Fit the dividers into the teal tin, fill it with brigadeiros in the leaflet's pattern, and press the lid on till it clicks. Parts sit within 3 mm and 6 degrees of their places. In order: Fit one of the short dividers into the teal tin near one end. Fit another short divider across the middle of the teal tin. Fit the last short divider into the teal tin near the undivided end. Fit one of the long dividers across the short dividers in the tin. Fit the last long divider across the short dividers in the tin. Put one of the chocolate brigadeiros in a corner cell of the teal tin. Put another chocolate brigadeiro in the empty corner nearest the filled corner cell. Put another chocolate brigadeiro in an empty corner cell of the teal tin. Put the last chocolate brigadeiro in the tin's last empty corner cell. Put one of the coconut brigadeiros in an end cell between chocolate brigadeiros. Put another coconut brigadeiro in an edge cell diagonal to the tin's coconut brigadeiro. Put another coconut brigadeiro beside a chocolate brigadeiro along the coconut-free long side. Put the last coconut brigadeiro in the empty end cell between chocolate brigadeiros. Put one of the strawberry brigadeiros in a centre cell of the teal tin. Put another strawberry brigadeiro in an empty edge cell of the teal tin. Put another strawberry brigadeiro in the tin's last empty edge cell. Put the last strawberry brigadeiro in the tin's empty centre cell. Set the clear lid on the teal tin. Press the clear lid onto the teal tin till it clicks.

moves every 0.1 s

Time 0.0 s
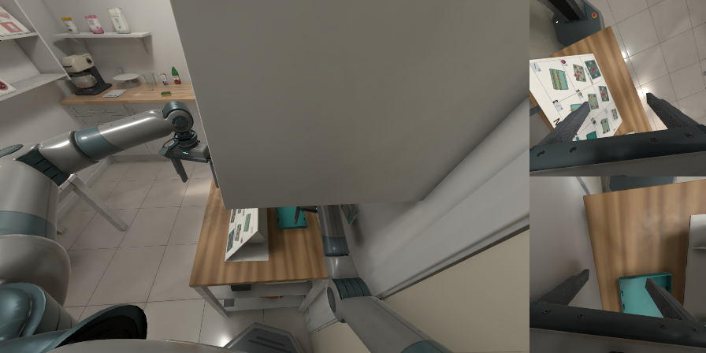C545 R555687358500600500402500521128e560646277 L440626368500600500402500521128e370568321 E512544

R501499499 L501499498
B497501499
B490505497
B480510495
L499497496 B469515492
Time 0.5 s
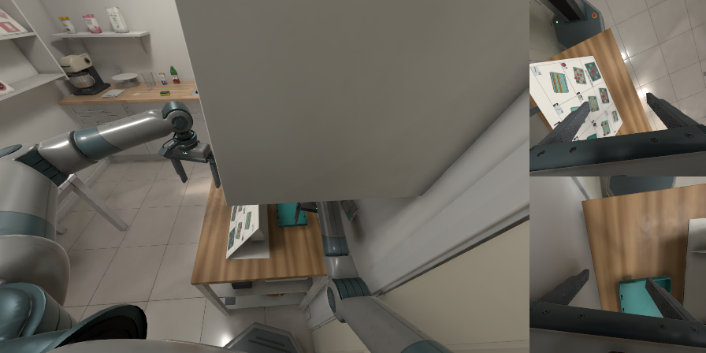C545 R555687357500600499402500521128e559646276 L440626367500600499402500521128e369567320 E512544

B459519490
B451523488
B445526486
B441529485
R501500500 B438530484
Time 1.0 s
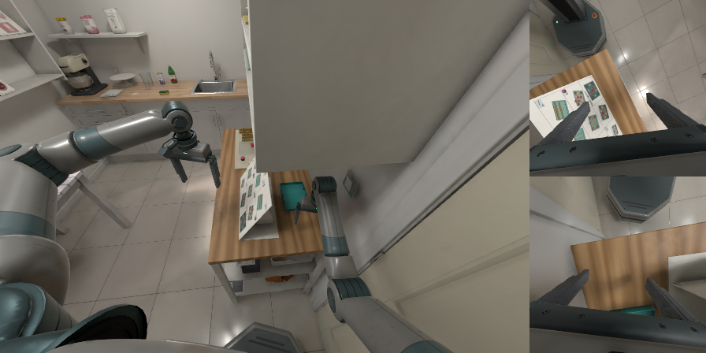C545 R555687358500600500402500521128e561646280 L440626368500600500402500521128e371567323 E512544

B436531484
B437530483
B439529484
B443527486
B449525487
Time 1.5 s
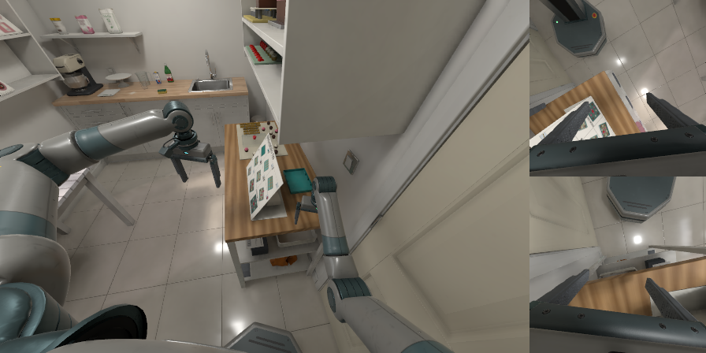C545 R556687358500600500402500521128e562646280 L441626368500600500402500521128e372568324 E512544

B457521489
B465516491
B474512494
B485507496
B495504498
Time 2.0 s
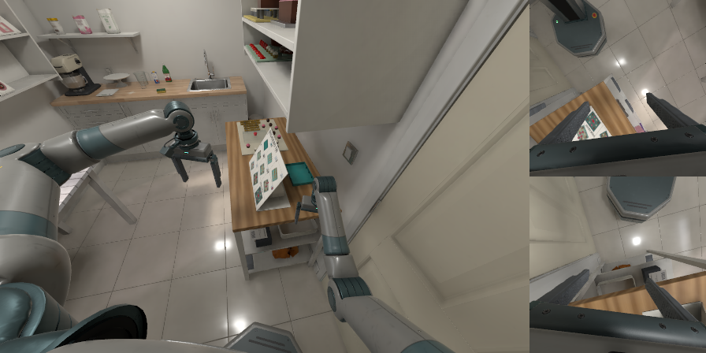C545 R556687359500600500402500521128e561646279 L441626369500600500402500521128e371568323 E512544

B499506500
B499514501
B497524501
B496534502
B495542503
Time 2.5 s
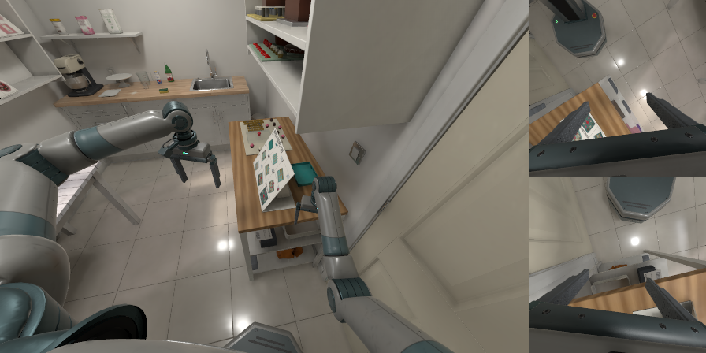C545 R554687358500600500402500521128e560646276 L440626367500600500402500521128e370568321 E512544

B494549503
B494555503
B494559503
B494563503
B493565504
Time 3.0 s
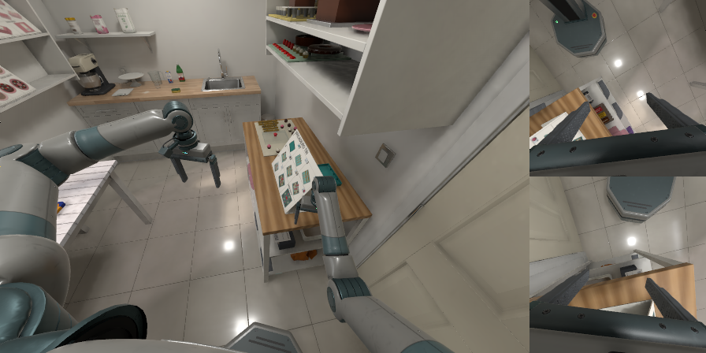C545 R555687358500600500402500521128e563646276 L440626368500600500402500521128e373568321 E512544

B492567504
B492566504
B493565504
B493563504
B493559503
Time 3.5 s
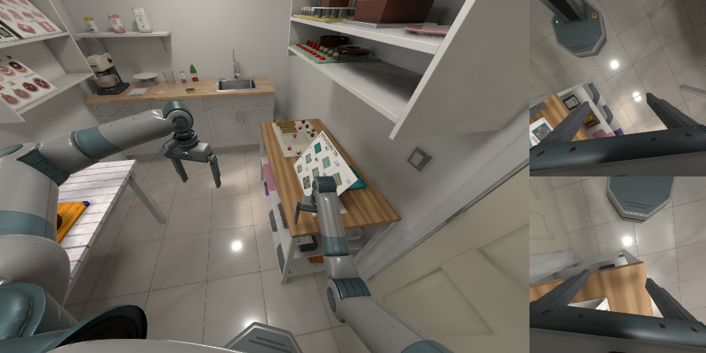C545 R556687358500600500402500521128e563646276 L441626368500600500402500521128e374568321 E512544

B494553503
B495547503
B496540503
B497532502
B498522501
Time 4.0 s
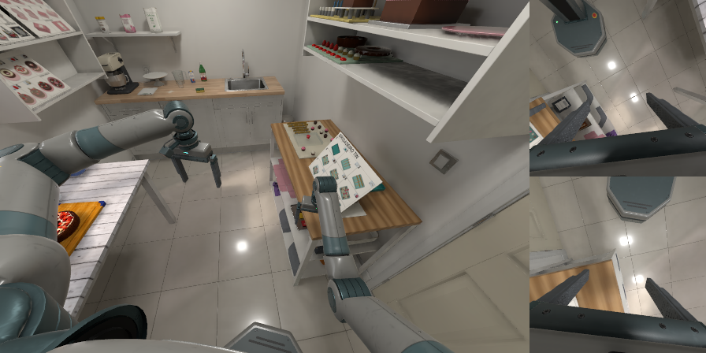C545 R556687358500600500402500521128e561646277 L441626368500600500402500521128e371568322 E512544

B498513500
B499506500
B503503500
B509505500
B516509500
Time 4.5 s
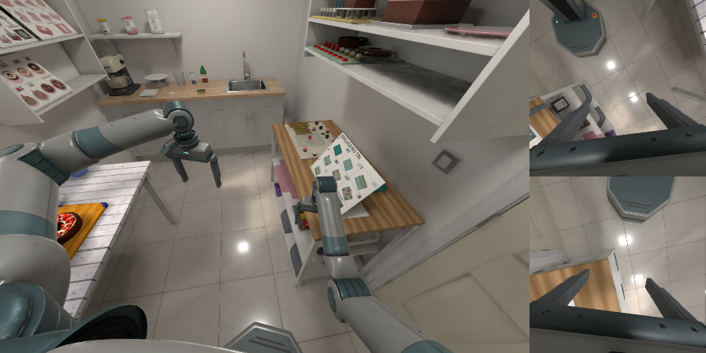C545 R555687358500600500402500521128e559646277 L440625368500600500402500521128e369568322 E512544

B521514500
B527517500
B532521500
B537523500
B541526500
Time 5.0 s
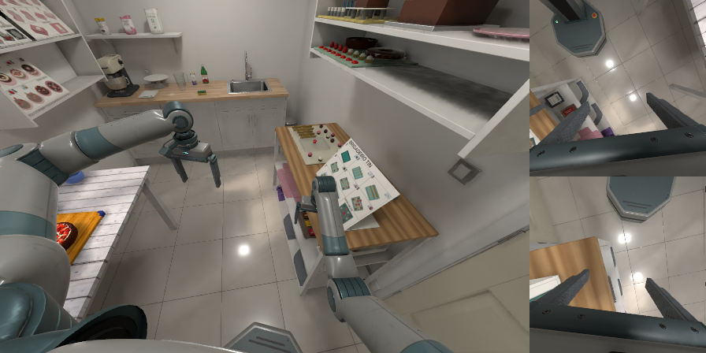C545 R555687358500600500402500521128e561646275 L440626368500600500402500521128e371568319 E512544

B546528500
B550531500
B553533500
B555535500
B557536500
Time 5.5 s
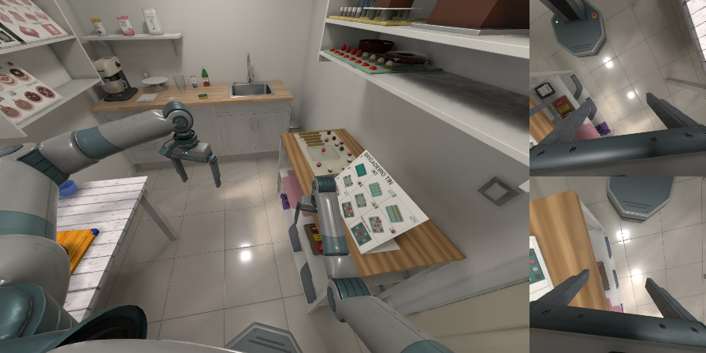C545 R555687358500600500402500521128e561646274 L440626368500600500402500521128e371568318 E512544

B559537500
B560538501
B561538501
B561538500
B560537500
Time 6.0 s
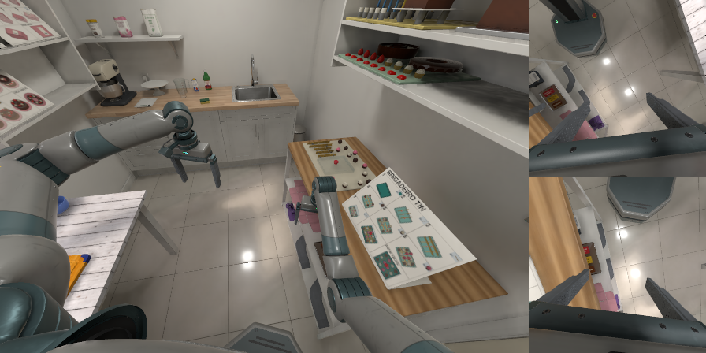C545 R556687358500600500402500521128e560646277 L440626368500600500402500521128e370568321 E512544

B558537500
B556536500
B554534500
B551532500
B548530500
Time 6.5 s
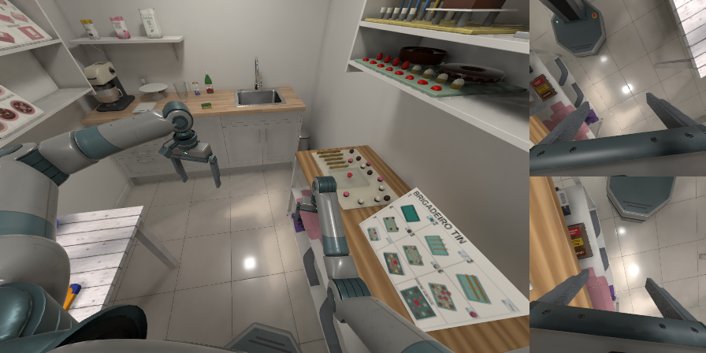C545 R556687357500600500402500521128e561646273 L441626367500600500402500521128e371567318 E512544

B544527500
B540524500
B534521500
B529519500
B524515500
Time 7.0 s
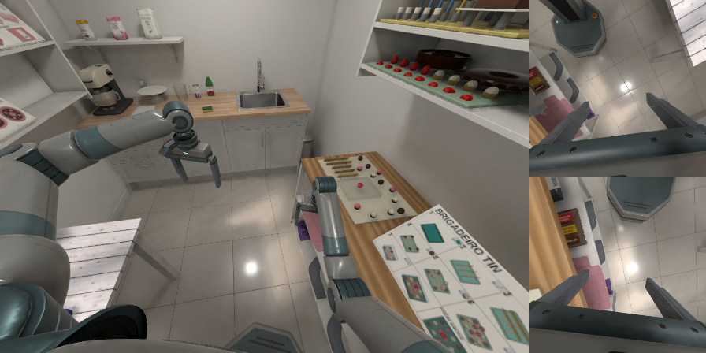C545 R556687357500600500402500521128e560646275 L441626367500600500402500521128e370567320 E512544

B519512500
B512508500
B506504500
hold
hold
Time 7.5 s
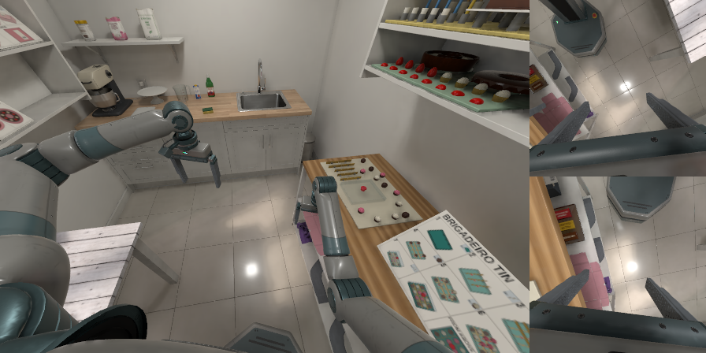C545 R556687357500600500402500521128e560646276 L441626367500600500402500521128e370567321 E512544

hold
hold
hold
hold
R500497501501500500500
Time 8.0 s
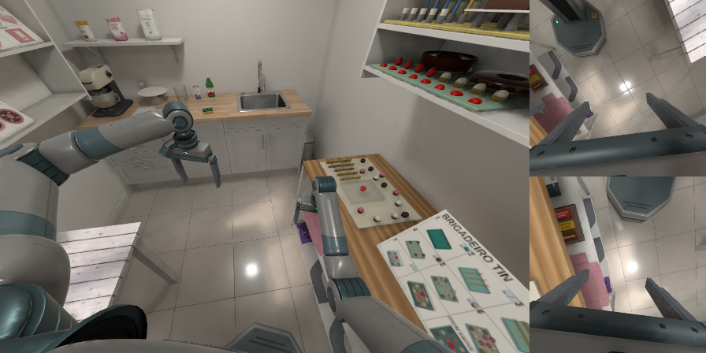C545 R555687358500600500402500521128e560646277 L440626368500600500402500521128e370568321 E512544

R499492505502501500500e504496506
R497484512505501501500e508494510
R494475522507502501500e514490515 L501498498
R490466530510503502500e519486520
R486456536512504503500e524481525
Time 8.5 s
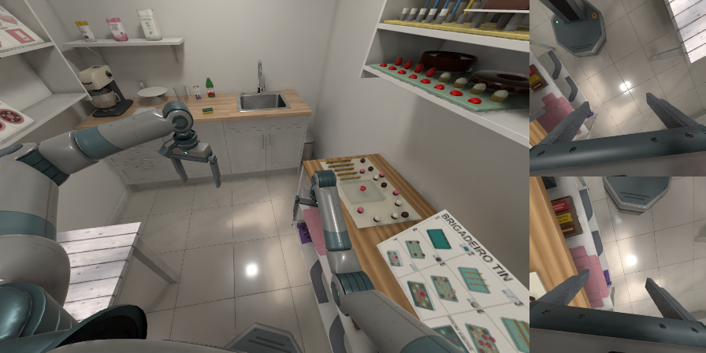C545 R554681363500600506403498522128e563644280 L440626368500600500402500521128e370568321 E512544

R482449538513504504500e529477529
R478441538514504505500e533472532
R474437536514504506500e537467534
R471435531513504507500e540461536
R469436523511505508500e543456536
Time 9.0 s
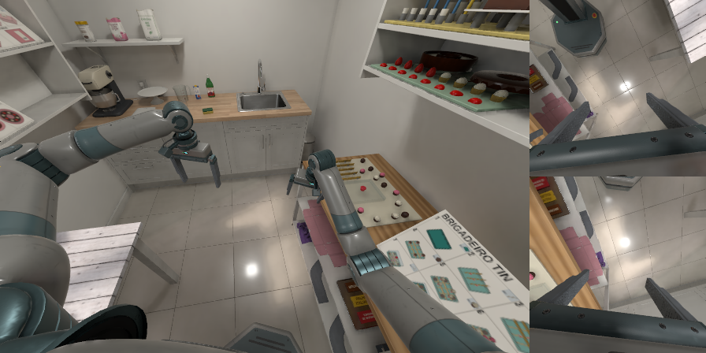C545 R544657379495597525405488527128e575634291 L440626368500600500402500521128e370567321 E512544

R471441515508507508500e545452535
R476450507505510508500e547448532
R482460500501512507500e547445529
R489469493498515507500e547443525
R497476486496517506500e547441521
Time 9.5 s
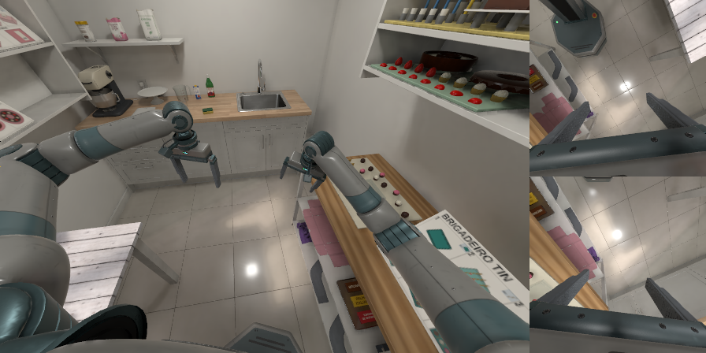C545 R536641381491595531411478540128e592615303 L440626368500600500402500521128e370568321 E512544

R505483480493520506500e547440517
R513489476491522505500e546439513
R520495472489524504500e543440509
R527498470488526503500e542441504
R532500467487528502500e538443501
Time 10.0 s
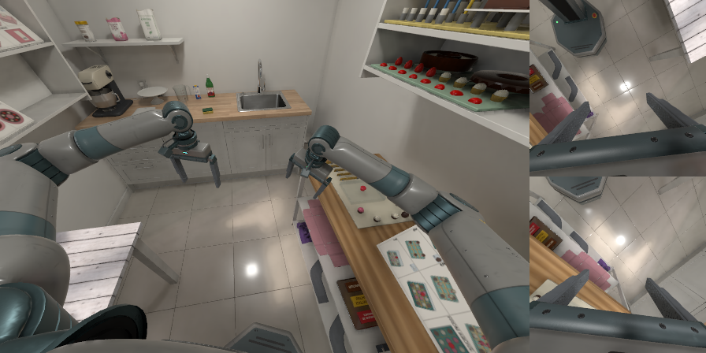C545 R541637373494597523428480566128e610593307 L440626367500600500402500521128e370567321 E512544

R536501467487529502500e536447497
R537501467487529501500e532451495
R536501468488528501500e529455493
R534500470488527501500e524460493
R531500472490524500500e521466492
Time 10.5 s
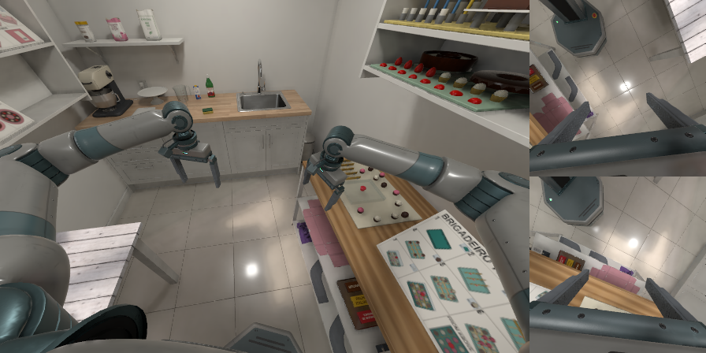C545 R553638361499600508457492590128e622574305 L440626368500600500402500521128e369568321 E512544

R527499476491521500500e516473493
R523499480493517500500e514478493
R517499485495513500500e510483495
R511499489496509500500
hold
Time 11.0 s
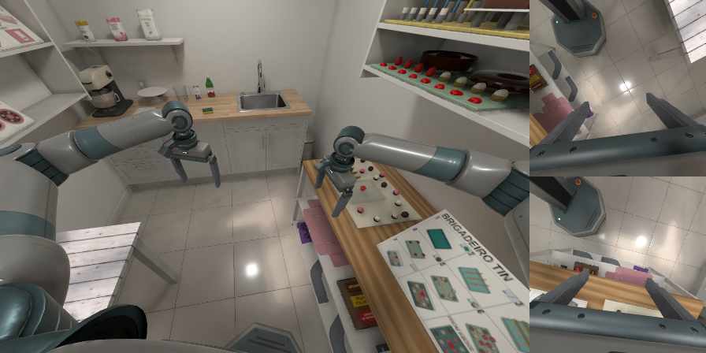C545 R561638355500600500476500597128e628565303 L440626368500600500402500521128e369567321 E512544

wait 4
R501499499
R501498498
R502498497
hold
hold
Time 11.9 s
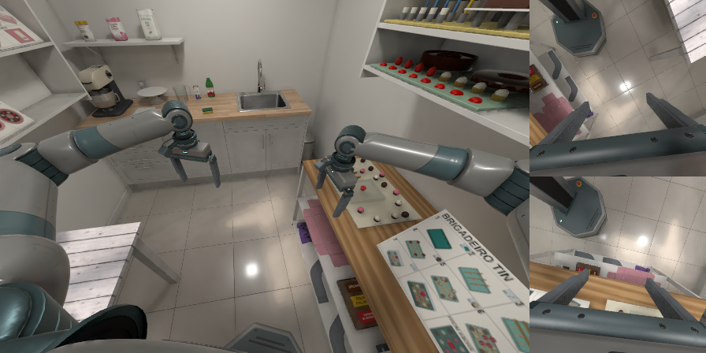C545 R561637354500600500477500597128e629564302 L440626368500600500402500521128e369567321 E512544

R501499498
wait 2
R500501498 L501500499
R500505498e498507501 L501505499e502506502
R501513498e498514501 L501512499e502513502
R501521499e499522501 L501521498e502522502
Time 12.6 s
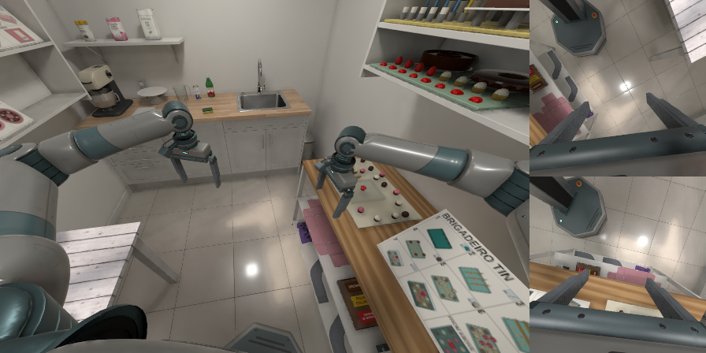C545 R561638354500600499477500597128e629565302 L440626368500600500402500521128e369568321 E512544

R501529499e498529501 L501528498e502529502
R501535499e498535501 L501535499e502534501
R500533499e498533501 L500533499e502532501
R500530499e498530501 L500529499e502529501
R500524499e499526501 L500524498e502525502
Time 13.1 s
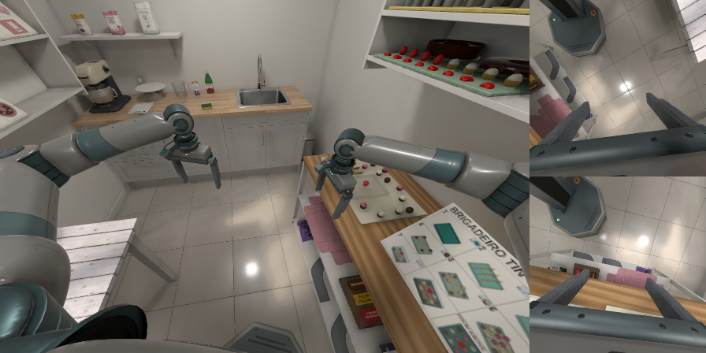C545 R561640354500600499477501597128e628566302 L440628368500600500402500521128e369569321 E512544

R501525498e499527501 L500524498e502527502
R501527498e499530501 L501527498e502529502
R501529499e499531501 L501528499e502531502
R501530499e499532501 L501530499e502532502
R501530499e499532501 L501530499e502532502
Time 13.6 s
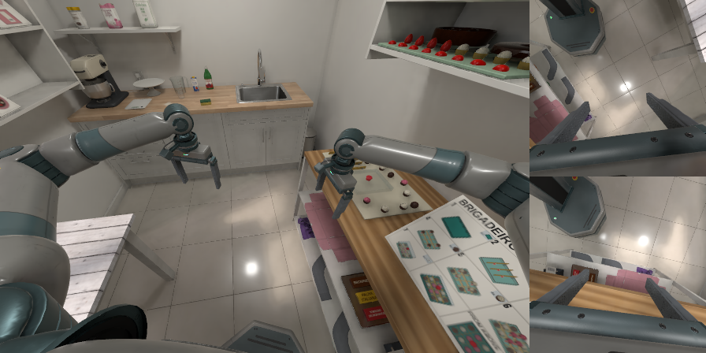C545 R561640354500600499477500597128e629566302 L440628368500600500402500521128e369568321 E512544

R501531499e499533501 L501531499e502533502
R501531499e499533501 L501530499e502533502
R500528499e499532501 L501528498e502532502
R500523499e499528501 L501522498e502529502
R500515499 L501514499
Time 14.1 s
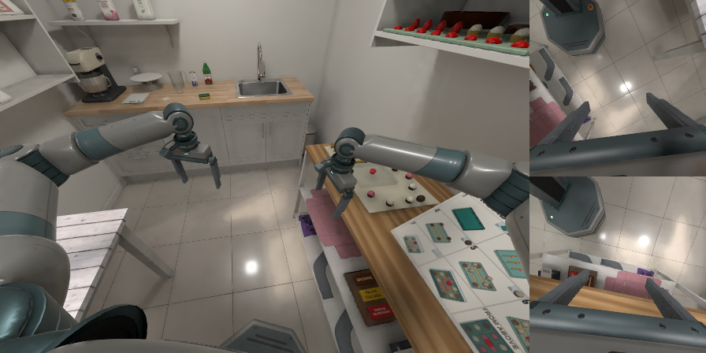C545 R561639354500600499477500597128e629566302 L440627368500600500402500521128e369569321 E512544

L500507499
R501502498
hold
hold
hold
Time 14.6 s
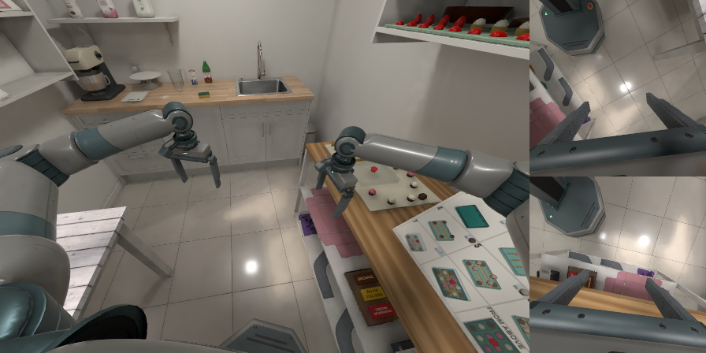C545 R561638354500600500477500597128e629565302 L440627368500600500402500521128e369568321 E512544

hold
B501500500
B505501500
B511503499
B518505499
B523506498
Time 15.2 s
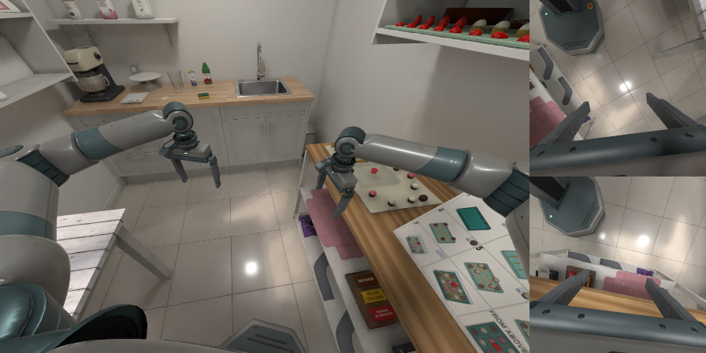C545 R561638355500600500477500597128e628565304 L440626368500600500402500521128e369568323 E512544

B528507498
B533508498
B538509498
B543510497
L501499499 B547511497
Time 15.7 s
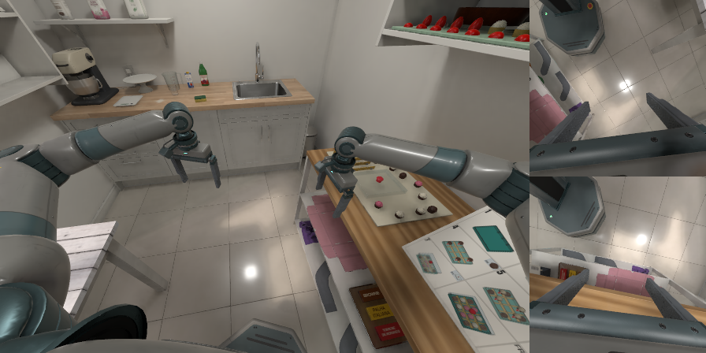C545 R561638355500600500477500597128e629565303 L440627368500600500402500521128e370568322 E512544

B550512497
B553513497
B555514496
B558514496
B559514496
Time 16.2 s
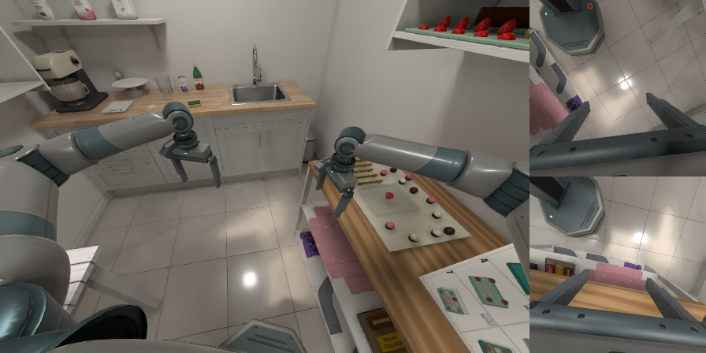C545 R561638354500600500477500597128e629565303 L440627368500600500402500521128e370568321 E512544

B560515496
B560515496
B560515496
B559514496
B558514496
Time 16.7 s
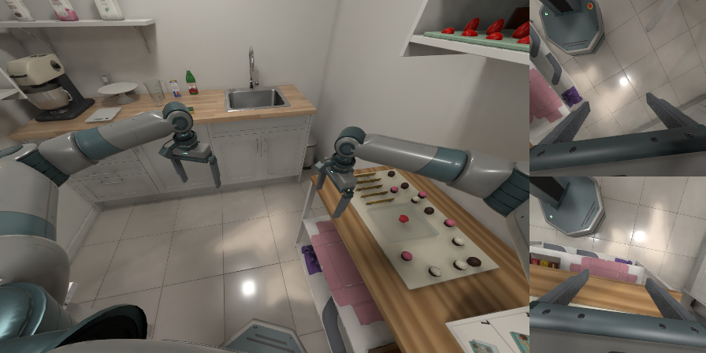C545 R561638354500600499477500597128e629565302 L440627368500600500402500521128e370568321 E512544

B556514497
B553513497
B550512497
B546511497
R501499498 B543511497
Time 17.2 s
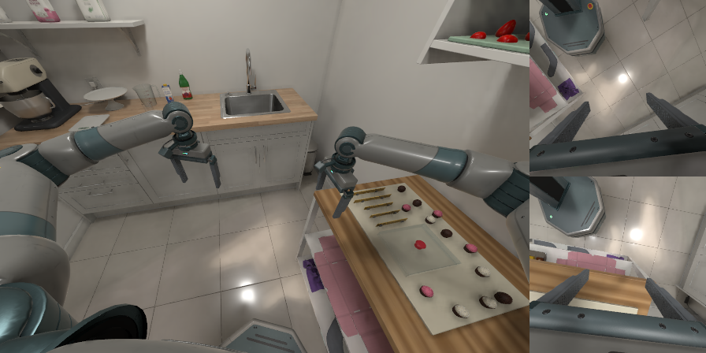C545 R561638354500600499477501597128e629565302 L440627367500600500402500521128e369568321 E512544

B538509497
B534508498
B528507499
B523506499
B517504498
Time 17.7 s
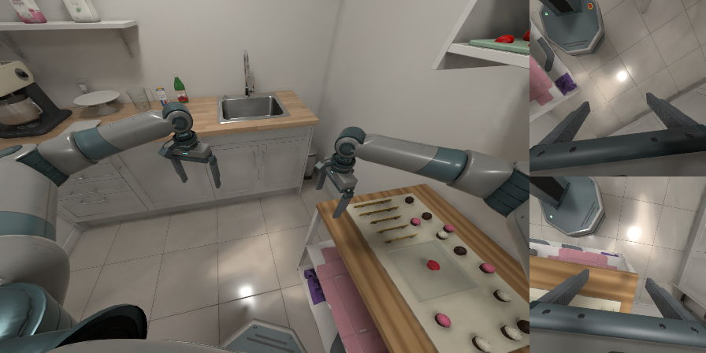C545 R561639354500600499477501597128e629565303 L440627367500600500402500521128e369568321 E512544

B512503499
hold
hold
hold
hold
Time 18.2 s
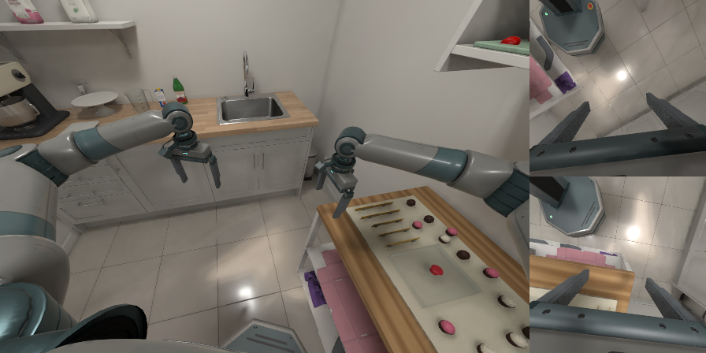C545 R561638354500600500477500597128e629565302 L440626367500600500402500521128e369568321 E512544

hold
hold
E497500
E481500
E454499
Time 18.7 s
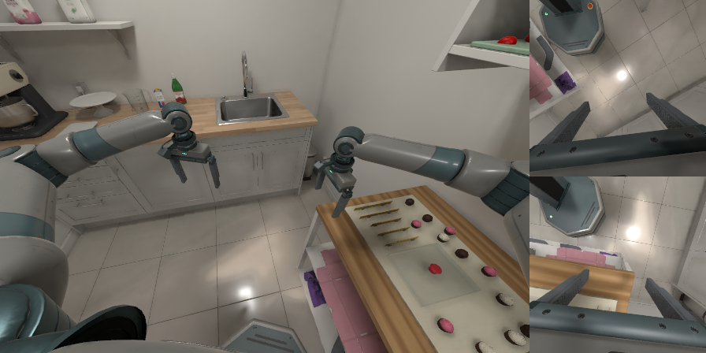C545 R559639355500600499476501597128e627565304 L438627367500600500402500519128e368568319 E511544

E421498
E389497
R501499499 E363496
E345496
E338496
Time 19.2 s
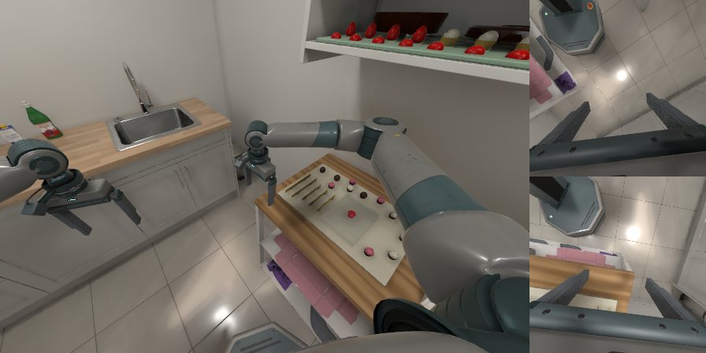C544 R485639367500600499428500570128e569566359 L375627313500600500406500465128e341568236 E480543

E342496
E357497
E381497
E413498
E448499
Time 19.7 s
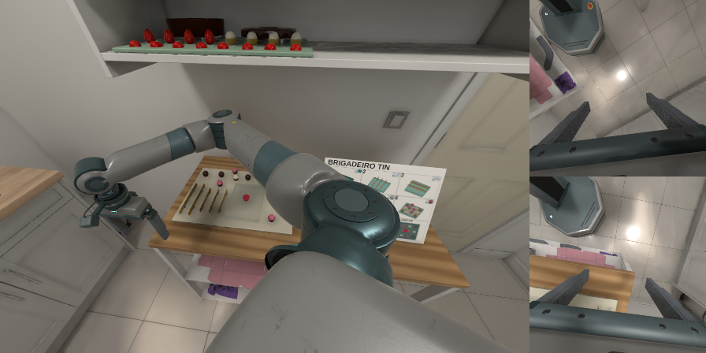C543 R398639322500600500400500506128e467566372 L351627210500600500452500412128e375569129 E439542

hold
hold
hold
hold
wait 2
R506500507500500500460
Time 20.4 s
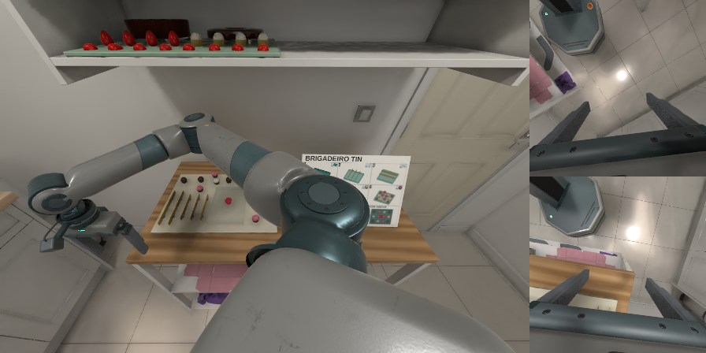C543 R391639313500600500400500497128e455566368 L353627197500600500460500408128e384569118 E434542

R512501516500500500460
R521503530500500500460
R529505542500500500460
R536507553500500500460
R540508559500500500470e554500532
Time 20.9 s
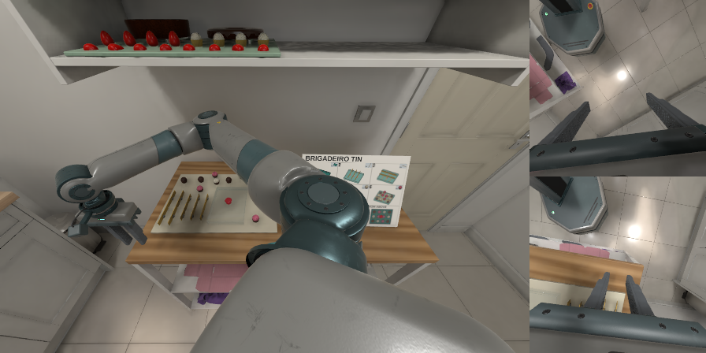C543 R398641323500600500400500497037e465567375 L353627197500600500460500408128e384569118 E434542

R542508561e558500531
R543508562e559499528
R543508562500501500500e560500525
R542508562e560499522
R542508562e557498518
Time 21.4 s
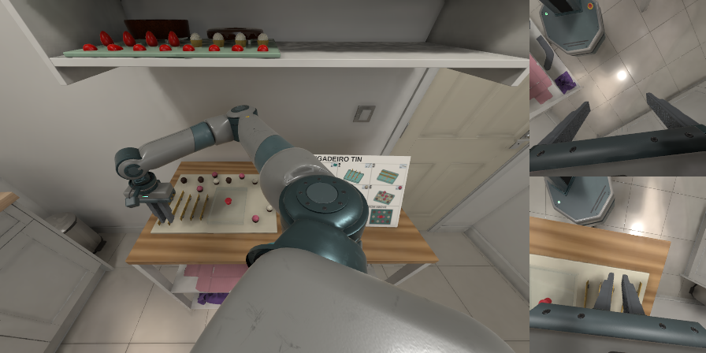C543 R413644347500600500400500498018e488567386 L353627197500600500460500408128e384569118 E434542

R543509562e556498515
R542513560e553498512
R539517556
R534522548
R526525538
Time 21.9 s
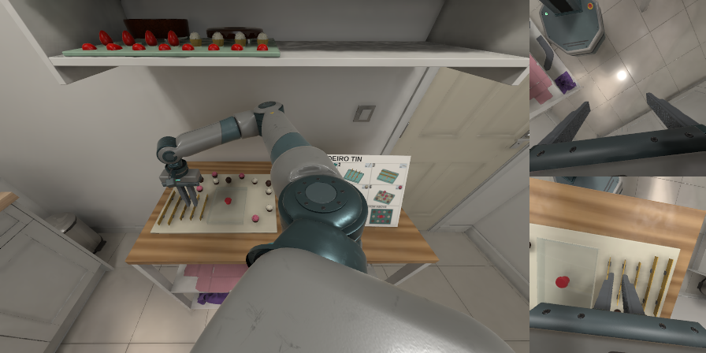C543 R427649369500600499400500498018e508566391 L353627197500600500460500408128e384569118 E434542

R518524525
R510520514
R505513506
hold
L501499499
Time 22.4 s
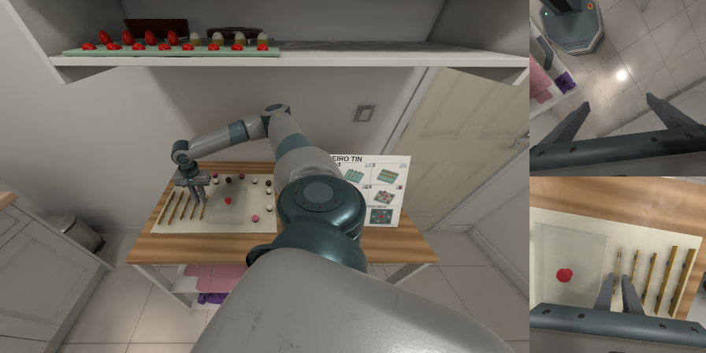C543 R432657375500600499400500498018e513568391 L353627197500600500460500408128e384569118 E434542

hold
hold
hold
R500499499
R499499498
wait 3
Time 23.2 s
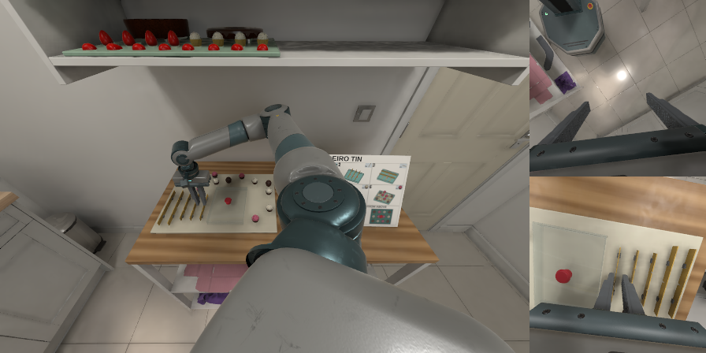C543 R432657375500600500400500498018e513568391 L353627197500600500460500408128e384569118 E434542

hold
R503506500500501500500
R505514501500502500500
R506519501
R504519501
R503514500
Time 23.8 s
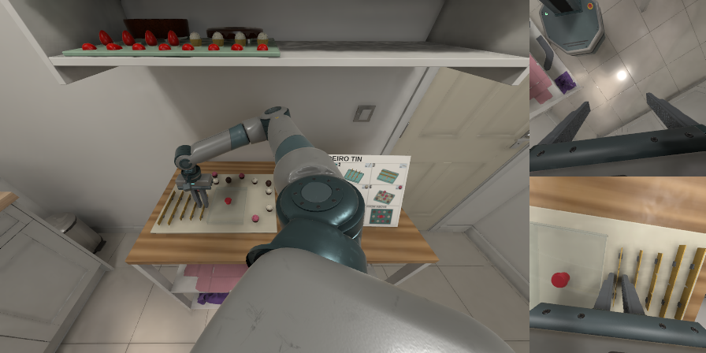C543 R433662375500600500400500500018e513570391 L353627197500600500460500408128e384569118 E434542

hold
hold
hold
hold
R501499500501500501482
hold
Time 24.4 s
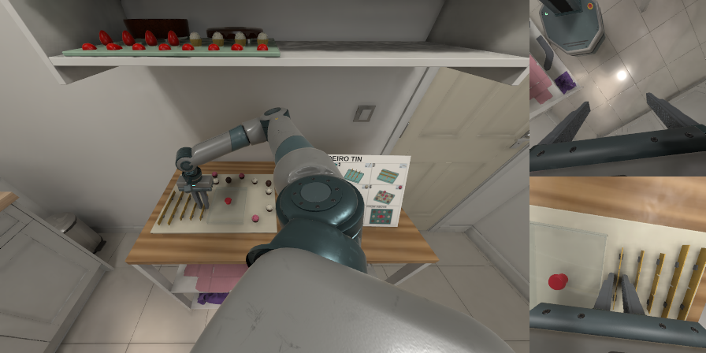C543 R433664375500600500400500500007e513571391 L353627197500600500460500408128e384569118 E434542

hold
R501499500500500500500
R501498499
R500491499
R501481500
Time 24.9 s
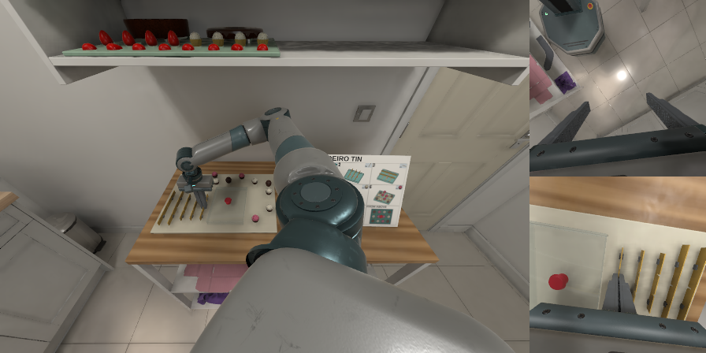C543 R433664375500600500400500500001e513571391 L353627197500600500460500408128e384569118 E434542

R506466504
R515456509
R531455519e533479503
R546463528e548479502
R558475535e558482499
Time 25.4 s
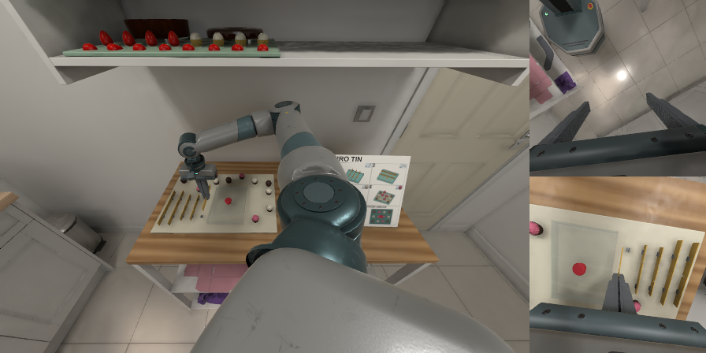C543 R440650380500600500400500500001e523565392 L353627197500600500460500408128e384569118 E434542

R564486539501500500500
R567493541
R568496542
R568498542501500499500
R568498542
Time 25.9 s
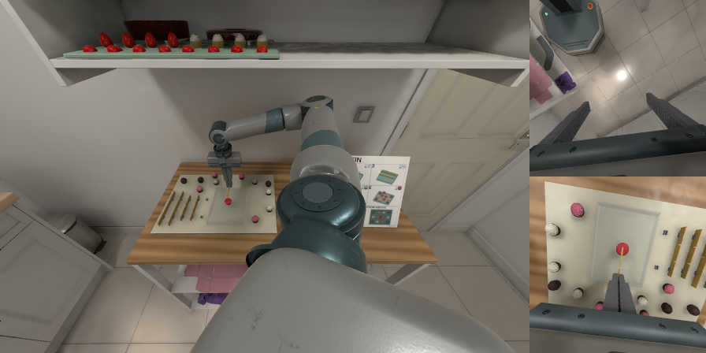C543 R464647395499600501400499500001e547560389 L353628197500600500460500408128e384569118 E434542

R568499542
R568499542502500499500e549491483
R568498542e547492483
R568498542e544493482
R569498541e541493482
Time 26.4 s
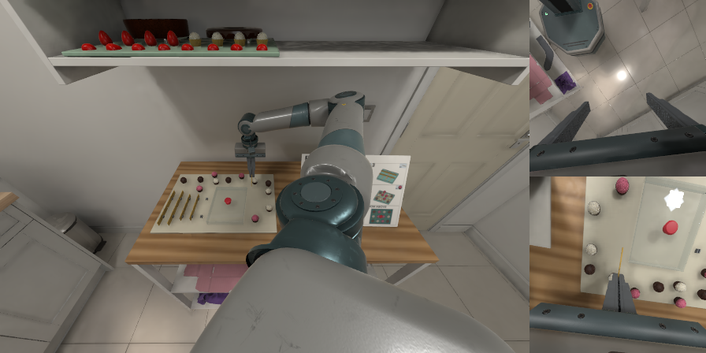C543 R486646410500600502400500500001e566555383 L353627197500600500460500408128e383569118 E434542

R569499541501500500500
R570499538
R572499535502500500500
R574499531
R576498527e533494478
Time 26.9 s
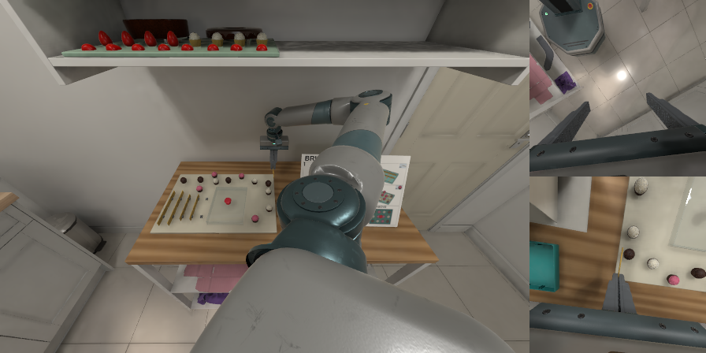C543 R515647426500600503400500499001e580552375 L352627197500600500460500408128e383569118 E434542

R577498522
R578498517502500499500
R579499512
R579498508
R580498504e530495472
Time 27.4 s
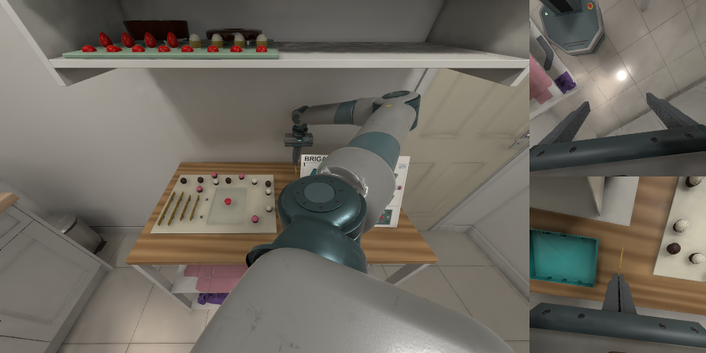C543 R544647433500600505400500499001e592550366 L352628197500600500460500408128e383569118 E434542

R580498501e530497470
R580498499502501500500
R580500497
R579504496
R575510496
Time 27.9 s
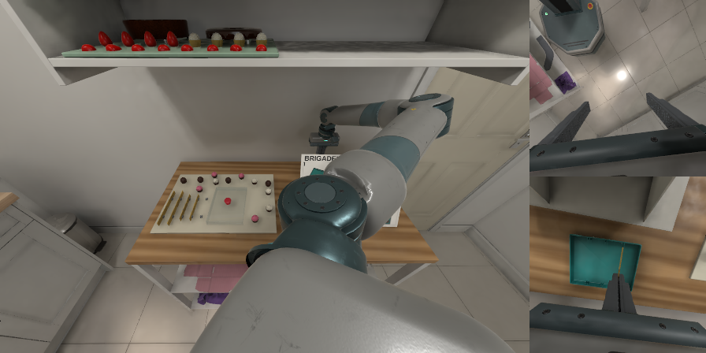C543 R574647434500600506400500500001e602549355 L352627197500600500460500408128e383569118 E434542

R564518496
R550524497
R532525497
R519522498
R509514498
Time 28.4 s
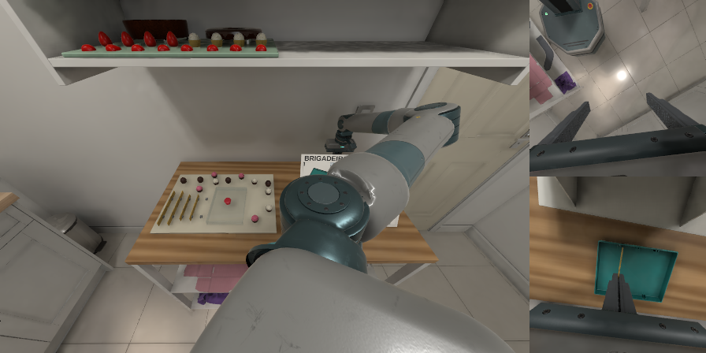C543 R592655433500600506400500500001e605553352 L352627197500600500460500408128e383569118 E434542

R504507499
R501502499
hold
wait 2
R501499498
R502499497501499501500
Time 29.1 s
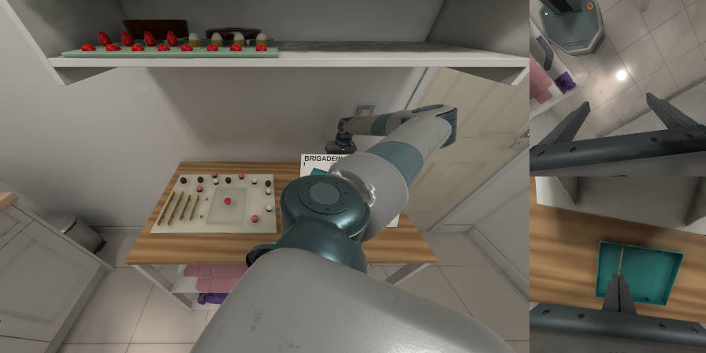C543 R593657433501600507400501500001e605554352 L352627197500600500460500408128e383569118 E434542

R503500497
R502502497
R501503498
R500504499
R500504500
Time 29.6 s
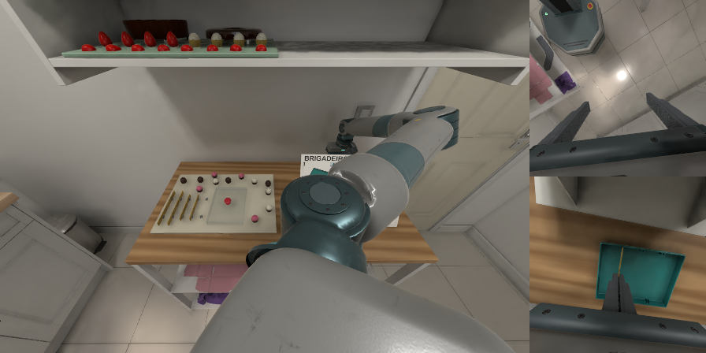C543 R593658432500600507400500499001e605555351 L352627197500600500460500408128e383569118 E434542

R500504499
R501505499e500505501
R501505497e500506499
R501506497
R501506497
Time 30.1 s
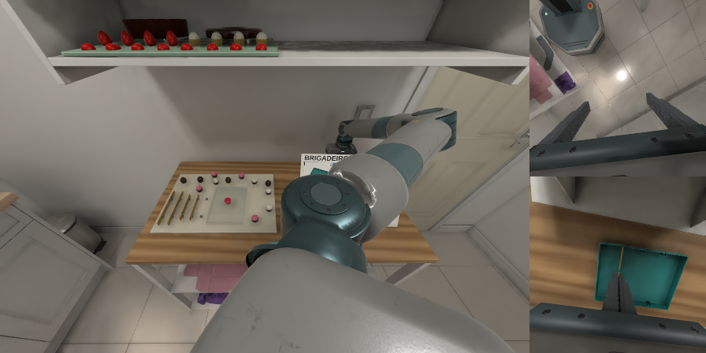C543 R593660432500600507400500499001e605556351 L352627197500600500460500408128e383569118 E434542

R501507498499500500500
R501507499497500500500
R500507499496500500500
R500507499494500500500
R500506499495500500500
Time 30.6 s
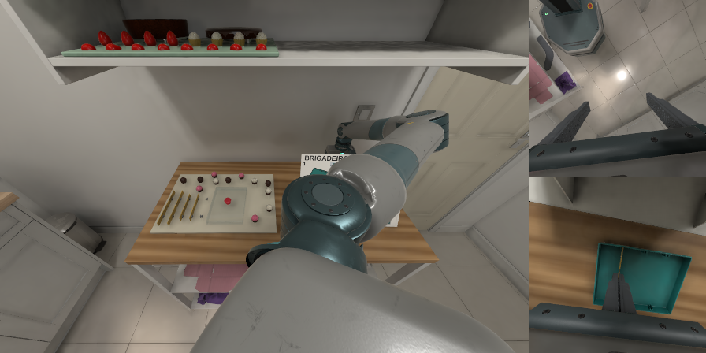C543 R594663432500600504400500500001e603558354 L352627197500600500460500408128e383569118 E434542

R500506500
R500506499
hold
hold
R501498499
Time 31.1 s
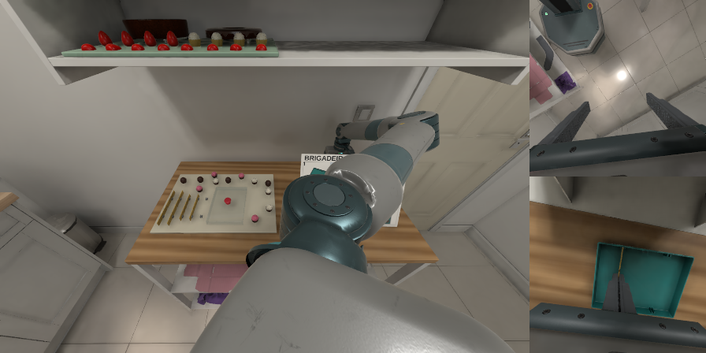C543 R594665432500600500400500499001e601560357 L352627197500600500460500408128e383569119 E434542

hold
hold
hold
hold
hold
R500499499500500500517
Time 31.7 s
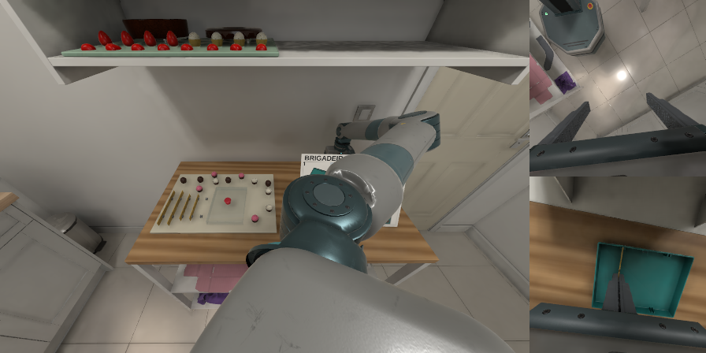C543 R594665432500600500400500499001e602559356 L352627197500600500460500408128e383569118 E434542

hold
hold
hold
R500494499
R500485499
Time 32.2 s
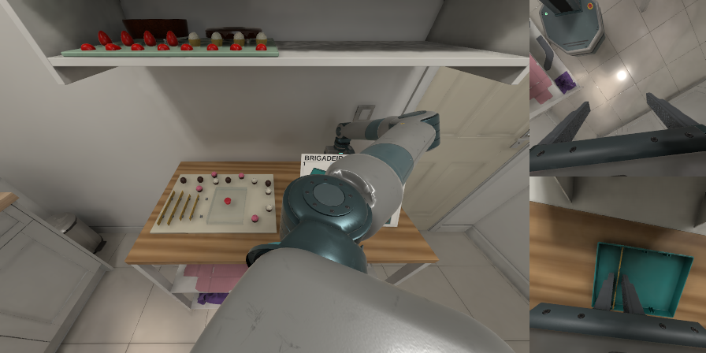C543 R593665432500600500400500499018e601559356 L352627197500600500460500408128e383569118 E434542

R497472499
R490458499
R476453500
R457457500
R441468501
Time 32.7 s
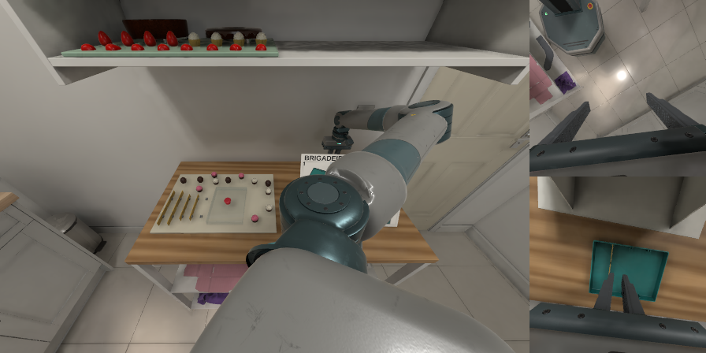C543 R586650433500600501400500500018e603552355 L352627197500600500460500408128e383569119 E434542

R430481501
R425490501e480497522
R423495500e478501523
R423497497
R423498493
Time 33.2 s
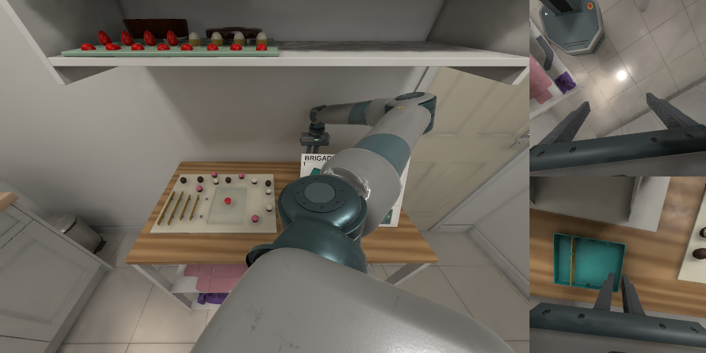C543 R558647433500600500400500500018e596550361 L352627197500600500460500408128e383569118 E434542

R423499489
R424499486
R424499482
R425499479e471508523
R426499475
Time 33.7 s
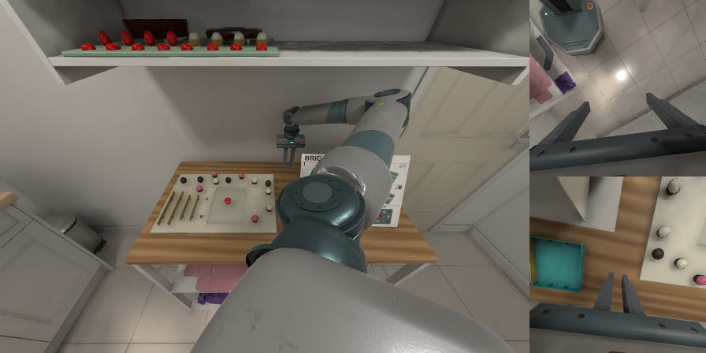C543 R529647428500600500400500500018e587550370 L352627197500600500460500408128e383569118 E434542

R428499472499500500500
R429498469
R430499466
R431499464
R431499463
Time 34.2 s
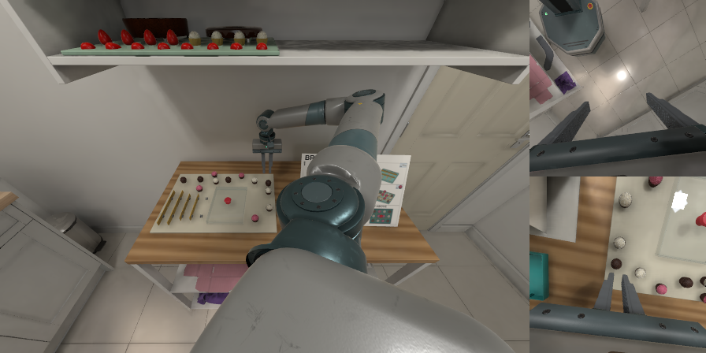C543 R502647416501600500400501500018e575553378 L352626197500600500460500408128e383568118 E434542

R431499463
R431499463
R431499463
R431499464
R431499463e442511520
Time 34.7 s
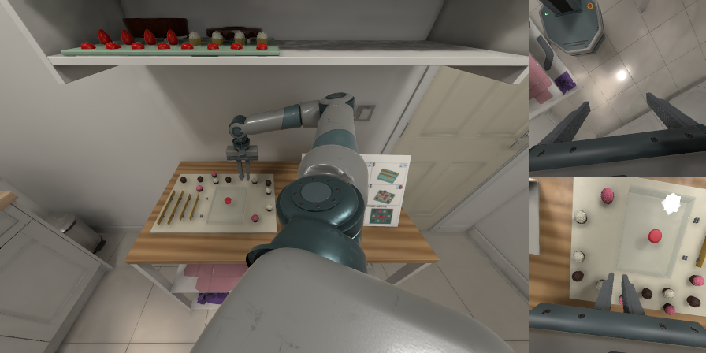C543 R476647403501600500400501500018e558557386 L353626197500600500460500408128e383568118 E434542

R431499464
R431498464
R431498464
R431499463
R431499463
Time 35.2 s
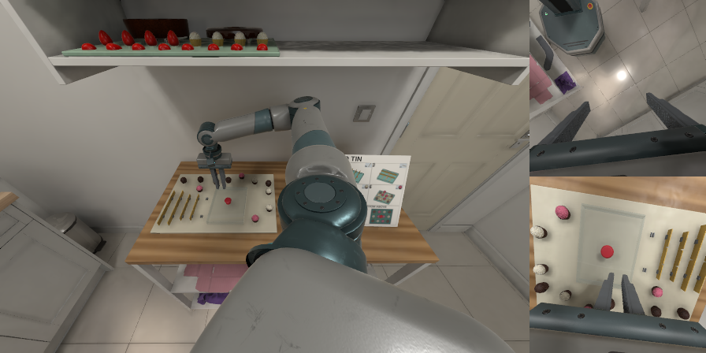C543 R450647390501600500400501500018e535562391 L353627197500600500460500408128e384569118 E434542

R432501464e428510502
R433505464e429508499
R440510468
R450517472
R463521480
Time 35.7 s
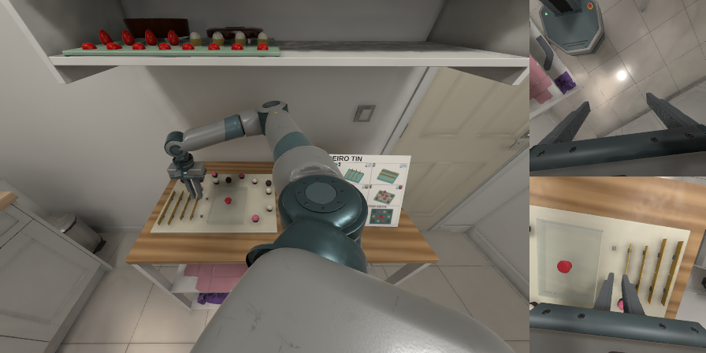C543 R426651378501600500400501500018e511565391 L353627197500600500460500408128e384569118 E434542

R477521487
R489517493
hold
hold
hold
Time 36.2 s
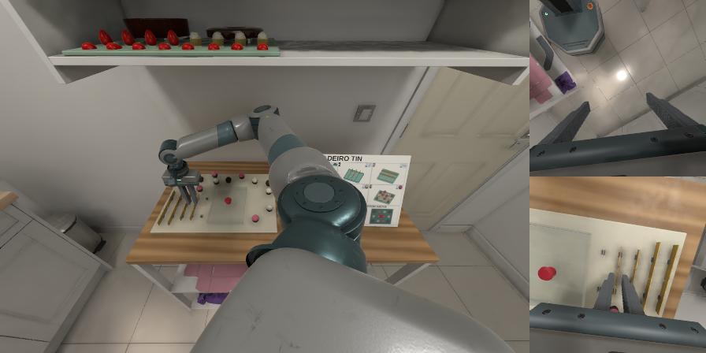C543 R422656375500600500400500500018e504568390 L353627197500600500460500408128e384568118 E434542

hold
hold
R501508500
R502516500
R503521500
R502520500
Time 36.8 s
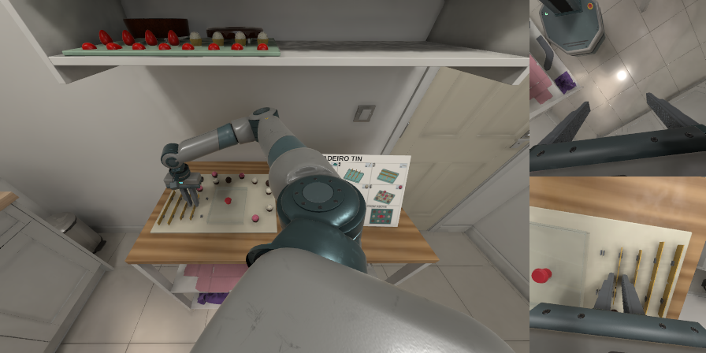C543 R422661376500600500400500500018e503570390 L353627197500600500460500408128e384569118 E434542

R501514500
hold
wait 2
R501499499
hold
R501499499501500500482
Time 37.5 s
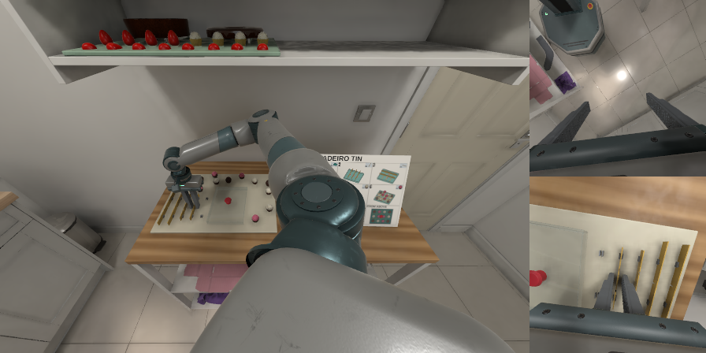C543 R422664375500600500400500500018e503572389 L353627197500600500460500408128e384569118 E434542

hold
hold
hold
R501497500
R501490500
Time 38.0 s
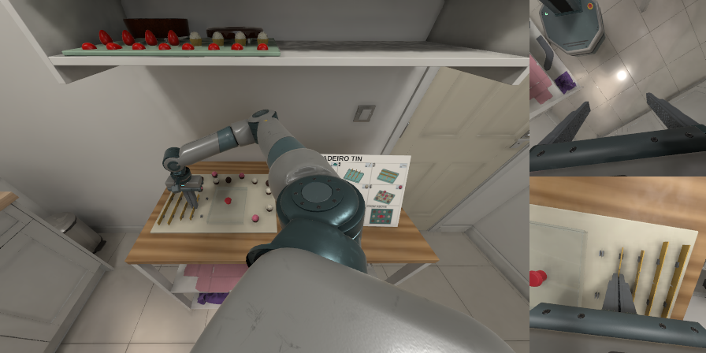C543 R422664375500600500400500500001e503572389 L353627197500600500460500408128e384569118 E434542

R502481500
R507467503
R515457507
R530455517e534478507
R545462525e548478507
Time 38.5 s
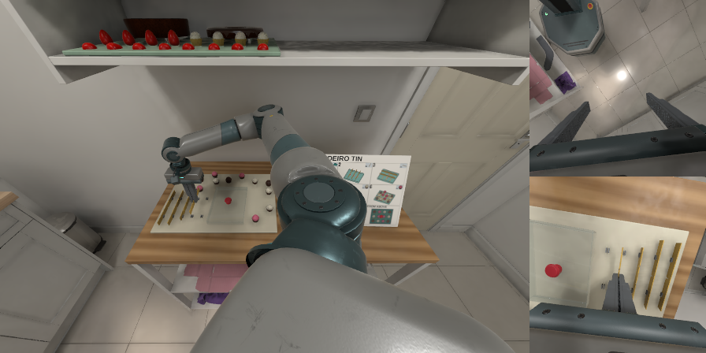C543 R426652377500600501400500499001e508567391 L353627197500600500460500408128e384568118 E434542

R559474533
R565485536500500500500
R568492538
R569497538
R569498538501500500500
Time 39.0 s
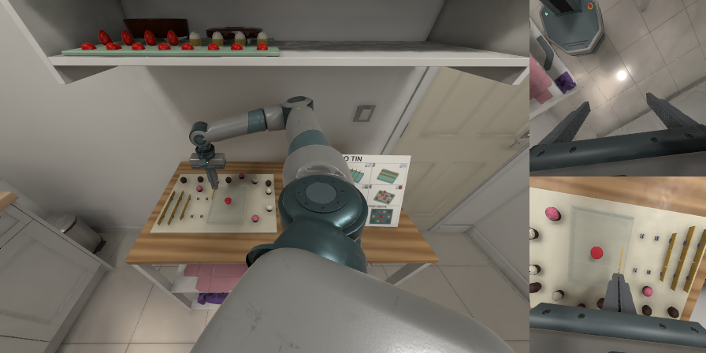C543 R446646389500600501400500499001e532562391 L353627197500600500460500408128e384569118 E434542

R569499538
R569499538501500499500
R569499538501500499500
R569498538
R570498538502500499500
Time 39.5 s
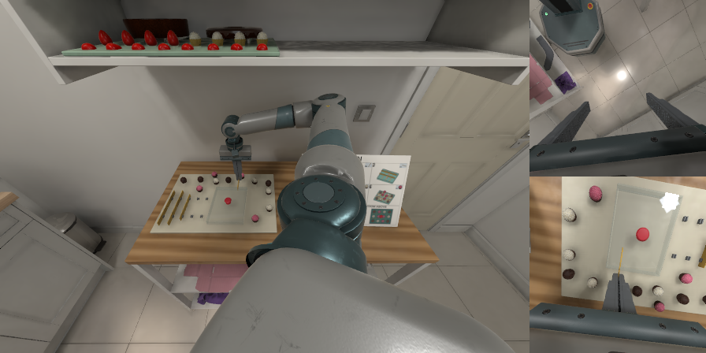C543 R474646405500600502400500499001e555558387 L353627197500600500460500408128e384569118 E434542

R570498539
R569498538
R570499538e541492481
R570499536501500500500e538492481
R572499534502500500500e538494479
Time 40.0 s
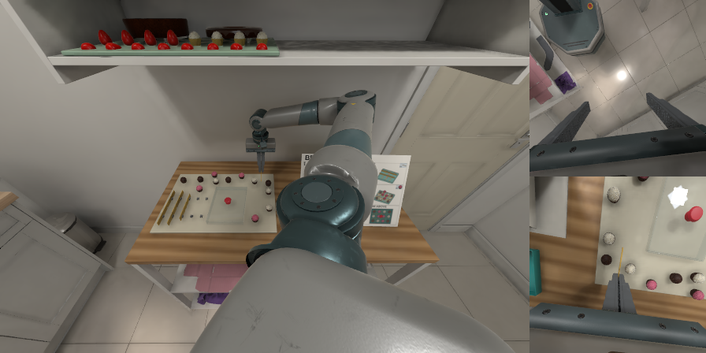C543 R500646420500600503400500499001e572554380 L353627197500600500460500408128e383569118 E434542

R573498530
R575498526
R576498522
R577498519
R578498515502500499500e532493475
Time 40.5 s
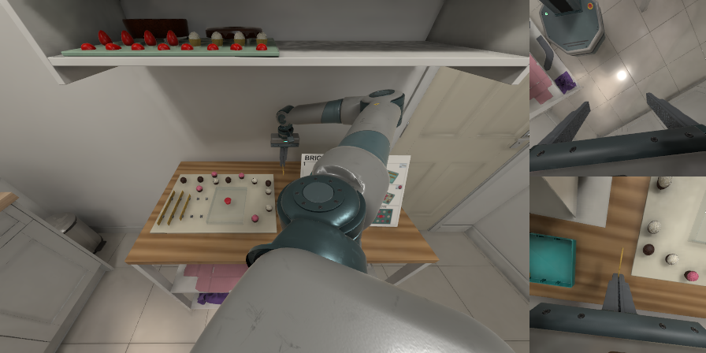C543 R528646431500600504400500499001e585551371 L352627197500600500460500408128e383569118 E434542

R579498510e533496473
R579498506
R579499502
R579501499501501500500
R577505497
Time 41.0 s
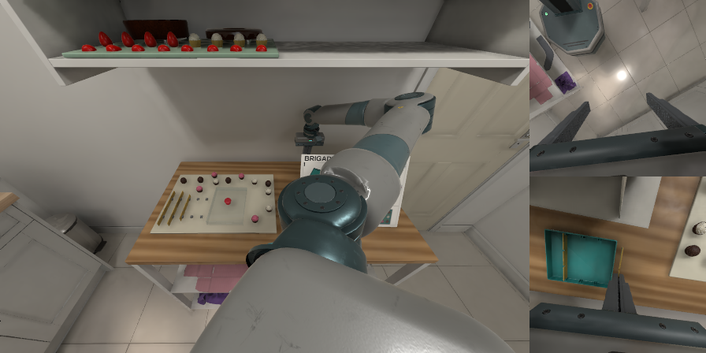C543 R557647434501600506400501499001e597550361 L352627197500600500460500408128e383569118 E434542

R574510496e523503475
R562518496501500500500
R549525496
R531526497
R518522498
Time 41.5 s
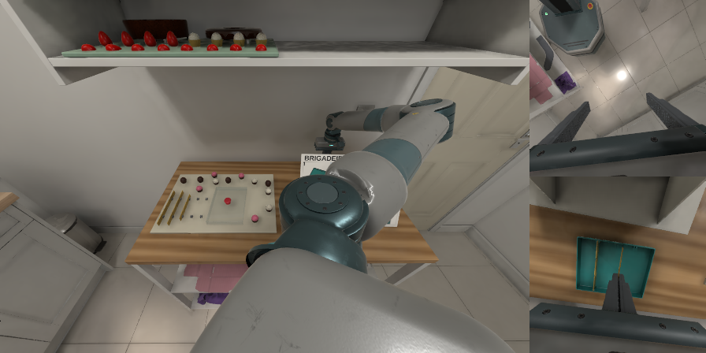C543 R579653433500600506400500500001e603552354 L352627197500600500460500408128e383569118 E434542

R508514498
hold
hold
R501500499
hold
hold
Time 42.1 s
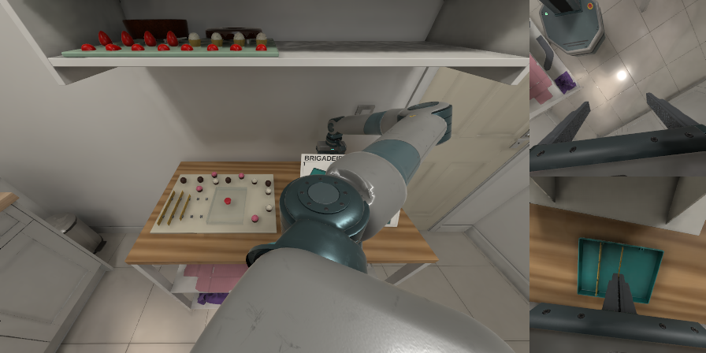C543 R581657433500600506400500500001e603553354 L352627197500600500460500408128e383569118 E434542

hold
R501499498
R502500497
R502502497501500500500
R502503497
R501504498
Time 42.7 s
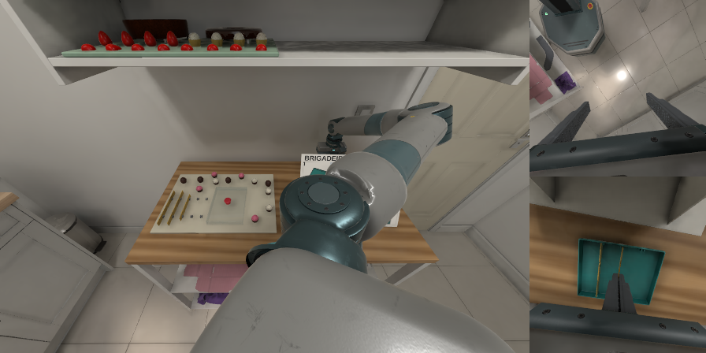C543 R582658432501600507400501500001e603553354 L352627197500600500460500408128e383569118 E434542

R500504499
R500504499
R500504499
R501504498
R501505497
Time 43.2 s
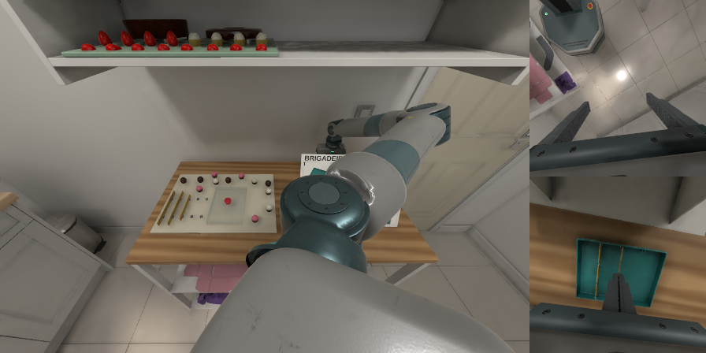C543 R582660432500600507400501500001e603554354 L352627197500600500460500408128e383569118 E434542

R501506497
R500507498
R500507498498500500500
R500507499496500500500
R501507499495500500500
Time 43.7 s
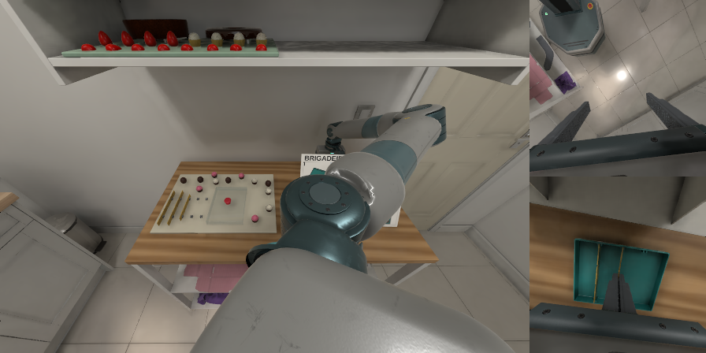C543 R582663432500600505400500500001e602555356 L352627197500600500460500408128e383569118 E434542

R501507499494500500500
R500506499
R500506499
R500505499
hold
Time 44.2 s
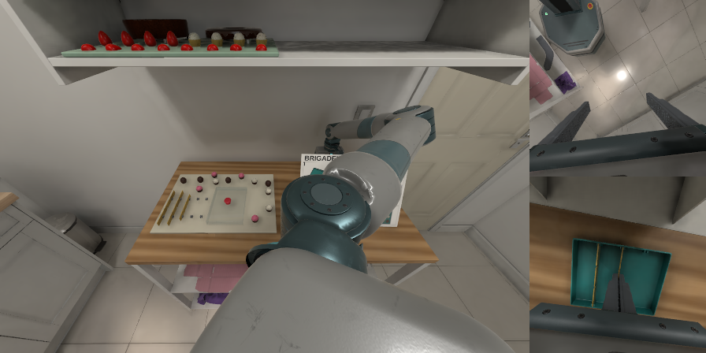C543 R582666432500600500400500500001e599557359 L352627197500600500460500408128e383569118 E434542

R501498499
hold
hold
hold
hold
hold
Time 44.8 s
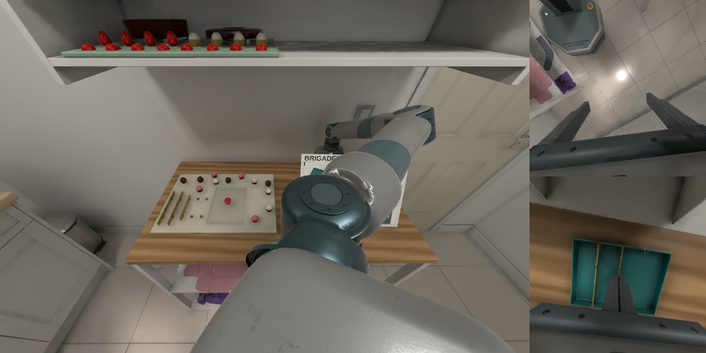C543 R582665432500600500400500500001e599557359 L352627197500600500460500408128e383569118 E434542

R500499499500500500517
hold
hold
hold
R501497499
R501490499
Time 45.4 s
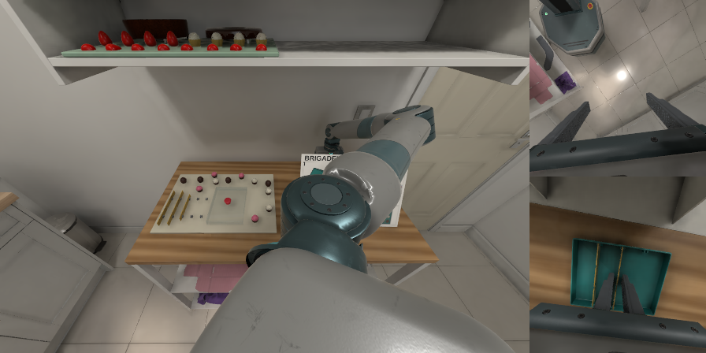C543 R582665432500600500400500500018e599557359 L352627197500600500460500408128e383569118 E434542

R500479499
R494465498
R485454497
R467454495
R451461493
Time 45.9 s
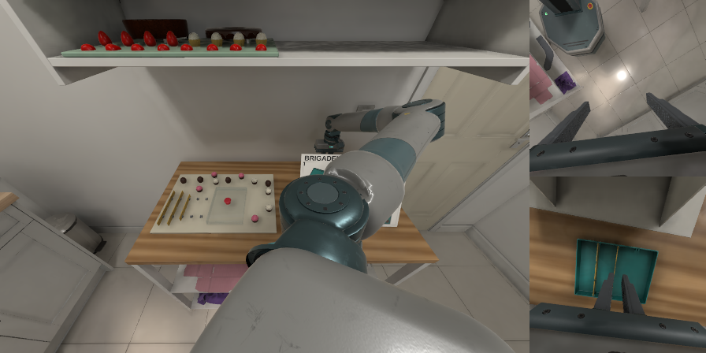C543 R579656432500600500400500500018e601552357 L352627197500600500460500408128e383569118 E434542

R437474491e491490509
R428485491e485495515
R425492491e481500519
R424496490e477504523
R424498490
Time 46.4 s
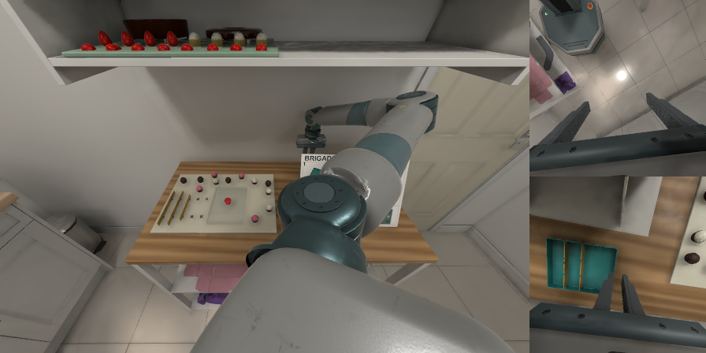C543 R553647429501600500400501500018e596549362 L352627197500600500460500408128e383569118 E434542

R424499489
R424499489
R424499488
R424499486
R424499484e462511526
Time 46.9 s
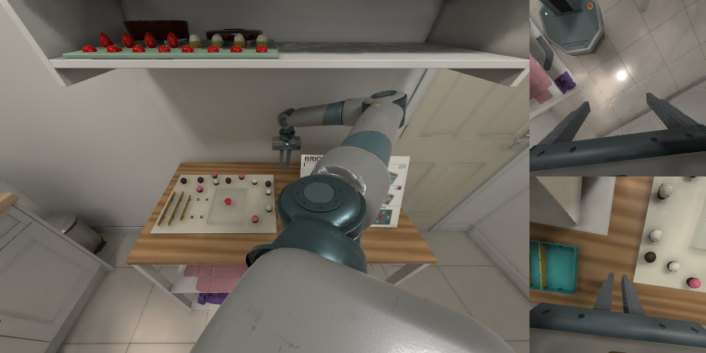C543 R524648425501600500400501500018e584552372 L352628197500600500460500408128e383569118 E434542

R425499482
R426499479
R427498476
R428499474
R428499472
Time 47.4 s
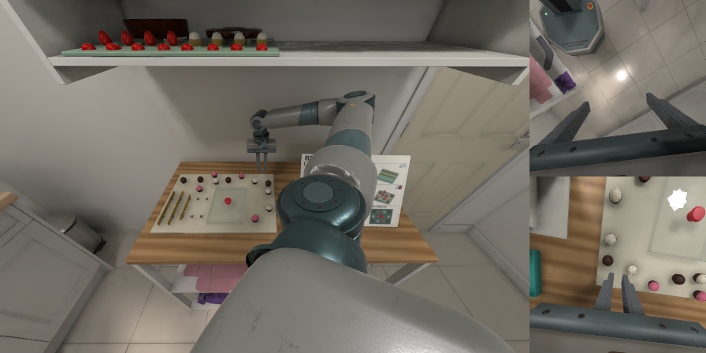C543 R496647418501600500400501500018e568555381 L352627197500600500460500408128e383569118 E434542

R429499469
R430498467
R431498465
R432499464
R432499463e441509514
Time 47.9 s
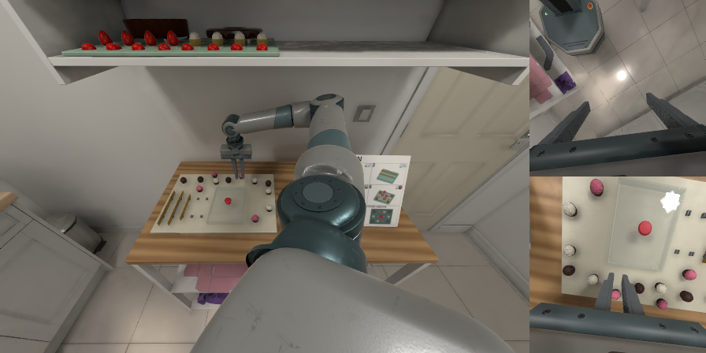C543 R469647406501600500400501500018e550559388 L353627197500600500460500408128e383569118 E434542

R433499463
R432498463
R432498463
R433499462
R433499462
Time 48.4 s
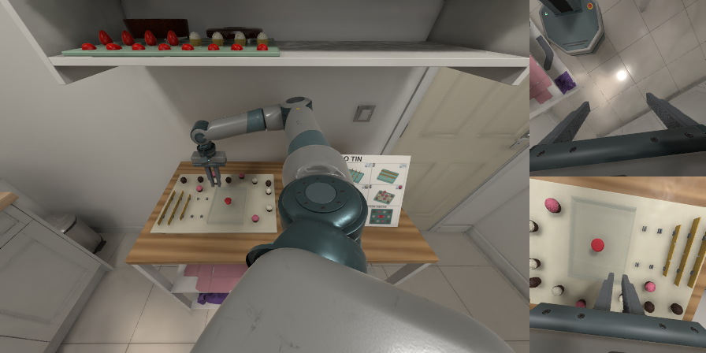C543 R443647393501600500400501500018e527563392 L353627197500600500460500408128e384569118 E434542

R433500462e431506497
R434503463
R436507465
R446514470
R457520476
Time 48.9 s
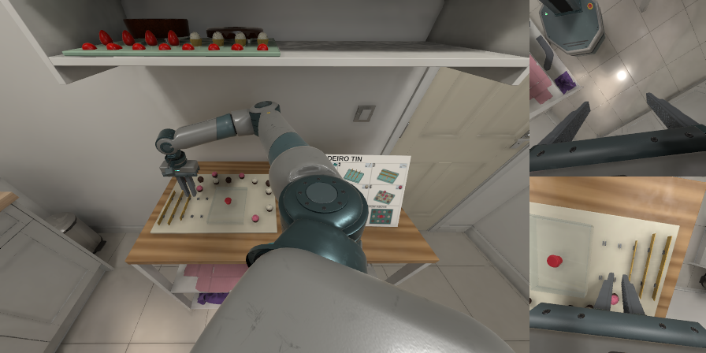C543 R419649379501600500400501500018e502566390 L353627197500600500460500408128e384569118 E434542

R472521484
R484519491
R493513495
R498507498499500501500
hold
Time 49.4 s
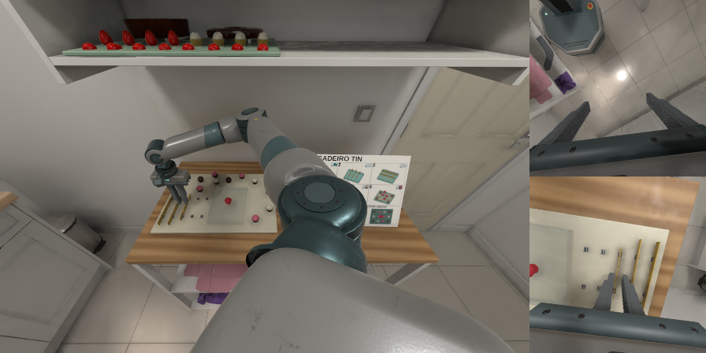C543 R411656375501600500400501500018e494570387 L353627197500600500460500408128e384569118 E434542

hold
hold
R502504500
R504509500501500501500
R504515500
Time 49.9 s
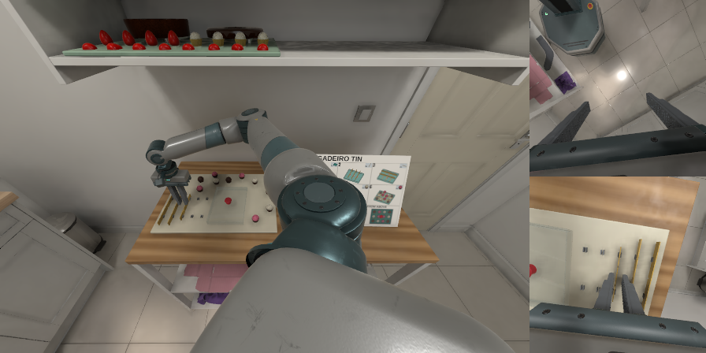C543 R411657375500600500400500500018e494570388 L353627197500600500460500408128e384569118 E434542

R503518499
R502517499
R501514499
hold
hold
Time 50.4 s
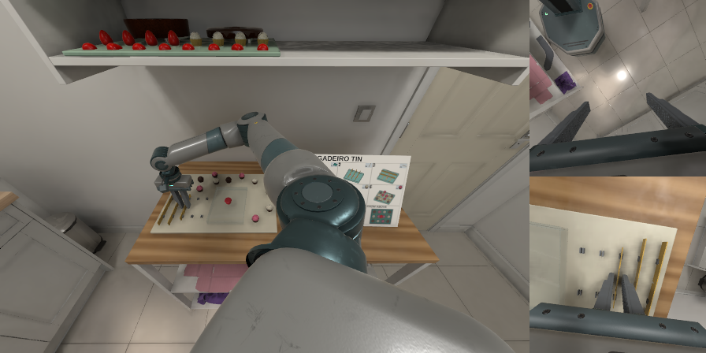C543 R412663375500600500400500500018e494573387 L353627197500600500460500408128e384569118 E434542

hold
hold
hold
R501499500500500500482
hold
hold
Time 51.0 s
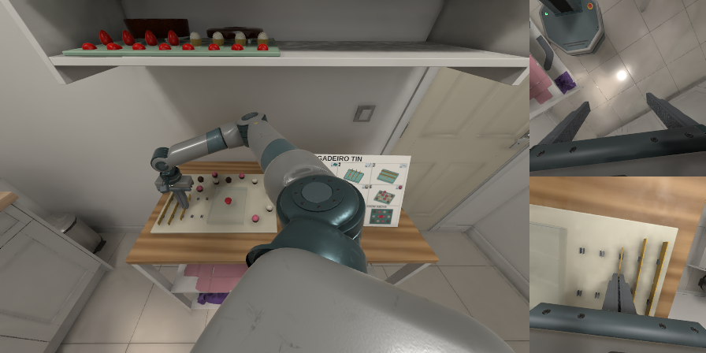C543 R412664375500600500400500500001e494573387 L353627197500600500460500408128e384569118 E434542

hold
R501495499
R501487499
R503474501e501488502
R509461504e508480505
R522455510
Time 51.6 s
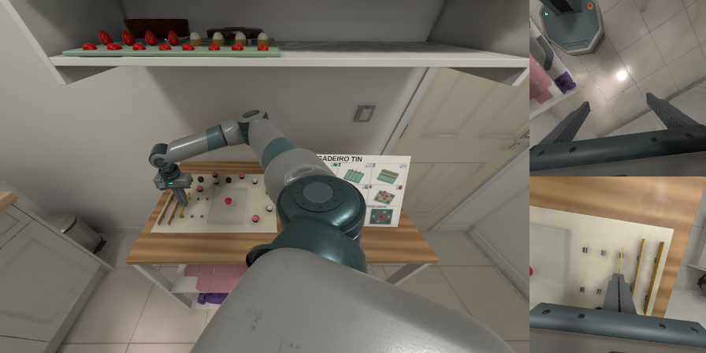C543 R413658376500600500400500500001e495571388 L353627197500600500460500408128e384569118 E434542

R539458517
R553467524
R564479529
R568488532501500499500
R571495532
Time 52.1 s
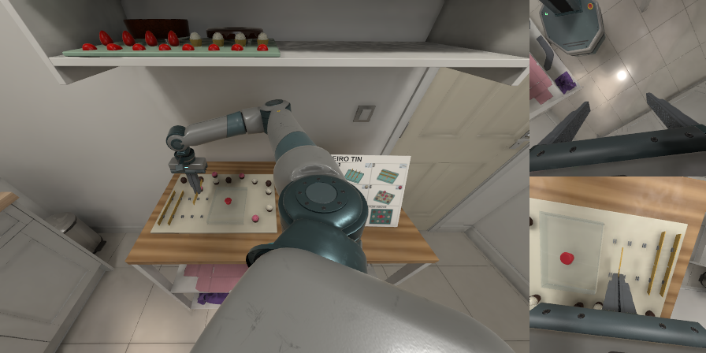C543 R431647384499600500400499500001e515564392 L353627197500600500460500408128e384569118 E434542

R571497532
R571498532501500500500
R572498532501500500500
R572499532
R572499532
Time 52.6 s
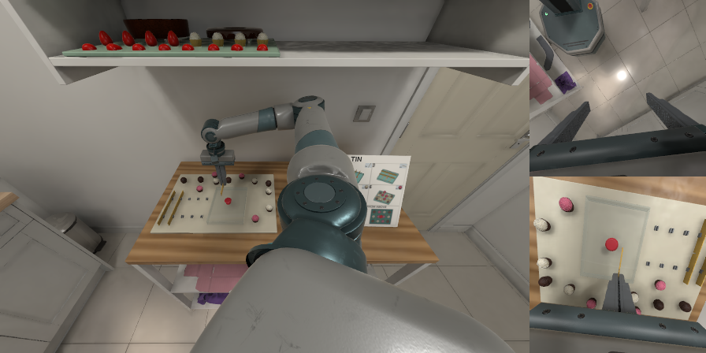C543 R457646397499600502400499499001e541561390 L353627197500600500460500408128e384569118 E434542

R571499532501500499500
R571499532
R571499532
R572498532501500499500
R572499532e549491479 Le499500502
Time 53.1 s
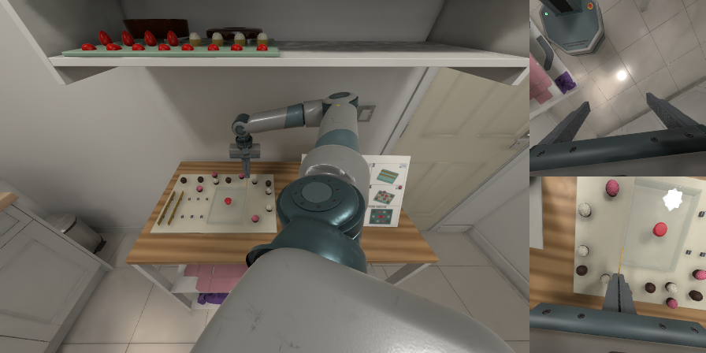C543 R483646409500600503400500499001e563556384 L353627197500600500460500408128e384569118 E434542

R572498532502501500500
R571498533502501500500
R571499532
R572499531
R572499529501500500500
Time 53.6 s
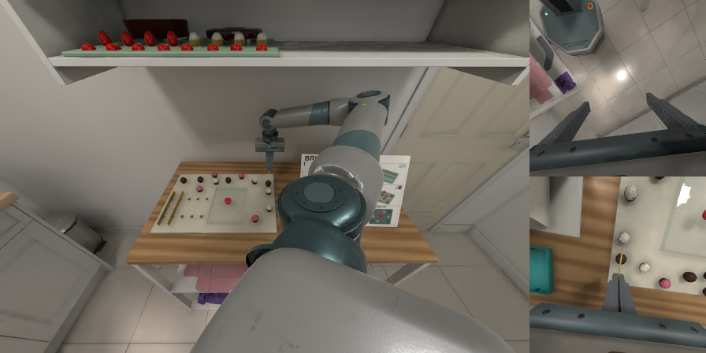C543 R510646422500600504400500500001e579553376 L352627197500600500460500408128e383569118 E434542

R574499528502500499500e530494479
R574498525e530496478
R576498522
R576498517
R577499511501500500500
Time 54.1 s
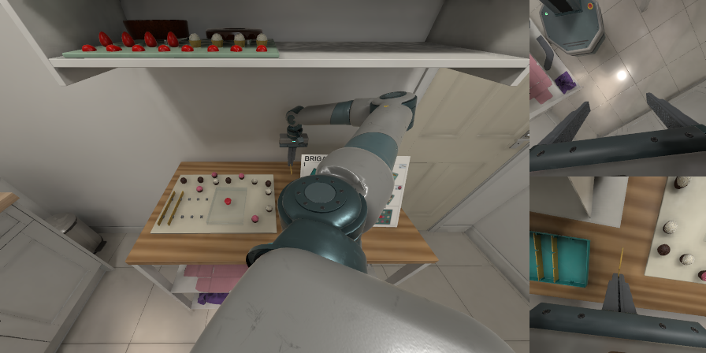C543 R538647432500600505400500500001e590551367 L352628197500600500460500408128e383569118 E434542

R577501505
R575505500502500500500e528499473
R567513497
R553523495
R536527496
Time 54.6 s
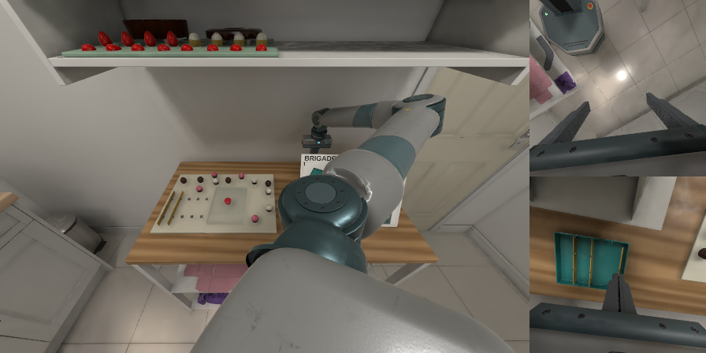C543 R564649433500600507400500500001e600550358 L352627197500600500460500408128e383569118 E434542

R521526497
R510519498
R504511499500500500500
hold
hold
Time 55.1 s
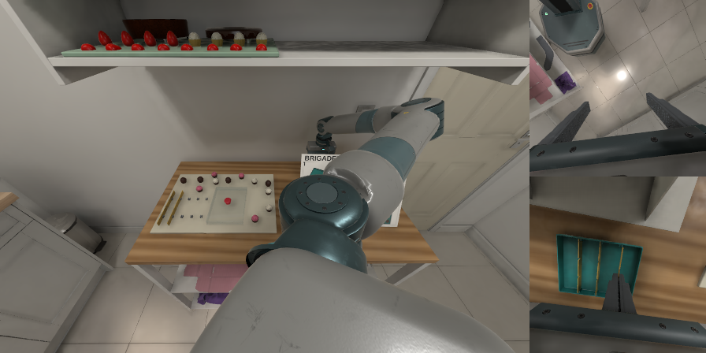C543 R569657432500600507400500500001e600552358 L352627197500600500460500408128e383569118 E434542

hold
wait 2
R501499497
R502499496
R503501496
R502502497
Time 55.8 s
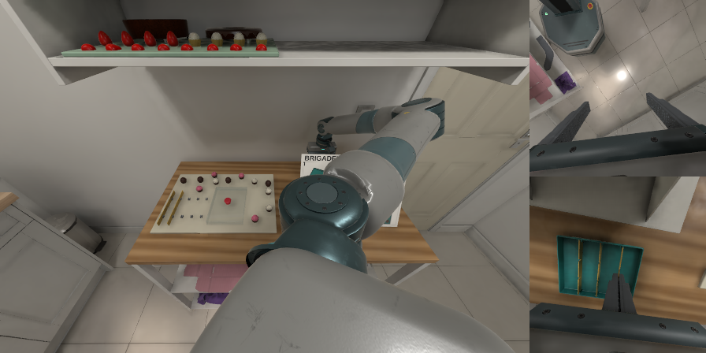C543 R570657432500600507400500500001e600552357 L352627197500600500460500408128e383569118 E434542

R501503498
R500504499
R500504499
R501504498
R501505498
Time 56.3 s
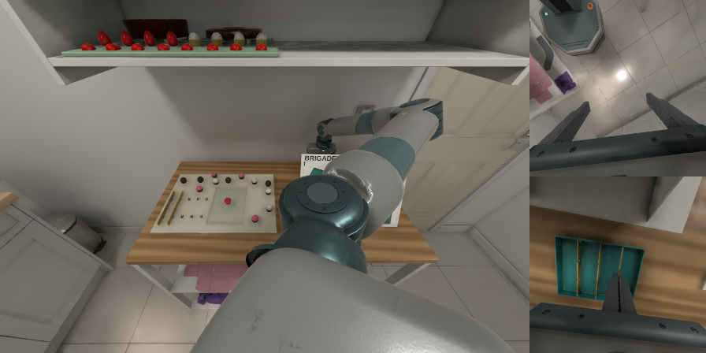C543 R570659431500600507400500500001e600552358 L352627197500600500460500408128e383569118 E434542

R501505497
R500506498
R500507498
R500507498499500500500
R500507498497500500500
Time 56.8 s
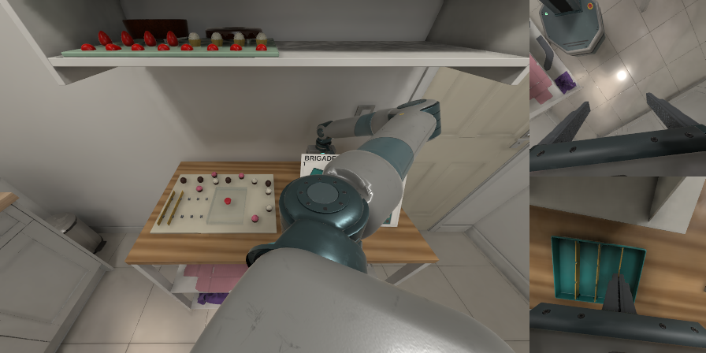C543 R570662431500600506400500500001e599553358 L352627197500600500460500408128e383569118 E434542

R500507499495500500500
R500506499494500500500
R501506499495500500500
R501506499
R501505499
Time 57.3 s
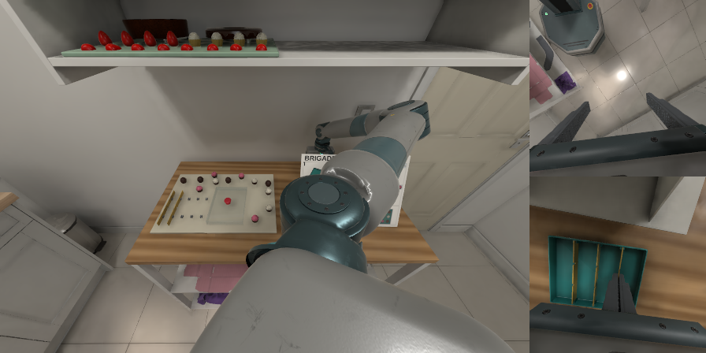C543 R570665431500600500400500500001e596555362 L352627197500600500460500408128e383569118 E434542

hold
R501499499
hold
hold
hold
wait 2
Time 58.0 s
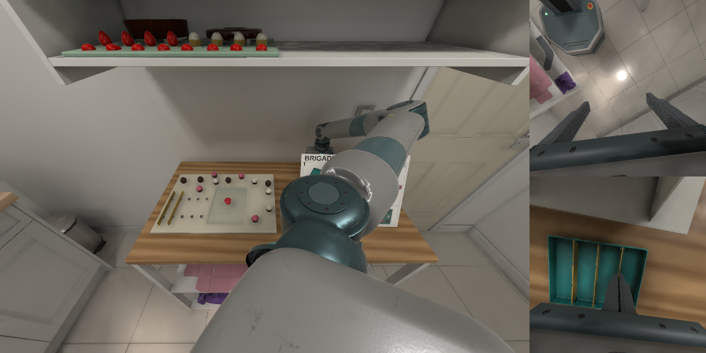C543 R570665431500600500400500500001e596555362 L352627197500600500460500408128e383569118 E434542

R500499499500500500517
hold
hold
R500498499
hold
R501491499
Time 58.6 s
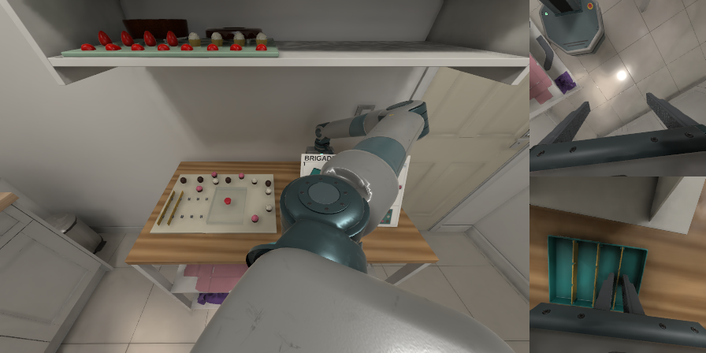C543 R570665431500600500400500500018e596555362 L352627197500600500460500408128e383569118 E434542

R500482499
R495468498
R488456497
R471454495
R454459493
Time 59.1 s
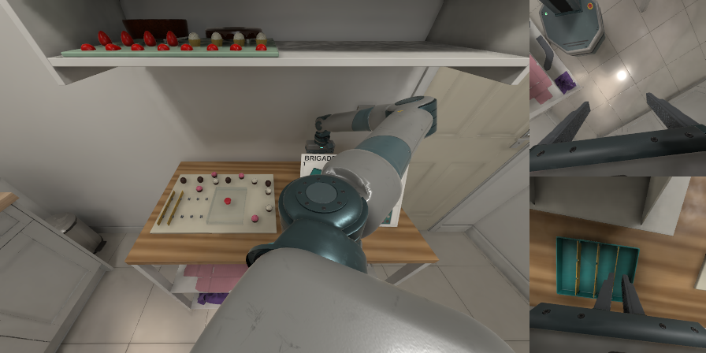C543 R567655431500600500400500500018e598551360 L352627197500600500460500408128e383569118 E434542

R438471491e489493510
R430482491e482499517
R425491490e476503522
R425496490e473505524
R424498488e468507527
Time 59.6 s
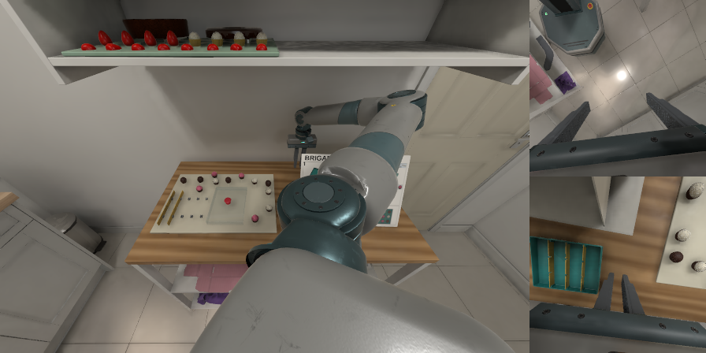C543 R542647428501600500400501500018e592550366 L352627197500600500460500408128e383569118 E434542

R424499488e466508527
R424499486e464509527
R425499484
R425498481
R426498479
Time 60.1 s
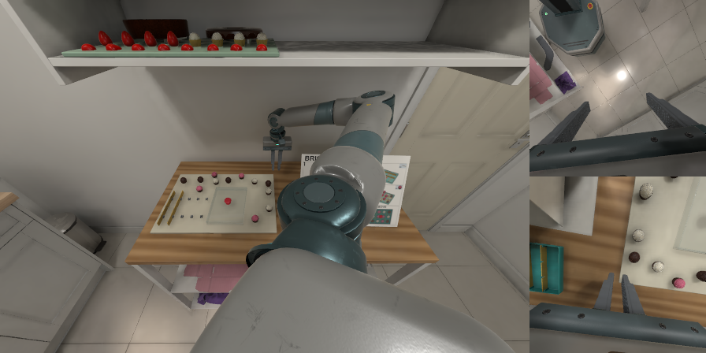C543 R513647423501600500400501500018e578553376 L352627197500600500460500408128e383569118 E434542

R427498477
R427499474
R428499472
R429499469
R430499467
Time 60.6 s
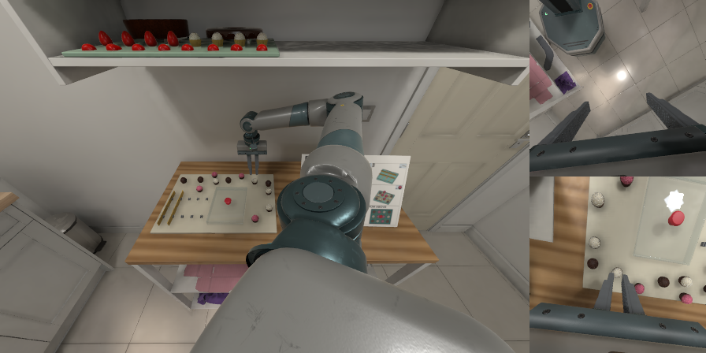C543 R486647414501600500400501500018e562557384 L353627197500600500460500408128e383569118 E434542

R431499465
R432499463
R432498463
R432498463e439509512
R433499463e436507510
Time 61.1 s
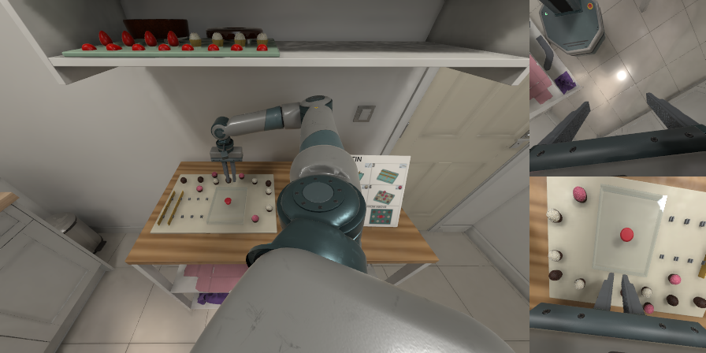C543 R460647401501600500400501500018e542561390 L353627197500600500460500408128e384569118 E434542

R433499462e433506507
R433498462
R433498462
R433499463
R433500462
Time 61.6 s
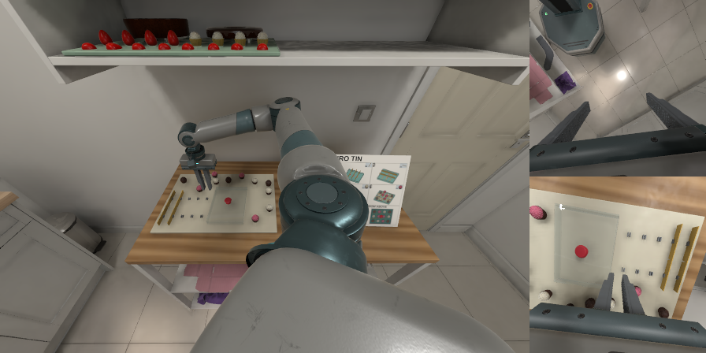C543 R434647387501600500400501500018e517563392 L353627197500600500460500408128e384568118 E434542

R432500463
R434502463
R436506464
R444513468
R454519474e447512482
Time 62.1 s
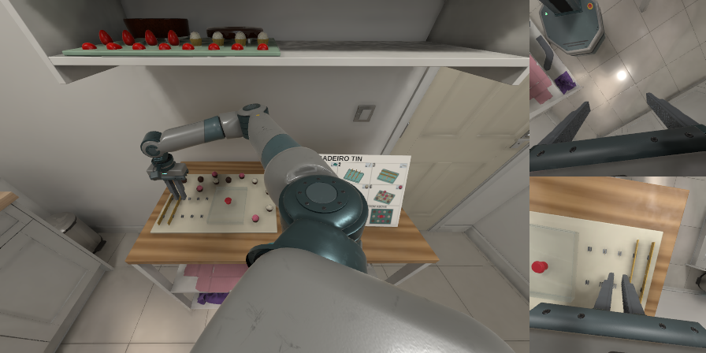C543 R409649374501600500400501500018e492567387 L353627197500600500460500408128e384568118 E434542

R469521482e464511486
R482520489e477509490
R492514495
R498508498
hold
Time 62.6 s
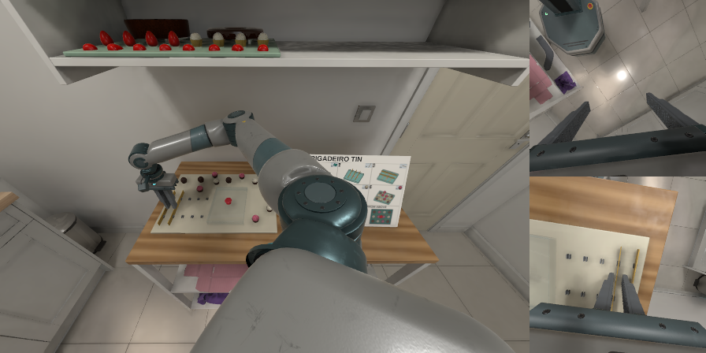C543 R401656370501600500400501500018e483571384 L353627197500600500460500408128e384569118 E434542

hold
hold
hold
R502508500
R503516500
R503521500
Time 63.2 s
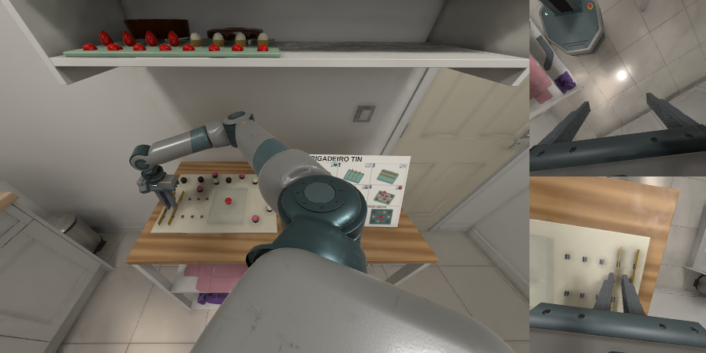C543 R401658370500600500400500500018e483572384 L353627197500600500460500408128e384569118 E434542

R502520500
R502514500
hold
hold
hold
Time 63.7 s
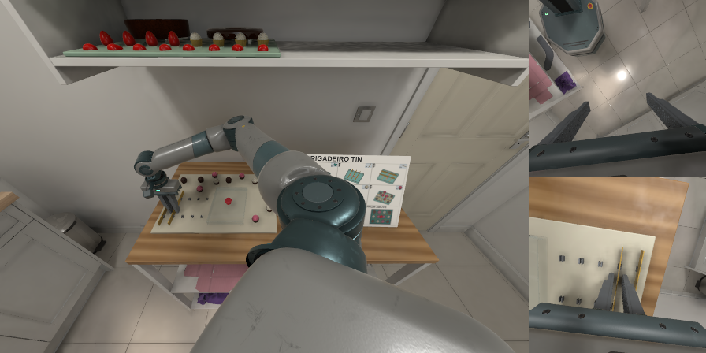C543 R402664370500600500400500500018e483574383 L353627197500600500460500408128e384569118 E434542

hold
hold
R501499499500500500482
hold
hold
hold
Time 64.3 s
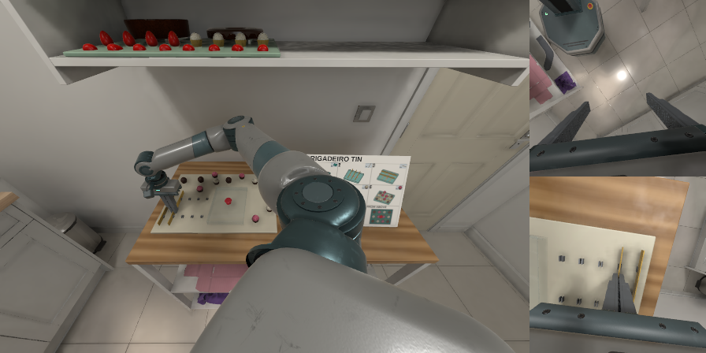C543 R402664370500600500400500500001e483574383 L353627197500600500460500408128e384569118 E434542

R501498500
R501491500
R501481500
R507466502
R516456506
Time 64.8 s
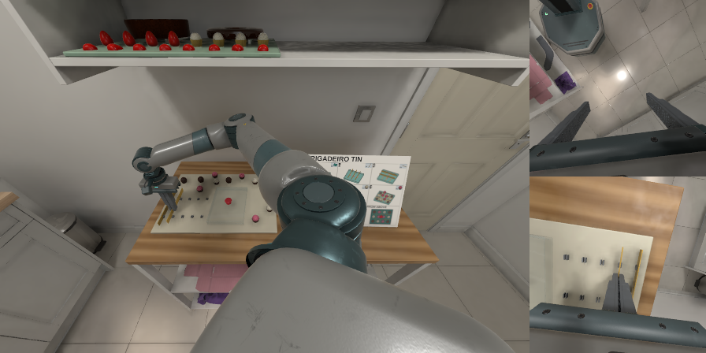C543 R402658370500600500400500500001e484573384 L353627197500600500460500408128e384569118 E434542

R533455512500503500500e534476515
R550462519500506500500
R563474524500511500500
R571485527500515500500
R574493528500518500500
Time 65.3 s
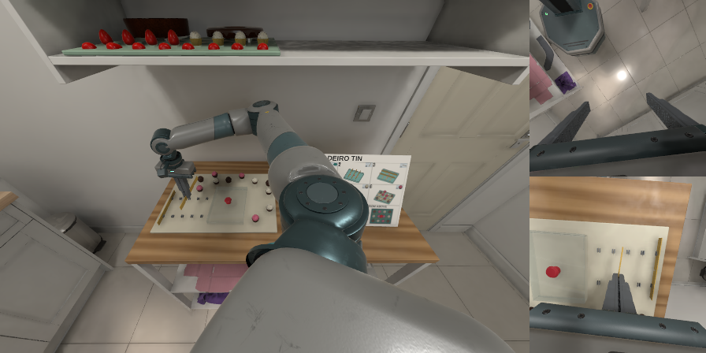C543 R421646378500600500401499511001e502565390 L353626197500600500460500408128e384568118 E434542

R575497528500520499500
R575498528501521499500
R575499528501522499500
R575498528501522499500
R575498528500522499500
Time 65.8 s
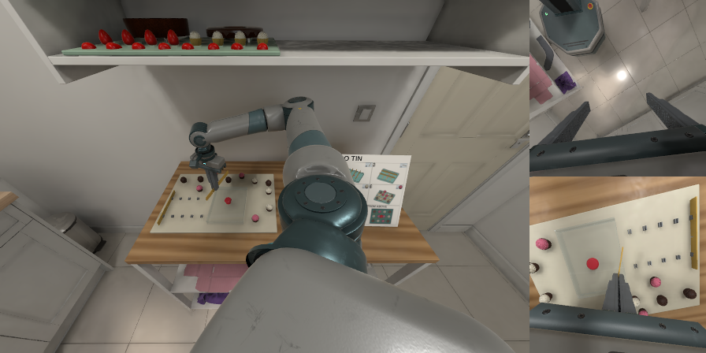C543 R449645388500600501407500538001e530562392 L353627197500600500460500408128e384568118 E434542

R575499528500522499500
R575499528500521499500
R575499528501521499500
R575499528501521499500
R575499528501522499500
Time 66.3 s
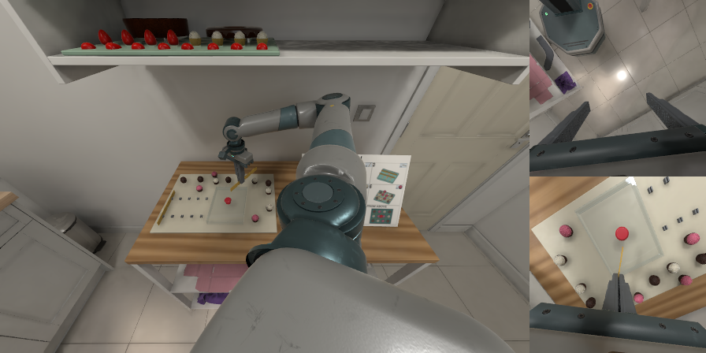C543 R477646399501600502421500562001e556558387 L353627197500600500460500408128e383568118 E434542

R575498528501522499500
R575498528501522499500
R575498528501521499500e549489475
R575499528501521499500e545491475
R575499528501521499500
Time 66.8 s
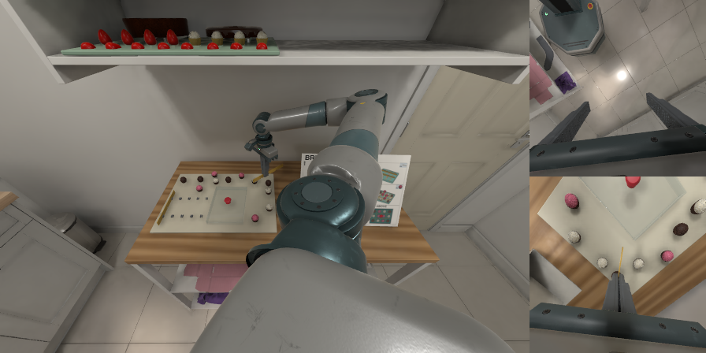C543 R505645411503600502442500581001e576553377 L352626197500600500460500408128e383569118 E434542

R575499527501522499500
R575499527500522499500
R575499527500522499500
R575498528501521499500e527494478
R574498528501521499500e524498480
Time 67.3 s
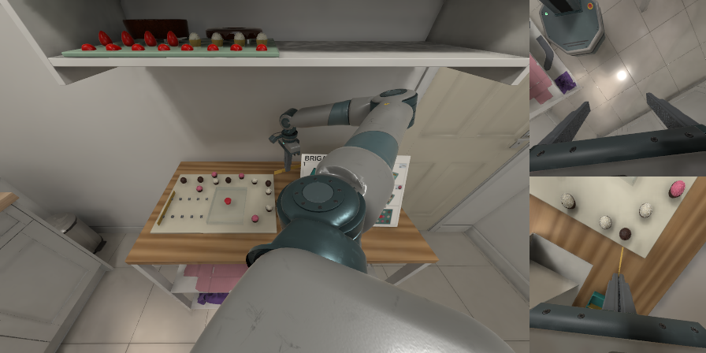C543 R533646421504600501467500594001e589550368 L352627197500600500460500408128e383568118 E434542

R575498528501521499500
R575499527501521499500
R575501527501520499500
R573505526501518499500
R570510525501514499500
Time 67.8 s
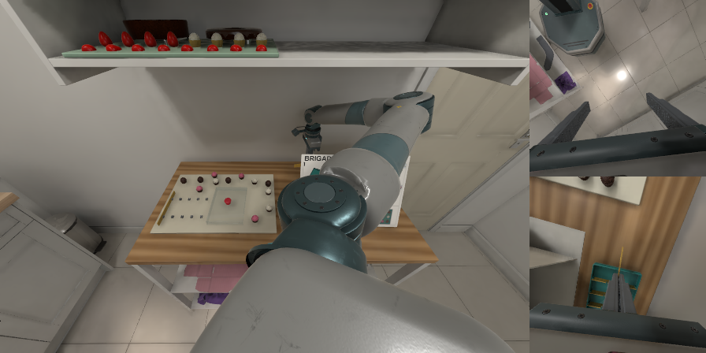C543 R561647432505600500493500600001e595550362 L352627197500600500460500408128e383569118 E434542

R559518521500510499500
R546525516
R530526511e494514506
R517522506e495510504
R508514502
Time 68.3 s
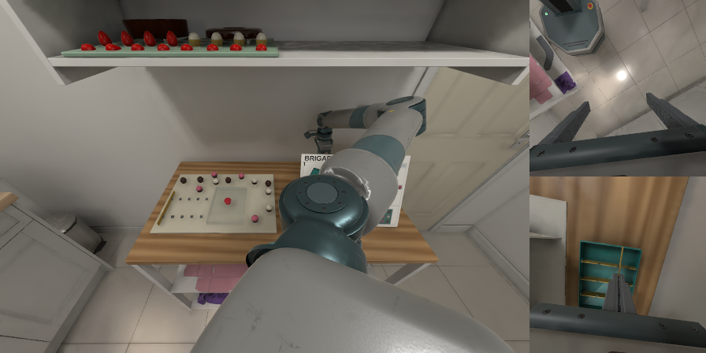C543 R575656438505600499500501600001e594553363 L352627197500600500460500408128e383569118 E434542

R503507500501500500500
hold
hold
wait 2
R502499497
R503499496
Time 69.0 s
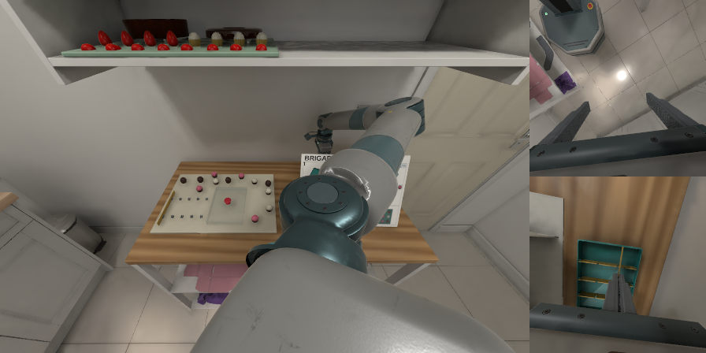C543 R575657438505600500500500600001e594554364 L352627197500600500460500408128e383569118 E434542

R503501496
R502502497
R501504498
R500504499
R500504499
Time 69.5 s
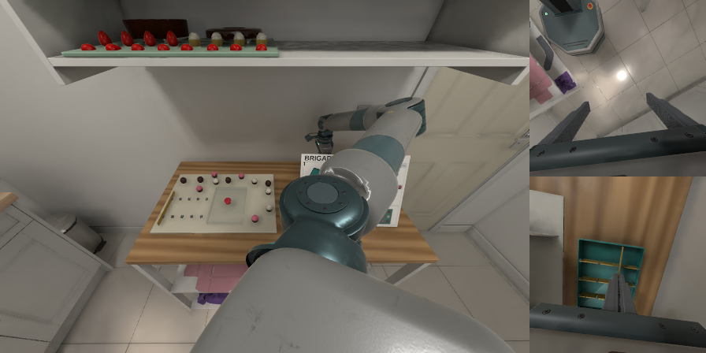C543 R576659437505600500500500600001e594554364 L352627197500600500460500408128e383569118 E434542

R500504499
R500504499
R499505499
R499506499
R500507499
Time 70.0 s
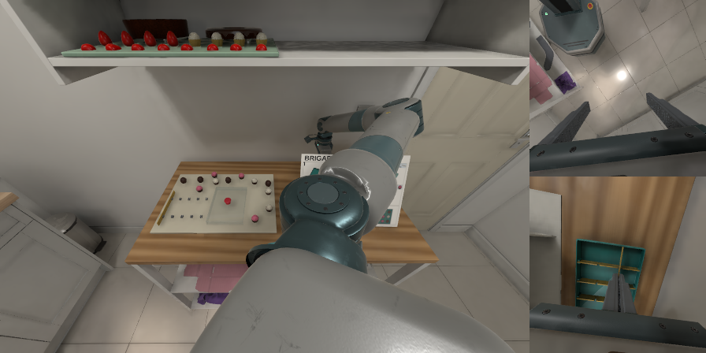C543 R576661437506600500500500600001e593555364 L352627197500600500460500408128e383569118 E434542

R500507499501500502500
R500507499501500503500
R501506498500500504500
R501506499500500504500
R501505499
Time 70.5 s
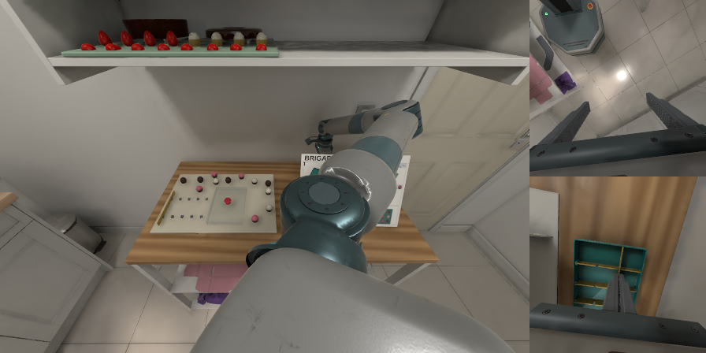C543 R576664437502600500499500600001e593556364 L352627197500600500460500408128e383569118 E434542

R501506499500500502500
hold
R501502499
R500498499
hold
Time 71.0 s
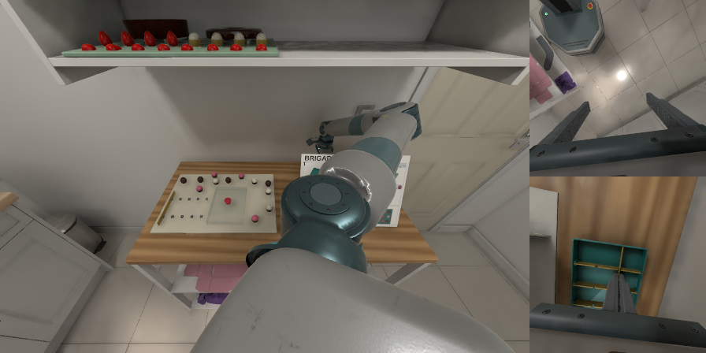C543 R576665437500600500499500600001e593557365 L352627197500600500460500408128e383569118 E434542

hold
R501498499
hold
hold
R501499498500500500517
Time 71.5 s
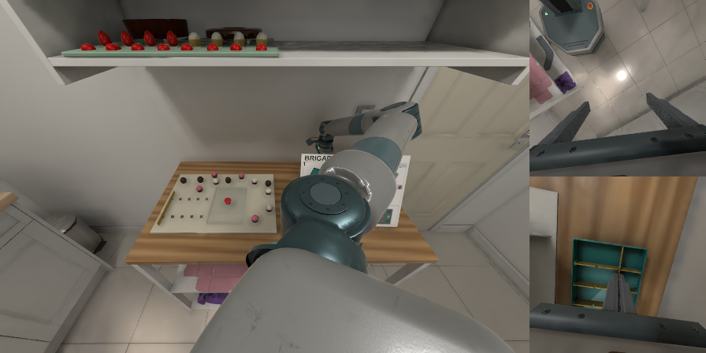C543 R576665437500600500499500600001e593557364 L352627197500600500460500408128e383569118 E434542

hold
hold
hold
R500496499
R500488499
R499478499
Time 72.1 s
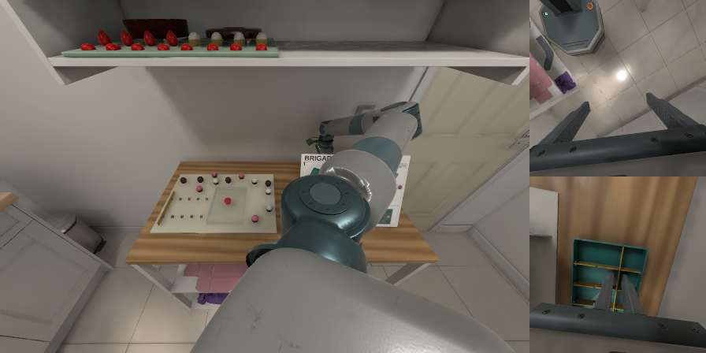C543 R576664437500600500499500600018e594557364 L352627197500600500460500408128e383569118 E434542

R493463496
R483454492500499500500
R465455486500496500500
R450463481500493500500
R437476476500489500500e499490500
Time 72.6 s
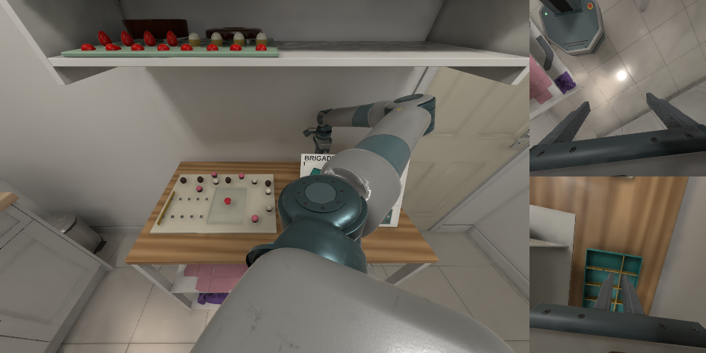C543 R568650434500600500497500600018e597550361 L352627197500600500460500408128e383569118 E434542

R431486474500485500500e495496504
R428493473500483501500
R427496472500481501500
R427498471500480501500
R427499471500480500500
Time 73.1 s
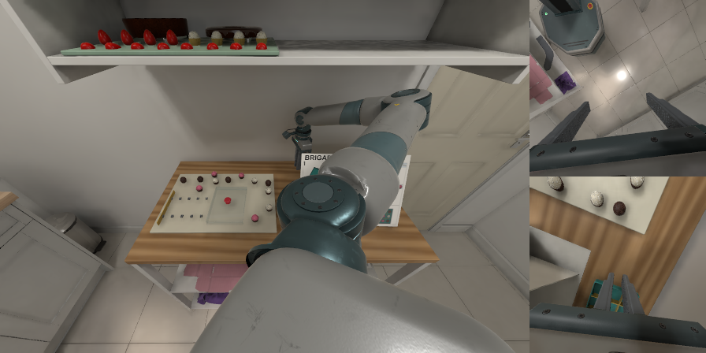C543 R541646425500600501475500597018e593549364 L352626197500600500460500408128e383568118 E434542

R426499471499480500500
R427499472499480500500
R427499472499480501500
R427499472500480501500
R427499471500480501500
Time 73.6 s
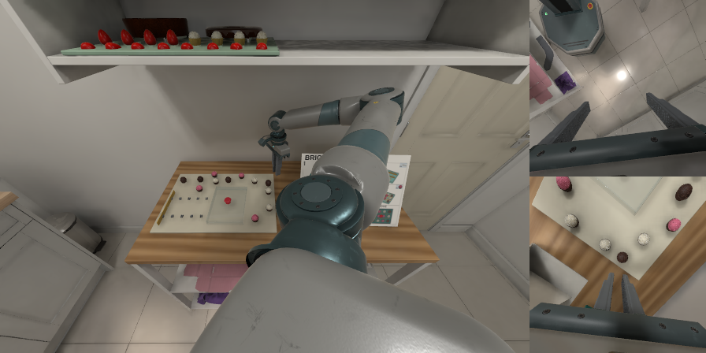C543 R513647415500600500451500587018e582550373 L352626197500600500460500408128e383568118 E434542

R427499471500480500500
R427499471500480500500
R427499472500480500500
R427499472500480501500
R427499472499480501500
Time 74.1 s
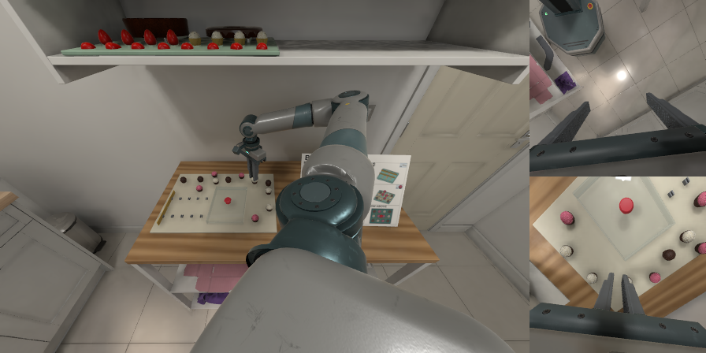C543 R486647404501600500430500571018e565556383 L352626197500600500460500408128e383568118 E434542

R427499472499479501500e437514522
R427499472500480500500e434511520
R427499472500480500500
R427499472500480500500
R427498472500480500500
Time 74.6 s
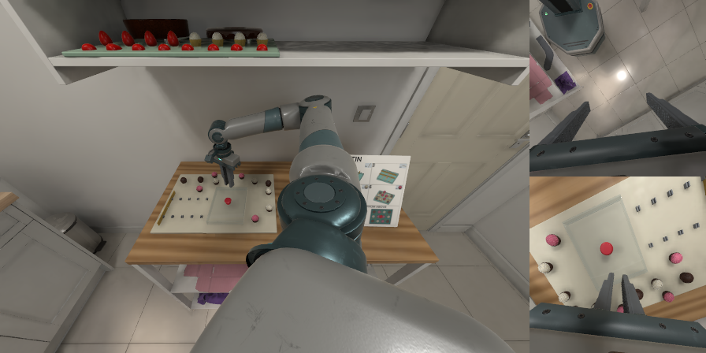C543 R461648395501600500415501553018e541561390 L353627197500600500460500408128e383569118 E434542

R427498472500480501500
R427498472500480501500
R427499472500480501500
R427499472500480501500e425506495
R427499471500480500500
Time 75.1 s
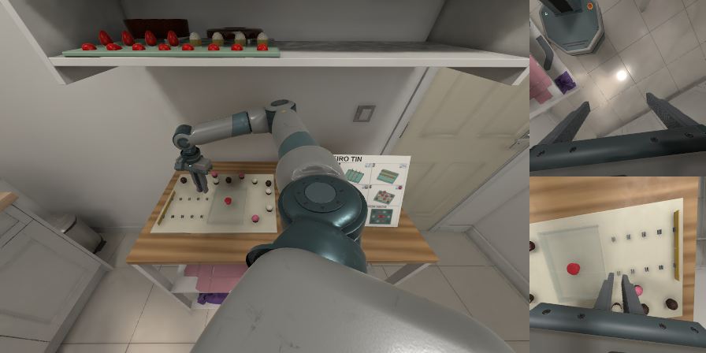C543 R430647384501600499403501526018e514565392 L353627197500600500460500408128e384569118 E434542

R427499472501480500500
R427499472501481501500
R429503473501484501500
R433508474500488501500
R443515477
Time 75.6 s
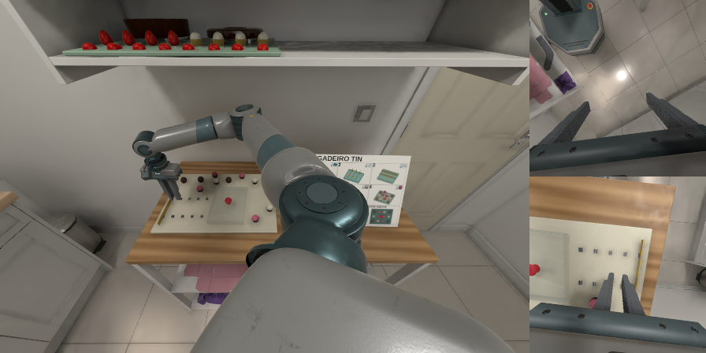C543 R403648374501600500400501503018e486567386 L353627197500600500460500408128e384568118 E434542

R455520482500496501500
R470522488
R483519493e478510488
Re488506493
R499506499
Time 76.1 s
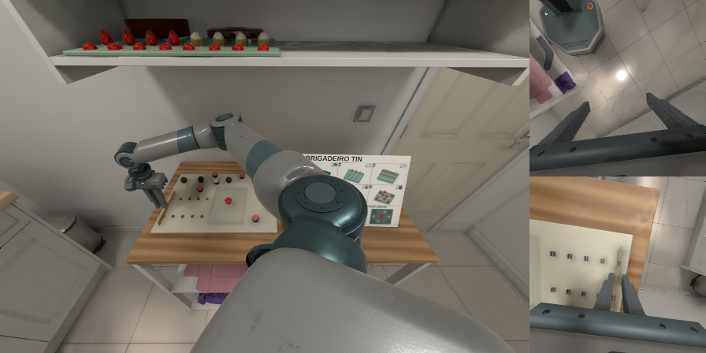C543 R391656369501600500400501500018e474571380 L353627197500600500460500408128e384568118 E434542

hold
hold
hold
R501501500
R502508500
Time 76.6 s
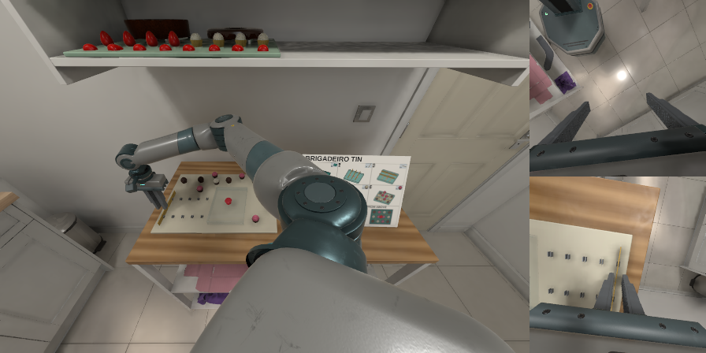C543 R391657369500600500400500500018e474572379 L353627197500600500460500408128e384569118 E434542

R503516500
R503520500
R503520500
R502514500
hold
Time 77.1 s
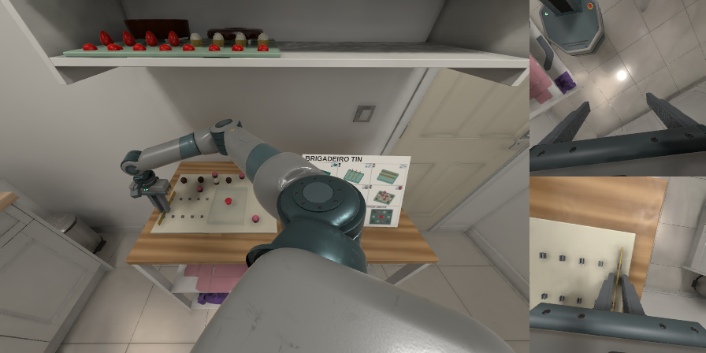C543 R391664370500600500400500500018e474575379 L353627197500600500460500408128e384569118 E434542

hold
hold
hold
R501499500501500500482
hold
hold
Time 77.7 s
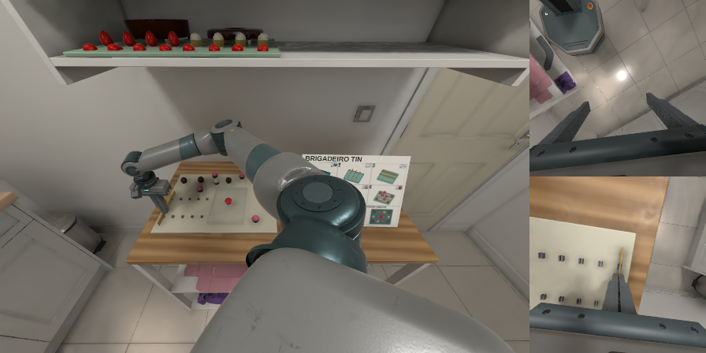C543 R391664370500600500400500500001e474576379 L353627197500600500460500408128e384569118 E434542

hold
R501495500
R501487500
R504474501
R510460504e508480508
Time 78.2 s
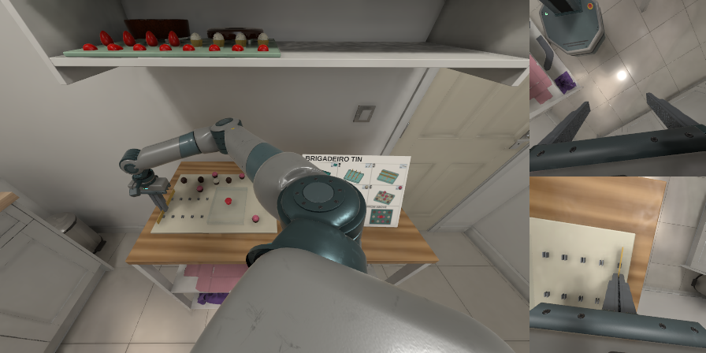C543 R391660370500600501400500500001e474574379 L353627197500600500460500408128e384569118 E434542

R523455509500498500500e520476514
R540458517499496500500e536475520
R555468524500493500500
R565479529500489500500
R570489530500486500500
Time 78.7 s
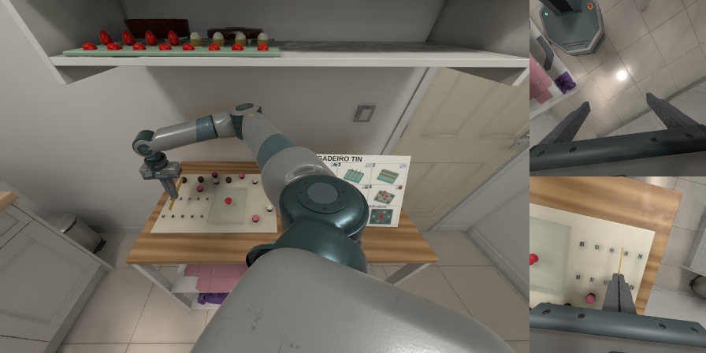C543 R408647377500600501400500492001e489566387 L353627197500600500460500408128e384568118 E434542

R571494531500484500500
R572497532500482499500
R572498532500481499500
R573499532500481499500
R573499531500481500500
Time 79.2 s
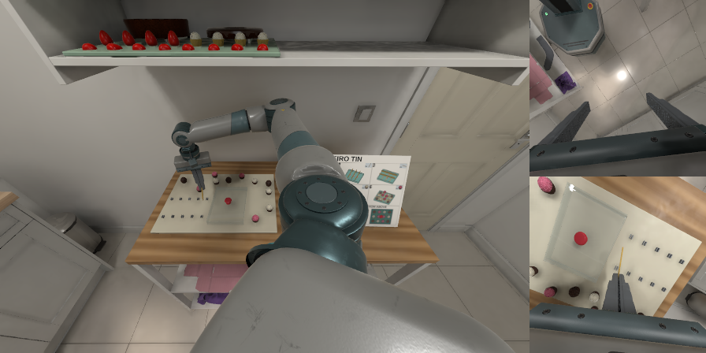C543 R434646389499600501405500469001e516563392 L353627197500600500460500408128e384568118 E434542

R573499531500481500500
R572499531501481500500
R571499531501481500500
R572499531501481500500
R572499532501481500500
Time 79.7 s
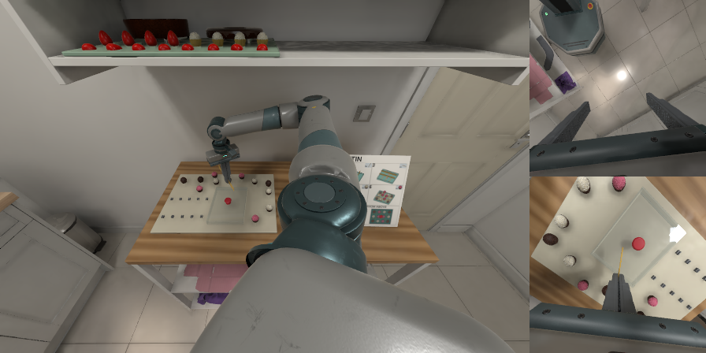C543 R461646401499600502416500446001e542561390 L353627197500600500460500408128e384569118 E434542

R572498532500481500500
R572498531500481499500
R573498530500481499500
R573498528501481500500e551489480
R574499526501481500500e551491477 Le499501502
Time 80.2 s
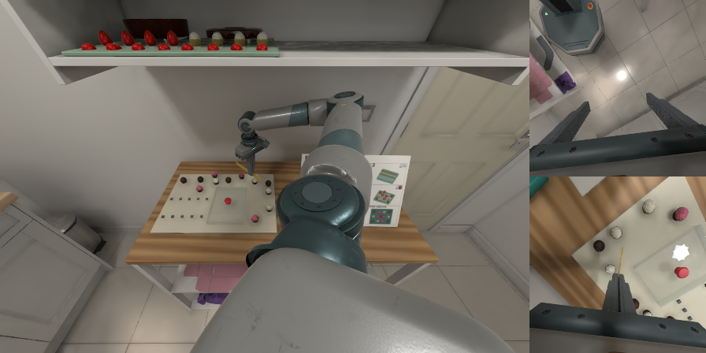C543 R488646413498600501432500427001e564556384 L353627197500600500460500408128e383568118 E434542

R575499523501481500500
R575498521501481500500
R576499518501481500500
R577499516501481500500
R578499513500481500500e542494470
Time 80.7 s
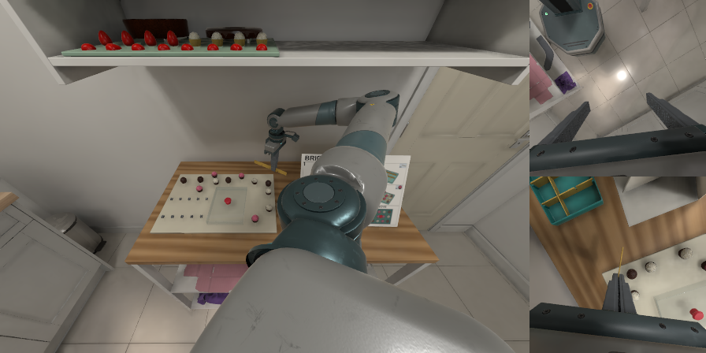C543 R513646421497600502450500414001e582552374 L352627197500600500460500408128e383569118 E434542

R578498510500481501500e541494468
R578498507500480501500e538494468
R578498505501480500500e535495469
R578498503501480500500
R578498502501481500500
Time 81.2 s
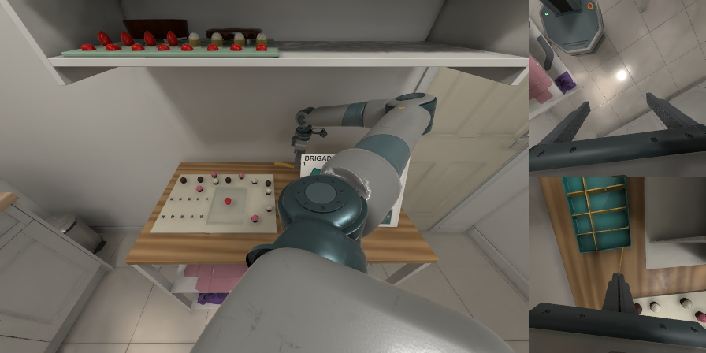C543 R542646424496600501473500404001e596550362 L352627197500600500460500408128e383569118 E434542

R579500501500481500500
R579500501500482500500
R578502502500484500500e521504475
R576507502500487500500e518510478
R568515501500491500500e513513484
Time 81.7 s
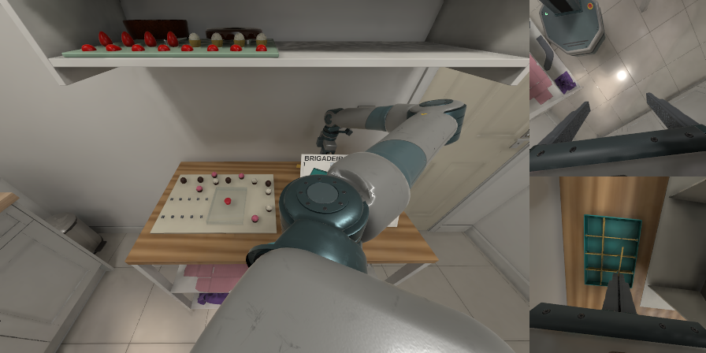C543 R571647425495600500495500400001e605551351 L352627197500600500460500408128e383569118 E434542

R555523500500494500500
R539527500
R524525499
R512519499
hold
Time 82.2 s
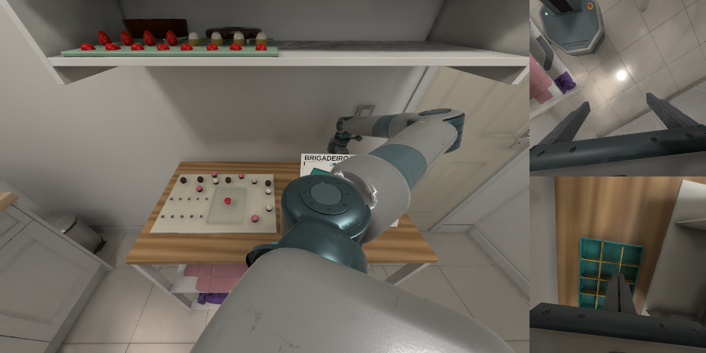C543 R587656426495600499501499400001e607555349 L352627197500600500460500408128e383569118 E434542

hold
hold
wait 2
R501500499
R501503499501499501500
R501504499
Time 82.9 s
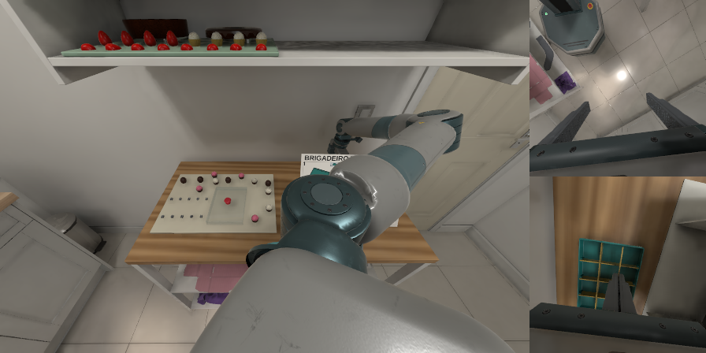C543 R587658426495600500501500400001e607556350 L352627197500600500460500408128e383569118 E434542

R501505499
R500504499
R500504499
R501505499
R502505499
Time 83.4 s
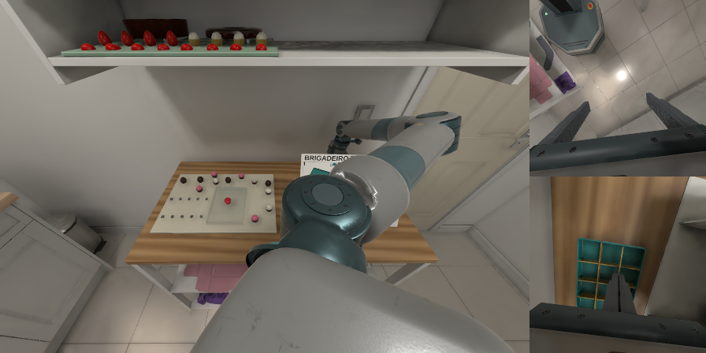C543 R587660426495600500502500400001e607557350 L352627197500600500460500408128e383569118 E434542

R502506499
R502506499
R501507499
R501507499500500498500
R500507499500500497500
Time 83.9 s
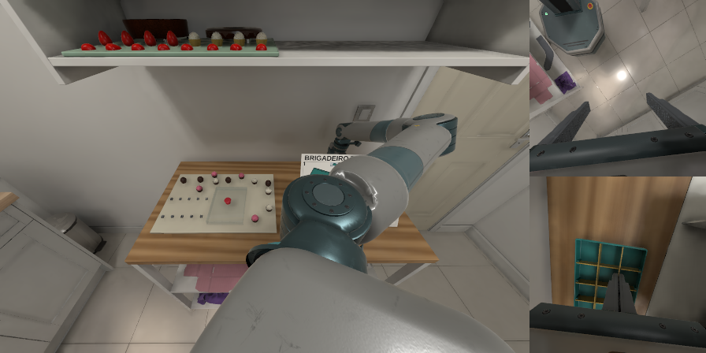C543 R587663426495600500502500400001e606558350 L352627197500600500460500408128e383569118 E434542

R500506499500500495500
R500506498
R500506498
R501505498
R501503499
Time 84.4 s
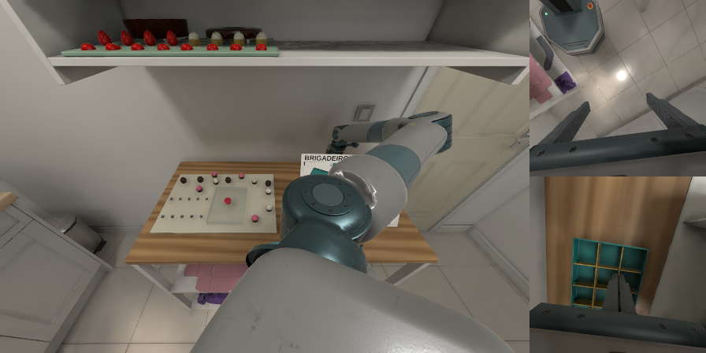C543 R587665426499600500501500400001e605558352 L352627197500600500460500408128e383569118 E434542

hold
hold
hold
R501499499500500500500
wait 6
R500499499
R500499499500500500535
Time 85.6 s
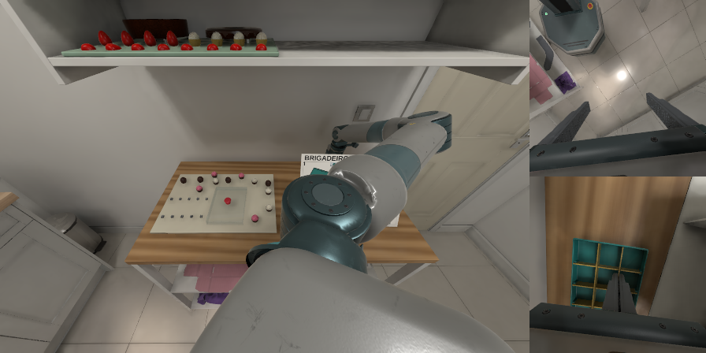C543 R587665426500600500501500400001e605558352 L352627197500600500460500408128e383569118 E434542

hold
hold
hold
R500498499
R500491499
R500481499
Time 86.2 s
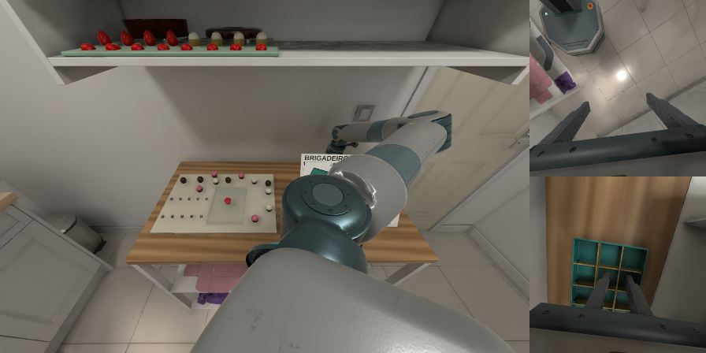C543 R587664426500600500502500400036e605558352 L352627197500600500460500408128e383569118 E434542

R493467499
R483455498
R464454497
R447461496
R433475495
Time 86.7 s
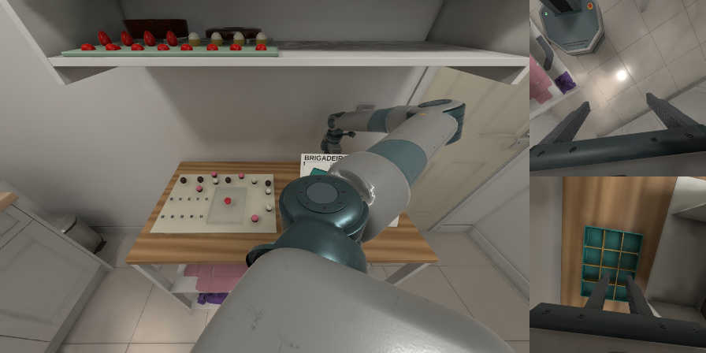C543 R576650425500600500501500400036e605551351 L352627197500600500460500408128e383569119 E434542

R425486494e483496520
R421493494
R421497494
R420498492
R420499491
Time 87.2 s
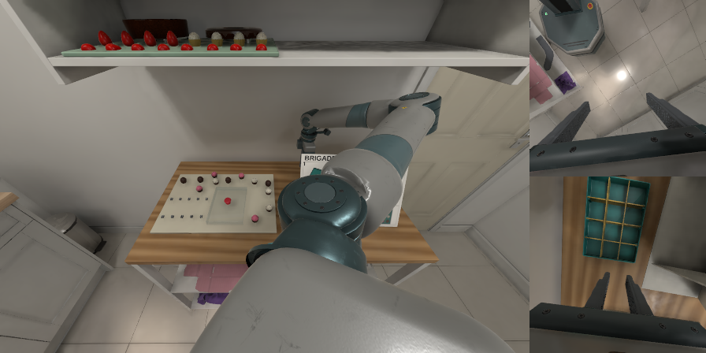C543 R547648423500600500501500400036e598549360 L352627197500600500460500408128e383569118 E434542

R420499488e468507530
R421499486500500500500e464509531
R423499480e466511528
R427500475
R436503472
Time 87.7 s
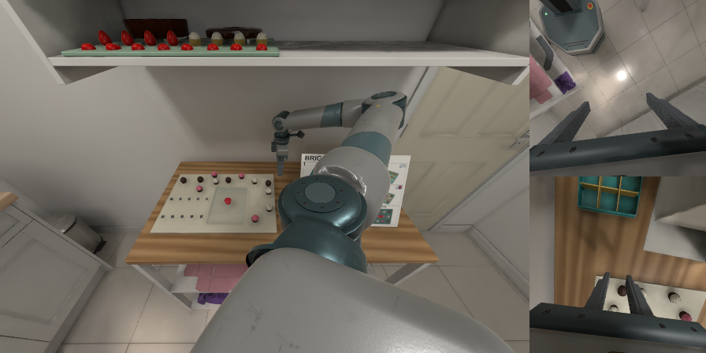C543 R518648417501600500501500400036e585552371 L352627197500600500460500408128e383569118 E434542

R446507473
R463512479
R477514486
R489511492
hold
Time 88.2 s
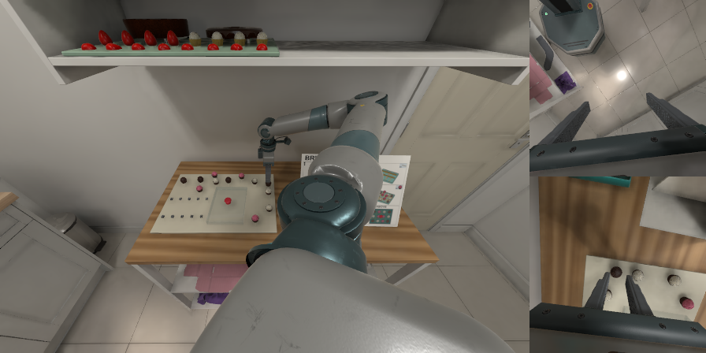C543 R506652411501600500501500400036e577554377 L352627197500600500460500408128e383569118 E434542

hold
hold
hold
R502503502
R504507504
R504513505
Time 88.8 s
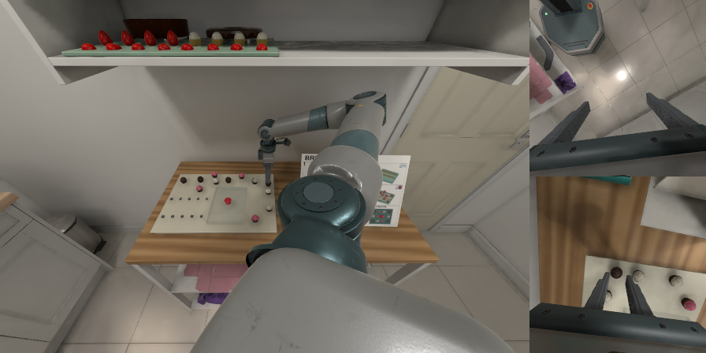C543 R506654412500600500501500400036e577554377 L352627197500600500460500408128e383569118 E434542

R503517503500501500500
R502516501
R501513500
R501508499
hold
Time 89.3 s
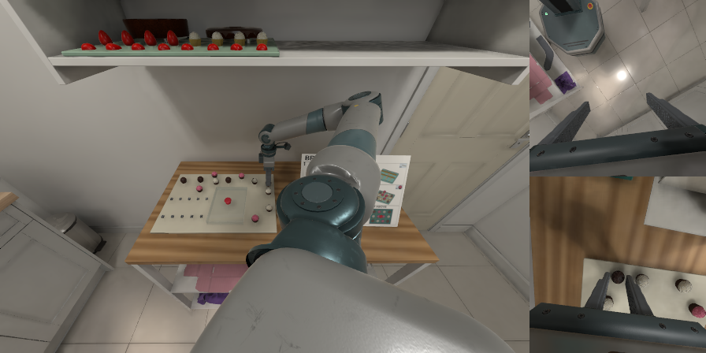C543 R506660412500600500501500400036e575554378 L352627197500600500460500408128e383569118 E434542

hold
hold
hold
R500499499500500501490
hold
hold
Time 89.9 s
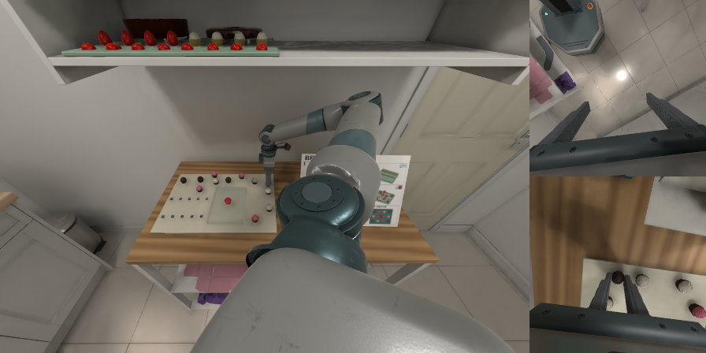C543 R506660412500600500501500400028e575554378 L352627197500600500460500408128e383569118 E434542

hold
R501494499
R501485500
R508472502
R519461505
R535458510e528494482
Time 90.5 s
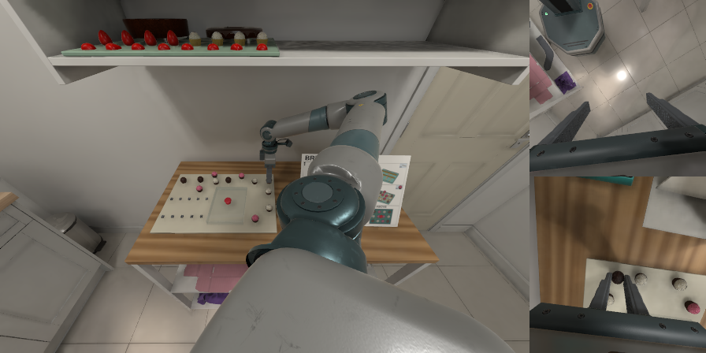C543 R508654413500600500501500400028e578553376 L353627197500600500460500408128e383569118 E434542

R552464516e535495476
R564475520
R571486523
R574493523500500499500
R575497524
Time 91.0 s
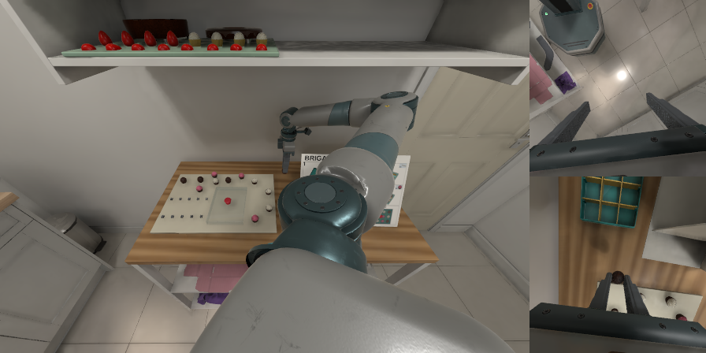C543 R530645421499600499501499400028e590551367 L352627197500600500460500408128e383569118 E434542

R576498524e521497481
R576498524e519499482
R576498524e517501483
R577498524e513502487
R576499523e510505490
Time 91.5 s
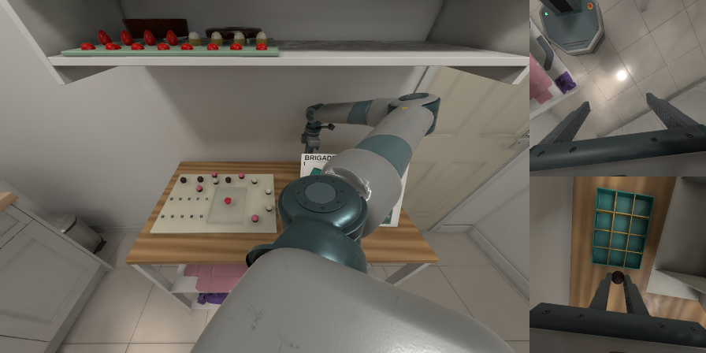C543 R558644430500600499501499400028e598550360 L352627197500600500460500408128e383569118 E434542

R576498524
R575500523
R574502524
R568505522
R560510519
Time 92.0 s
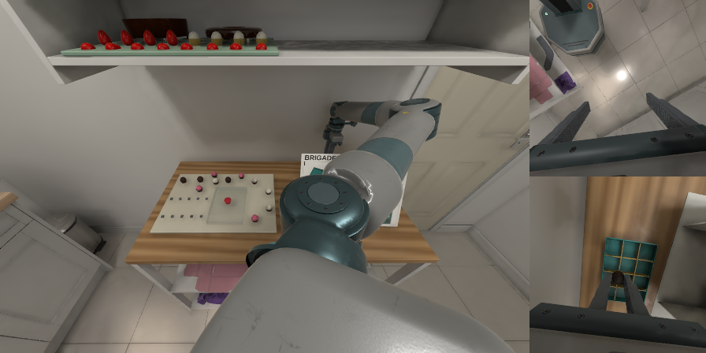C543 R583645439500600499501499400028e598553359 L352626197500600500460500408128e383569118 E434542

R546513514
R531515509
R517512505
R508508502
hold
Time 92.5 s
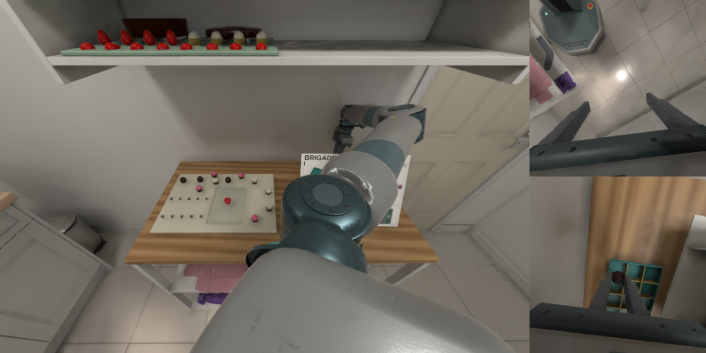C543 R598650443500600499501499400028e595558362 L352626197500600500460500408128e383569118 E434542

hold
hold
hold
R501507498
R502515497
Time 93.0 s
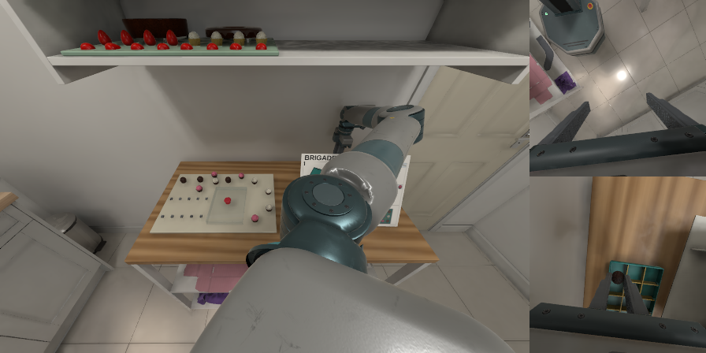C543 R598652444500600500501500400028e595558363 L352627197500600500460500408128e383569118 E434542

R502523497
R502525498
R501522498
R501516499
R501509499501500500500
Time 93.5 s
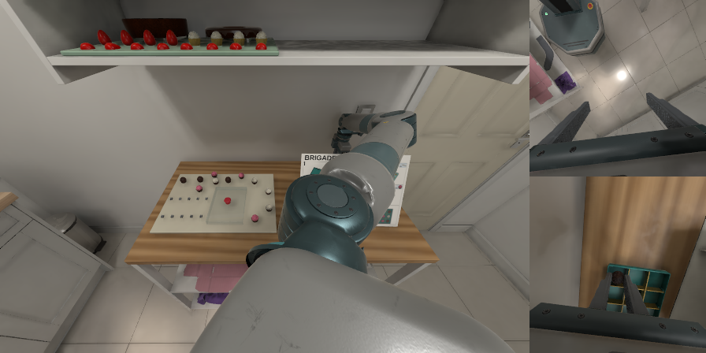C543 R599660443500600500501500400028e594562364 L352626197500600500460500408128e383569118 E434542

hold
hold
hold
hold
R500498499500500500509
hold
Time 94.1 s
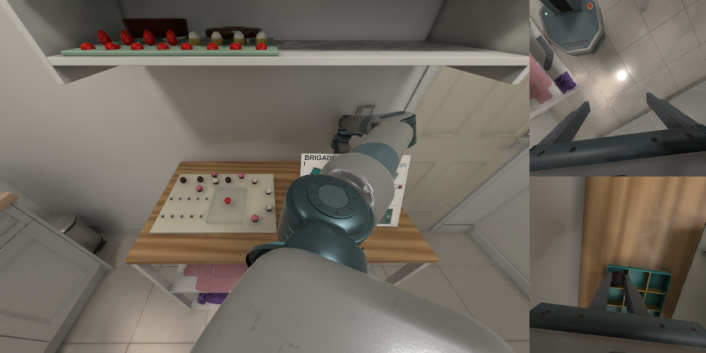C543 R599661443500600500501500400028e594563364 L352627197500600500460500408128e383569118 E434542

hold
hold
R500494498
R499485498
R490474497
R476464494
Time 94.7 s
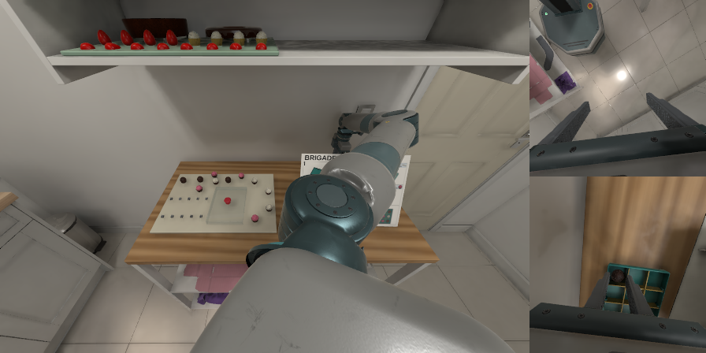C543 R598658443500600500500500400037e595561363 L352626197500600500460500408128e383569118 E434542

R458463491
R442470488
R432480486
R425489486
R423494486
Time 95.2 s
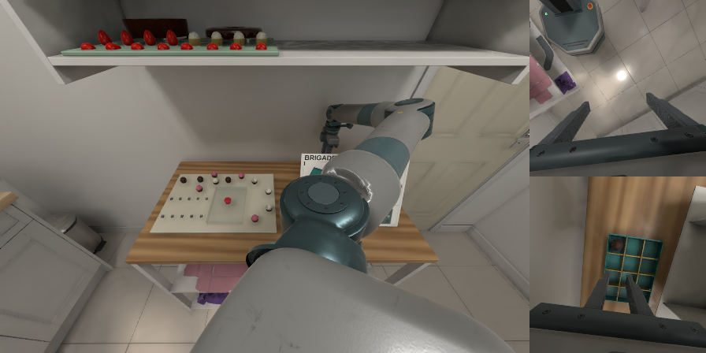C543 R578648440501600500500500400037e597553361 L352627197500600500460500408128e383569118 E434542

R422497485
R422499484e485500514
R422499484
R422499484
R422498485
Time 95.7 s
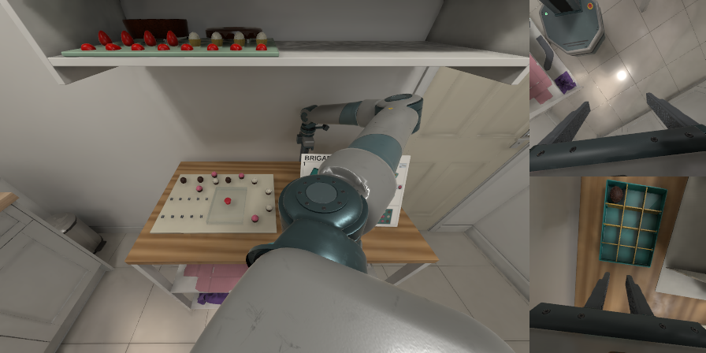C543 R549648434501600500501500400037e591552366 L352627197500600500460500408128e383569118 E434542

R422499484
R422499484
R422499484
R423499484
R422499485
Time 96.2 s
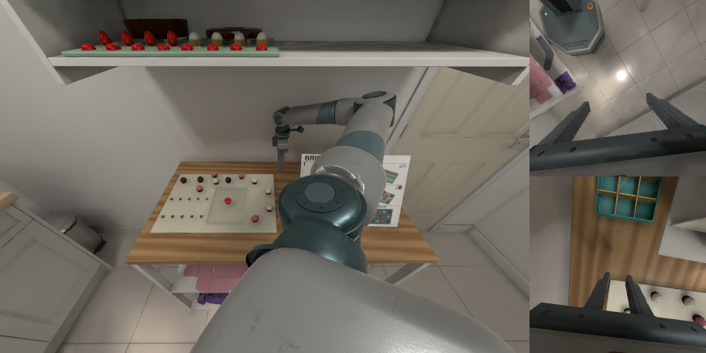C543 R519648429501600500501500400037e579553375 L352627197500600500460500408128e383569118 E434542

R422499484
R422499485
R422499485
R423498484
R422498484
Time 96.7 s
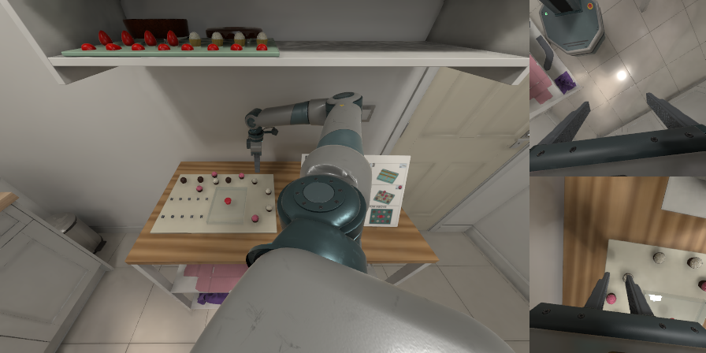C543 R490648424501600500501500400037e561557384 L352627197500600500460500408128e383569118 E434542

R423499484
R424501485e437509517
R429504486e437508514
R437507487
R451509490
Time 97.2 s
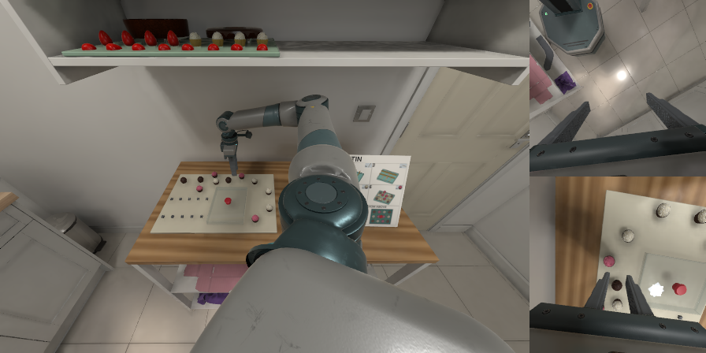C543 R462649419501600500501500400037e539560391 L353627197500600500460500408128e384569118 E434542

R467511493
R482511495
hold
hold
hold
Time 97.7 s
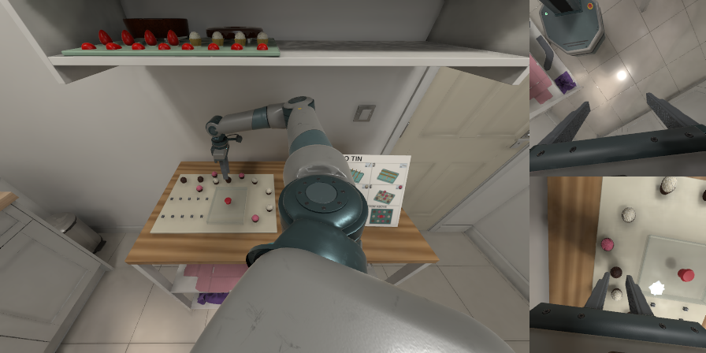C543 R453653417501600500500500400037e531562391 L353627197500600500460500408128e384568118 E434542

R500499499
hold
hold
R502506502
R504514504
R504519504499500501500
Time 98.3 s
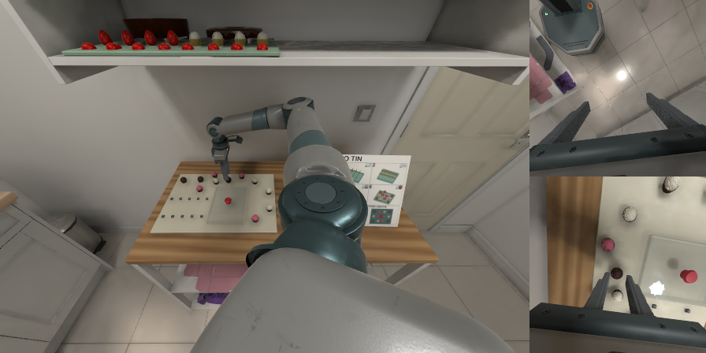C543 R453655418500600500501500400037e531563392 L353627197500600500460500408128e384568118 E434542

R503519502
R502513500
hold
hold
hold
hold
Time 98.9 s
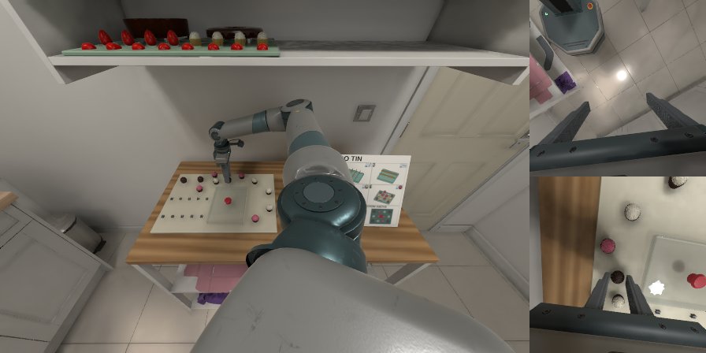C543 R454660418500600499501499400037e530564391 L353627197500600500460500408128e384568118 E434542

R501499499501500500490
hold
hold
R501499499500500500497
R501494499
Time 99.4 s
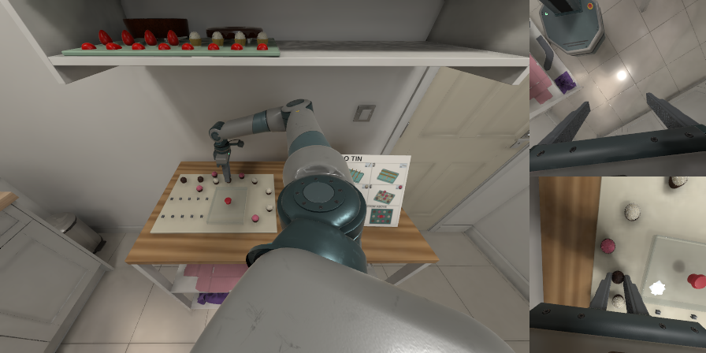C543 R454660418500600500501500400027e531564391 L353627197500600500460500408128e384569118 E434542

R501485499500500500496
R507472500500500500509
R520461500
R537458500
R555464499
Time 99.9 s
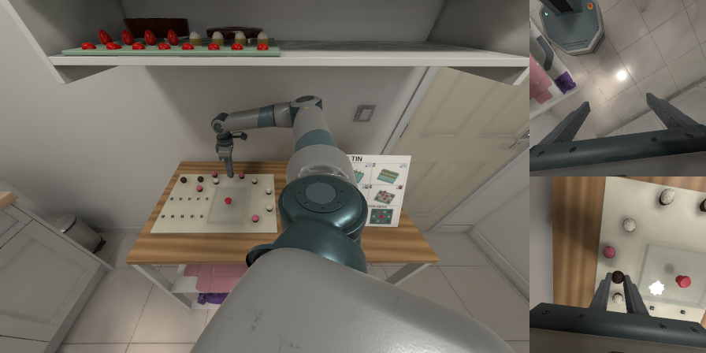C543 R460649419500600500501500400027e537561391 L353627197500600500460500408128e384568118 E434542

R568475499
R575486500
R578493500
R579497500
R579498499e560492475 Le499500502
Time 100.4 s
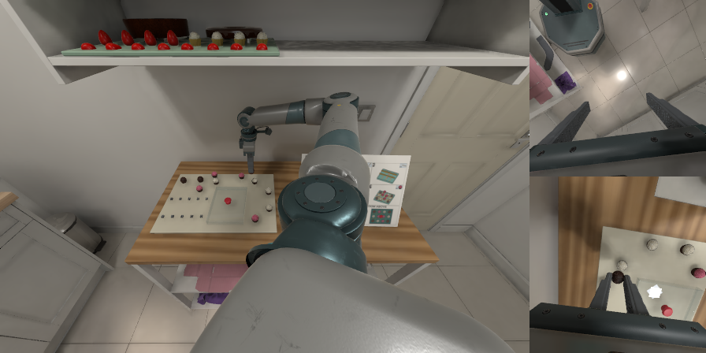C543 R488645419499600500501500400027e561557385 L353627197500600500460500408128e383569118 E434542

R580498499
R579498499
R580499499
R580499500500500499500
R580499500e548493465
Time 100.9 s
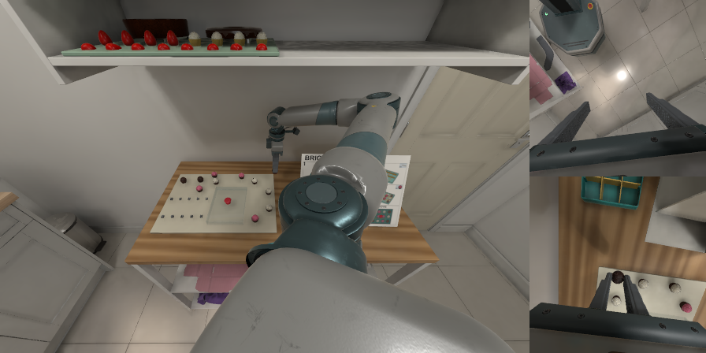C543 R517644419500600500501500400027e582553373 L352627197500600500460500408128e383568118 E434542

R579498500e544495465
R580498499
R580498499
R580499499
R580499500e533495464
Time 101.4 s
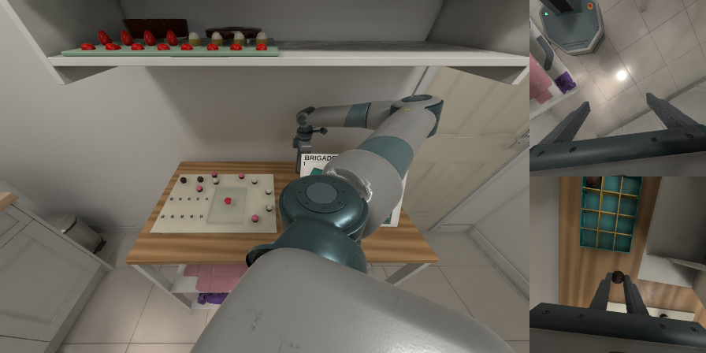C543 R547644420500600500501500400027e598551359 L352627197500600500460500408128e383569118 E434542

R580499500e530498465
R580498500e527500467
R580498499e523499470
R579499499e520501473
R578502499
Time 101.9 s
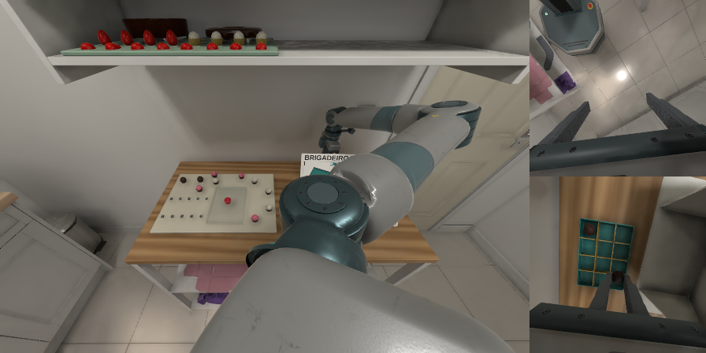C543 R577644420500600499501499400027e608550347 L352626197500600500460500408128e383568118 E434542

R572506500
R563511499
R548514499
R532515499
R518513499
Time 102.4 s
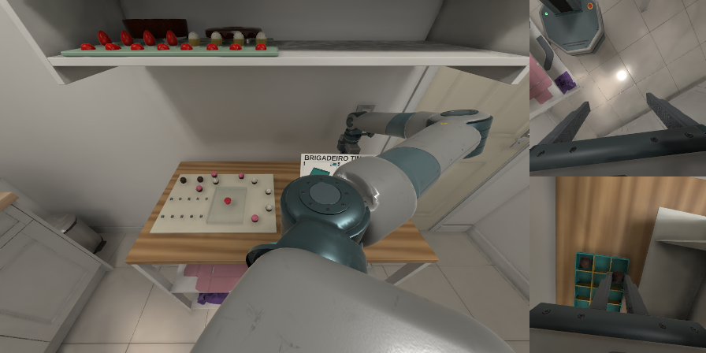C543 R597649420500600499501499400027e612553342 L352627197500600500460500408128e383569119 E434542

R509508499
hold
hold
hold
hold
R501508498
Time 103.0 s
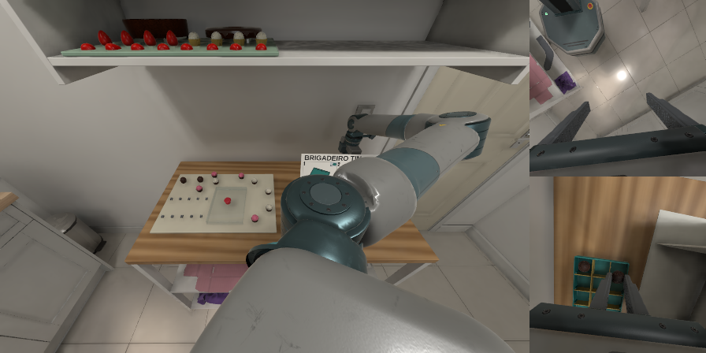C543 R599651420500600500501500400027e612554342 L352627197500600500460500408128e383569119 E434542

R502516498
R503524498
R502526498
R502523498
R501516499
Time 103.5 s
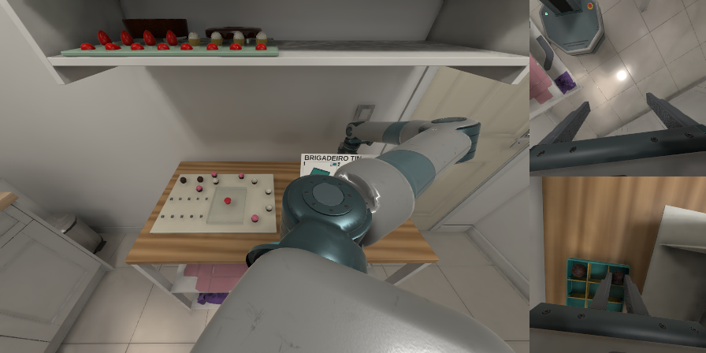C543 R599659420500600500501500400027e611558343 L352627197500600500460500408128e383569118 E434542

R501509499
hold
hold
hold
hold
R500499499501500500510
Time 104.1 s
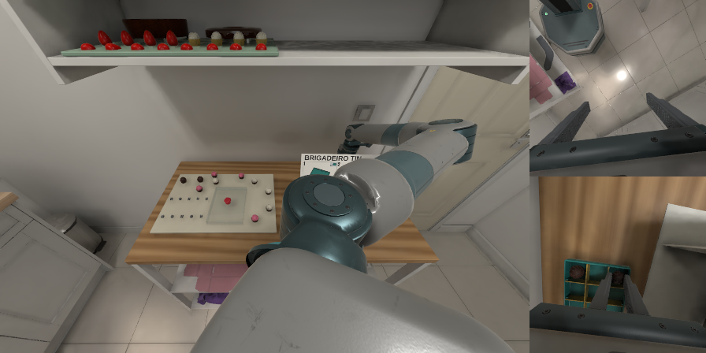C543 R599661420500600500501500400027e611559343 L352627197500600500460500408128e383569118 E434542

R500499499501500500509
hold
hold
R500494499
R499485499
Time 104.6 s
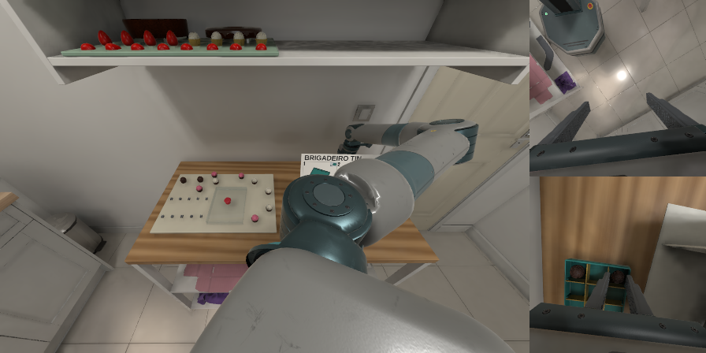C543 R599661420500600500501500400036e611559343 L352627197500600500460500408128e383569118 E434542

R490474499
R476464499e501483498
R459463498e498482503
R442469498e494486509
R432479498
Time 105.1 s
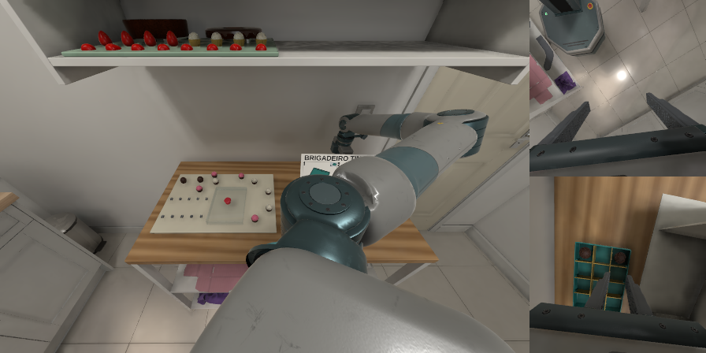C543 R587649420501600501501501400036e611553343 L352627197500600500460500408128e383569119 E434542

R425488498
R423495497
R422498497
R422499497e475502531
R421499497e471504534
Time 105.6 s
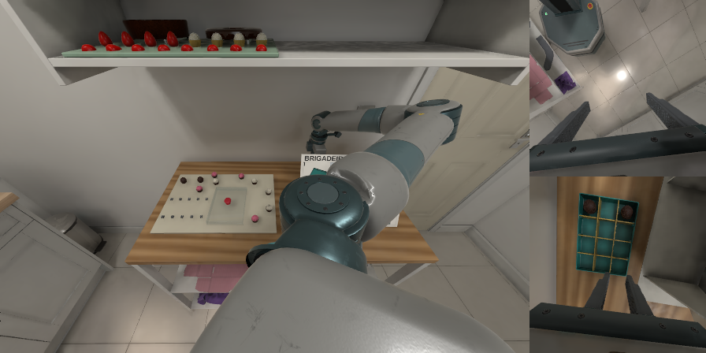C543 R558648419501600501501501400036e604551353 L352627197500600500460500408128e383568118 E434542

R421499498e468507535
R421499498e463507538
R421499498e462507537
R421499497e457507538
R421499497e455507537
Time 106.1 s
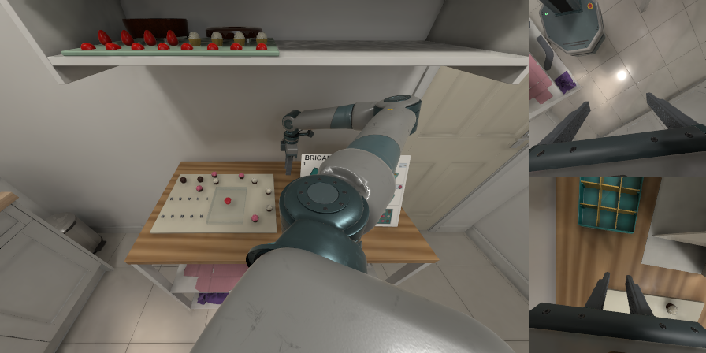C543 R528648419501600500501500400036e592553366 L352627197500600500460500408128e383569118 E434542

R421499498
R421499498
R421499498
R422499497
R421499497
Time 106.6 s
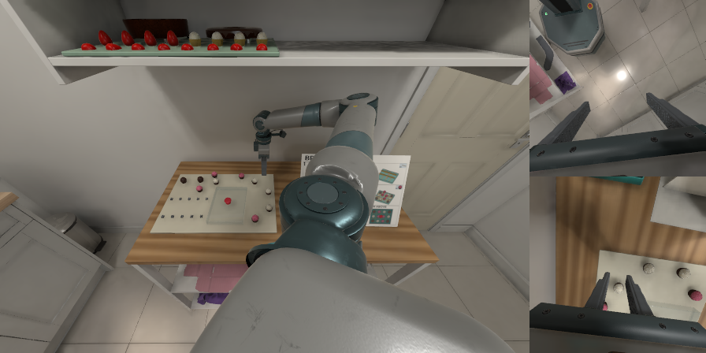C543 R501648419501600500501500400036e572556379 L352627197500600500460500408128e383569118 E434542

R421499497
R421498497
R421499497
R421499497
R421499497e426506516
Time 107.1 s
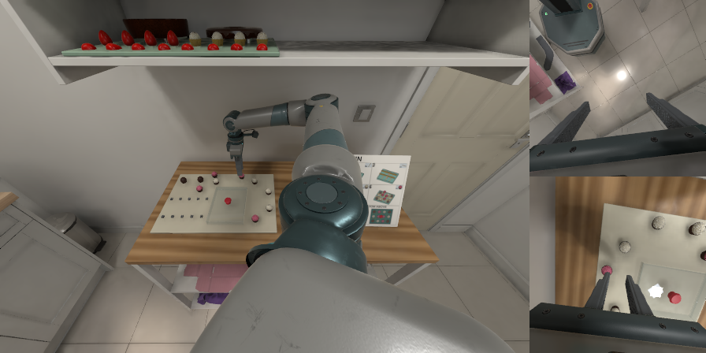C543 R468648418501600500501500400036e548559389 L353627197500600500460500408128e383568118 E434542

R421499498e424504512
R421498498
R422498498500500500500
R423499498
R423501498
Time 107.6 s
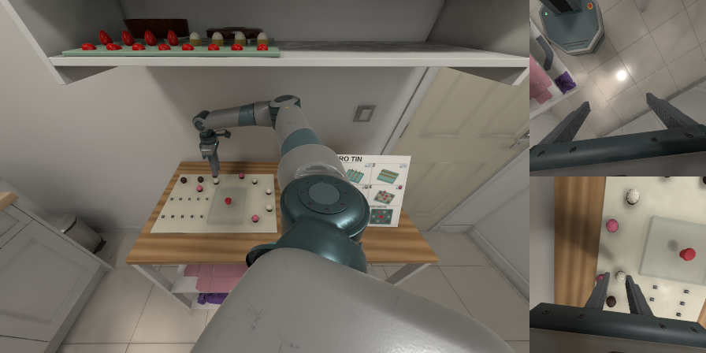C543 R439648418501600499501499400036e520561392 L353627197500600500460500408128e384568118 E434542

R428504497
R437507497e430509489
R451510498e444508488
R468512499
R481510499
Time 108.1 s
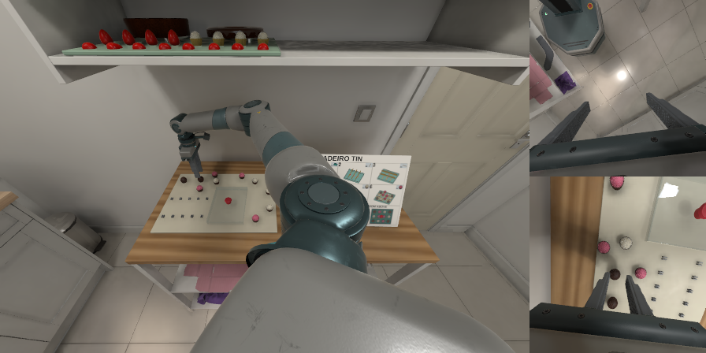C543 R418652418501600499501499400036e496564389 L353627197500600500460500408128e384568118 E434542

hold
hold
hold
hold
hold
R503506503500499501500
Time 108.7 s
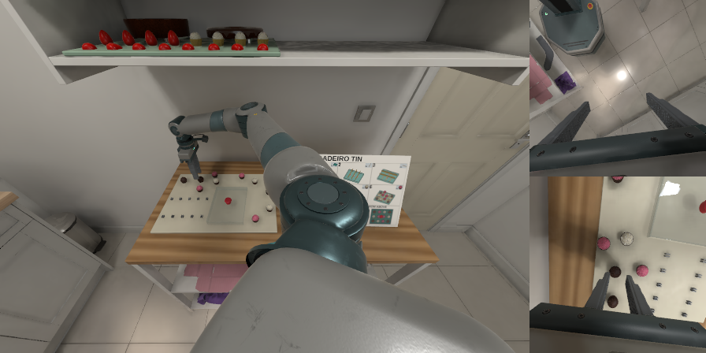C543 R416653418501600500501500400036e494565388 L353627197500600500460500408128e384568118 E434542

R504513506
R505518506
R503518504501500501500
R502513501
R501507500
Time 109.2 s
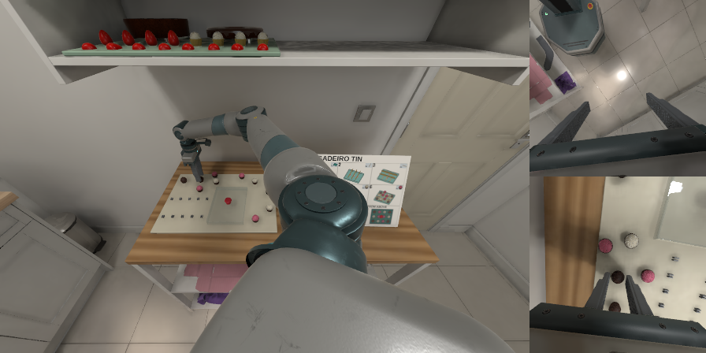C543 R417659419500600500501500400036e494568387 L353627197500600500460500408128e384568118 E434542

hold
hold
hold
R501499499500500500490
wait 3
R501497499
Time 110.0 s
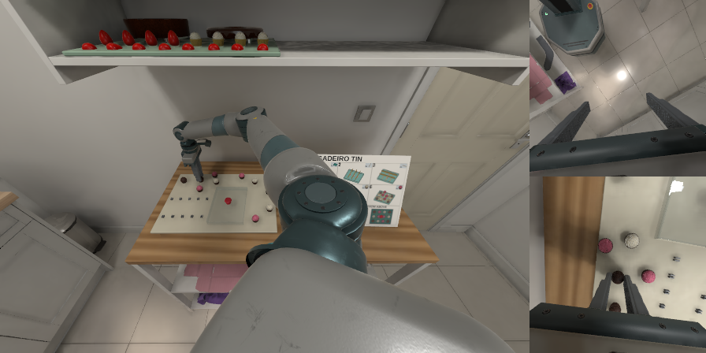C543 R417660420500600500501500400028e493569387 L353627197500600500460500408128e384568118 E434542

R501489499
R503479500
R514466502
R529458504
R549461507e550479511
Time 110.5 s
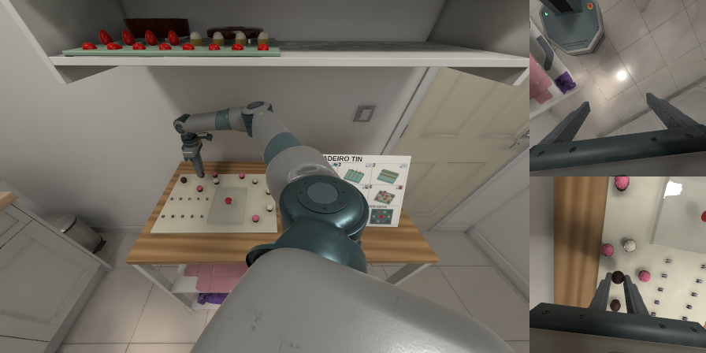C543 R422651420500600501501501400028e498565389 L353627197500600500460500408128e384568118 E434542

R564470509e560482511
R575482511499500500500e568487508
R578491511e570492504
R580496512
R580498512
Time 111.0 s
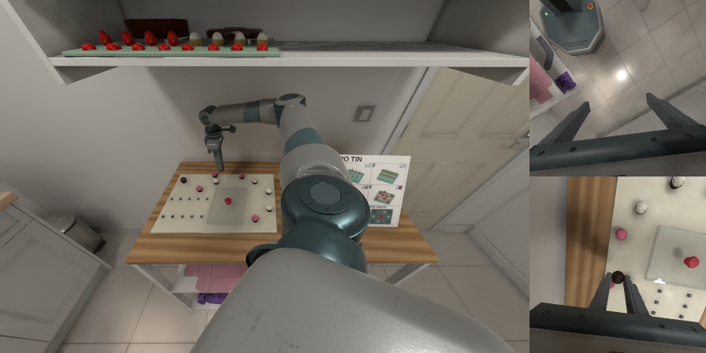C543 R449645425499600500501500400028e524560392 L353627197500600500460500408128e384569118 E434542

R581499512
R581499511
R581499511
R580499511
R580499512
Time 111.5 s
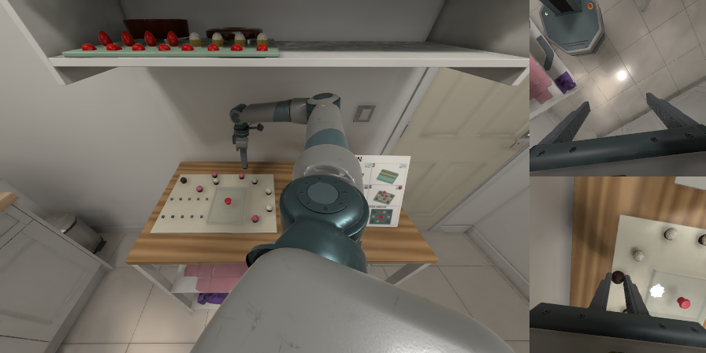C543 R479645430499600500501500400028e549559388 L353627197500600500460500408128e384569118 E434542

R580499512
R580499512e552495480
R581499511e550496479
R581499511e547498477 Le499502502
R581499511
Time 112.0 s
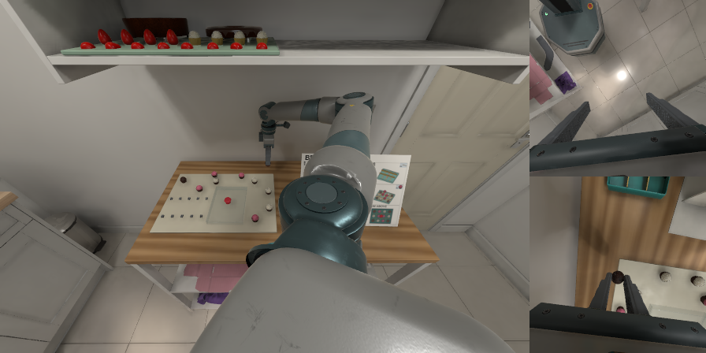C543 R509645435499600500501500400028e569556381 L353626197500600500460500408128e383568118 E434542

R580499512
R580500511
R580499512
R580499511e531498479
R580501512e527500480
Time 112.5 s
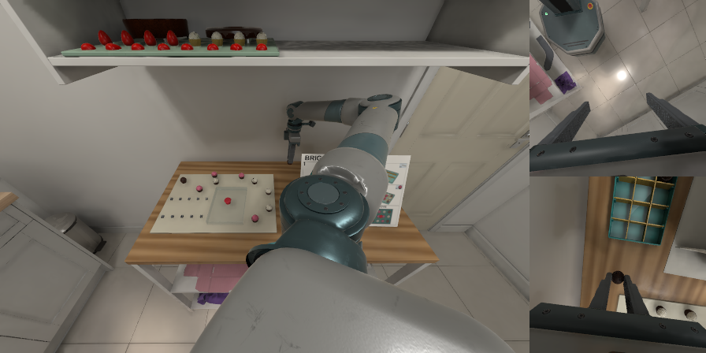C543 R539645440499600500501500400028e584554372 L352627197500600500460500408128e383569118 E434542

R578503511
R570508510
R558512508
R541515505
R525515503
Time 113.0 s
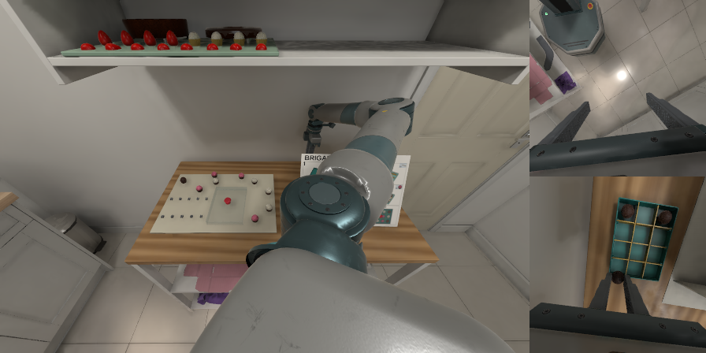C543 R562650443499600499501499400028e590555368 L352627197500600500460500408128e383569118 E434542

R513511501
hold
hold
hold
hold
R501506497
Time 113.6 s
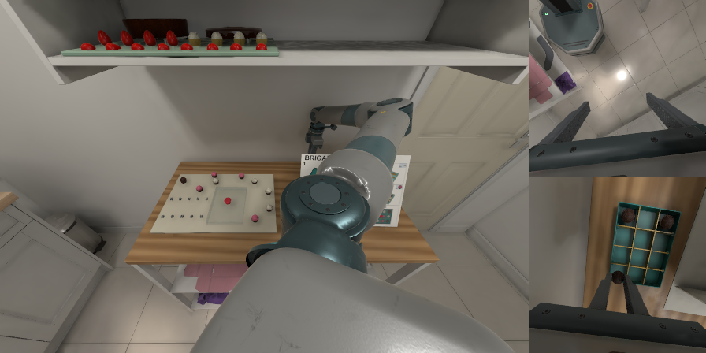C543 R564652444500600500501500400028e590556368 L352627197500600500460500408128e383569118 E434542

R501514495
R501521495
R500523497501500500500
R500519498
R501514498
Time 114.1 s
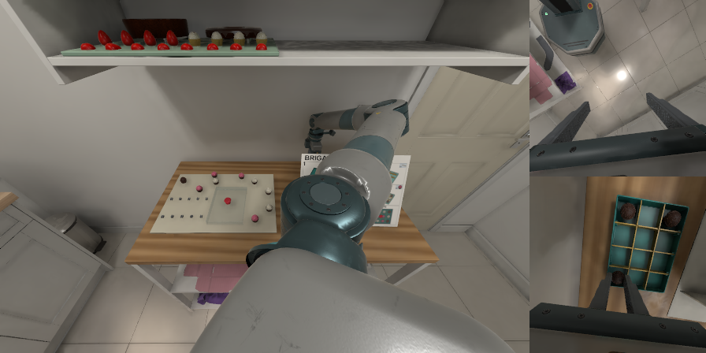C543 R564660443500600500501500400028e588557369 L352627197500600500460500408128e383569118 E434542

R501507499
hold
R500500499
hold
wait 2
R501499499500500500509
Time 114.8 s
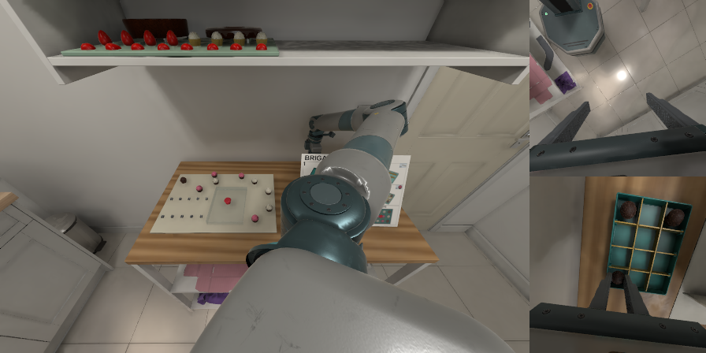C543 R564661443500600500501500400028e588557369 L352627197500600500460500408128e383569118 E434542

hold
R500497499
R499490498
R494480498
R482470496
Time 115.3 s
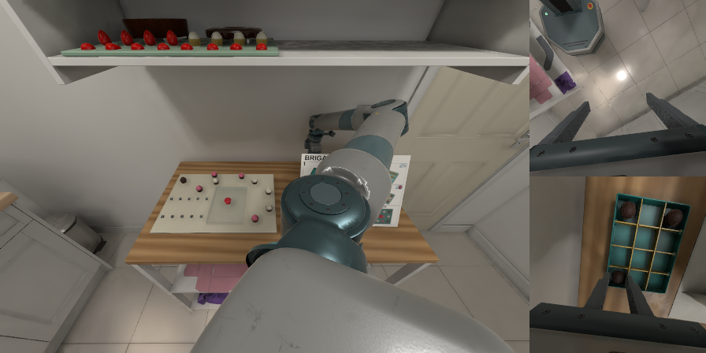C543 R563659442500600500501500400037e588557369 L352627197500600500460500408128e383569118 E434542

R466464493e502495499
R449468491
R436476489
R428486489
R425492488
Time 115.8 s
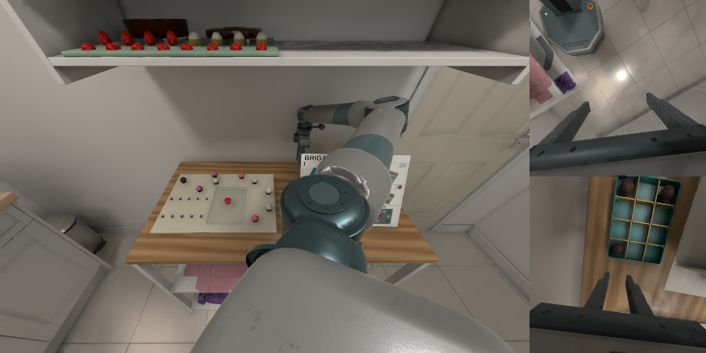C543 R545649440500600501501501400037e587555370 L352627197500600500460500408128e383569118 E434542

R423496488
R423497487
R423498487
R423498486
R422498487
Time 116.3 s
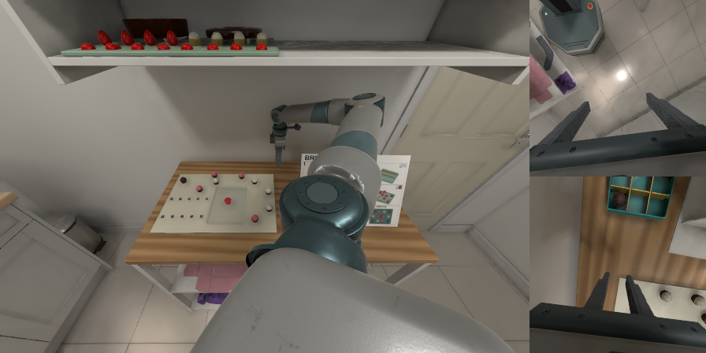C543 R516648436500600500501500400037e574555378 L352627197500600500460500408128e383569118 E434542

R422498487
R423498487
R423498486
R423498486
R423498487e442505519
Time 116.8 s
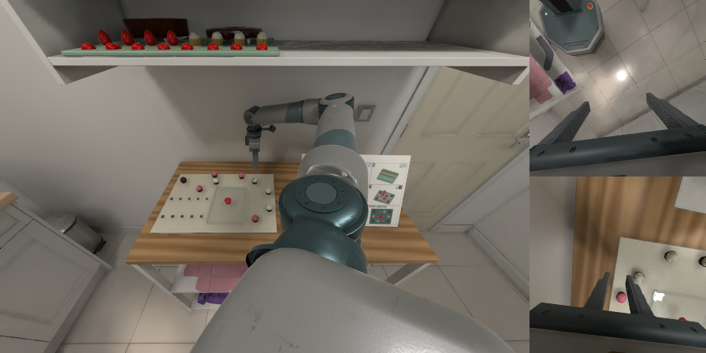C543 R487648431500600500501500400037e556558386 L353627197500600500460500408128e383569118 E434542

R423498487
R423498488
R423498487
R423498487
R423498487
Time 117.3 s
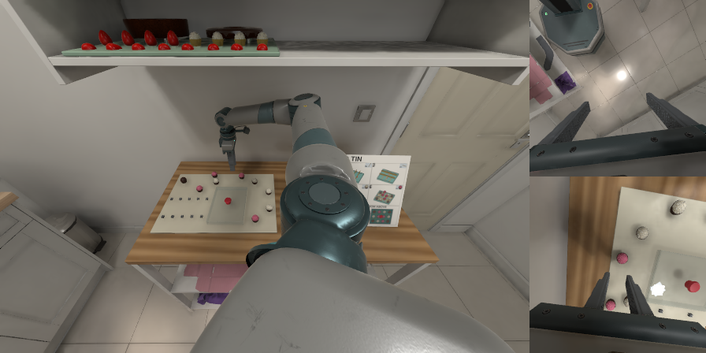C543 R458648427500600500501500400037e533560391 L353627197500600500460500408128e384569118 E434542

R422498487500500501500e428503501
R423498487
R423498487
R423497487
R423498487
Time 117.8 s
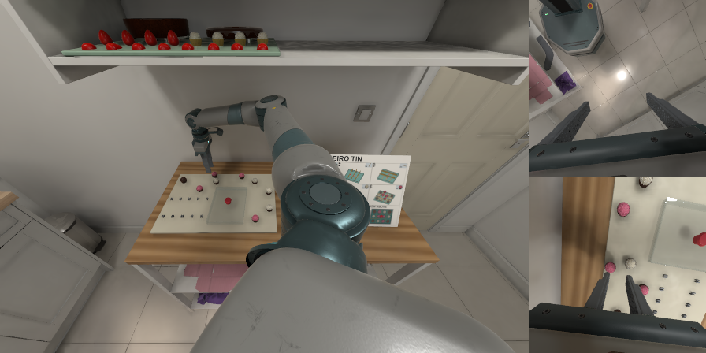C543 R429648423500600499501499400037e506561391 L353627197500600500460500408128e384569118 E434542

R424499487
R426502488e417508473
R435505489
R445508490
R461511493
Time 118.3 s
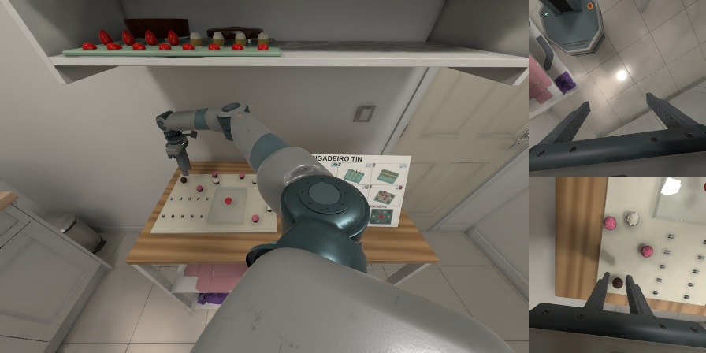C543 R402649419500600499501499400037e478565382 L353627197500600500460500408128e384569118 E434542

R476512495
R488509497
hold
hold
hold
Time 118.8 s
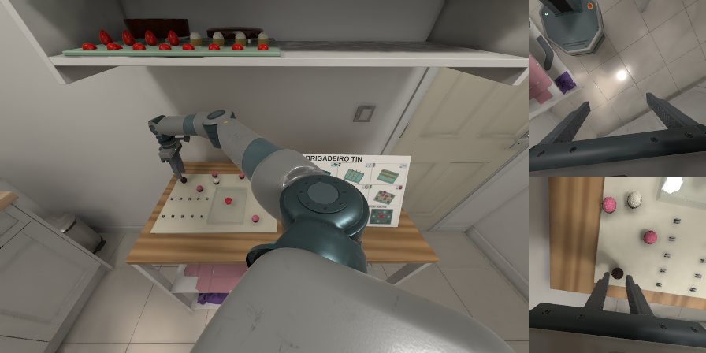C543 R395653418500600500501500400037e469568378 L353627197500600500460500408128e384569118 E434542

hold
R501507499500501500500
R501515500
R502520500
R502519500
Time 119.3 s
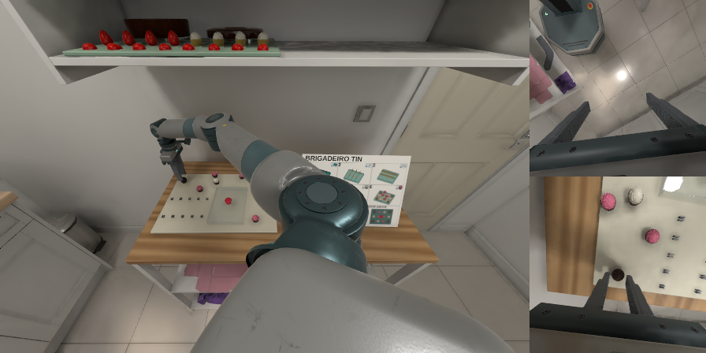C543 R395657418500600500500500400037e468570377 L353627197500600500460500408128e384569118 E434542

R502513499
hold
hold
hold
hold
R501499498500500500490
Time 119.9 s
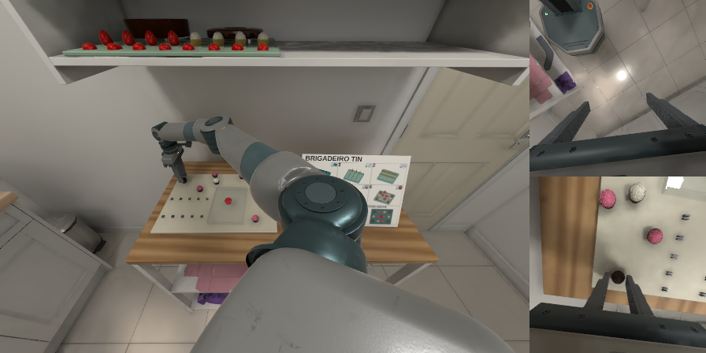C543 R395660418500600500500500400037e468572376 L353627197500600500460500408128e384569118 E434542

hold
hold
R501499499500500500497
R501494499
R502485499500500500496
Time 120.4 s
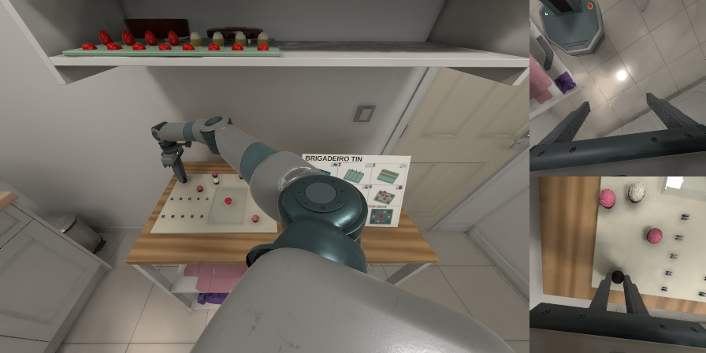C543 R395660418500600500500500400027e467572376 L353627197500600500460500408128e384569118 E434542

R509473499500500500509
R521460500500500500490
R539458500500500500509e549471528
R556464500
R569476500
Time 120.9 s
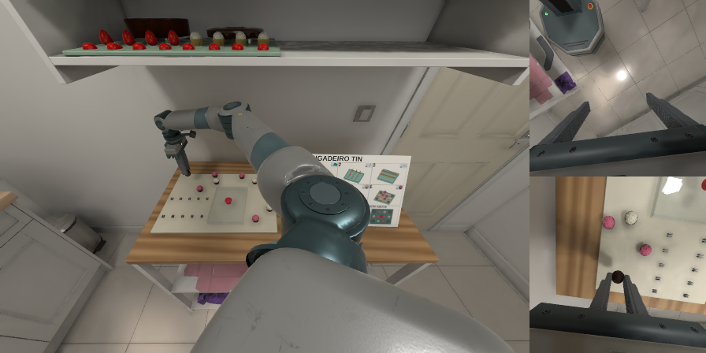C543 R406647418500600501500501400026e481563384 L353627197500600500460500408128e384568118 E434542

R577487499
R580493500
R581497499e580493514
R581499500
R581499499
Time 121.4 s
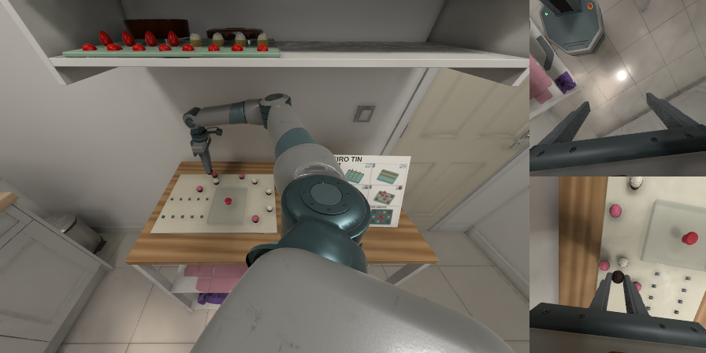C543 R435645419499600501500501400027e512560392 L353627197500600500460500408128e384569118 E434542

R581500500
R580499499
R580499499
R580499499
R580499500
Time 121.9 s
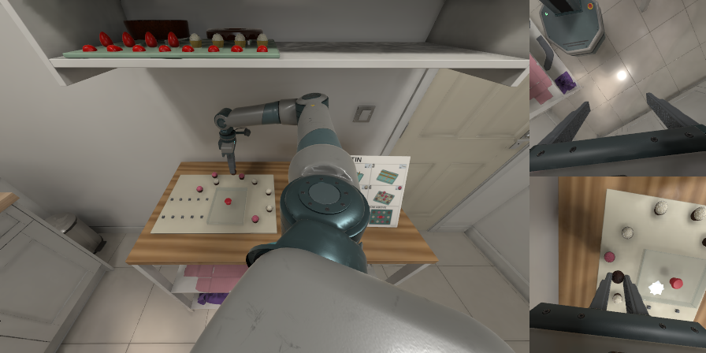C543 R465646419499600500500500400027e541559390 L353628197500600500460500408128e384569118 E434542

R580499500
R580499500e565497479
R580499500e563498476
R580499499e562500473 Le499504502
R579499499
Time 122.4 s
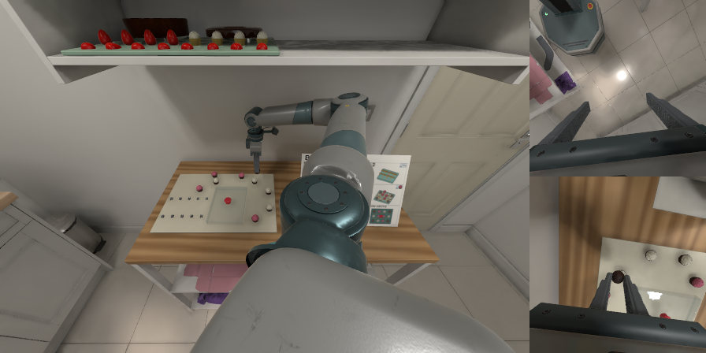C543 R495645419500600500500500400027e566556382 L353626197500600500460500408128e383569118 E434542

R579499499
R580500499
R580500499e551496466
R580500500e548498465
R580499500e545498463
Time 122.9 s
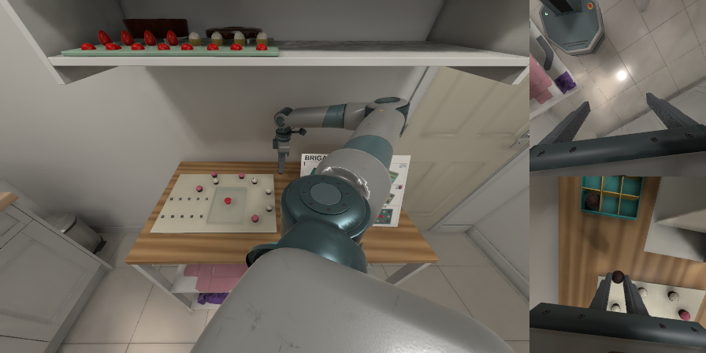C543 R525645420499600500501500400027e587555370 L352627197500600500460500408128e383569118 E434542

R580499500e542498463
R579500500e538498464
R578502499
R572506499
R563511499
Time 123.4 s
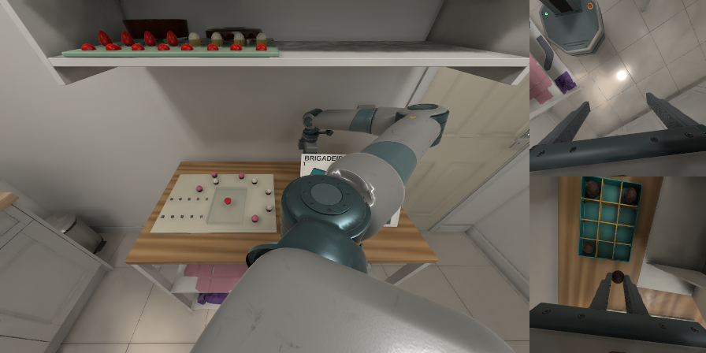C543 R553647420499600500500500400027e602555356 L352627197500600500460500408128e383569118 E434542

R549515499
R533516499
R519514500
hold
hold
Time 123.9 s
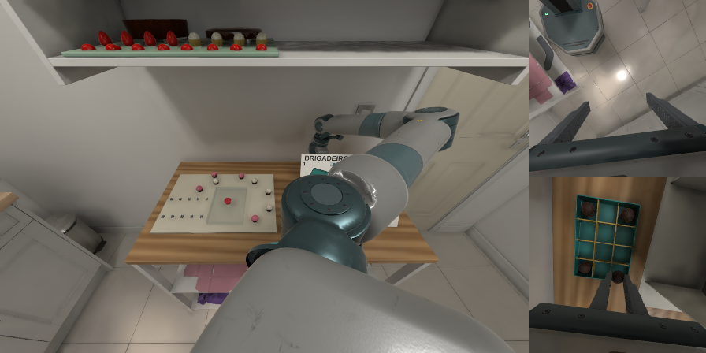C543 R564652420500600500500500400027e605555352 L352627197500600500460500408128e383569118 E434542

hold
hold
R501506496500501500500e501504500
R501513495e501507499 Le500502500
R500520495501501500500
R500522497
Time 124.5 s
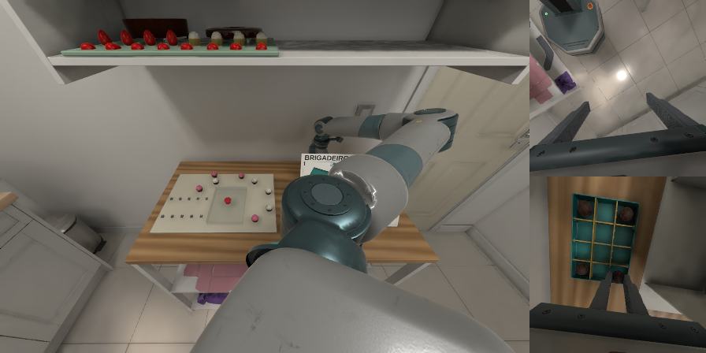C543 R564655419500600500500500400027e605556352 L352627197500600500460500408128e383569118 E434542

R500520498
R501515498
hold
R500503499
hold
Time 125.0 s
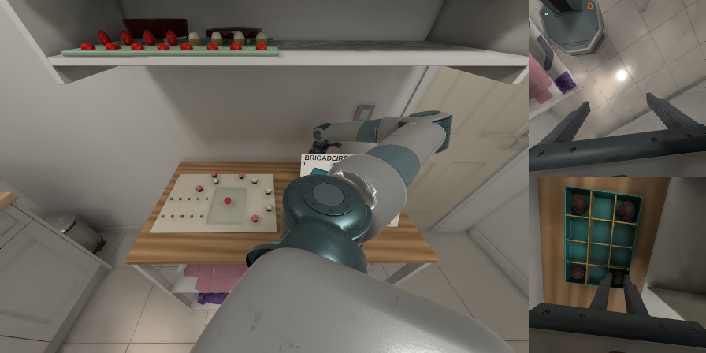C543 R564661419500600500499500400027e604558353 L352627197500600500460500408128e383569119 E434542

hold
R500500499500500500510
hold
R500498499
R499489499
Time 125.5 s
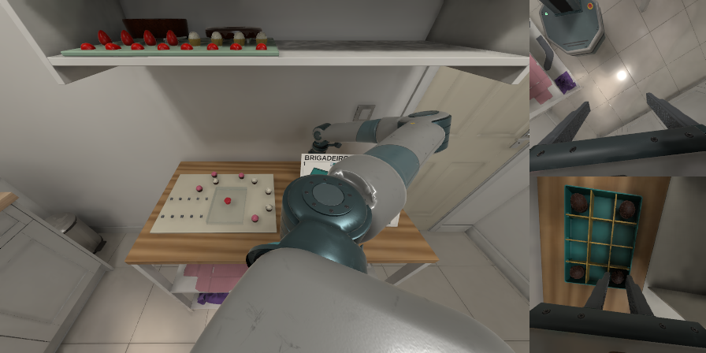C543 R564661419500600500499500400037e604558353 L352627197500600500460500408128e383569118 E434542

R495479499
R481469500500499501500
R464464502500498500500e492493510
R445468504500494500500e483496521
R432477504500490500500e473499530
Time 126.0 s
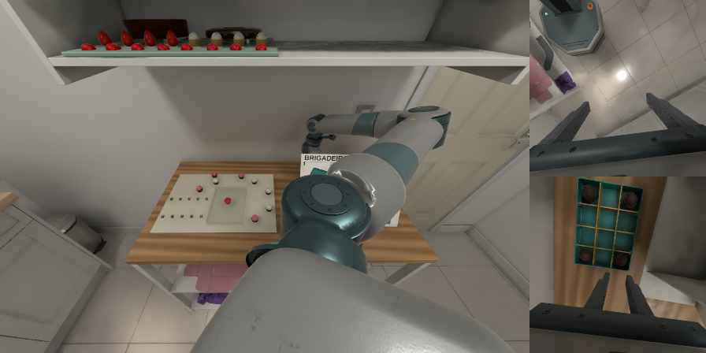C543 R553650420500600500502500400037e603556355 L352627197500600500460500408128e383569119 E434542

R425487501500487500500e468500534
R422494496500486500500e464502535
R424497485500485500500e466501532
R427498474500485501500e469502527
R434498460500485501500e475501521
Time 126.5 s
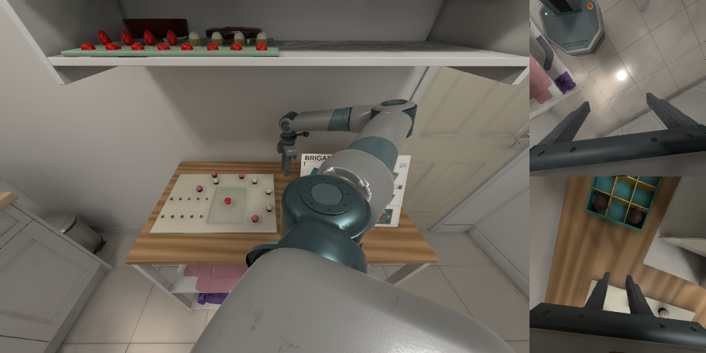C543 R524649417500600500521500402037e591556367 L352627197500600500460500408128e383569118 E434542

R441500451500486501500e480502515
R451503449499489501500
R462508454499492500500
R474512466
R484514478
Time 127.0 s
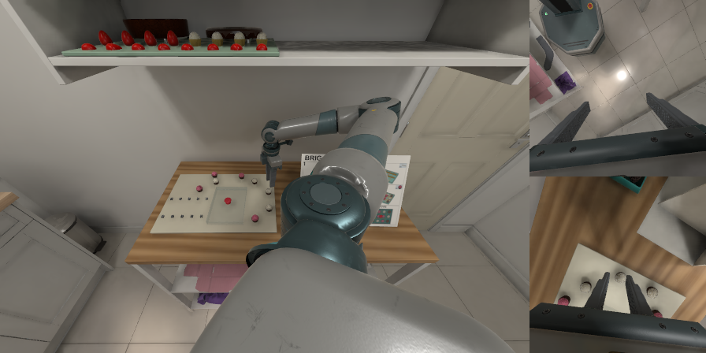C543 R508651401500600500533500406037e584556372 L352627197500600500460500408128e383569118 E434542

R492511488
R497506494500500501500
hold
hold
hold
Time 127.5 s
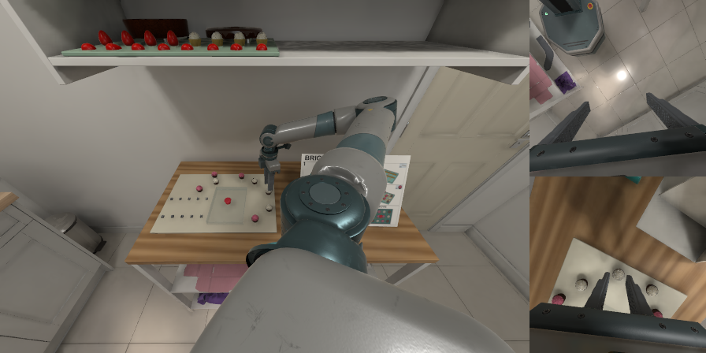C543 R506653399499600500533500406037e582556373 L352627197500600500460500408128e383569118 E434542

R500506498
R500513497
R500518497
R500518497
R500512498
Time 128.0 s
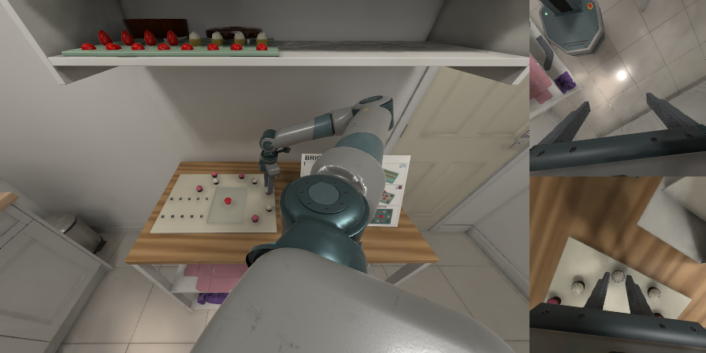C543 R506658398500600500533500406037e581556374 L352627197500600500460500408128e383569118 E434542

hold
hold
hold
hold
R500499499500500499490
hold
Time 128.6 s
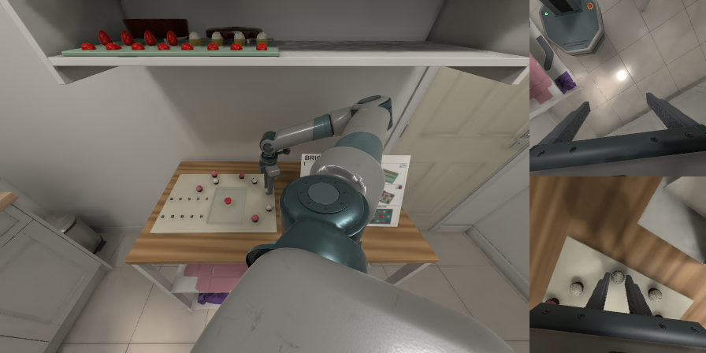C543 R506660398500600500533500406028e580556375 L352627197500600500460500408128e383569118 E434542

hold
R501499499500500500500
R501494499
R501486500
R504474504e509501493
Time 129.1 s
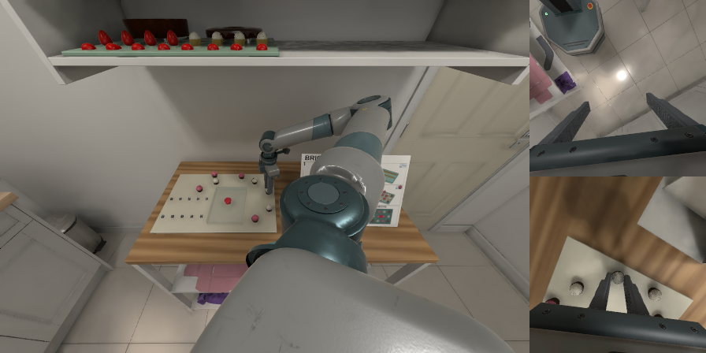C543 R506659398500600500533500406028e580556375 L352627197500600500460500408128e383569118 E434542

R510462511e517501489
R520459523
R531465536
R541476545
R550487548e516499488
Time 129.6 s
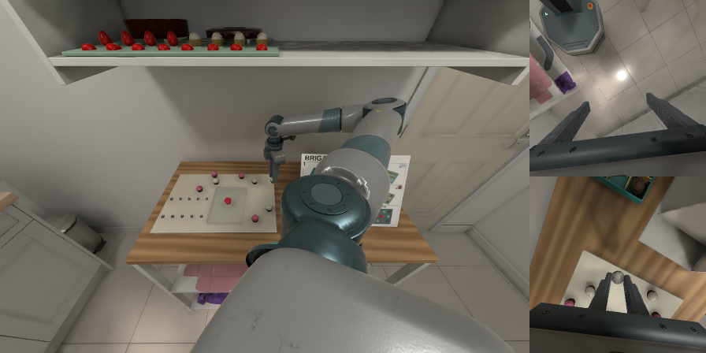C543 R514646407500600500533500406028e587556370 L352627197500600500460500408128e383569118 E434542

R557494546e518500487
R564498539e520501484
R569499532e522500481
R572499525501500500500e524499479
R574499520e524499478
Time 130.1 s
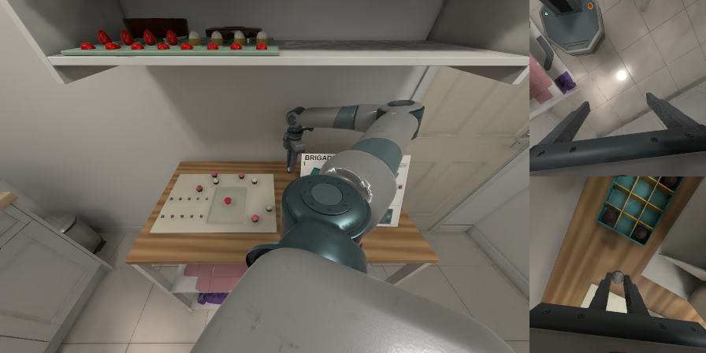C543 R537645422500600499533499406028e594556364 L352627197500600500460500408128e383569118 E434542

R575499516e524499477
R576499513e521501476
R576499511e520502478
R576499510e518501479
R576500509e515503482
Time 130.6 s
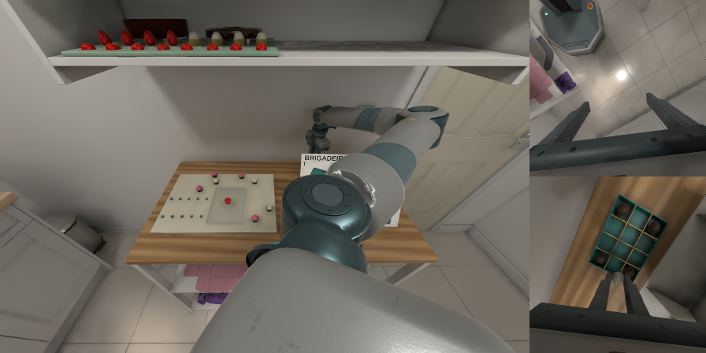C543 R562645428499600500533500406028e603556355 L352627197500600500460500408128e383569118 E434542

R576501509
R574503509
R568506508
R559511506
R544514504
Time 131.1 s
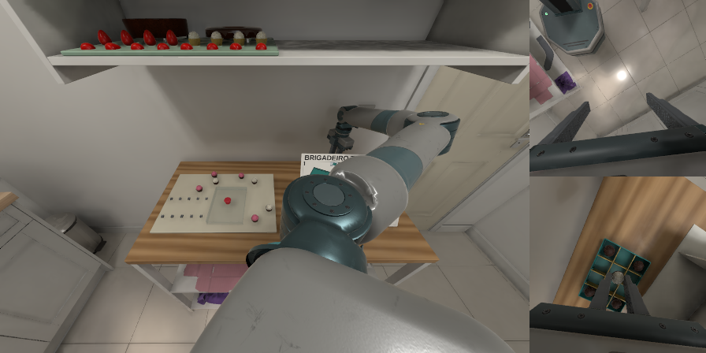C543 R591647432499600499533500406028e606558351 L352626197500600500460500408128e383569119 E434542

R529515502
R517512501
R508508500
hold
hold
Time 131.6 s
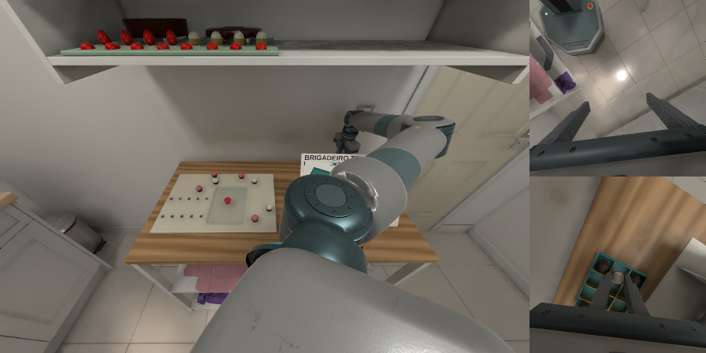C543 R599652433499600500533500406028e605560351 L352626197500600500460500408128e383569118 E434542

hold
hold
R500506497
R501513495500501500500
R501520495
R501522497
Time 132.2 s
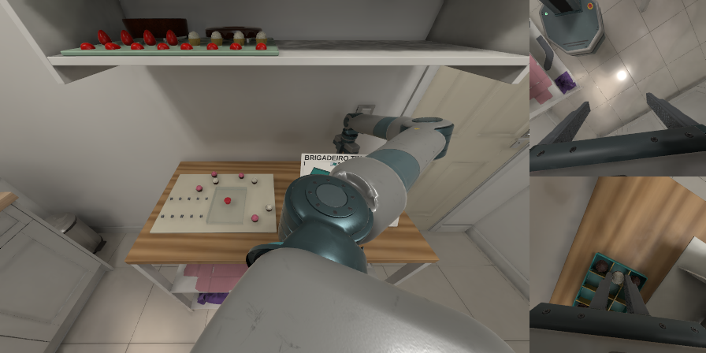C543 R599655432500600500533500405028e605562351 L352626197500600500460500408128e383569119 E434542

R500519498
R500513499
R500507499
hold
hold
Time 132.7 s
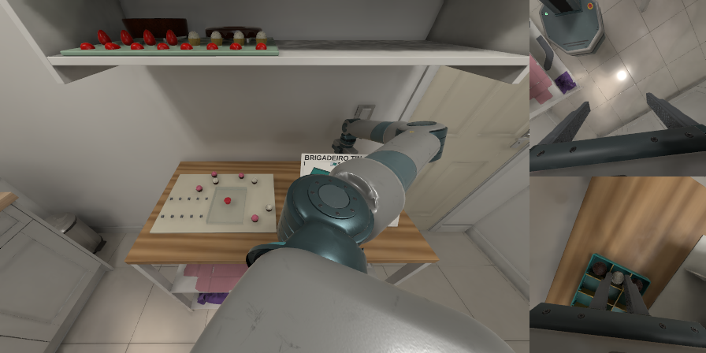C543 R599661432500600500532500405028e605564352 L352626197500600500460500408128e383569118 E434542

hold
hold
R501499499500500500508
hold
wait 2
R499494498
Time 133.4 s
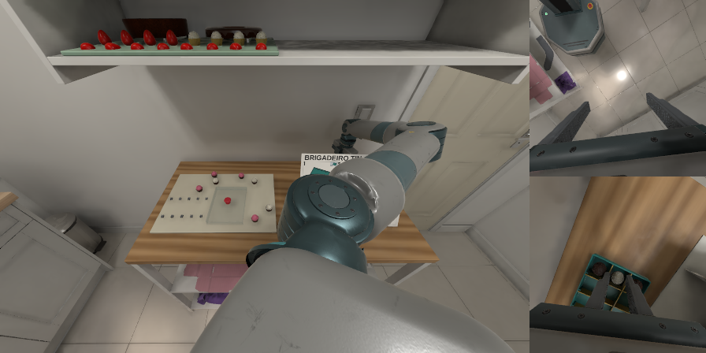C543 R599661432500600500532500405036e604564352 L352626197500600500460500408128e383569118 E434542

R497485498
R488475497
R474467495
R456467493
R441473491e500486500
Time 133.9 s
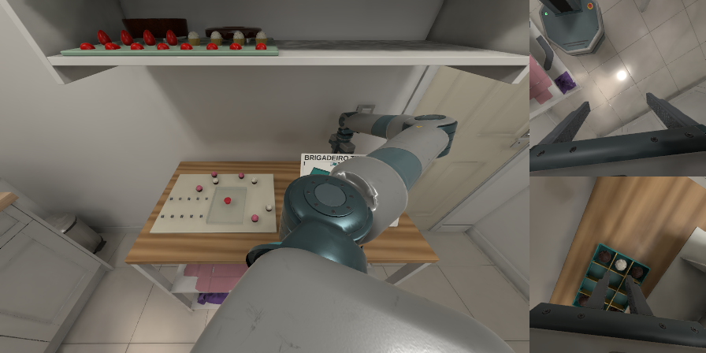C543 R591652431500600500532500405036e606559351 L352626197500600500460500408128e383569119 E434542

R431482490
R426490489
R423494489
R423497488
R423498488e481499521
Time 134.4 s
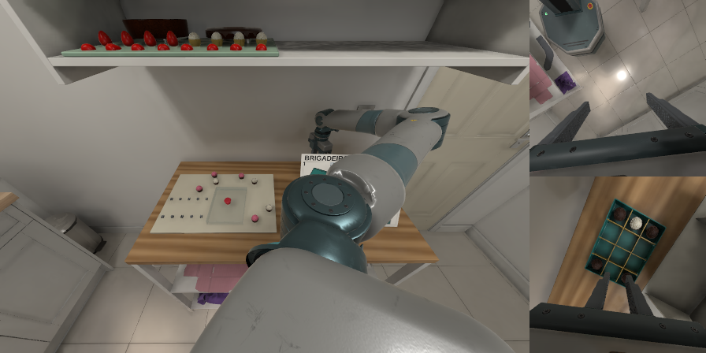C543 R563649427500600500532500405036e603556355 L352627197500600500460500408128e383569119 E434542

R423498488e477502525
R423498488e475504525
R423498488
R422498488
R422498488
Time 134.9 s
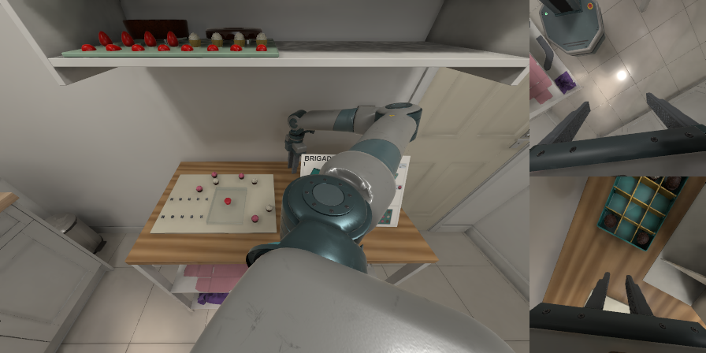C543 R537649423500600500532500405036e593557365 L352627197500600500460500408128e383569118 E434542

R422498488
R423498488e456503532
R424499488e454504531
R425501488500500501500
R430503489
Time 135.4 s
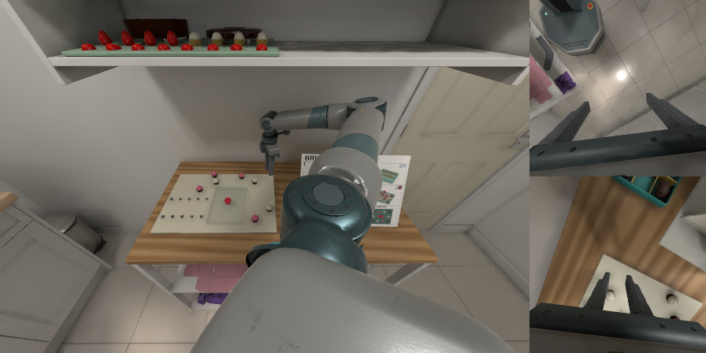C543 R505649419500600500532500405036e577557377 L352627197500600500460500408128e383569118 E434542

R438507490
R452510492
R468512494
R482511496
hold
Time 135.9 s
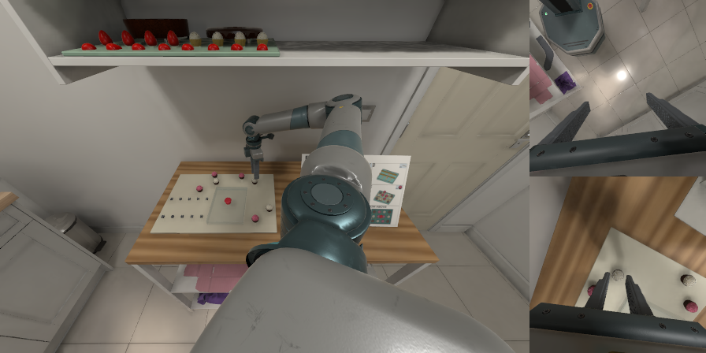C543 R489653417500600500532500405036e564558384 L353627197500600500460500408128e384569118 E434542

hold
hold
hold
R499506497
R499513496
R499518496
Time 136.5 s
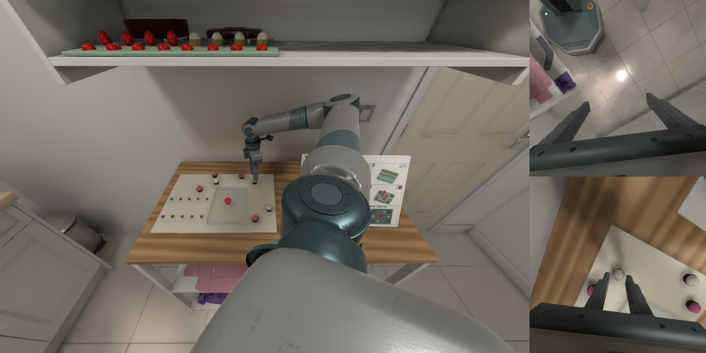C543 R488655417499600500532500405036e562558384 L353627197500600500460500408128e383569118 E434542

R500518497
R500512499
R500506499
R500502499501500500500
hold
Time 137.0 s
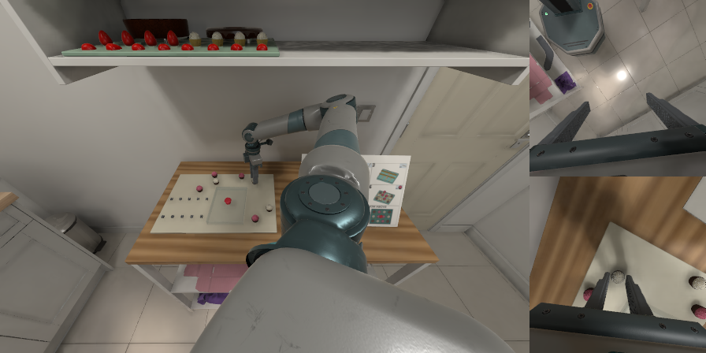C543 R488660416499600500532500405036e560559385 L353627197500600500460500408128e383569118 E434542

hold
hold
R501498499500500500490
hold
hold
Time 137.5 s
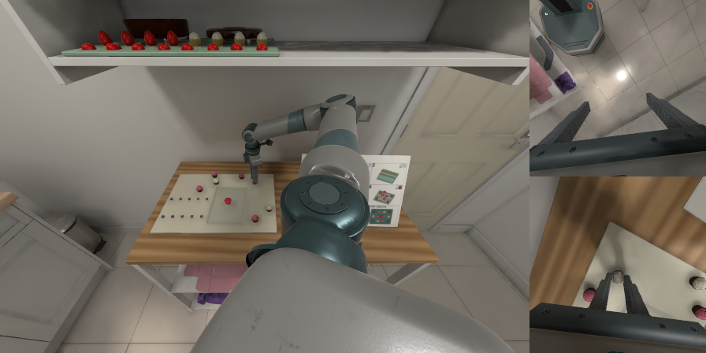C543 R488660416500600500532500405028e561559385 L353627197500600500460500408128e383569118 E434542

hold
R500497499
R500490499
R503481499
R512469502
R525461505
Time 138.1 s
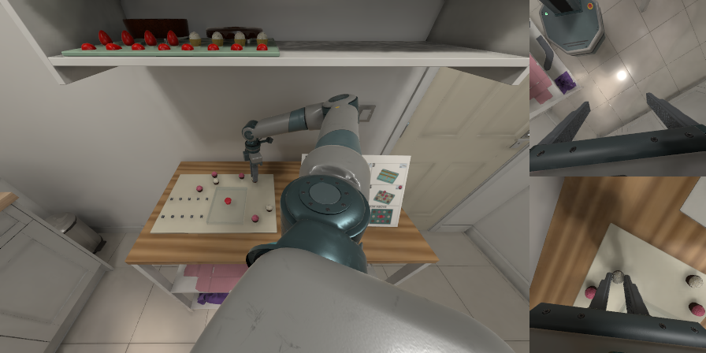C543 R489656416500600500532500405028e563558384 L353627197500600500460500408128e384569118 E434542

R542462511
R555469514e541500478
R565481517e542502477
R570490518e541503476
R572496519e538500476
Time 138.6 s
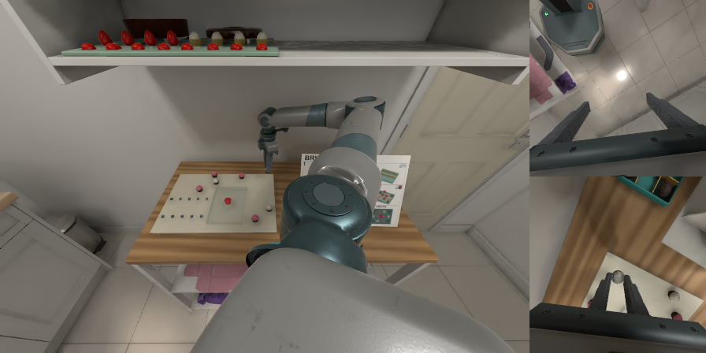C543 R508645422499600500532500405028e578557376 L352627197500600500460500408128e383569118 E434542

R573498519e535499476
R573499519e531501477
R574499519
R574499519
R574499519
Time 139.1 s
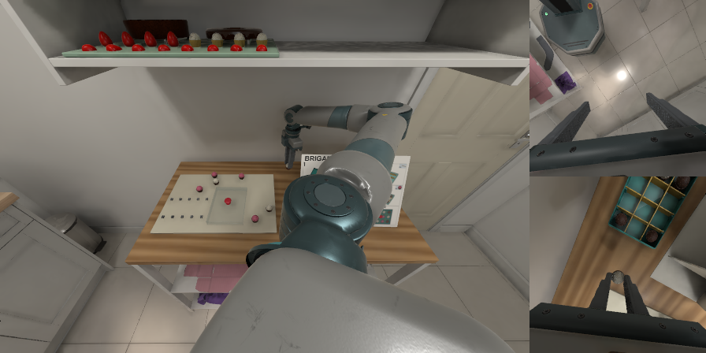C543 R535646430499600500532500405028e590558367 L352627197500600500460500408128e383570118 E434542

R573499519
R573499519e515502487
R573499519e513505488
R573500519 Le499499501
R572501519
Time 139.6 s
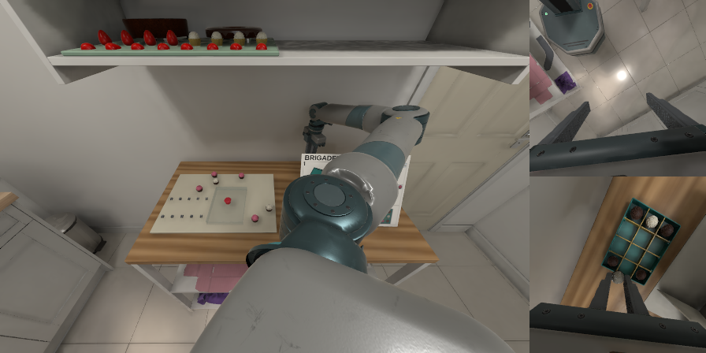C543 R563645437499600500532500405028e596558361 L352627197500600500460500408128e383569118 E434542

R569504518
R560509515
R550513513
R534515508
R521514505
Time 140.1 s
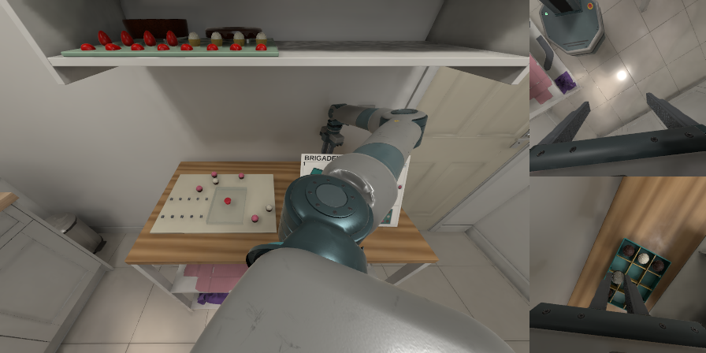C543 R584649443499600500532500405028e596560362 L352627197500600500460500408128e383569118 E434542

R511510502
hold
hold
hold
hold
hold
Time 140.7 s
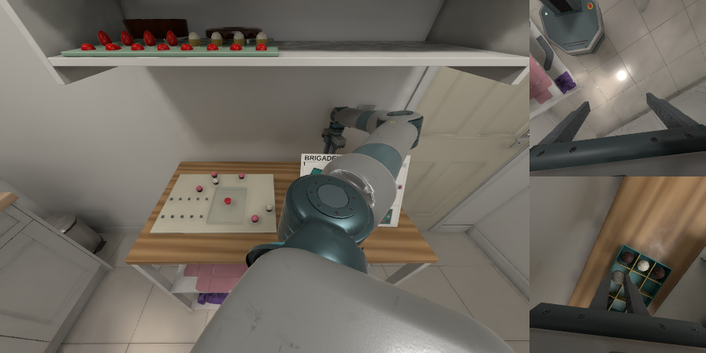C543 R587652444500600500532500405028e595562362 L352627197500600500460500408128e383569118 E434542

R500506496
R501513494499501500500
R501520494
R501522496
R500519498
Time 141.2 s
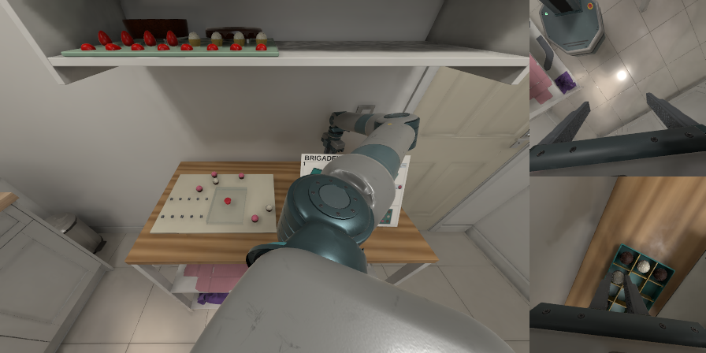C543 R587658443500600499532499405027e595563363 L352627197500600500460500408128e383569118 E434542

R500513499
R500507499
hold
hold
hold
hold
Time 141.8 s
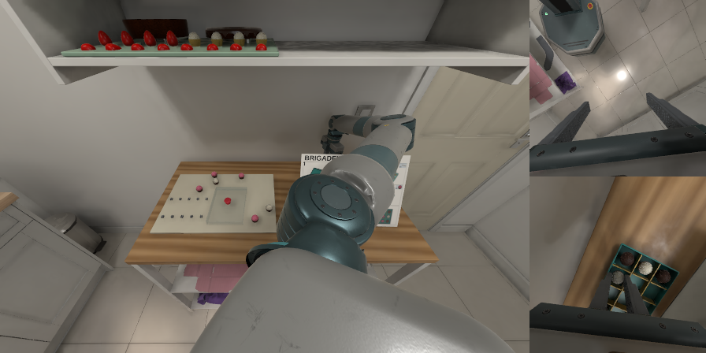C543 R587661443500600499531499405028e594565364 L352627197500600500460500408128e383569118 E434542

R500499499501500500509
hold
hold
R501498499500500500500
R500494499
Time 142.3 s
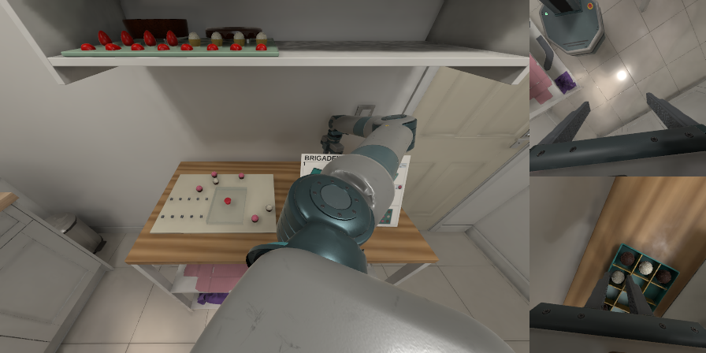C543 R587661443500600500532500405037e594565363 L352627197500600500460500408128e383569118 E434542

R498485498
R489476495
R476467490e510487492
R460467485500501500500e510486491
R446472480500502500500e508489493
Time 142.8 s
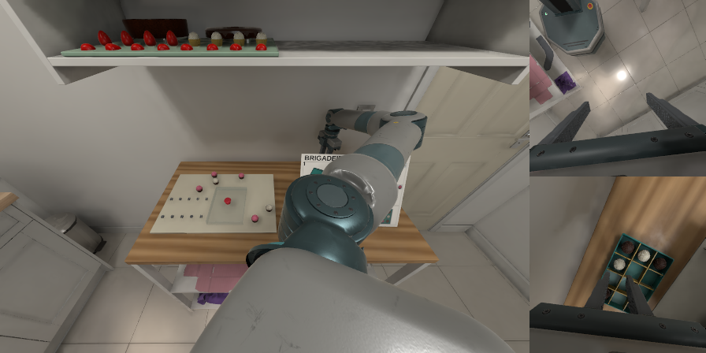C543 R579652440500600500531500405037e596561361 L352627197500600500460500408128e383569118 E434542

R436481477500504500500
R431489475500505500500
R429494475500506500500
R428497475500507501500
R427498474500507501500
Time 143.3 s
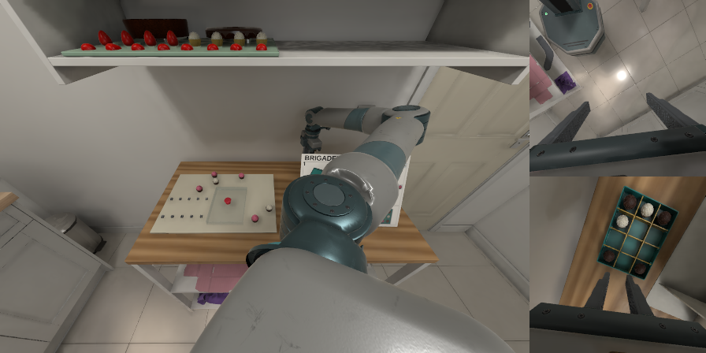C543 R553649432500600500524500403037e596558361 L352627197500600500460500408128e383569118 E434542

R427498474499507501500e483501515
R427498474499507501500
R427498474499507501500
R428498474500507501500
R428498473500507501500
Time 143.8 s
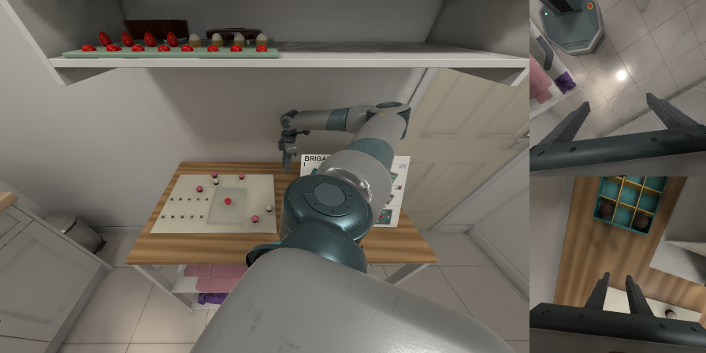C543 R526649423500600500515500401037e589558368 L352628197500600500460500408128e383569118 E434542

R429498470500507501500e469501523
R432498465500507500500e467502523
R438498458500507500500e471503519
R446498449500507500500
R462498440500507501500
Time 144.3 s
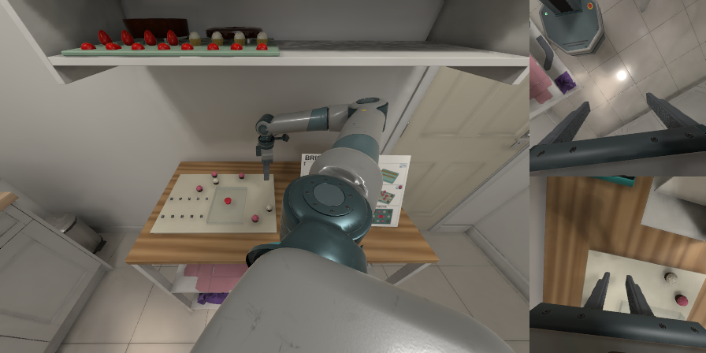C543 R502648408500600500506500400037e578558376 L352627197500600500460500408128e383569118 E434542

R482499432499507501500
R502499429499507501500
R517501429499506501500e524500483
R523504434e527502481
R523508443499503500500e523501484
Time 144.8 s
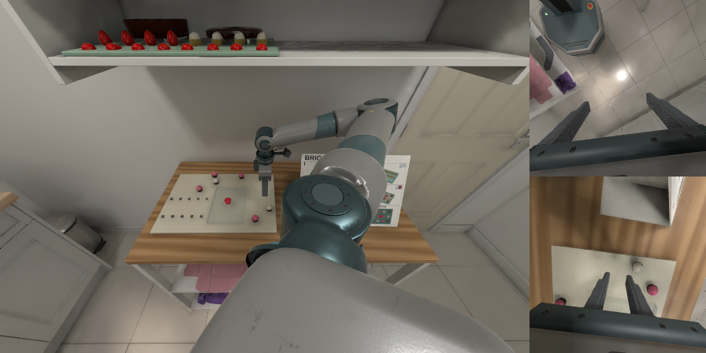C543 R503649383499600501498501400037e583557373 L352627197500600500460500408128e383569118 E434542

R519511455
R513513470499501500500
R508511482
R504507491
hold
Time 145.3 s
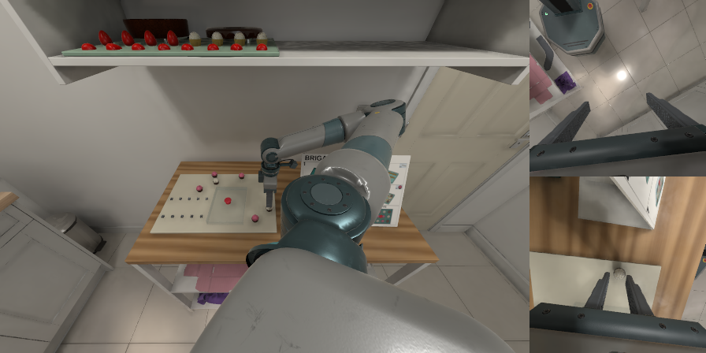C543 R507653374499600500497500400037e587557370 L352627197500600500460500408128e383569118 E434542

hold
hold
hold
R501507498
R500514497
R500519497
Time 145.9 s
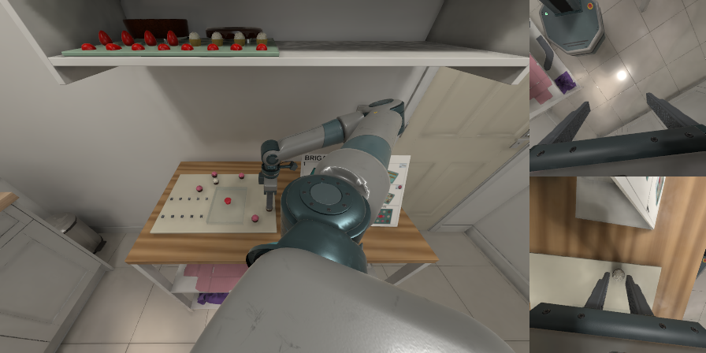C543 R507656373499600500497500400037e587557370 L352627197500600500460500408128e383569118 E434542

R500518497
R501512498
hold
R501502499
hold
hold
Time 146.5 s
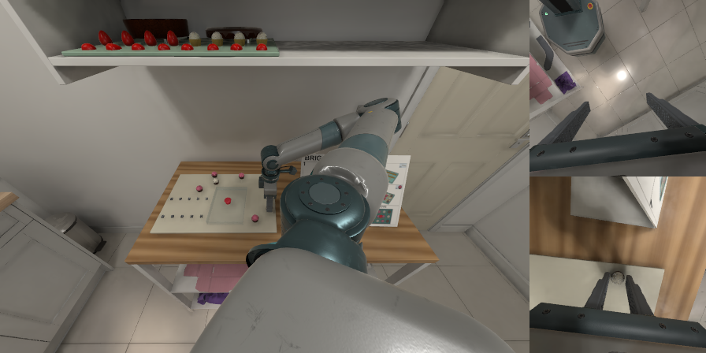C543 R507660373499600500497500400037e585557372 L352627197500600500460500408128e383569118 E434542

hold
hold
R501499499500500500490
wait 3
R500494500
R500485500
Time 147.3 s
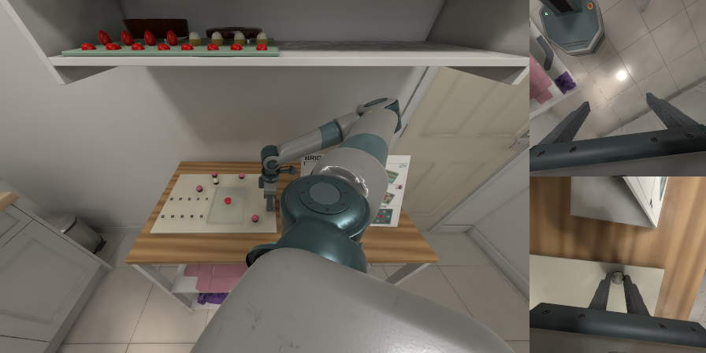C543 R507660373500600500497500400028e585557372 L352627197500600500460500408128e383569118 E434542

R499473508e507503494
R498461520
R496459538
R494466555
R494477568
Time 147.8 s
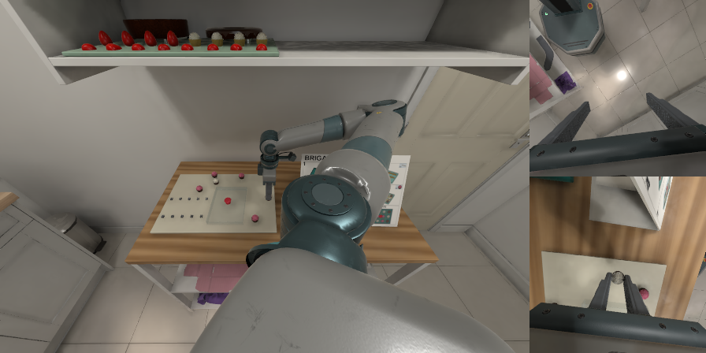C543 R506648382499600500497500400028e587557370 L352627197500600500460500408128e383569119 E434542

R494487575e480501514
R501494577e481503513
R512497576e486502510
R529498569e497502502
R547499558e510501493
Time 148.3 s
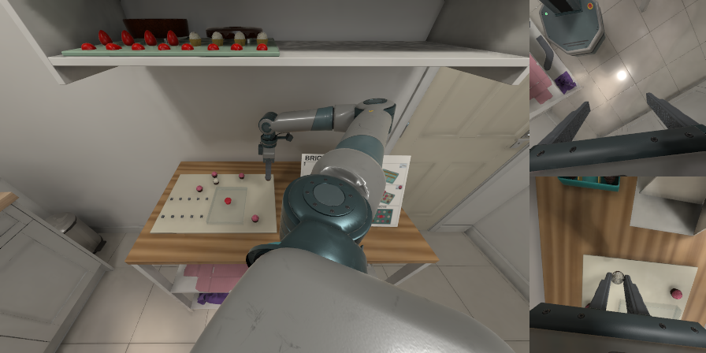C543 R506645407500600499497498400028e582557374 L352627197500600500460500408128e383569118 E434542

R562499542e522501484
R573499527e533500475
R578499514e539498469
R581499505e540498465
R581499500e539499464
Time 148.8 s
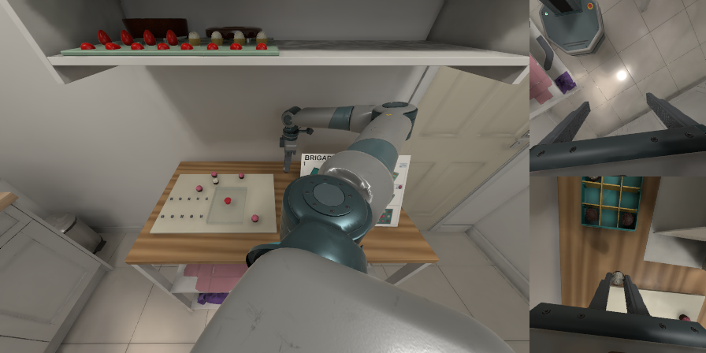C543 R529645421499600499497499400028e593557365 L352627197500600500460500408128e383569118 E434542

R581499498e538499461
R581501496e535500462
R580503496e531499464
R574507496e525501469
R565511496e519502475
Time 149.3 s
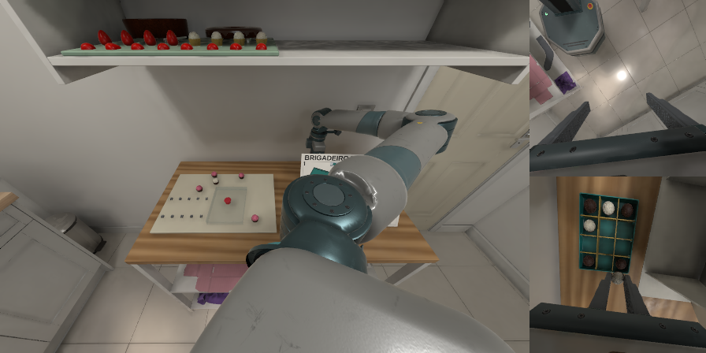C543 R562646421499600499497499400028e606557351 L352626197500600500460500408128e383569118 E434542

R550514497e513505482
R534516497
R519514498
hold
hold
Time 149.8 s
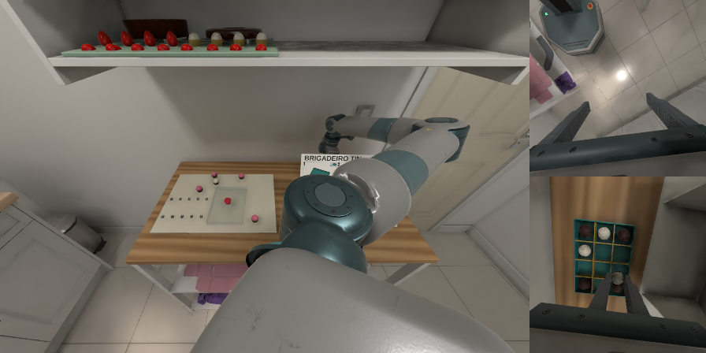C543 R575652421499600499497499400028e609559347 L352627197500600500460500408128e383569118 E434542

hold
hold
R501506497501501500500
R502514495
R502521495
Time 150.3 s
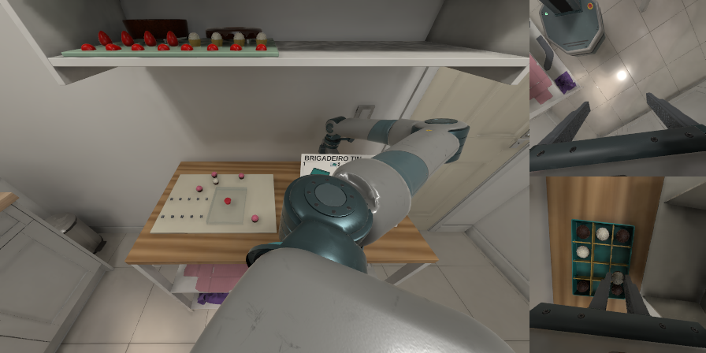C543 R576655420500600500496500400028e609560346 L352627197500600500460500408128e383569118 E434542

R501523497
R501519498
R501514499
hold
R501503499
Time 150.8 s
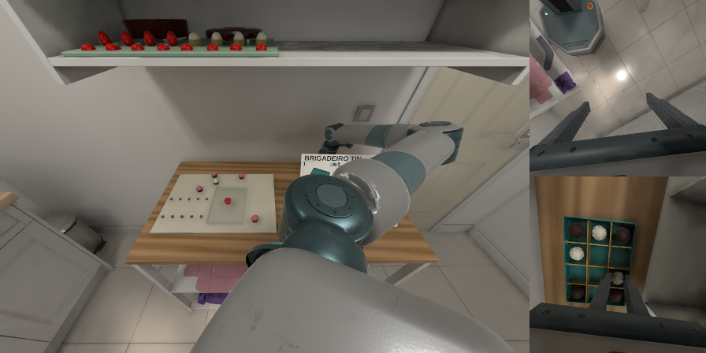C543 R576661419499600500496500400028e609562347 L352627197500600500460500408128e383569118 E434542

hold
hold
hold
R500499499500500500508
hold
hold
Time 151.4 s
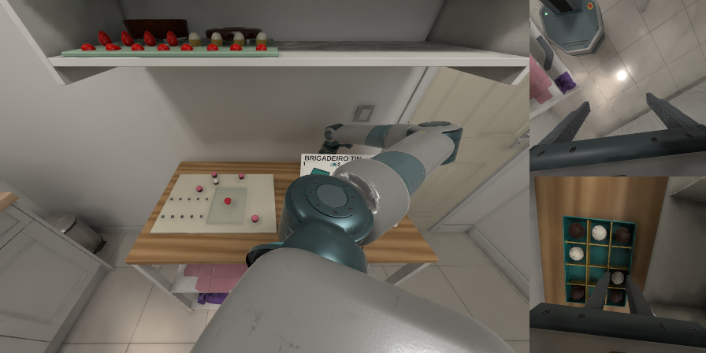C543 R576661420500600500496500400036e608562347 L352627197500600500460500408128e383569118 E434542

hold
R500494499
R499485499
R490473499e502492498
R476463500e499489502
R458463501e491490513
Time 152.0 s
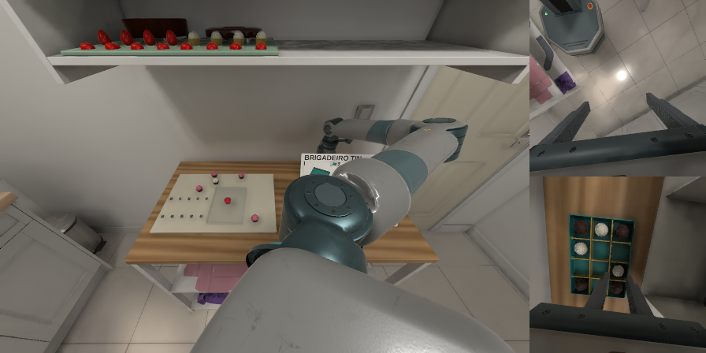C543 R572653420499600500496500400036e609560347 L352626197500600500460500408128e383569119 E434542

R441470503e483490523
R430482503e475495532
R423491503e469499537
R421495501e467501537
R420497500e463502538
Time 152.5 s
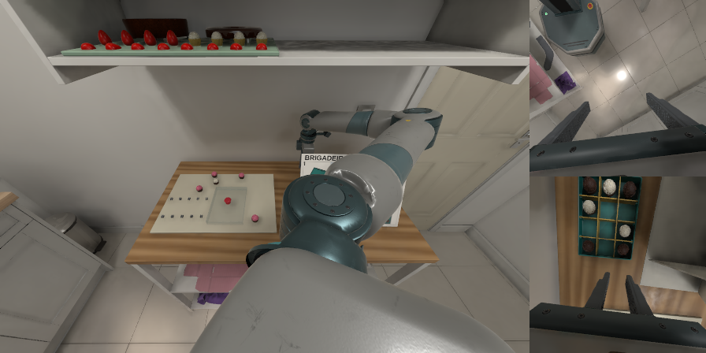C543 R549648421500600500496500400036e601558357 L352627197500600500460500408128e383569118 E434542

R420498498e461500538
R420498497e457501538
R420499496e454500538
R420498495e450501537
R420499494500500500500e447501536
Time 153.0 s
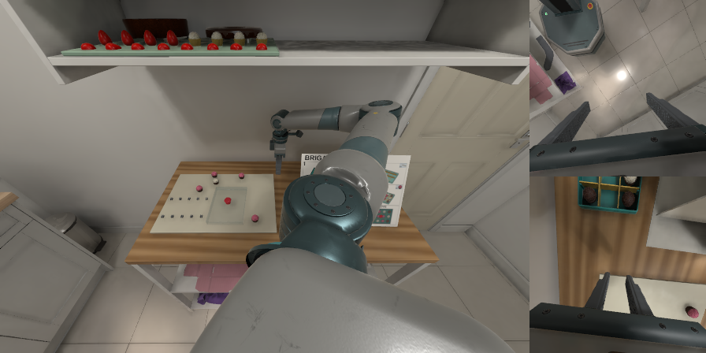C543 R516648420500600500496500400036e585558371 L352627197500600500460500408128e383569118 E434542

R420498494
R420498494
R420498494
R420499493
R420499493
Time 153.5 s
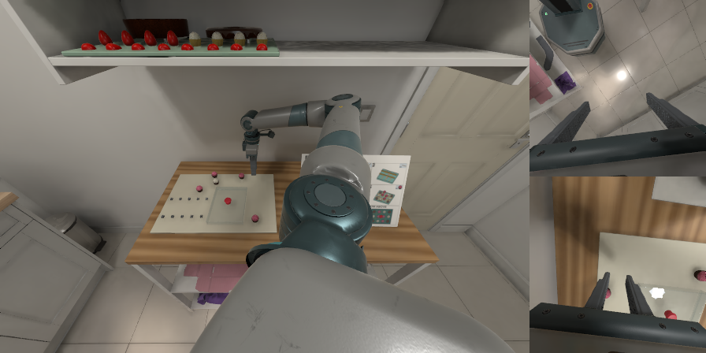C543 R488648419500600500496500400036e563558384 L352627197500600500460500408128e383569118 E434542

R420499493
R420498494
R421499494
R422500494e424500512
R427503494e429501507
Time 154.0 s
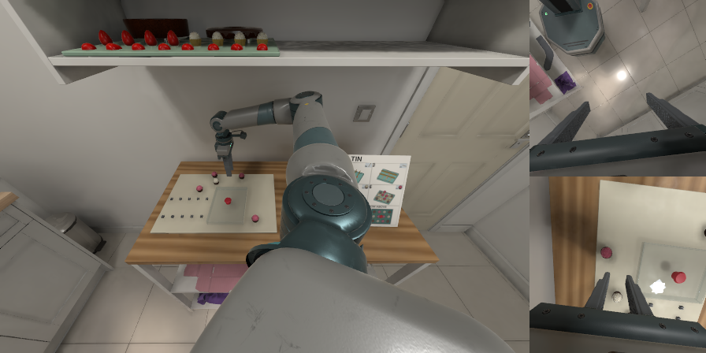C543 R455648417500600500496500400036e536558391 L353627197500600500460500408128e384569118 E434542

R435507494e434500504
R450510495
R466512497
R481510498
R492507499
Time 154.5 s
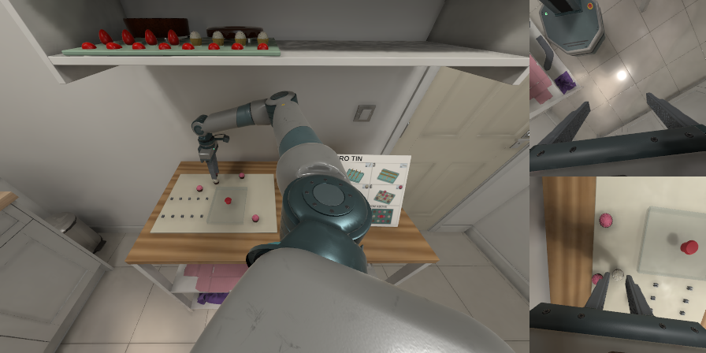C543 R440652416500600500496500400036e518558392 L353627197500600500460500408128e384569118 E434542

hold
hold
hold
hold
R500507499
R501515498
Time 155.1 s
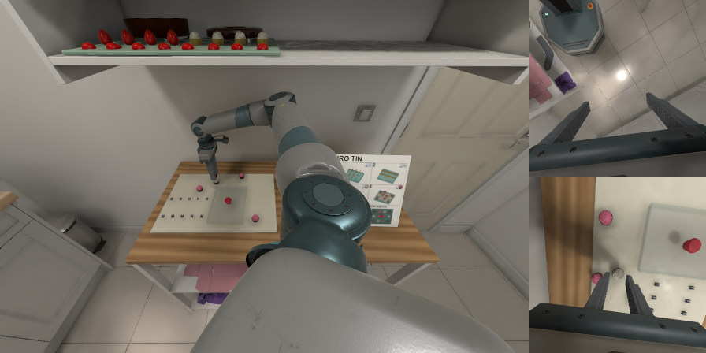C543 R438653416500600500496500400036e517559392 L353627197500600500460500408128e384569118 E434542

R501520498
R501520499
R500513499
R501507499
hold
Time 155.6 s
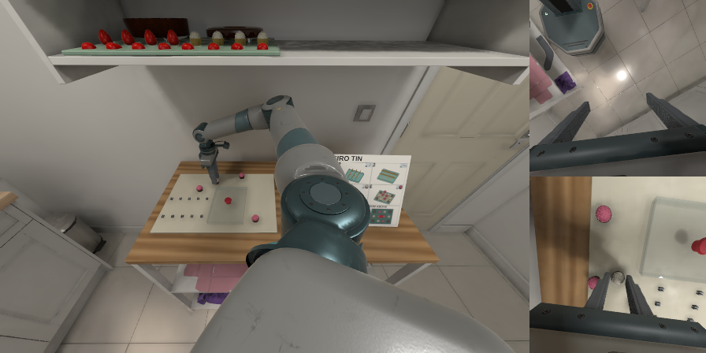C543 R439660416500600500496500400036e515562392 L353627197500600500460500408128e384569118 E434542

hold
hold
R500499499500500500490
hold
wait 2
R501494499
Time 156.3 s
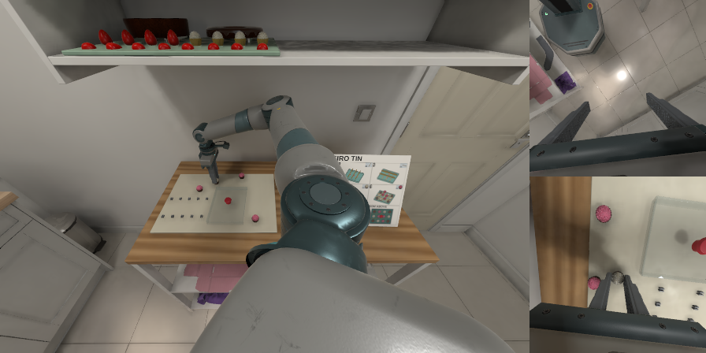C543 R438660416500600500496500400028e515562392 L353627197500600500460500408128e384569118 E434542

R501486499
R507473500
R517462501
R534458503
R550463505
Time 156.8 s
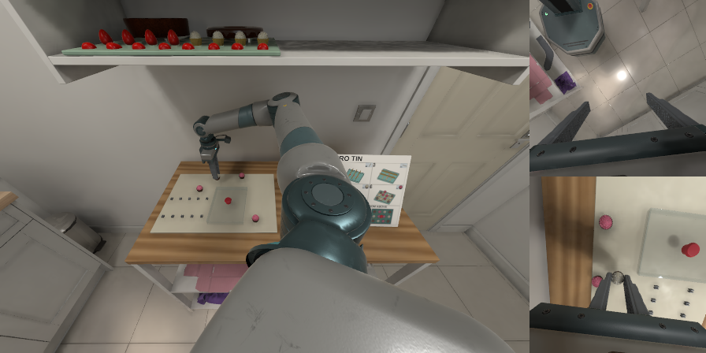C543 R441652416500600500496500400028e521559392 L353627197500600500460500408128e384569118 E434542

R564474507
R571485508
R575493508
R576496508
R576498508
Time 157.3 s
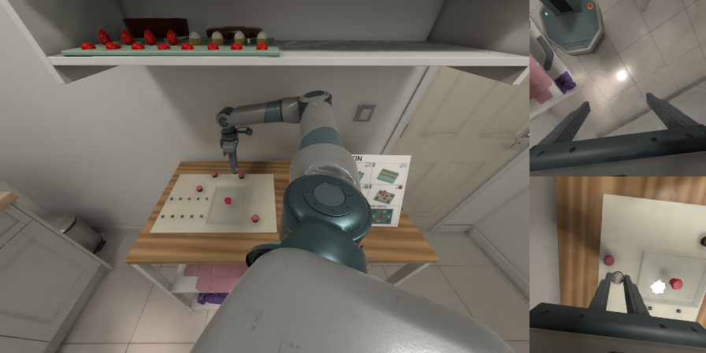C543 R464644419500600500496500400028e545557389 L353627197500600500460500408128e384569118 E434542

R577498508
R577499508
R577499508
R577499508e555503475 Le499500502
R576499508e552504473
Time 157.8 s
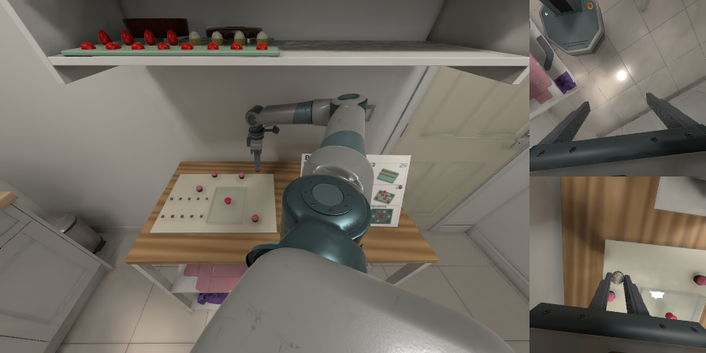C543 R496644423500600500496500400028e568557381 L353627197500600500460500408128e383569118 E434542

R576499507e549507472
R576499507
R576499507
R576499508
R576499508
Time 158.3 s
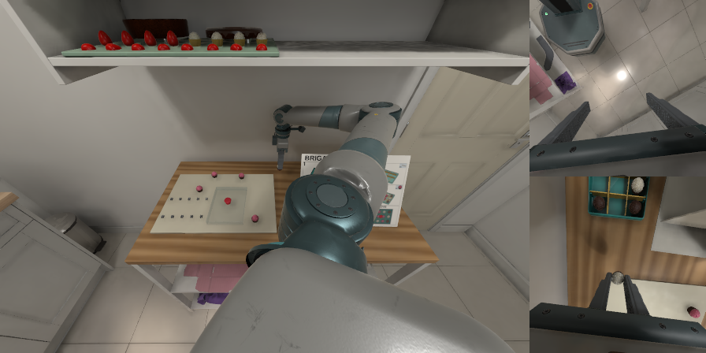C543 R524645426500600500496500400028e586559370 L352627197500600500460500408128e383569118 E434542

R577499508e535501470
R576500508e531502472
R575502508e528503473
R568506507e521503479
R559511506
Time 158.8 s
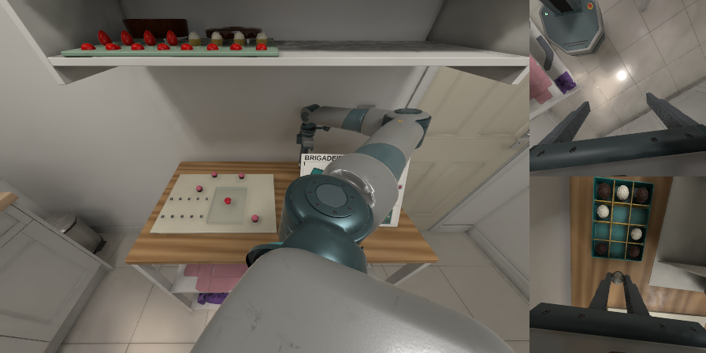C543 R552645430500600500496500400028e598560360 L352627197500600500460500408128e383569118 E434542

R545514504
R530516502
R517512500
R508508499
hold
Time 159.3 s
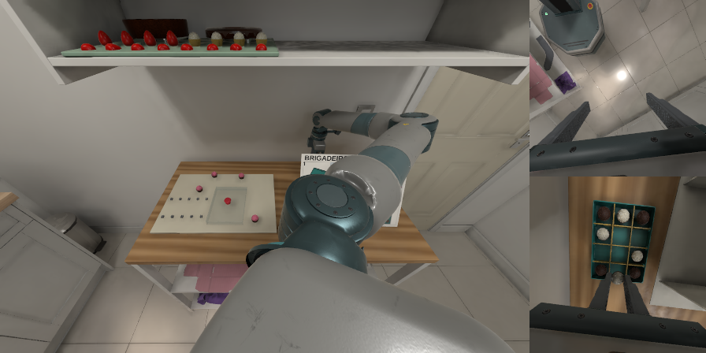C543 R564651431500600500496500400028e600561357 L352627197500600500460500408128e383569118 E434542

hold
hold
hold
R500507499
R499515499
R499522500
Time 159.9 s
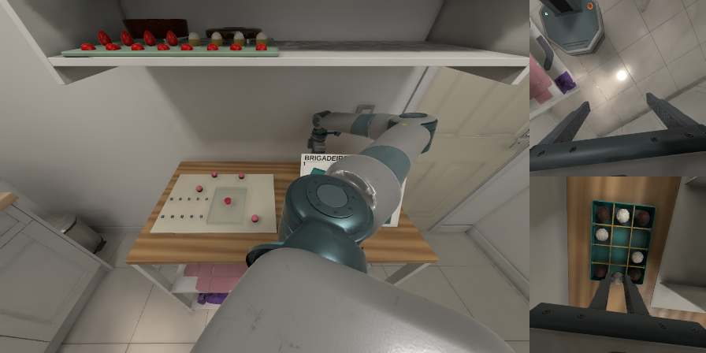C543 R564653431500600500496500400028e600561358 L352627197500600500460500408128e383569118 E434542

R499524500
R500520500501500500500
R500515499
hold
hold
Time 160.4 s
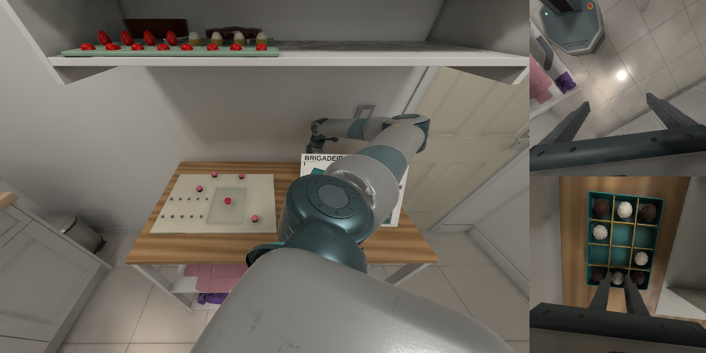C543 R564660431500600500496500400028e598563359 L352627197500600500460500408128e383569118 E434542

hold
hold
R501499499500500500508
Re500503500
hold
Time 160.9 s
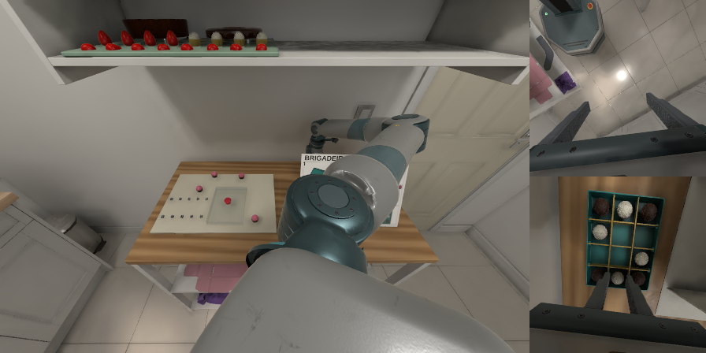C543 R564661431500600500496500400036e598563359 L352627197500600500460500408128e383569118 E434542

hold
R500497498
R499490498
R496482498
R485471498
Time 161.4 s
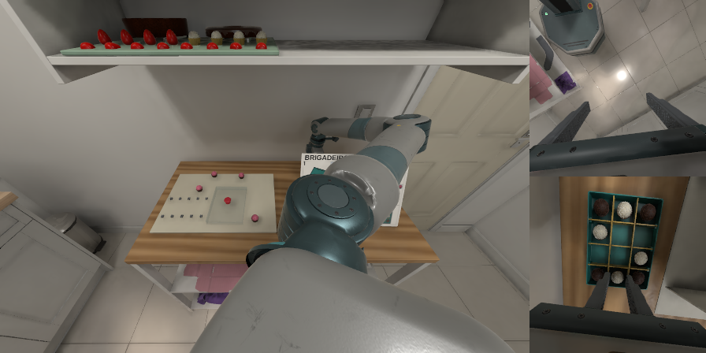C543 R564659431500600500496500400036e599562359 L352626197500600500460500408128e383568118 E434542

R470464497
R453466496e490493510
R440474495e482496518
R431484495e474498525
R428492495e469497528
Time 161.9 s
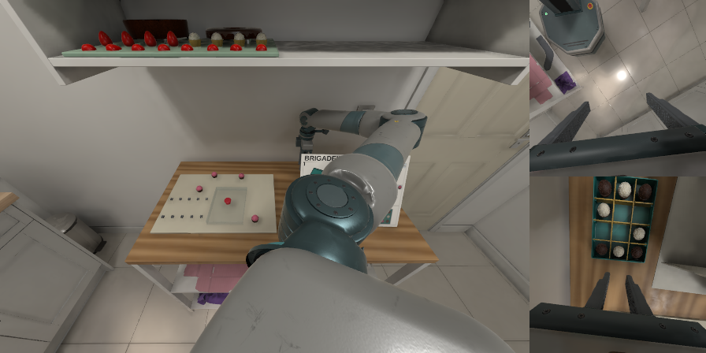C543 R547649430500600501496501400036e595560363 L352627197500600500460500408128e383569119 E434542

R426495494e466498529
R426497494e462498530
R425498493e458499531
R425498494
R425498494
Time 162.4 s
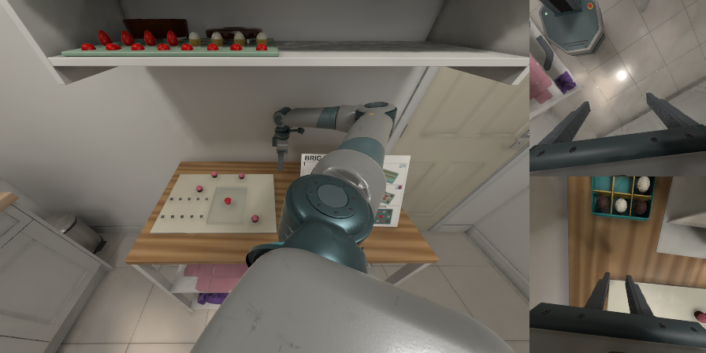C543 R519648429501600500496500400036e581560374 L352627197500600500460500408128e383569118 E434542

R425499494
R425499493
R426499493
R427500493
R430502494
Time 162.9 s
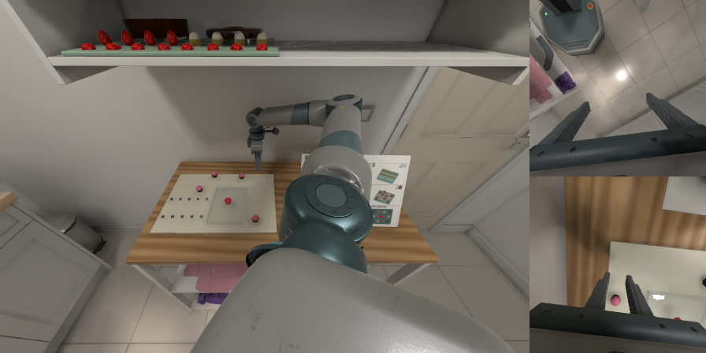C543 R491648427501600500496500400036e561558384 L352627197500600500460500408128e383569118 E434542

R438506495
R448509495
R463511496
R477511497
R489508498
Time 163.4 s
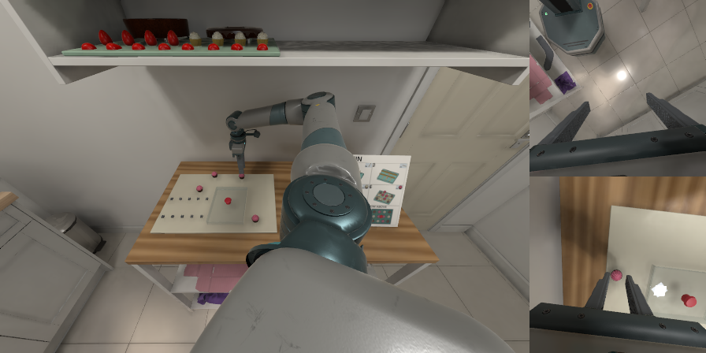C543 R472652425501600500496500400036e545558390 L353627197500600500460500408128e384569118 E434542

hold
R498501499
hold
hold
hold
R502507501
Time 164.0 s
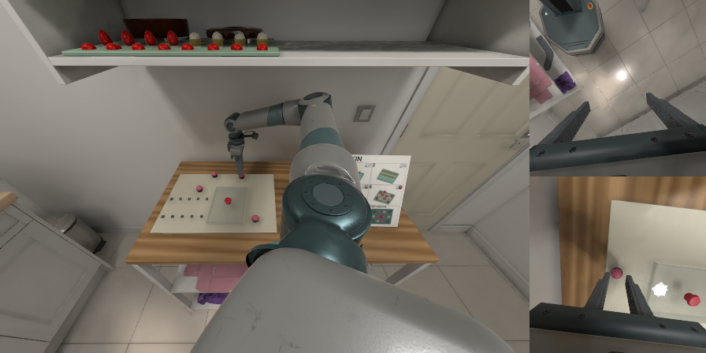C543 R470653425500600500496500400036e543559390 L353627197500600500460500408128e384569118 E434542

R502515502
R502520502e489501503
R501519501500500501500
R501512500
R501506499
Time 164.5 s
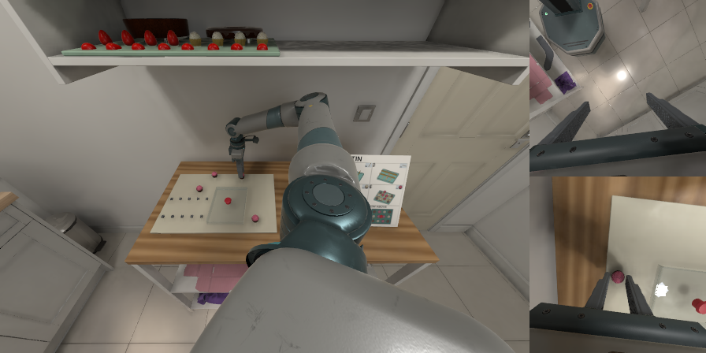C543 R471659426500600500496500400036e541559390 L353627197500600500460500408128e384569118 E434542

hold
R500500499500500500500
R500499499
hold
R501499499500500500490
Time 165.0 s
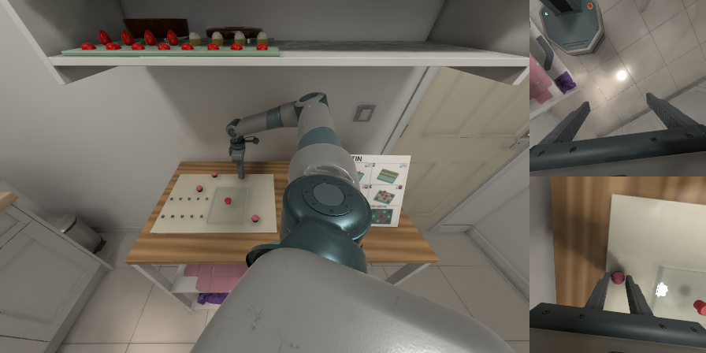C543 R471660426500600500496500400036e541559390 L353627197500600500460500408128e384569118 E434542

hold
hold
hold
R501497499
R501489499
R502479499
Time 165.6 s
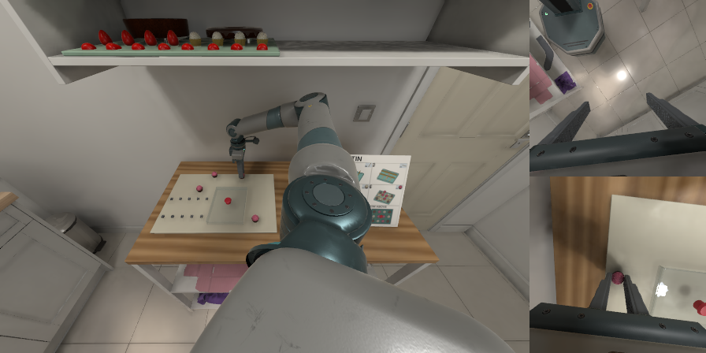C543 R471660426500600500496500400028e541559390 L353627197500600500460500408128e384569118 E434542

R512466499
R525459499
R544461500
R558468501
R570480502
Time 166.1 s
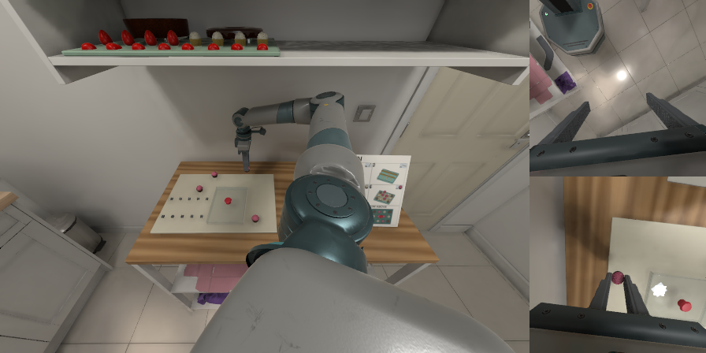C543 R481647427499600500496500400028e554557387 L353627197500600500460500408128e384569118 E434542

R575489502
R577495502
R578498502e554505472
R577498502e551507471
R578498502e547508471
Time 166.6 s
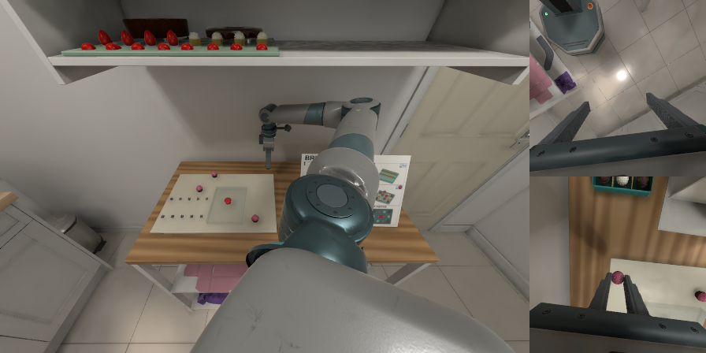C543 R509644428499600500496500400028e576559377 L352627197500600500460500408128e383569118 E434542

R578499502e545506469
R578499502e542505469
R578499502e539503469
R578499502e536503469
R578499502e532502471
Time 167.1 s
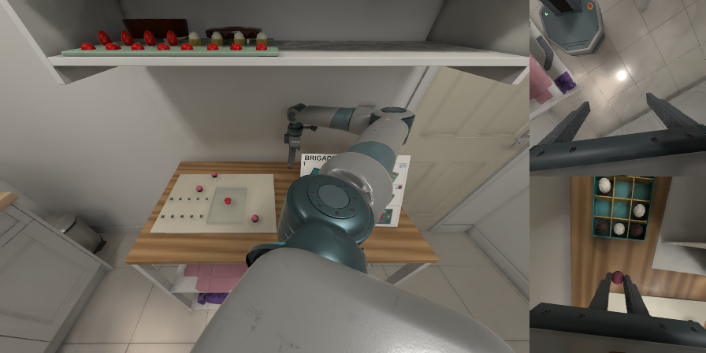C543 R538644429499600500496500400028e592561365 L352627197500600500460500408128e383569118 E434542

R578499502e529502472
R577499502e526501473
R577499502e523501475
R576501502e520503477
R574504502
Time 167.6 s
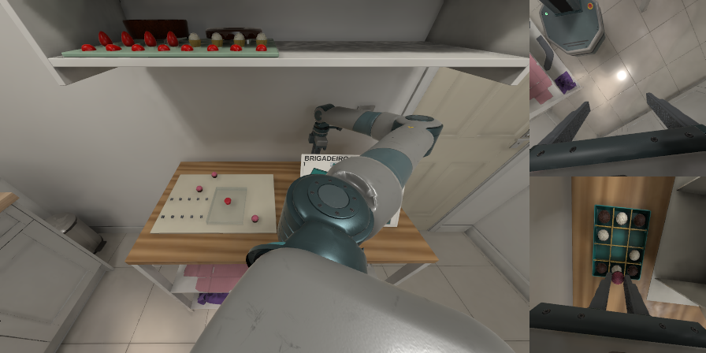C543 R567645431499600500496500400028e602562355 L352627197500600500460500408128e383569118 E434542

R566509501
R555513501
R539515500
R523514500
R512510499
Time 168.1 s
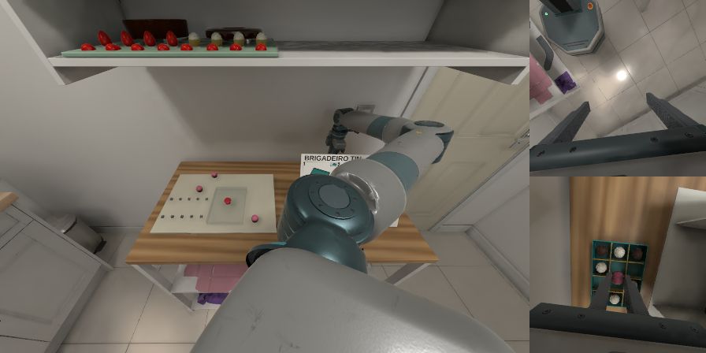C543 R586650431499600500496500400028e606564351 L352627197500600500460500408128e383569118 E434542

hold
hold
hold
hold
hold
R499507499
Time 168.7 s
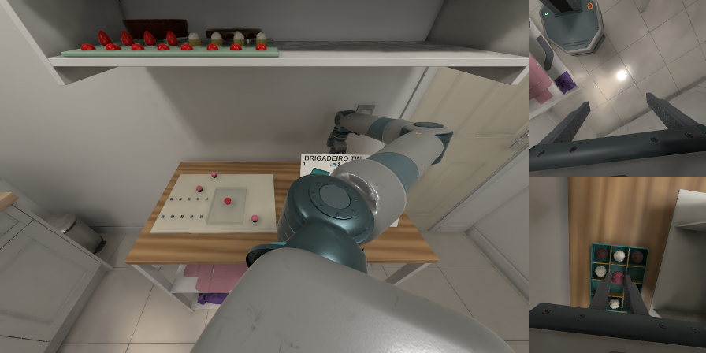C543 R588651431500600500496500400028e606564350 L352627197500600500460500408128e383569118 E434542

R499516498
R499523499
R500525499501500499500
R500521499
R500515499
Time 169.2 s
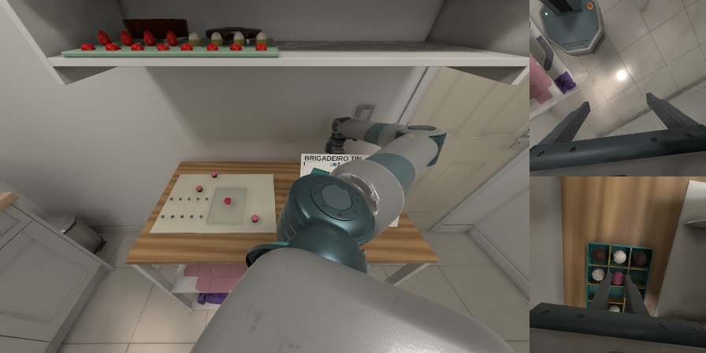C543 R587659431500600500496500400028e605567351 L352627197500600500460500408128e383569118 E434542

R500508499
hold
hold
hold
hold
R501499498500500500508
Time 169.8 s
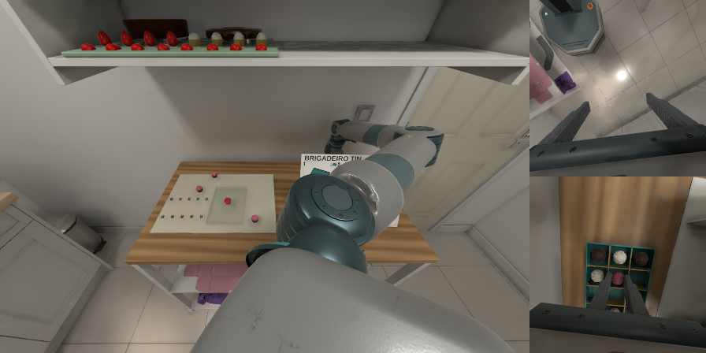C543 R587661431501600501496501400028e604568352 L352627197500600500460500408128e383569118 E434542

hold
hold
hold
R499494499
R498485499
R489473498e503491498
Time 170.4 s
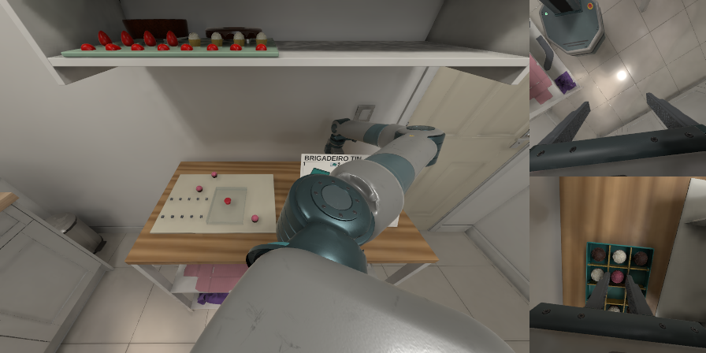C543 R587659431501600500496500400036e604567352 L352627197500600500460500408128e383569118 E434542

R474464496e502489500
R456463494500499501500
R440470492500497500500
R429480491500495500500
R423490490499494500500
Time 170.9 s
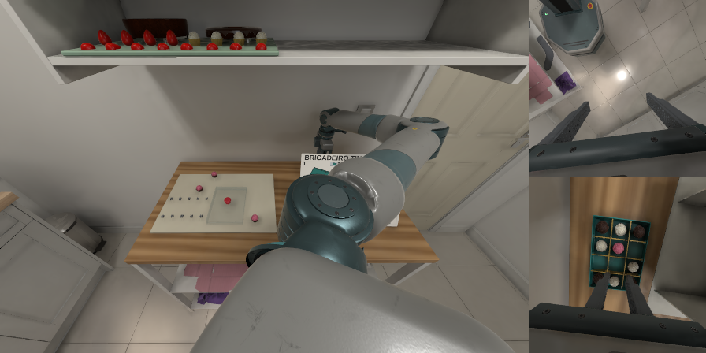C543 R568648430501600501499501400036e604562353 L352626197500600500460500408128e383569119 E434542

R422495490499494501500e478498525
R421498490500493501500e475500527
R421498488500493501500e473502527
R421499487500493501500e470499529
R422498482500493501500e468498529
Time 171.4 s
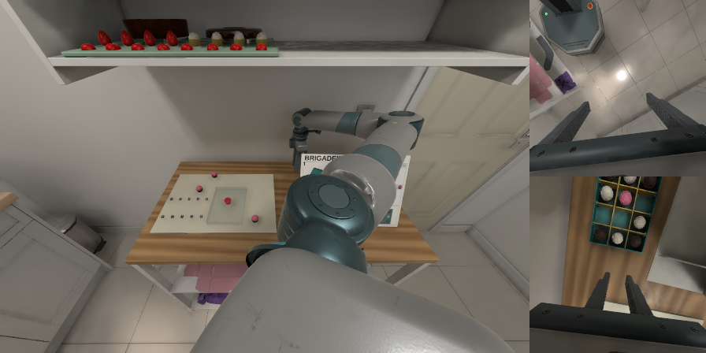C543 R538648426500600501508500400036e595562363 L352627197500600500460500408128e383569118 E434542

R423499476500493501500e469497527
R427498467500493500500e472498523
R432499458500493500500
R440498449500493500500
R447498441500493501500
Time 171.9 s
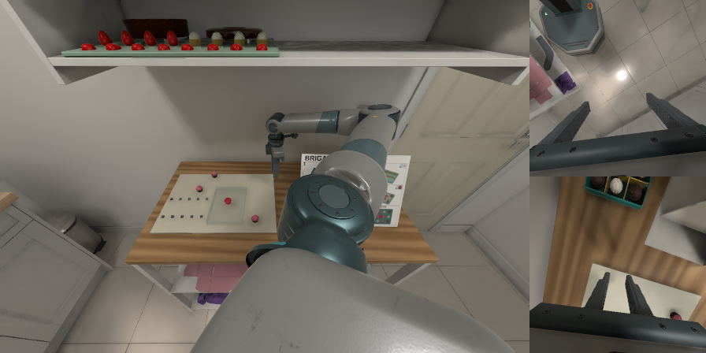C543 R512648412501600501517501401036e585561371 L352627197500600500460500408128e383569118 E434542

R456499434499493501500e487500509
R464499428499493501500
R471499424499493501500
R476499422499493501500
R479500422499494501500
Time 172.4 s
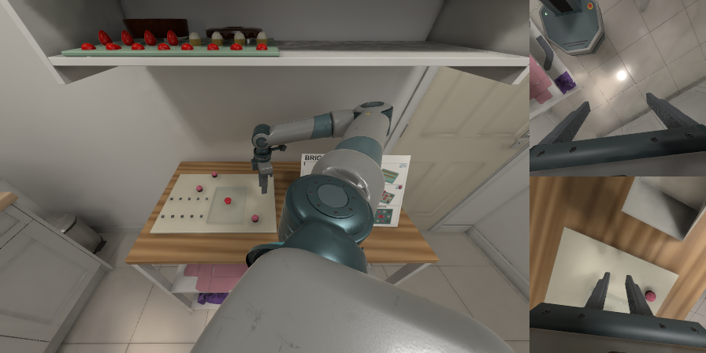C543 R499648386500600501526501403036e581560374 L352627197500600500460500408128e383569118 E434542

R480501422499494500500e481500512
R482504427
R484507435499497500500
R489511449
R493513465
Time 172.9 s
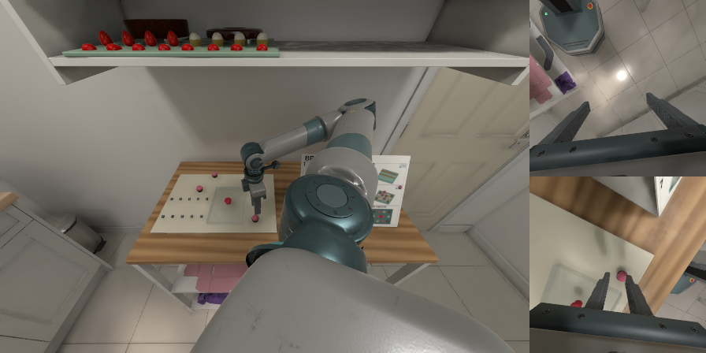C543 R492651361500600501530501405036e573560379 L352627197500600500460500408128e383569118 E434542

R496512479
hold
hold
hold
hold
hold
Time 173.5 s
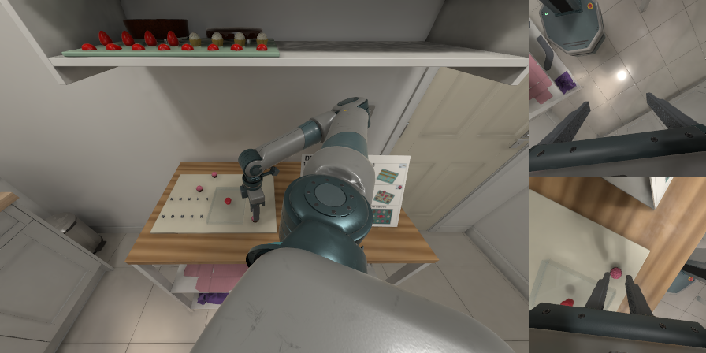C543 R492653357500600500530500405036e569559381 L352627197500600500460500408128e383569118 E434542

R500507502
R500515504500499500500
R500520504
R501519502
R501513500
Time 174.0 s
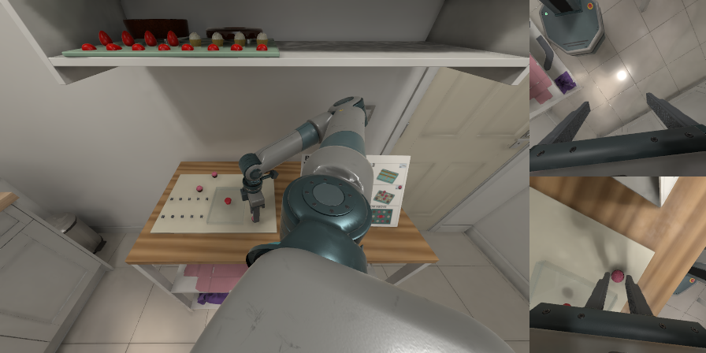C543 R491659359500600500531500405036e567559382 L352627197500600500460500408128e383569118 E434542

hold
hold
hold
hold
R500499500500500500490
hold
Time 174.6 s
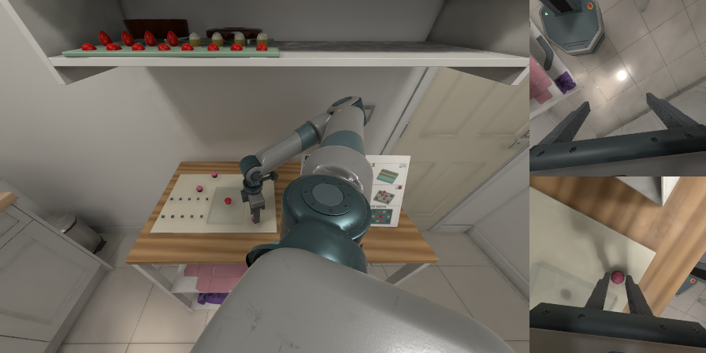C543 R491660359500600500531500405028e566560383 L352627197500600500460500408128e383569118 E434542

hold
hold
R501498499
R501490499
R501481501
R503468511
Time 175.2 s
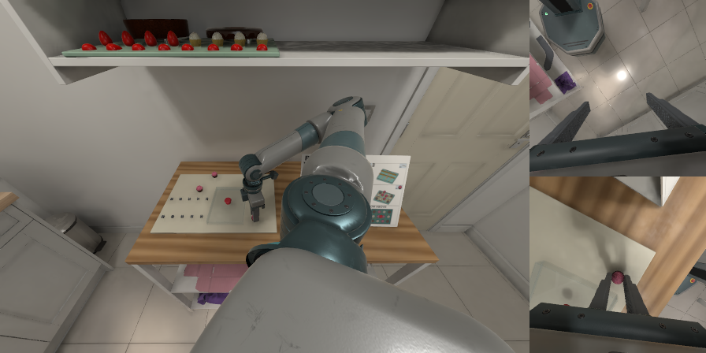C543 R491658359500600500531500405027e567559382 L353627197500600500460500408128e383569118 E434542

R505460524e527501487
R509461542e530503484
R512469556e529505484
R514480566
R516489572
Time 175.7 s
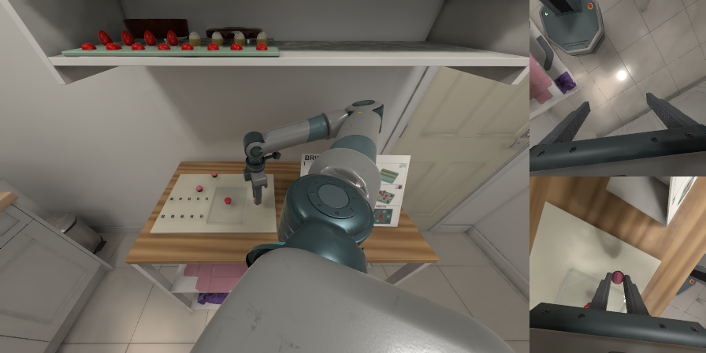C543 R494646374500600500531500405027e577560377 L352627197500600500460500408128e383569118 E434542

R520495573
R525497572
R533498569e514501491
R540499566e514505490
R547499561
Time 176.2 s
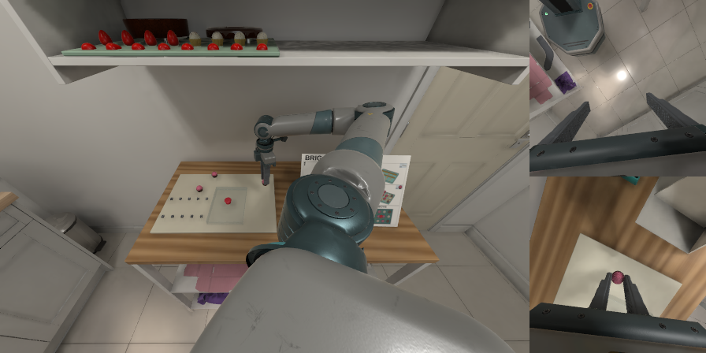C543 R504644401500600499531499405027e582560373 L352627197500600500460500408128e383569118 E434542

R553499556
R559499549
R563499544
R567499538e522503482
R569498534e522504481
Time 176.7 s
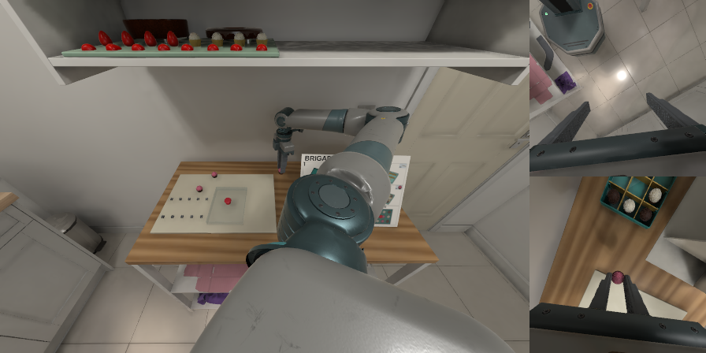C543 R525645420500600499531499405027e590561368 L352627197500600500460500408128e383569118 E434542

R571499531e521505481
R572499530e518503483
R572499530e514503486
R572499530
R571501529
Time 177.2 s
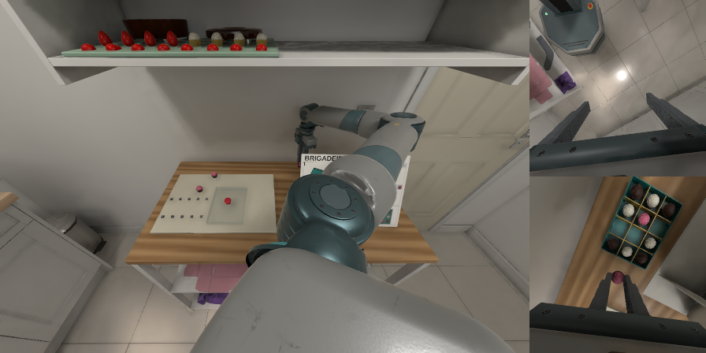C543 R551645432499600499531500405027e596563362 L352627197500600500460500408128e383569118 E434542

R568504528
R560508525
R551512520
R535515514
R522514508
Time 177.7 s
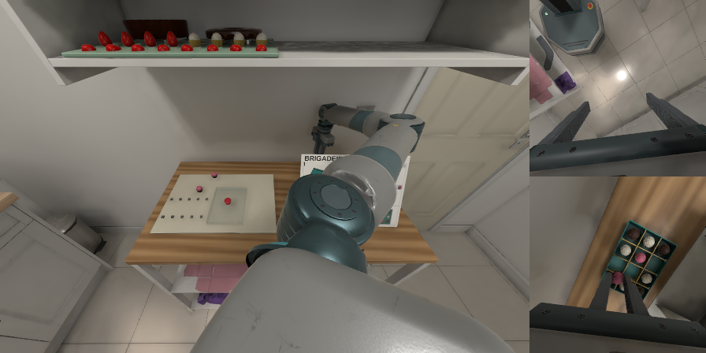C543 R573649442500600499531499405027e596564362 L352627197500600500460500408128e383569118 E434542

R511510504
R505505501
R502501500501500500500
hold
hold
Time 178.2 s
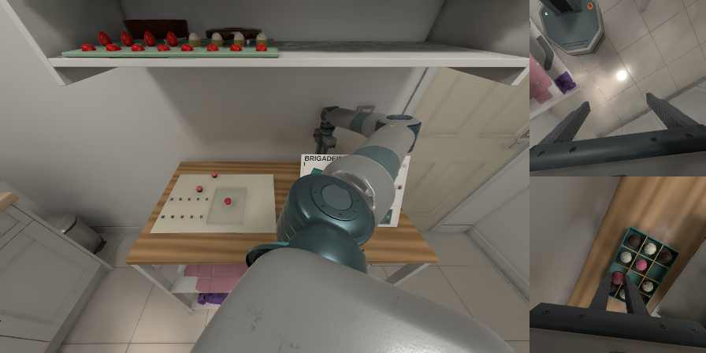C543 R576652443500600500531500405027e595564362 L352627197500600500460500408128e383569118 E434542

hold
R500507498
R499516498
R499523498e496510502
R500525498
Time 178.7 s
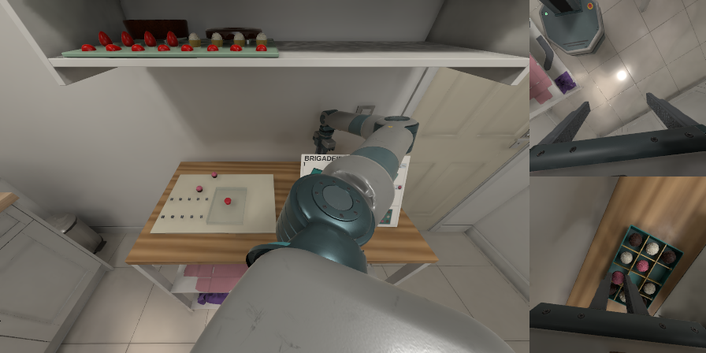C543 R576656443500600500531500405027e594565363 L352627197500600500460500408128e383569118 E434542

R500521498
R501515499
R500508499
hold
hold
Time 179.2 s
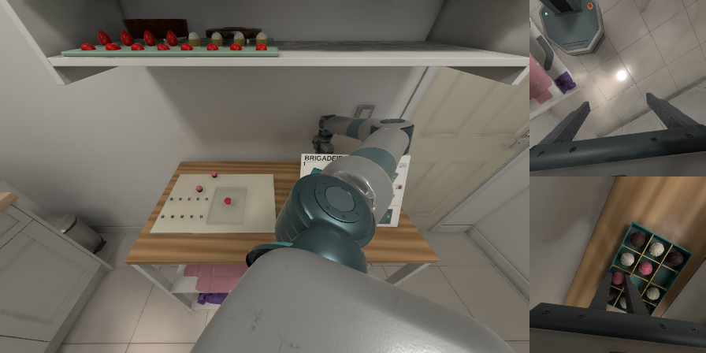C543 R576661443500600500531500405027e593568363 L352627197500600500460500408128e383569118 E434542

hold
hold
R501499499500500500509
hold
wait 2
R499494498
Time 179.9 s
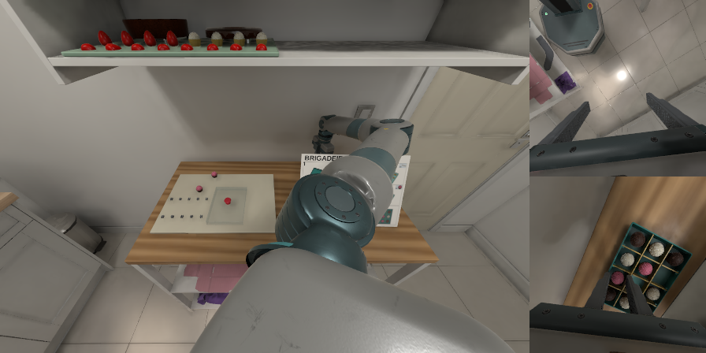C543 R576661443500600500531500405036e593568364 L352627197500600500460500408128e383569118 E434542

R498485498
R490475497
R478465496
R460464494500501500500
R445469493500502500500
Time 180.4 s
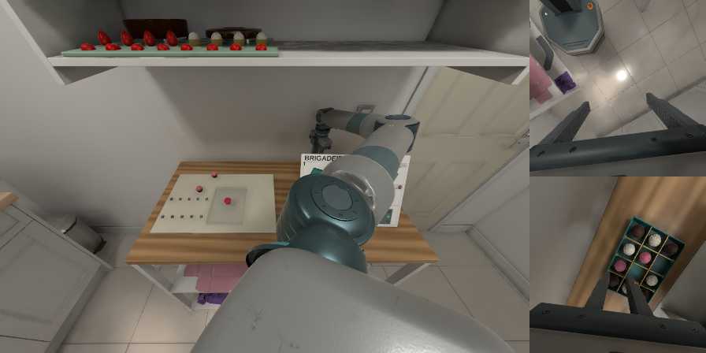C543 R568652442500600500531500405036e594565363 L352627197500600500460500408128e383569118 E434542

R434479492500503500500e487495512
R428488491500505500500
R425494491500506500500
R424497490500506500500
R424498490500506501500
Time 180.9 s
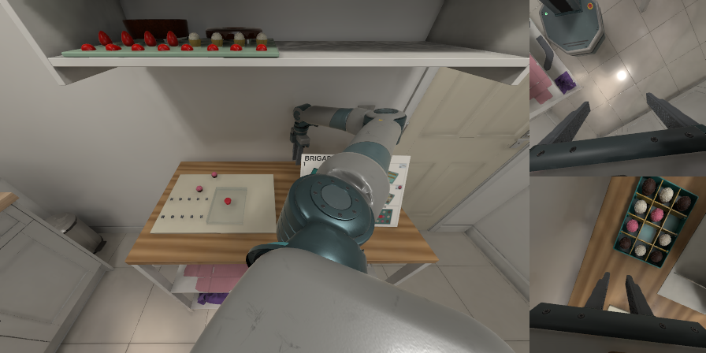C543 R544648440501600501525500403036e588563369 L352627197500600500460500408128e383569118 E434542

R424498490500506501500
R424499490500506501500e462496526
R424499490500506500500e458497526
R424499490500506500500
R424498491500507501500
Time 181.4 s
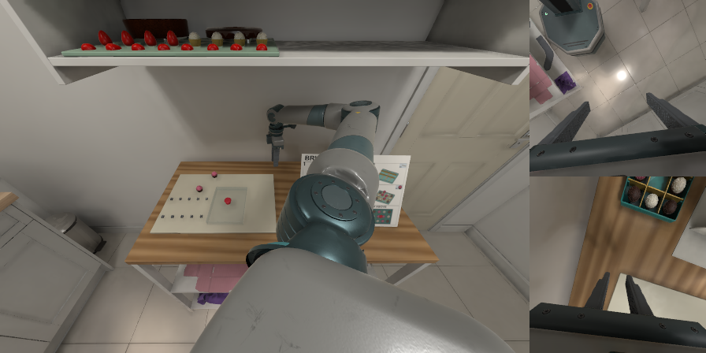C543 R512648436501600501517500401036e574561378 L352627197500600500460500408128e383569118 E434542

R424498490500507501500
R424498490500507501500
R424498490500506500500
R424498490500506500500
R424498490500506500500
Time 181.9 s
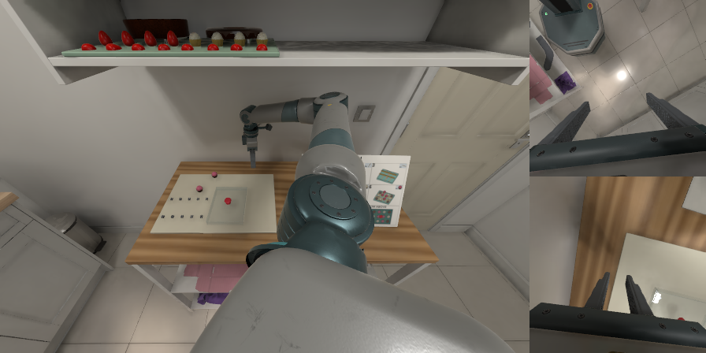C543 R484648433501600500508500400036e554557387 L353627197500600500460500408128e383569118 E434542

R424499490500506501500
R424499490500506501500
R424499490500506501500e430495510 Le499499501
R425499490500506501500e428495507
R426500491500505500500
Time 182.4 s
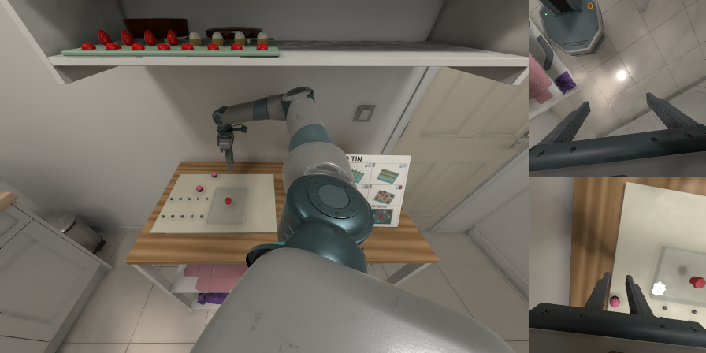C543 R455648430500600500500500400036e530555392 L353627197500600500460500408128e384568118 E434542

R431503492501504500500
R440507492
R454510493
R470512495
R483511497
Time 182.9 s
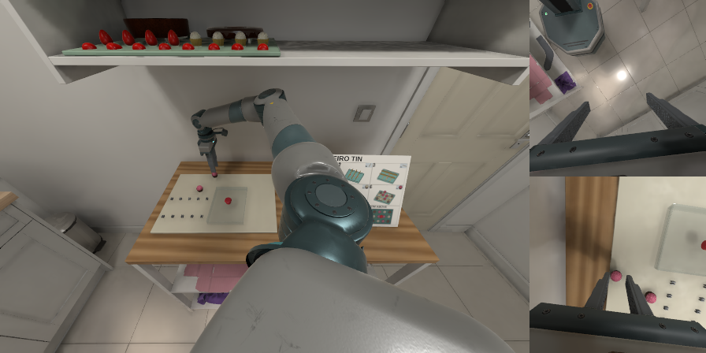C543 R436651428501600500497500400036e509557391 L353627197500600500460500408128e384568118 E434542

hold
R497503499500500501500
hold
hold
hold
R501506501
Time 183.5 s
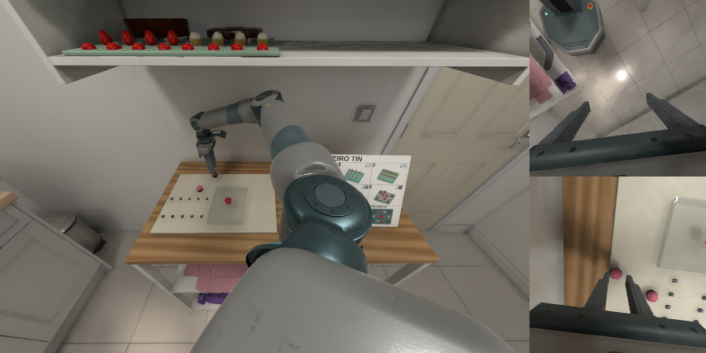C543 R434653428500600500497500400036e506558391 L353627197500600500460500408128e384568118 E434542

R501514503
R501519503
R501519502
R500513500
hold
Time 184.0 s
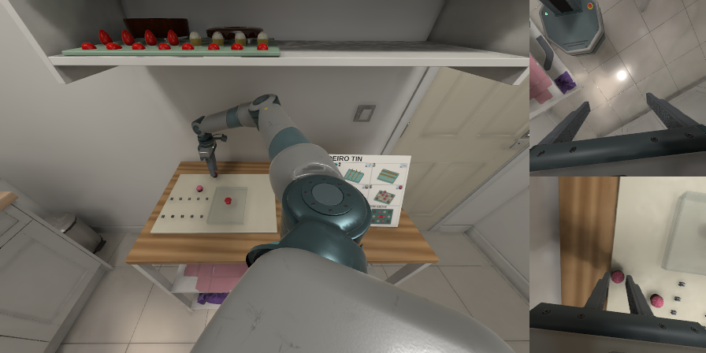C543 R434658429500600500497500400036e504561390 L353627197500600500460500408128e384568118 E434542

hold
hold
hold
R501499499500500500490
hold
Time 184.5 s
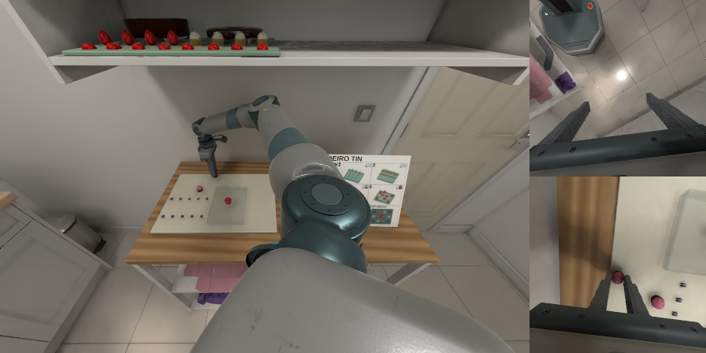C543 R434660429500600500497500400028e504561391 L353627197500600500460500408128e384568118 E434542

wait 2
R501494499
R501485499e499492500
R508473499e509485502
R519461498
R536458497
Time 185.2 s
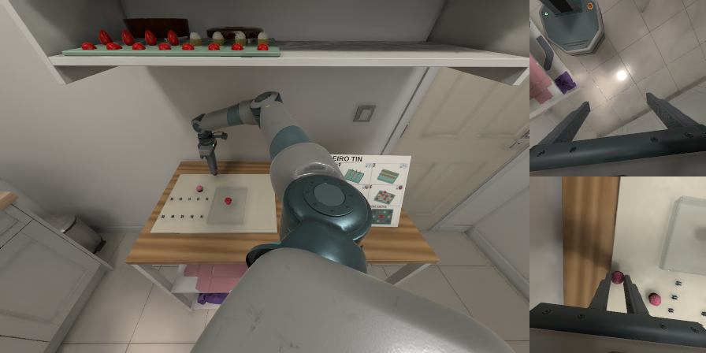C543 R436654429500600500497500400028e507558391 L353627197500600500460500408128e384568118 E434542

R554464496
R567475495
R574486495
R577493494
R577496494
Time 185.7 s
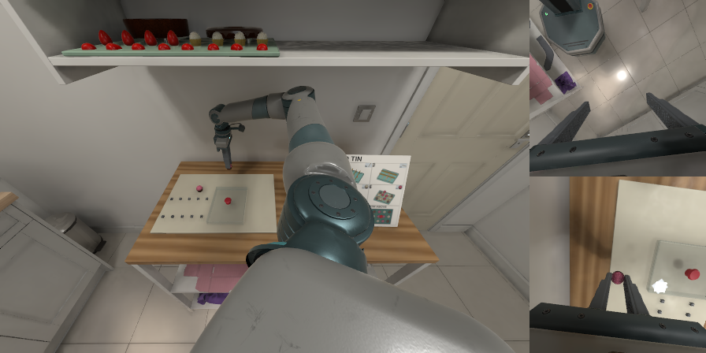C543 R458645428500600501497501400028e533555392 L353627197500600500460500408128e384568118 E434542

R578498494
R578498494
R579499493
R579499494
R579499493e564512472
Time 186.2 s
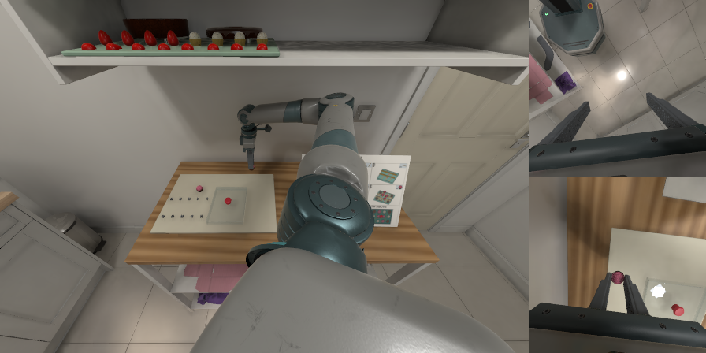C543 R487645426500600500497500400028e561558385 L353627197500600500460500408128e383568118 E434542

R579498494e561513470
R578499494e559516467
R578499494e557514464
R578500493e554513462
R578499493e549511462
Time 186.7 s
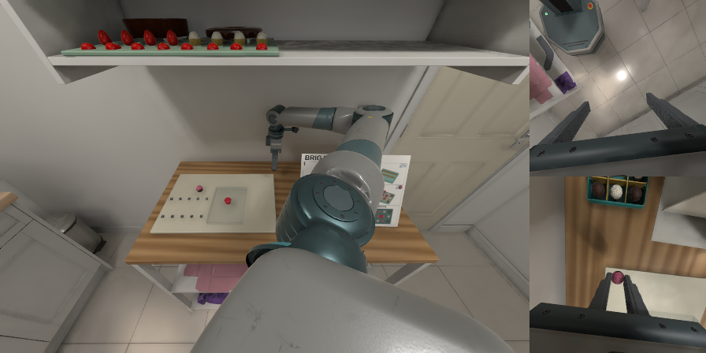C543 R517644424499600500497500400028e584563372 L352627197500600500460500408128e383568118 E434542

R579499493
R578499494
R578499494e540505460
R579499494e536503462
R579499494e533505462
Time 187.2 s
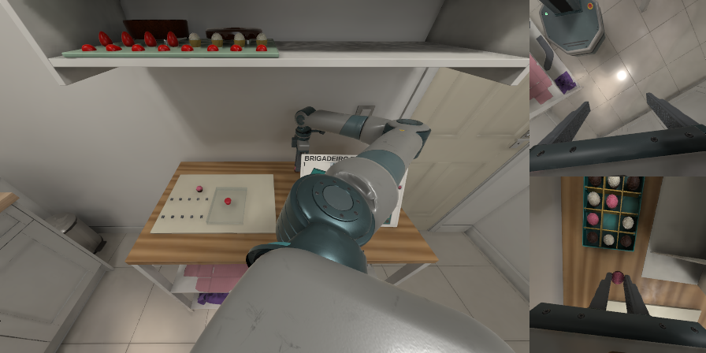C543 R546645422500600500497500400028e600566357 L352627197500600500460500408128e383568118 E434542

R579499494
R578500494
R577502494e523502468
R571506494
R561511495
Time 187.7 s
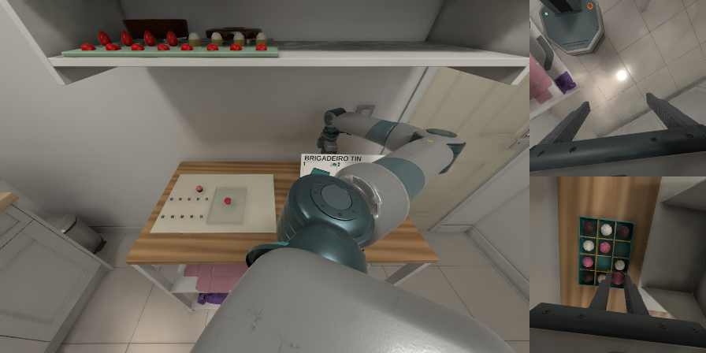C543 R575645421500600500497500400028e610567344 L352627197500600500460500408128e383568118 E434542

R547514496
R531516497
R518513498
R508508499
hold
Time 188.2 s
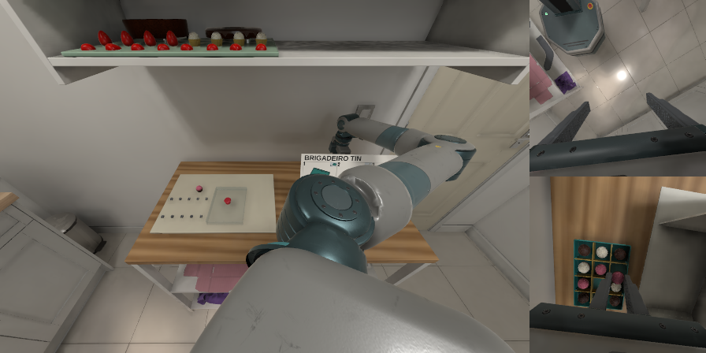C543 R587651420500600500497500400028e612568340 L352627197500600500460500408128e383568118 E434542

hold
hold
hold
R501508498
R501516498
R500523498
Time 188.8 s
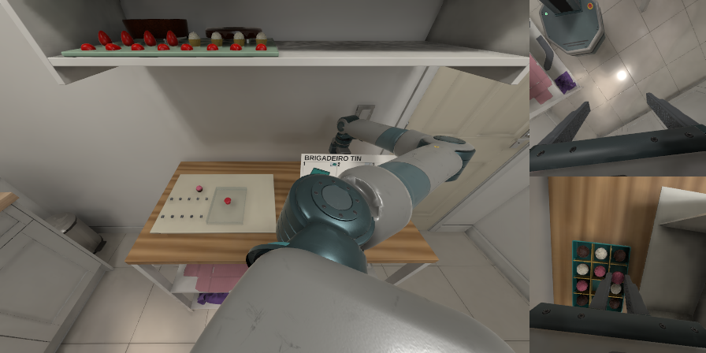C543 R588653420500600500497500400028e612569340 L352627197500600500460500408128e383568119 E434542

R500525499
R500521499
R501516499e498510500
hold
hold
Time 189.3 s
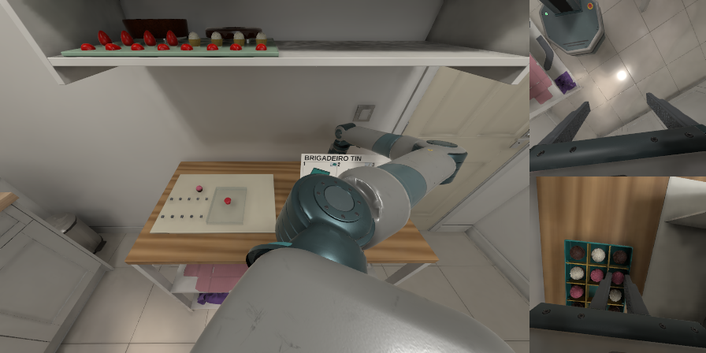C543 R588661419500600500497500400028e611572341 L352627197500600500460500408128e383568118 E434542

hold
R500499499
hold
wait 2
R500499499500500500508
hold
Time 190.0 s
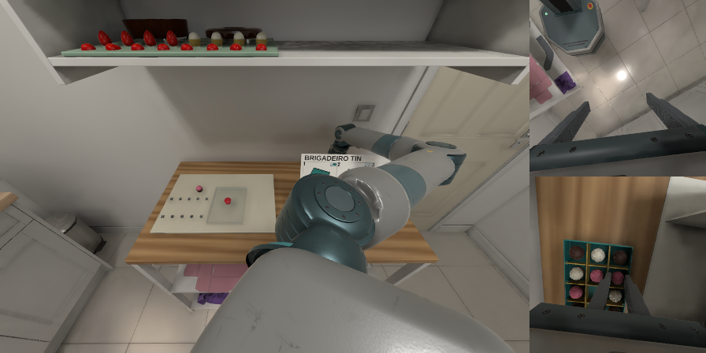C543 R588661420500600500497500400030e611573341 L352627197500600500460500408128e383568118 E434542

R500497499
R500490499
R496480499
R484470500
R469463500
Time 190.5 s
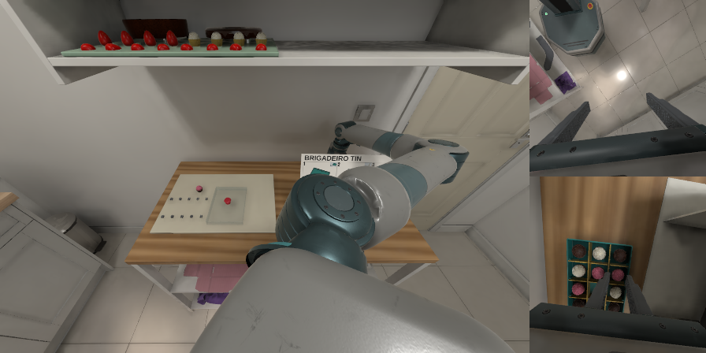C543 R586657419500600500497500400036e612571341 L352627197500600500460500408128e383568118 E434542

R450466502e492489515
R437474502e487492521
R428485502e481496528
R425492502e476498533
R423497500e473499535
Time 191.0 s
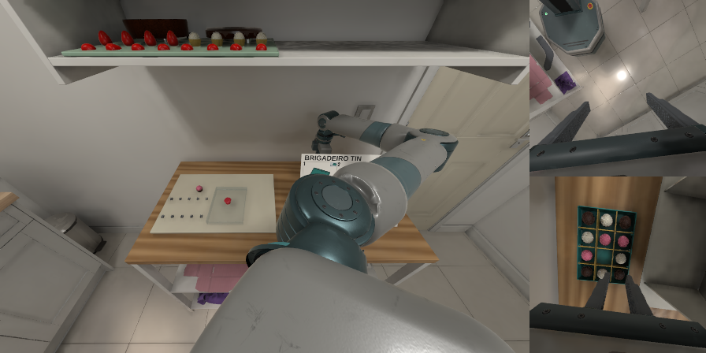C543 R564648421500600500497500400036e607567349 L352627197500600500460500408128e383568118 E434542

R423498499e471499535
R422498497e469499535
R423498495
R423499493
R423499492
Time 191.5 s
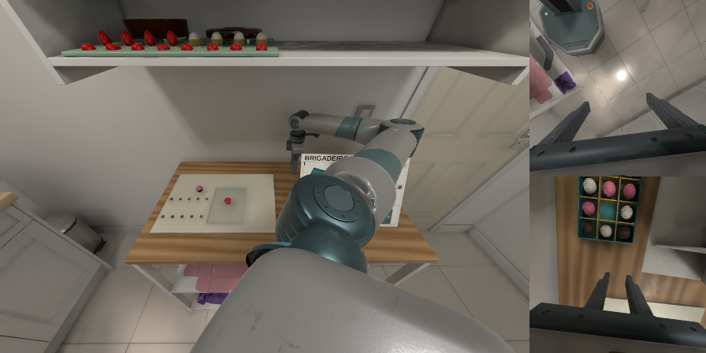C543 R535648420501600500497500400036e595566362 L352627197500600500460500408128e383568118 E434542

R423499490e458493536
R423498489e454493536
R423498488
R423498487
R423498487
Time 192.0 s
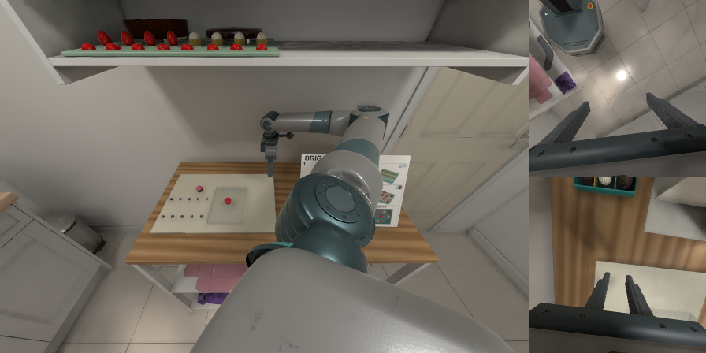C543 R508648417501600500497500400036e578563376 L352627197500600500460500408128e383568118 E434542

R424499486
R424499486
R424499486
R423498486
R423498486
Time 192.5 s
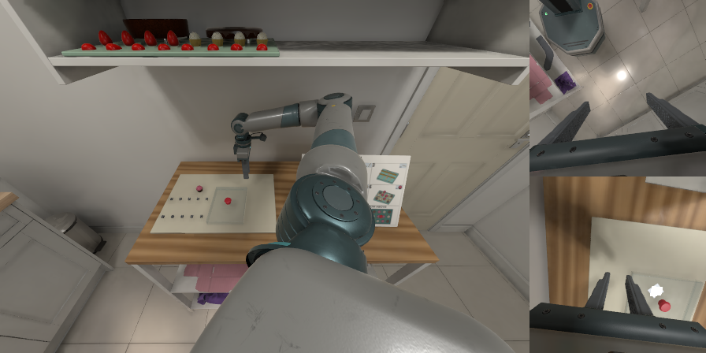C543 R477648412501600500497500400036e555557387 L353627197500600500460500408128e383568118 E434542

R423498486e426487517 Le499499501
R423499485e424487513 Le499503502
R424499486
R424498486
R425500487
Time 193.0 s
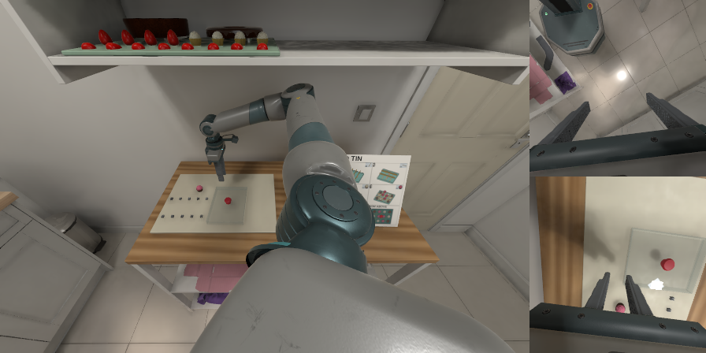C543 R448648407501600500497500400036e527553392 L353627197500600500460500408128e384568118 E434542

R427502487
R435506488
R445509489e441502492
R461512492
R475511495
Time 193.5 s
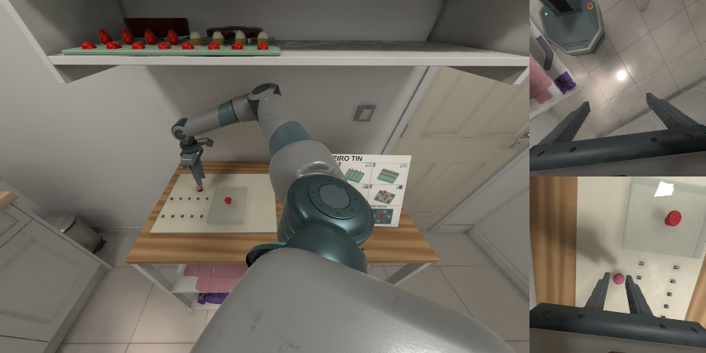C543 R424650403501600500497500400036e503553390 L353627197500600500460500408128e384568118 E434542

R488508497
hold
hold
hold
hold
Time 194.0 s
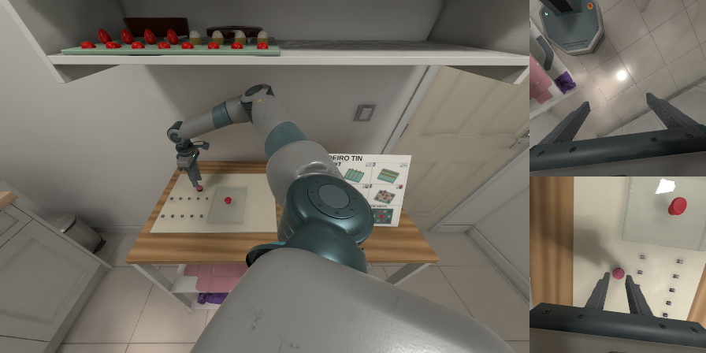C543 R421652403500600500497500400036e499553390 L353626197500600500460500408128e384568118 E434542

R501508499
R501516498
R502521498
R501519499
R501513499
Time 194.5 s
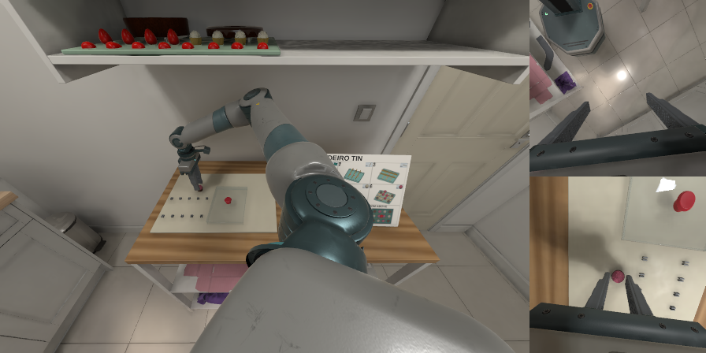C543 R421658403500600500497500400036e498556389 L353626197500600500460500408128e384568118 E434542

hold
hold
hold
hold
R501499499500500500490
hold
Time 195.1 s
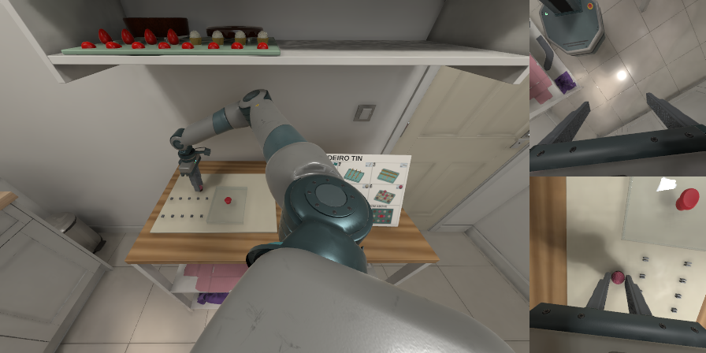C543 R421659402500600500497500400028e498557389 L353626197500600500460500408128e384568118 E434542

hold
hold
R501494500
R501485500
R508472501
R520460502
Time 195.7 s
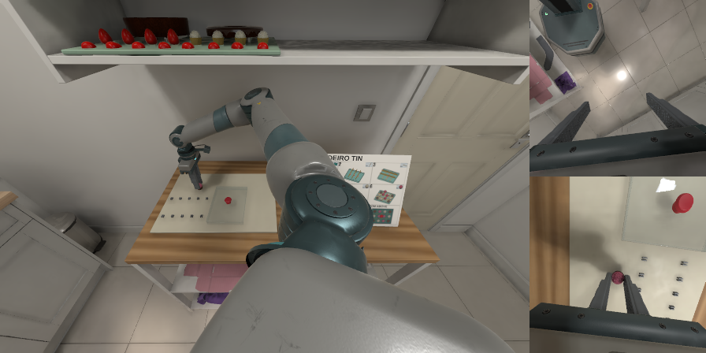C543 R422655403500600500497500400028e499556390 L353626197500600500460500408128e384568118 E434542

R537458506e540482507
R554464509e556485507 Le499500502
R567475511e566490505
R575486513e571500503
R577493513500500500500e574505499
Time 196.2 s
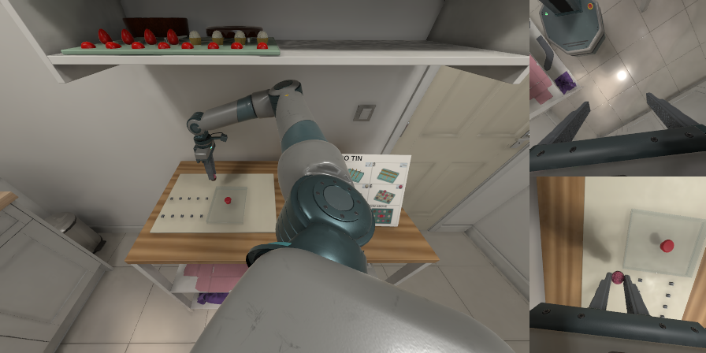C543 R442644407500600500497500400028e520551392 L353626197500600500460500408128e384568118 E434542

R578497513
R579499513
R579499513
R579499513
R579499513
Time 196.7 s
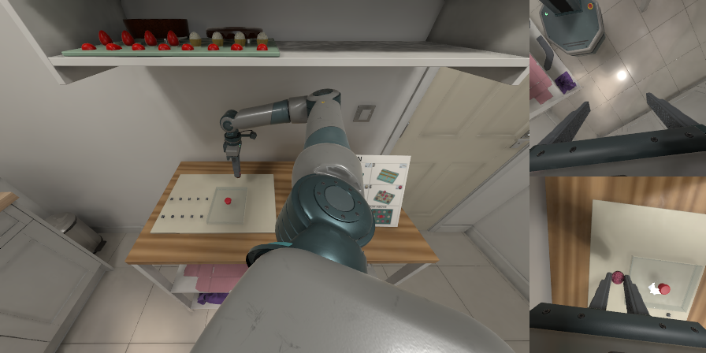C543 R472645412499600500497500400028e549556389 L353627197500600500460500408128e384569118 E434542

R580499513
R579499513e562516474
R580499513e560519471
R579499513
R579499513
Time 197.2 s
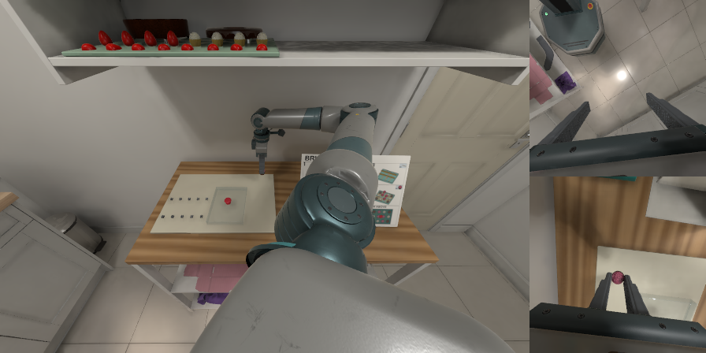C543 R501645418499600500497500400028e574562378 L352627197500600500460500408128e383569118 E434542

R579500513
R579499513e545512467
R579499513e540512468
R579499513e537511468
R579499513e533510469
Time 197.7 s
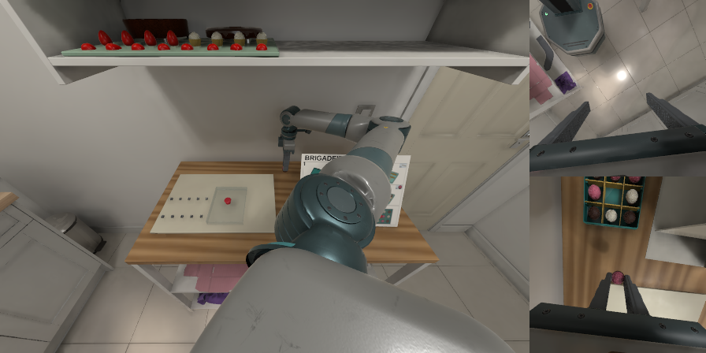C543 R531645423499600500497500400028e591567366 L352627197500600500460500408128e383569118 E434542

R579499513
R579499513
R579500513
R578502513e519502479
R572505512e515504482
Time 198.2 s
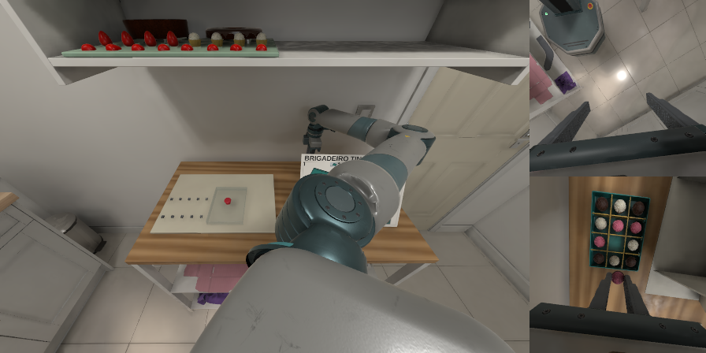C543 R560645429499600500497500400028e601569355 L352627197500600500460500408128e383569118 E434542

R563510511e510506487
R548514508
R532516505
R518513502
R509508500
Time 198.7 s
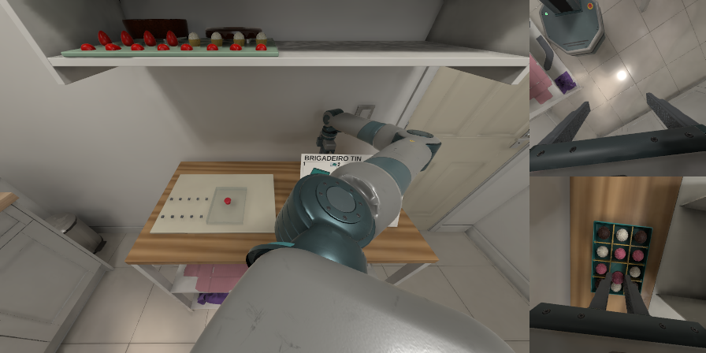C543 R575650432499600500497500400028e603571352 L352627197500600500460500408128e383569118 E434542

R504503499
hold
hold
hold
R500507498500499499500
R500516498
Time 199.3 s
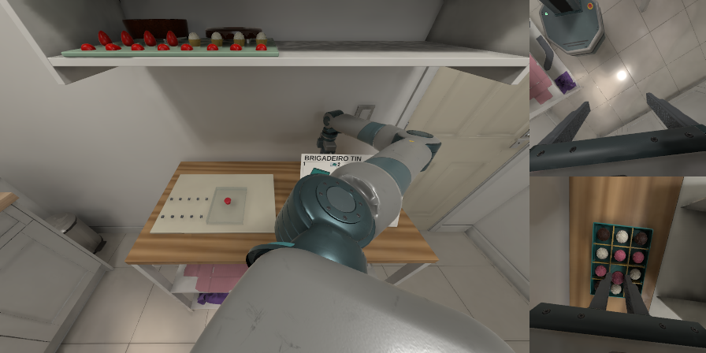C543 R576652431500600500498500400028e604571352 L352627197500600500460500408128e383569118 E434542

R500523498
R500525499
R500521499
R500515499
hold
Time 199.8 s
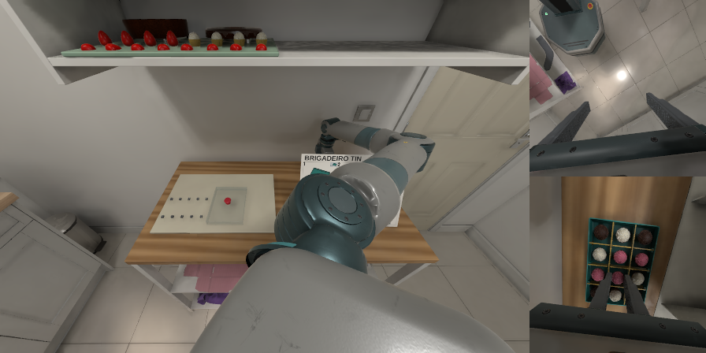C543 R576660431501600500498500400028e602573353 L352627197500600500460500408128e383569118 E434542

hold
R501501498
hold
hold
hold
R500498499500500500512
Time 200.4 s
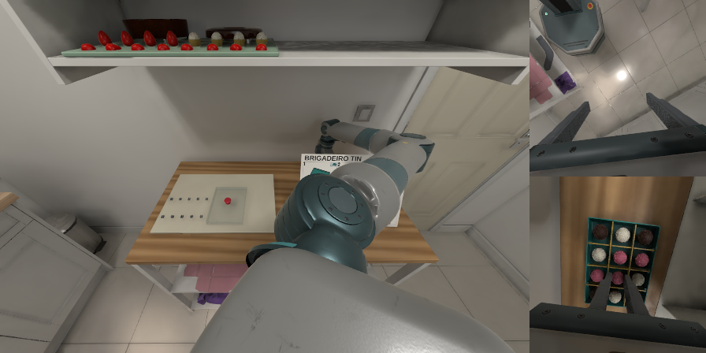C543 R576661431501600500498500400028e602573353 L352627197500600500460500408128e383569118 E434542

hold
hold
hold
R501498499
R501490499e501500499
R499481498e503497497
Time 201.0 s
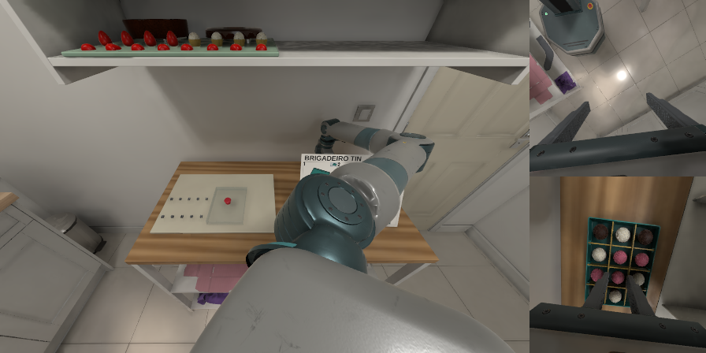C543 R576661431501600500498500400040e602573353 L352627197500600500460500408128e383569118 E434542

R489468497e503493498
R477459494
R459461492
R444468489
R434480487e487494516
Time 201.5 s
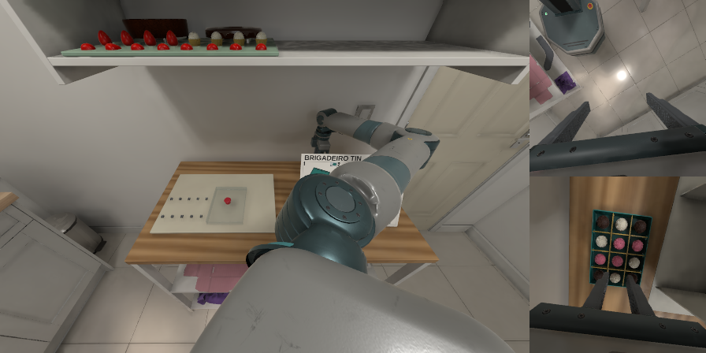C543 R566648430501600500498500400040e602569354 L352627197500600500460500408128e383569119 E434542

R429489485e483498519
R427494483500500501500
R427497480
R428498477
R428499474e475496524
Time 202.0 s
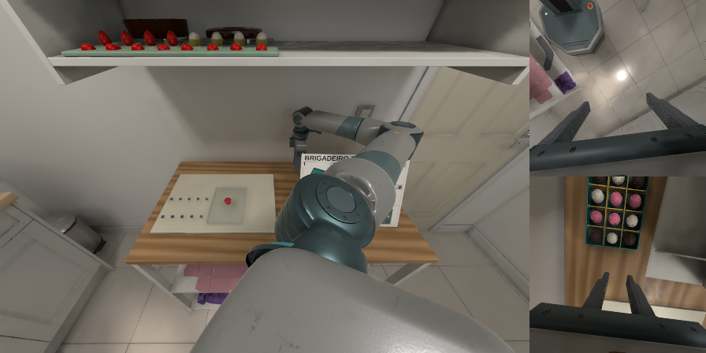C543 R539646424501600501498501400040e596568361 L352627197500600500460500408128e383569118 E434542

R430499471e474496524
R430499469e471497525
R432499466
R433498464
R435499461
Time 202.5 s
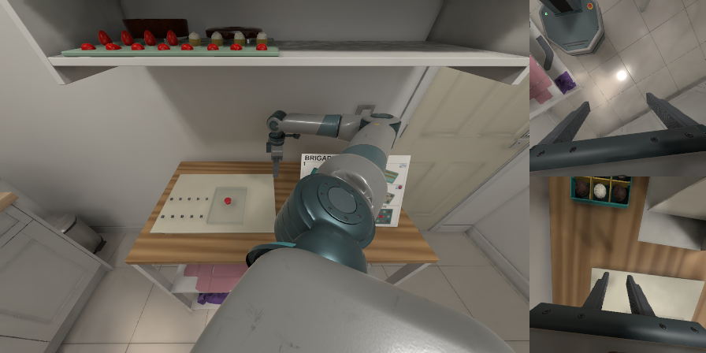C543 R512646413501600501498501400040e585566370 L352627197500600500460500408128e383569118 E434542

R436499459
R437499457
R437499456
R437499456
R437499456
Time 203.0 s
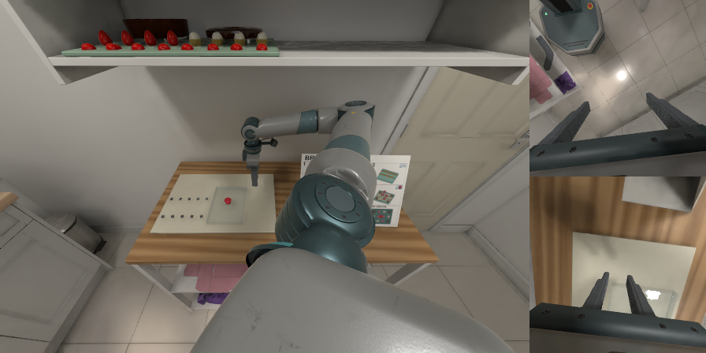C543 R488646397501600501498501400040e569561381 L352627197500600500460500408128e383569118 E434542

R438499457
R441500458
R447501462e441486518 Le499499501
R455503467
R467505476
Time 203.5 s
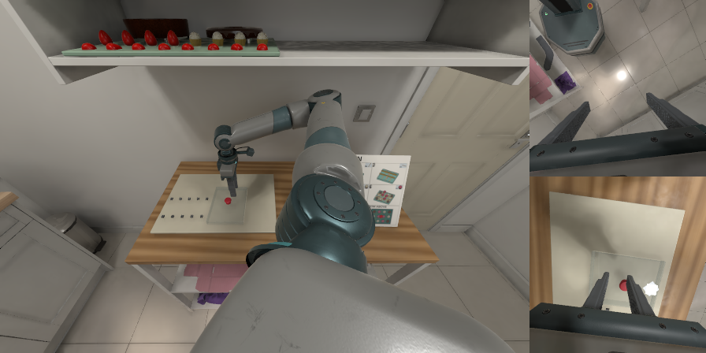C543 R468646384501600501498501400040e548556389 L353627197500600500460500408128e384568118 E434542

R478506483
hold
R495502495
hold
hold
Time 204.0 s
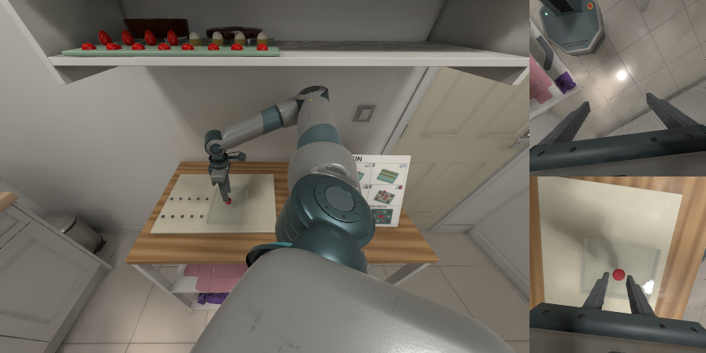C543 R460648378500600500498500400040e540554391 L353627197500600500460500408128e384568118 E434542

hold
R501505498500499501506
R501512497
R501520497
R501524498
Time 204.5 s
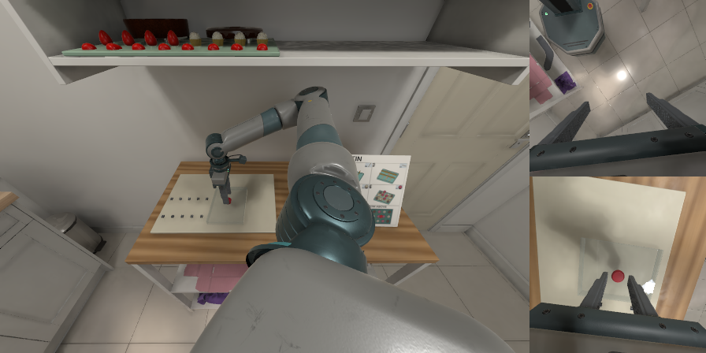C543 R460652378500600500499500400046e540555391 L353627197500600500460500408128e384568118 E434542

R500522499
R501518499
hold
R501505499
hold
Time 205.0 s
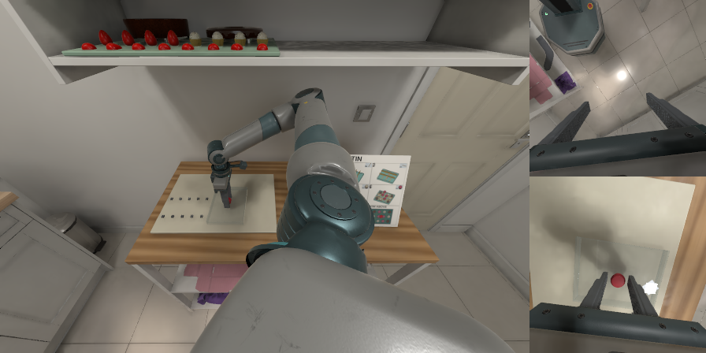C543 R461658378500600500499500400046e538556391 L353627197500600500460500408128e384568118 E434542

hold
hold
R501499499499500500460
R501499499499500500460
R501499499500500500463
R501499499500500500500
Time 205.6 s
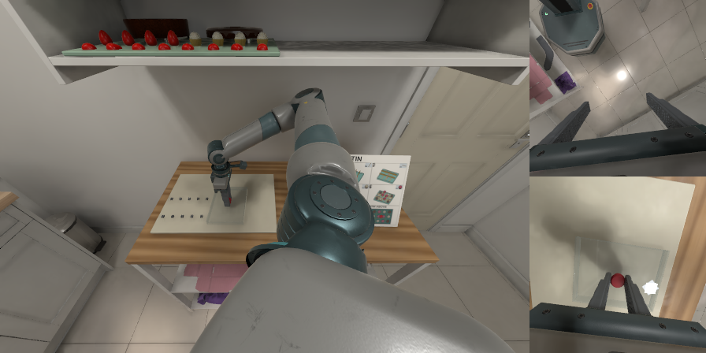C543 R460658378500600500499500400031e538556391 L353627197500600500460500408128e384568118 E434542

R501498499
R501490499
R502480500
R508467506
R517458514500502500500
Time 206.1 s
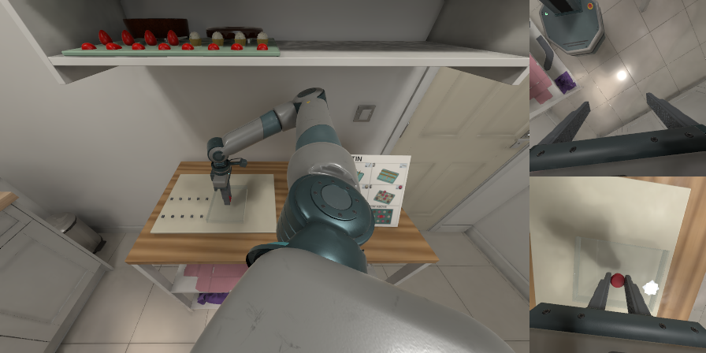C543 R461654378500600500499500400031e540556391 L353627197500600500460500408128e384568118 E434542

R531460525500506500500
R543467535500511500500
R551479542500517500500
R554488545500521500500
R554495545500524499500
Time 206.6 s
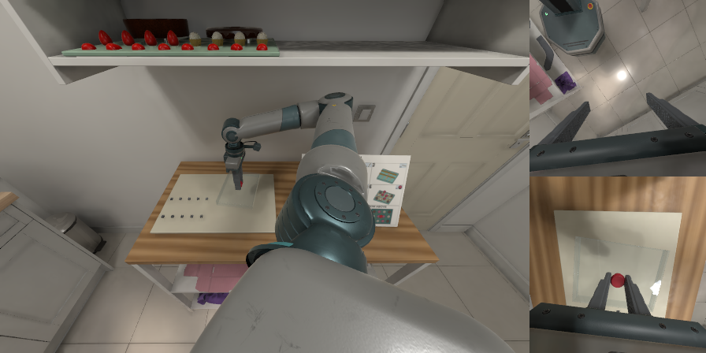C543 R475643391499600499484499401031e559558385 L353627197500600500460500408128e383568118 E434542

R554498545500525499500e543514480
R554499545500526499500e539514481
R554499545501526500500e535515481
R554499544501526500500e531513482
R555499544501525499500e526511484
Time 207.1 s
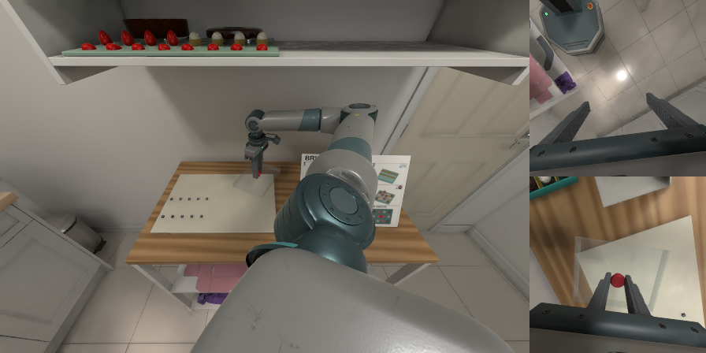C543 R495642408499600499453499412031e575563378 L353627197500600500460500408128e383568118 E434542

R556499542500525499500
R557499541500525499500
R559499537500526500500
R561499534501526500500e521510484
R564499529501526500500
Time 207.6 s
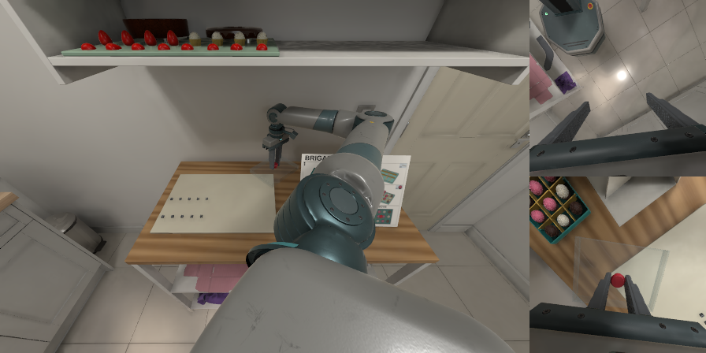C543 R517643424499600499426499432031e584566372 L352627197500600500460500408128e383568118 E434542

R566499525501525499500
R567499520500525499500
R569499516500525499500
R570499511500526499500e524508477
R570498507501526500500e524508477
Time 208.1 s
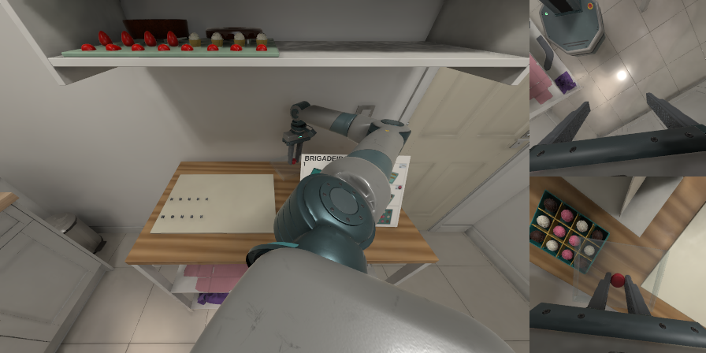C543 R541643432499600499408499460031e592569364 L352627197500600500460500408128e383568118 E434542

R571499502501526500500e524509476
R571500498500525500500e524508474
R571503496500523499500e522506475
R569507495500519499500e519505478
R561512496500513499500e515505481
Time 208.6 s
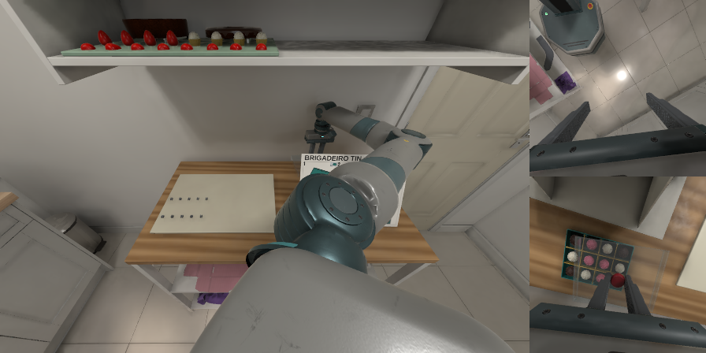C543 R568644432499600500400499491031e601572354 L352627197500600500460500408128e383568118 E434542

R550517496500508500500e511507485
R534519497e506508490
R520518498
R509512498
hold
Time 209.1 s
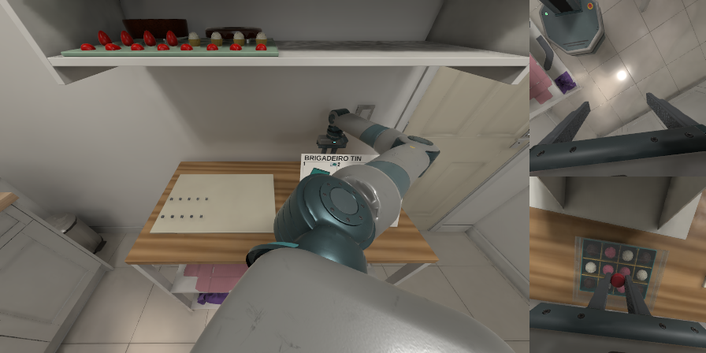C543 R581650432499600499400499498031e604575351 L352627197500600500460500408128e383568118 E434542

hold
hold
hold
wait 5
R500499499501500499500
R501500499
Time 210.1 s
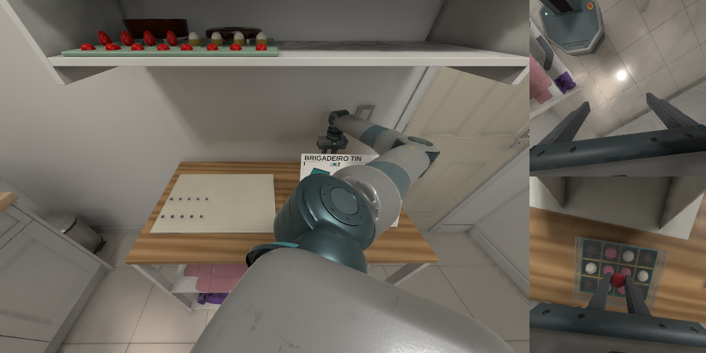C543 R581651432500600500400500498031e604575350 L352627197500600500460500408128e383568118 E434542

R502502498501501499500
R502503498
R502505498
R501506499
R501507499
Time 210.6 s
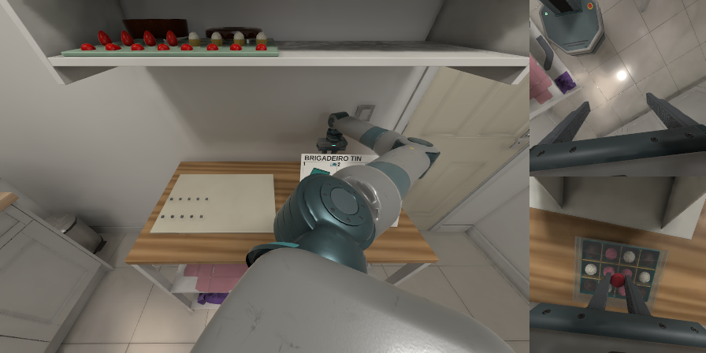C543 R582654432500600500400500499031e604576350 L352627197500600500460500408128e383568118 E434542

R500506499
R500506499
R500506499
R501506499
hold
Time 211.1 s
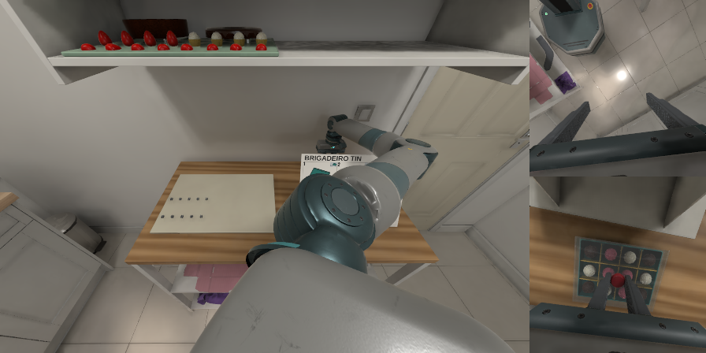C543 R582656432500600500400500499031e604577350 L352627197500600500460500408128e383568118 E434542

hold
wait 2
R501504499
R501506499
R501509499
R501512499
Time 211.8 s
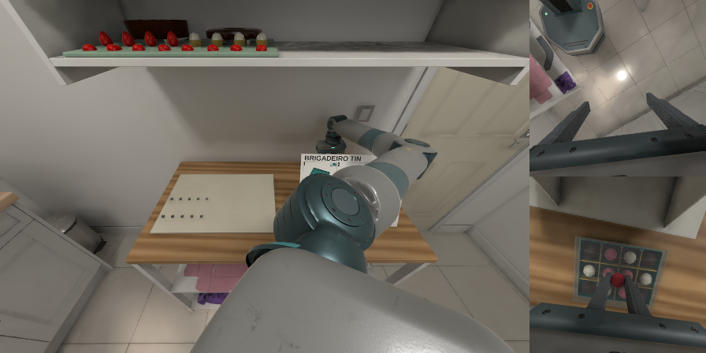C543 R582656432500600501400500499031e604577351 L352627197500600500460500408128e383568119 E434542

R501514499
R501517499
hold
hold
R501512499
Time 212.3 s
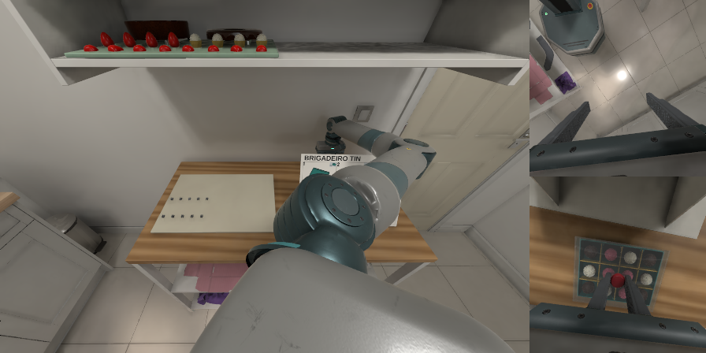C543 R582657433501600501400501499031e603577352 L352628198500600500460500408128e383569120 E434542

R501508499
R501504499
R501501499
hold
hold
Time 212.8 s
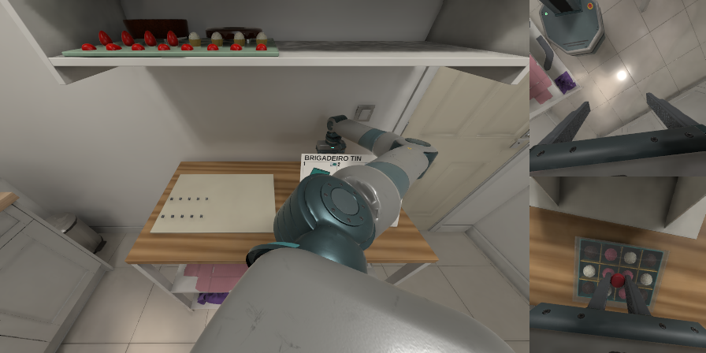C543 R582657432501600501400501499031e604576351 L352627197500600500460500408128e383568119 E434542

hold
hold
R501499499500500500500
hold
hold
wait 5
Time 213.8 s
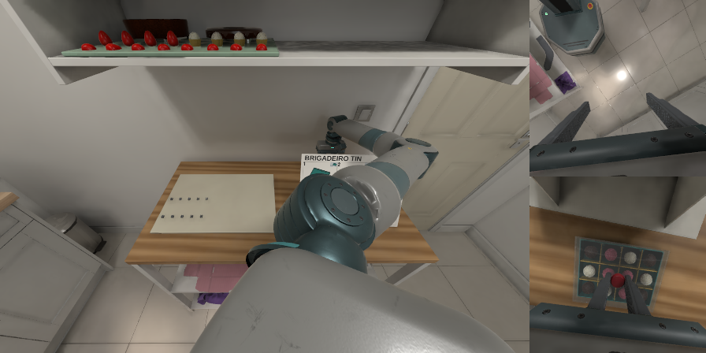C543 R582657431501600500400501499031e604576350 L352627197500600500460500408128e383568118 E434542

R501499499500500500530
hold
R500500499
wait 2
R500498500
R500494499
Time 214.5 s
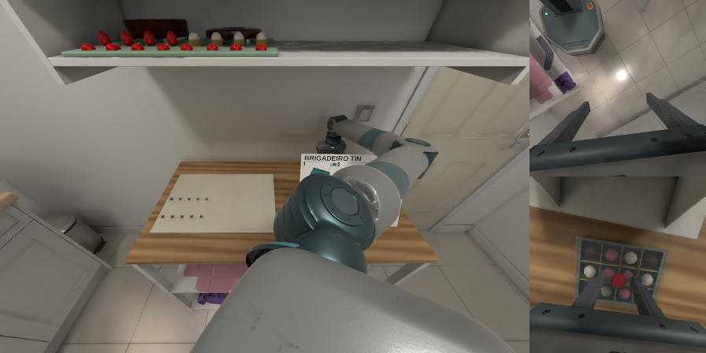C543 R582657432501600500400501499060e604576350 L352627197500600500460500408128e383568118 E434542

R500484499
R500472499
R500458495
R500447488
R501443479e515484484
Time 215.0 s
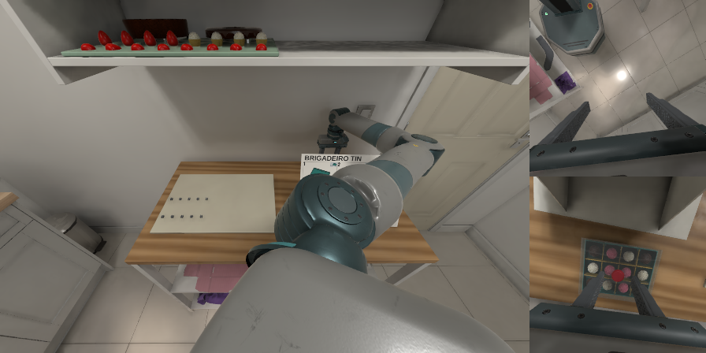C543 R582647431501600500400501499061e606572349 L352627197500600500460500408128e383568118 E434542

R501443471e518486478
R502449467
R501457466
R501468471
R501477477
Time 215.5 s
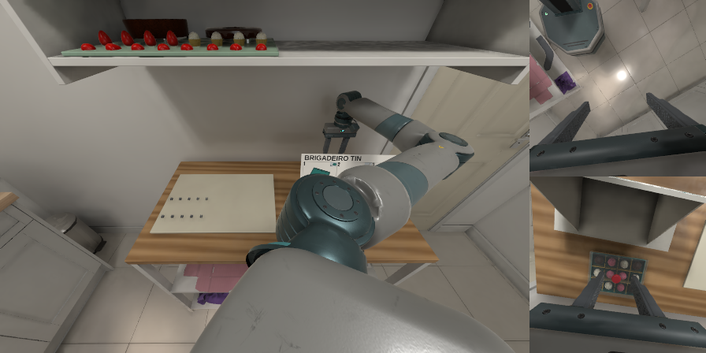C543 R582628420501600501400501499061e612567341 L352627197500600500460500408128e383568119 E434542

R501485485
hold
R501496496
hold
hold
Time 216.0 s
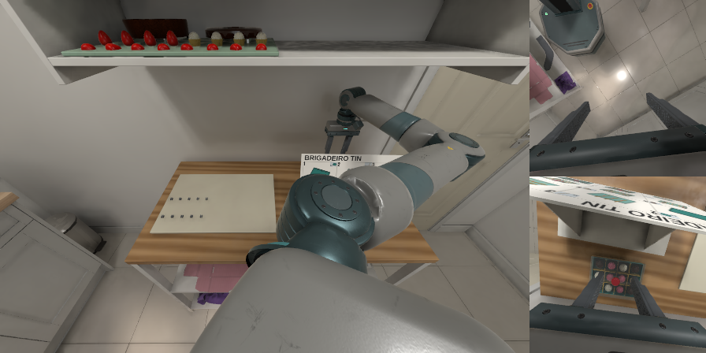C543 R582625417501600500400501499061e614566338 L352627197500600500460500408128e383568119 E434542

hold
hold
hold
hold
hold
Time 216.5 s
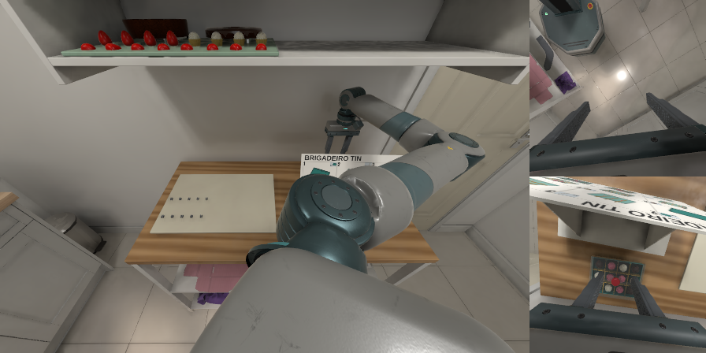C543 R582625417501600500400501499061e614566338 L352627197500600500460500408128e383568118 E434542

done
